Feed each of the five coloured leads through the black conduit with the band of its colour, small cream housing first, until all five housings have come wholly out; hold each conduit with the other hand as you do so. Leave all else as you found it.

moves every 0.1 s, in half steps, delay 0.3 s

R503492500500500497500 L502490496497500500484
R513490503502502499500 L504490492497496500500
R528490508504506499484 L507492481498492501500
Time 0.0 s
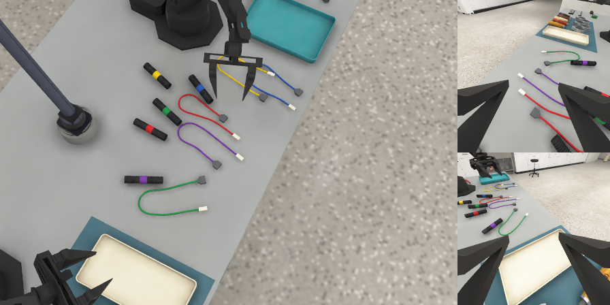C566 R440753297567554550559501419066 L509768408498554416400501503066

R552494519508512504500 L511496470503482503500
R575502534511520507500 L514504460508474506500
R588510552512524511500 L513512453512466508500
R593518568513526513500 L509516451513460510500
R591522581513526513500 L504516452512456508500
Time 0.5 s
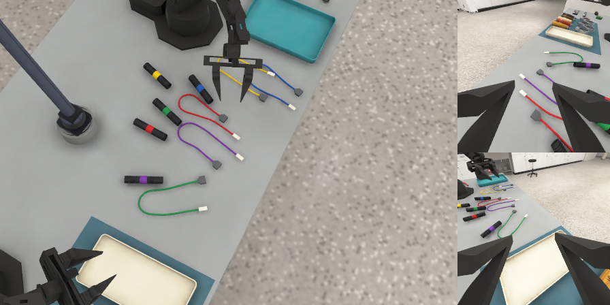C566 R444754299568555549556504417052 L509769406502555416400500498050

R583524590513526513500 L500516456512456505500
R572524599513526510500 L494516461512456505500
R564526605512526508500 L487516466509454505500
R554528611512526505500 L480514473508452504500
R545528616511526504500 L475504476504452499500
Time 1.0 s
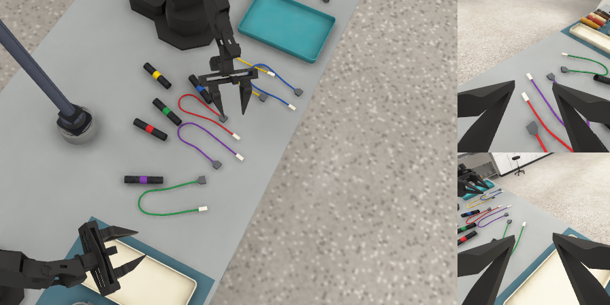C566 R459759312570558541539517410050 L511773398520563425405496470050

R533528618511526501500 L467504483505454496500
R524528620511524501500 L463502489503454495500
R513528622512524498500 L456500497501454494500
R503528622510524497500 L451496504499452493500
R493526620511522494500 L446492511499454490500
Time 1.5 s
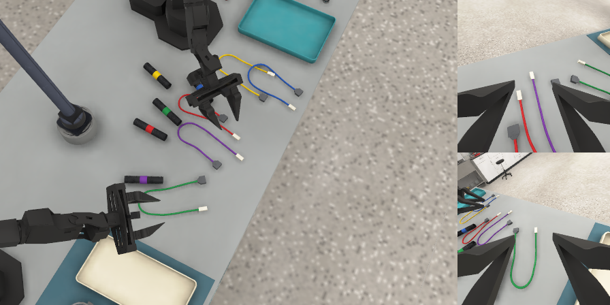C566 R467767333574559533521526406050 L507777394542568440420496441050

R485522616509518492500 L444488518497458487500
R482516601509516492500 L449486519495464488500
R483508579508512494500 L457484517494472489500
R488500554506508495500 L469486510495482491500
R496494532
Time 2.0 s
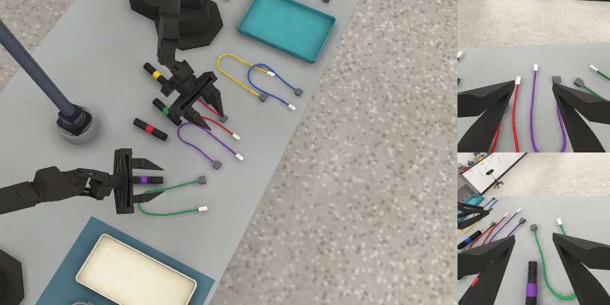C566 R466774355578557525506533406050 L498778397562566457442501418050

hold
hold
R505488506502502496486 L496494495498500501479
R504494505499502498500 L494506499501502504500
R503504503494500505500 L493520504505504506500
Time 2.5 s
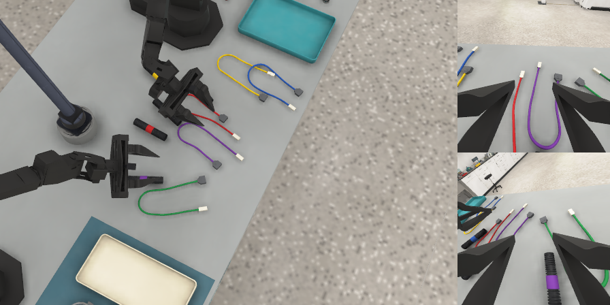C566 R463777363580556522502534406050 L493777400569562463451502413050

R494524502487498513500 L486540512512508511500
R490542503484498521500 L481560518516510516500
R484560506486498524500 L480574519514510517500
R483570511491498523500 L481578518511508517500
R486570512494498518500 L486574514507506512500
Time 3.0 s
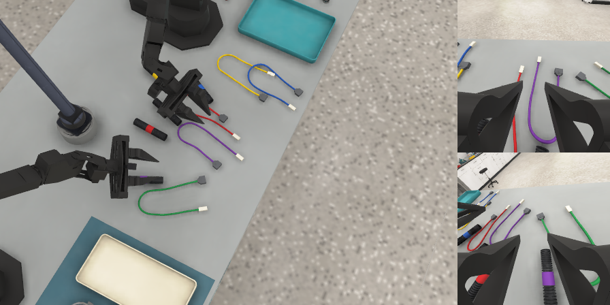C566 R462780362577560519501529404036 L492780401566566463449503414029

R492564512 L492564509506504508500
R499548514501498504500 L497548505
R504532515503498500464 L501532502501502502471
R507516515 L501518502
hold
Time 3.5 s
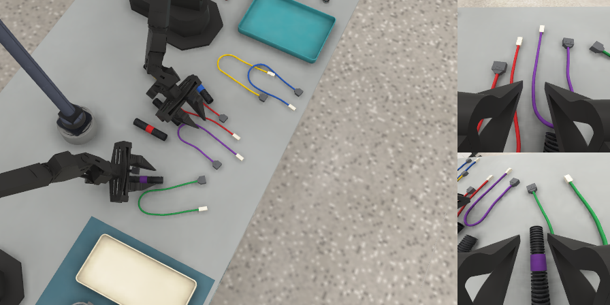C566 R459794362568572515498521402036 L488794403557574465444504417029

hold
hold
hold
R512462511505500493500
R517428512507500489500
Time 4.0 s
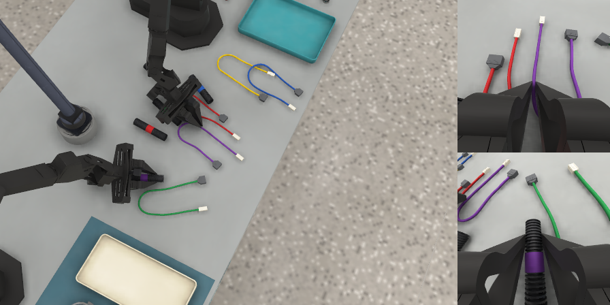C566 R459798363568572515499521402021 L488797403557575465444504418004

R524396514507500486500
R534362516512498483500
R548340523516492479500
R558330530521484475500
R566324536524476470500
R570324538526470465500 L503500500
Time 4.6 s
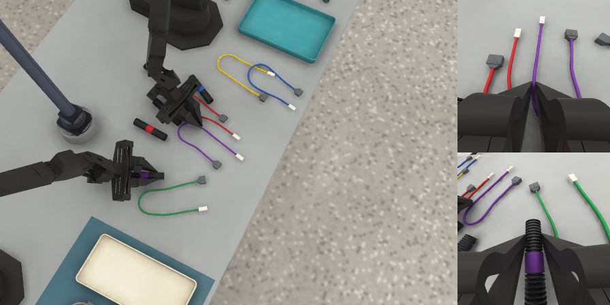C566 R460792364569571515501521402020 L488797403557574465444504417004

R571326535525468461500 L502486496497500500500
R570330531522464458500 L499468490493500501500
R564338527520462458500 L500448484490500501500
R558350522516462460500 L499424480
R551370517513462463500 L500396469483500501500
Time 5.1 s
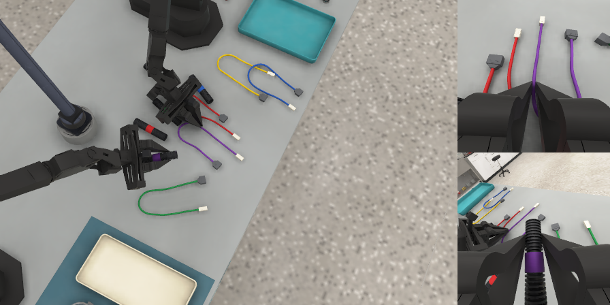C566 R471770369574559533519529406020 L488797403557574465444504417004

R546390514509460464500 L502374462480500501500
R535404507506460466500 L503356453474502500500
R528414503504458471500 L502346446470504502500
R520424496500458472500 L501338439463508502500
R512432490497458474500 L501342439460510502500
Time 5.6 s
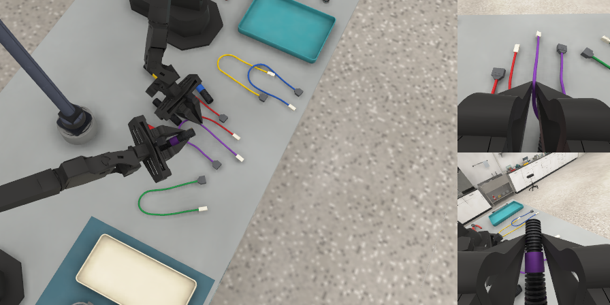C566 R481750374572540556549528417020 L488787401557573462443502418004

R508448491496470480500 L501376455466508503500
L501416470
hold
hold
R503480500
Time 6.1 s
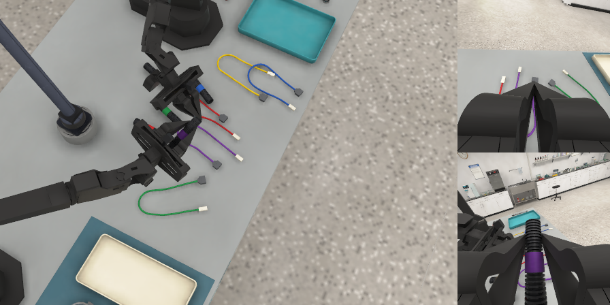C566 R485739374560530574573518434020 L488763392555565448439489422000

R497472500503500495500 L500486497496500501500
hold
hold
R497474500
hold
L500488497
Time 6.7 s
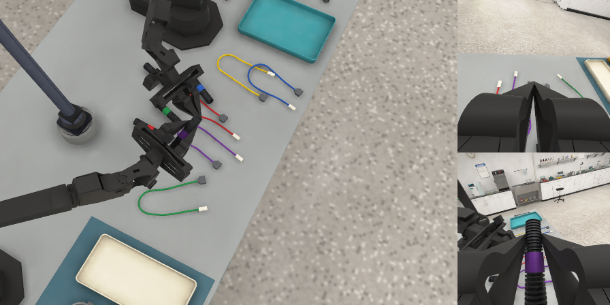C566 R485738373558529576575516436020 L489761390554564446438486422000

L503496500497500497500
L508506504501498494540
L516528513504496489540
L525550521509492482540
L531564528511490478537
L532568533511492475500
L530558530509494477500
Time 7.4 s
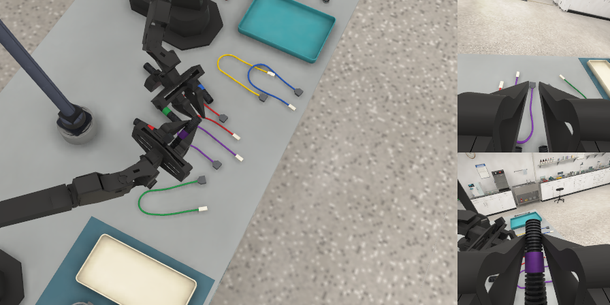C566 R485738373558529576575516436020 L490763391557563447439489421018

L523546525507496481500
L516528516
hold
hold
hold
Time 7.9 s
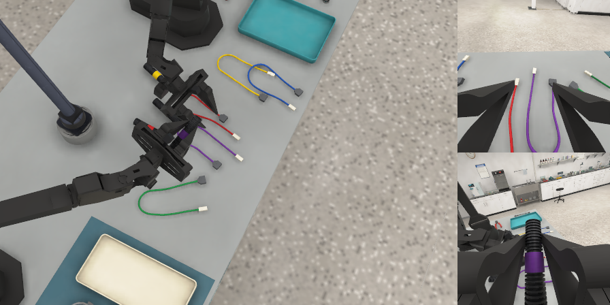C566 R485738373558529576575516436020 L495775397568558455443501418050

L496502498501500502479
L487508497504498507500
L478526502511496517500
L468542506515494524500
L462560511519492529500
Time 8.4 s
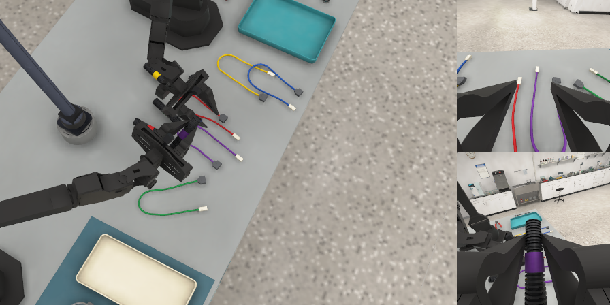C566 R485738373558529576575516436020 L496777398568558456444503417041

L459572513519492529500
L465576514516494526500
L472574513511496519500
L482560510
R497474500502500496500 L491546508502498506500
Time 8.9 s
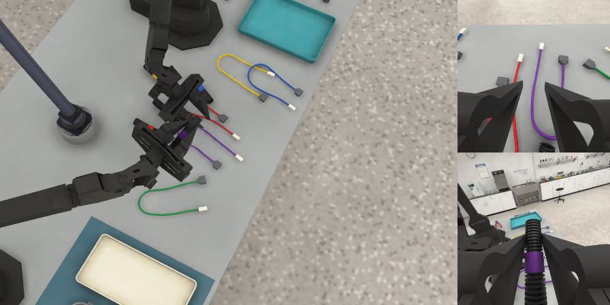C566 R485738373558529576575516436020 L491788401560573467447505415029

L495528504
L497514500
hold
L499504498500502500472
L499506498
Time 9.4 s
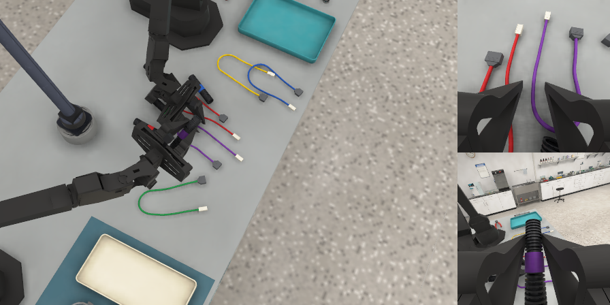C566 R485738373558529576575516436020 L488798403555578471449504414029

hold
hold
L504506505503498500500
hold
hold
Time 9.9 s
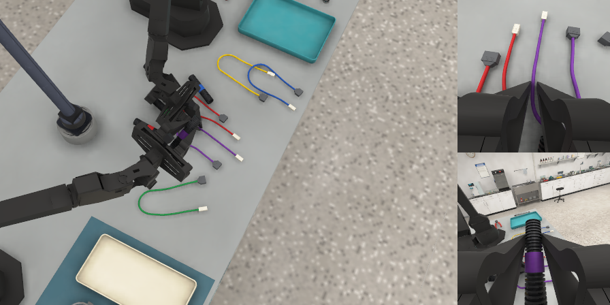C566 R485738373558529576575516436020 L487798402555578469447504415004

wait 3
R500464497502496493500 L502476493496498501500
R501458494501492492500 L502446483490500501500
R498452491499484490500 L501414476487500500500
R497452487497478487500 L500384466482500500500
R493456482493472488500 L501364457479502499500
R490466475488468489500 L500352450473502499500
R487476469485468492500 L503344441467506501500
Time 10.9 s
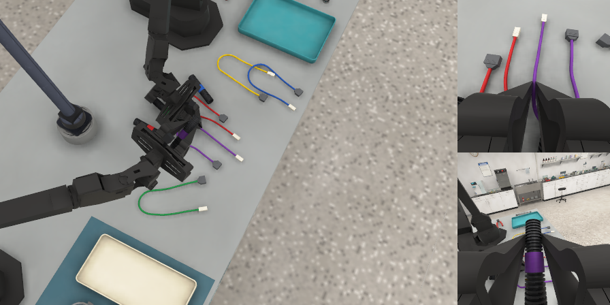C566 R484737373556529578578515439020 L487795402555577469447504415004

R486486462484468493500 L503340435460508502500
R484492456482468497500 L506338432456512500500
R482498450480470498500 L506336435450514500500
R482502444478472502500 L506334435448516499500
R481506440477474504500 L504332439446518498500
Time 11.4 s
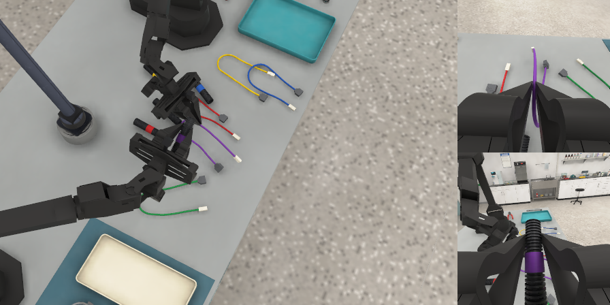C566 R482734369540534585589506455020 L488773393555572458444495417004

R480508436475476505500 L505330444445520496500
R479508434477478506500 L506330451445520496500
R483504442481482505500 L507332458445522494500
R489498455485488504500 L503334466447524492500
R494494471 L501336476450526490500
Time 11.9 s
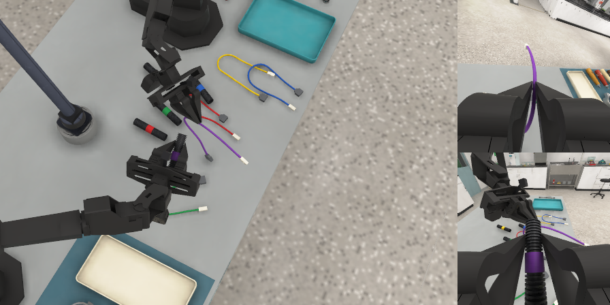C566 R478737358522548585596503473020 L488748381550556434435474428004

L497340484451528488500
R501488494499498498500 L494344492454532486500
L490352501458534483500
R503484500 L486366509462536479500
L483382517468536477500
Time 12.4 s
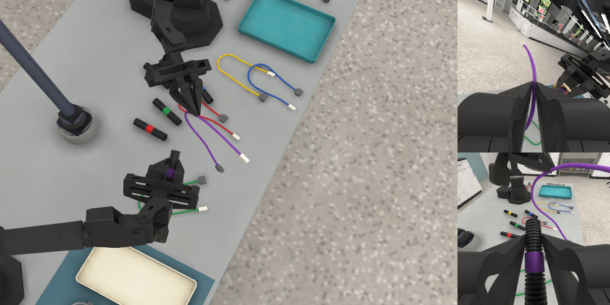C566 R475740350513557581598505481020 L489723374540532414423460449003

L479400525474538475500
L476418533483538473500
L475444542491538471500
L477464548499538467500
L482488554506536469500
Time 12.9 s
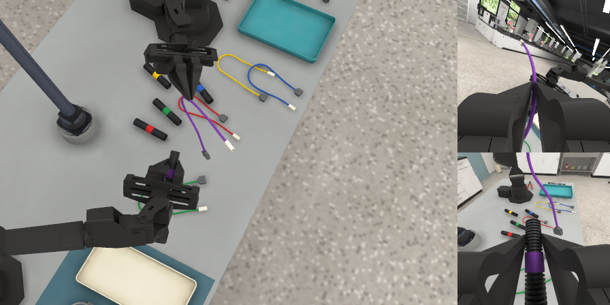C566 R475740350512557581598505481020 L486705373520510403410463477003

L489512559513532469500
L496534564521528469500
L501548567527524470500
L508560572531520472500
L515570574532516473500
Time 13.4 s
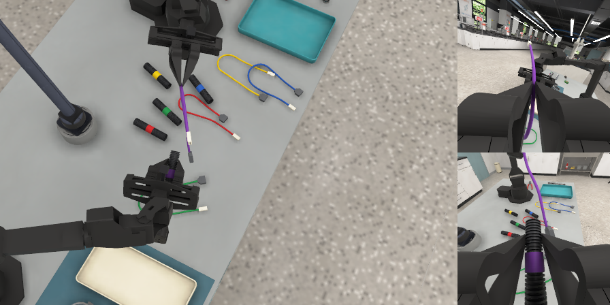C566 R475740350512557581598505481020 L481703379497511401402482501003

L519574576534512475500
L522574573533510477500
R503486500 L520560564527508483500
L517542551520504486500
L511518535511502491500
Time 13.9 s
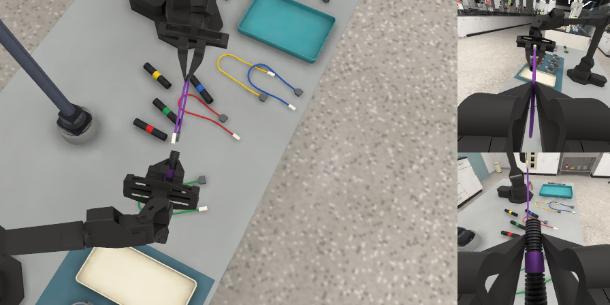C566 R475740350512557581598505481020 L482718391487536408401498513003

hold
hold
hold
hold
hold
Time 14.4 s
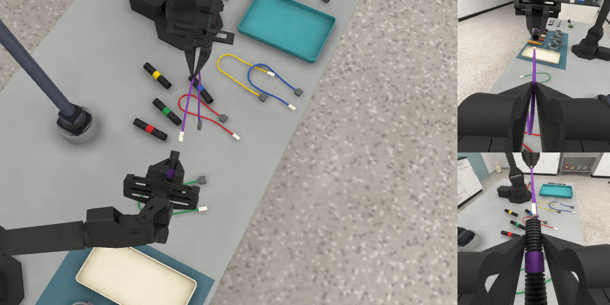C566 R475740350512557581598505481020 L485729399487551415402504518003

hold
hold
hold
hold
hold
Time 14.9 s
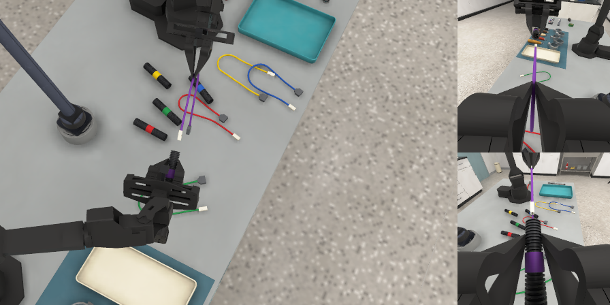C566 R475740350512557581598505481020 L485729399487552415402504518003

hold
hold
hold
hold
hold
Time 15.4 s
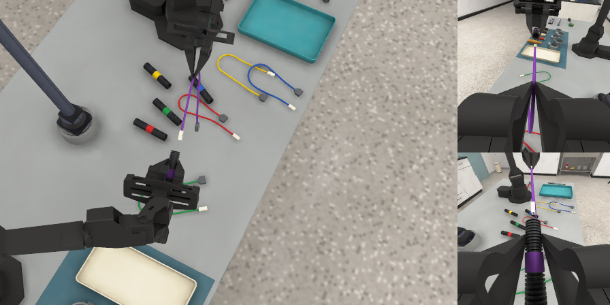C566 R475740350512557581598505481020 L485729399487552415402504518003

hold
hold
hold
hold
hold
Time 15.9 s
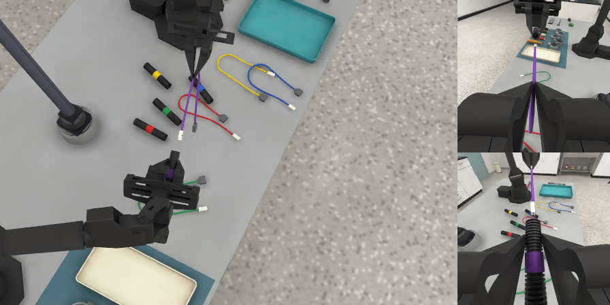C566 R475740350512557581598505481020 L485729399487552416402504518003

hold
R501488502505500496500 L497482497
R501492502509500495500 L497478487494500502500
R501492504513500494500 L495468481491500502500
R503494503517500496500 L495460475488500502500
R501494502517500496500 L495460475488500502500
R501494502516502497500 L495464478
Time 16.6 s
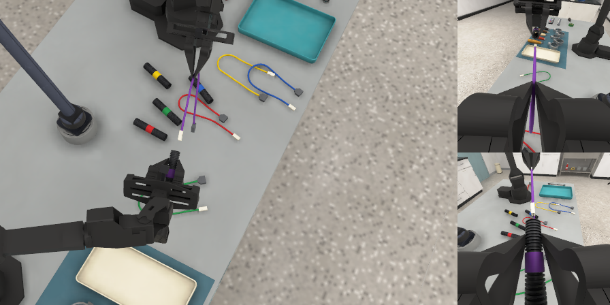C566 R475739350512556582598505482020 L485729399487552415402504518003

R502496499512502498500 L496472483
L497478484
R502494499
L499486490
L499488490
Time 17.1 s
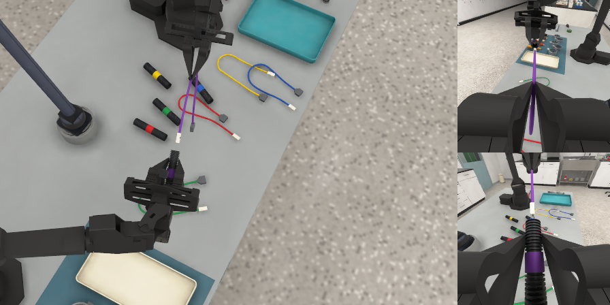C566 R475740351513548587598505483020 L484725396486548414402503518003

hold
hold
hold
hold
hold
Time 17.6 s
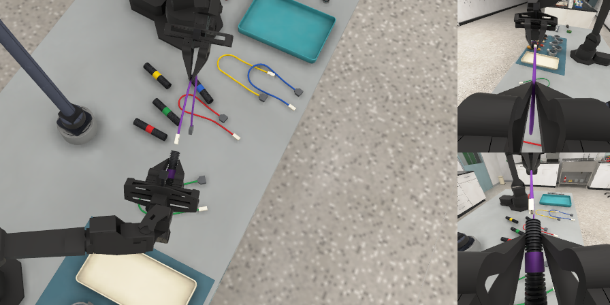C566 R475740350513548587598505483020 L484724395486548413402503518003

hold
hold
hold
hold
hold
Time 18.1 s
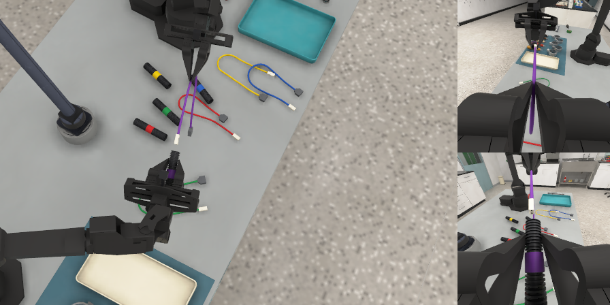C566 R475740350513548587598505483020 L484724394486548413402503518003

hold
L499494496
L498500494497500500500
L498506491
L499512490
L500510487
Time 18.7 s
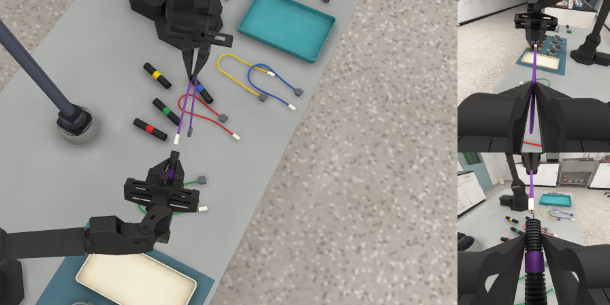C566 R475740350513548587598505483020 L484724394486548413402504518003

L498506486
L498500486
L497492484497500500500
L499488483
L497486481497498500500
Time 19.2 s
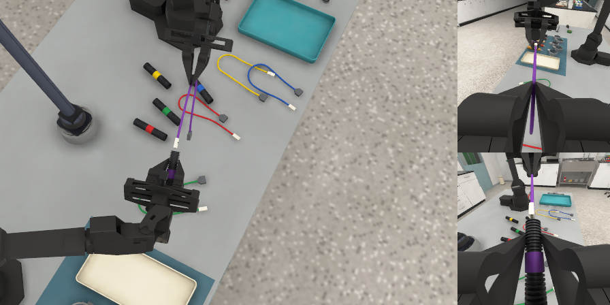C566 R475740350513548587598505483020 L484727393486548413402504518003

L496488483499498498500
L493488482502498499500
L494488484
L497486484
hold
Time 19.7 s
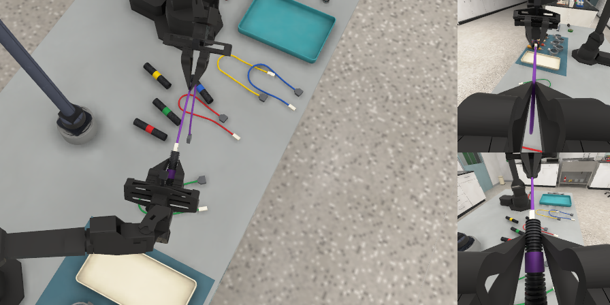C566 R475740350513548587598505483020 L484727390487549414402504517003

hold
hold
hold
hold
hold
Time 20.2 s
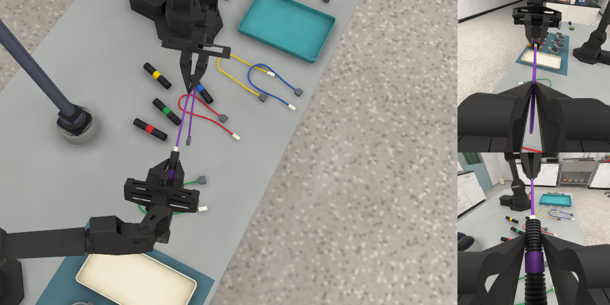C566 R475740350513548587598505483020 L483728389487550415402504517003

L499486493
L498486488
L499488480
L496492470
L493496457497500500500
L488498442
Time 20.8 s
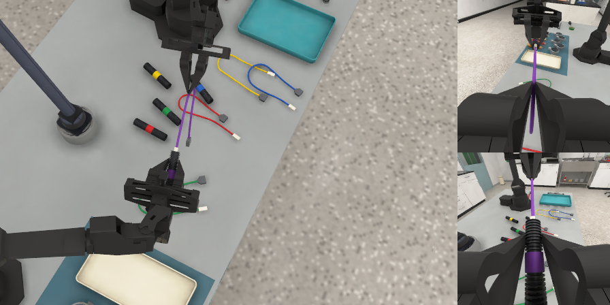C566 R475740350513548587598505483020 L483728388487550415402504517003

L486500431499500498500
L483502420
R501490502 L482504416499500498500
R501488502500500497500 L480506413500500500500
R498478504495500497500 L478506411506502498500
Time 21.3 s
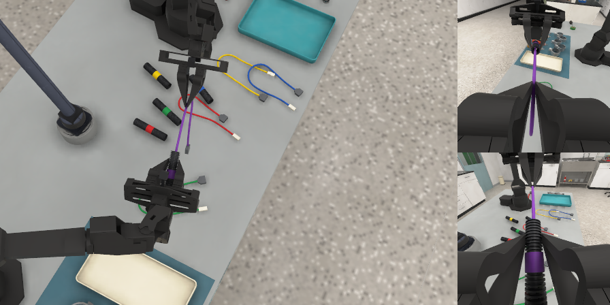C566 R475740350513548587598505483020 L482730379487551415402504517003

R495470507486500496500 L477502415512502498500
R496468508482498497500 L476494424517502496500
R498472507480498498500 L479488437517502496500
L484484456512502495500
hold
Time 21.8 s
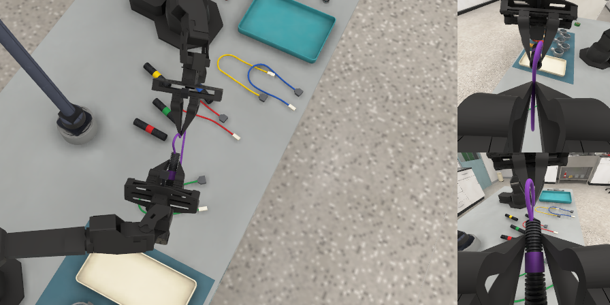C566 R475741350513552585598506482020 L478733363487556418402503517003

hold
hold
hold
hold
hold
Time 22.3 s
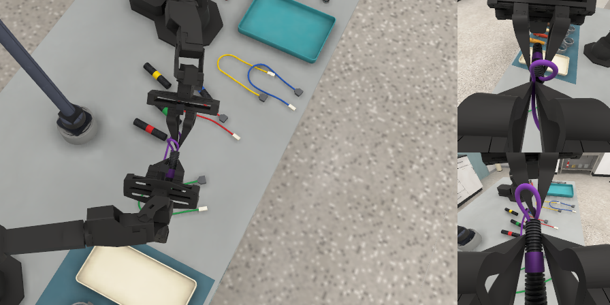C566 R475740350512559580598505482020 L477733357488563423402503518003

hold
hold
hold
hold
hold
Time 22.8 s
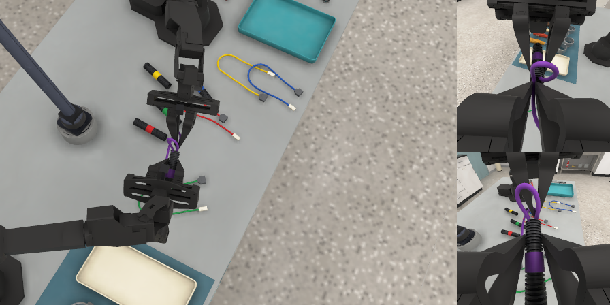C566 R475740350512559580598505482020 L477733357488563423402503518003

hold
hold
hold
hold
R499478506502500496500
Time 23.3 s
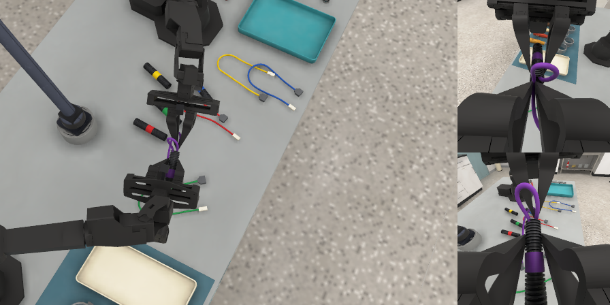C566 R475740350512559580598505482020 L477733357488563423402503518003

hold
hold
hold
hold
hold
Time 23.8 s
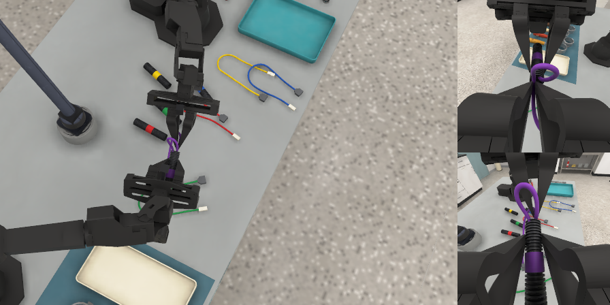C566 R475740350512559580598505482020 L477733357488563423402503518003

hold
hold
R497474505514500491500 L502482524486500502500
R495472507522500489500 L507478549473500502500
R496476508521500491500 L509472560463500505500
R498480507509500495500 L509460555457500507500
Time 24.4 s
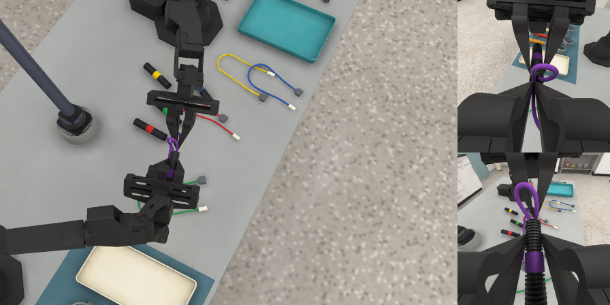C566 R475740350512559580598505482020 L477733357488563423402503518003

R500478503496500498500 L513466541460496508500
R500480500487502500500 L521476537465490505500
R502478499487500497500 L526472559
R503478500492500496500 L526466588
R501478502 L523456606
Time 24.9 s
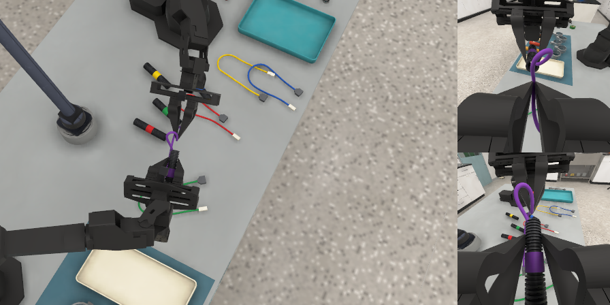C566 R474741351512553584598505483020 L477735364485549414402505520003

L520454608491498502500
L514460582
L508468550493500501500
hold
hold
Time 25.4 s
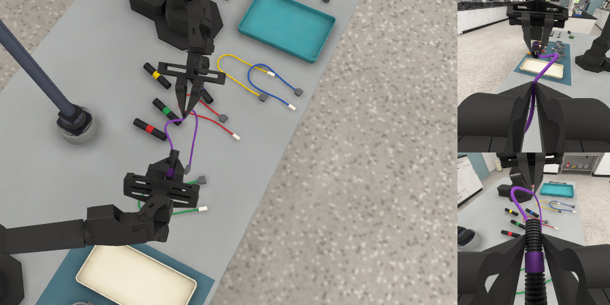C566 R475740351512558580598505482020 L482734378488542410401505515003

hold
hold
L499476508
hold
hold
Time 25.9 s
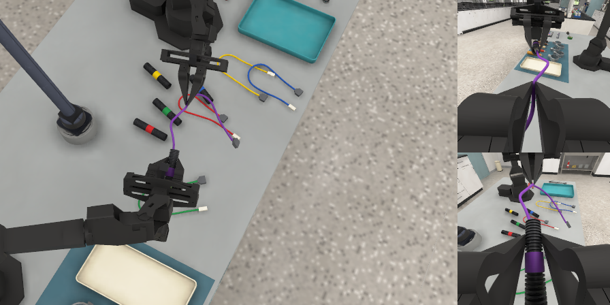C566 R474740351511558580598505482020 L482733384488542410401504515003

L501474510
L502472514
L503470519
L504472523
L505472527
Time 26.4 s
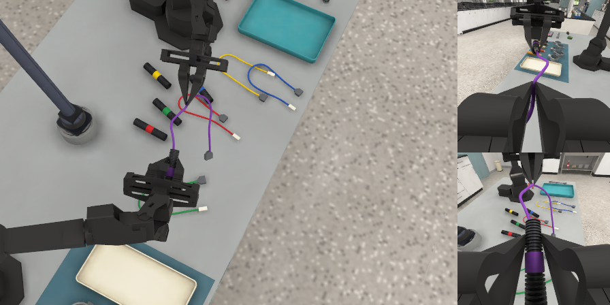C566 R474740351511558580598505482020 L482733384488542410401504515003

L504474530
L505474527
L504474523
hold
L504476515493498498500
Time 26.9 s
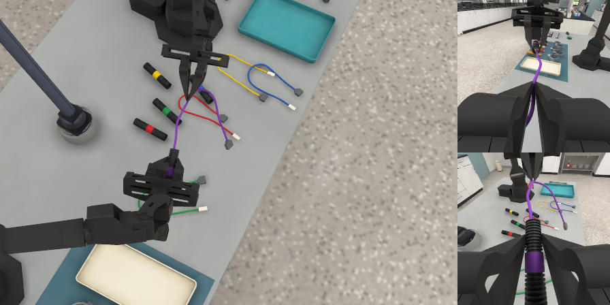C566 R474740351511558580598505483020 L483732387487542410401504516003

hold
hold
hold
hold
hold
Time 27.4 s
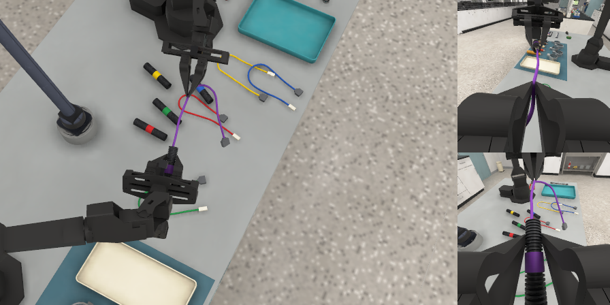C566 R474740352510558581598505483020 L483732388487542410401504516003

hold
hold
hold
hold
hold
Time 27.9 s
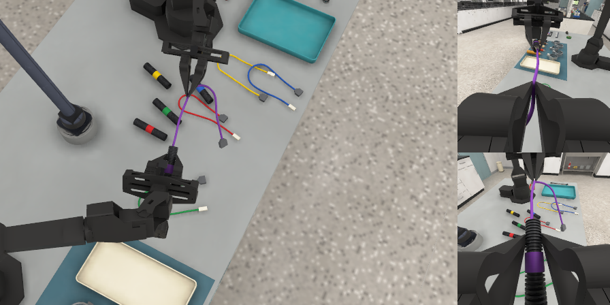C566 R474740352510558581598505483020 L483732389487542410401504516003

hold
hold
hold
hold
hold
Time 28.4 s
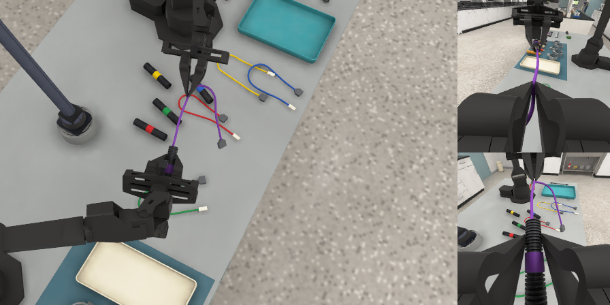C566 R474740352510558581598505483020 L483732389487542410401504516003

hold
L504474507
L502478496
L498484486496500498500
L496486477
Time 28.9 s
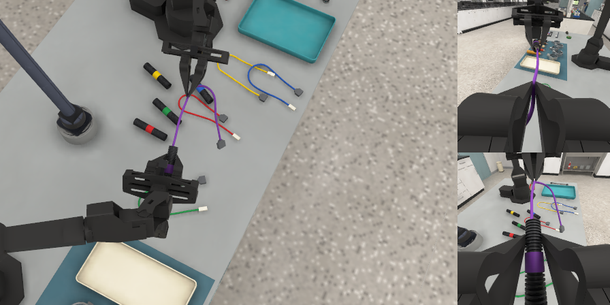C566 R474740352510558581598505483020 L483732389487542410401504516003

L497488471497500500500
L497488471
L496486477
L497486484
hold
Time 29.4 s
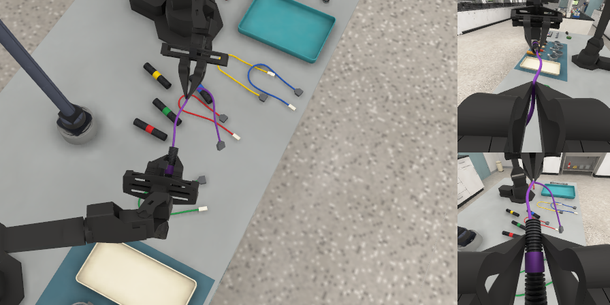C566 R474740352511558581598505483020 L482732386487542410401504516003

hold
hold
hold
hold
hold
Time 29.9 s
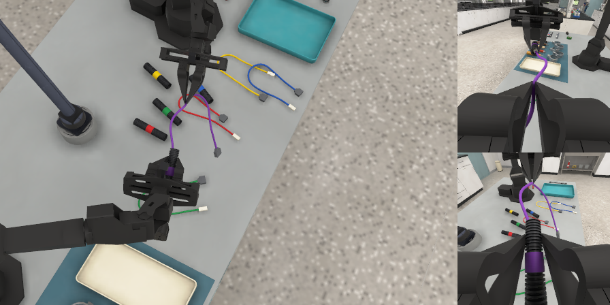C566 R474740351511558580598505482020 L482732384487542410401504516003

hold
hold
hold
hold
L501486494
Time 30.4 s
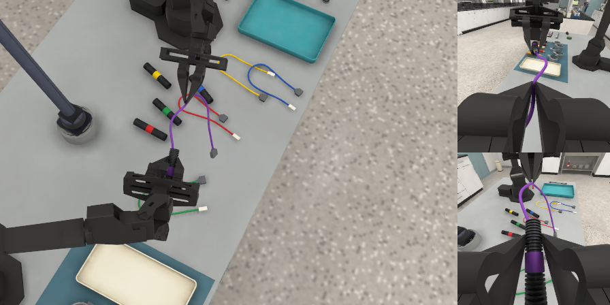C566 R474740351511558580598505482020 L482732384487542410401504516003

hold
hold
hold
hold
hold
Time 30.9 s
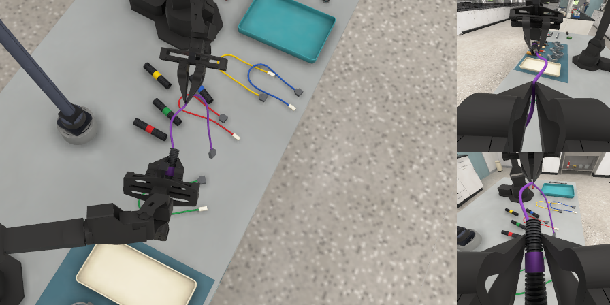C566 R474740351511558580598505482020 L482732384487542410401504516003

hold
hold
R503482500499496496500
R503480503493488495500
R504480505488480495500
R505482503485474494500
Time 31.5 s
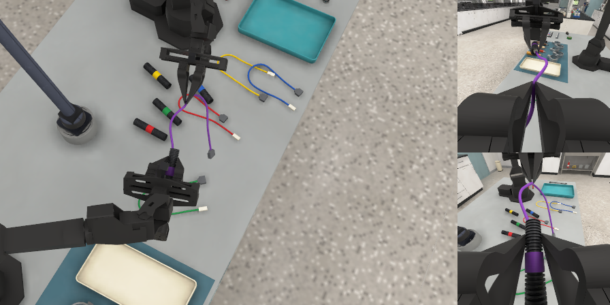C566 R474740351511558580598505483020 L482732384487542410401504516003

R506482501482470494500
R507484499479468494500
R506484498481472495500
R504486499485478494500
hold
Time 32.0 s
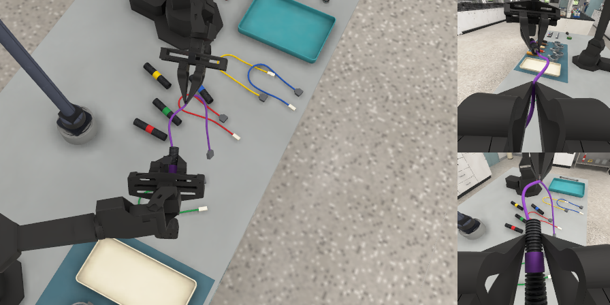C566 R475739351501566576600502497020 L482732384487542410401504516003

hold
hold
R501486502500498497500 L500482503494500499500
L501476510
L502476514493500498500
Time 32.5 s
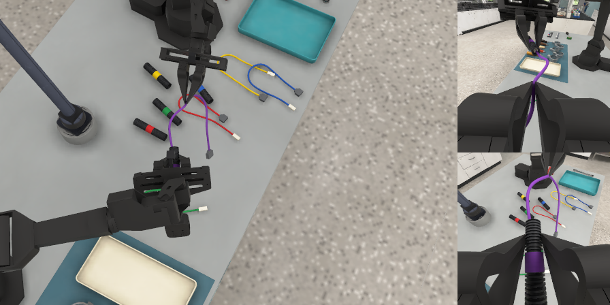C566 R476738351493572569600501508020 L482732384487542410401504516003

R498486501 L503476516
L501476517
L500476516
L500476516
hold
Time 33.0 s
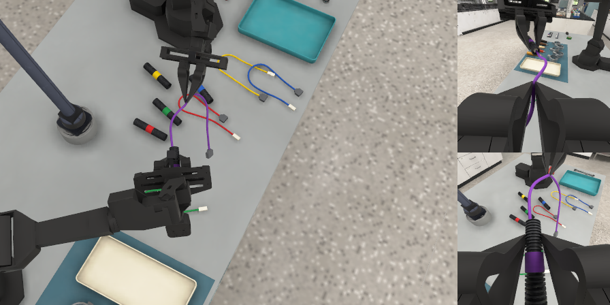C566 R476738351493572569600501509020 L482732385487541410401505516003

hold
L501478510
R500486500
hold
hold
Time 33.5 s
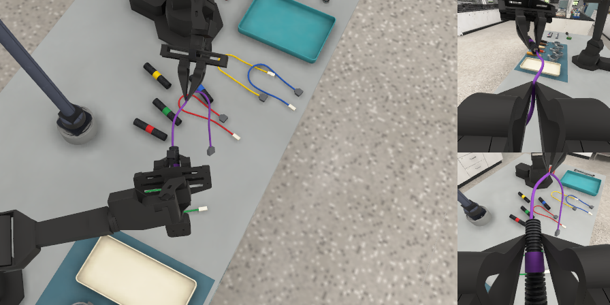C566 R476738351493572569600501509020 L482731386487541410401505516003

hold
hold
hold
hold
R494466499506500492500 L506484501496504498500
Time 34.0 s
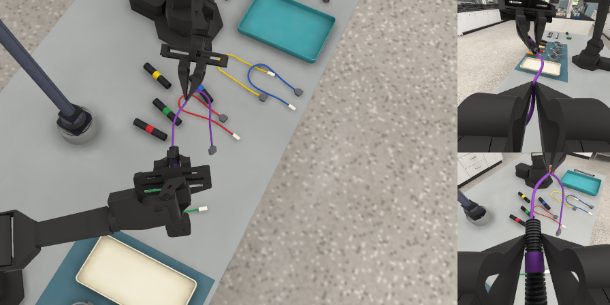C566 R476738351493572569600501509020 L482732386487541410401505516003

R490452501511500488500 L513488494497510500500
R487450500517500489500 L524490488499518498500
R489448499522500489500 L532490482498526501500
R489448499525500490500 L536486481497532500500
R490452498526500491500 L539484481496534501500
R492456499528500493500 L540484480496536501500
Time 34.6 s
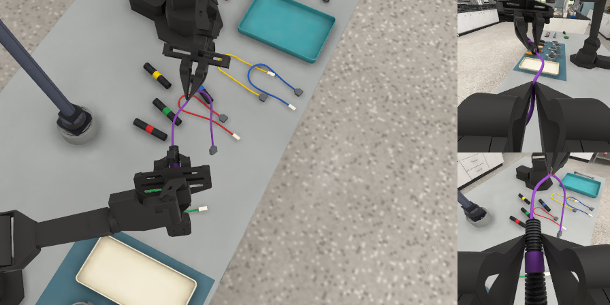C566 R476739351492570571600501509020 L483732386483541411402506521003

R492458499528500493500 L540484477496536501500
R494470499527502495500 L539486478496534501500
R497482500524502498500 L536488481496532501500
R500488500520502499500 L530488486496524501500
R502490499 L522488492497516500500
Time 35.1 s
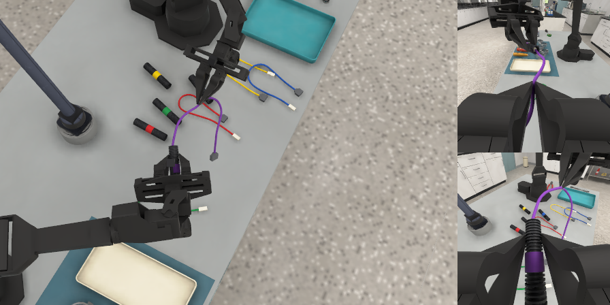C566 R475738352491558581599501510020 L490732383463542417410506543003

L513480503495508497500
R502492499504500499500 L506472511493504495500
L506472513
L506472513
hold
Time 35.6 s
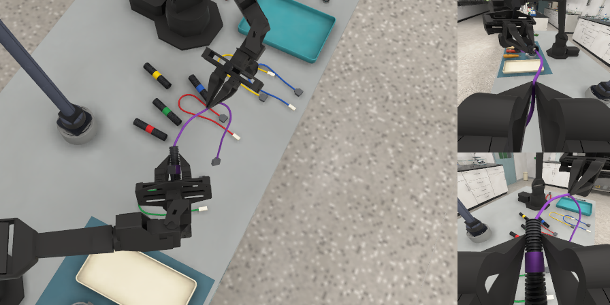C566 R475739352491548587600501510020 L494732381450541424418505557003

L505472512
hold
hold
hold
hold
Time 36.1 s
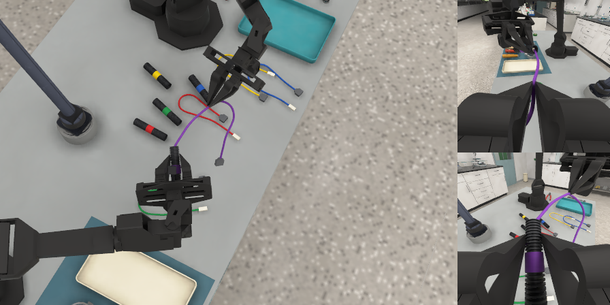C566 R476739352491548587600501510020 L495732382449541424419505558003

hold
hold
hold
R496474501498500494500 L500474503498502494500
R494462502490500491500 L499474496503504495500
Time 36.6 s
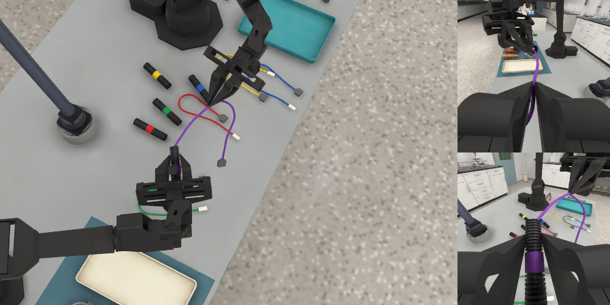C566 R476739352491548588600501510020 L495732382449541424419505558003

R497466503480500491500 L498462491511506488500
R502470499471500490500 L498454488518508485500
R500472497465498490500 L500452487522510479500
R499472496464498488500 L500450487522510479500
R500476497470500492500 L501456492517508480500
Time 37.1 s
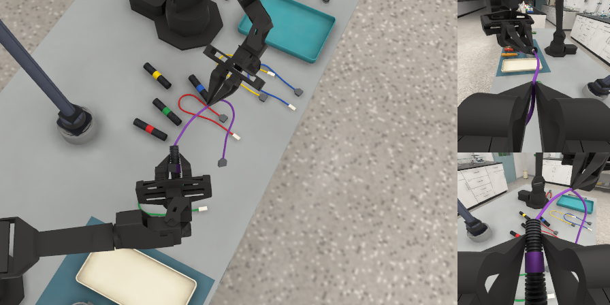C566 R476739353491552585600502509020 L495730381449544427420505559003

R500482497478500492500 L503462497511504485500
R500486497485500494500 L505460506503502487500
L506458513495502491500
L506462516
hold
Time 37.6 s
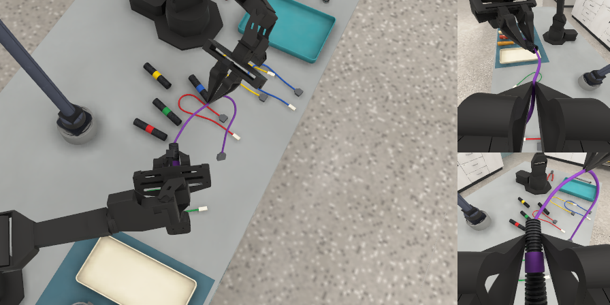C566 R476737352494569572600500509020 L494724380451560437423504564003

hold
hold
hold
hold
hold
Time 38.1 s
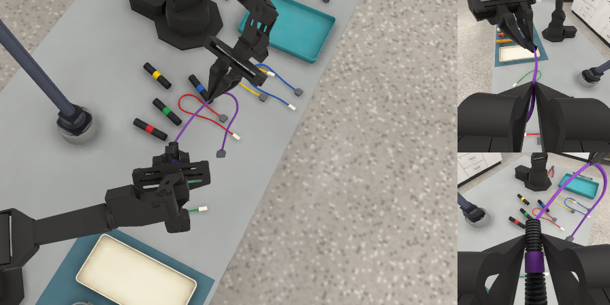C566 R476737353494571570600499509020 L494722381451562439425504565003

hold
L505462512
L502460514489500493500
L503460516
L503460519
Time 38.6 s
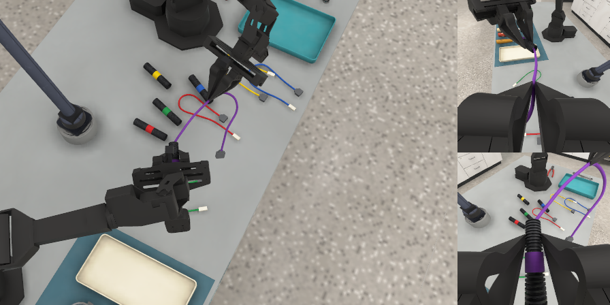C566 R476737353494571570600499509020 L494722381451562439425504565003

L505458522491498495500
L506460523492498496500
L508460525
L510460525490498498500
L512460524
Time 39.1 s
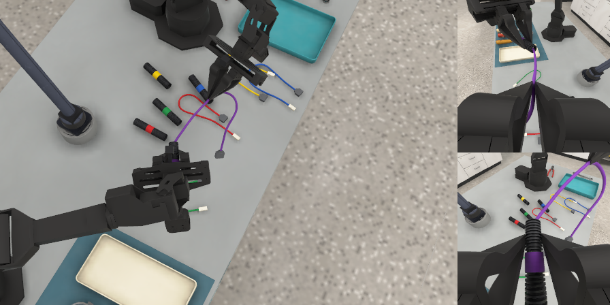C566 R476737353494571570600499509020 L494722381451562439425505566003

L512460524
hold
hold
hold
hold
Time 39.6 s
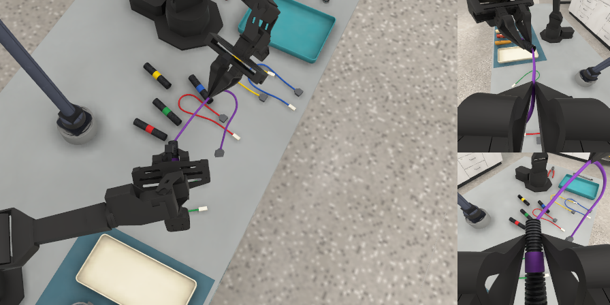C566 R475736353494571570600500509021 L494721382449561439426504567003

hold
hold
hold
hold
hold
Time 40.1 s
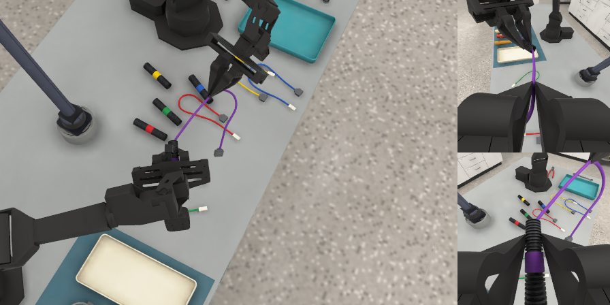C566 R475736353494571570600499509021 L494721382449561440426504567003

hold
hold
hold
hold
hold
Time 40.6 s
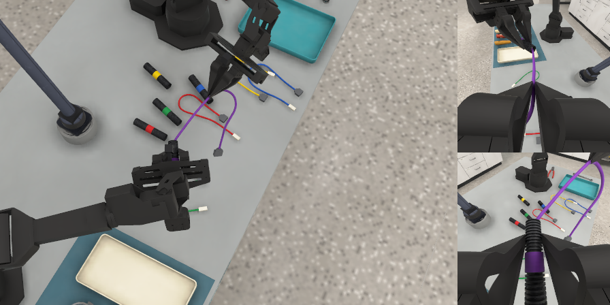C566 R475736353494571570600499509021 L494721382449561440426504567003

hold
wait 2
L512474505496502495500
L515486493500508497500
L522486482503518497500
L528490474506524498500
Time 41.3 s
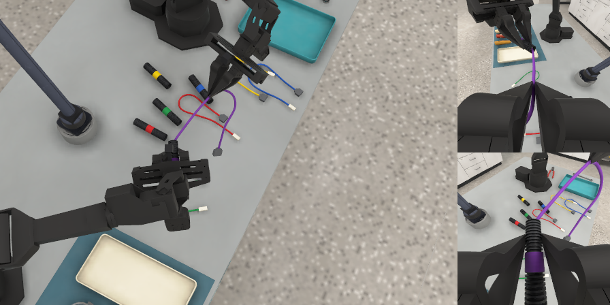C566 R475736353494571570600499509021 L494721382449561440426504567003

L529482473506530501500
L531478472507532502500
R501492492 L527478473507532502500
L524480475507528502500
L523482486504520502500
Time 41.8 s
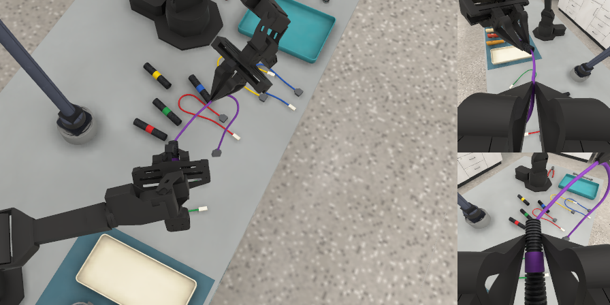C566 R476736353494571570600499509021 L496721379442563449435501576003

L522484495500512500500
L521482503
L522482508
L523480509
L525480511
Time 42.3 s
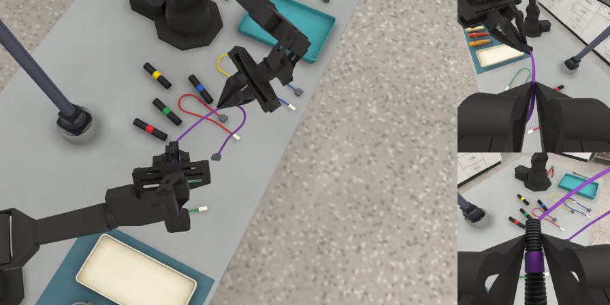C566 R476736353494571570600499509021 L499720374432564465450495587003

L525478511
R499492496500498497500 L525480511
L525480511
hold
hold
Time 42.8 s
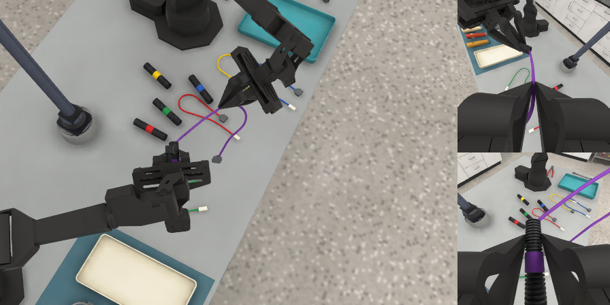C566 R476736353494571570600499509021 L500720374431564466452495588003

R498490494 L522480511495496497500
R492472496502506493500 L509472514490494498500
R486454502504514489500 L496466517486494502500
R480448504505528488500 L488470517483488504500
R474440506507538486500 L482464523480486507500
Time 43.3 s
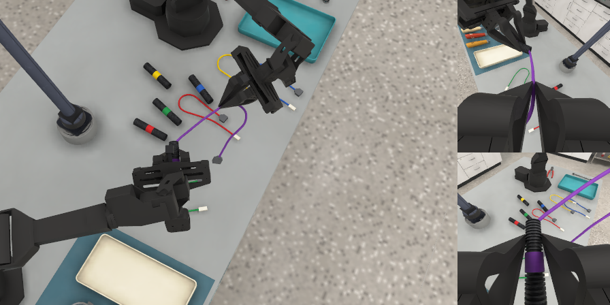C566 R476736353494571570600499508021 L500720374431564467452495588003

R474446506508544485500 L482470525478482508500
R475456505508548488500 L485480526479482509500
R478460505508550488500 L488484526481480511500
R480460504508550488500 L491484526481480511500
R480460504510550487500 L491484526479480512500
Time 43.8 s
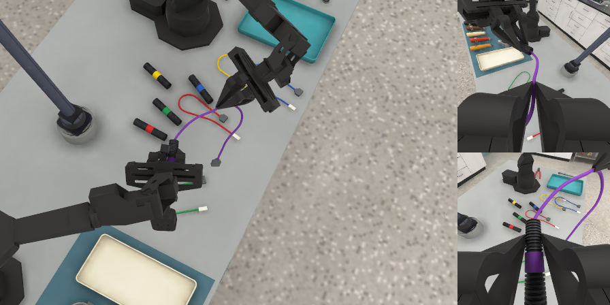C566 R475736354508569571599498490020 L498722375430559460448496585003

R481460505508550485500 L489484525478482511500
R483460504507550486500 L488484523479482509500
R484460506507548486500 L489486522481482508500
R484460503507540486500 L491484520482484507500
R486458502506530485500 L493480519484486506500
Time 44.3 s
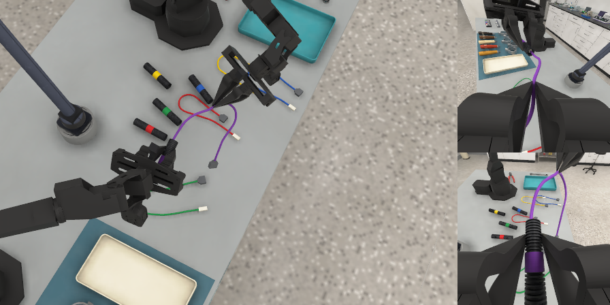C566 R473736354534567566590498456021 L497725378430548447438497579003

R487458500504518486500
hold
hold
hold
L495468507
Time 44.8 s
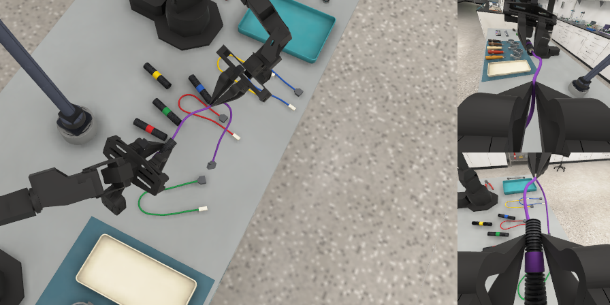C566 R472736355552564556575496434021 L496728380433540438431498573003

hold
hold
hold
hold
hold
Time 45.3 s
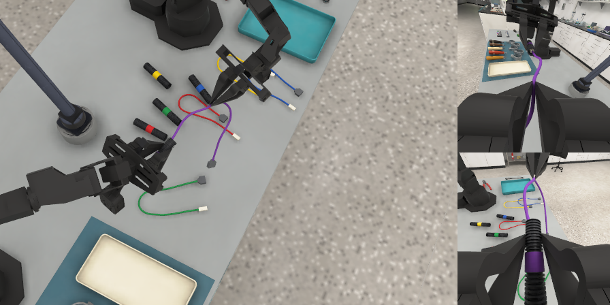C566 R472736356553564555575496434021 L496729380433539437431497572003

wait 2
R494456492508506491500 L491464505492494496500
R497454484512512493500 L487462500493486498500
R503454472518520493500 L481460493493474498500
R506456461522526495500 L477460485496464498500
R512460451525532495500 L476462481496458498500
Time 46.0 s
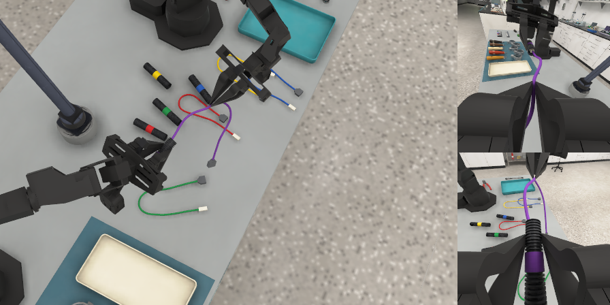C566 R472736355553564555574496433021 L496729380434540437430498572003

R513460447526534497500 L475464476497456497500
R515460446527536495500 L474466475496454495500
R513460447527536495500 L474464472497454497500
R515462446528534493500 L473462471496454498500
R515462446526534491500 L472464466496454498500
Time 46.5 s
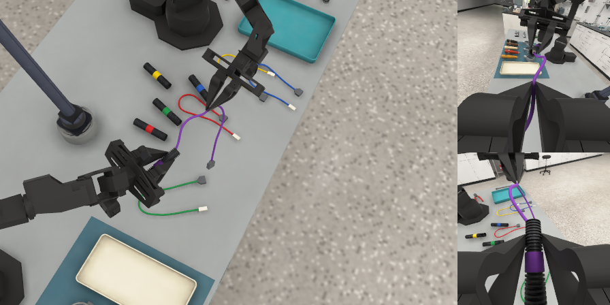C566 R474736349561560552562505422021 L494727376449541424416496554003

R516462448527534488500 L473472455496454498500
R516460450527532488500 L473478449499456498500
R514460454524530488500 L473474449496462498500
R514460457521526488500 L473470449493468498500
R509460464518522487500 L477472460493476498500
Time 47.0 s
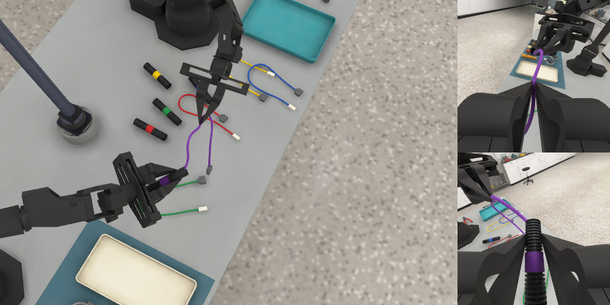C566 R479736340572552546543519412021 L490727368476544414403494524003

R504460473514516488500 L478470474492484496500
R499460483 L483462496491492495500
R495462488 L490456513489498496500
L494456521
L496456527490500498500
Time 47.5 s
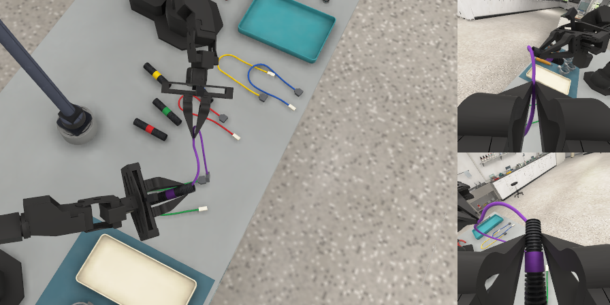C566 R482736333580546539529529409021 L486726360496545411400492501003

R492462494504502492500 L497456528
L499460527
L498462525
L498462525
L499462524
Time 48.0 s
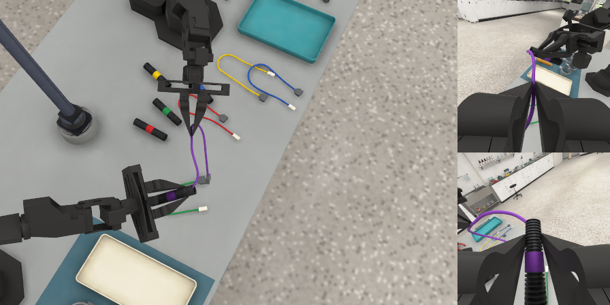C566 R483736332581545539527530409021 L485725362497544410400493500003

L499462521492500499500
hold
hold
hold
hold
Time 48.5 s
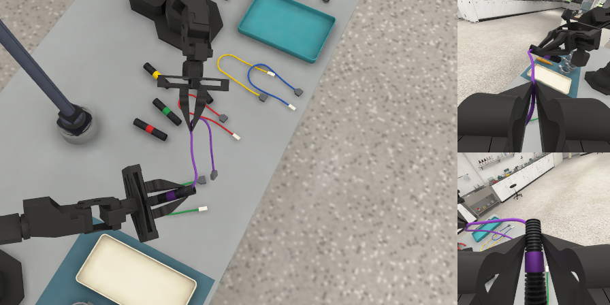C566 R483736333580545539527530409021 L484725364497544410400493500003

hold
hold
hold
R499470496501500494500 L501472502494500499500
R504476499499496496500 L504482492496500498500
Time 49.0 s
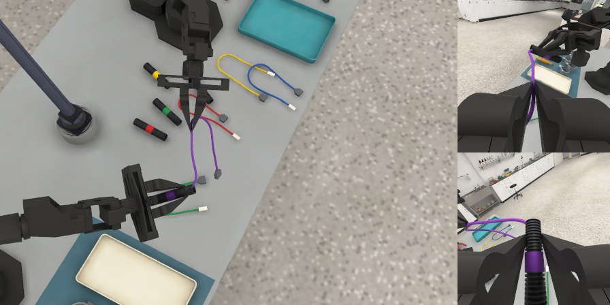C566 R482736333580545539527530409021 L485725364497544410400493500003

R504478499497492497500 L504484486497500500500
R506478495497490497500 L505486481
R508480494496488498500 L506488479500502500500
R506482495496486498500 L506484479
R505482496496486498500 L506484479
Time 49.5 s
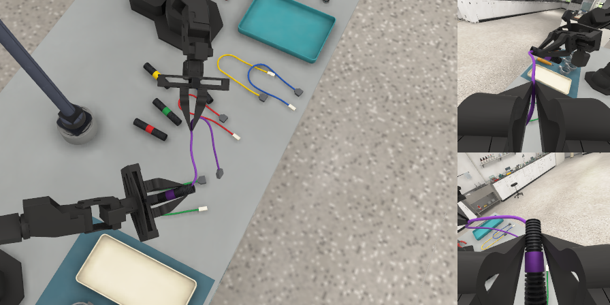C566 R482736333579545540530529409021 L485724364497544410400494500003

R505482496496486498500 L503482479497502500500
R506484498497488500500 L503484482497502500500
R506484498499492498500 L503484485
hold
L502482493497500500500
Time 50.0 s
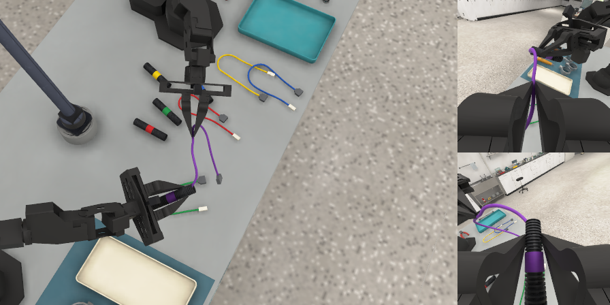C566 R482735332575548545538525411021 L486724360496545411400494501003

hold
hold
hold
hold
hold
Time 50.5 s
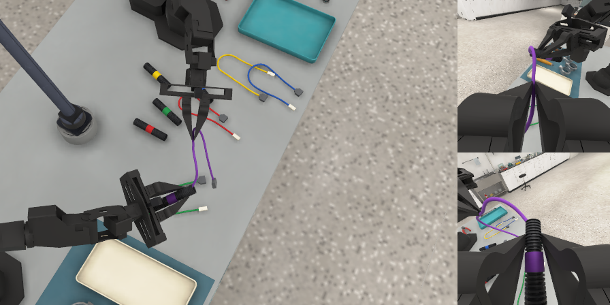C566 R482735332573549547541525412021 L486724359496546411400494502003

hold
R504484502500498497500 L502482499
R502482506499494496500 L505466509494504499500
R499480508499486496500 L508452522493508498500
R496480514496476498500 L514450533496518495500
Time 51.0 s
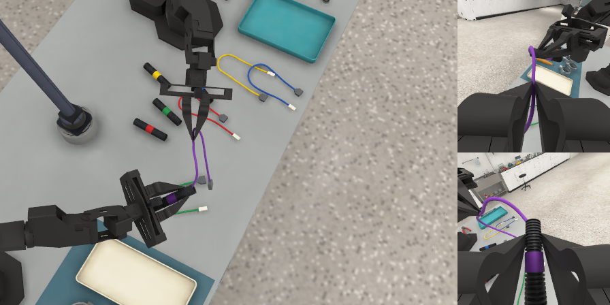C566 R482735332573549547541525412021 L486724359496546411400494502003

R493482519494464499500 L517452543499526496500
R491484523493458501500 L522466542505532496500
R491486526492454499500 L524482538509534498500
R491486526490452501500 L523484533510536499500
R491488526489452499500 L523486530510538499500
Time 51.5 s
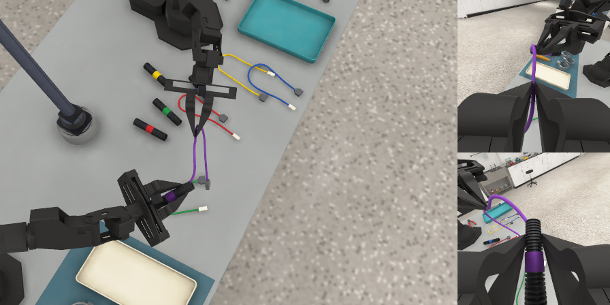C566 R481735334567551554550522417021 L487725362489549414401496510003

R491488526489452499500 L522490526510538497500
R491490526490452498500 L521488522509538495500
R490488529489450496500 L518488519511538494500
R490488532489450496500 L518490516509538492500
R490488532488450495500 L517490514511538491500
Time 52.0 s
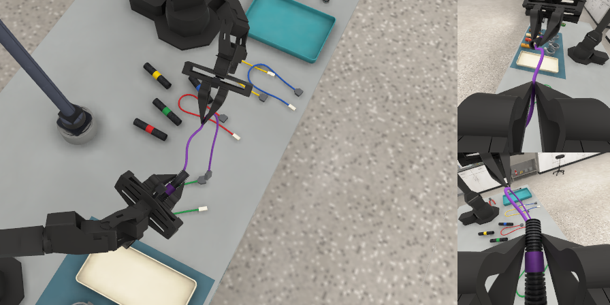C566 R479735339546557568574517435021 L492725369470557424406496534003

R491488533489450493500 L519492513509538490500
R491488533489448493500 L517492512509538490500
R491490533491448492500 L516492510507538489500
R491490533491450492500 L512492508507538489500
R491490533491450492500 L512492508505538488500
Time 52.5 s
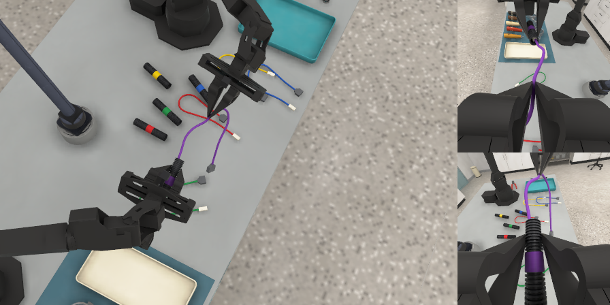C566 R476735344522562575592513462021 L495726372455565439418496557003

R493488532492454491500 L509492508505536488500
R493490529492458491500 L508492506505532488500
R495490522495468491500 L511490507504524492500
R496488517 L512486508
R498488510499488496500 L510474515496508495500
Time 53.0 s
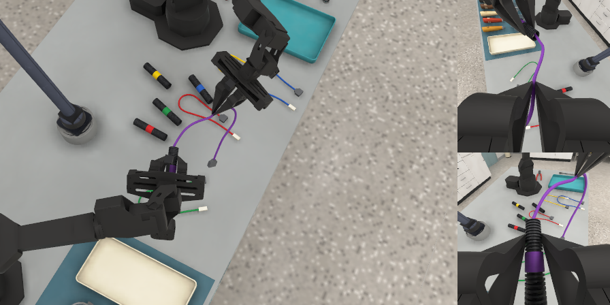C566 R475736350499567574599508494021 L497726374446572457435497576003

L509460521492502494500
L511460522
L511460522491500495500
R497486503501498494500 L512460524
L515458524
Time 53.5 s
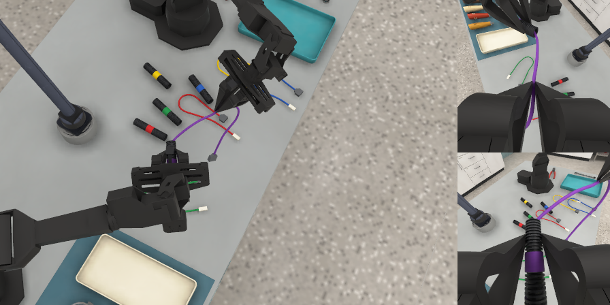C566 R474736353490569572600506508021 L498726375444575465444496583003

L517460527
L520460527
L523460528
L524460529
L527460529
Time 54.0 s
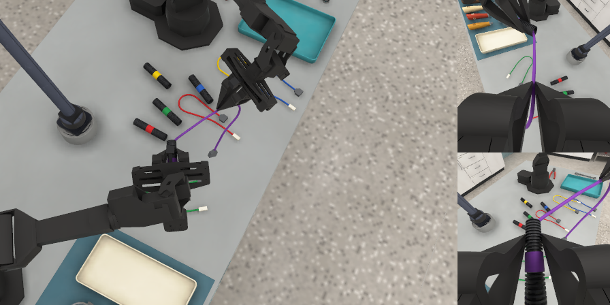C566 R474736353490569572600506508021 L499726377443575466445496583003

L530460530
L530460530
L531460528
hold
hold
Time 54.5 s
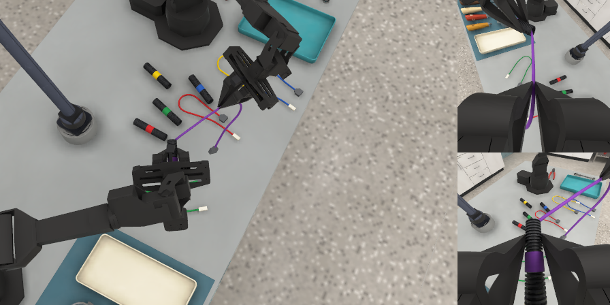C566 R475736354491569572600505508021 L500726378442574466446496584003

hold
hold
hold
hold
hold
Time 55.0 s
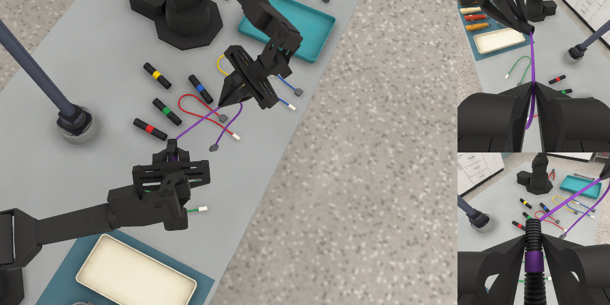C566 R475736354491569572600505507021 L500726378441574467447496585003

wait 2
R492488494 L532462526
R491488492 L533462527
L534460529
R490488491 L536460530
R488488489 L537460529
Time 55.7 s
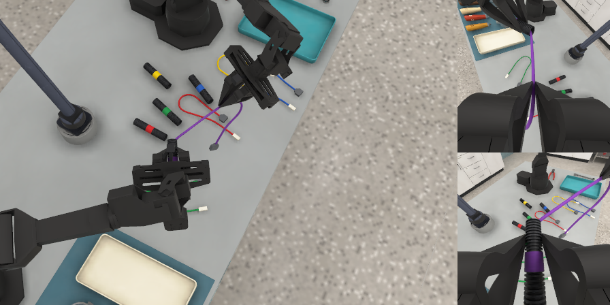C566 R475736354491569572600505507021 L500726378441574467447496585003

R487486487 L538460531
R487484487
R486480486 L541462531
hold
hold
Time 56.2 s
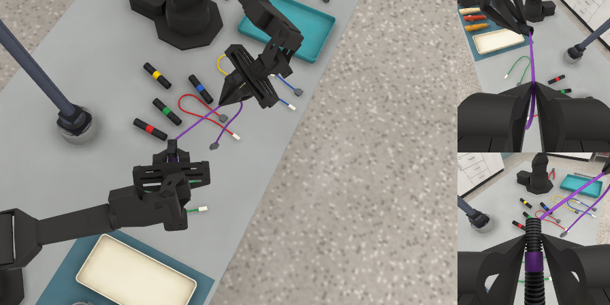C566 R475737354490569572600506507021 L500726379441573467447496585003

hold
R488472486499496493500
L540462529
hold
R487472487
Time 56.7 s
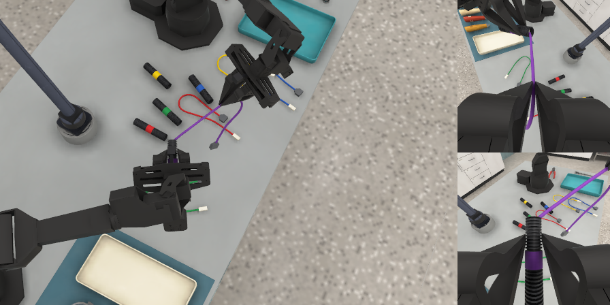C566 R474738354490569572599507507021 L500725379441573467448496585003

hold
hold
hold
hold
hold
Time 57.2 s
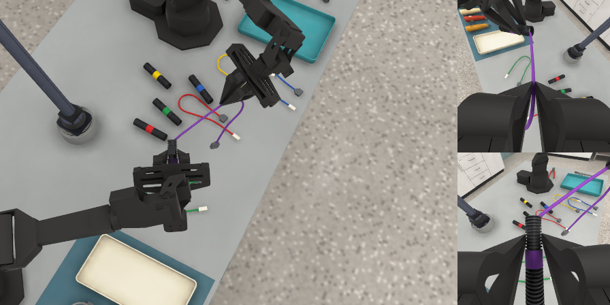C566 R474738354490569572599507507021 L501725379441573467447496585003

hold
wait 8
R487472487 L539462528
R486472486 L540462529
R483472486 L541462531
hold
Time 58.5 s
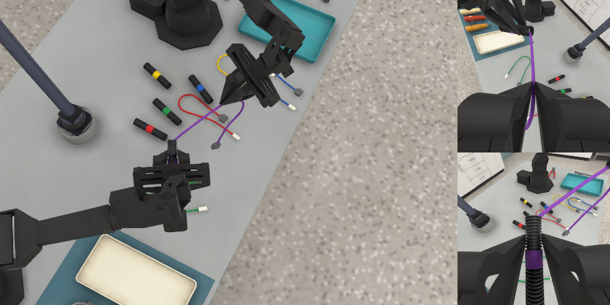C566 R474738354490569572599508507021 L501725379441573467447496585003

R482468484 L543462529
R482464484 L542462532
R482462484 L541462531
R480460485 L541462531
hold
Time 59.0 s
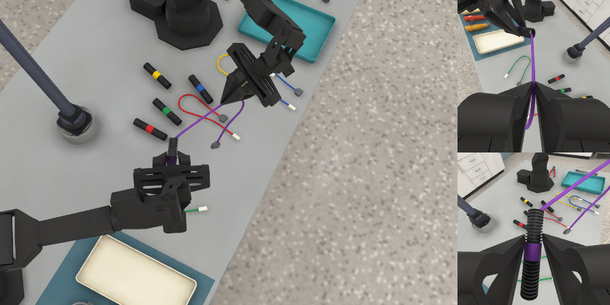C566 R474740353489568572599509506023 L501725380441573467447496585003

hold
hold
R483458488
hold
hold
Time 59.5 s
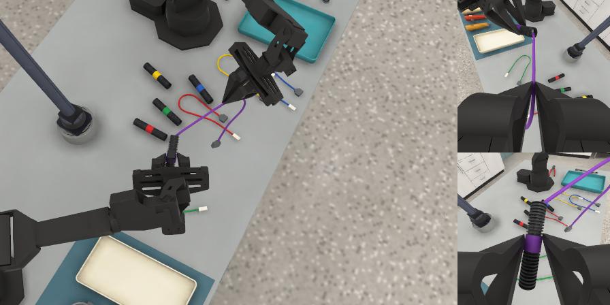C566 R474740353489568572599510506024 L502725380441573467447496585003

hold
hold
hold
R486456493 L526462522
R488456495 L520464517
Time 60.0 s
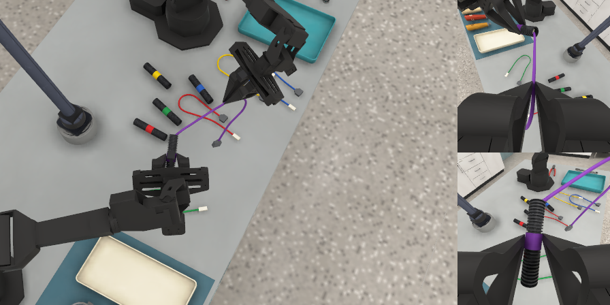C566 R474740352489569572599510506022 L502725380441573467447496585003

R492456496 L513466513
R493456498 L506466508
R494460499 L504468507
R496464501 L497468505
R498470504 L493468504
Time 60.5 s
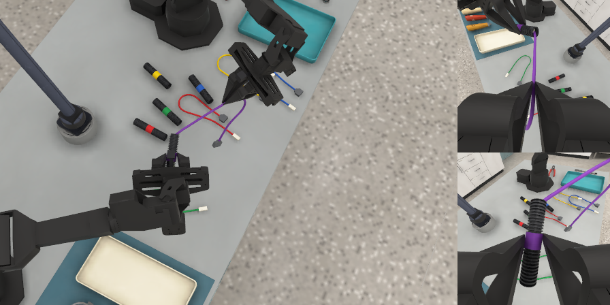C566 R474739353490569572599509506023 L502725380441573466447496584003

R499474506 L491468502
L493468504
hold
hold
R498486504
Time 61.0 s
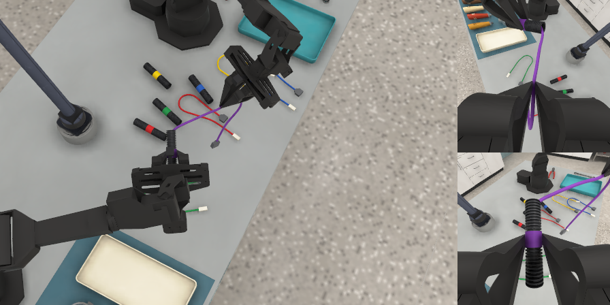C566 R474736353491569572600506507021 L501726378443575465445497583003

hold
hold
hold
hold
R492474509501504494500 L500472516491500495500
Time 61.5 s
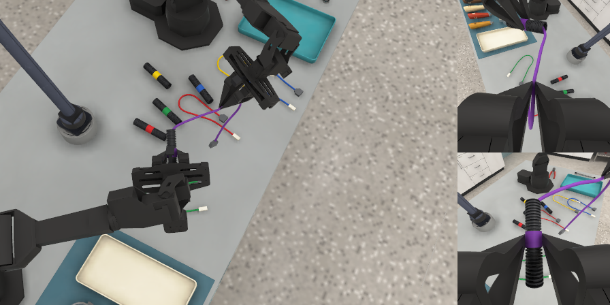C566 R475736353490569571600506508020 L500726377444575465444497583003

R487468516498510494500 L502480522489500493500
R485482526493520498500 L507498530
R483494533489526499500 L511514538489500493500
R482508538487530500500 L512528542491500492500
R482520541486534502500 L509540542491502492500
R481528539484534500500 L505546540491502489500
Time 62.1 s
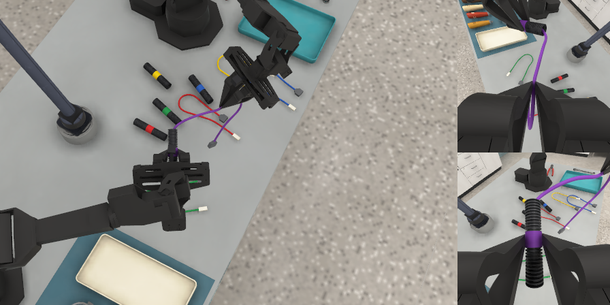C566 R475739354492571570600508503020 L501728379444575465445498584003

R478530536484534500500 L501548536
R476530533485532497500 L494548531492502491500
R474530532485532494500 L488548526491502492500
R473532527486530493500 L483546520491502492500
R472532526488528489500 L480546514491502492500
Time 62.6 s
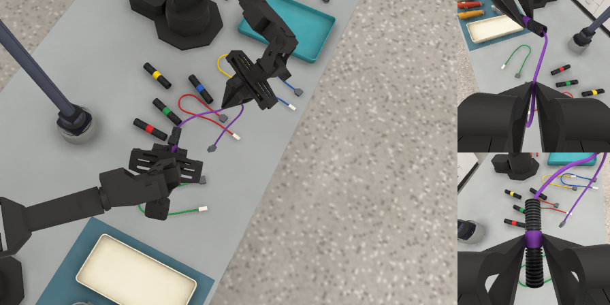C566 R473751361502579561597515478020 L502741385445576465447500585003

R471532521490526488500 L476558509495502494500
R470532520491524486500 L477570506497502497500
R467532517493522485500 L473570505497504497500
R467536517494518487500 L471570503497504497500
R466554513494516489500 L467572501497504497500
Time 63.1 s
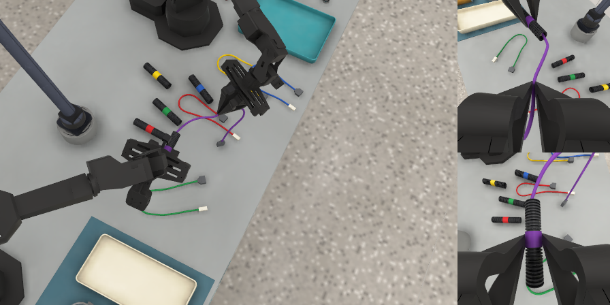C566 R468767366512586549589513457020 L500757388447577466449502586003

R468572511494512492500 L467570498497502497500
R471576509494510492500 L471568496497502497500
R475576505495508494500 L474566493499502496500
R481572503 L481560493499502496500
R488560502 L485550492497504497500
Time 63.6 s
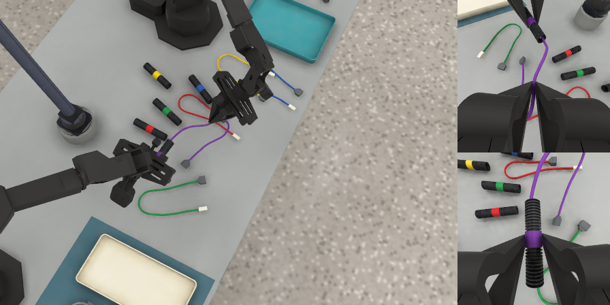C566 R462782368521589541583506445020 L495771389448578467451504587003

R494546502500500497500 L489538493497504497500
R495536504 L492526494
R497524503 L495516497
R498514504502500499512 L496510495499500498500
R500506503 L497504497
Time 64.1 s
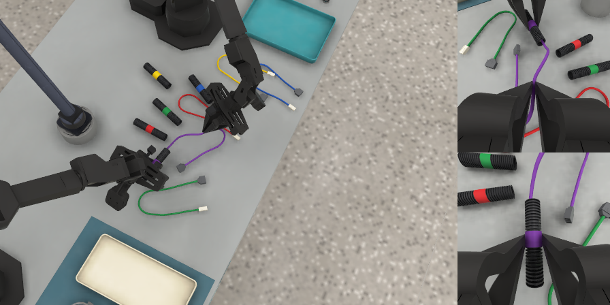C566 R458796368524589538581503441020 L491783388449580468453506588003

hold
hold
R498500501
L499498498497502500500
hold
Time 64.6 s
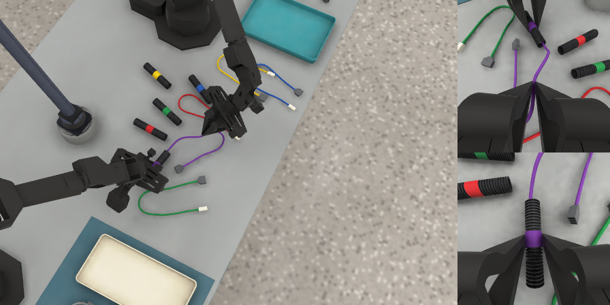C566 R458799369525589538581503441022 L491786388450580468453506588003

hold
hold
hold
R513490510502504496505
R524484516504512492500
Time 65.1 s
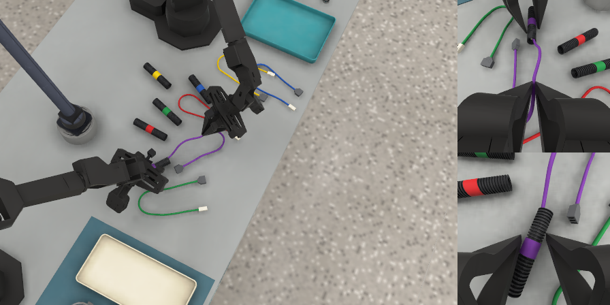C566 R458799369525589538581503441032 L491786388450580468454507589003

R538482523508522488500
R547480528511528485500
R543486527511526488500
R536492522509520490500
R521500516505512493500
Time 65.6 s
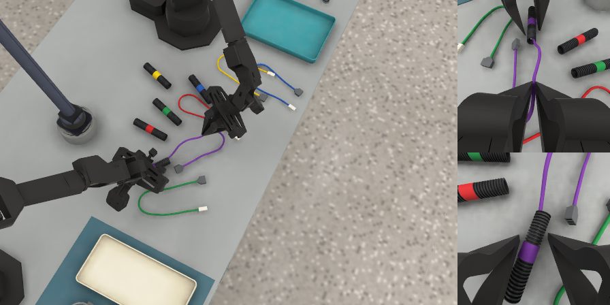C566 R460799369528589537578502437037 L491786388450580468454507589003

R510504509
R506502508
R505502506500498497463
hold
hold
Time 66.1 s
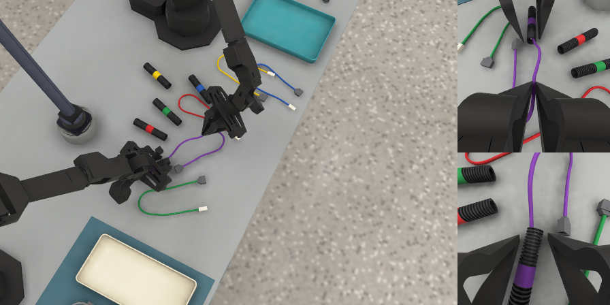C566 R464800372536586536568502427037 L491786388450580468454507589003

hold
hold
hold
hold
hold
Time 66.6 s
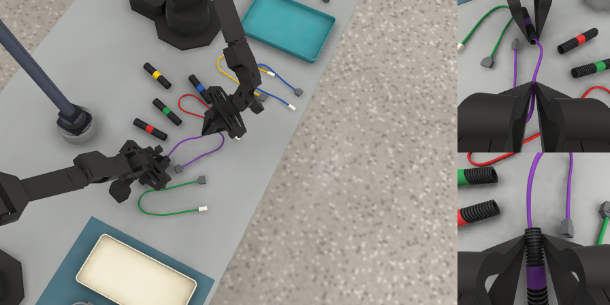C566 R464800373537585537569502427021 L491786388450580468454507589003

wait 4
L504494489497506500500
L510492481496514501500
L516490469494526499500
L521490459493536501500
L517494455496544501500
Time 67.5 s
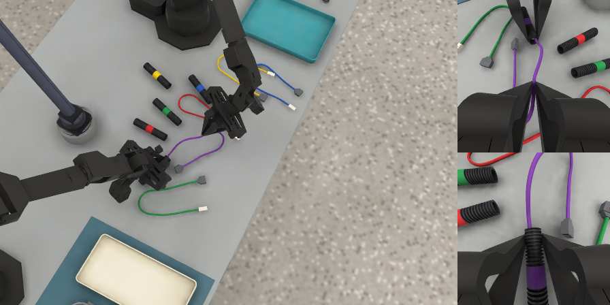C566 R464800373537585537569502427020 L491786388449580469455507589003

L514494452497548503500
L510496450497550503500
L506494448495550504500
L504496452495548504500
L507494458497542503500
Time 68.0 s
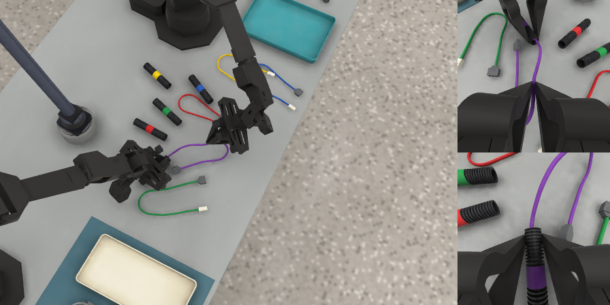C566 R464800373537585537569502427020 L494786381441579481479508598003

L513492469497530500500
L521490478497518500500
L523486486
L524484491
L528484493
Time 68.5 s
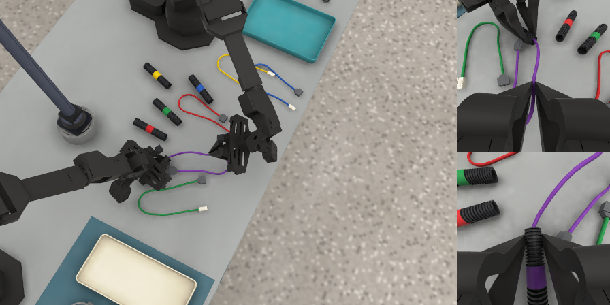C566 R464800373537585537569502427020 L495787374437577498507508599003

L529484494
L533482496
L536482496
L537480495495498497500
L541482497
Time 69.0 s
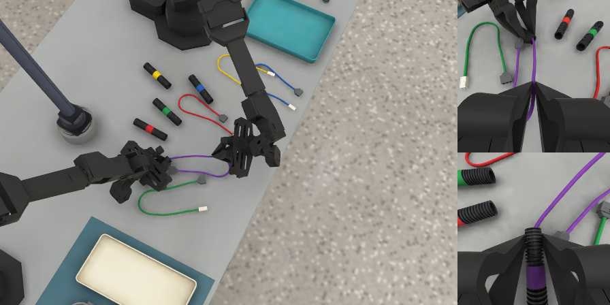C566 R465800372537585537568502427020 L497787373436577501510508599003

R495502509500498500500 L544482497
L547482497
L548480499
L551480499
L552480501
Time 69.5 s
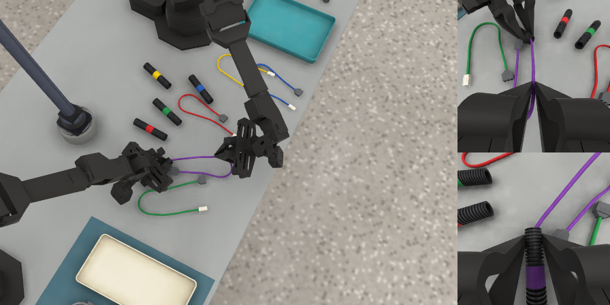C566 R466800371538585536568501426020 L498786372435576501511508599003

R487502513 L552480501
hold
hold
L547484500495494494500
hold
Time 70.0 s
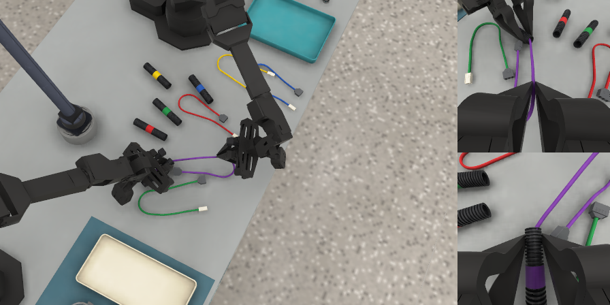C566 R467800371539585536567501426020 L500785372435576502512508599003

hold
R483504514 L548482502
R479504515 L551482502
R476506515 L555480501
R473508515 L559480503
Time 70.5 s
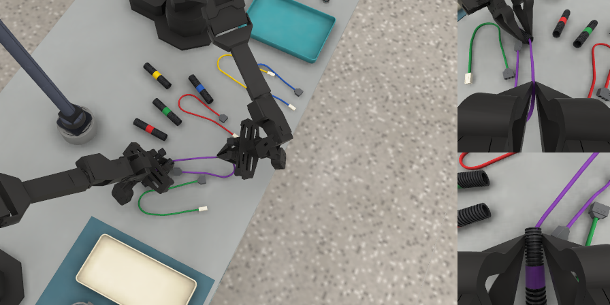C566 R467800371539585536567501426020 L500786372435576502513508599003

R470508514 L562480503
R466508515 L564480504
hold
hold
L561480504
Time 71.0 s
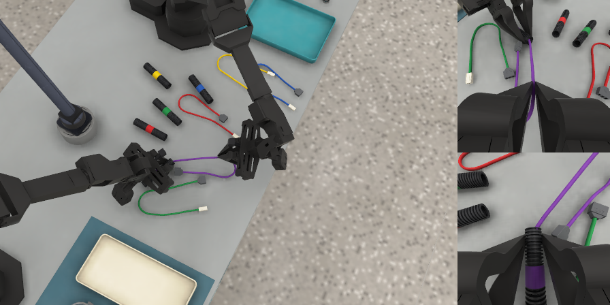C566 R467800371540584536567501425020 L500785372435576503514508599003

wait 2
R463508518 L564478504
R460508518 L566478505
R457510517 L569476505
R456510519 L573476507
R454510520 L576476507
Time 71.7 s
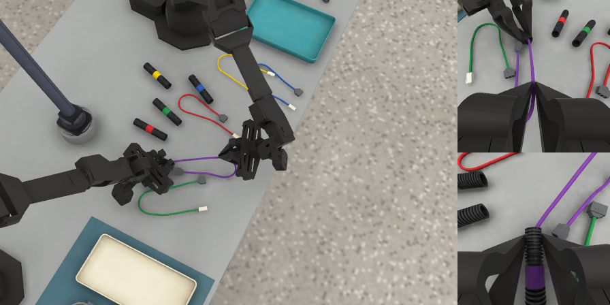C566 R467800370540584537566501425020 L501785372434575503514508599003

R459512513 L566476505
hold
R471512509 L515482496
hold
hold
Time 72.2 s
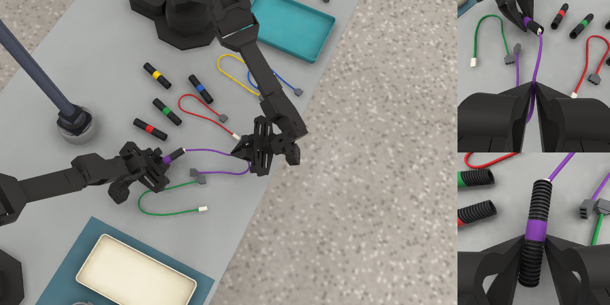C566 R464800372539584537567502426021 L509784373436577500510508599003

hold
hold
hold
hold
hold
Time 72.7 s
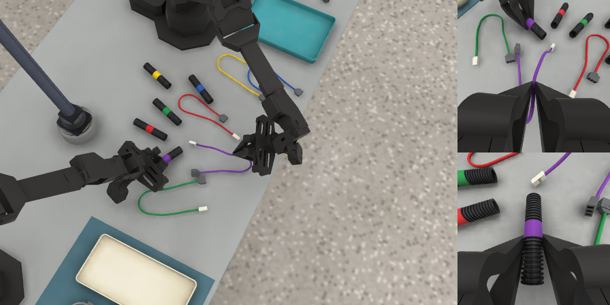C566 R463800372539584537567502426019 L510783373437577500510508599003

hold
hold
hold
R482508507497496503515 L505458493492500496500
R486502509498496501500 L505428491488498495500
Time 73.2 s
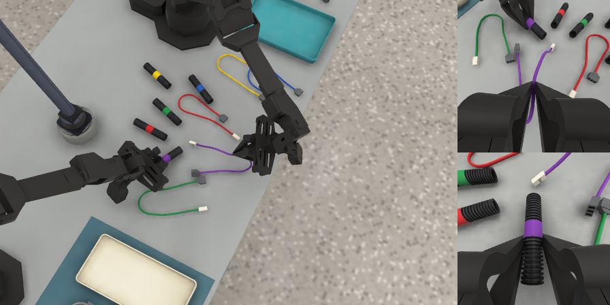C566 R463800372539584537567502426019 L510783373437577500510508599003

R491484510502496499500 L504404489486496496500
R496462517503496495500 L502382483483492496500
R501438523506496492500 L502360475481486495500
R509410526508498488500 L502350467478480495500
R519380526512498483500 L501344463475474498500
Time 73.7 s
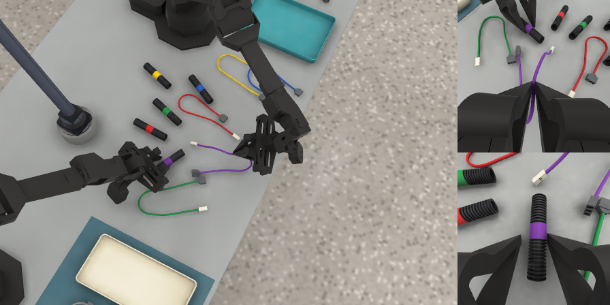C566 R464800372539584537567501426033 L510781372436577499509508599003

R530354527515498477526 L498338460473472499500
R537338532518494469500 L496334461470470502500
R545328538522492461500 L495332465469470503500
R547326544523488452500 L494334471470468507500
R550328547525484445500 L495336478471468509500
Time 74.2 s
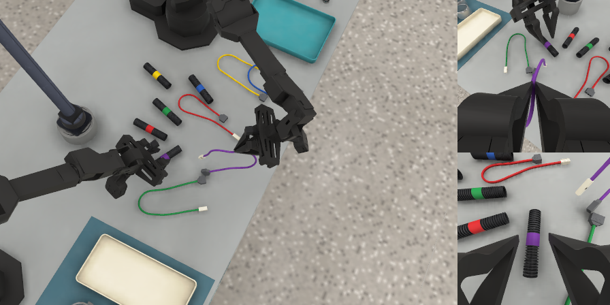C566 R464791374542582539568501427044 L510762366437576484494515599003

R545336548524484441500 L493346485473468512500
R541344544521486441500 L494356489476468515500
R538352533518490441500 L495368494476468518500
R536360522513494440500 L496382498480468519500
R536372506507500440500 L501396502481468521500
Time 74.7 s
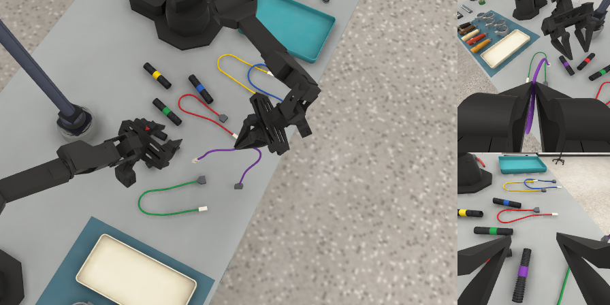C566 R472771382556565552574489434060 L510742360437568463471524593003

R535382492501506442500 L504406502484470521500
R533390480497510443500 L510420502484470521500
R527394480492510444500 L515432503487468521500
R525408477491514448500 L519446505489468522500
R525422477489514452500 L524458506492468522500
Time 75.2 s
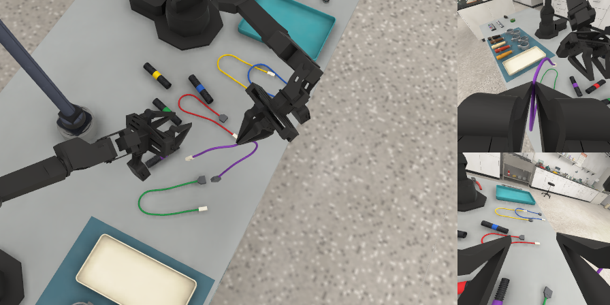C566 R479757384573542554568464437060 L511730358437555446449523583003

R522434476487516453500 L526470509494468521500
R521446475484516456500 L527478511494470518500
R518454469481520458500 L523476512496474514500
R515464462476524462500 L517472512495480509500
R514468454475528466500
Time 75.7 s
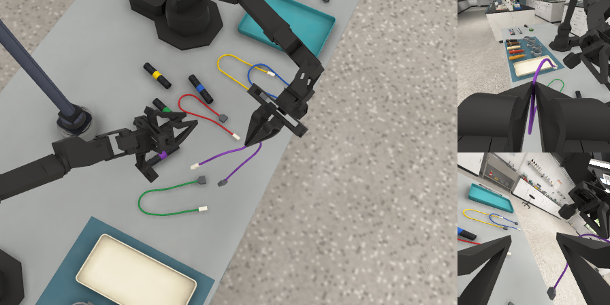C566 R485746380587522545548439437060 L516731357441545433430513570003

R510470450473530468500 L502456512
R508474447471530472500
R504478445471532475500
R501482442469534479500
R498486442468536480500
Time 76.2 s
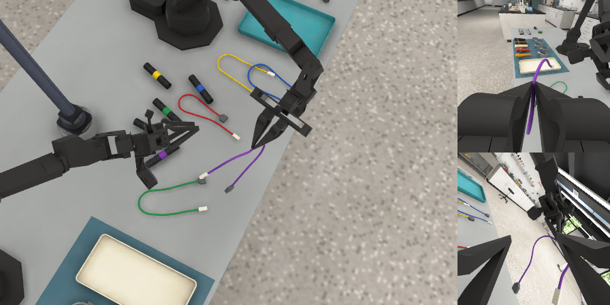C566 R488740372596505527520420444060 L519734358445543428423506563003

R493490441466536484500
R490492441466536487500
R487494441467536491500
R486496446469534494500
R487496456475528495500
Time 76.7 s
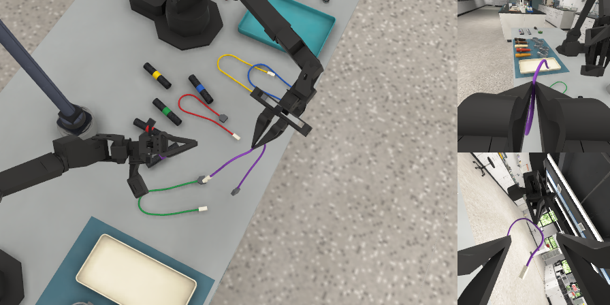C566 R488738361600495505498408462060 L519734358445543428422506563003

R489498468482520497500
R491496479487512497500
R494496489
hold
hold
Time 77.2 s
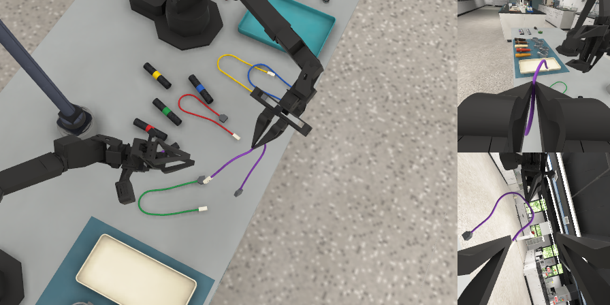C566 R487738352599491487489403480060 L519734358445543428422506563003

hold
hold
R488474495506500492500 L484446500489498496500
R477458485514500486500 L472444492487496497500
R464456475525498480500 L454440479486492499500
R453456466532498476500 L438434466484490500500
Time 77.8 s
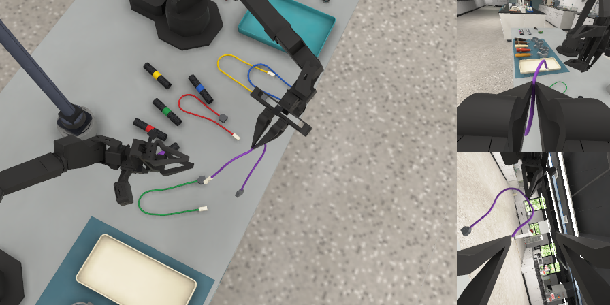C566 R486738351598491485489402482060 L519734358445543428422506563003

R444458458537496472500 L427430459486486502500
R440462453538494471500 L420428457484484503500
R438466453538492471500 L420428460483484504500
R434466456538490471500 L421428464483484504500
R436468460537488472500 L433430475485486504500
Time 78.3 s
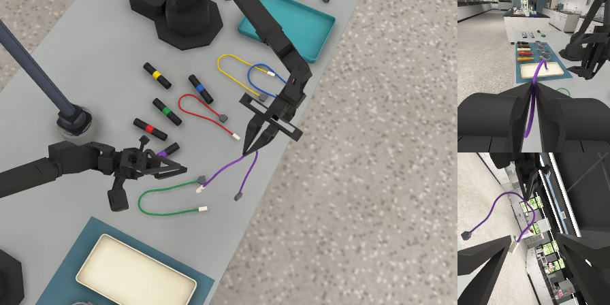C566 R481739347598486484482407469060 L513733352448540424419506559003

R438468466535486473500 L446434485487488503500
R447468471529488479500 L463436497
R458466478522490482500
R472466485514494486500
hold
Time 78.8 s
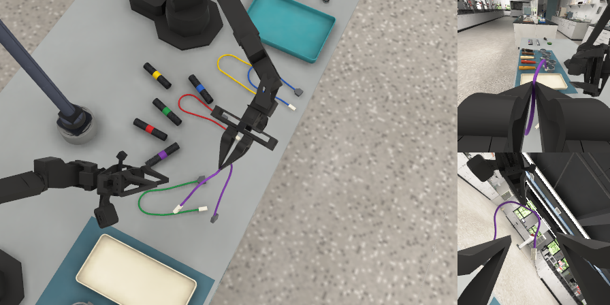C566 R471740339596476486472420447060 L501730343455535418413505550003

hold
hold
hold
hold
hold
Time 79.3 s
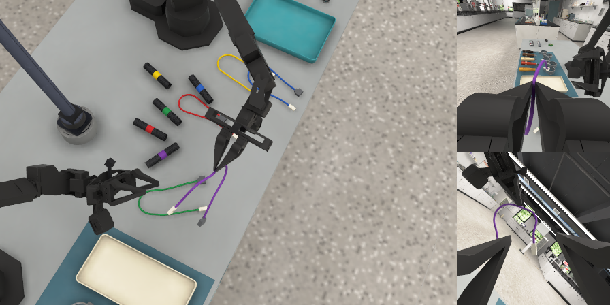C566 R467740337595473487471426439060 L499729342456535417413504549003

hold
hold
hold
hold
hold
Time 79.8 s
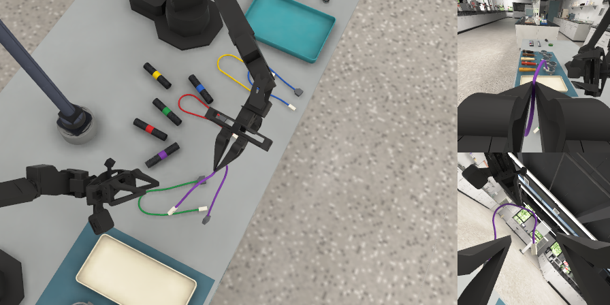C566 R467740337595473487471426439060 L499729342456535417413504549003

hold
hold
hold
hold
R500470497509500498500
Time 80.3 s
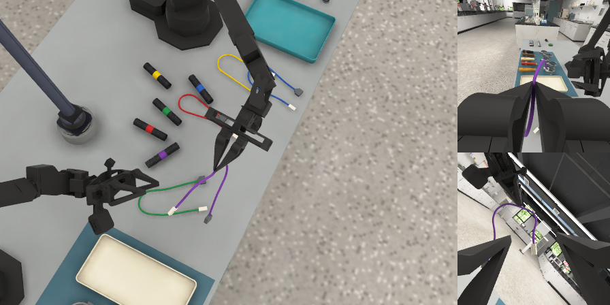C566 R466740337595473487471426439060 L499729342456535417413504549003

R509478498513498503490
R517494499517498514500
R526508500521496522500
R527522501523494530500
R528530505525494534500
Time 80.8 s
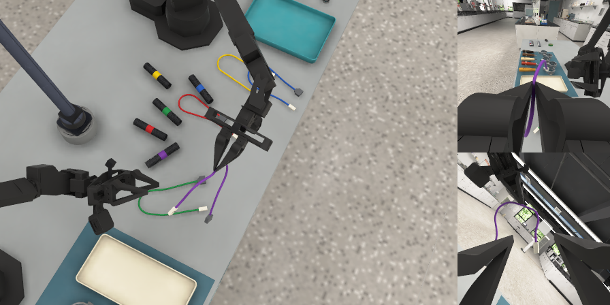C566 R467742337596476487473426438051 L499729342456535417413504549003

R523534509528492537500
R518534516529492535500
R514532520532490536500
R509528524534490534500
R506524529534490534500
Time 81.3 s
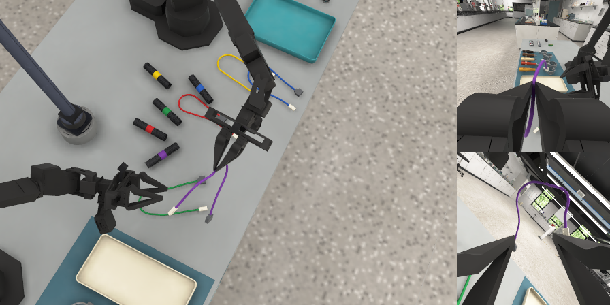C566 R472755338599504490495429430050 L499729342456535417413504549003

R503520534534488532500
R498514538536488530500
R495510544536486530500
R492504546537486529500
R490496550539486528500
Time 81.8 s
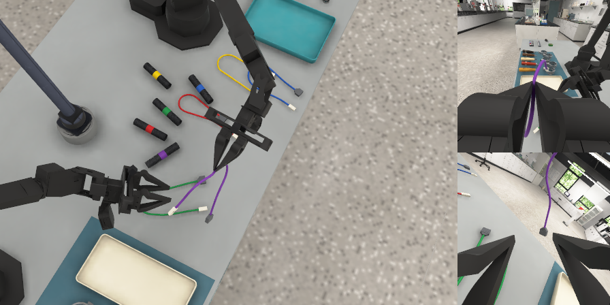C566 R472769343594533499519444419050 L499729342456535417413504549003

R488488554540486526500
R486482558540486526500
R484476562542484525500
R483470564543484524500
R481462565545482523500
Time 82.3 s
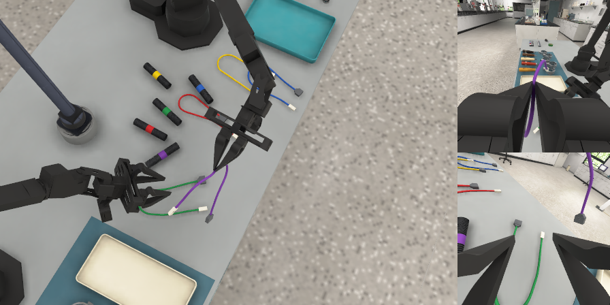C566 R469778351582555516538469413050 L499729342456535417413504549003

R478454565545484523500
R478446565542482520500
R480440563541482515500
R487436553537486511500
R492438540531490506500
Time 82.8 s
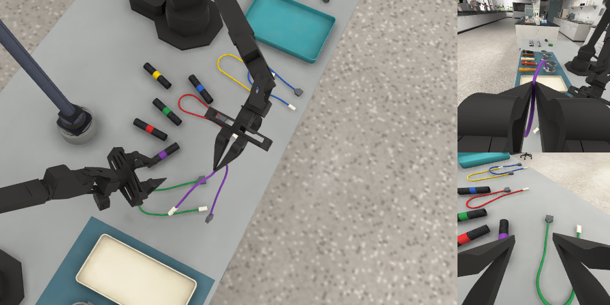C566 R463781362565565539551501414050 L499729342456535417413504549003

R499442527
hold
hold
R510448509
hold
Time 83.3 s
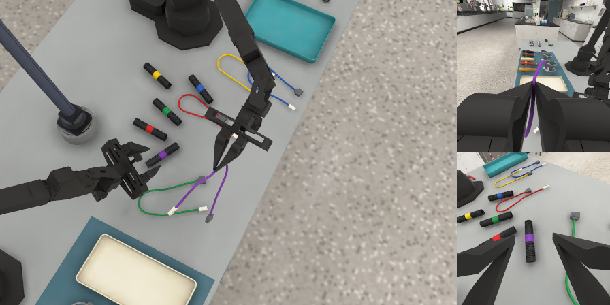C566 R459779370554564554556521420050 L499729342456535417413504549003

hold
R511468519506496495486
R513484531504494499500
R520498549504490505500
R526516559498486510500
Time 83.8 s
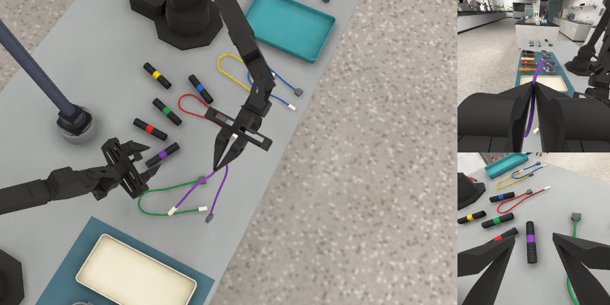C566 R459779370554564555556522420050 L499729342456535417413504549003

R534528560492486512500
R541538552486488512500
R542552538481492508500
R540560526481494505500
R532558520484496500500
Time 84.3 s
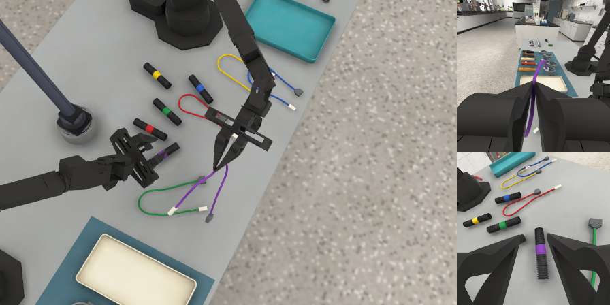C566 R463782379546567558558526423036 L499729342456535417413504549003

R523552515490498498500
R509544511494500499500
R502536506
R502520506
R502506506500500497500
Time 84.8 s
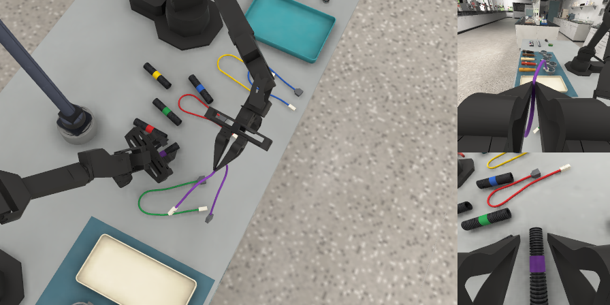C566 R468795382541576551559520422036 L499729343456535417413504549003

hold
R501498504502500499464
hold
hold
hold
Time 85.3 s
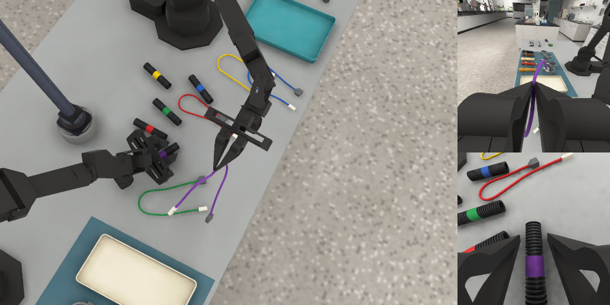C566 R468799383542576550559520421036 L499729343456535417413504549003

R500496503
hold
hold
R500496503499500498500
hold
hold
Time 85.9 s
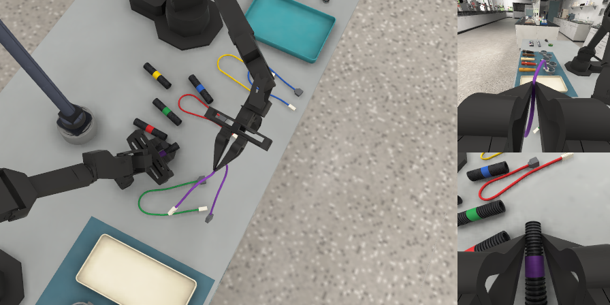C566 R468799383541576550558520421020 L499729343456535417413504549003

hold
R508456509506500495500 L497446521490500498500
R514420514508500491500 L501444536490502498500
R520388515510500487500 L506442560489506496500
R526356515513500481500 L510438580489506496500
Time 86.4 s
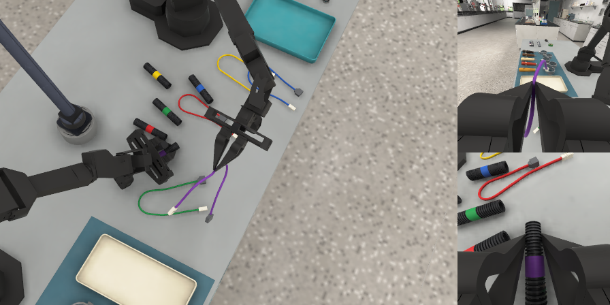C566 R468799383542576550558519421020 L499729343456535417413504549003

R527328517518496475500 L508436597490508498500
R521318516521494472500 L506438604489508499500
R509320511525490471500 L500442609490508501500
R495324504525486471500 L497446609489508499500
R482332494527484470500 L491450609489508499500
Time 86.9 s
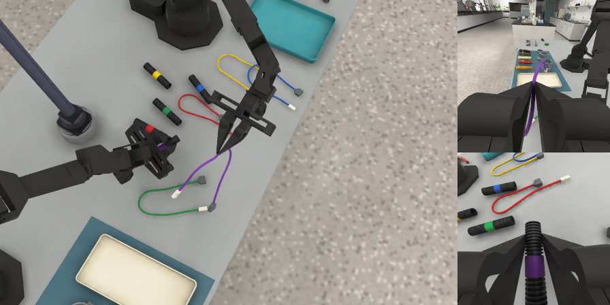C566 R469788384544573552560520422020 L500728353453535419415505552003

R473342483528484471500 L487452610487508500500
R471350477528484469500 L483456608487508500500
R469358472530486467500 L480460608486508502500
R469368466529490463500 L476464606486508502500
R472378461528496461500 L475468604486508502500
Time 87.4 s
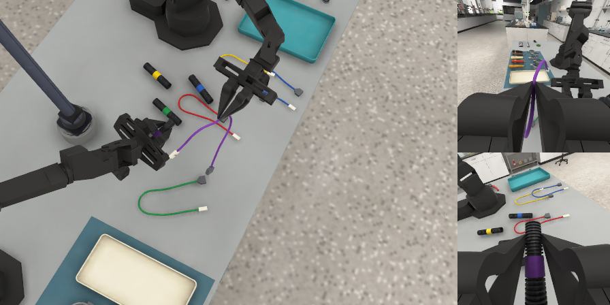C566 R467765384548558566571518432020 L500725372447532421418505557003

R479386453525502461500 L473470598486508502500
R483396449523506462500 L472472588486506502500
R487410451520508468500 L477472569487504500500
R490426459516508476500 L480474548
R491440474513506484500 L486476530492502499500
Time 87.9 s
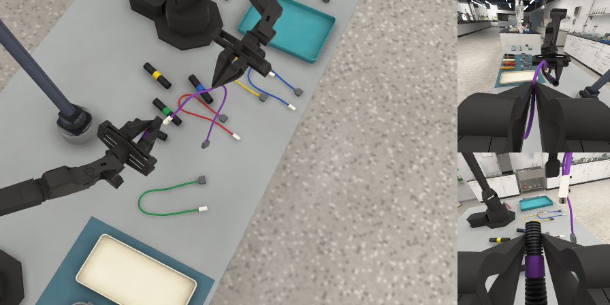C566 R463748378554538576579509439020 L497723391442527423421505561003

hold
hold
hold
hold
R493462495
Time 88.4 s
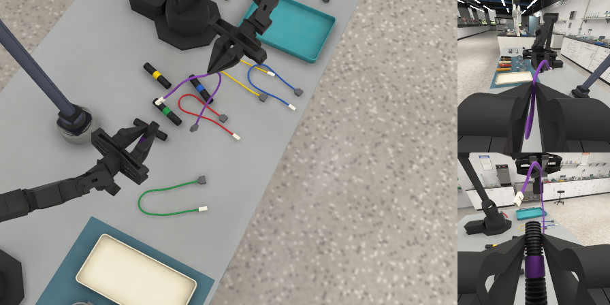C566 R462743372560528575577505437020 L495723398440524423422506562003

hold
hold
hold
hold
hold
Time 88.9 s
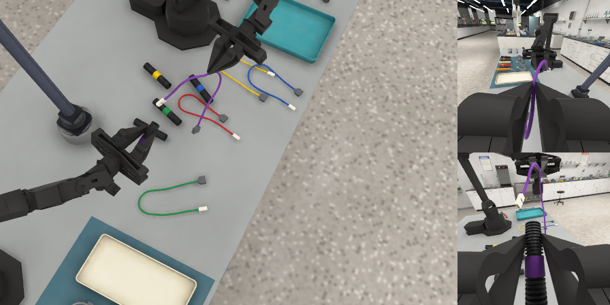C566 R462743372560527575577505437020 L495723398440524424422505563003

hold
hold
hold
R493460498505504491500 L493478504493494498500
R494460499505508491500 L491478502493488498500
R494458502505516491500 L492480496493478498500
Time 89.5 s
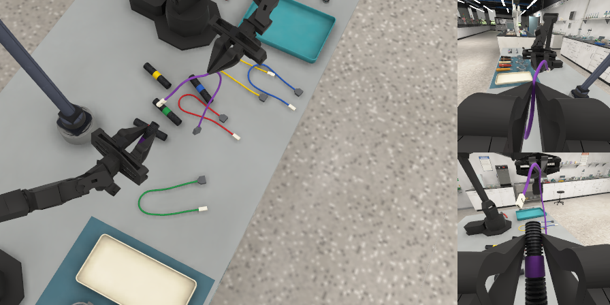C566 R462743372560527575577505437020 L495723398440524424422505563003

R493460501506520492500 L489480493493472501500
R492462499506520492500 L489482493493470501500
R492462499508516494500 L491484495493474501500
R490464498 L492488496
R490462498507506496500 L492492496496490501500
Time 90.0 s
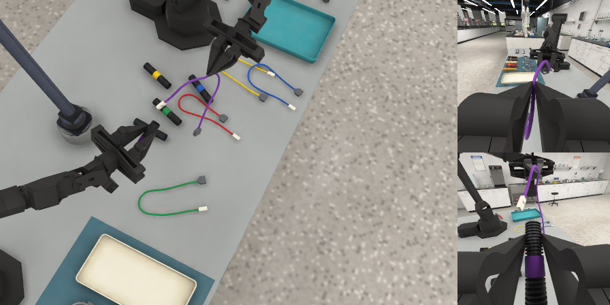C566 R462742372567526570572502431020 L494723396449524417416505553003

L493496495497496500500
L495498497498498501500
L495496497
R493462498
hold
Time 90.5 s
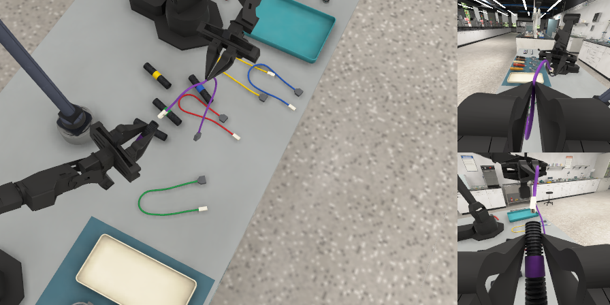C566 R462742372570526566568503427020 L494725395457523413411504545003

hold
hold
hold
hold
hold
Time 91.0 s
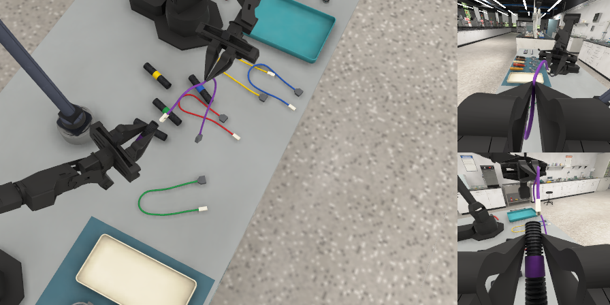C566 R462742372571526566568504426020 L493725394457523413411504545003

hold
L498492501497500500500
R494466499 L496486508494500499500
R497474500 L494480515493498498500
R498484501505502493500 L495480522492498499500
R500496503503502495500 L495478528490496501500
R498500504503502497500 L495482528490496501500
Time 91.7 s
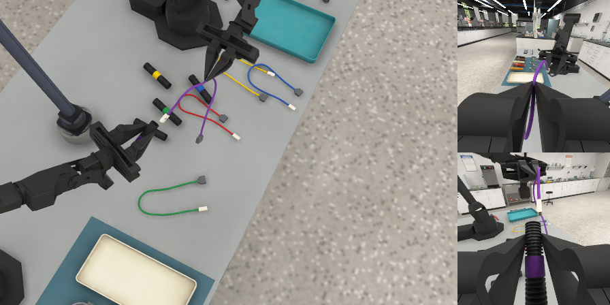C566 R462742372571526566568503426020 L493725394457523413411504545003

L495484522
L495490512493498501500
R498498501502500499500 L495496504496498501500
L494498499
L495500497498498501500
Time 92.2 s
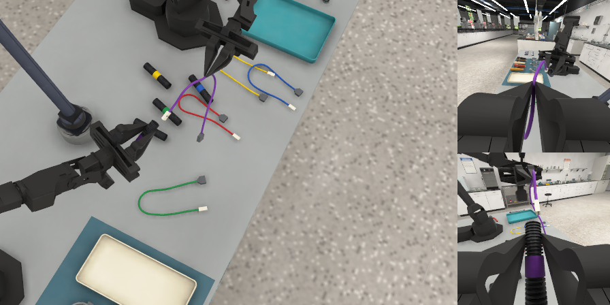C566 R462742372572524565567503425020 L493726398458521412410504543003

L495498497
hold
hold
L499494498
hold
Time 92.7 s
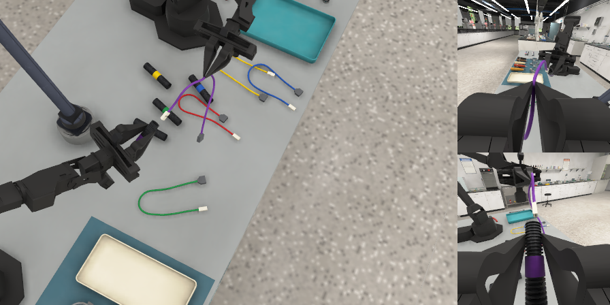C566 R462742372572523565566503425020 L493727398459521411410503543003

L499494498
hold
L493486501496500498500
L490480503495500497500
L486480502
L483480501
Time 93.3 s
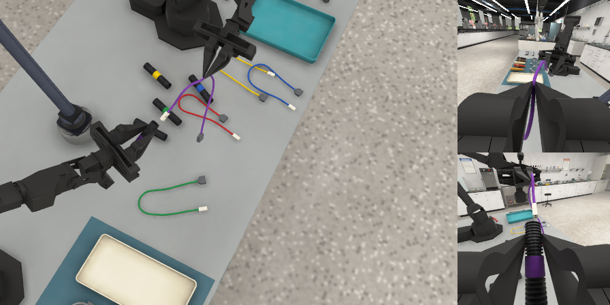C566 R462742372572524565566503425020 L492727398459521411410503542003

L480482501
L482486500
L485494497496500501500
L489504493498500501500
L491506492
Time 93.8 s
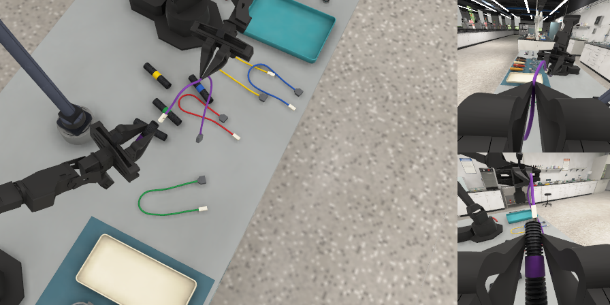C566 R462742372572524565566503425020 L490727397459521411410504543003

L492506491
L495504491498502501500
L497500490498504501500
L497502490501506502500
L497502490
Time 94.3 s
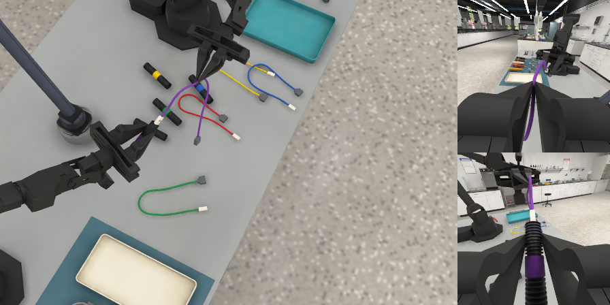C566 R462742372572524565566503425020 L489729396459521411410503543003

L495502491
L496502493498502501500
L498498494498500501500
hold
hold
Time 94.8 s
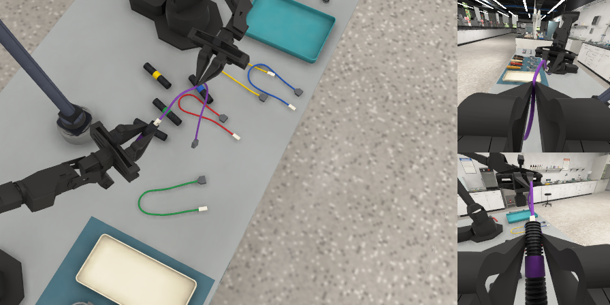C566 R462742372572524565566503425020 L488731395456522413411502545003

hold
hold
L497496497
L496500498
L493504495
L491508492
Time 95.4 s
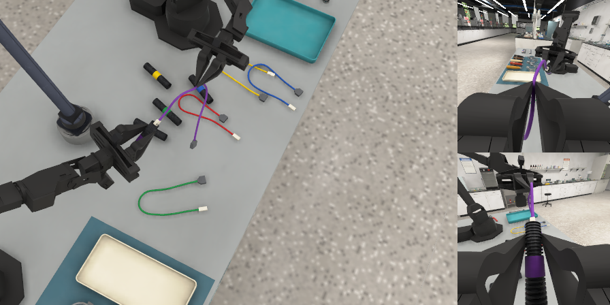C566 R462742372572524565566503425020 L488731394456522413411502545003

L486512486
L482516484
L480516483
L483514486500500503500
L488508489
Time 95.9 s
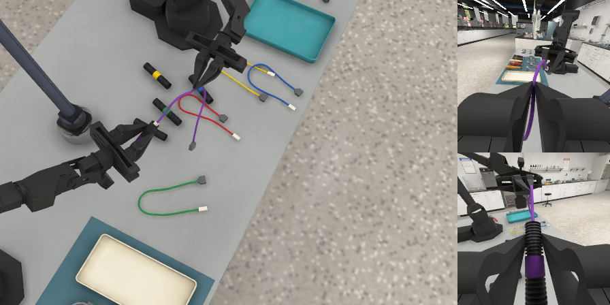C566 R462742372572524565566503425020 L487733393456522413411502545003

hold
hold
hold
hold
hold
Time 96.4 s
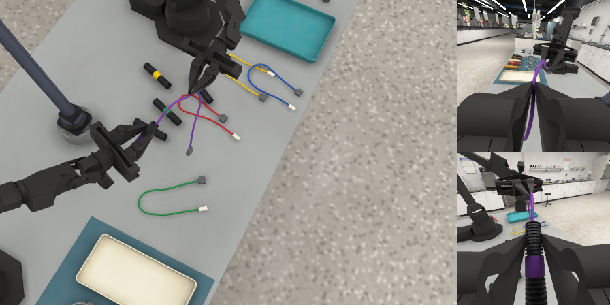C566 R462742372572524565566503425020 L484735391456522413411501545003

hold
hold
hold
hold
hold
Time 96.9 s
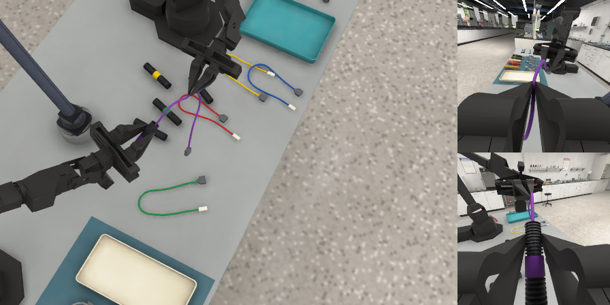C566 R462743372572524565566503425020 L484736391456522413411501545003

L497498497
L497500497
L495502494
L491506492
L486510486
L482514484
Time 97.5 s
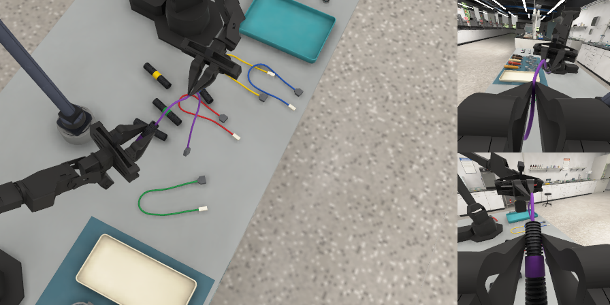C566 R462743372572524565566503425020 L484736391456522413411501545003

L480514483
R500492503 L483512486
L488508489
hold
hold
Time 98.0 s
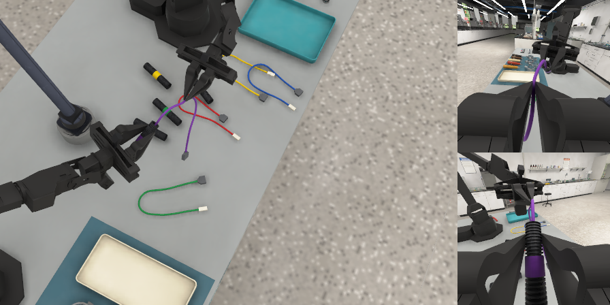C566 R462743372572524565566503425020 L481738388456522413411501545003

hold
L497498497
L495500497
L492500494
L491500492499500498500
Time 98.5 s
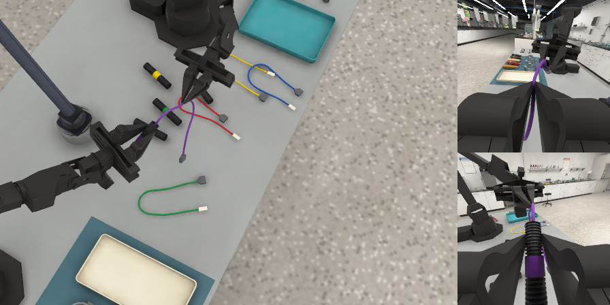C566 R462743372572524565566503425020 L480739387456522413411501545003

L487498485
L483498480
L482494476
L484492477
L490490482
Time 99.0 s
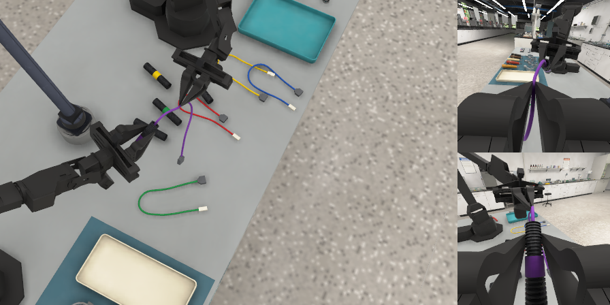C566 R462743372572524565566503425020 L479740386456522413411501545003

hold
L498486491
L499486493
hold
hold
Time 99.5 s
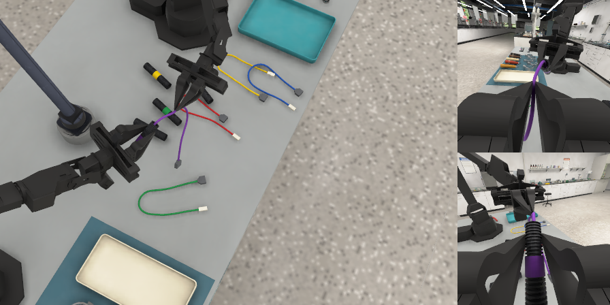C566 R462743372572524565566503425020 L476741384456523413411501545003

L499488493
L495488488
L491490486
L487492482
L483494480
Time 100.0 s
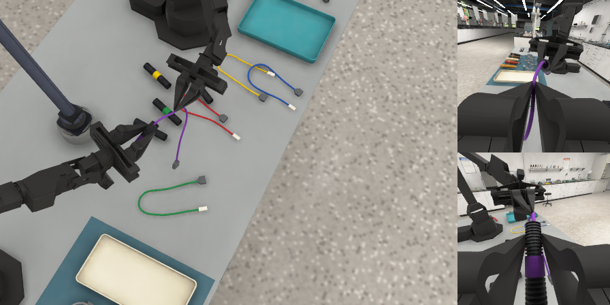C566 R462743372572524565566503425020 L476741383456523413411501545003

L482496478
L483498480
L489496483
hold
hold
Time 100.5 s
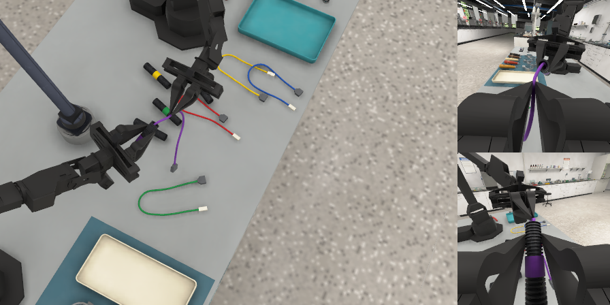C566 R462743372572524565566503425020 L473742381456523413411501545003

hold
hold
hold
hold
hold
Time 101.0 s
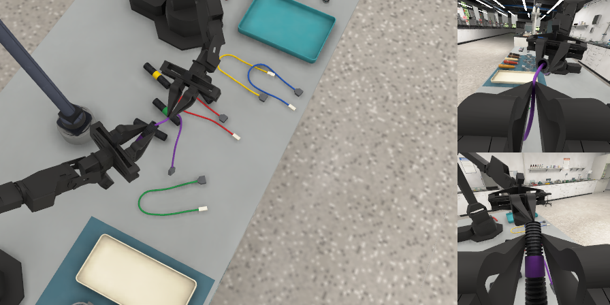C566 R462743372572524565566503425020 L472743380456523413411501545003

hold
hold
hold
L493476495496500495500
L489468496499500490500
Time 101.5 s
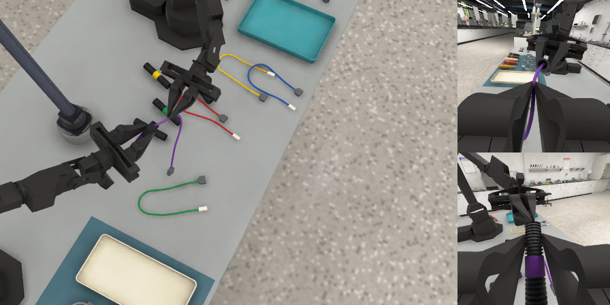C566 R462743372572524565566503425020 L472743380456523413411501545003

L483462496505498481500
L482454494509498474500
L481444493512498467500
L482442491513498466500
L480448488515500464500
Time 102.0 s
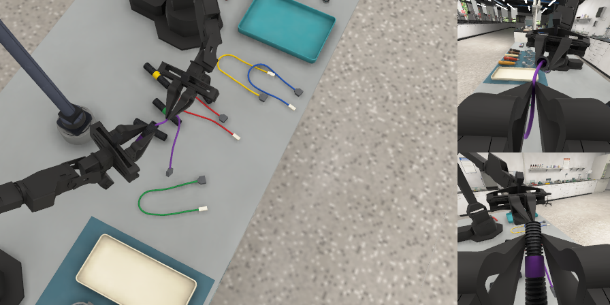C566 R462743372572524565566503425020 L471744379458530414411503545003

L480458485517504465500
L479458484517504465500
L479458484519504466500
L482466484515504472500
L486474486511504478500
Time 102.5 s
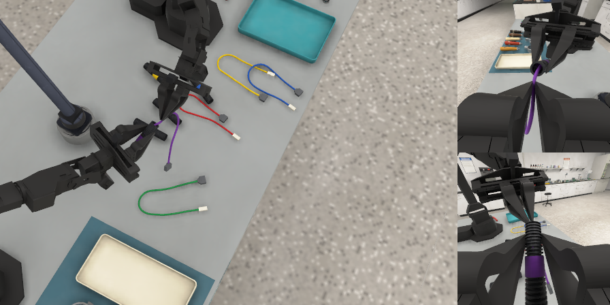C566 R462743372572524565566503425020 L468740377467551421412512545003

L493480488506502485500
L495484491501502492500
L498484494
hold
hold
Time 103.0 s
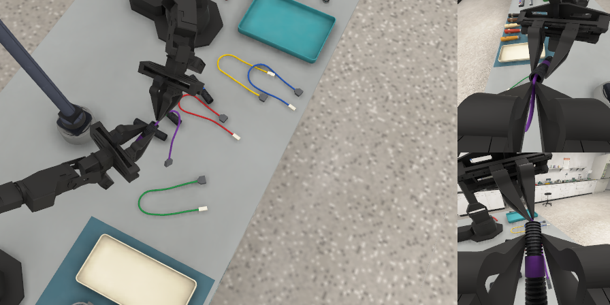C566 R462743372572524565566503425020 L465737375474564428415520548003

hold
hold
L497484497496500501523
hold
hold
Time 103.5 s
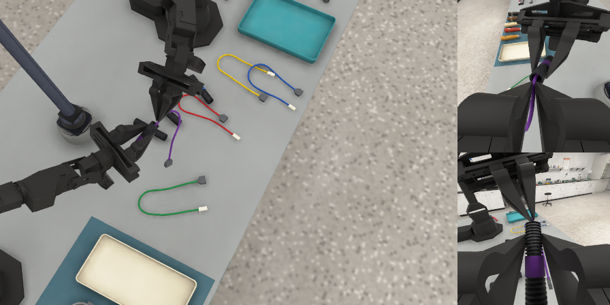C566 R462743372572524565566503425020 L465737375475565428415521549003

hold
hold
hold
L500480503494500499500
L504468515
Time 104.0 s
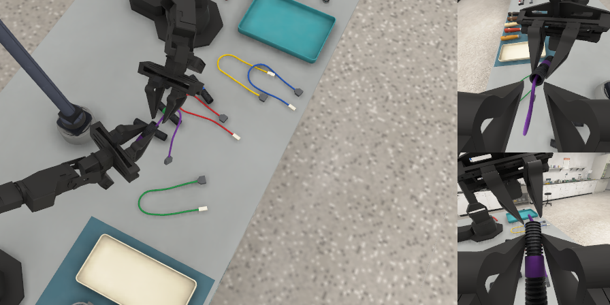C566 R462743372572524565566503425020 L465737375475565428415521548026

L510454528492500499500
L517440546488498502500
L518426547482494507524
L514422530476490515500
L508430504471486521500
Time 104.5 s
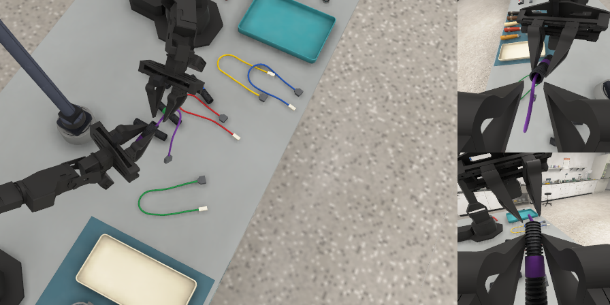C566 R462743372572524565566503425020 L466736377475565428415521549026

L502446475469480526500
L504458458469476528500
L508458454467472530500
R500484503502500496500 L517466455470468530500
R503474503505500493500 L527472457475466529500
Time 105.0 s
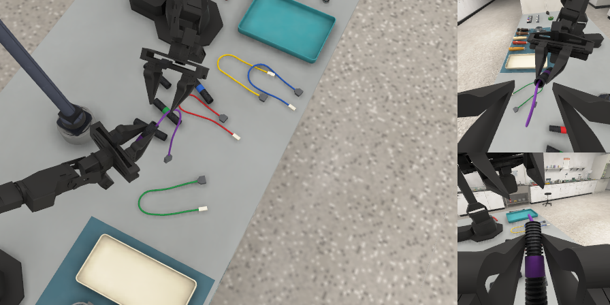C566 R462743372572524565566503425020 L468727378475552418409517539050

R501454504508496491500 L536476462476462528500
R501422504514492483500 L544482469478460526500
R499388506519486476500 L550488476481458527500
R493358511522478466500 L556494482484458524500
R480342514522468464500 L561500489486456524500
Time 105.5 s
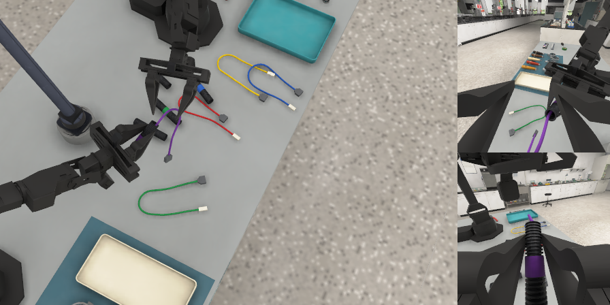C566 R462742373572523566567504426020 L473721370487532406401504515050

R465344514516460466500 L563506494489454522500
R451362510508454472500 L568518501492452522500
R443386503498452478500 L572528508497452521500
R438414494487454485500 L571534516498452520500
R438444484478458492500 L570538522503450519500
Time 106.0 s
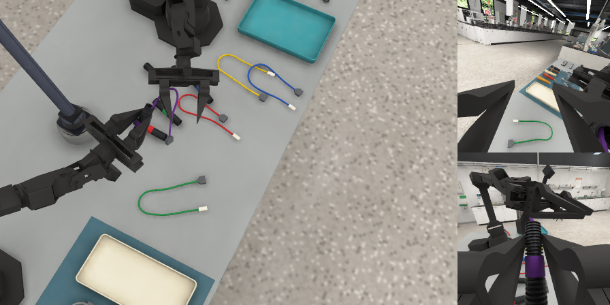C566 R460726376561507579579502439020 L484721367511522403402488486050

R444472474470464499500 L568542529504450517500
R451494463464472504500 L565548537507450515500
R459510451461480506500 L561554543510452515500
R467522442459486510500 L557556549512452514500
R471536433458490512500 L552560556516452513500
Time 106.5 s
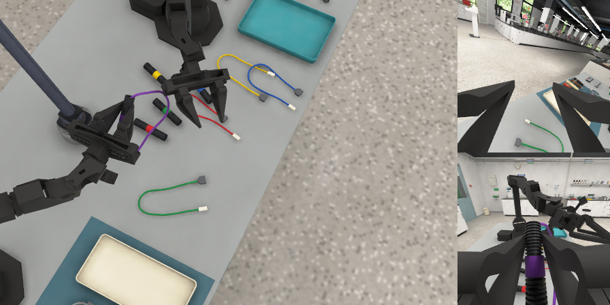C566 R451721375535519592593498464020 L498728370539526412414476455050

R471550428457494515500 L547562563517452512500
R473568434459498516500 L542562566520454512500
R476594450461500519500 L536562571520454512500
R475612476467500517500 L531560575523456512500
R475624508476498512500 L527560582525456511500
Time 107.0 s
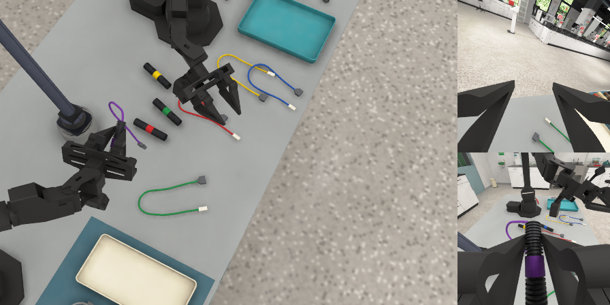C566 R446735364522549584596502473020 L509740380562538431436475428050

R474632535482498507500 L521558584527456511500
R471632553485498504500 L515556589529458510500
R470630561490498503500 L507554590532458510500
R468628565490500503500 L501552592532460510500
R468628565490500503500 L498546588530464508500
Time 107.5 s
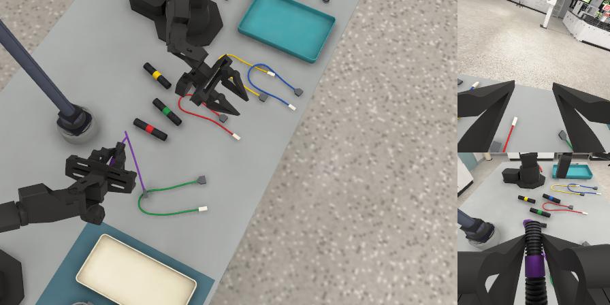C566 R441757362517566573596506473020 L514752396575552460463483409050

R468628565490500503500 L494538578526470507500
R470624558491500502500 L495526559521478506500
R473614549491500502500 L495516538514486504500
R478596536
R485572523
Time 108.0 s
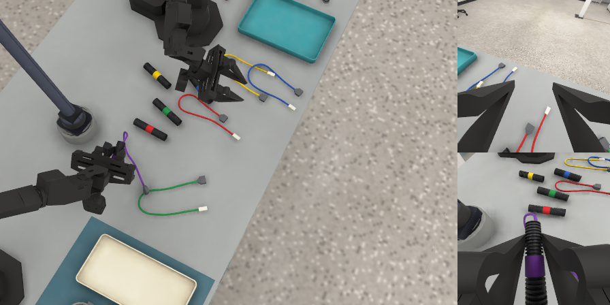C566 R436782374515572568596505473020 L515761412578562490487500401050

R492548512497502503518
R495528504
hold
hold
hold
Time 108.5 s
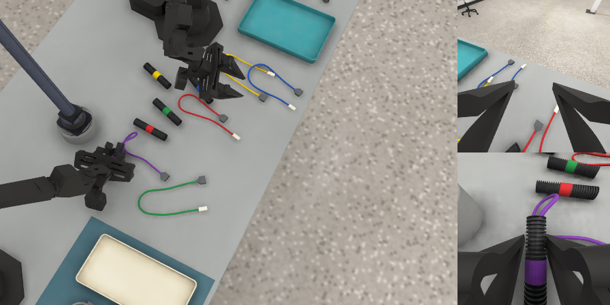C566 R432798380514574565596505473028 L514763415577564496492504400050

hold
hold
hold
R498500501500500500528
hold
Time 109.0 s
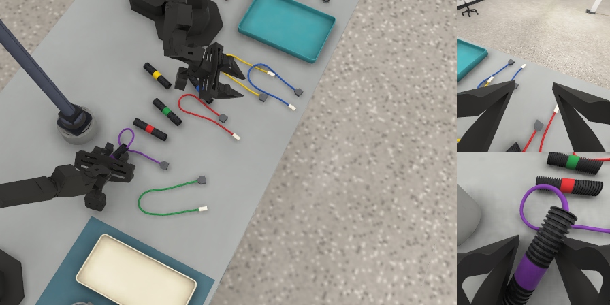C566 R432799380514575565596505473038 L514763415577564496492504400050

hold
hold
hold
R502500499500500500500
hold
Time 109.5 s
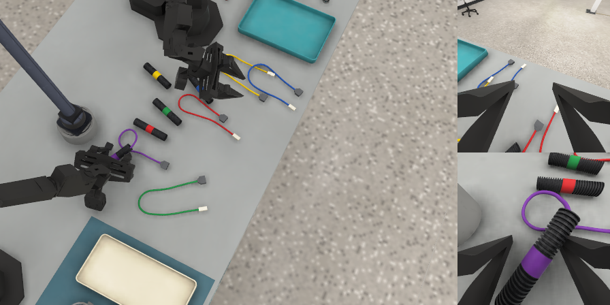C566 R432799380514575565596505473061 L514763415577564496492504400050

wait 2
R504490499502500499500
R507470499505502496500
R507458496506502495500
R507448489
R503436482
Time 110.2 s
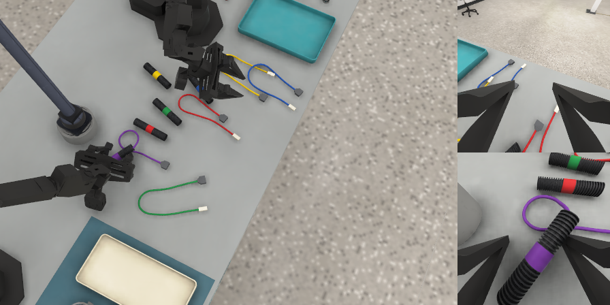C566 R432799380514575565596505474066 L514763416577564496492504400050

R498428476
R495418473
R494410471
R497400474
R502390477505500491500
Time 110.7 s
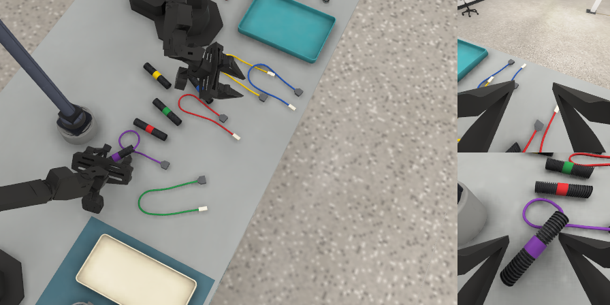C566 R432795377514574565596506472066 L514763416577564496492504400050

R505394481
R503408485
R504426489
hold
hold
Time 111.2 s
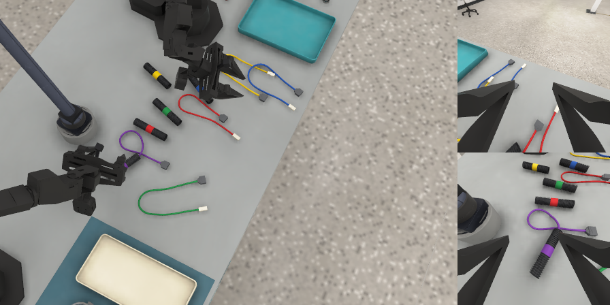C566 R430781372515574565596506472066 L514763416577564496492504400050

hold
R509464505506502492470
R512478511506506495500
R514492514507510499500
R521502519511520501500
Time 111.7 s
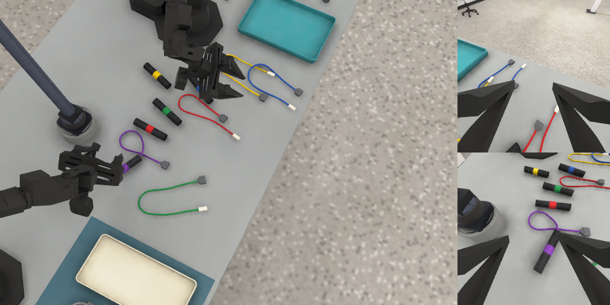C566 R430778370515574565596505473065 L514763416577564497492504400050

R526510522514528504500
R534514522515538506500
R537518519515542508500
R538522515512544508500
R536528509510546509500
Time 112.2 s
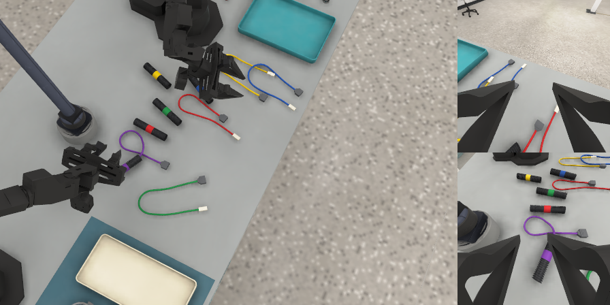C566 R433778373521571567592508463036 L514763416577564497492505400050

R534536503509546511500
R530544496506546511500
R524552491503540510500
R514558488502534512500
R506560492501524510500
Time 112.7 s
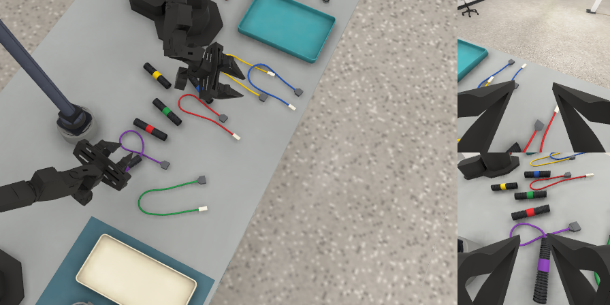C566 R440783375537567564577516438036 L514763416577564497492505400050

R500556497502516509500
R497548503
R495538504503506503464
R497526505
hold
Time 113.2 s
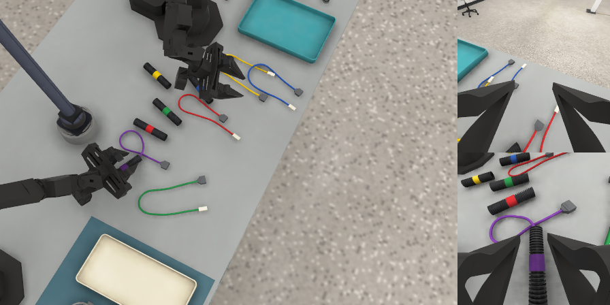C566 R443794374544569557564519426036 L514763416577564497492505400050

hold
hold
hold
R504476507505500496500 L502488490494506499484
R509450511506500492500 L503478479489512499500
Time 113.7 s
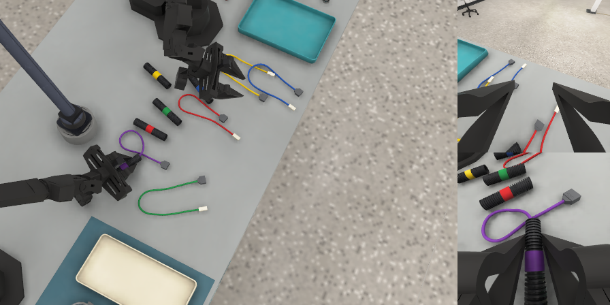C566 R443798374545569556562521425020 L514763416577564497492505400050

R512430514508500491500 L506470461482524500500
R514414514 L508462447476532499500
R521402516511500485500 L506456435472540500500
R527396517513498481500 L502452428472544500500
R531390518518496477500 L498448429472546497500
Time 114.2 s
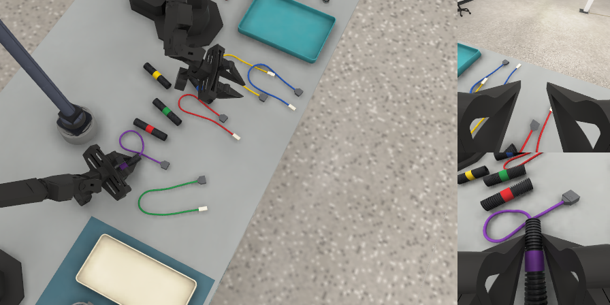C566 R443796374545569556562521424020 L514762412576564489485501401034

R537386519521496475500 L493442433473548496500
R539382519524494472500 L486438436475548495500
R542380517525492471500 L481436440474550493500
R543380511524490470500 L477434444475548492500
R544382505524490467500 L473432449477550491500
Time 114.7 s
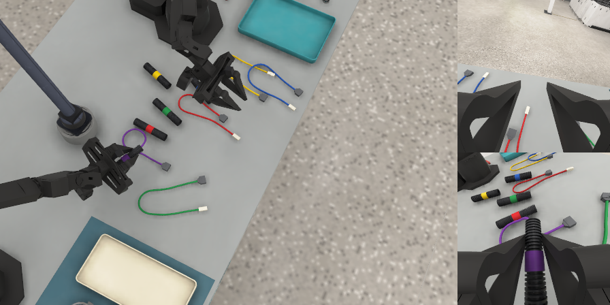C566 R446784376549562561565521427020 L514757398568560458456487411034

R543382498524488467500 L469430456478550489500
R542382494525486464500 L465430461478550489500
R542382488523484465500 L460430468478548489500
R540384482522484464500 L457432473480548488500
R536384475523482465500 L453432482479548487500
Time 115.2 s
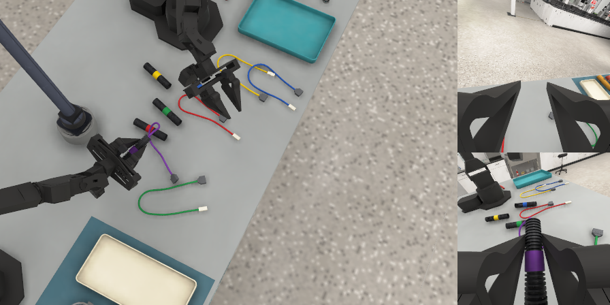C566 R453771377553547571572519434020 L509749387552551431429481432034

R530384470523480465500 L450432487480550485500
R525386464522478466500 L447434492482550484500
R515388459518476469500 L445434499484550484500
R507390455515474472500 L441438505484548484500
R501392455512474474500 L441442510484548484500
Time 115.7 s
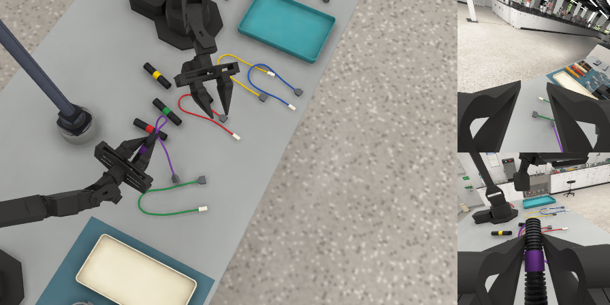C566 R459759373550530581582513445020 L500740381529540413410481461034

R494392455509478480500 L438446516483548483500
R490392459506480482500 L437448521485550482500
R489394468503486485500 L436450530486548483500
R488398476 L436454535486548483500
R490410485 L438460541487546482500
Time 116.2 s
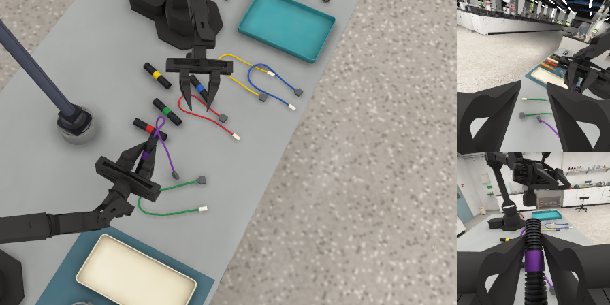C566 R461747365538519590591508459020 L489733381502532405401490494034

R492424491 L442464543489544483500
R495436494504498489500 L452470540491536486500
R495446497 L464474532491528489500
L478478524
hold
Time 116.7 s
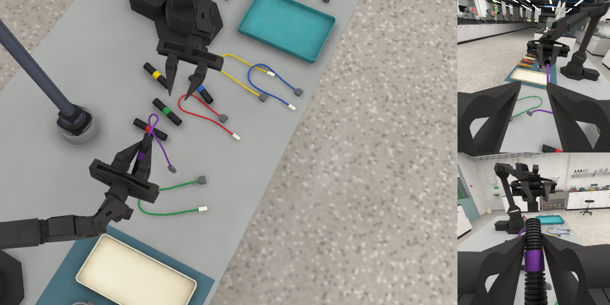C566 R459738361534519592593506464020 L477729387475529407403501526034

hold
hold
hold
hold
hold
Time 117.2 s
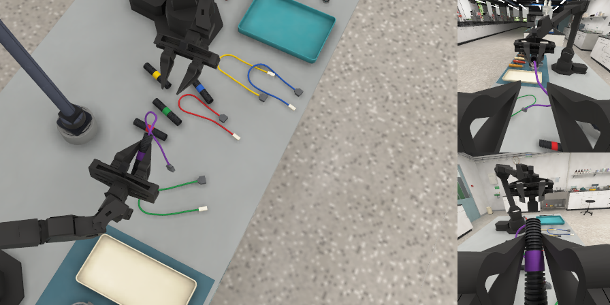C566 R459738361534519592593507464020 L473728389468528410406504535034

hold
hold
hold
L494488502495498504496
L490496498498494510500
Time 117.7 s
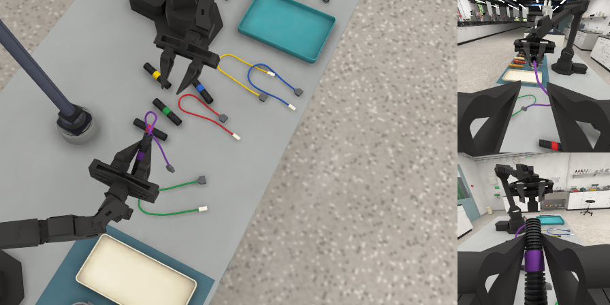C566 R459738361534519592593506464020 L473728389468528410406504535034

L484510493501486520500
L477522488504480530500
L473530486507476536500
L471536487509474539500
L473538489509474539500
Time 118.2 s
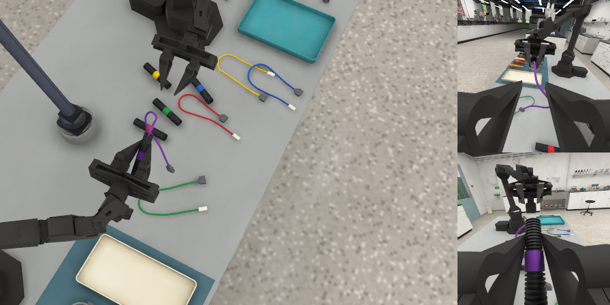C566 R459737361534519592593506464020 L472729388470526408405498531030

L473536489509476536500
L476530484507480530500
L476520478506484526500
L481514471
L483508464502496512500
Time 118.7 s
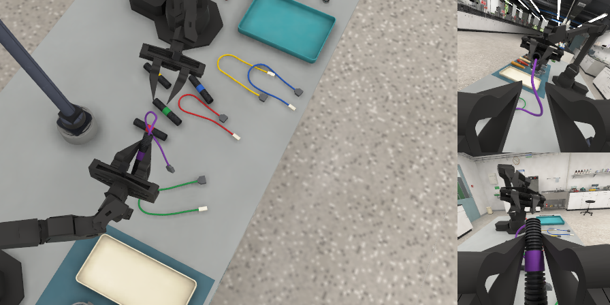C566 R459737361534519592593506464020 L467735386479524405404475515030

L486498462498498507500
L489494465495500504470
L490490475
L493488482
L494486489
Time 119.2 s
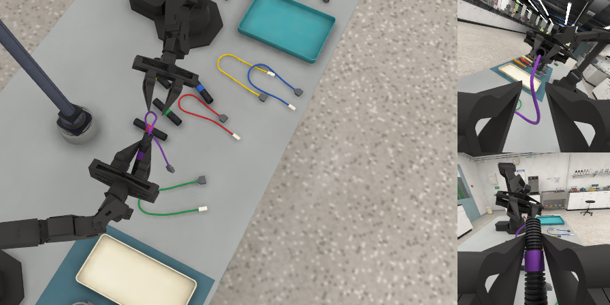C566 R459737361534519592593506464020 L464740380482525405406466508030

hold
hold
hold
hold
hold
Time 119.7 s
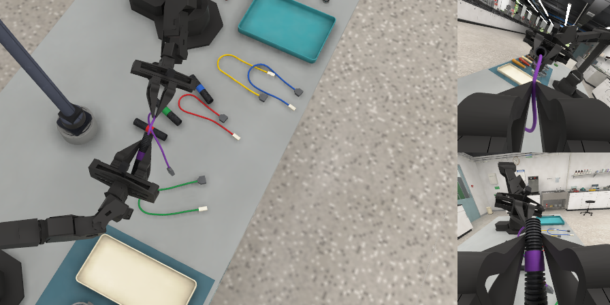C566 R459737361534519592593506464020 L463740378482525405407465508004

hold
R496454498502500490500 L502484493497502500500
R496454498499500490500 L505482491499502498500
R496452498498500491500 L508478488499506496500
R496452498495502491500 L511474485498510491500
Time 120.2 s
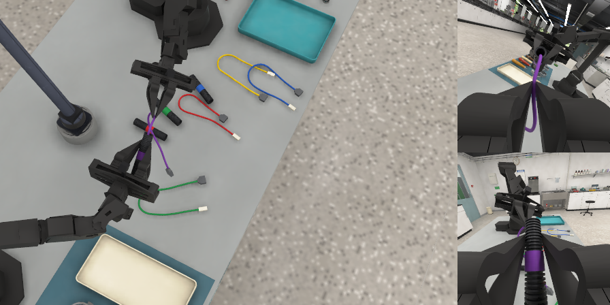C566 R459737361534519592593506464020 L463740378482525405407465508004

R496452498494500492500 L513470484498514488500
R494452499491500495500 L513470484499518483500
R494452499488500495500 L513470484499520480500
R496452498488502495500 L511474485502520477500
R496452498489502493500 L511476488502518480500
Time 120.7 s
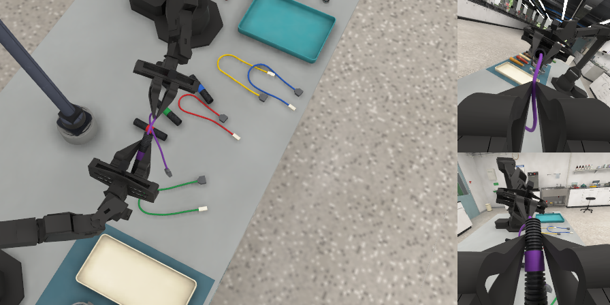C566 R459737361533524591593506464020 L465738377478527406406467513004

R496454498491502492500 L509480490502514483500
R496454498
R496454498499500490500 L505484493
hold
hold
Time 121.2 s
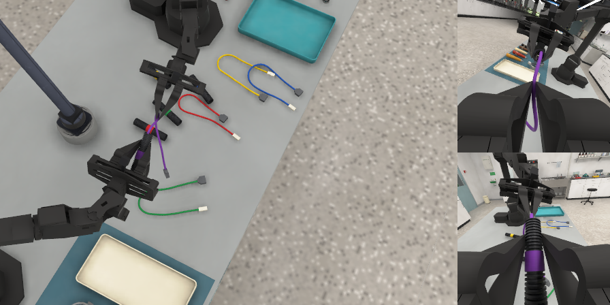C566 R459737360533533588593506463020 L467736375471534410405478523004

hold
L500488500497500500500
L500488503496502498500
L502488506
hold
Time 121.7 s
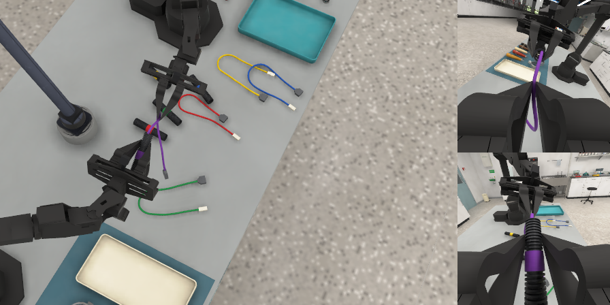C566 R459737360533534588593506463020 L467736375470534411405480524004

L502490506
hold
L501488504
hold
hold
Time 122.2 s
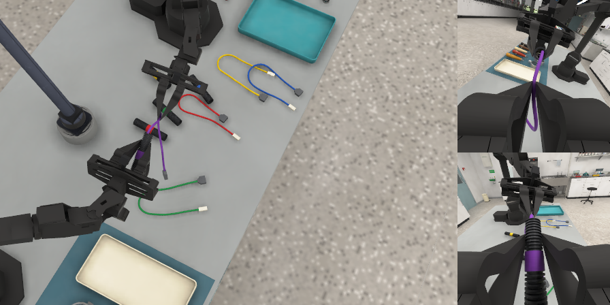C566 R459737360533534588593506463020 L467737376470535411405481525004

L504486499497502503500
L506486495498504504500
L509486490498508504500
L511484485498510504500
L511484488498512504500
L509484490498510504500
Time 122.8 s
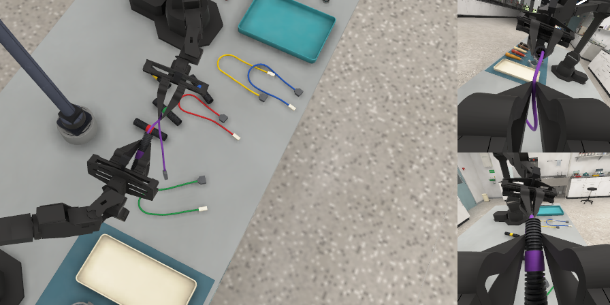C566 R459736360533534588593506463020 L468737376468534412406480526004

hold
hold
hold
hold
L498486491
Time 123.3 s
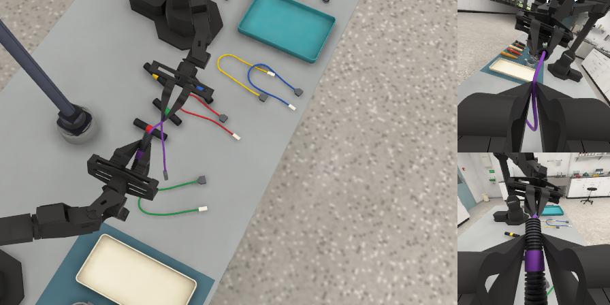C566 R459736360533534588593505463020 L469736374462534414408478532004

L494488487
L491490479
L487492475
L487492475
L489490478
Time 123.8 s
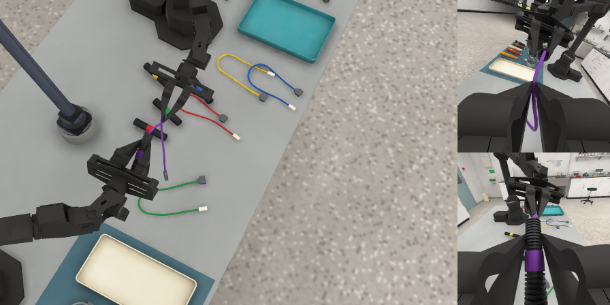C566 R459736360533534588593505463020 L469737374462534414408477532004

hold
hold
hold
hold
hold
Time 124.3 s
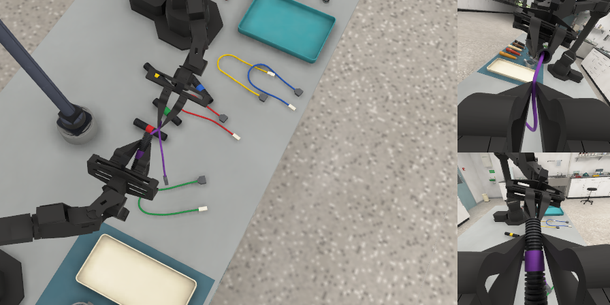C566 R459736360533534588593505463020 L467738370462535414408477532004

hold
hold
hold
hold
hold
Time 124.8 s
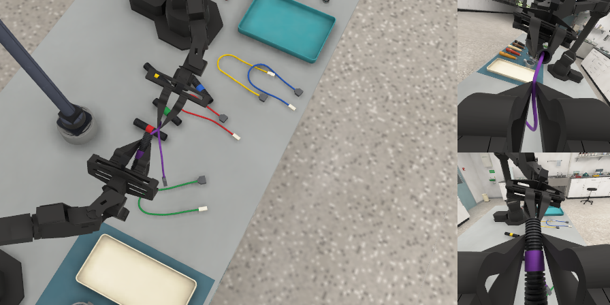C566 R459736360533534588593505463020 L467738370462534414408477532004

hold
hold
R494456499501500492500 L496472495495496497500
R494454499498500491500 L492462496496492493500
R496450498494500492500 L484464490503494487500
R496448498489500493500 L479466484508500485500
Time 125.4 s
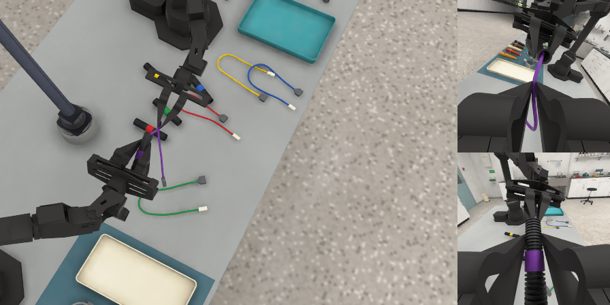C566 R459736360533534588593505463020 L467738370462534414408477532004

R494448499489500493500 L477464482508506485500
R494450499492500494500 L483468483507508486500
hold
R493452504499500490500
hold
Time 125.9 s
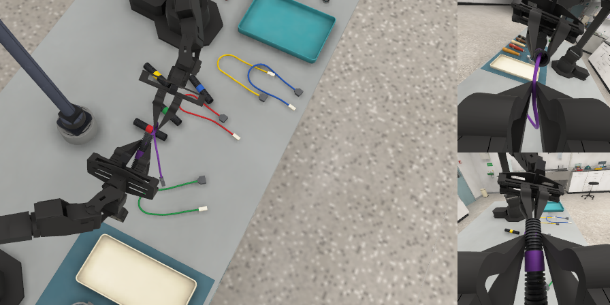C566 R460736359532541585593506463020 L465736368466542416406480528004

hold
hold
R493450504502498490500 L494484492500502497500
R494452502496500493500 L491480489505506496500
R497464503490500498500 L488474486508508494500
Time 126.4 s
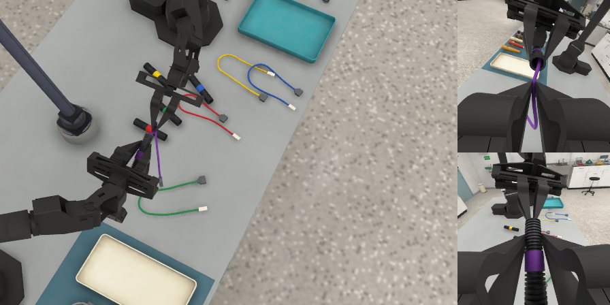C566 R460736359532545584592505462020 L464735367466546418406484530004

R500478503484500503500 L489472483511512488500
R499480506480498507500 L487468482514514486500
R501480504477498506500 L487468485517514483500
R503480503478498505500 L487470487516512484500
R503482503481498503500 L492474491513510487500
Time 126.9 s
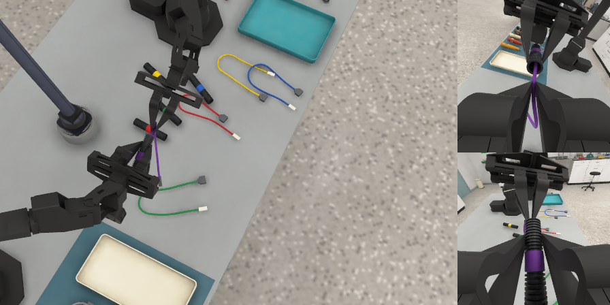C566 R460736358532550581592505461020 L463733366465551422406485532004

R504484502487500500500 L495478494508506491500
hold
hold
hold
hold
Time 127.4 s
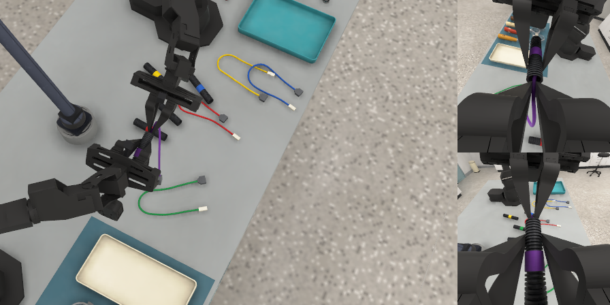C566 R460735358528563573592505460020 L462731364465563431408489537004

hold
hold
hold
hold
hold
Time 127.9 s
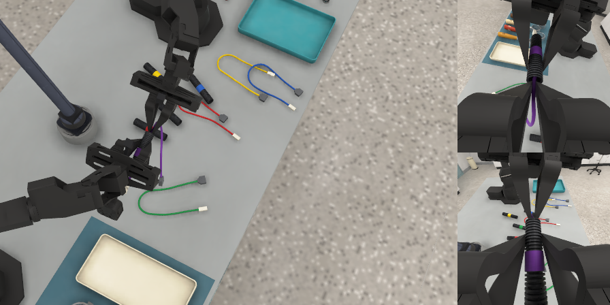C566 R460735358528564572592504460020 L462731364465565432408490537004

hold
hold
R488478505502502496500 L488472507493502501500
R471470509502506496500 L477464516490506498500
R450470515499512496500 L456466526489512496500
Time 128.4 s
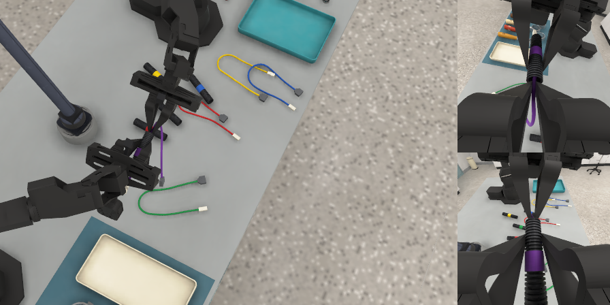C566 R460735358528564572592504460020 L462731364465565432408490537004

R430466522499516496500 L439468533489516493500
R417470525498518494500 L426478533494520492500
R411478527498520494500 L416490528501522492500
R407488526501518492500 L414498528505522491500
R408496524504516489500 L412504526507522489500
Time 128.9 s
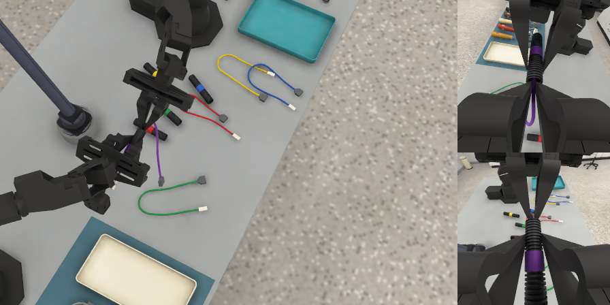C566 R454736360531566568589506454020 L456731366463565434410492543004

R413508518508514488500 L417516519507520486500
R423524514508512488500 L425532513508516485500
R448550512506508492500 L448550509507512484500
R472572513502504496500 L474568506506510485500
R501584510499502498500 L505582506504506486500
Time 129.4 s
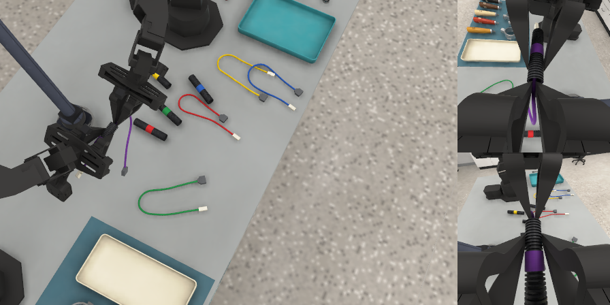C566 R438740365540566563582505443020 L440735371459572444416495554004

R523592509 L529592507504502489500
R536600509495502504500 L545596507502500490500
R543598508497502505500 L552598506501498492500
R550594513 L552598506499498493500
R554588515 L552600506497498497500
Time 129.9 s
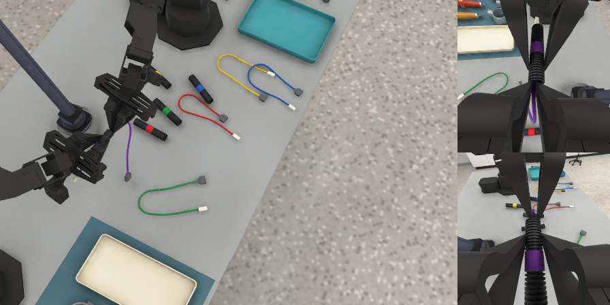C566 R434755368542566563582503442020 L438751373464578450419500559004

R555588516500504503500 L553600508496498498500
R558586517 L555602506496496501500
R558588517500504503500 L555602509494494502500
R554588515 L555602509
R548582514501504504500 L550596510497492503500
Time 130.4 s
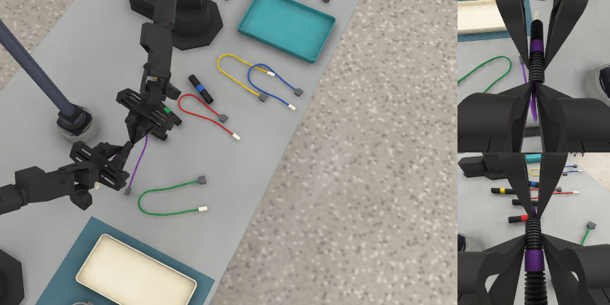C566 R443775370540569561582503443020 L447771375467579449420504560004

R543572514 L545586510498492501500
R531558513 L532572507
R522542511503502500500 L521556506
R511530507 L513540503500494500500
R504520502501502502500 L507526502
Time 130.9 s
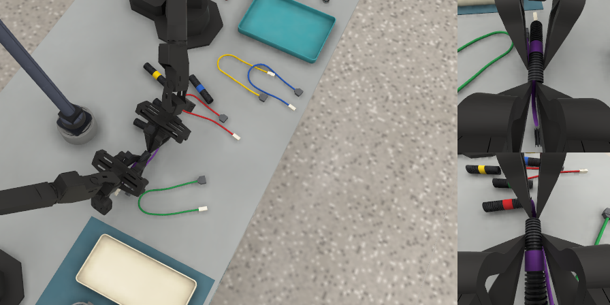C566 R451793372538571559582504443020 L456790377467578447419506559004

hold
hold
L502500499
L502500499
hold
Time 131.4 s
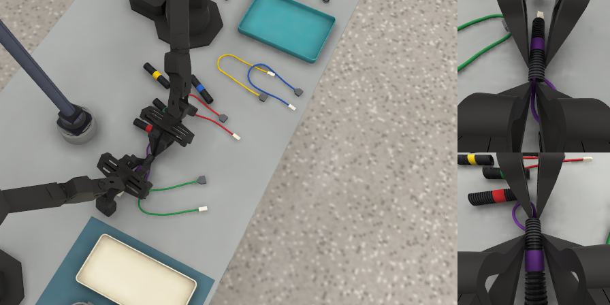C566 R452797373539570559581504442020 L458797377468578446418506557004

hold
hold
hold
hold
hold
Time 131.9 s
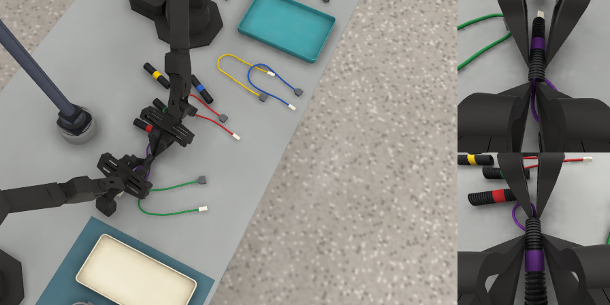C566 R452797373539570559581504442020 L458797377468578446418506557004

L502498499500500500518
hold
R498508501
hold
hold
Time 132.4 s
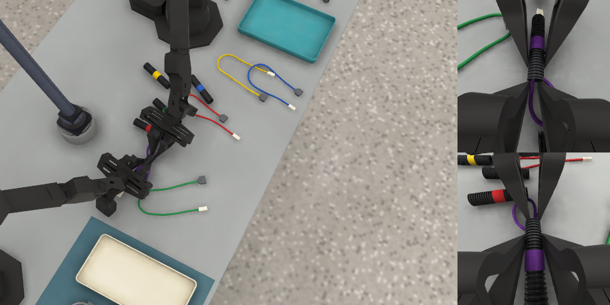C566 R452797373539570559581505441021 L458797377468578446418506557015

L502486496497498500500
L501474494494498502500
L502462496
L505446496491500502500
L507428502
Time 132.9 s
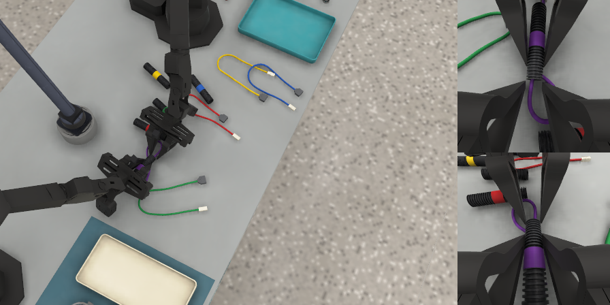C566 R452797373539570559581505441020 L458797378468578447418505557022

L511414507490500501500
L512408511
L513406513
L512414511
L510426509
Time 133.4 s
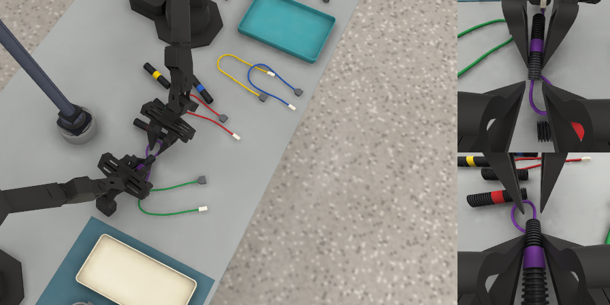C566 R452797373539570559581505441020 L459792379468578446417505556022

L507442505
hold
hold
hold
hold
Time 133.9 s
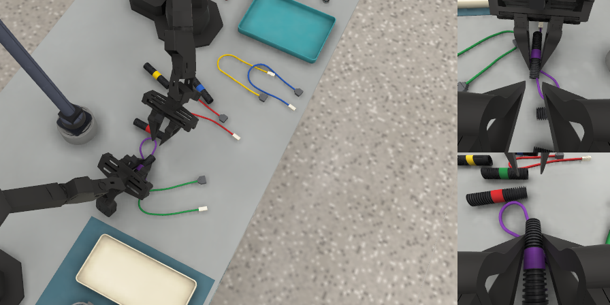C566 R452798373539570559581505441020 L460782381468578446418505556022

L502468496
hold
R497506503500496500516 L501460494492500499528
L497446490492504499500
R497504503500498500500 L491430489492512499500
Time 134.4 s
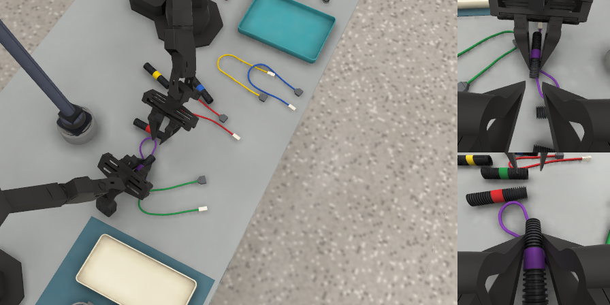C566 R452798373539570559581505441020 L461782382468578446418505557022

L487418490493522498500
R503484503502500499500 L487424497495532494500
R512456508505502493500 L491446505502540490500
R517430512508502491500 L495468512505546488500
R520410512508502488500 L496480517505548488500
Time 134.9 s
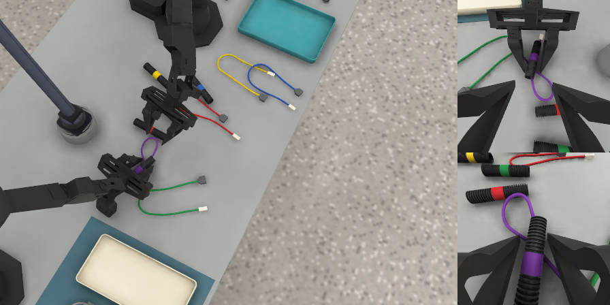C566 R452799373538571560581505442036 L459777382465579450422505563050

R524384514510502484500 L498492520507548489500
R530366514512504480500 L499498521508548491500
R537354513514508476514 L501500520508548491500
R544346513517516473500 L502502522508548494500
R549350506519526473500 L505502522506548495500
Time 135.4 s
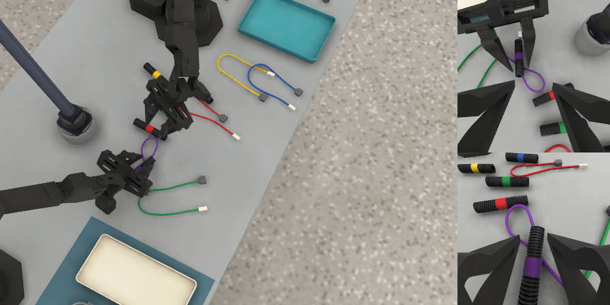C566 R453793373539570560580506441036 L457774386457584466446506584050

R549364496519534476500 L506502523506548498500
R546388483519542482500 L506502523506548501500
R537416472515546487500 L505502525507548502500
R529438466514548491500 L506502526505548503500
R523450462512548493500 L506502526505548506500
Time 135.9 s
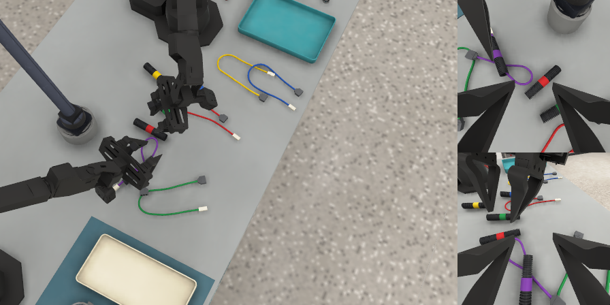C566 R460775373554561557571503430050 L458776391453587487477502597050

R518468456510548497500 L508500525505548509500
R513490450506548498500 L508500525505548512500
R508504447503548500500 L509498524503548513500
R504512445503548500500 L510498525503546516500
R500518443501546502500 L510496525504546517500
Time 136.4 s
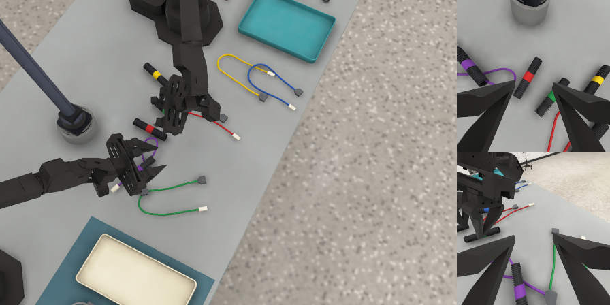C566 R465771366571558540545506411050 L458778398449585508510497599050

R496522439500548503500 L510496525503544519500
R490526435498548501500 L512494524502544522500
R485524432497548500500 L511492522501542523500
R482524432497548500500 L512492521502540524500
R478522433494546499500 L511490519502538524500
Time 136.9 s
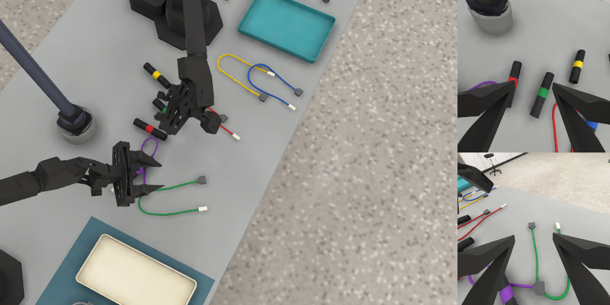C566 R466774355579559516514508401050 L460779404445579528542497591050

R477518438494542499500 L511490517502534524500
R480514451494532499500 L510490512501528520500
R485508466496522498500 L508490506499518514500
R491504479 L507492502499510508500
L504492499
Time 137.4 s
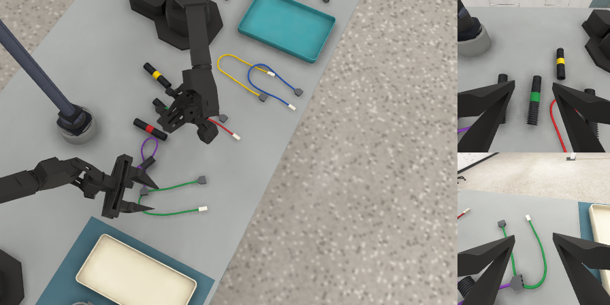C566 R463779342580559489483506402050 L462779409443569545565504576050

R496500495500504500500
R499500498500502500500
hold
R498504501498500501479 L499494496494500499486
R497512500499498506500 L491494502490500498500
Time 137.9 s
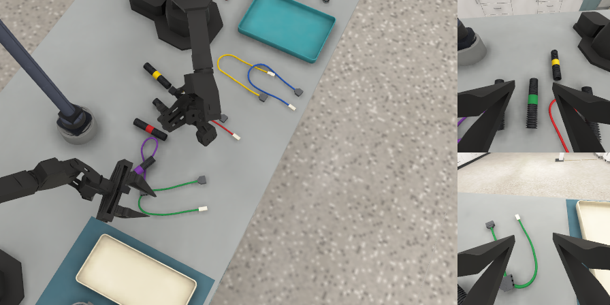C566 R461780338579559483475505403050 L462779410442566549569507572050

R493528501502498512500 L482506510486500493500
R487550503504496517500 L474524519485500492500
R481568503504496520500 L472542523484500490500
R481578503505496519500 L476564525490500491500
R483576501504498515500 L481570521
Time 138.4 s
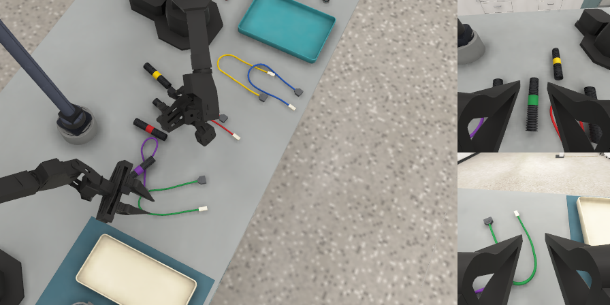C566 R460782338577562483476504403029 L461781411443567548569507572036

R489568499503500510500 L487564513495498497500
R494554499 L491556508
R497540500 L493544504
R497526500 L494530502
hold
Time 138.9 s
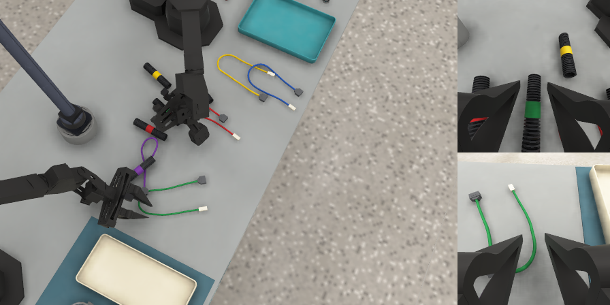C566 R457796339570570486476504403029 L457794415446572544568507573036

hold
hold
R499514498500500503470 L497500500500500500464
hold
L496500498498500501500
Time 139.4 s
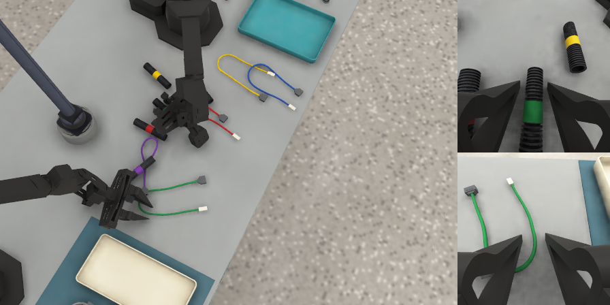C566 R457799339571569486477505403030 L457799415446572544568507573036

R497514503
hold
hold
hold
hold
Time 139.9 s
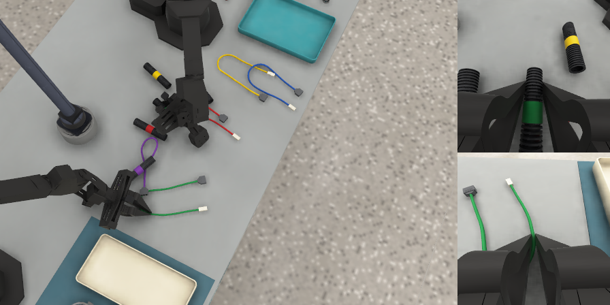C566 R458799339571569486476504403004 L457799415446572544568506573020

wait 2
R505482506504498499500 L498478491494500499500
R516452507508498494500 L498454486492500499500
R526436497508500491500 L499426480490496501500
R540422485508502488500 L500398472488492502500
R553408482512500483500 L502380462487482503500
R562398487513498479500 L506376454488474505500
R565376503521498472500 L508382447487466506500
R563354520524498467500 L511390441486462509500
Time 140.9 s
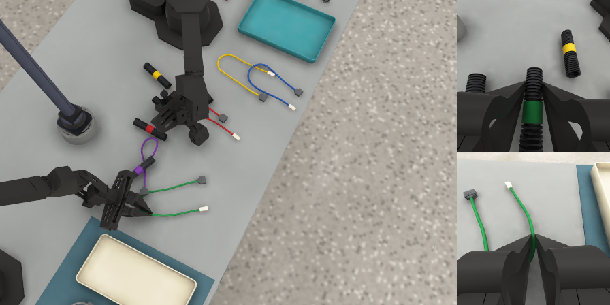C566 R459796337571569486477504403004 L457794415445572544567506574020

R558336532527496464500 L516402438486458509500
R552324535528494461500 L522410435485456510500
R547320534528492461500 L524414435485454510500
R540316532528488461500 L526416434485454510500
R534314529525486461500 L529418434486454512500
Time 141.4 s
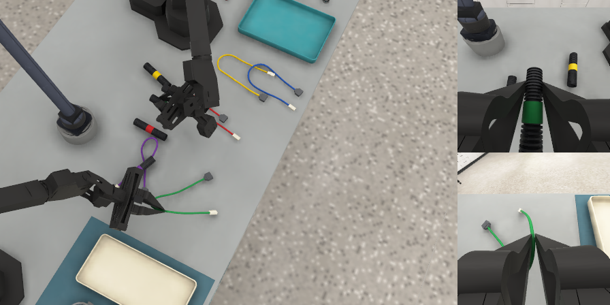C566 R469781337578562493479516404004 L458777406435570529549510587020

R527310527522482461500 L533418436486456512500
R522308523519480461500 L537420438487456513500
R514308520516476460500 L540418438487456513500
R507308515512474461500 L544418440486456514500
R498312510509470461500 L545416442486456514500
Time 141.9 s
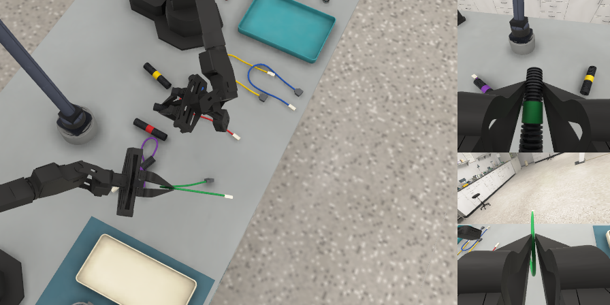C566 R476755343589545507491532406004 L463767395425565507520514597020

R491322505502466462500 L549414443486456514500
R482338500496464464500 L552414447486456514500
R474368493489462468500 L556412448486458514500
R465398490483462473500 L560412450487458516500
R459428485479462478500 L564418452488458517500
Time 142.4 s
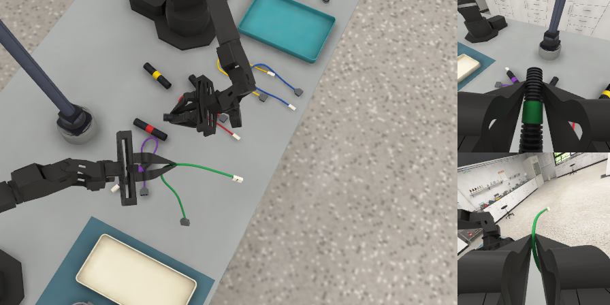C566 R478728347593527526515537408004 L471759385420557483490515598020

R454456479476462484500 L565424453491458518500
R449484473471464490500 L571434454493458519500
R445506468469464494500 L574442457494458521500
R441524466470466499500 L576446460494460521500
R439534465473470502500 L574448464494462521500
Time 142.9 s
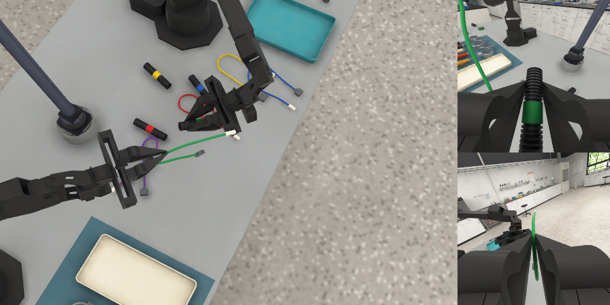C566 R473716347586521547542522412004 L482749376422547460461513591020

R446532467478476502500 L564452470494468518500
R455520475484482503500 L549460478493476514500
R469504482 L533468486
L518476490495492504500
hold
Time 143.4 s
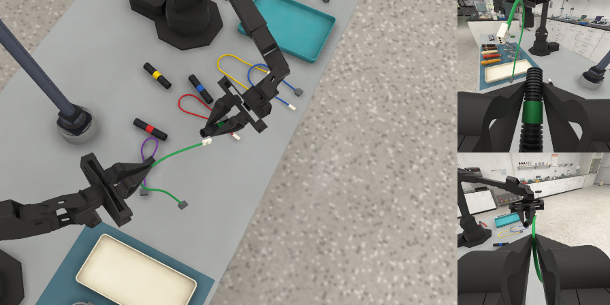C566 R465725341573534559561506421004 L496742369429537440438507578020

hold
hold
hold
hold
hold
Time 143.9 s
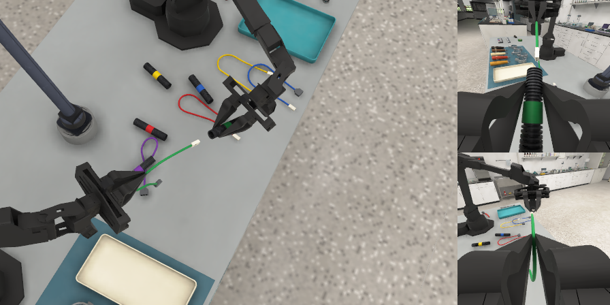C566 R462729340570538561564505424004 L499740368431534436434506575020

hold
hold
hold
hold
hold
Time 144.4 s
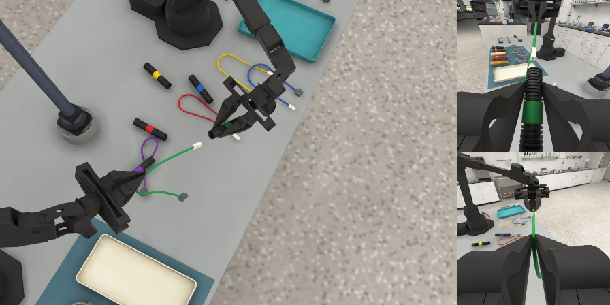C566 R462729340570538561564505424004 L499740368431534436434506575020

hold
hold
hold
hold
hold
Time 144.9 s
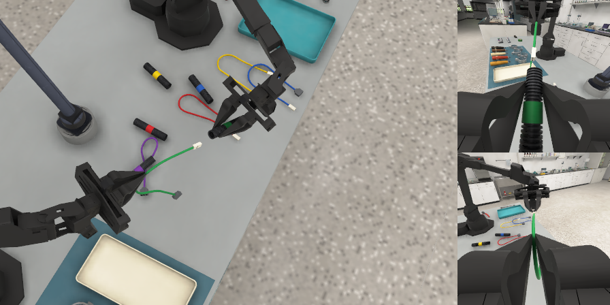C566 R462729339570538561564505424004 L499739368431534436434506575020

hold
hold
hold
hold
hold
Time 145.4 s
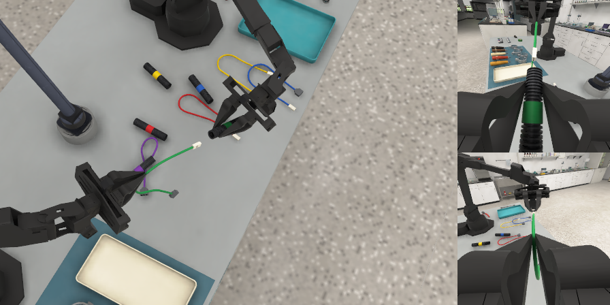C566 R462729339570538561564505424004 L499739368431534436434506575020

hold
hold
hold
R500476500 L503486497496500501500
R511478504503498495500 L502486499
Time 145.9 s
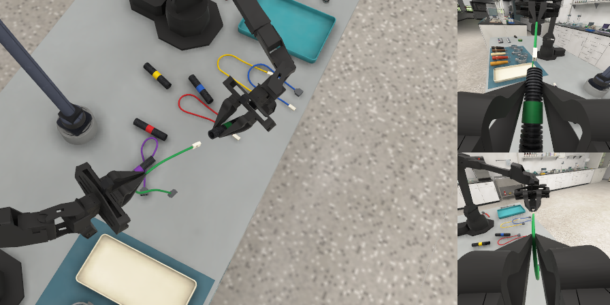C566 R462729339569538561564505424004 L499739368431534436434506575020

R518474506 L500488500494502502500
R522472508505498493500 L500490500
R520474509 L500492500495502504500
R519474510505498493500 L501492502
R516478510
R513482510503500495500
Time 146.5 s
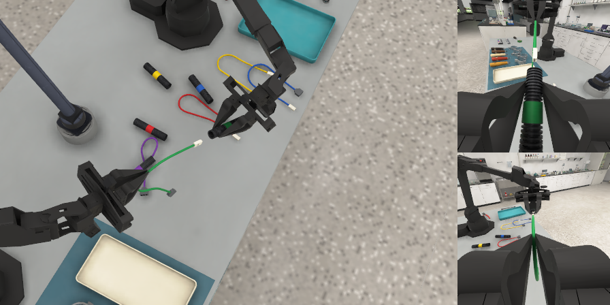C566 R464727340569537562565505424004 L499739368430533436434506575020

R510484509
R509486508
R508486506
R509486505
hold
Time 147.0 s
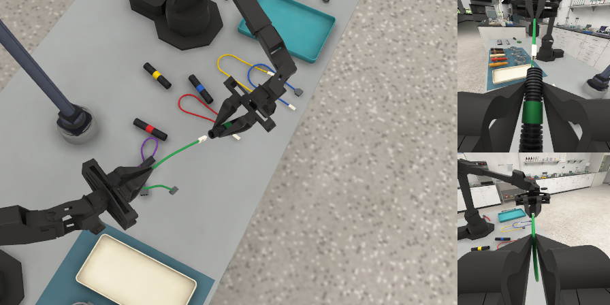C566 R466727342570535563565505424004 L499740368430532436434505575020

hold
hold
R504484502
hold
hold
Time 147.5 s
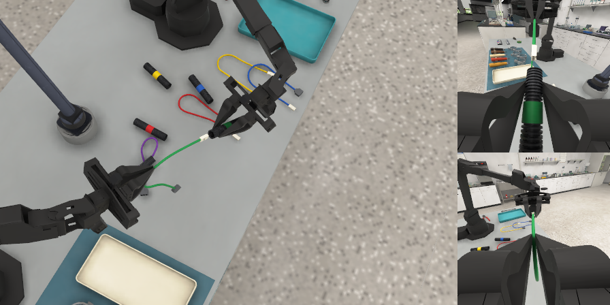C566 R466727342570535563565505424004 L499740368430532436434505575020

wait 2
R505488503
R505492506500500497500
R506500508
R505506509
R508508509502500499500
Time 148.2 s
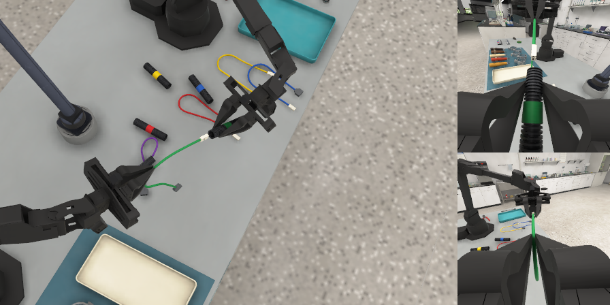C566 R466727342570535563565505424004 L499740368430532436434505575020

R506508511
R509504511
R510496512500500497500
R512492511
R513488510
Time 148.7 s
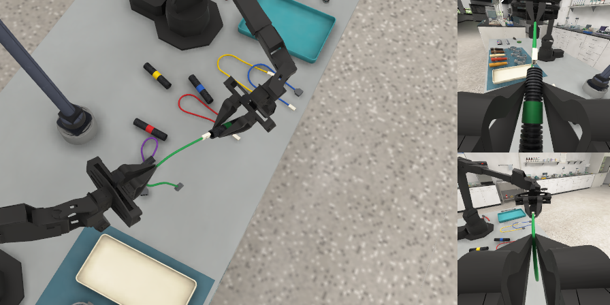C566 R467728344570534563566504425004 L499740368430532436434505575020

R513488510
R510492509502502496500
R509496511500504497500
R508498509
R508496509
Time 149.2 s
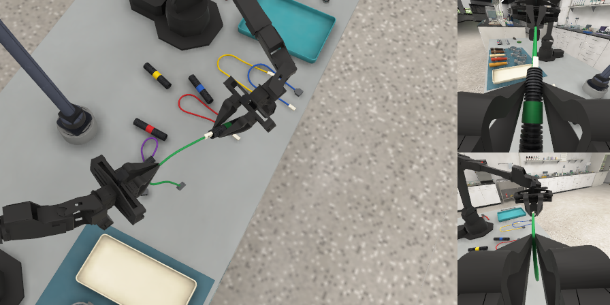C566 R468730345569535563566504425004 L499740368430532436434505575020

R508492506 L500490500
R507490505
hold
hold
hold
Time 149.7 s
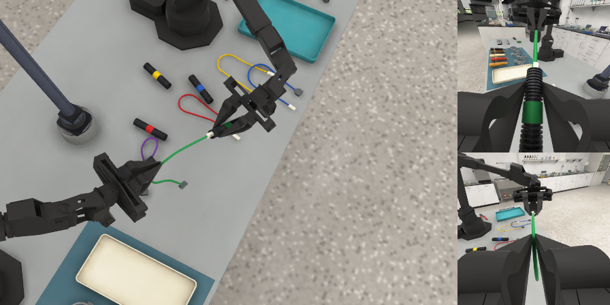C566 R469732347570535562565504424004 L499740368430532436434505575020

hold
hold
R507484505
R508486506
R511488507
R513490510
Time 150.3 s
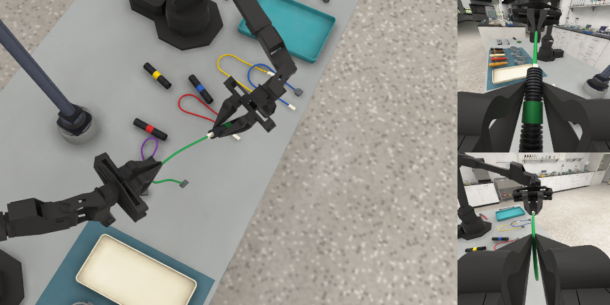C566 R469732347570536562565504424004 L499740368430532436434505575020

R520492515
R525496518
R527496519
R525496518502500496500
hold
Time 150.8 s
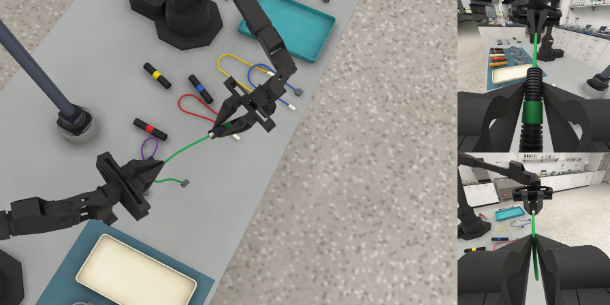C566 R471733348570536561565504424004 L499740368430532436434505575020

hold
R508484506
hold
hold
hold
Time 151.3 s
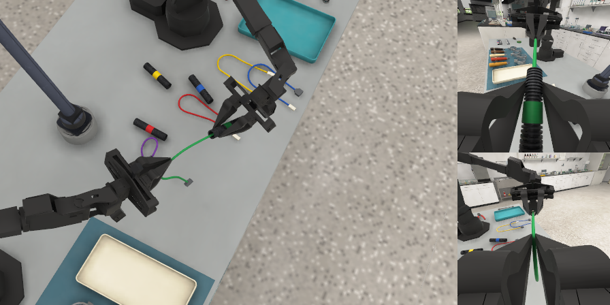C566 R474735350570536562565504424004 L499740368430532436434505575020

hold
hold
R507484505
R509486508
R513488510
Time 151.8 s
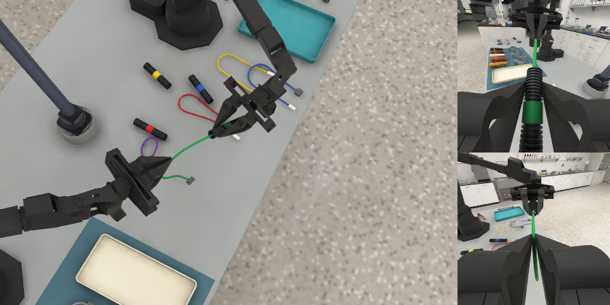C566 R474735351570536562565504424004 L499740368430532436434505575020

R518490516
R523492518
R524490519
R523490518500500497500
R517488514
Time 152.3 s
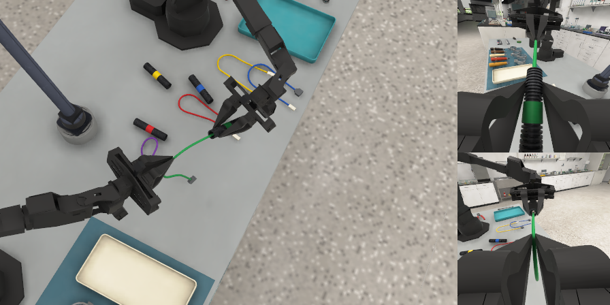C566 R475735352570536562565504424004 L499740368430532436434505575020

hold
hold
hold
hold
hold
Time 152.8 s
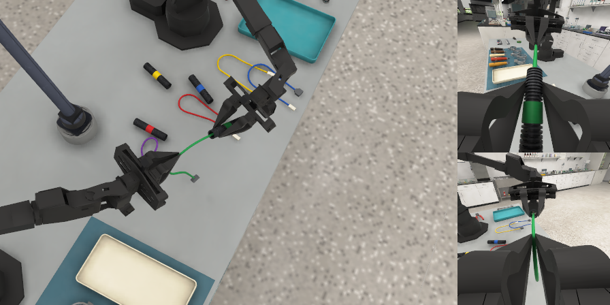C566 R478736354570536562565504424004 L499740368430532437434505575020

hold
R505482503
R507484505
R511484507
R513486510
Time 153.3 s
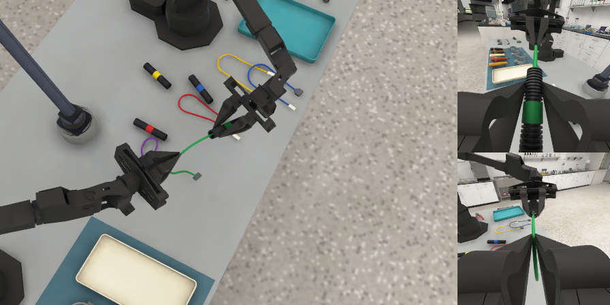C566 R478737354570536562565504424004 L499740368430532437434505575020

R520488515500500497500
R525490518
R525490518
R523490518
hold
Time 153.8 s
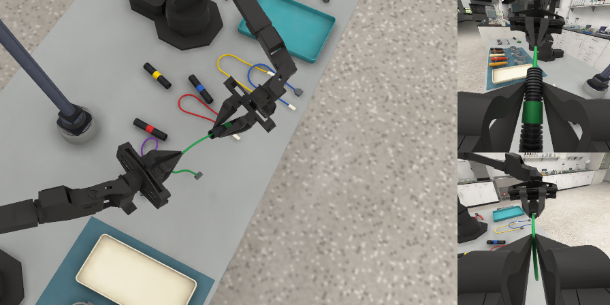C566 R480737355570536561565504424004 L499740368430532437434505575020

hold
hold
hold
R505482503
hold
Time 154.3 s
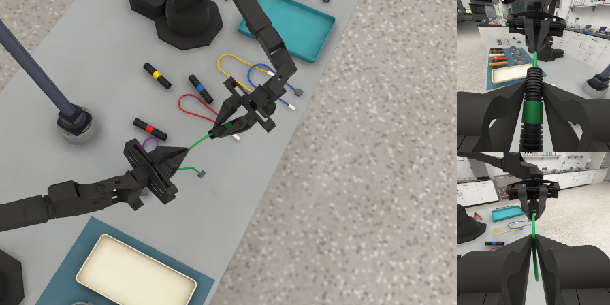C566 R483738358570537561565504424004 L499740368430532437434505575020

hold
R505482503
R507482505
R509484508
R512486508
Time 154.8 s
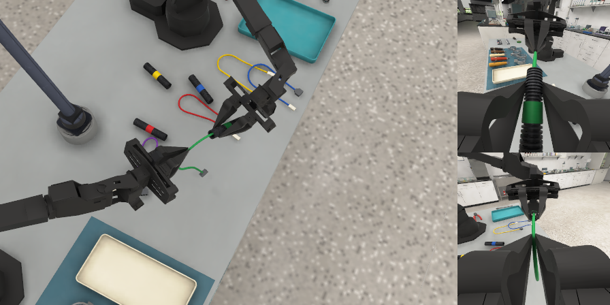C566 R483738358570537561565504424004 L499740368430532437434505575020

R516488513503500495500
R521492516
R523492518
R523492518
R517488514
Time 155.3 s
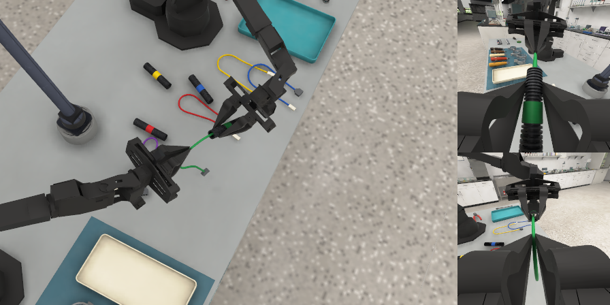C566 R484739359570537561565504424004 L499740368430532437434505575020

hold
hold
hold
hold
hold
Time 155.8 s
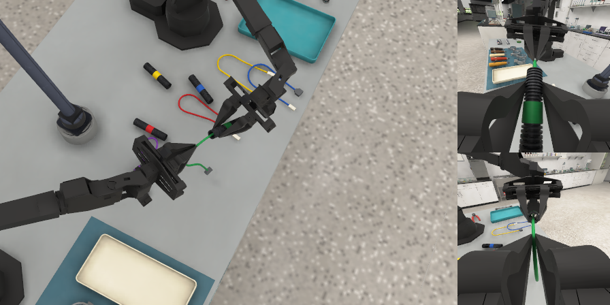C566 R487740361570536562565504424004 L499740368430532437434505575020

hold
R507484505 L500484500
R509486508 L500480500496500498500
R514488514500500500500 L498468501495500494500
R521490519497500503500 L497454503494500489500
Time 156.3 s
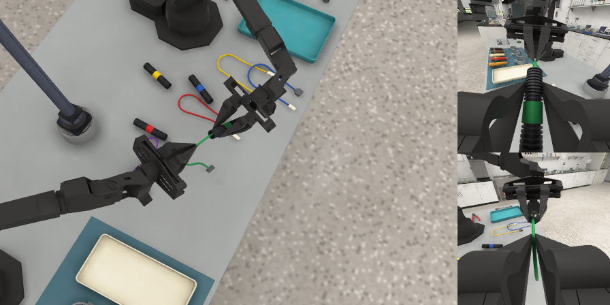C566 R487740361570536562565504424004 L499740368430532437434505575020

R528488524492500506500 L495450504497500484500
R532484526488498507500 L495448504500498482500
R532482526486498509500 L495446504501498479500
R531480521484500508500 L497446505499498480500
R523480512 L495448504497500484500
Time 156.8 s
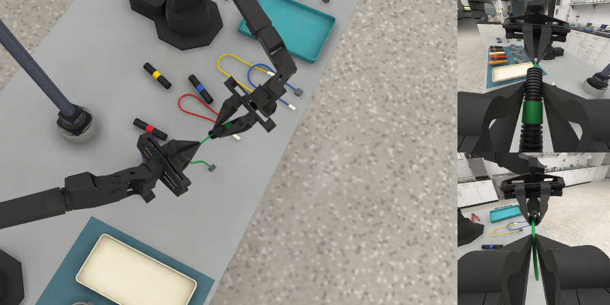C566 R489741363569539561564505424004 L499740368430534437435505575020

L495450504
R508482504
hold
hold
hold
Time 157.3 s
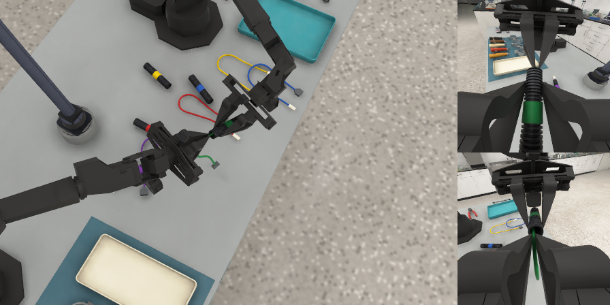C566 R494741366566549557564504423004 L500739368434544439434505575020

hold
hold
hold
hold
hold
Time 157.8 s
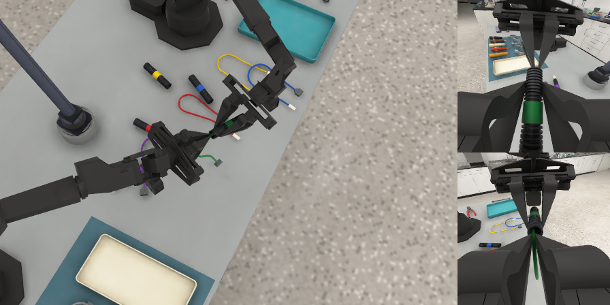C566 R494741366566550557564503423004 L500739368434544439435505575020

hold
hold
hold
hold
hold
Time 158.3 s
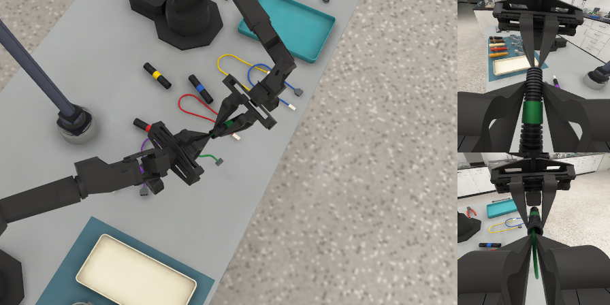C566 R494741366566549557564503423004 L500739368434544439435505575020

hold
R501482504502500499522
hold
hold
hold
R501478504
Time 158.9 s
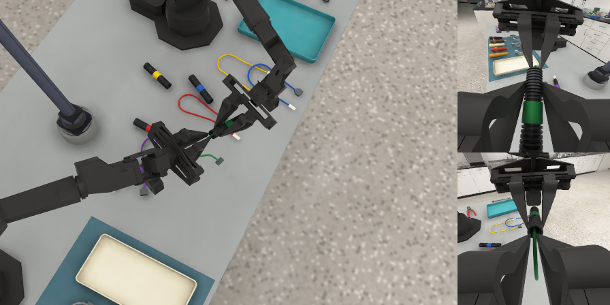C566 R494741366566550557564503423013 L500739368434544439435506575020

R494462499504500492500
R486444493505500491500
R475432482 L494448502492498494500
R463420471 L496442501495496491500
R454408463 L499442496498492486500
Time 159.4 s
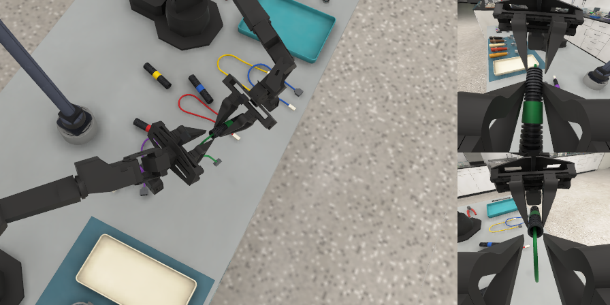C566 R494741366565550556564503423026 L500739368434544439435506575020

R451412460 L502454493502488480500
R458422468 L503498485505488481500
R468434474 L502546475506490482500
L500582459504494483500
L497616440507496486500
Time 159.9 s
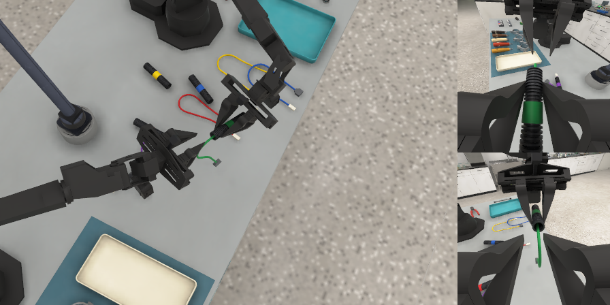C566 R489736362566550557564503423026 L500738367439551439432504573020

L494630430508498488500
L493630425507498489500
L491622424505500491500
L491618424505500491500
L491616427505498491500
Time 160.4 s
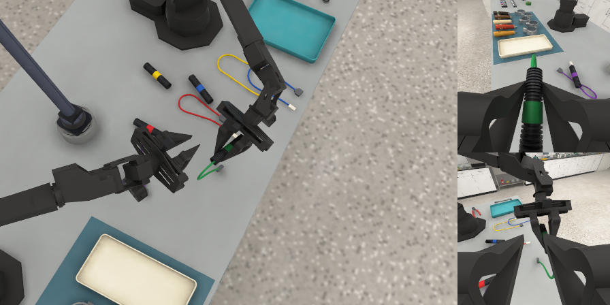C566 R487735360566550557564504423026 L500758358446560440429507570020

L491610430505498491500
L493600438504498492500
L493588448501500492500
L496564461
L497540474497500497518
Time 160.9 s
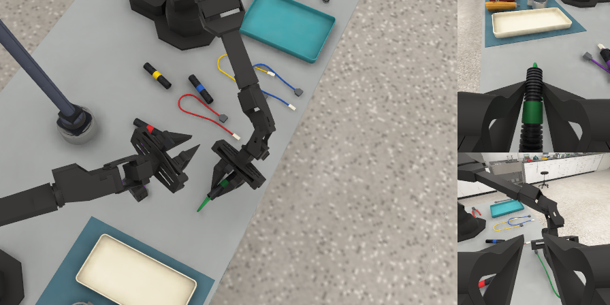C566 R487735360566550557564504423026 L499784345450566444429506570020

L499514483
hold
hold
L499486490494500499500
hold
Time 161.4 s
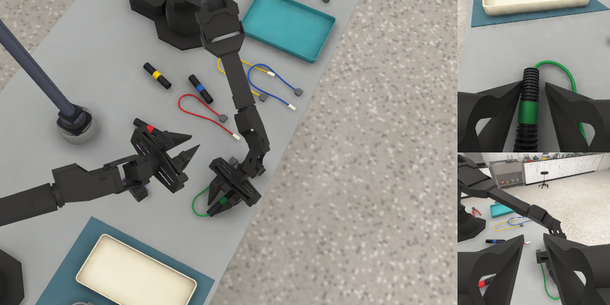C566 R487735360566550557564504423026 L498797341452569446429506570035

L499486490
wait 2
R505474491501498494500
R522498482495494497524 L499480490
R542522463489488499500 L501458489493500498500
R558548444484484503500 L501432486489500496500
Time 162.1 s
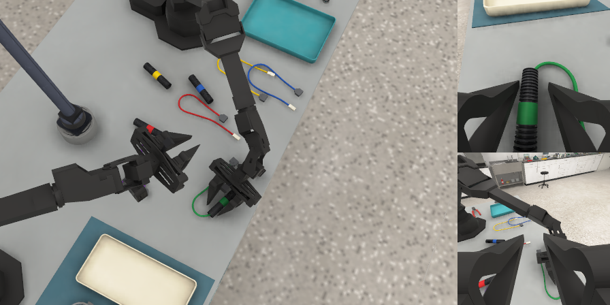C566 R487735360566550557564504423026 L498797340452568445429506570038

R565562425483480504500 L501410486
R566566411483476504500 L496388485487500497512
R563566404486472502500 L490360485486496499500
R556564399489468499500 L480342485484490500500
R551562395493466495500 L464332488483480504500
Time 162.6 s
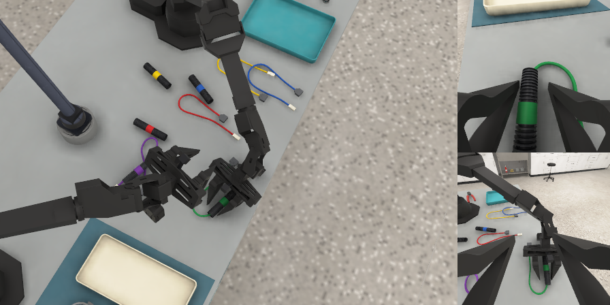C566 R494744351559557558572497430050 L498796340452569446429505570038

R545558392496466493500 L448332494482472510500
R539548400501470492500 L438342500482464513500
R531534412502476490500 L434354508482458515500
R521516438505484491500 L436372520483456517500
R513502463504490492500 L442386530484454518500
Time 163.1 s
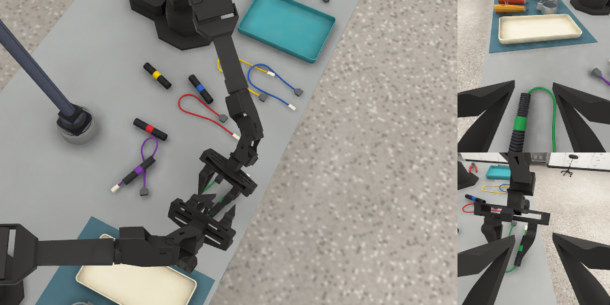C566 R504760332545562565586491449050 L493777339455565438421504561050

R509490482 L449402542484454518500
L457412551486454517500
L465426561488454517500
L474438569490454516500
L483450579490452516500
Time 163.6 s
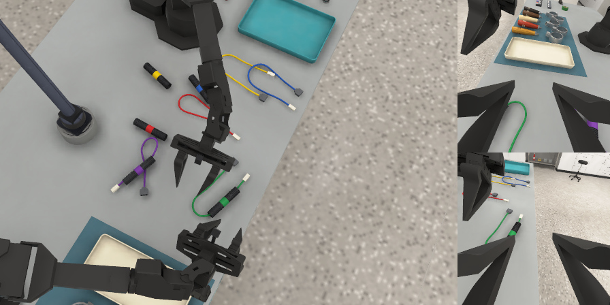C566 R507765322540560569590489458050 L482764344469557424406496535050

L491460586492452515500
L500472594493452514500
L506480601495452512500
L516490609495452509500
L522496617496450508500
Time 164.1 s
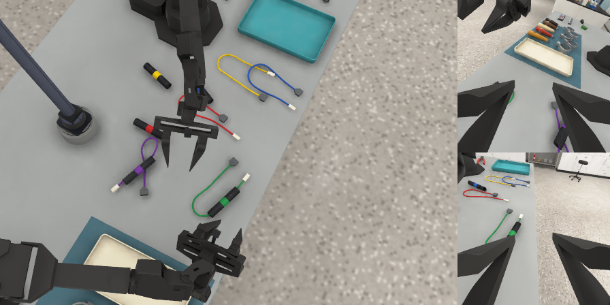C566 R507765322540560569590490458050 L477761357489554417401485503050

L528502625497450505500
L535508630497452505500
L540514633497454503500
L545518632497454500500
L548522632499456496500
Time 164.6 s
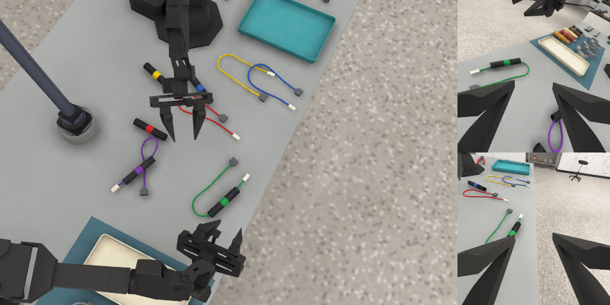C566 R507765322540560569590489458050 L481765379514556418406480471050

L552522631499458496500
L552522628498462494500
L552520618498466494500
L542514598498472494500
L532508572498480494500
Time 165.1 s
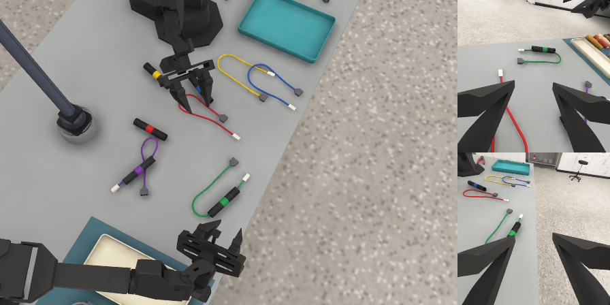C566 R507765322540560569590489458050 L489773405538557427419482444050

L520500543497486497500
L511496522
L505492509
hold
R504482502 L501492502497500500486
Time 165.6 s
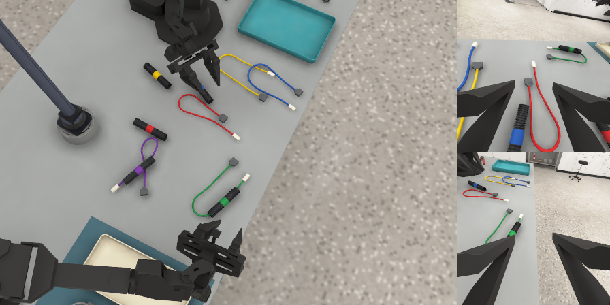C566 R507765322540560569590489458050 L496777421551557435428486432050

R502488514502498496500 L498508504503502503500
R496494529502494499500 L495526507508504506500
R488500557502490499500 L493552514512504511500
R481504581502486499500 L491576518516504513500
R474504600500482497500 L491584518515504511500
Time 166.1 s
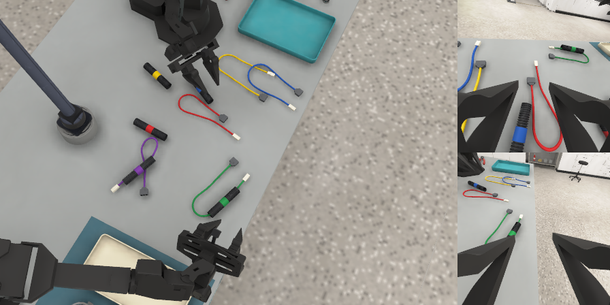C566 R507765322540560570590489458050 L496777422551558436429486431037

R469506609500480497500 L492580512511504507500
R463506612502478499500 L492568506
R460508611502478499500 L493552501503504500464
R459508607502478499500 L494532499
R461506600502480499500 L496518498
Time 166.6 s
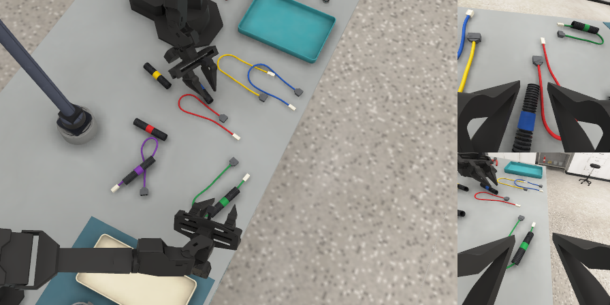C566 R502768338532560573594489468050 L494791424544566440429485431036

R467504582502484499500
R474500563502488499500 L498506501502502499500
R485496538
R492494522
hold
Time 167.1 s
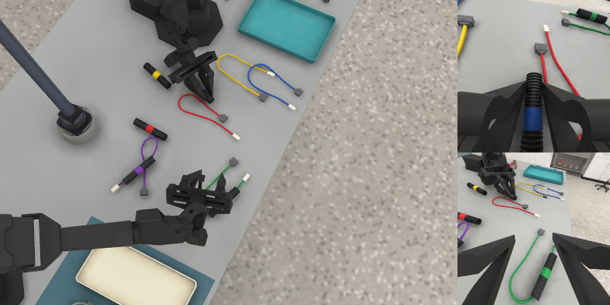C566 R495770356522560577598490481050 L493796424544566439428485432021

hold
L499484496497500500500
L497460487493500501500
L494430474487500503500
L487402456477502506500
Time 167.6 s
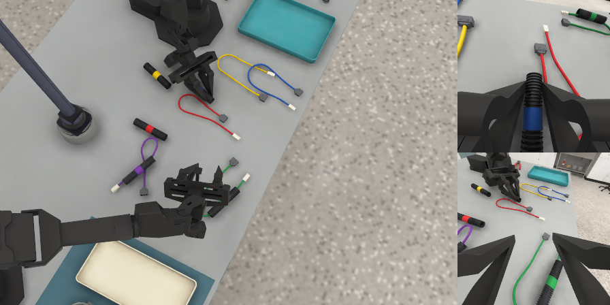C566 R493771360520560577598490483050 L493796424544566439428485432020

L482386437472506510500
L476380421471512511500
L472390404478520508500
L470406395487528506500
L468422389494536499500
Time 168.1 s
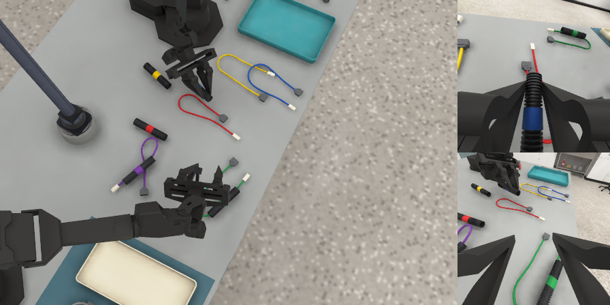C566 R493771360520560577598490483050 L492784419542562434427480435020

L468438389500542497500
L472462391503546495500
L476480395505548493500
L481496399505548493500
L488514404504548492500
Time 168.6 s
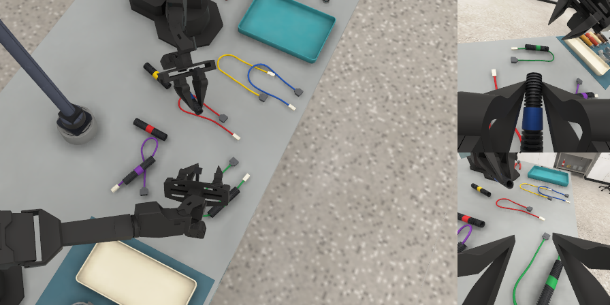C566 R493771360520560577598490483050 L486769399525560424414478454020

L494534409504546492500
L502558418505544493500
L504580436506538495500
L508598457507530499500
L506606482511518504500
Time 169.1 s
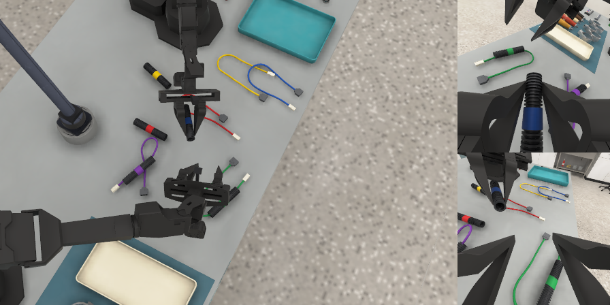C566 R493771360520560577598490483050 L483773382503563423402486485020

L503600500514510504500
L501578504
L501552502504500502518
L503530500
hold
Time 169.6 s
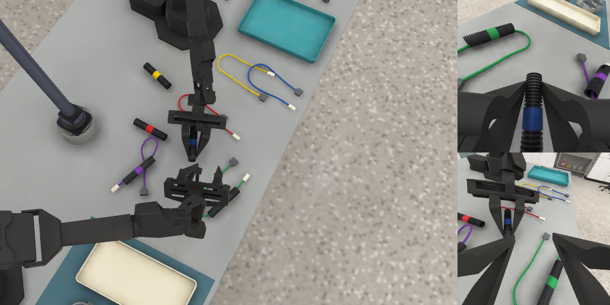C566 R493771360520560577598490483050 L484793377490570429401487502020

hold
hold
hold
hold
L498504501501500502500
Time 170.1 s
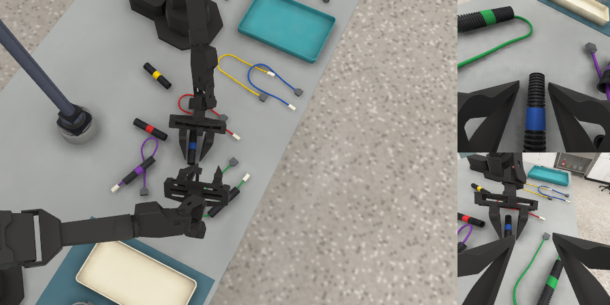C566 R493771360520560577598490483050 L484798377490570429401487502038

hold
hold
L502474493496498501500
L504444486492498499500
L509414482487498497500
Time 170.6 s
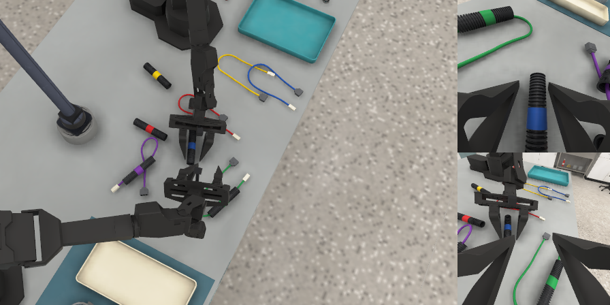C566 R493771360520560577598490483050 L484798377490570429401488502039

L515382477481500495512
L528358474472500492500
R501490504 L545350479468498490500
R496496514502498499500 L566360498467494488500
R490504529502494499500 L583376522469492487500
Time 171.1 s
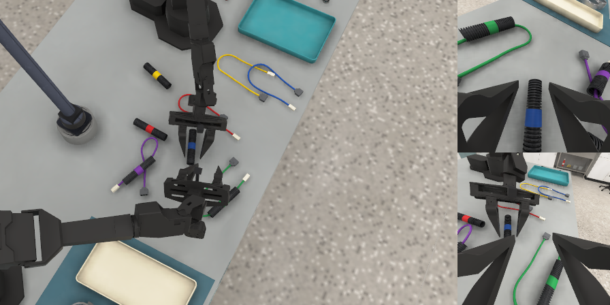C566 R493771360520560577598490483050 L485791376490569428401487501045

R475516555502488499500 L598398546476488486500
R462528579502484496500 L606420568481486487500
R453532591502482496500 L606438584484484487500
R449534589502482499500 L602454597488484486500
R458526569502486499500 L594468607491482486500
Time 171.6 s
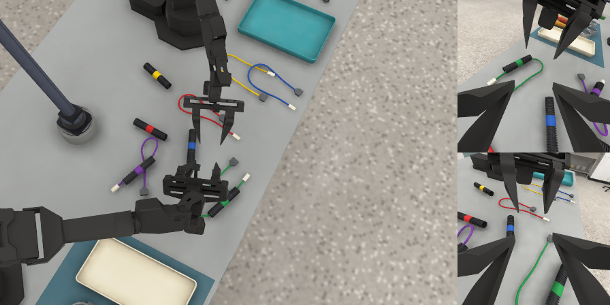C566 R491773364517560578599490486050 L498772380498558419400494498050

R470516546502490499500 L585480614494480489500
R485506526 L574490620497480490500
L566498627498480491500
L555508629501480492500
L545516632501478492500
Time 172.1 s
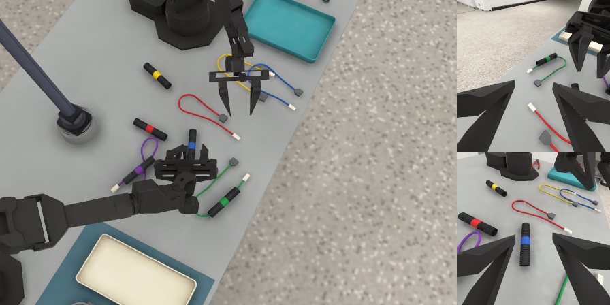C566 R483780377509560579599489497050 L517769399512555418401501487050

L529524629502478493500
L517526624502480496500
L506522601500482497500
L500514575500486497500
L497506544
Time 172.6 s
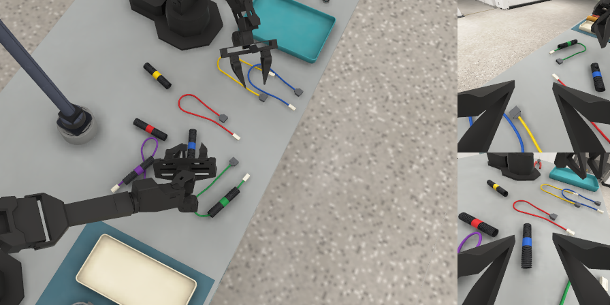C566 R482780378509560579599489497050 L526774425525557422404505474050

L498498523
hold
hold
R504492515499500498486 L499506506503502500479
R506496529495502497500 L498524510510502502500
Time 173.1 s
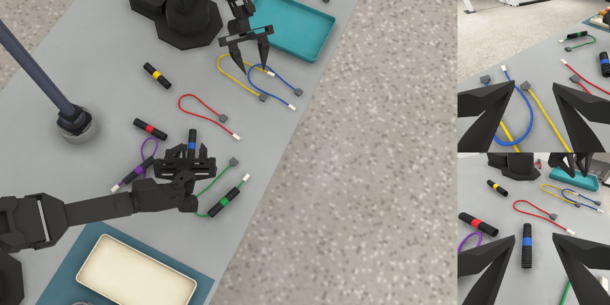C566 R482780378509560579599489497050 L526778437530559425406505466050

R504508551487502497500 L496548517515506506500
R502520568483504496500 L494568521520508509500
R500536575482502494500 L491580523522508511500
R499548571484502493500 L491584520520506509500
R504550554 L493578516514504507500
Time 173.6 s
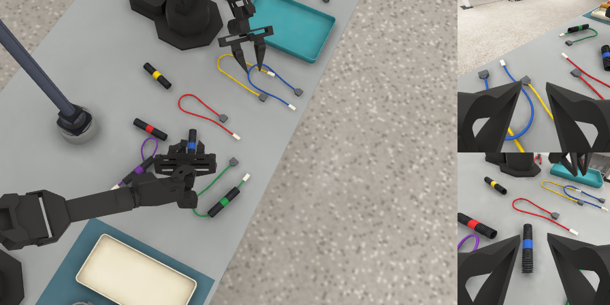C566 R482783382509564576599490496036 L526782438528563427405506469030

R508546538 L493568511
R512536521 L495550507
R516524510501502494464 L495534504500498503471
R515508506 L491532508
R507458505503500495500 L507482496496498498500
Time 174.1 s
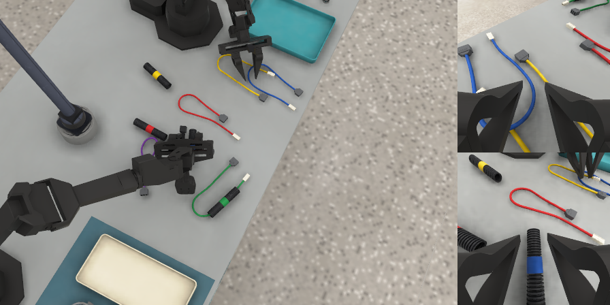C566 R481795392510571570599489497036 L525796441522571433404505474029

L512472493496496498510
hold
hold
L511484494496500493490
R506448508505498491516 L511484494496500493460
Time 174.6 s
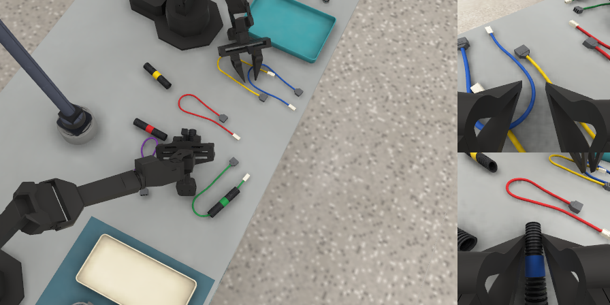C566 R481799392510572569599490496020 L524798441522571433404503472036

R508448509507498489500
R507450512505498488490
R509450511507498489470 L509486495
R509450511507500489500
hold
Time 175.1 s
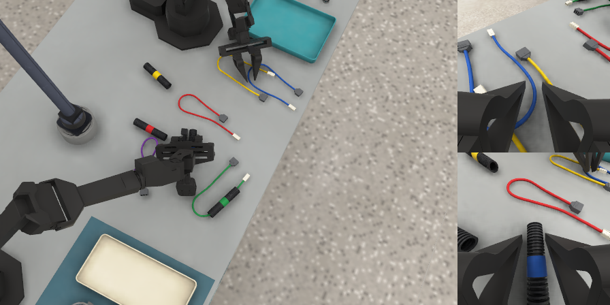C566 R481799392510571569599489497035 L525797441523571433404504472017

hold
hold
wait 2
L509486495498500494529
hold
hold
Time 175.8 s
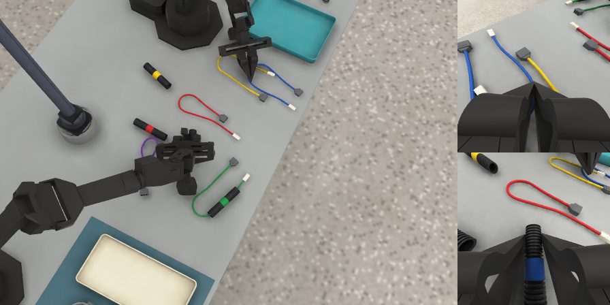C566 R482799392511571570599488497020 L525797441523571433404504472000

hold
hold
hold
L511482494
L516470494497500490500
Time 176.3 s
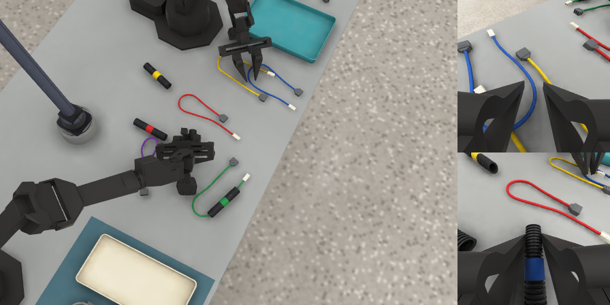C566 R482799392511571570599488497020 L525797441523571433404504472029

L522452492494500487521
L521432491487502485500
L518414490482502484500
L513396494476502484500
L510394497474502485500
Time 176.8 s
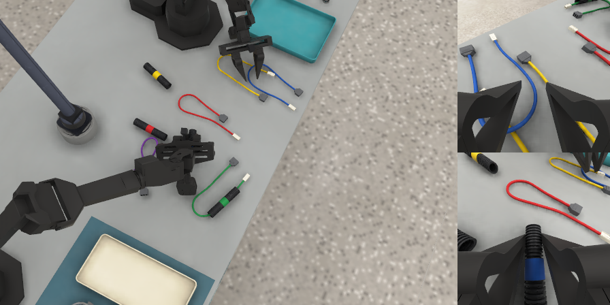C566 R482799392511571570599488497020 L526795441524570432404505472037

L506406501479502487500
L504430502485502489500
L503452500
R508450506
hold
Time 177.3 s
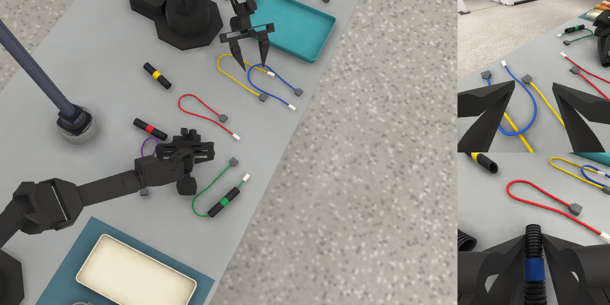C566 R482799392511571570599488497020 L526779441527558424404507471050

hold
L506494498502502499479
L505506496508502504500
L499524496519502510500
L496542495530502517500
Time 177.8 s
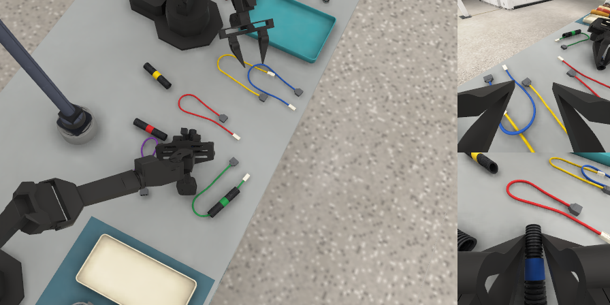C566 R482799392511571570599488497020 L526776441527557423404508472050

L499556498538500515500
L506564498542498510500
L509572498537498503500
L507576496531498500500
L504568499522500498500
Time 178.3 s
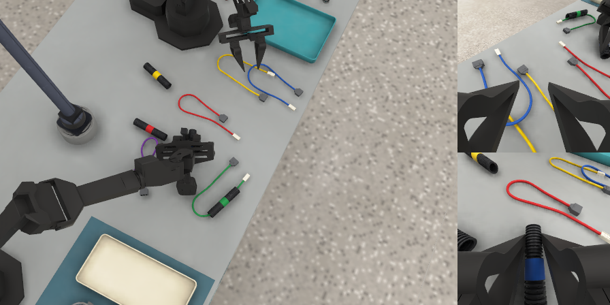C566 R482799392511571570599488497020 L524784441521571433404502473034

L503556500513498500471
L501538502
L498524501
L498512501501498502500
hold
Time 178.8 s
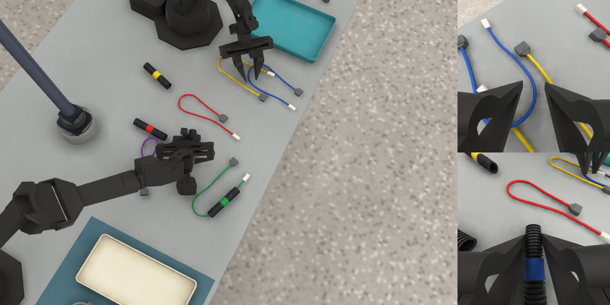C566 R482799392511571570599488497020 L525797441521582447404507473025

hold
R512404508508500485500 L509482495499500496500
R515360511512498483500 L515458487494502492500
R515332511512500480500 L523432481491504486500
R512320508512500483500 L532406473486504480500
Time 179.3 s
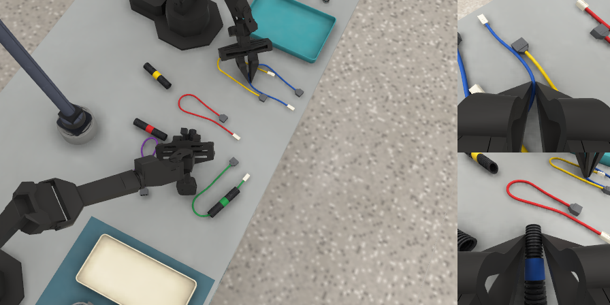C566 R482799393511571570599488497020 L524798441520582446404506473004

R512320505513504484500 L546386464483502473500
R510320502515506487500 L556372458476504465500
R506320498518510490500 L563360453472504461500
R502320493521514491500 L563352450468504459500
R498320488525520492500 L558342451467504460500
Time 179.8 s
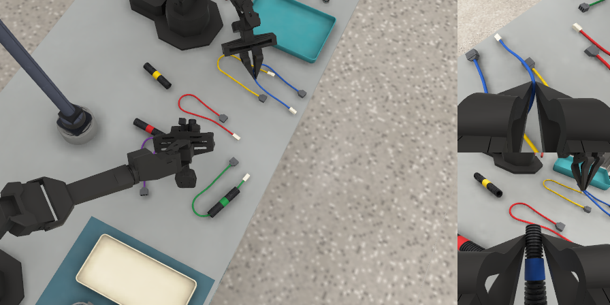C566 R482783393513568572599485496020 L529787437526577442404511473004

R493322482528522493500 L550336453467506460500
R491330479530526496500 L537330457466508463500
R490338475532528494500 L525328458468512464500
R487348472533530496500 L512326461468514464500
R486360467533532496500 L502326465468518467500
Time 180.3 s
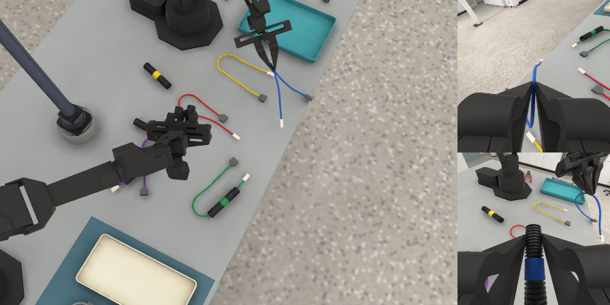C566 R482761392520561577598488483020 L539762429539558429408529473004

R484370462533532499500 L487326466469524469500
R484380459530532498500 L473328468470528473500
R485390457527528498500 L456338472474534478500
R486402462524524498500 L443356475479540481500
R489418471519518495500 L434388480487544490500
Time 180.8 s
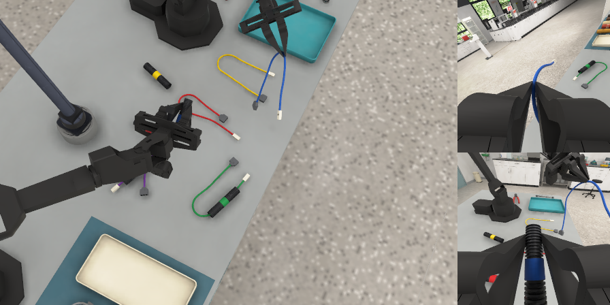C566 R480744387534548581593496463020 L540734421539536415412541477004

R491432479513512494500 L429420484493548498500
R491440486 L428448492499548506500
L429472499505548512500
L433494507511544519500
L436510514515542521500
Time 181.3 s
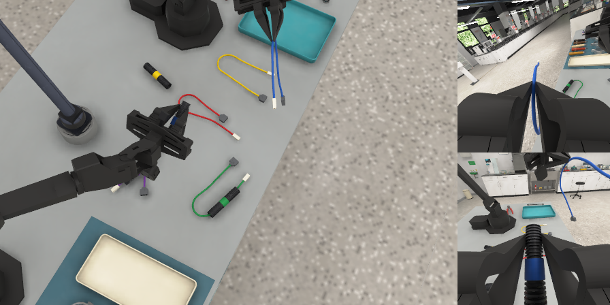C566 R479738382543541580587503451020 L529714416515526405410544498004

L440520521518540524500
L442528525519538526500
L446534529520534530500
L450536531520530530500
L461530528517524527500
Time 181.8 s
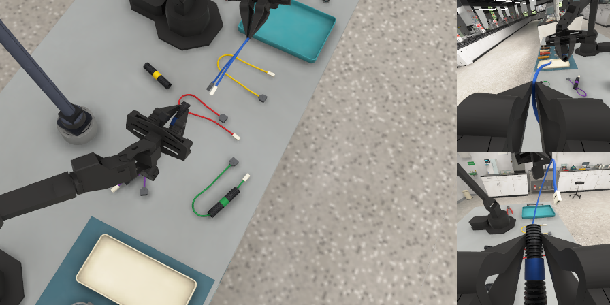C566 R479738382544541580587504451020 L516716418482534408409530529004

L471524524512518521500
hold
L491506508504506507500
hold
L498500501
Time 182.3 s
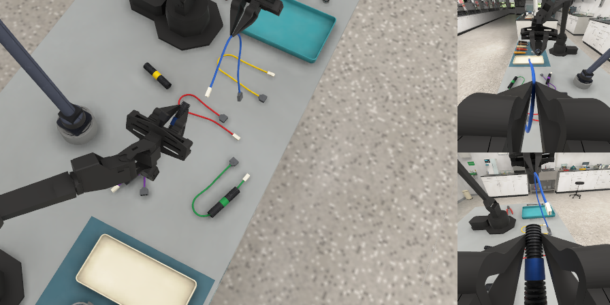C566 R479738382544541580587504451020 L507722423460539417412510547004

hold
hold
hold
hold
hold
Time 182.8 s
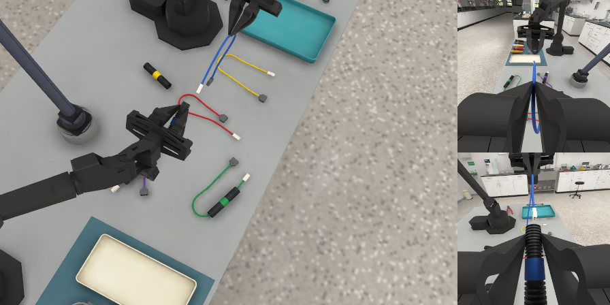C566 R479738382544541580587504451020 L507723424458540419413507549004

hold
hold
hold
hold
hold
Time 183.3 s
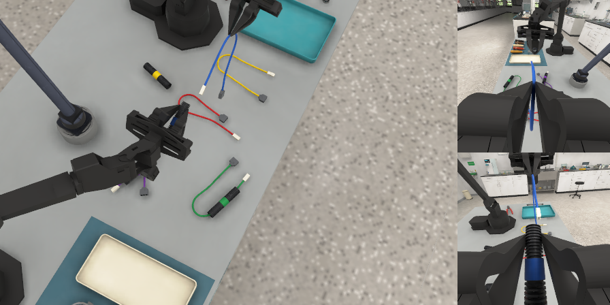C566 R479737382544541580587504451020 L507723424458540419413507549004

hold
hold
hold
hold
hold
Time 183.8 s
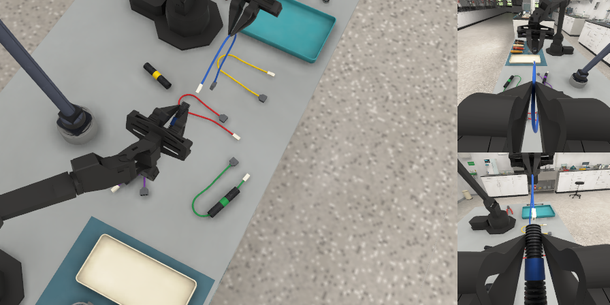C566 R479737382544541580587504451020 L507723424458540419413507549004

hold
hold
hold
hold
R492446494506502492500
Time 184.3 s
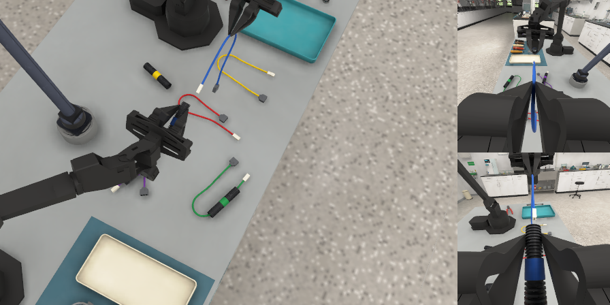C566 R479737382544541580587504451020 L507723424458540419413507549004

hold
hold
hold
hold
R492442494507502489500 L498486494497500500500
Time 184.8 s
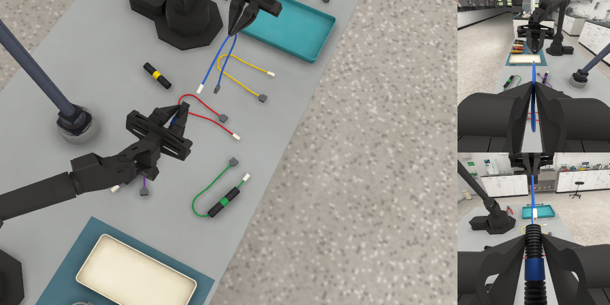C566 R479737382544541580587504451020 L507723424458540419413507549004

R492438494507502486500 L498474488496500498500
R492436494 L495464481493500498500
R491438495508502488500 L492456475492498499500
R489442496508500488500 L491460474492498499500
R490444498 L492466475493498501500
L492476481
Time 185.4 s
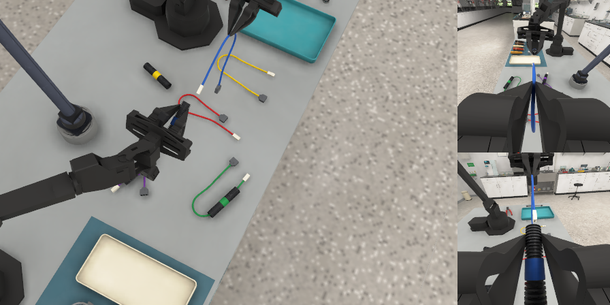C566 R479736382545540580587503450020 L506721422457539418413507549004

L493486485496500501500
L493492488
hold
L496494493
L498494494
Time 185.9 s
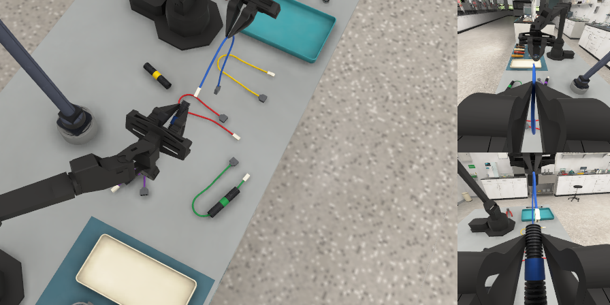C566 R479736382545538581587502450020 L505718419458537417413507548004

L498494494
hold
hold
hold
hold
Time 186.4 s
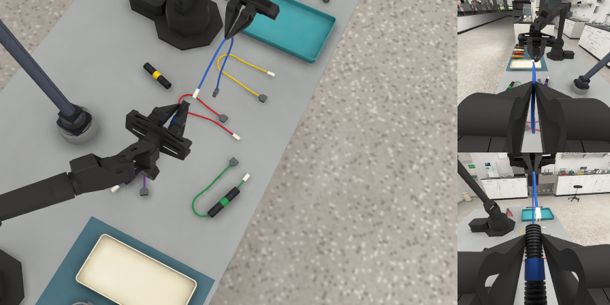C566 R479736382545538581587502450020 L504718418458537417413507548004

hold
hold
hold
hold
L494488505497500500500
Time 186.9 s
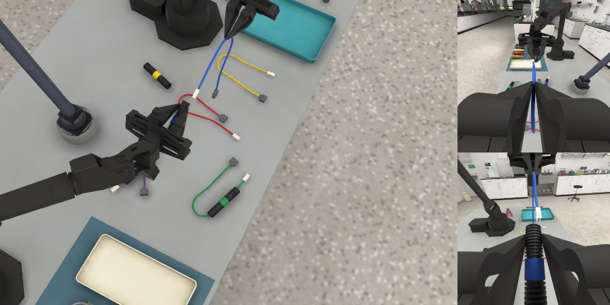C566 R479736382545538581587502450020 L504718418458537417413507548004

L491482510497500497500
L488478517
L485476523
L484478518
L485482513496500495500
L487486506
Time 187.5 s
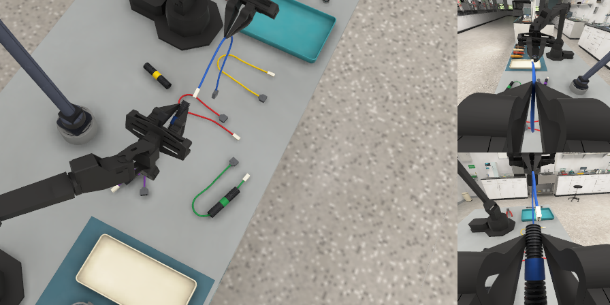C566 R479736382545538581587502450020 L504717419457537417413507548004

L489490499
hold
L489490496
L490490498
hold
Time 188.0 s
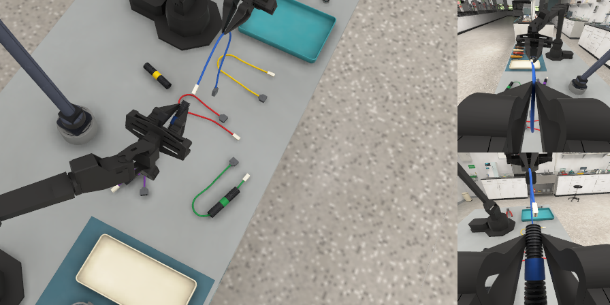C566 R479736382545538581587502450020 L503716420458537417413508548004

hold
L493490501
hold
hold
L492490499
L487488497
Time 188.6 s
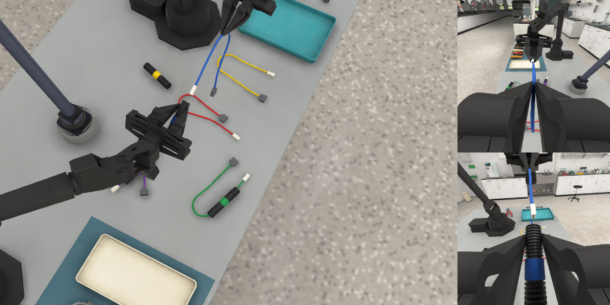C566 R479736382545538581587502450020 L502716419458537417413508548004

L485490494496498498500
L484492493
L482494491
L482494491
L485496492496500498500
L488498489497500500500
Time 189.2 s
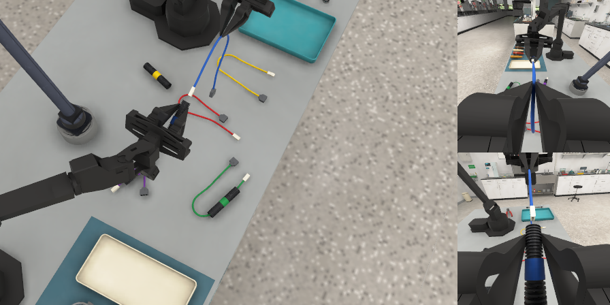C566 R479736382545538581587502450020 L501716418458537417413508548004

L490500488
L494502487498500501500
L497502487498504501500
L501502486500508500500
L503502485
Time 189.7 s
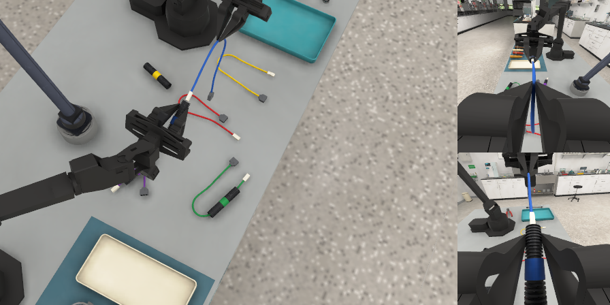C566 R479736382545538581587502450020 L500718416458537417413508548004

L501500486499508498500
L501500489
L501500489499502498500
hold
hold
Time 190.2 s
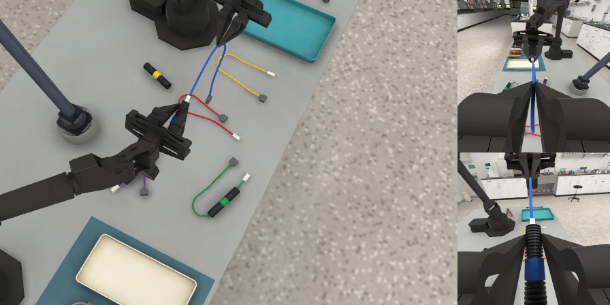C566 R479736382545538581587502450020 L500720414455538419414507550004

hold
hold
hold
hold
L501492494
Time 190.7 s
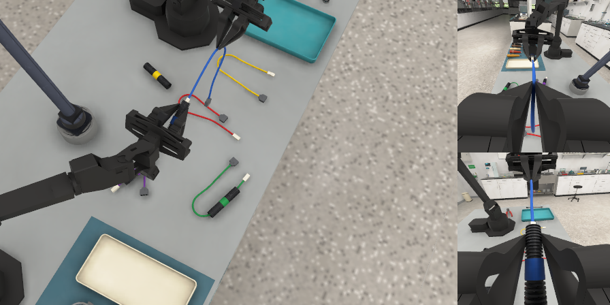C566 R479736382545538581587502450020 L500721413455538419414507551004

L501490492497500500500
L498490488
L496492483
L491498476498500501500
L487504472
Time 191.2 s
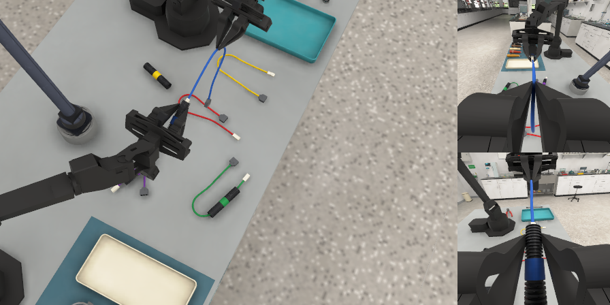C566 R479736382545538581587502450020 L499721413454538420415507552004

L484504472500500503500
L485504473
hold
L493500488
hold
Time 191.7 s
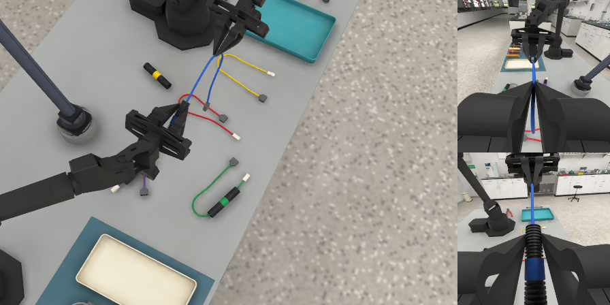C566 R479736382545538581587502450020 L498722409454538420415506552004

hold
hold
hold
hold
hold
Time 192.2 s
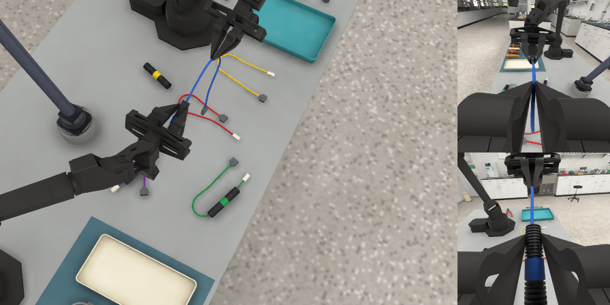C566 R479736382545538581587502450020 L496723407454539420415506552004

L498498494
L495498491
L494500487
L490498482498500501500
L488498476499500498500
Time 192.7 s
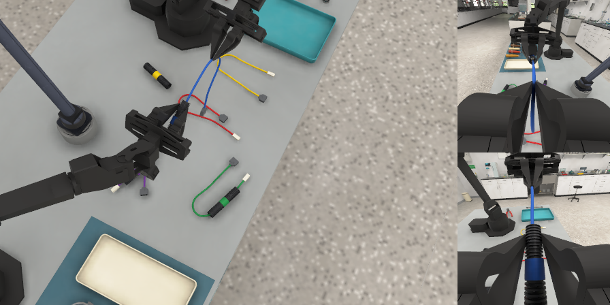C566 R479736382545538581587502450020 L496723407454538420415506552004

L487496475
L488496476
L492494481499500498500
hold
hold
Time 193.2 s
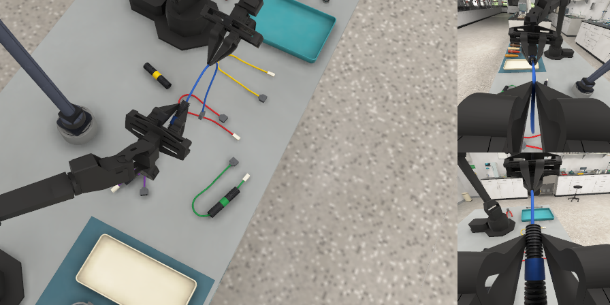C566 R479736382545538581587502450020 L494724404454539420415506552004

hold
hold
hold
hold
L501490494
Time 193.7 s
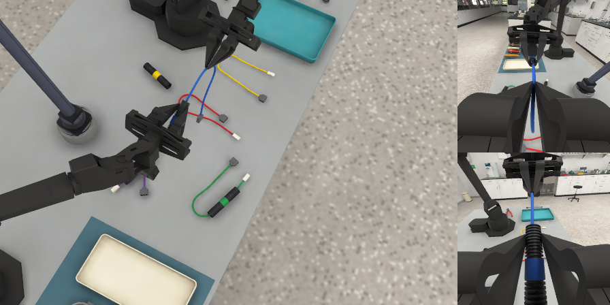C566 R479736382545538581587502450020 L493725402454539420415506552004

L498490488
L496490485497498500500
L493492480
L490496475
L488498473
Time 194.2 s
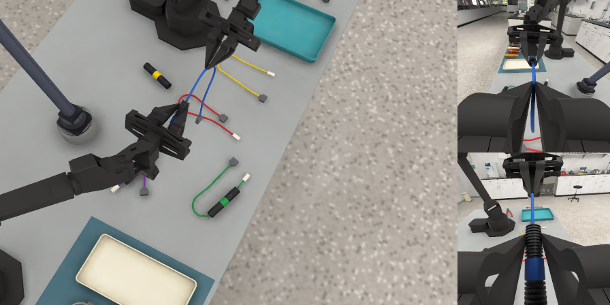C566 R479735382545538581587502450020 L493725402454539420415506552004

L487496475
L490494482
hold
hold
L501490494
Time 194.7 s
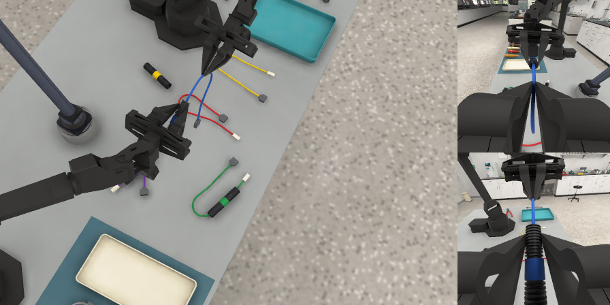C566 R479735382545538581587502450020 L491726398455540420415506552004

hold
hold
L499490496
L498492494
L495494491
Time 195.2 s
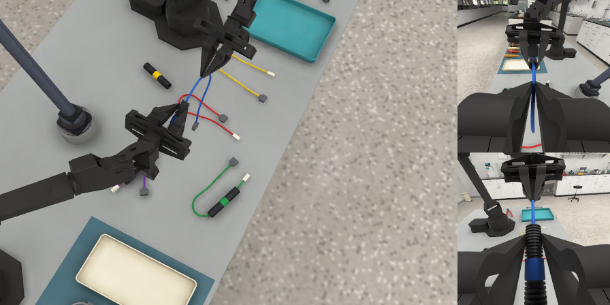C566 R479735382545538581587502450020 L491726397455540420415506552004

L494498489
L492502484
L489504481
L488504479
L488500479
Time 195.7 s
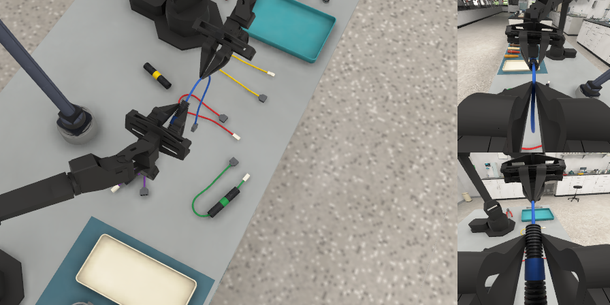C566 R479735382545538581587502450020 L490726396455539420414506551004

L492496484
hold
L499490493496500501500
hold
hold
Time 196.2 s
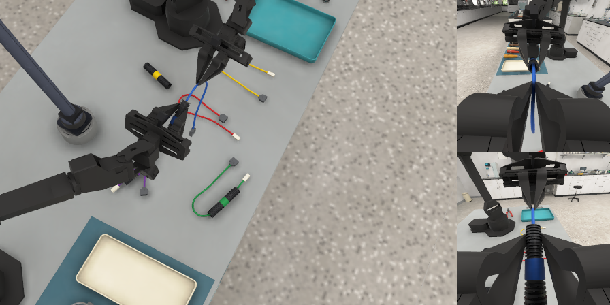C566 R479735382545538581587502450020 L488728393455540420415506552004

hold
L499490496497500500500
hold
R493448498
R493444498 L499492493499500498500
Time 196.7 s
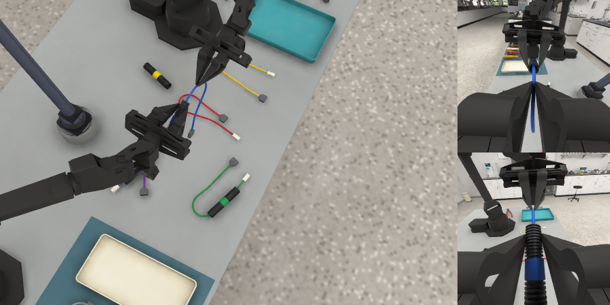C566 R479735382545538581587502450020 L488728393454539420415506552004

R494444499 L495496488
R494448502504500492500 L493498482502500499500
R494454502499500496500 L487498475505498496500
R495460504491500502500 L479498465511498491500
R497464503484500506500 L474496462515498487500
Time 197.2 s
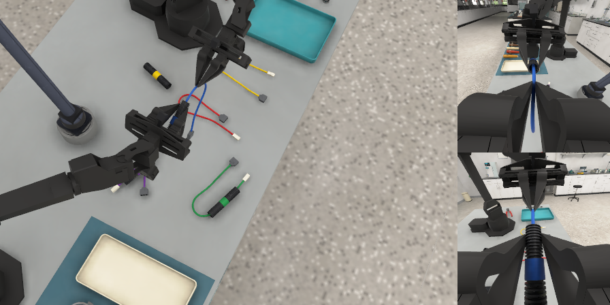C566 R479735381545539580587502450020 L488729393454540420415506552004

R499464498480500507500 L474490462517498486500
R500472497480500504500 L480486470513498487500
hold
hold
hold
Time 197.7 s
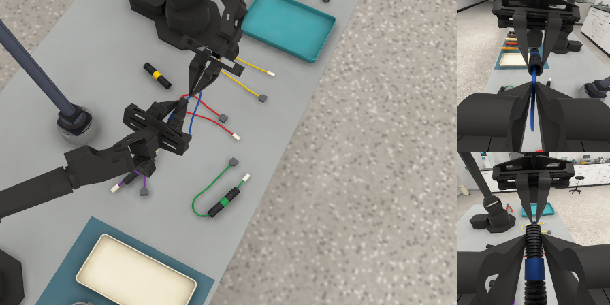C566 R479733381543548576586503449020 L484730387458550424414505551004

R501476504
hold
hold
hold
hold
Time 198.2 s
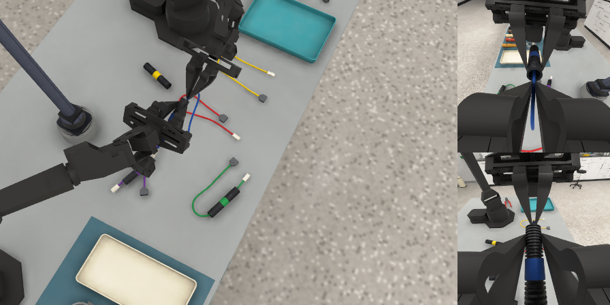C566 R479734381543553573586501449020 L483730386459553426414506551004

hold
hold
hold
hold
hold
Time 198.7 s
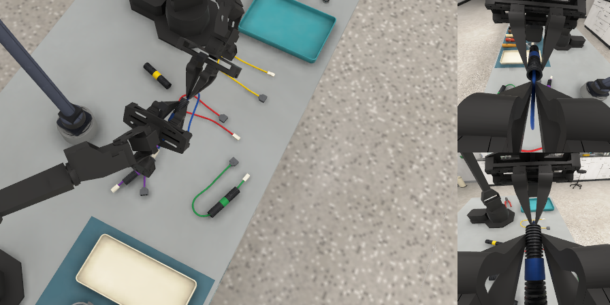C566 R479734381543553573586501449020 L483730386460553426414506551004

hold
hold
hold
hold
hold
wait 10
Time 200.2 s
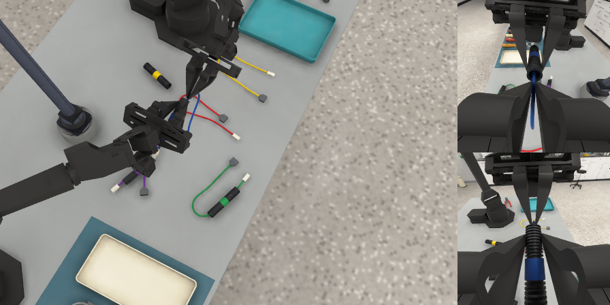C566 R479733381543553573586501449020 L483730386460553426414506551004

hold
hold
hold
hold
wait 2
L499492496497500500522
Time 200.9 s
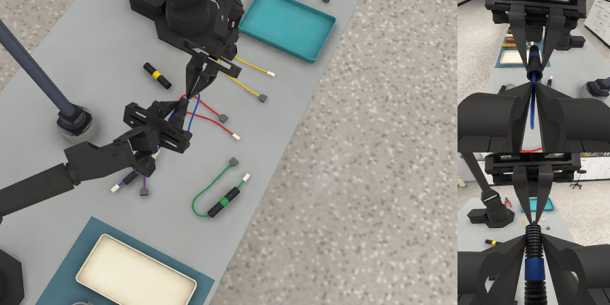C566 R479733381543553573586501449020 L483730386460553426414506551004

hold
hold
L499490496
hold
hold
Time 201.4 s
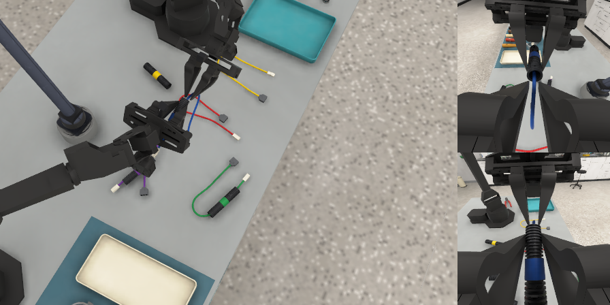C566 R479733381543553573586501449020 L483730386460553426414506551017

L500484500
L505470512494500499500
L512456527493500498500
L520446543493502495500
R500474503505500496500 L522448555495508491524
R501472504506502495500 L517476548500518487500
R502458506508502491500 L505506537506526485500
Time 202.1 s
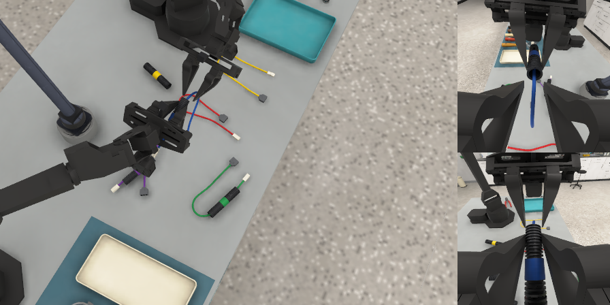C566 R479733381543553573586501449020 L484730386459554426415505552026

R505430509514504483500 L489530527507536481500
R507402512522508476500 L478546521510542481500
R513372515531514469500 L474556519510546481500
R517350514537520464500 L471558519512548483500
R520338509540524461500 L473556520510548484500
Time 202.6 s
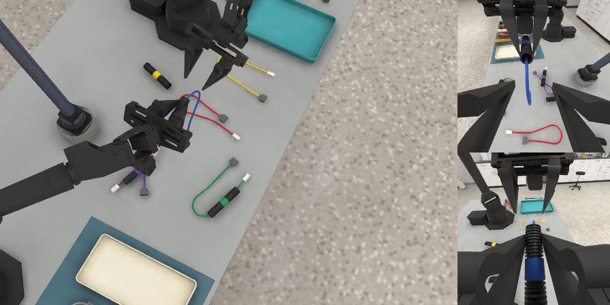C566 R480732381544551574586501449020 L486730395454559434422509562050

R521336501542528463500 L474556522510548487500
R521342491542532465500 L475554523510548487500
R519348479541536468500 L476554528509550490500
R517354470540538470500 L477552529511550491500
R514368460536542475500 L477550532511550494500
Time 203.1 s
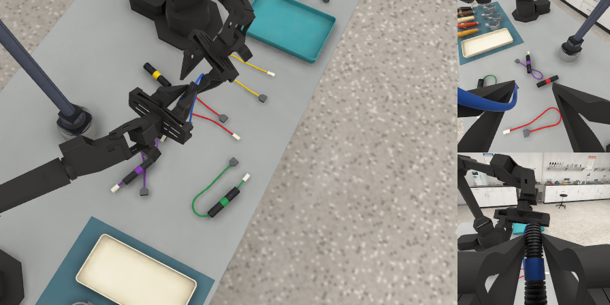C566 R486719385559530575579499438020 L481742399444570455447511584050

R513390450533544483500 L478546534509550495500
R508406444532546489500 L481544537507550496500
R506416438529546491500 L482540538509552498500
R500428435527546495500 L484540540510552499500
R495444429524548501500 L486536540510552502500
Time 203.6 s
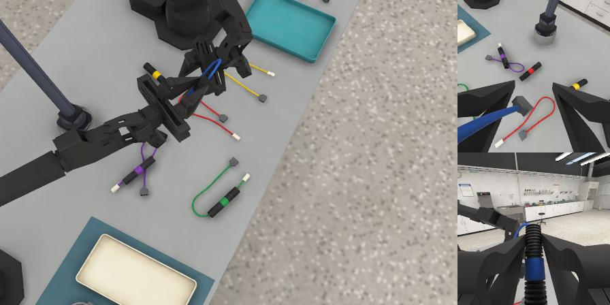C566 R493706381580508560560504420020 L476754406438576481478506597050

R491458427521548503500 L488534541509550505500
R484470425518548509500 L490530542511550507500
R479480424516546513500 L492528543511550507500
R471490425514546517500 L495526544510550509500
R465500427513544518500 L495522541512548511500
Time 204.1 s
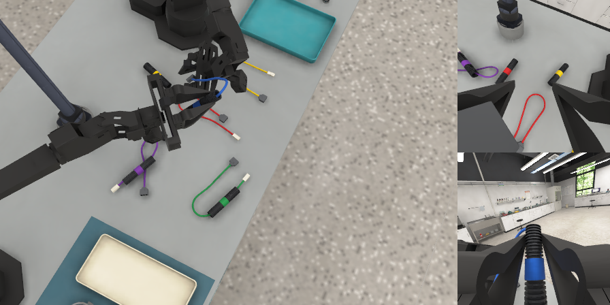C566 R497704371594504533532517407020 L473763414435576509512499599050

R459510432509542521500 L496518539510544512500
R452518436508540522500 L497514534510540512500
R446526438506538526500 L499508524508530509500
R439532442505538527500 L500504516505520506500
R433536444502536530500
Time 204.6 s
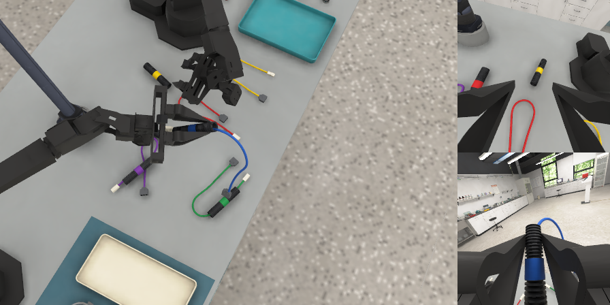C566 R496713359598518503498524403020 L472769423438570536544493590050

R430546447500536531500 L500496500498506501500
R429562449497534531500
R435578450497532531500
R448594447496528529500
R467606444498522525500
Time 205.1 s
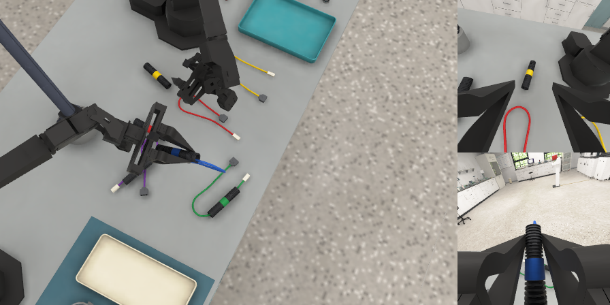C566 R487728349589539477468518407020 L472771427440565547556492583050

R487616441498514520500
R504624436501506517500
R517626436506502513500
R522628435507500512500
R524628435507498512500
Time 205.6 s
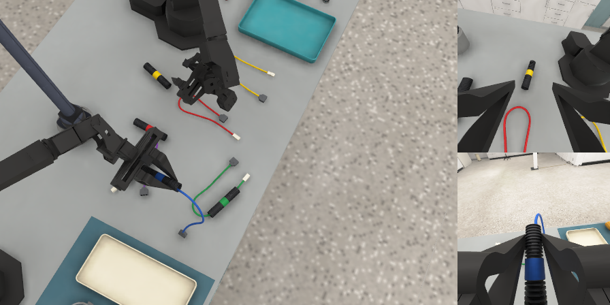C566 R478748339574555462450507414020 L472771427440565547556492582050

R523628437506498513500
R521626438506498513500
R520622442506498511500
R516612450505498509500
R512594461504498507500
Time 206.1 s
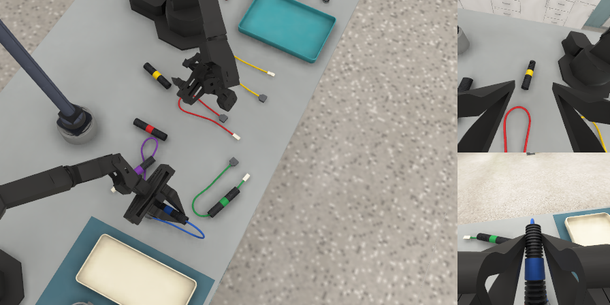C566 R481773327568563464449506414020 L472771427440565547556492582050

R508570475
R504546486501500502518
R503524495
hold
hold
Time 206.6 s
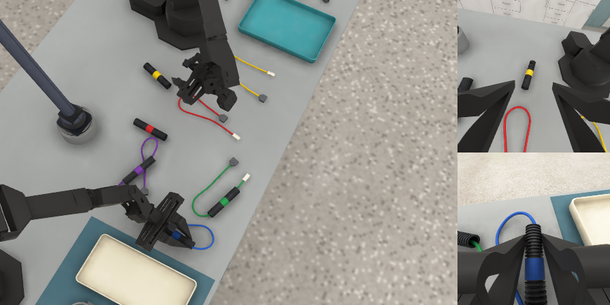C566 R484794319564569466449505414020 L472771427440565547556492582050

hold
hold
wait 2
R511458501502500493500 L490494501494502499486
R518420503505502488500 L478496505489504499500
R522388505506502485500 L463506512486506499500
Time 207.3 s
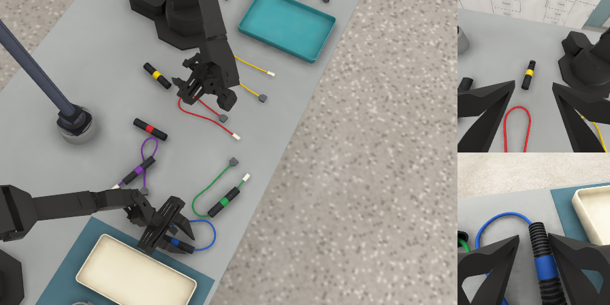C566 R484798318564569466449505414038 L472771427440565547556492582050

R528356508507500481512 L450514521482510500500
R534338516508492475500 L442520527479510499500
R540332526508484470500 L439528533479512499500
R546334537509478464500 L439532536477512498500
R548340548510472458500 L441536539477512498500
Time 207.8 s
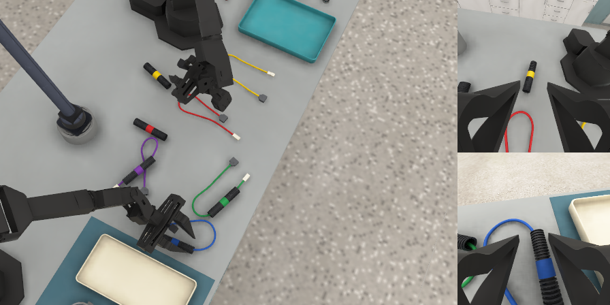C566 R485792318564569466449506414043 L468774428442567547558494581036

R542360554508466460500 L445538543479512499500
R533380561508462462500 L451542544480512498500
R522394570509458467500 L456550544485512497500
R513406575508456470500 L465558542490510498500
R503418578508454475500 L473558533492508499500
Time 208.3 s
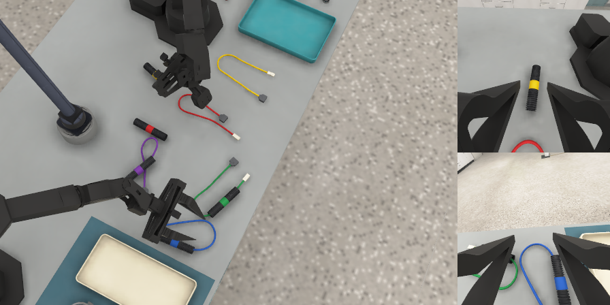C566 R492771324578558478463516408050 L456782436446572544565502576036

R496428579506452479500 L484554524
R486440580506452485500 L489550515497502500500
R476450580504450489500 L495542509
R466460578503450495500 L497532505
R456470573500452500500 L497522503500500500464
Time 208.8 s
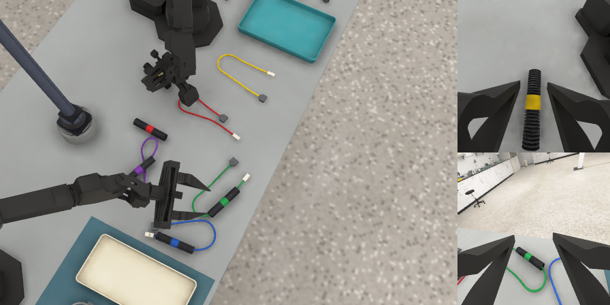C566 R495762338588547505493523403050 L450793443450575543570506572036

R450482565497454505500 L498514501
R445490559496454508500
R442498549495458512500
R440504537493464514500
R445502522492472515500
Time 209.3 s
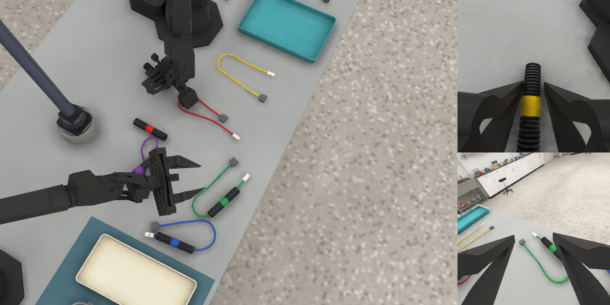C566 R489764353581549532523523406050 L450799444450576543570506571023

R458494512492480509500
R472480507494486502500
hold
hold
hold
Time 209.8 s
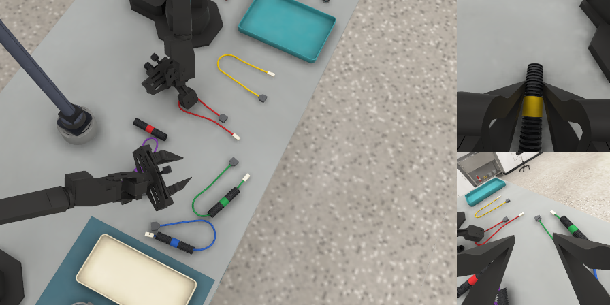C566 R479772359564561546541523412050 L450799444450575543570506571021

R509440495505502491500 L498486494497500500500
R520424486508506488500 L498464488494500499500
R530414467508508488500 L501438479493496498500
R537410454505510488500 L501414460489490499500
R534416453504510489500 L501404439489480499500
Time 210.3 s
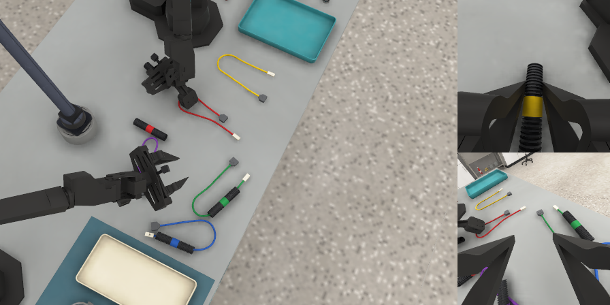C566 R477774360562564546543522412050 L450799444450575543570506572020

R526426463504508489500 L500404419489470499500
R518434477 L502422402490462498500
L506440391492456496500
L511454385492452496500
L513464385493450498500
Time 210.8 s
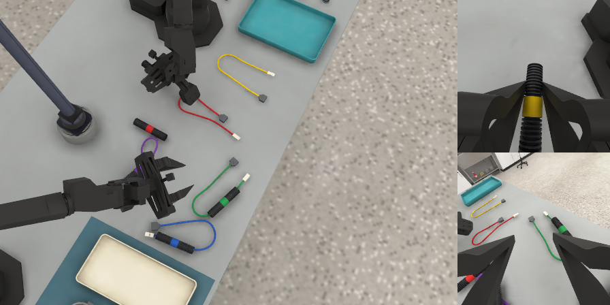C566 R482769352564564543538522410050 L450787438448577538563505577020

L518474384494450499500
L521476384493450501500
L523480384494450502500
L528482386494450502500
L532486385494452502500
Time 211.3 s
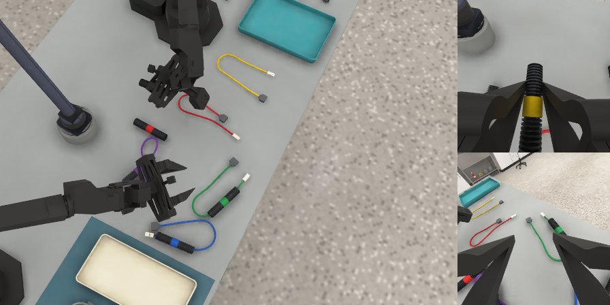C566 R482768351565564542537522410050 L452779418441579518536506593020

L536488387494452505500
L540492389494450505500
L544498388495450507500
L549504389495450507500
L551508392495450509500
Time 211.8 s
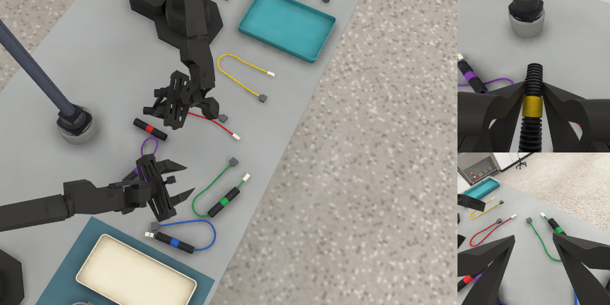C566 R482768351565564542537522410050 L457778398438579497505507600020

L554518396495450509500
L557528400495452509500
L558546410495456507500
L554560424497462505500
L542570447497470503500
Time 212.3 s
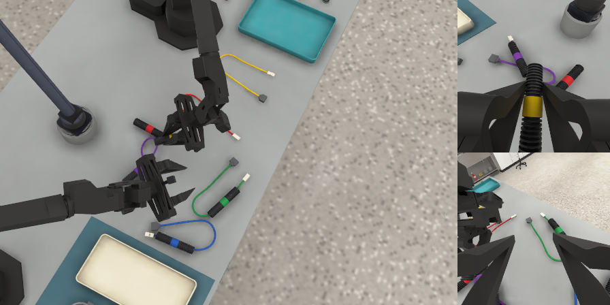C566 R482768351565564542537522410050 L466780378439576476471508596020

L528570469500480503500
L517554483498488501500
L508536491498494501518
L503518495
hold
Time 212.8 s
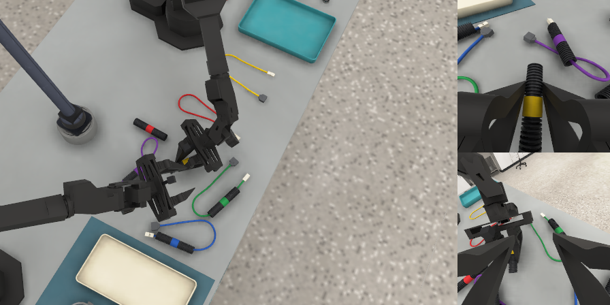C566 R482768351565563542537522410050 L475793366444574462450506586020

L500506500
hold
hold
hold
hold
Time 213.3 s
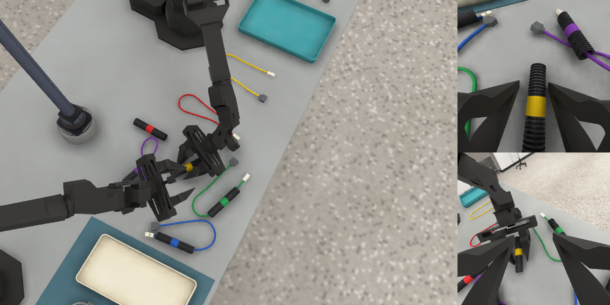C566 R482768351565563542537522410050 L476798365445573459447507584038

R511434491505504488500 L499470496496502498500
R517424480505506488500 L501434489490500498500
R523418462505510488500 L500402484489498499500
R526418450504510489500 L498370478484492500512
R523424452504510489500 L493350470481482503500
R518430462 L487350469480472504500
R513436479504504489500 L486358467478462508500
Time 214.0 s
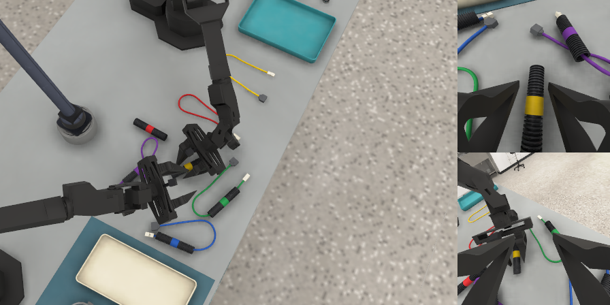C566 R484766348566563540534522409050 L476794365445573460446506584039

R509438490 L486370470478456511500
L490384475477454514500
R506442498504502489500 L493392480477452514500
L498400486479452515500
L502406490482452515500
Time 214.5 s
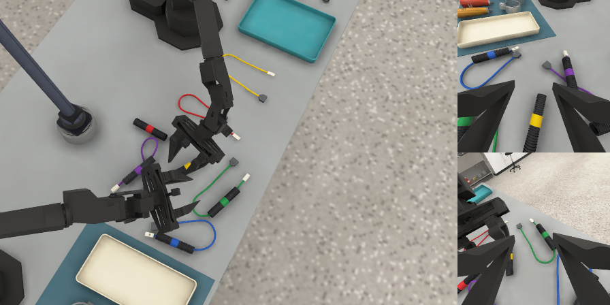C566 R486764342567564538531522408050 L474775360452567443429508570050

R506442501 L507412496482452515500
L511418501483452517500
L516424507483452517500
L519428513484452518500
L522436521486452517500
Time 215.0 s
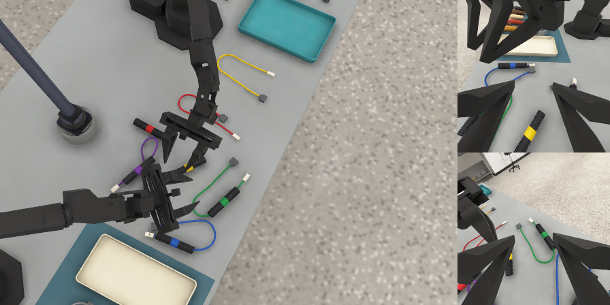C566 R486764342567564537531522407050 L475764357468558425410504543050

L526440525488452517500
L528446531488450517500
L531452537488450517500
L533458543491450518500
L534464550491452518500
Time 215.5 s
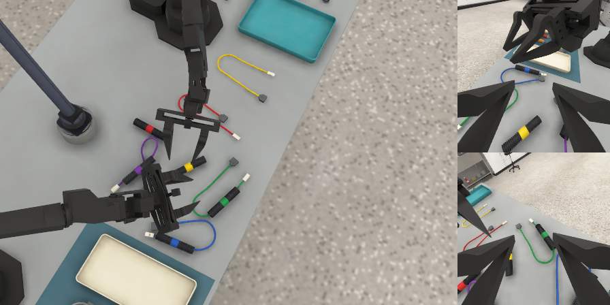C566 R486764342567564537531522407050 L479759360488552415401494511050

L536472556494452518500
L537474560494452515500
L538478565494450515500
L538484570497450515500
L538490577497450515500
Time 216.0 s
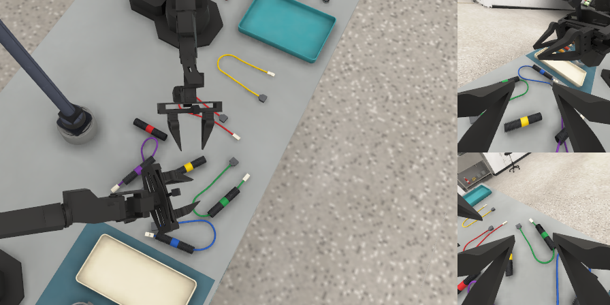C566 R486764342567564537531522407050 L486757368510551415404483478050

L538494583500450516500
L537498589502450514500
L536502593503450513500
L535508598502450512500
L533512602503450510500
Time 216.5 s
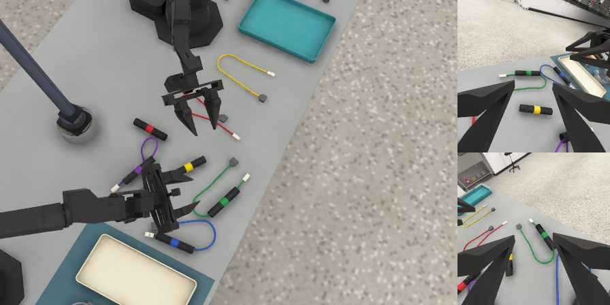C566 R486763342567564537531522407050 L493760382533555424419475447050

L533514608505452509500
L529516613508452509500
L528518618509452508500
L524520623511450507500
L522522627512452505500
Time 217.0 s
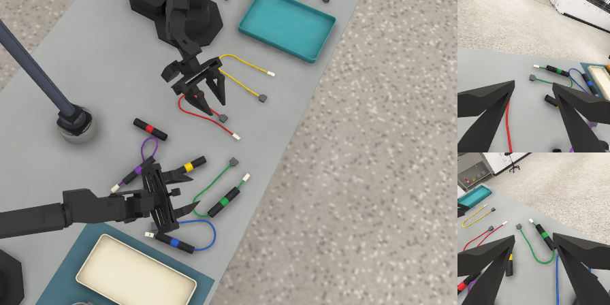C566 R486763342567564537531522407050 L500766401552563442443475422050

L521522631514452504500
L518522634515452503500
L514522636517452502500
L511520639518454500500
L507518640520454499500
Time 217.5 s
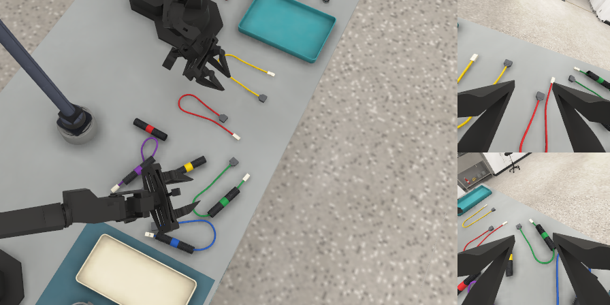C566 R486763342568564537531522407050 L504772426564570469473482405050

L504514637520456496500
L504510630520460496500
L503506607517468496500
L502502581513476497500
L500500550
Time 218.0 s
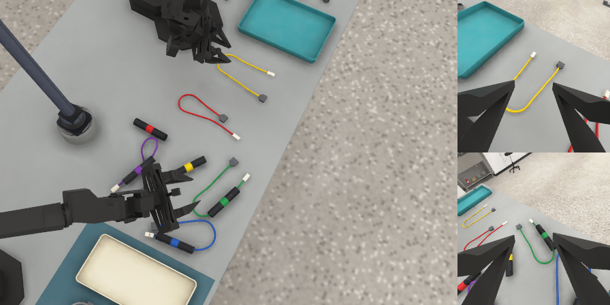C566 R486763342568564537531522407050 L506777453570572501504497400050

L500498526502492499500
hold
hold
R497474513502498493500 L507496484497504500479
R490502529503494497500 L515496462497512500500
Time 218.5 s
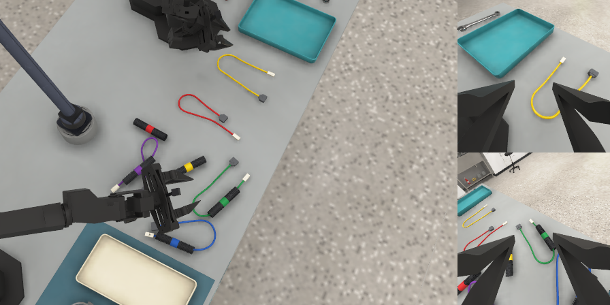C566 R486763342568564537531522407050 L506778465570570516517505402050

R481518552503488497500 L526498431496522501500
R471534568503484500500 L539498406494532499500
R466546581501482502500 L551502392493538498500
R462548586501482502500 L560506388495540494500
R458550587500482500500 L564518389496540493500
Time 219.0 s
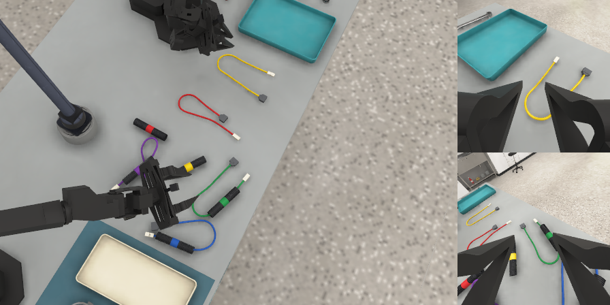C566 R485764346567563540535522409050 L509778460570570510510505401029

R454552582500484500500 L563536401496538493500
R457548570500486500500 L549562425500534497500
R462540555498490501500 L533584452503528500500
R475526536 L516588476505520503500
R485514520 L506580495507512505500
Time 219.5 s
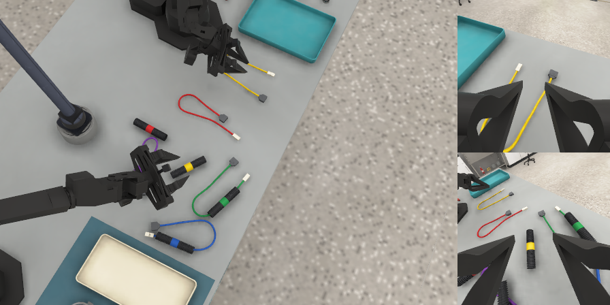C566 R477774362560563548546521414050 L520782441573568490484503401029

R492506509500498500500 L501558502
L500538503
hold
hold
hold
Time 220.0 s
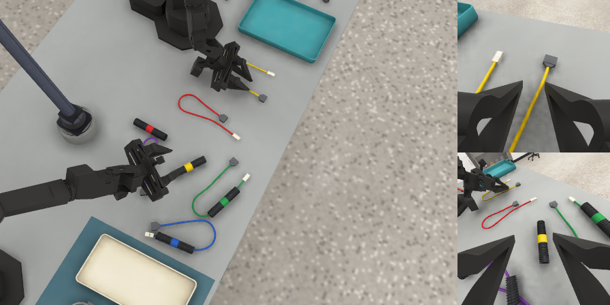C566 R473779368558564550549521416050 L523796437570570484474504403029

L501506502503502500472
hold
hold
hold
hold
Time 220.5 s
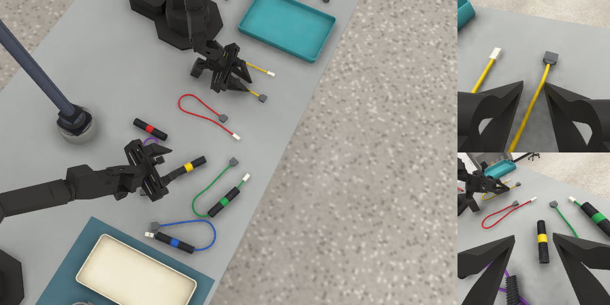C566 R473779368558564550549521416050 L523797436570570483473504404024

hold
hold
L504506505501496502500
L506504498
L511500488
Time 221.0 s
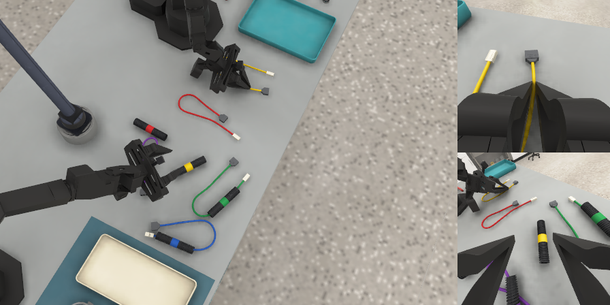C566 R473779368558564550549521416050 L522797435570569482472504404004

L515498474
L524494457
R504478502502500496500 L500494497499500498500
hold
hold
hold
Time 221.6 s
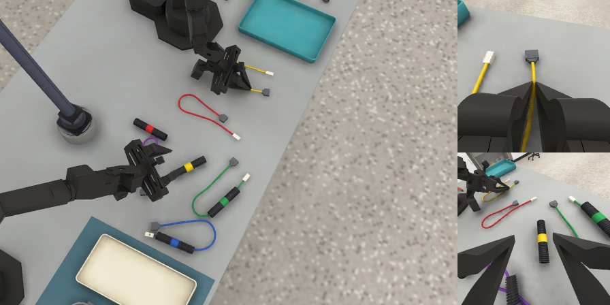C566 R473779368558564550549521416050 L523797435569570483473504404004

R505476503
L500492497497500500540
L504480486494502499540
L507472474493504498540
L514472457494508499536
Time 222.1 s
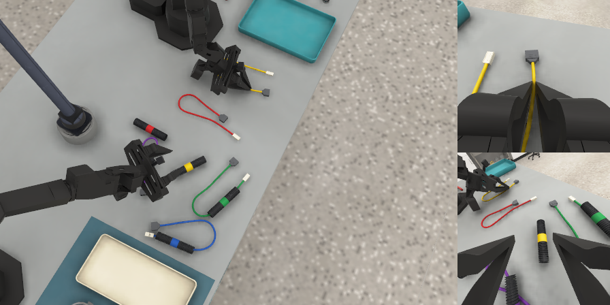C566 R473780368558565550550521416050 L523797435570570483473504404004

L520474442494510499500
L525476433496512501500
L530480426496514498500
L533488423497516500500
L535494424497516500500
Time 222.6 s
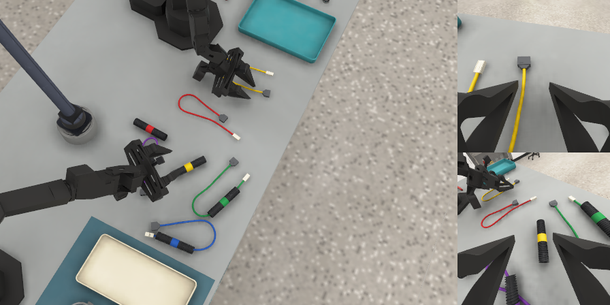C566 R473780368558565550549521416050 L525795430569570480468504405046

L535502429497514500500
L533506439496512498474
L526506453
L519496466
L513472479495502497500
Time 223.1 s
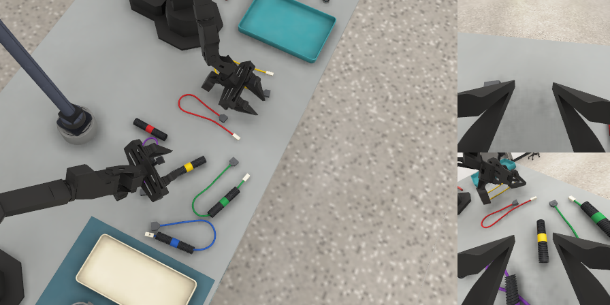C566 R473780368558565550549521416050 L530794417566570473459503409050

L510444484
L505416488493498495500
L499388490489494493526
L483378504488488495500
L462388524490480498500
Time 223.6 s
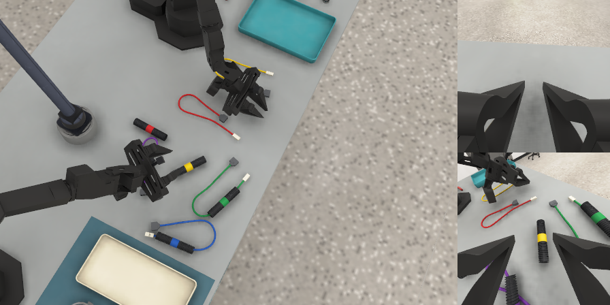C566 R473780368558565550549521416050 L533794413566570472456505410024

L438418554493472501500
L423450577496466501500
L417478597497462497500
L422494606498462491500
L435496606496464483500
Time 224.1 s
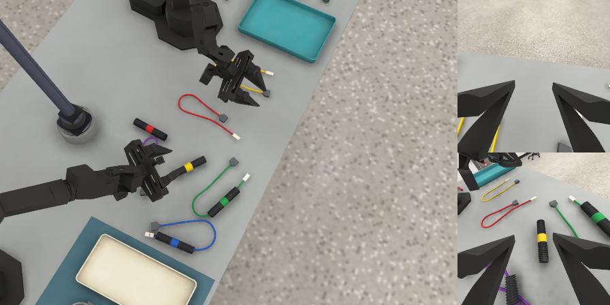C566 R473780368558565550549521416050 L527777418570568478467504406050

L451494598492470478500
L469490575491480476500
L483486551492488481500
L492486528
hold
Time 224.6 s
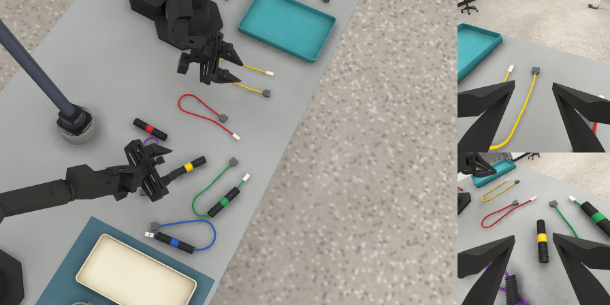C566 R473780368558565550549521416050 L513778438578563497492505400050

hold
hold
L509498492496504501479
L517506486497510505500
L532526479501520510500
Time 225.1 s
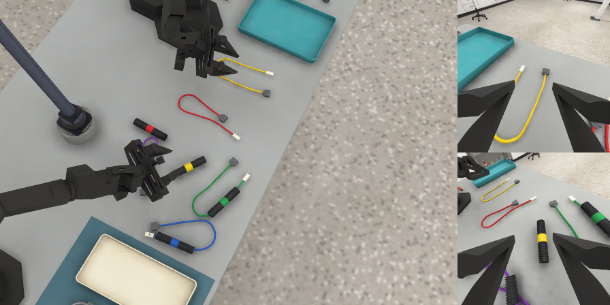C566 R473780368558565550549521416050 L512777443582558499496504400050

L542544473504526515500
L545560473504530517500
L542574475504528517500
L530578486503522516500
L518578493503516513500
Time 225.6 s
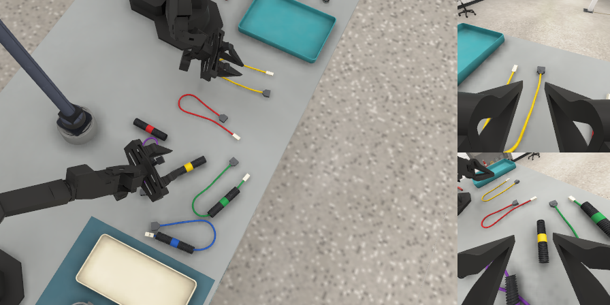C566 R473780368558565550549521416050 L516782439578562491485504401029

L507564499
L503548503504506505500
L501528502
hold
hold
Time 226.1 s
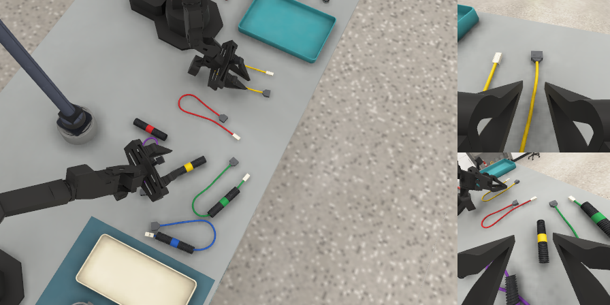C566 R473780368558565550550521416050 L521795437570569483473503404029

L500506503501500502472
hold
hold
hold
hold
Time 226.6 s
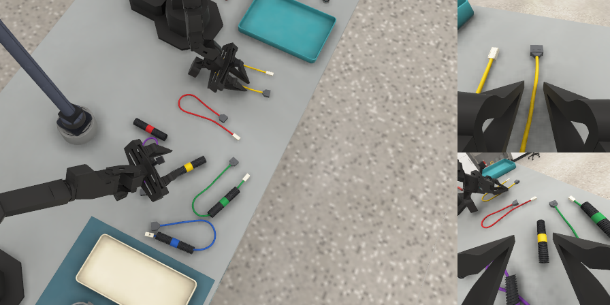C566 R473780368558565550550521416050 L521797436570569482472503404021

L502506509503498500500
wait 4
L505490491497500500500
L509476474494500499500
L515474456494502499500
L521474441497504500500
L526478431497506500500
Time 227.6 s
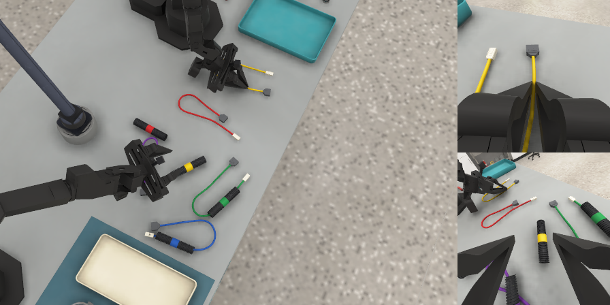C566 R473779368558565550550521416050 L521797436570569481471503404004

L532486426498506501500
L537494422498506501500
L538500421500508500500
L536504431
L531506443497506500520
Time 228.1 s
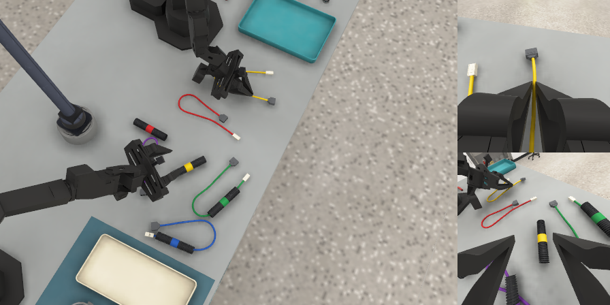C566 R473779368558565550550521416050 L524794427569569479468504405004

L522492458494502499500
L516476469492502499500
L508454478493500498500
L504432486493498495526
L498400491492494494500
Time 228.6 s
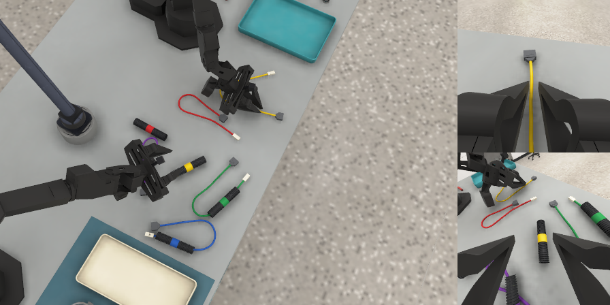C566 R473779368558565550550521416050 L530795416568570477464504407017

L486380502491488495500
L461392525492478496500
L436416551494468499500
L418446573495460497500
L411474590498458494500
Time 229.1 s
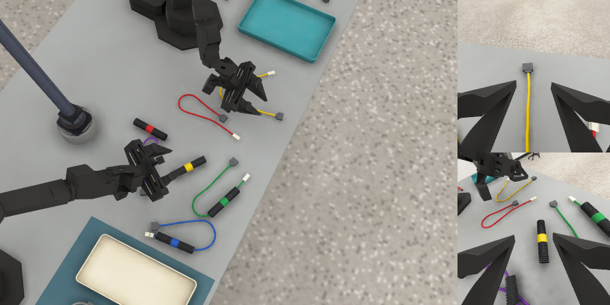C566 R473779368558565550550521416050 L531786415569569479466505406049

L417492597500458484500
L430500594499464477500
L452496577498474476500
L469494557498482478500
L484494534
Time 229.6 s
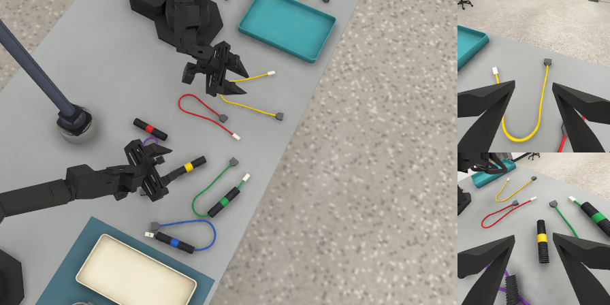C566 R473779368558565550550521416050 L516778428574567497491506401050

hold
hold
L501498504
R507476505505500496486 L500498503500498497479
R516476510 L500500500498494501500
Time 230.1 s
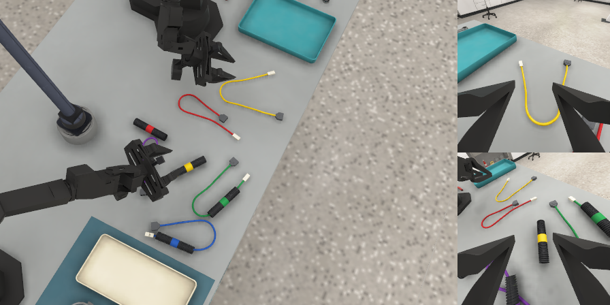C566 R473779368558565550550521416050 L509778439581558507505505400050

R529476520506498498500 L500504497495486504500
R548486530504496502500 L496512495494476508500
R562504534501496507500 L492520496492466512500
R570524528495498509500 L489528499494460515500
R572540521489500509500 L486534502494454518500
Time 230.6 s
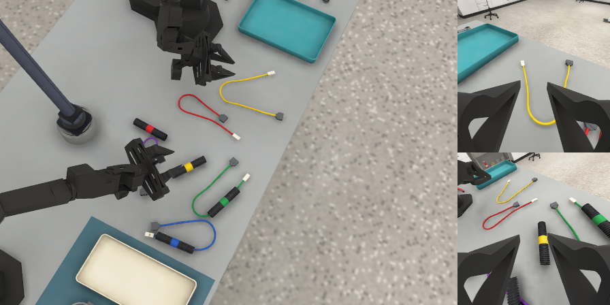C566 R474778369558564551550522416036 L509778440581558509507505400031

R564550512488502507500 L483542498494452518500
R552554506490502503500 L481550495493454516500
R531554506493500501500 L482560494493458514500
R511552507496500501500 L484566493495466512500
R503538510 L492560496496478508500
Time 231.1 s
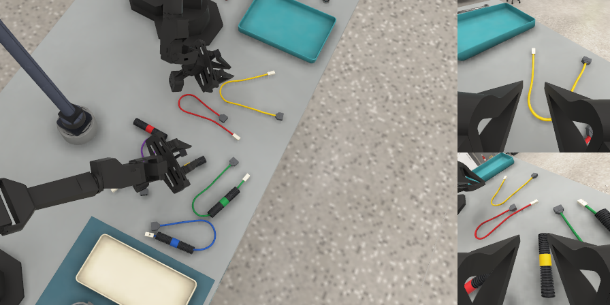C566 R485785374552570549548524415036 L507785440570566526532503405029

R502522512500500497464 L497550500498488504471
R503506510 L500534500
L502520499
R505492506
hold
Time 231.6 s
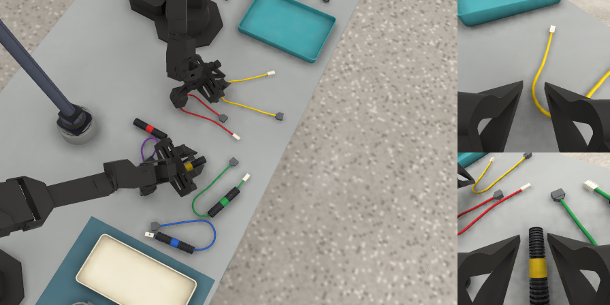C566 R487797374550573546547521414032 L504796440559572538551504414025

hold
R510444509506500492500 L504486492496500501500
R517400514510500487500 L503462487492500499500
R521368513512500483500 L505430478489502499500
R526340512512500480500 L506400466485502497500
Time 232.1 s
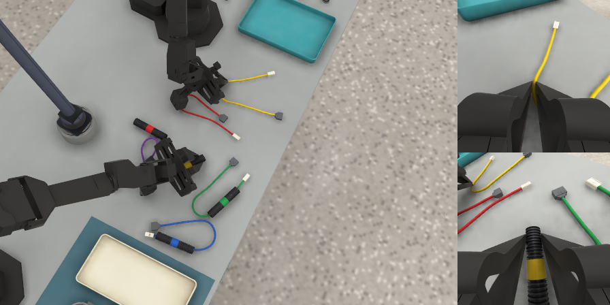C566 R487798375551573546547521414020 L504798441558572539552504415004

R527322511514496476500 L515382449477508498500
R528322508512494474500 L520372434471514496500
R524322504512486474500 L529370419461520494500
R518322500511482475500 L534374412452522493500
R507330496508474478500 L537380410448524491500
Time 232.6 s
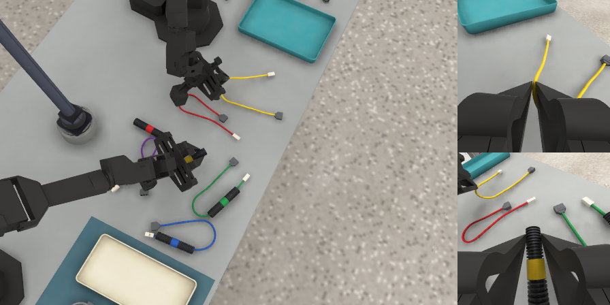C566 R488787376553570548548522415020 L505787438559572536550502413004

R499340493507468481500 L538382411447526489500
R490354491507464481500 L539384416449528488500
R484364490510462481500 L537384420450528487500
R480372491510462481500 L537382425450530484500
R476378494512464480500 L535380429450530484500
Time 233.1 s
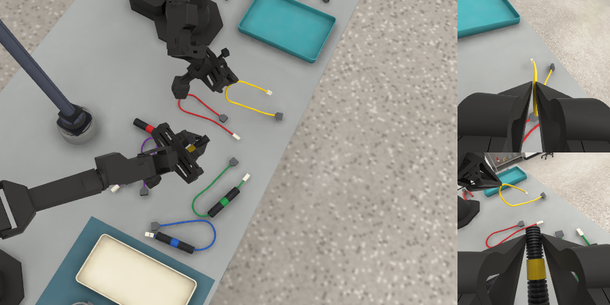C566 R490768376550565557562519424020 L511767423566575508536478410004

R475380495513464479500 L532378435451532481500
R473384496513464479500 L528374437452532480500
R472384495515464477500 L524370444455532477500
R472386495516464476500 L522368451457534476500
R471386493517464473500 L515366459460534474500
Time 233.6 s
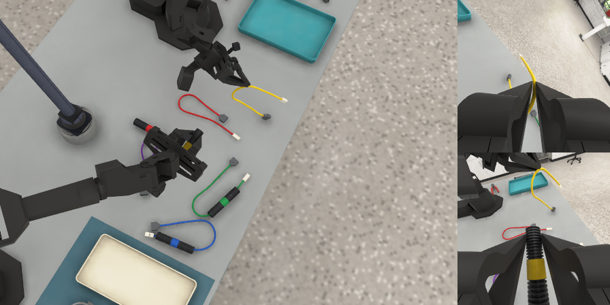C566 R485757374537562570580516443020 L518750409570566475515451414004

R471386493518466472500 L510368465460534471500
R470388492520468471500 L504372471463536471500
R470390492520472471500 L498376478466536468500
R475398492518476475500 L491384486470536467500
R479408494515484477500 L486390493475536466500
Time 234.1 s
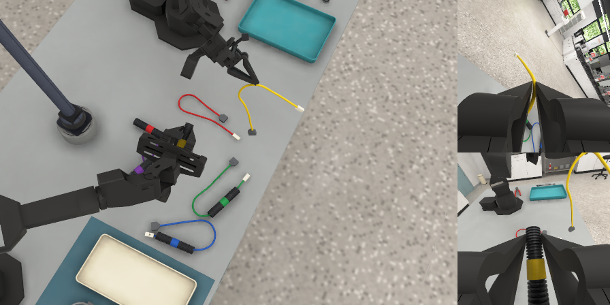C566 R480748374523554581593512466020 L521731399570547445489432427004

R485420494512490483500 L480396498477538467500
R491428495 L474400503479538465500
R492432496 L468406508482538463500
L465414514484536462500
L458422519488536461500
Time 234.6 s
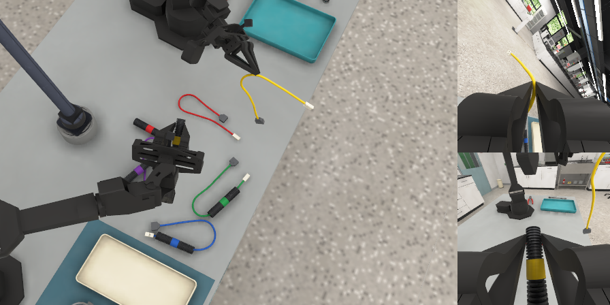C566 R477741373514546588598505481020 L520713394560523423459427446004

L457430523491536461500
L455444527495534463500
L455454530497532466500
L454464533497530466500
L451474535501530463500
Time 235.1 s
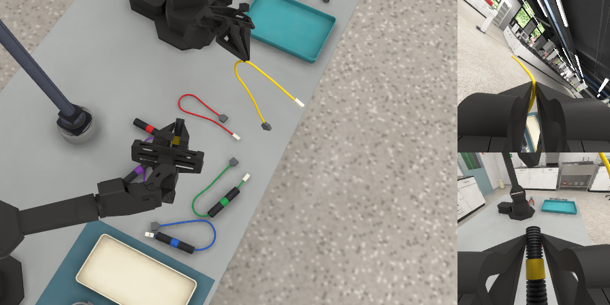C566 R477741372514545588598505482020 L513700394542505409430438464004

L450488539506532464500
L446498542509532464500
L447508546513532463500
L447520549515530462500
L450532552518530462500
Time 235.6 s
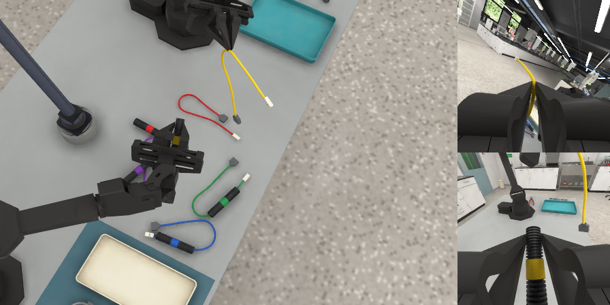C566 R477740372514545588598505482020 L504697398521501402412457480004

L454542554521528462500
L459552557525528464500
L462562560526526465500
L464570563529526466500
L467574567530524470500
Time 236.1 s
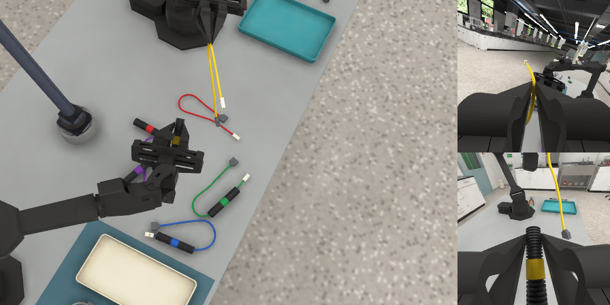C566 R477740372514545588598505482020 L495703405501511401402481496004

L472568560528520474500
L480556551522514479500
L485536536514510486500
L492518522
hold
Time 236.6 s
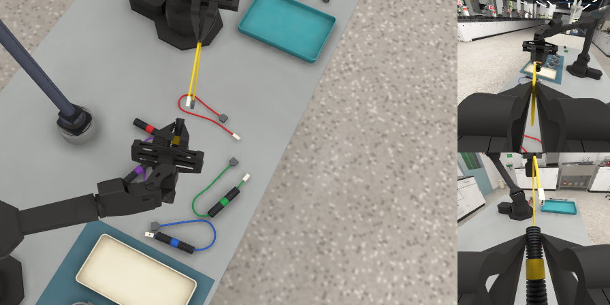C566 R477740372514545588598505482020 L488718416489533406401501512004

hold
hold
hold
hold
R493444498 L497492497494500499500
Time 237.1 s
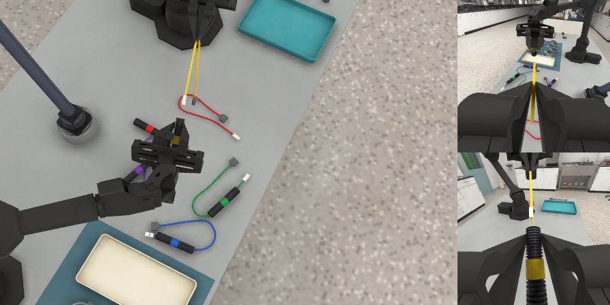C566 R477740372514545588598505482020 L487723420486540409402505517004

R492448496508502488500 L498490488493498501500
R492450496511502488500 L499484480487498503500
R492452496514504488500 L501480473485496504500
R492452496515504490500 L503484472485498504500
R493448498514502488500 L502488475488498505500
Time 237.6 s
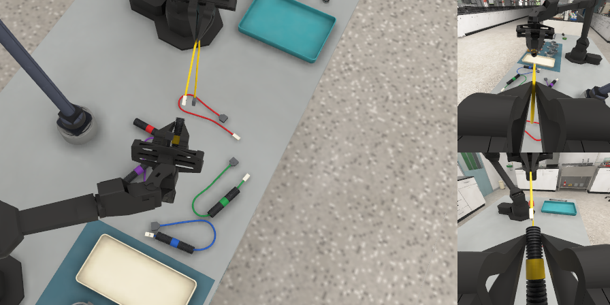C566 R477740373514544589598505482020 L487723420487539409401505516004

L499494480
L498498486495498504500
R492450496 L498500488
R492452496505502491500 L498500491
L498500491
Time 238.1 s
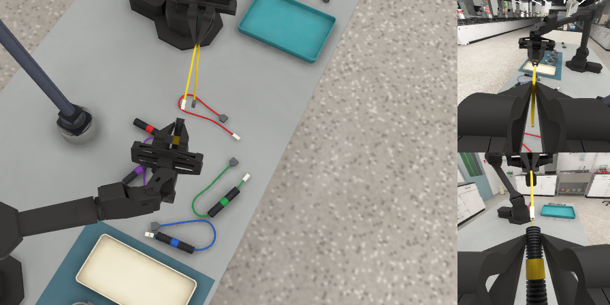C566 R477740373515539591598505482020 L487720415488531406401505515004

L499500493498500501500
hold
R492448496
hold
hold
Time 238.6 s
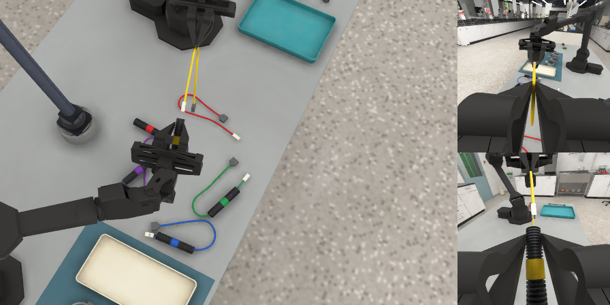C566 R477740373516538591598505481020 L487721414488531406401505514004

hold
hold
hold
hold
hold
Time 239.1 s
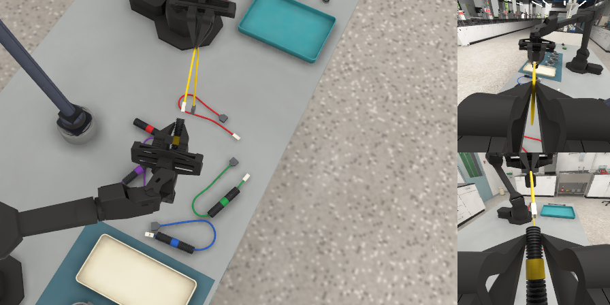C566 R477740373516538591598505481020 L487721414488531406401505514004

hold
L498496504497500500500
L497494513
L497496518496500498500
L497496521
L497496518
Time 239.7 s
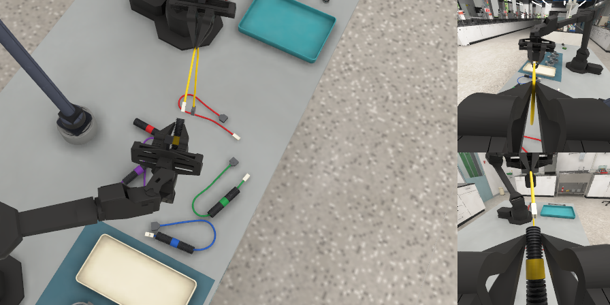C566 R477740373516538591598505481020 L487721414488531406401505514004

L496496511
L497500503497498500500
L497504497498500501500
L498502494
L499500493498500501500
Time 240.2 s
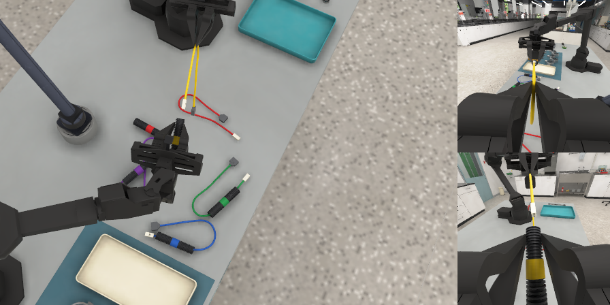C566 R477740373516538591598505481020 L486722416488531406401505514004

L499500493
hold
L499500496
hold
hold
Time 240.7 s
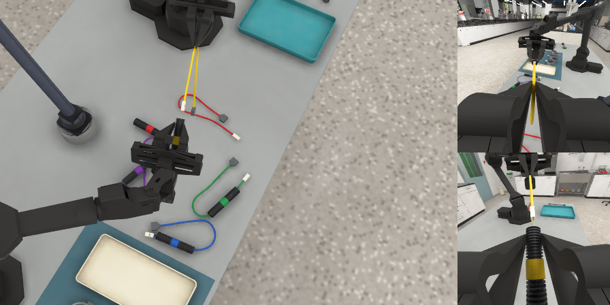C566 R477740373516538591598505481020 L486723416488530405401505514004

L501500494
L499502493
L499504490
L497506487
L496506485
L496506485
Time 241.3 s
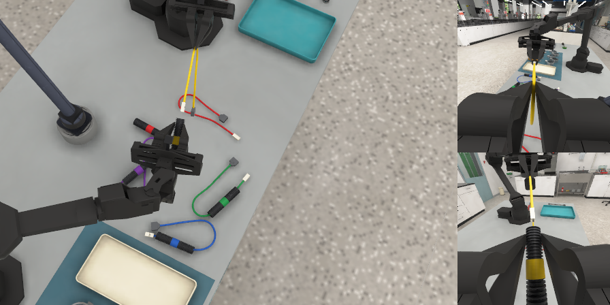C566 R477740373516538591598505481020 L486723415488530405401505514004

L497506484
L498504486
L498504486
L498502488
L497498487503500500500
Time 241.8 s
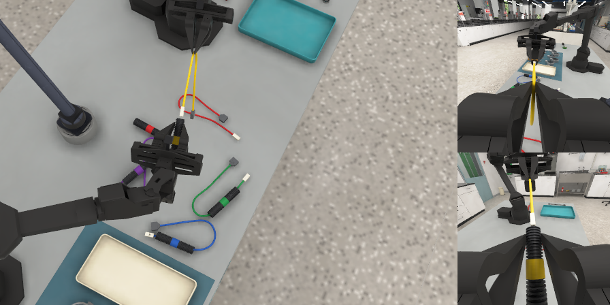C566 R477740373516538591598505481020 L486725413488530405401505514004

L498494486503502500500
L500492484504502499500
L503488485504504499500
L503488485
L501488486499502498500
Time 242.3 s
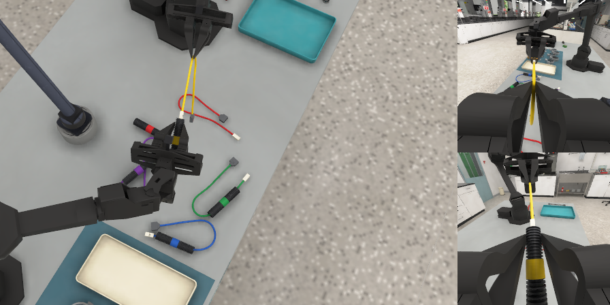C566 R477740373516538591598505481020 L485726411488532406401504515004

hold
hold
hold
hold
L502488496
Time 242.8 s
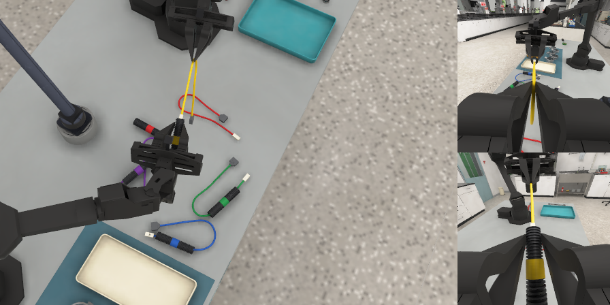C566 R477740373516538591598505481020 L485726409486534407401505516004

hold
hold
hold
hold
hold
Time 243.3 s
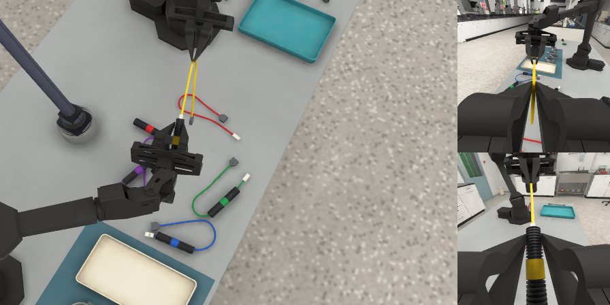C566 R477740373516538591598505481020 L485726409486534407401505516004

L501490494
L501490492
L500492487
L499494483
L498498473
L496500467
L495500465
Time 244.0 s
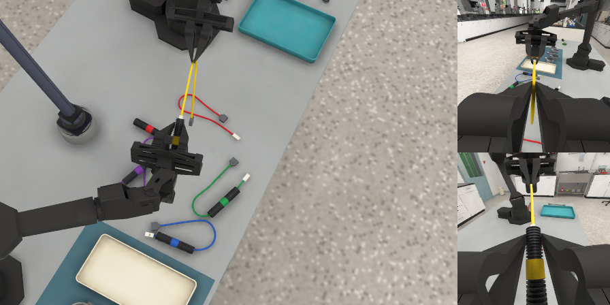C566 R477740373516538591598505481020 L485727408487534407401505516004

L494500468
L496496477
hold
hold
hold
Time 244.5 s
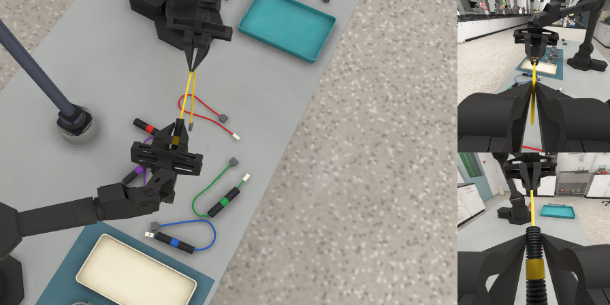C566 R477740373516538591598505481020 L485729403487534407401505516004

hold
hold
L501486494
L501488492
L500488484497498500500
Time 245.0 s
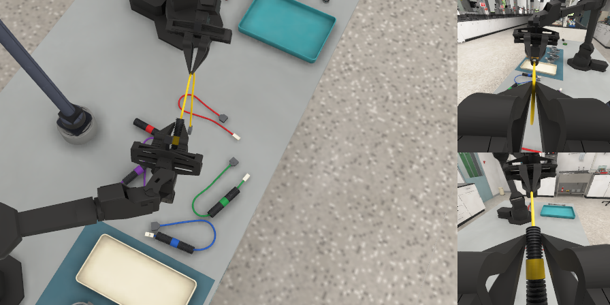C566 R477740373516538591598505481020 L484730402487534407401505516004

L498490478498498501500
L494490468500500500500
L494492461
L494494461499500498500
L495494465
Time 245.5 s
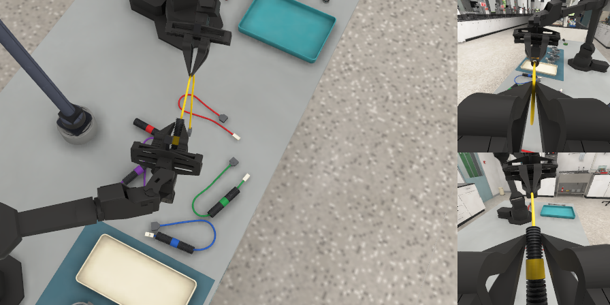C566 R477740373516538591598505481020 L484730400487535407401504515004

L495492475
hold
L499488490
hold
hold
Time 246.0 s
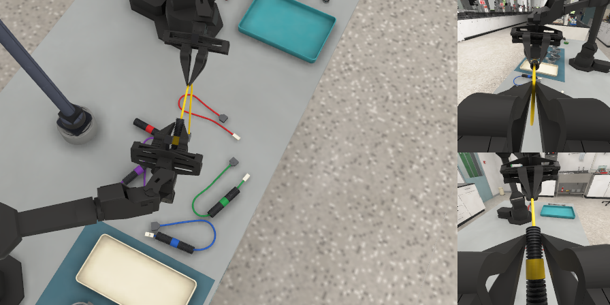C566 R477740373516538591598505481020 L483731395487536408401504516004

hold
hold
L499486493
L499488490
L498490486
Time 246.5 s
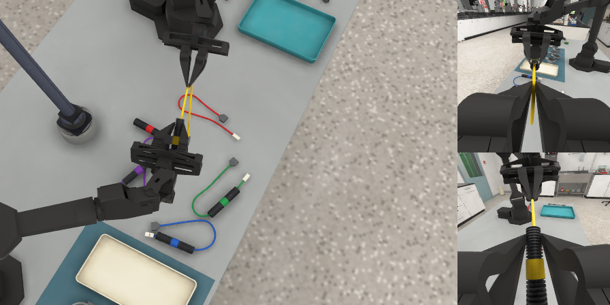C566 R477740373516538591598505481020 L483731395487536408401504516004

L499492480
L497496471
L496500464
L495500463
L496500467
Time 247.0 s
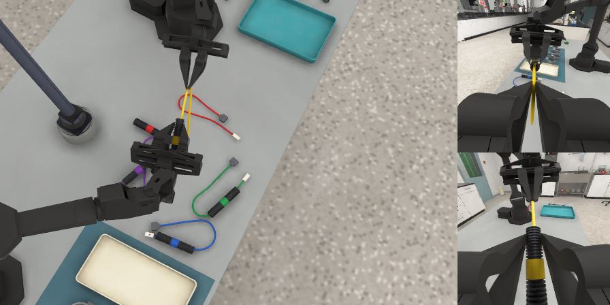C566 R477740373516538591598505481020 L483732393487536408401505516004

hold
L498492486
hold
hold
hold
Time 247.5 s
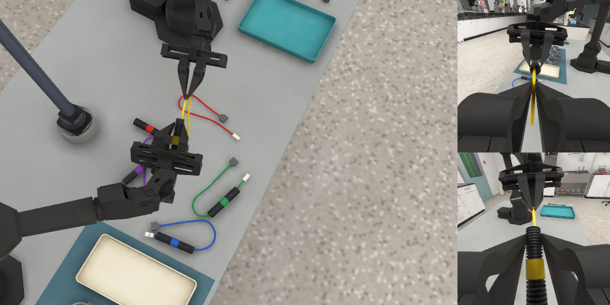C566 R477740373516538591598505481020 L482734388487536408401505516004

hold
hold
L499486493
L499488490
R493444498 L497490484499500498500
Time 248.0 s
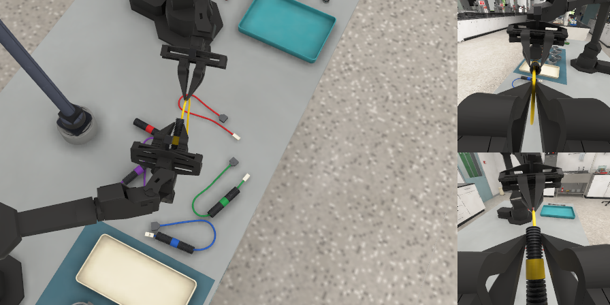C566 R477740373516538591598505481020 L482734388487536408401504516004

R493438501501500489500 L494490477502498499500
R492436499497500490500 L490488466506498498500
R490436501491500489500 L487488459507498496500
R493444501488498492500 L486486455509500495500
R494452502489498493500 L485486457506502495500
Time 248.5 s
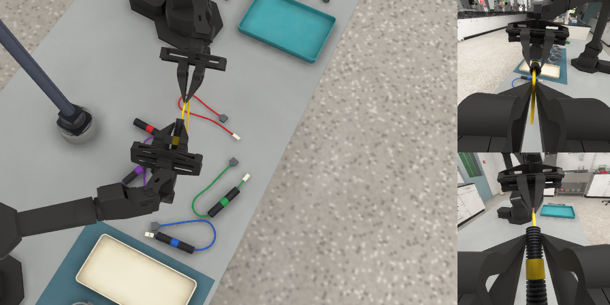C566 R477740372516539591598505481020 L482735386487537408401504515004

R496456501 L490486466503502495500
hold
hold
R496462501502500493500
hold
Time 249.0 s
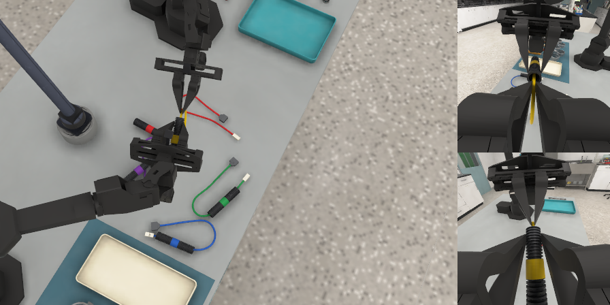C566 R477739372515547587598505481020 L479735379488544411401504515004

hold
hold
hold
R495460504
hold
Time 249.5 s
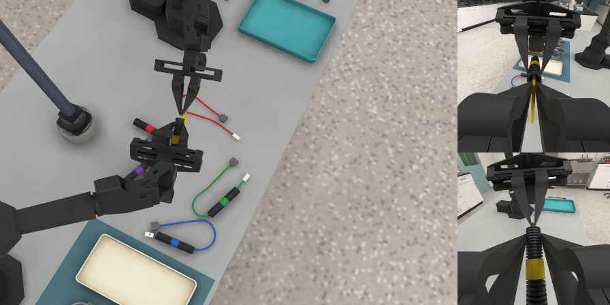C566 R477739372515547587598505480020 L479735379488544411401505516004

hold
hold
hold
hold
hold
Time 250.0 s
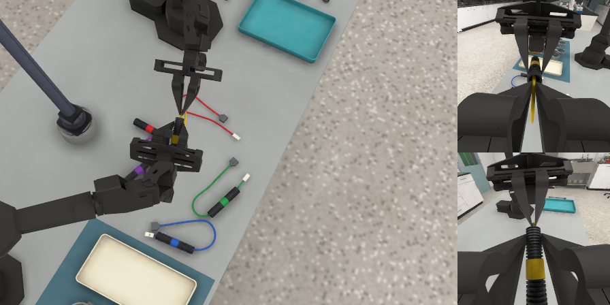C566 R476739372515547587598505481020 L479735379488544411401505516004

hold
hold
L499486496497500500522
hold
hold
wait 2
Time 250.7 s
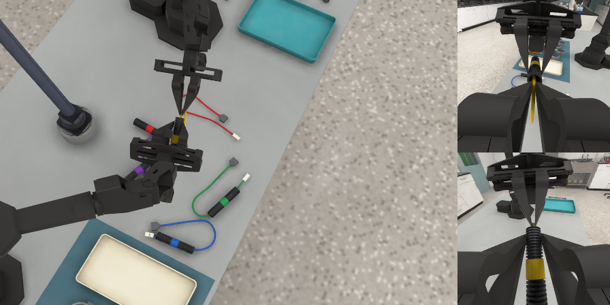C566 R476739372515547587598505481020 L479735379488544411401505516006

hold
L500480503
L503472516494500499500
R494458499 L506460532493498501500
R490452498504502492500 L510444549491496502500
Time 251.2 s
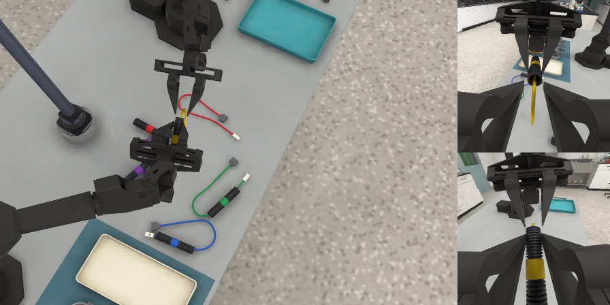C566 R476739372515547587598504481020 L479735379488545411401505516026

R485446497501506494500 L510436549486492509524
R477440498496512495500 L507434530482486515500
R469432497492518496500 L507448502478480521500
R461430496487526497500 L511470475478472526500
R456444495487532497500 L515488464480466529500
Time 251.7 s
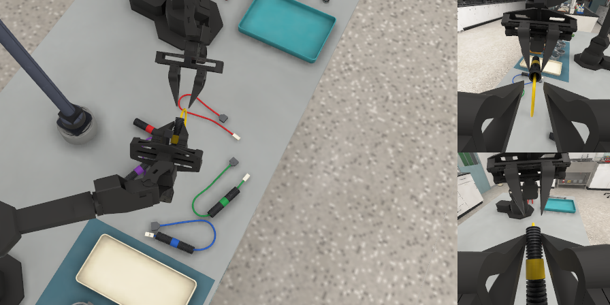C566 R476740372515548586598505480020 L480732383489544411401504514029

R457468492489534496500 L521508462486462530500
R468508493491528495500 L526522465490460529500
R485552497490520498500 L528528474495458528500
R508578506492514499500 L530536483498456525500
R531584516493508498500 L536552493506452523500
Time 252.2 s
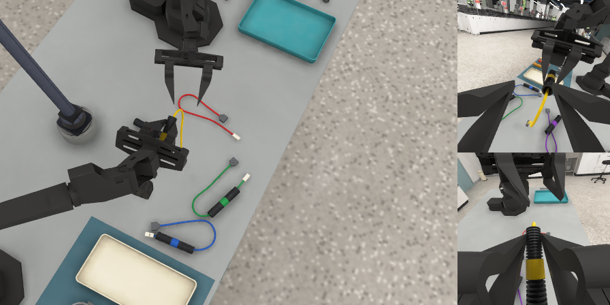C566 R471738371527557578592507463020 L483727380500532405401488496050

R548598523492504499500 L535558502509452524500
R554606528493502501500 L533566512514452523500
R557600528493500501500 L529572520517454520500
R560596528493500501500 L526576528520456517500
R559596527493500501500 L521578535523456515500
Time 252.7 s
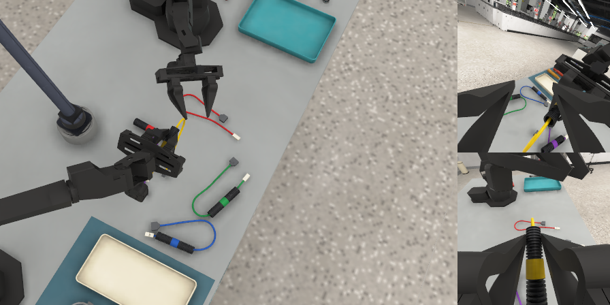C566 R473754372533563570588505454020 L489735377523533408410472468050

R560596528493500501500 L517580543526458512500
R559594527494500499500 L513582549530460511500
R556592526494500499500 L507582559532460510500
R548582523496500498500 L501582564535462510500
R535566520 L498580569536462509500
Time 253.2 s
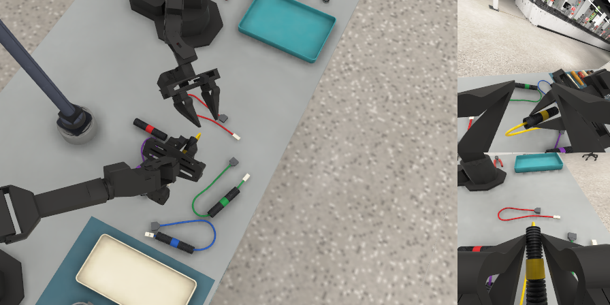C566 R483776377531568566588505453020 L494749382544548424428468438050

R523548515499500496500 L493576576538464508500
R510534509500500497500 L488572580540466508500
R505518506502500499518 L485566582542470507500
R505502506502500499500 L481560583541472505500
L480548576535476505500
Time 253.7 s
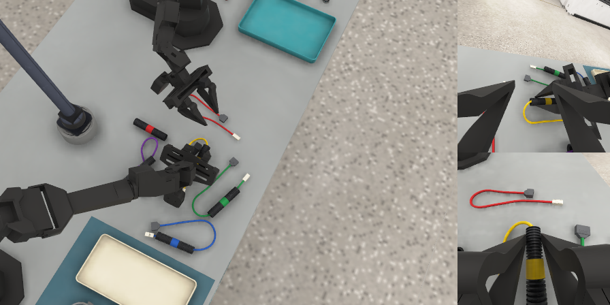C566 R490795380530572563588505453020 L495765394557566451449480416050

L482534562528480503500
L487522544520488502500
hold
L497504513506498501500
hold
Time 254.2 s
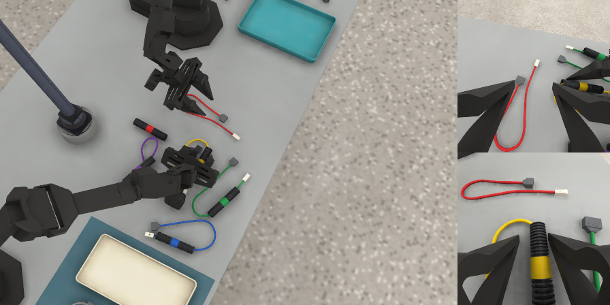C566 R490799380529572563588505453038 L492777409560577480467501406050

L500500503
R509464508503500495500 L497504503503500500479
R512426511505500491500 L491512502503502503500
R515388511507498486500 L480524504504504507500
R513354513507496486500 L467540507503504513500
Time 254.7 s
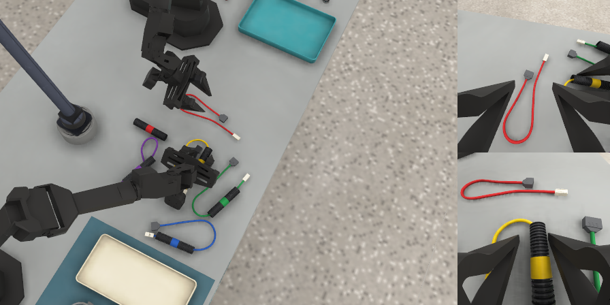C566 R490799380529572563588505453038 L491778412560579485470505405050

R512324514508488485512 L459556510504502517500
R503314516507478484500 L458570512505500519500
R494336515507468486500 L465574511504500517500
R483378514505460491500 L475572508
R477410514505454493500 L484562506501502507500
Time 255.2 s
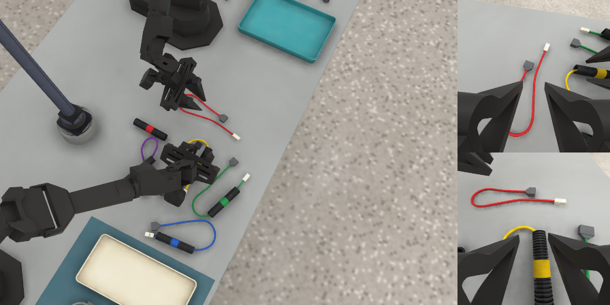C566 R490792381527573563589506455042 L487784413555582486468505405029

R473424512505452493500 L490550503
R469436510508450494500 L496534501501502502471
R467452507508450494500 L497522500500502500500
R467456504509450492500
R467456501511452491500 L501510504
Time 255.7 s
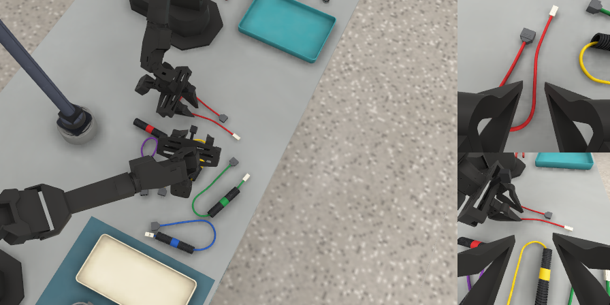C566 R485776384511571569598505480050 L482797414548587488468505405029

R466458500514452491500
R467460498515452490500
R468462496518452490500
R468464493518452490500
R467464491519452489500
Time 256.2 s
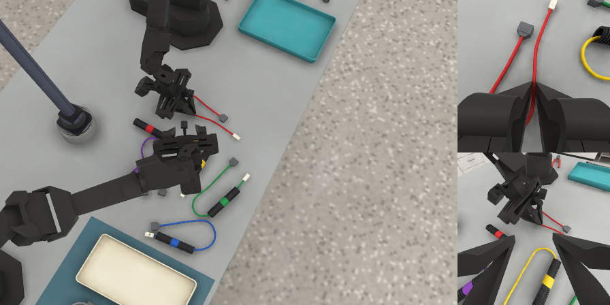C566 R478770384488568572599502514050 L482798414548587487467504406004

R467464488521454488500
R469464487524454488500
R470464486524456488500
R474468485521462491500
R480472488518470490500
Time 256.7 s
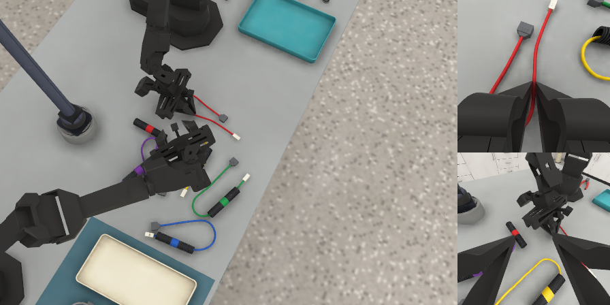C566 R471766383468562572589493546050 L482798414548587487467504406004

R487476490513480494500
R493478495509488495500
hold
hold
hold
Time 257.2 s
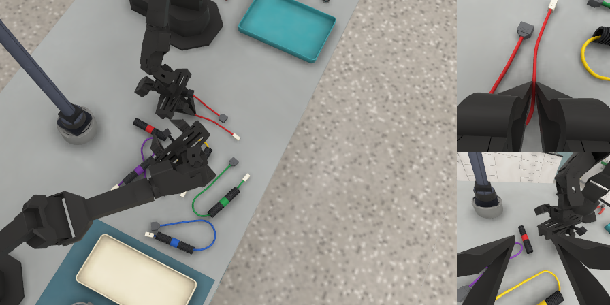C566 R466764380453555569575483564050 L482798414548587487467504406004

R509484490505502496500 L502484496498500501500
R522484476505504496500 L504456489493498501500
R538484452505512496500 L505424481490498501500
R553484430505516496500 L504392468484498500500
R564484411503522495500 L504370452477502501500
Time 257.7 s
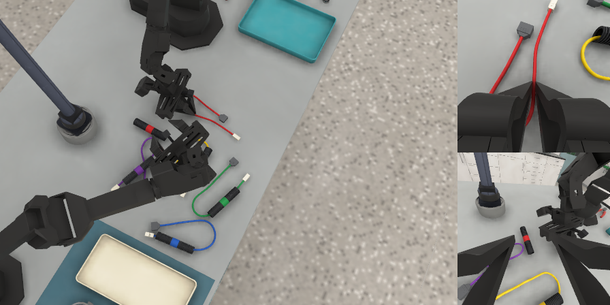C566 R466763379452554569573482566050 L482798414548587487467504406004

R567484400503524497500 L508358441470506499500
R565486394503526497500 L511352429463510499500
R563484391502526496500 L514350420455512499500
R559484386502526496500 L516348416449514498500
R555480384502526496500 L519348417446516498500
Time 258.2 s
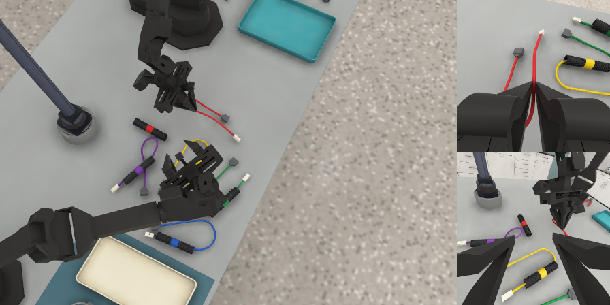C566 R476763365461554574581482556050 L483781408549585480465498406004

R552478381502528496500 L522348420445516496500
R548478379502528496500 L523348424445518494500
R544476380501526494500 L523348431444518492500
R540472379502526493500 L521346438443520490500
R534472378502526493500 L521344447444520489500
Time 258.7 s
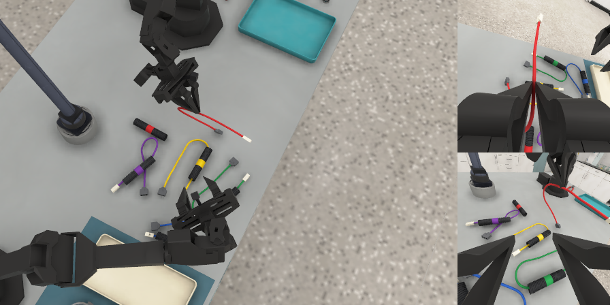C566 R487765344473554580589483541050 L487758393548574453456474414004

R530474376502526493500 L520344455446522488500
R525472377502526493500 L519344463447522487500
R521470384499524493500 L515344472448524484500
R513470416499518493500 L512344480449526483500
R508472457498508491500 L507348486452528480500
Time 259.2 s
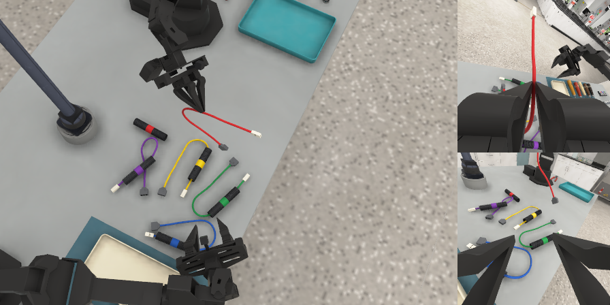C566 R494766320487553584595483525050 L491735382544552427443454432004

R498476517498496491500 L502354496455528477500
R494480568498484488500 L497360503458530475500
R488484604498476488500 L493372514463532474500
R483488623499472490500 L489386522467534470500
R478492627499472490500 L485398528472534469500
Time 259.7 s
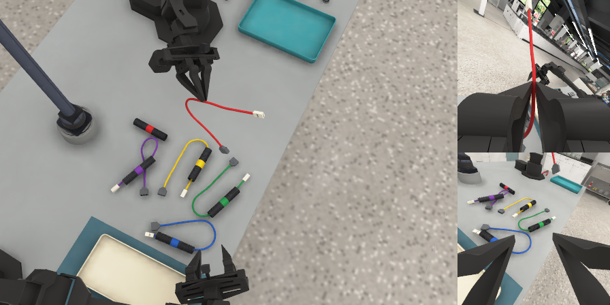C566 R496766309494554584597483518050 L492714377534526410426447457004

R476496627499472490500 L480414535477534467500
R470500624501472492500 L478432542482534466500
R465502623501470492500 L474446547488534463500
R460504621501470492500 L475464552495534463500
R458506621501470492500 L474480556501534463500
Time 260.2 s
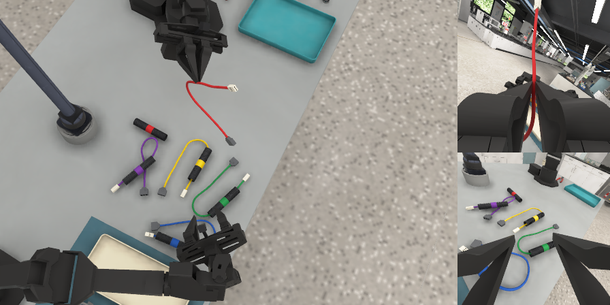C566 R492767331481555581591480535050 L489698379515506401410459484004

R454504619501470492500 L477500560508532462500
R449502617501470492500 L480518563512530461500
R445502616502470493500 L484534568517528465500
R441502614504470492500 L488548570522526466500
R436502611504470492500 L493558576526524468500
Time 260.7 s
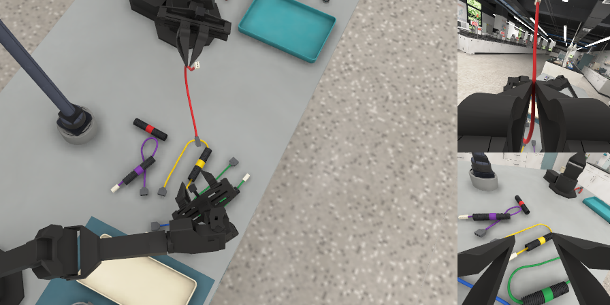C566 R483771354467556576582478552050 L484696387493506400402482506004

R431500607504470492500 L497568578530522470500
R429500606502470493500 L502576584533518470500
R426502605502470493500 L506584586537516472500
R421502602504470492500 L510588590539514475500
R417502597505470493500 L513592593542512478500
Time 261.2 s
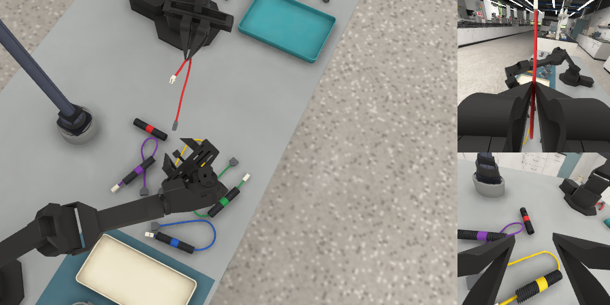C566 R471774374454556568570476567050 L483709399479528406402500522004

R416502593505470493500 L514590595542508481500
R421502586503474495500 L514584595541506484500
R434500571503478495500 L512566581534504487500
R450496552503482495500 L508548563526502491500
R470492530 L505526540
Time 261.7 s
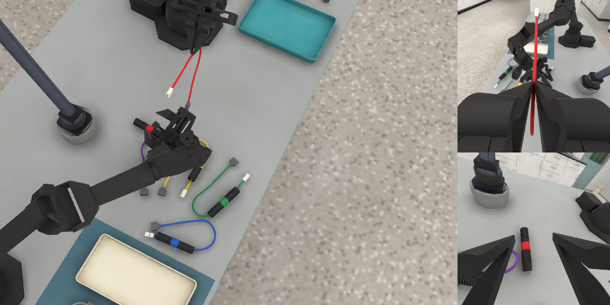C566 R455778393443557559556474579050 L485729415477557421406506532004

hold
hold
hold
hold
hold
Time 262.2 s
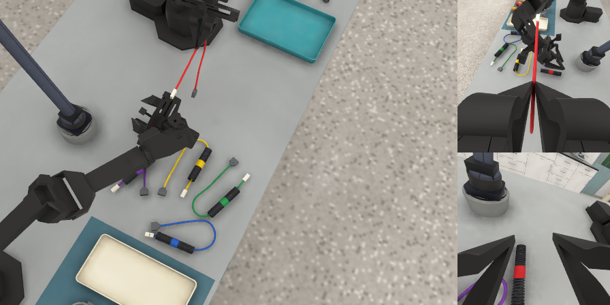C566 R447779400438557554548474584050 L486737425478569431406505535004

hold
hold
hold
hold
L498492504
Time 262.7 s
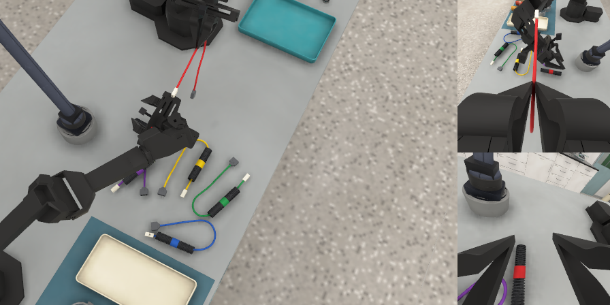C566 R447779400438558553548474584050 L486738425478569431406505535004

hold
hold
R500470503499500493486
R500462503495504488500
R500472500484506484500
R502484499478508479500
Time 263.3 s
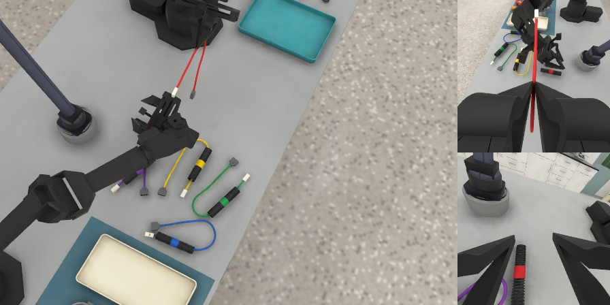C566 R447779400438558553548474584050 L486738425478569431406505535004

R503496497474508478500
R506512498475508476500
R503540497479506484500
R503556500485502489500
R505548506494502492500
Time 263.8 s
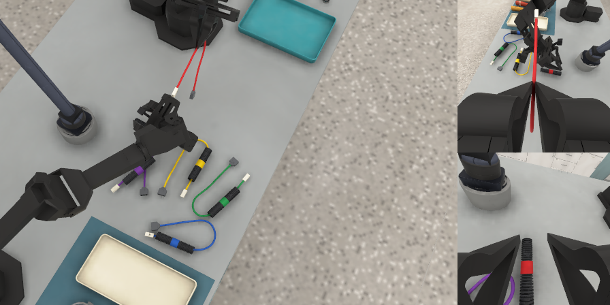C566 R447785399443567546550484585036 L486738425478569431406505535004

R506542508498500494464
R505524509
R505506509
hold
hold
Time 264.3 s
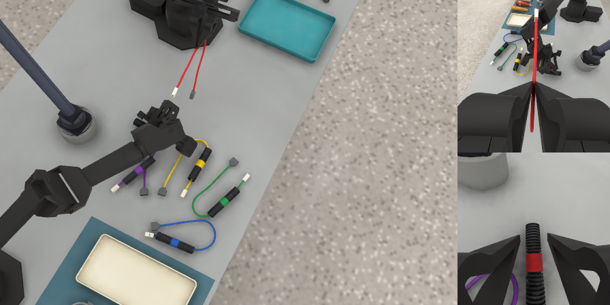C566 R447797399448576539551490585034 L486738425478569431406505535004

hold
hold
L511488491499504498500
R504488507 L526482475500510497500
R508460509505500493500 L553476454502518496500
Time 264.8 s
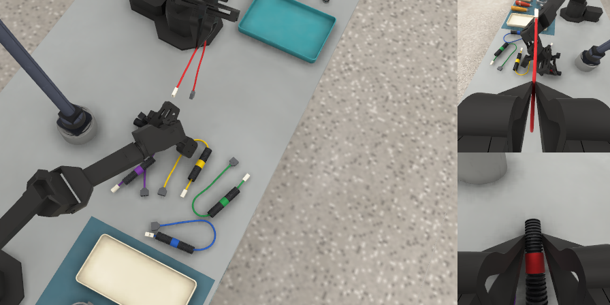C566 R447799399448576539551490586020 L486738425478569431406505535004

R509430511508500491500 L575474437502526496500
R508406509508502491500 L596478428500530497500
R509382508506506492500 L610486426499534498500
R510358502505514493500 L617494431497532500500
R512346495501522494500 L613502439496530501500
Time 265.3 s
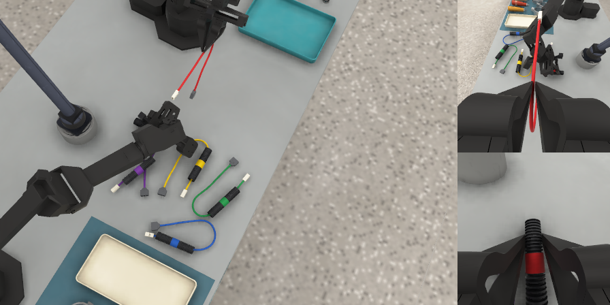C566 R447799399448576539551490586020 L492736420474571434410506543004

R519346492498532494500 L594504453494524502500
R527356488496540493500 L570504468494516502500
R533370486495546491500 L542498481496510501500
R538380484497548490500
R540386482497550490500
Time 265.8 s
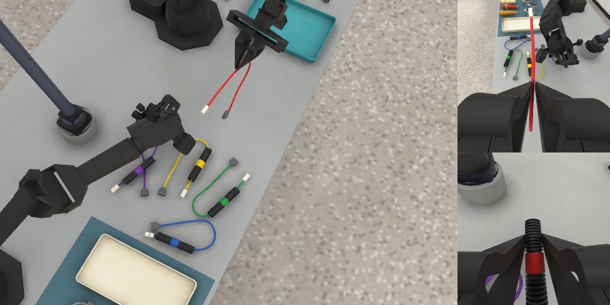C566 R448786398451577541560495580020 L513737409461571441421507561004

R540392480497550490500
R542396478498550488500
R542398475499550490500
R541400474501550489500
R541402471502552490500
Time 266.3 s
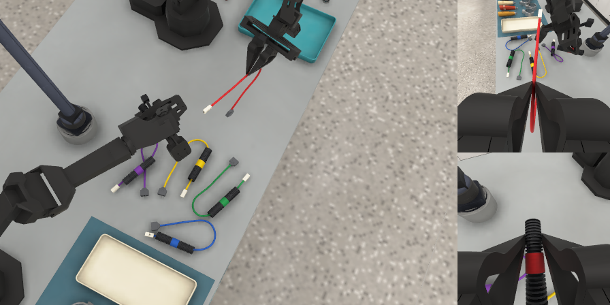C566 R454773395465581548582501557020 L518738407458570443424507565004

R541402471504552489500
R541404468505552488500
R540404467505550488500
R539404462508550488500
R538404461508550488500
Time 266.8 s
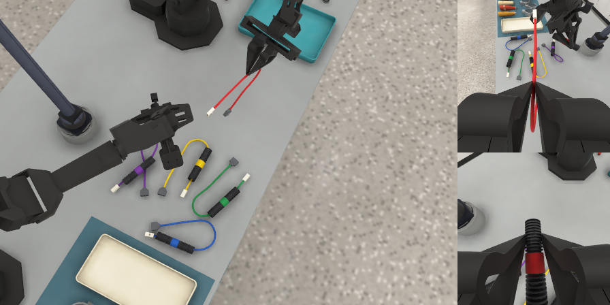C566 R462765391483583553597503526020 L518738407458570443424507565004

R538404458510550487500
R537404457511550488500
R535404455513550487500
R534404453513552487500
R533404452514550486500
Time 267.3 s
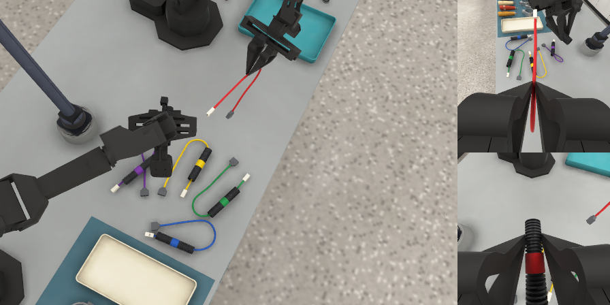C566 R470758384503583555600502491020 L518738407458570443424507565004

R532404450517550486500
R529404447518548485500
R526404447518548485500
R523406450518544485500
R517412458517536486500
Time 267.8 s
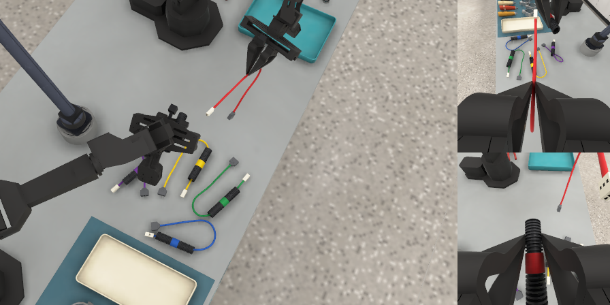C566 R478750376524581554591501458020 L518738407458570443424507565004

R510422465514526486500
R504432476511516488500
hold
hold
hold
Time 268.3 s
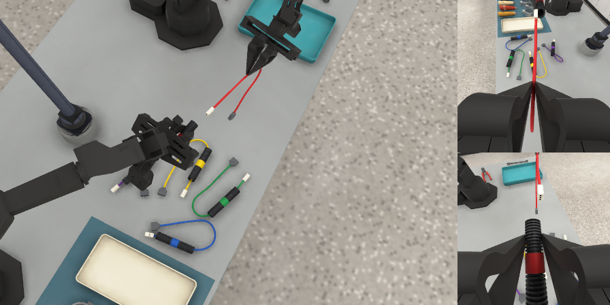C566 R483743368541575552576503435020 L518738407458570443424507565004

R497462500502502493500 L499480498496500495500
R500476503500500497500 L493472498497500490500
R501476504497500500500 L487468497501500486500
R501476504496500501500 L483464496504500483500
R503480503495500504500 L482462497503500485500
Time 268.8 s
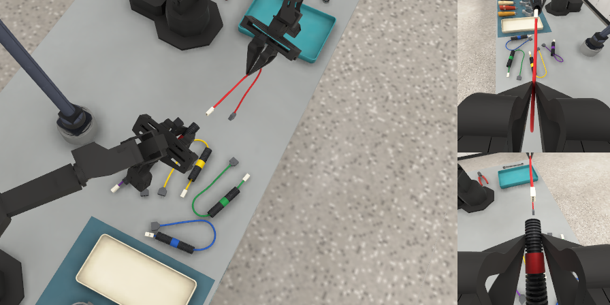C566 R484742367543575551574503433020 L518738407458570443424507565004

R503482503494500502500 L483464496501500486500
L486468496
L489474493496500493500
L492476491
R501482504503500497500 L495480491496500495500
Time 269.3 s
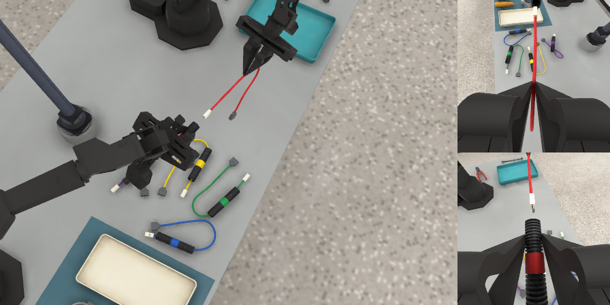C566 R484741367540578548574503432020 L515737406461576448424506565004

L496482493
L498484491
L499486493
hold
hold
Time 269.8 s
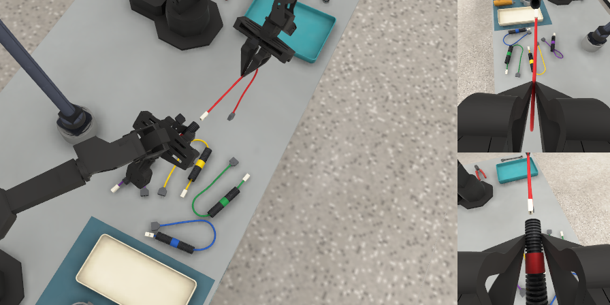C566 R484741367540579547574503432020 L514737405462577449425506565004

hold
hold
L499488493
L499488490499498498500
L497488487
L494486484497500500500
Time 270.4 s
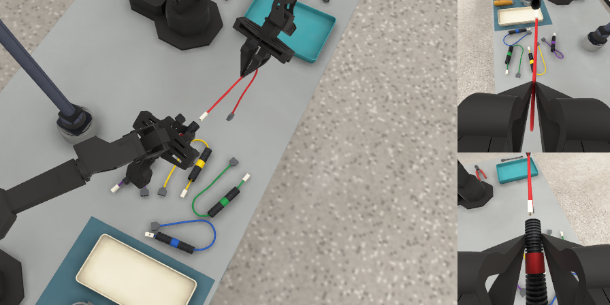C566 R484741367540579547574503432020 L514737404462577448425506565004

L493486482
L492484481
L492486481
L492486481
L492488484
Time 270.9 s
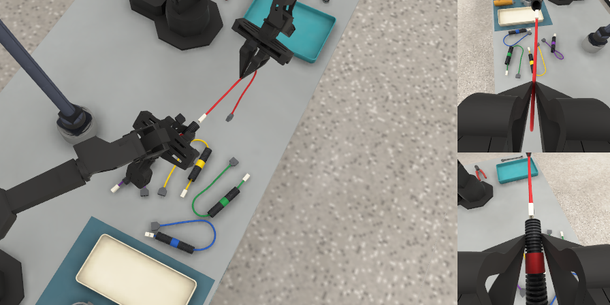C566 R484741367540579547574503432020 L513736403462577449424506565004

L490490485
L488494486496500501500
L487500490494500502500
L487506490493500504500
L487508490
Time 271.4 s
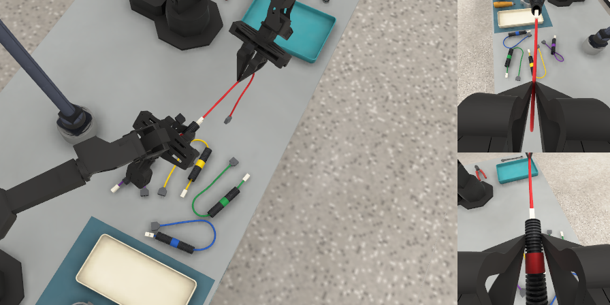C566 R484741367540579547574503432020 L512736401462577449424506565004

L488504489494498502500
L491498489
L492494491497498503500
L495492494
hold
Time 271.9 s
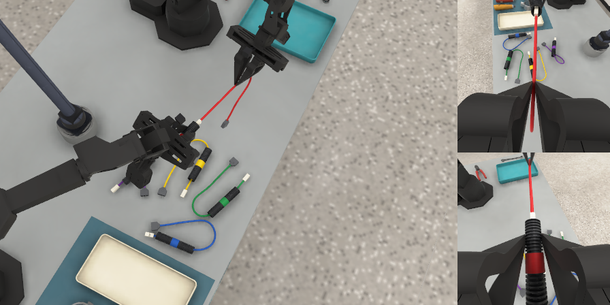C566 R484741367540579547574503432020 L510738399461575447424506565004

hold
hold
hold
L498492494497500500500
L498490491
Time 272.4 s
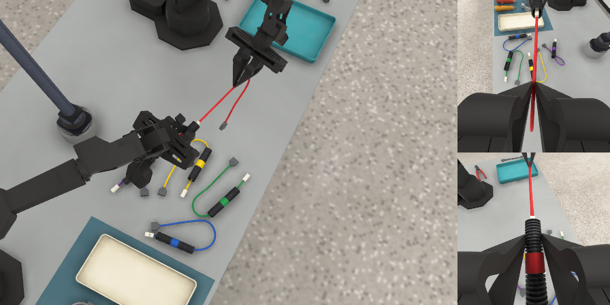C566 R484741367540579547574503432020 L510738399461575446424506564004

L495490488
L493490485499500498500
L488488479
L482488476
L481486474497500497500
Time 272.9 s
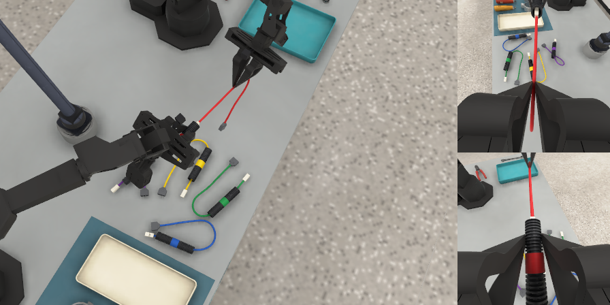C566 R484741367540579547574503432020 L509738398460575447424505564004

L482484476
hold
hold
hold
hold
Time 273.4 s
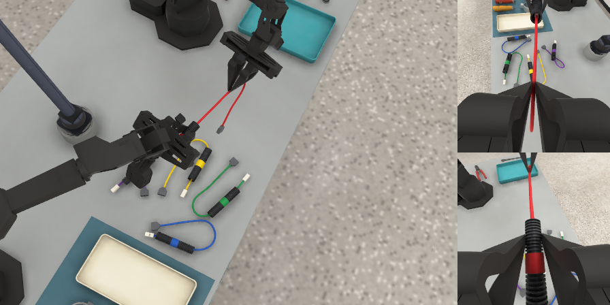C566 R484741367540579547574503432020 L506738395461575447424505564004

L502490493
hold
hold
L499488493
L498488491
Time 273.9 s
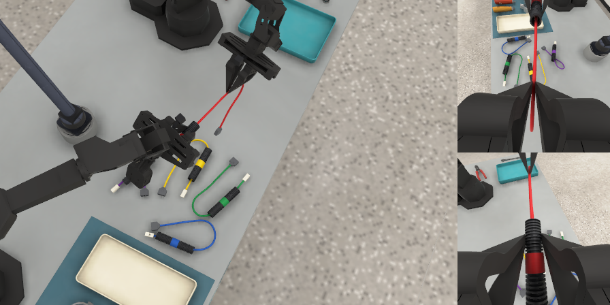C566 R484741367540579547574503432020 L505738394461575447424505565004

L495486488
L492486484499500498500
L486484477
L483482473500500497500
L481480474
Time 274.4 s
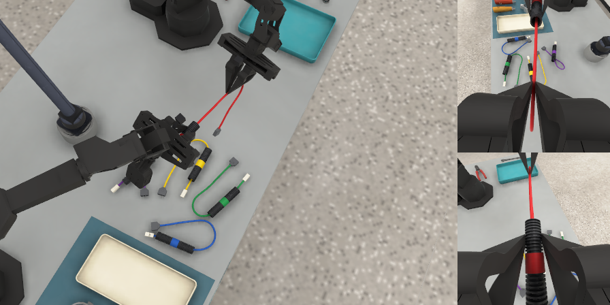C566 R484741367540579547574503432020 L505738394461575447424505565004

L484482477
L489484483
hold
hold
hold
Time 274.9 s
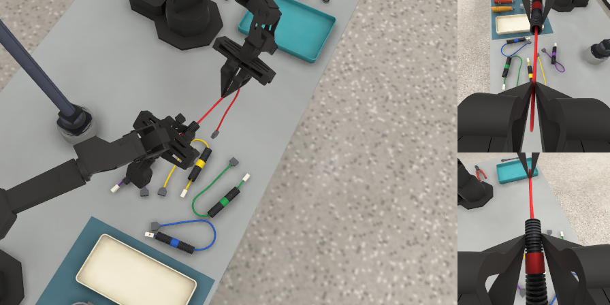C566 R484741367540579547574503432020 L502737390461577449424504565004

hold
hold
L499488493
hold
L497486490
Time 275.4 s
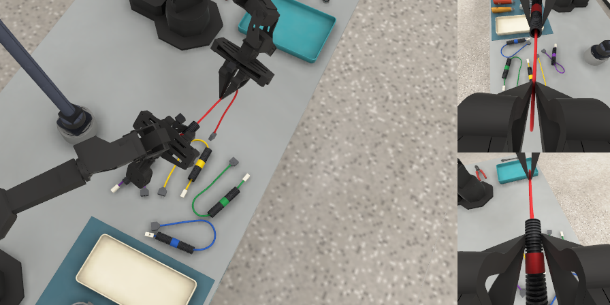C566 R484741367540579547574503432020 L501736389461577449424505565004

L494484487
L489482481
L484482477
L482482476
L484484477
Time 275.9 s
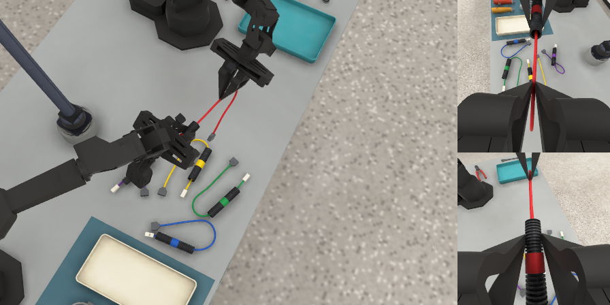C566 R484741367540579547574503432020 L501736389461577449424505565004

L487484482
L494486487
hold
hold
hold
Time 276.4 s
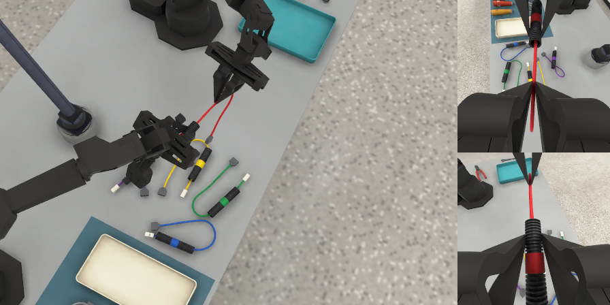C566 R484741367540579547574503432020 L498735386461577449424505565004

hold
L498486494
L496488493
L494486489
L491486486496500501500
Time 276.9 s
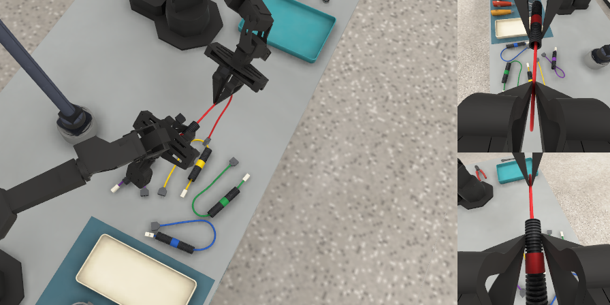C566 R484741367540579547574503432020 L498735385461577449424505565004

L490486482
L486486477
L484486477
L482488478
hold
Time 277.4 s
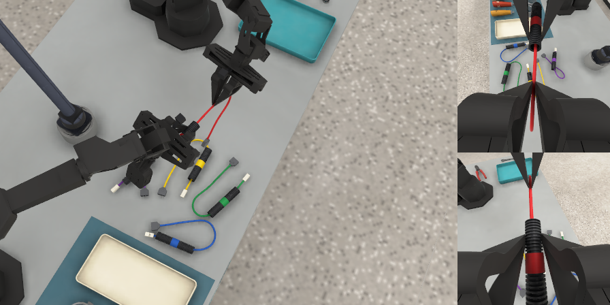C566 R484741367540579547574503433020 L497735384461577449424504565004

hold
hold
L499486493
hold
hold
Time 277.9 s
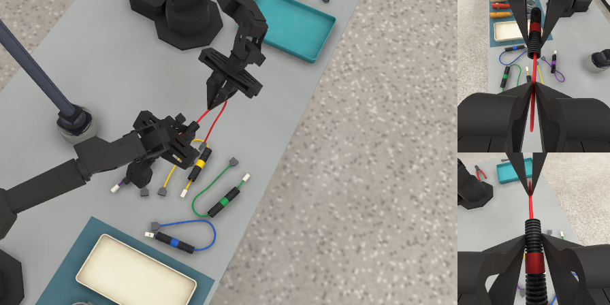C566 R484741367540579547574503433020 L494735381460576449424504565004

L499486493
L495488491
R500482503502500499500 L491486486499500498500
R501482504 L486486480
R503480503500500500500 L479484471500500497500
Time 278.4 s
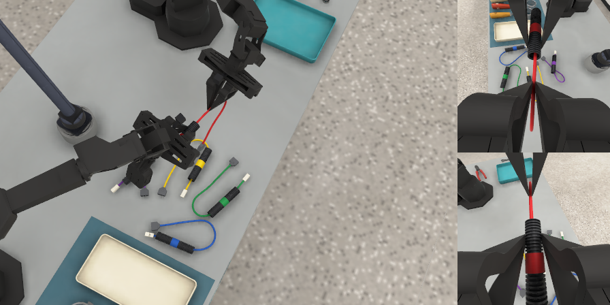C566 R484741367540579547574503433020 L494735381460576449424504565004

R503480503497500500500 L471486465502502496500
L467486460
R501482504499500498500 L468486462
R501482504 L477486472496500498500
L487486482
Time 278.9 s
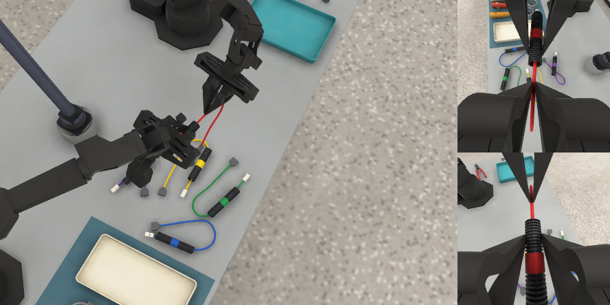C566 R484741367539580546574503432020 L492735378461578450424503565004

hold
hold
hold
hold
hold
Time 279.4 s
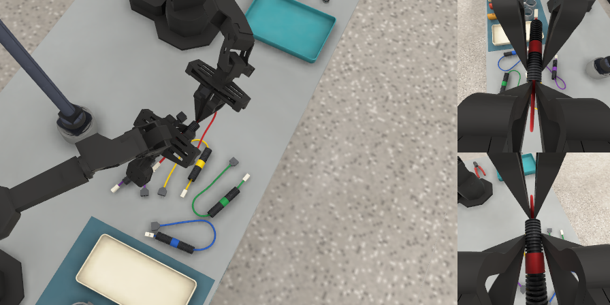C566 R484740367538581545574503432020 L488735373462578451424504565004

hold
hold
hold
hold
hold
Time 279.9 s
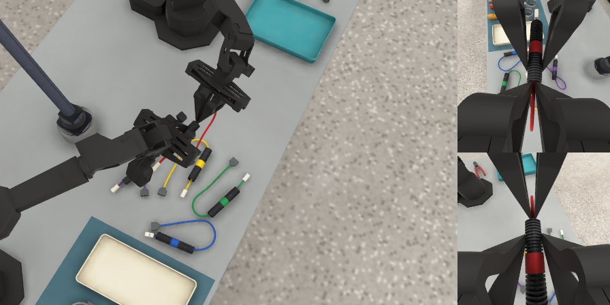C566 R484740367538581545574503432020 L488735373462578451424504565004

hold
hold
hold
hold
hold
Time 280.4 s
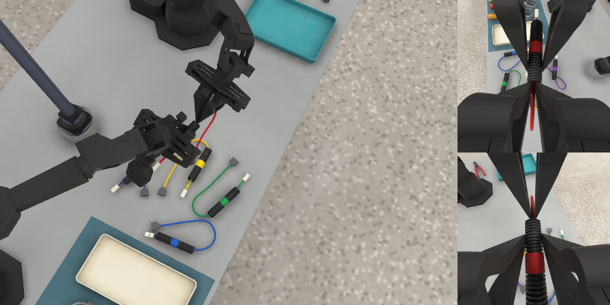C566 R484740367538581545574503432020 L488735373462578451424504565004

L498486494497500500522
hold
hold
hold
hold
hold
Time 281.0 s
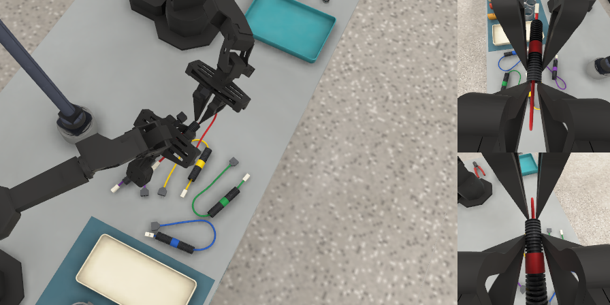C566 R484740367538581545573503432020 L488735373462579451424503565014

L497480500494500499500
L499466506492500499500
R498476507 L503454513490500498500
R493460511506496492500 L510444525
R482448525509492490500 L523434540
R466440547513486487500 L537430557490500498500
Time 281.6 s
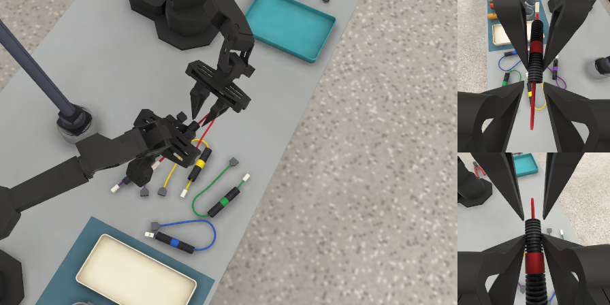C566 R484740367538581545574503432020 L488735373462578451424504565026

R447434570514480486500 L549434571492500499524
R429428590516472484500 L558444579
R417424603518468485500 L558452579
R409426610520466483500 L551460574493500498500
R405438611521466485500 L538464562
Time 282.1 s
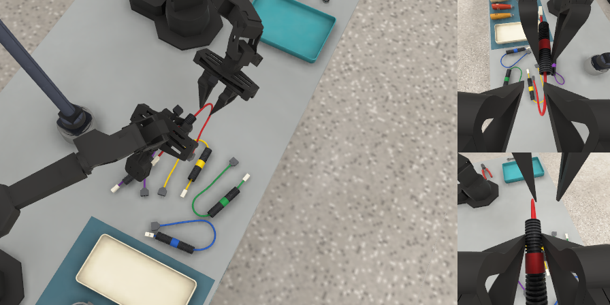C566 R481740373537579549577504437020 L493730379462578451424504565029

R402448607523466484500 L521468545
R401466600523468486500 L509470529
R406490591521472488500
R425520578515478490500
R452552564508486494500
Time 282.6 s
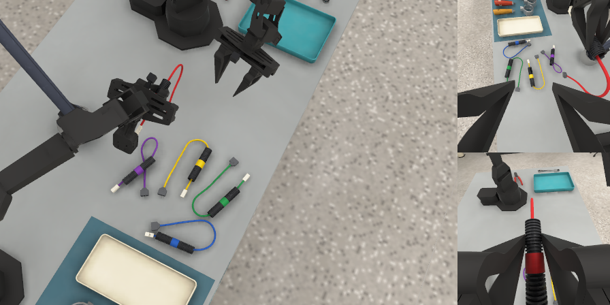C566 R466738394527573563589505456020 L504727391461578451424504565050

R484580552500492497500
R518610547493498504500
R540626545488500505500
R551620543487500503500
R554610543488500502500
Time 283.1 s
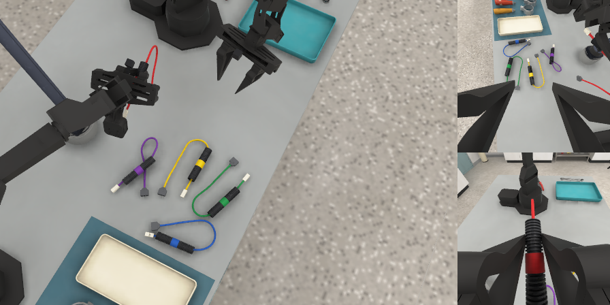C566 R453747409520568571595503469020 L504727392461578451424503565050

R555608541488500502500
R553606539487500503500
R553604539487500503500
R548598536488500502500
R541586531
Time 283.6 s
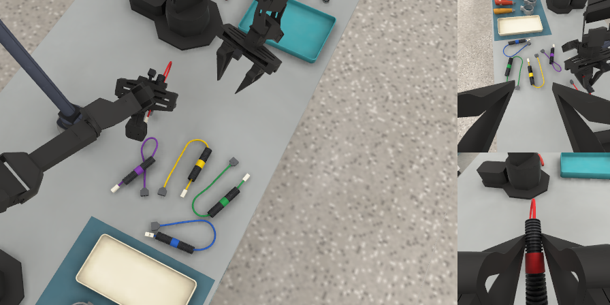C566 R462774416517576563595504469020 L504727392461578451424503565050

R532564526497500497500
R524538522
R515514518503500495518
hold
hold
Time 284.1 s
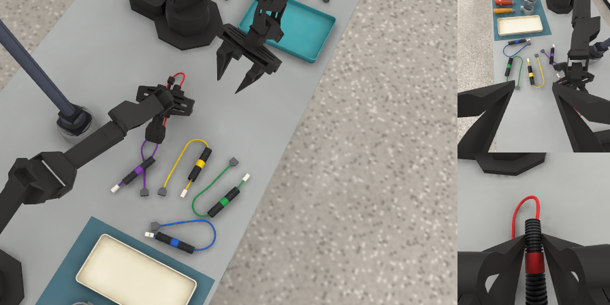C566 R470796422515581556595504469020 L504727392461578451424503565050

hold
hold
hold
hold
hold
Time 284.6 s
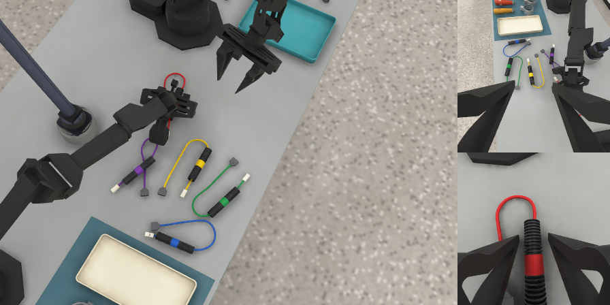C566 R471801423515581556595504469038 L504727392461578451424503565050

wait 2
R504442507506500495500
R501410504
R495386497503500497500
R488360489502500499522
R483338480500500500500
R480330470498500501500
R483326464
R491324464506502495500
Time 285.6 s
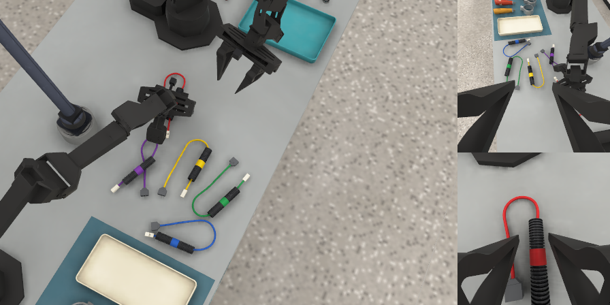C566 R469796421512584553595506469044 L504727392461578451424503565050

R501322470513502487500
R511326478519500482500
R514344486522500479500
R514366488520500481500
R511392494
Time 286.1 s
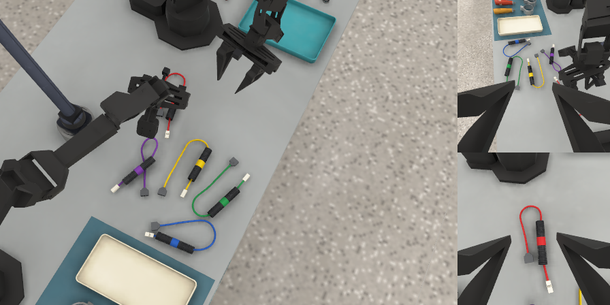C566 R466776415511585551595507468060 L504727392461578451424503565050

hold
R503422497
R502424499509500490500
hold
hold
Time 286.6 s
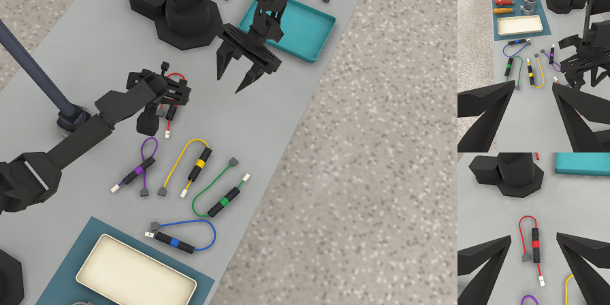C566 R468766414515582556595504469060 L504727392461578451424503565050

hold
hold
hold
hold
hold
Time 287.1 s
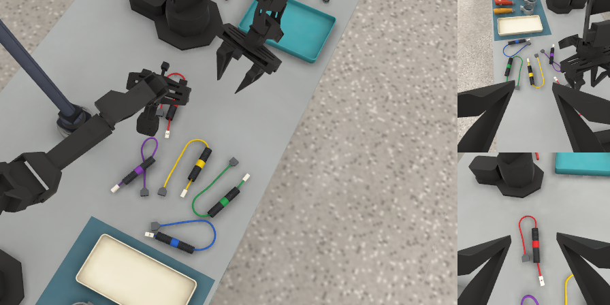C566 R468766414515582556595504469060 L504727392461578451424503565050

hold
hold
hold
hold
hold
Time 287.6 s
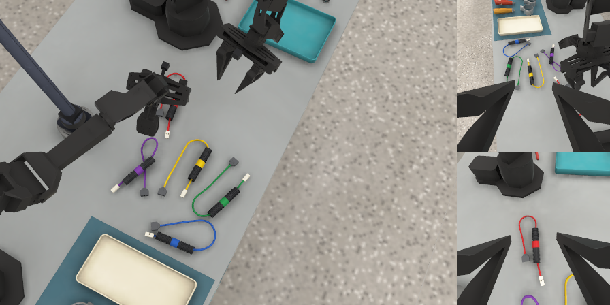C566 R468766414515582556595504469060 L504727392461578451424503565050

done
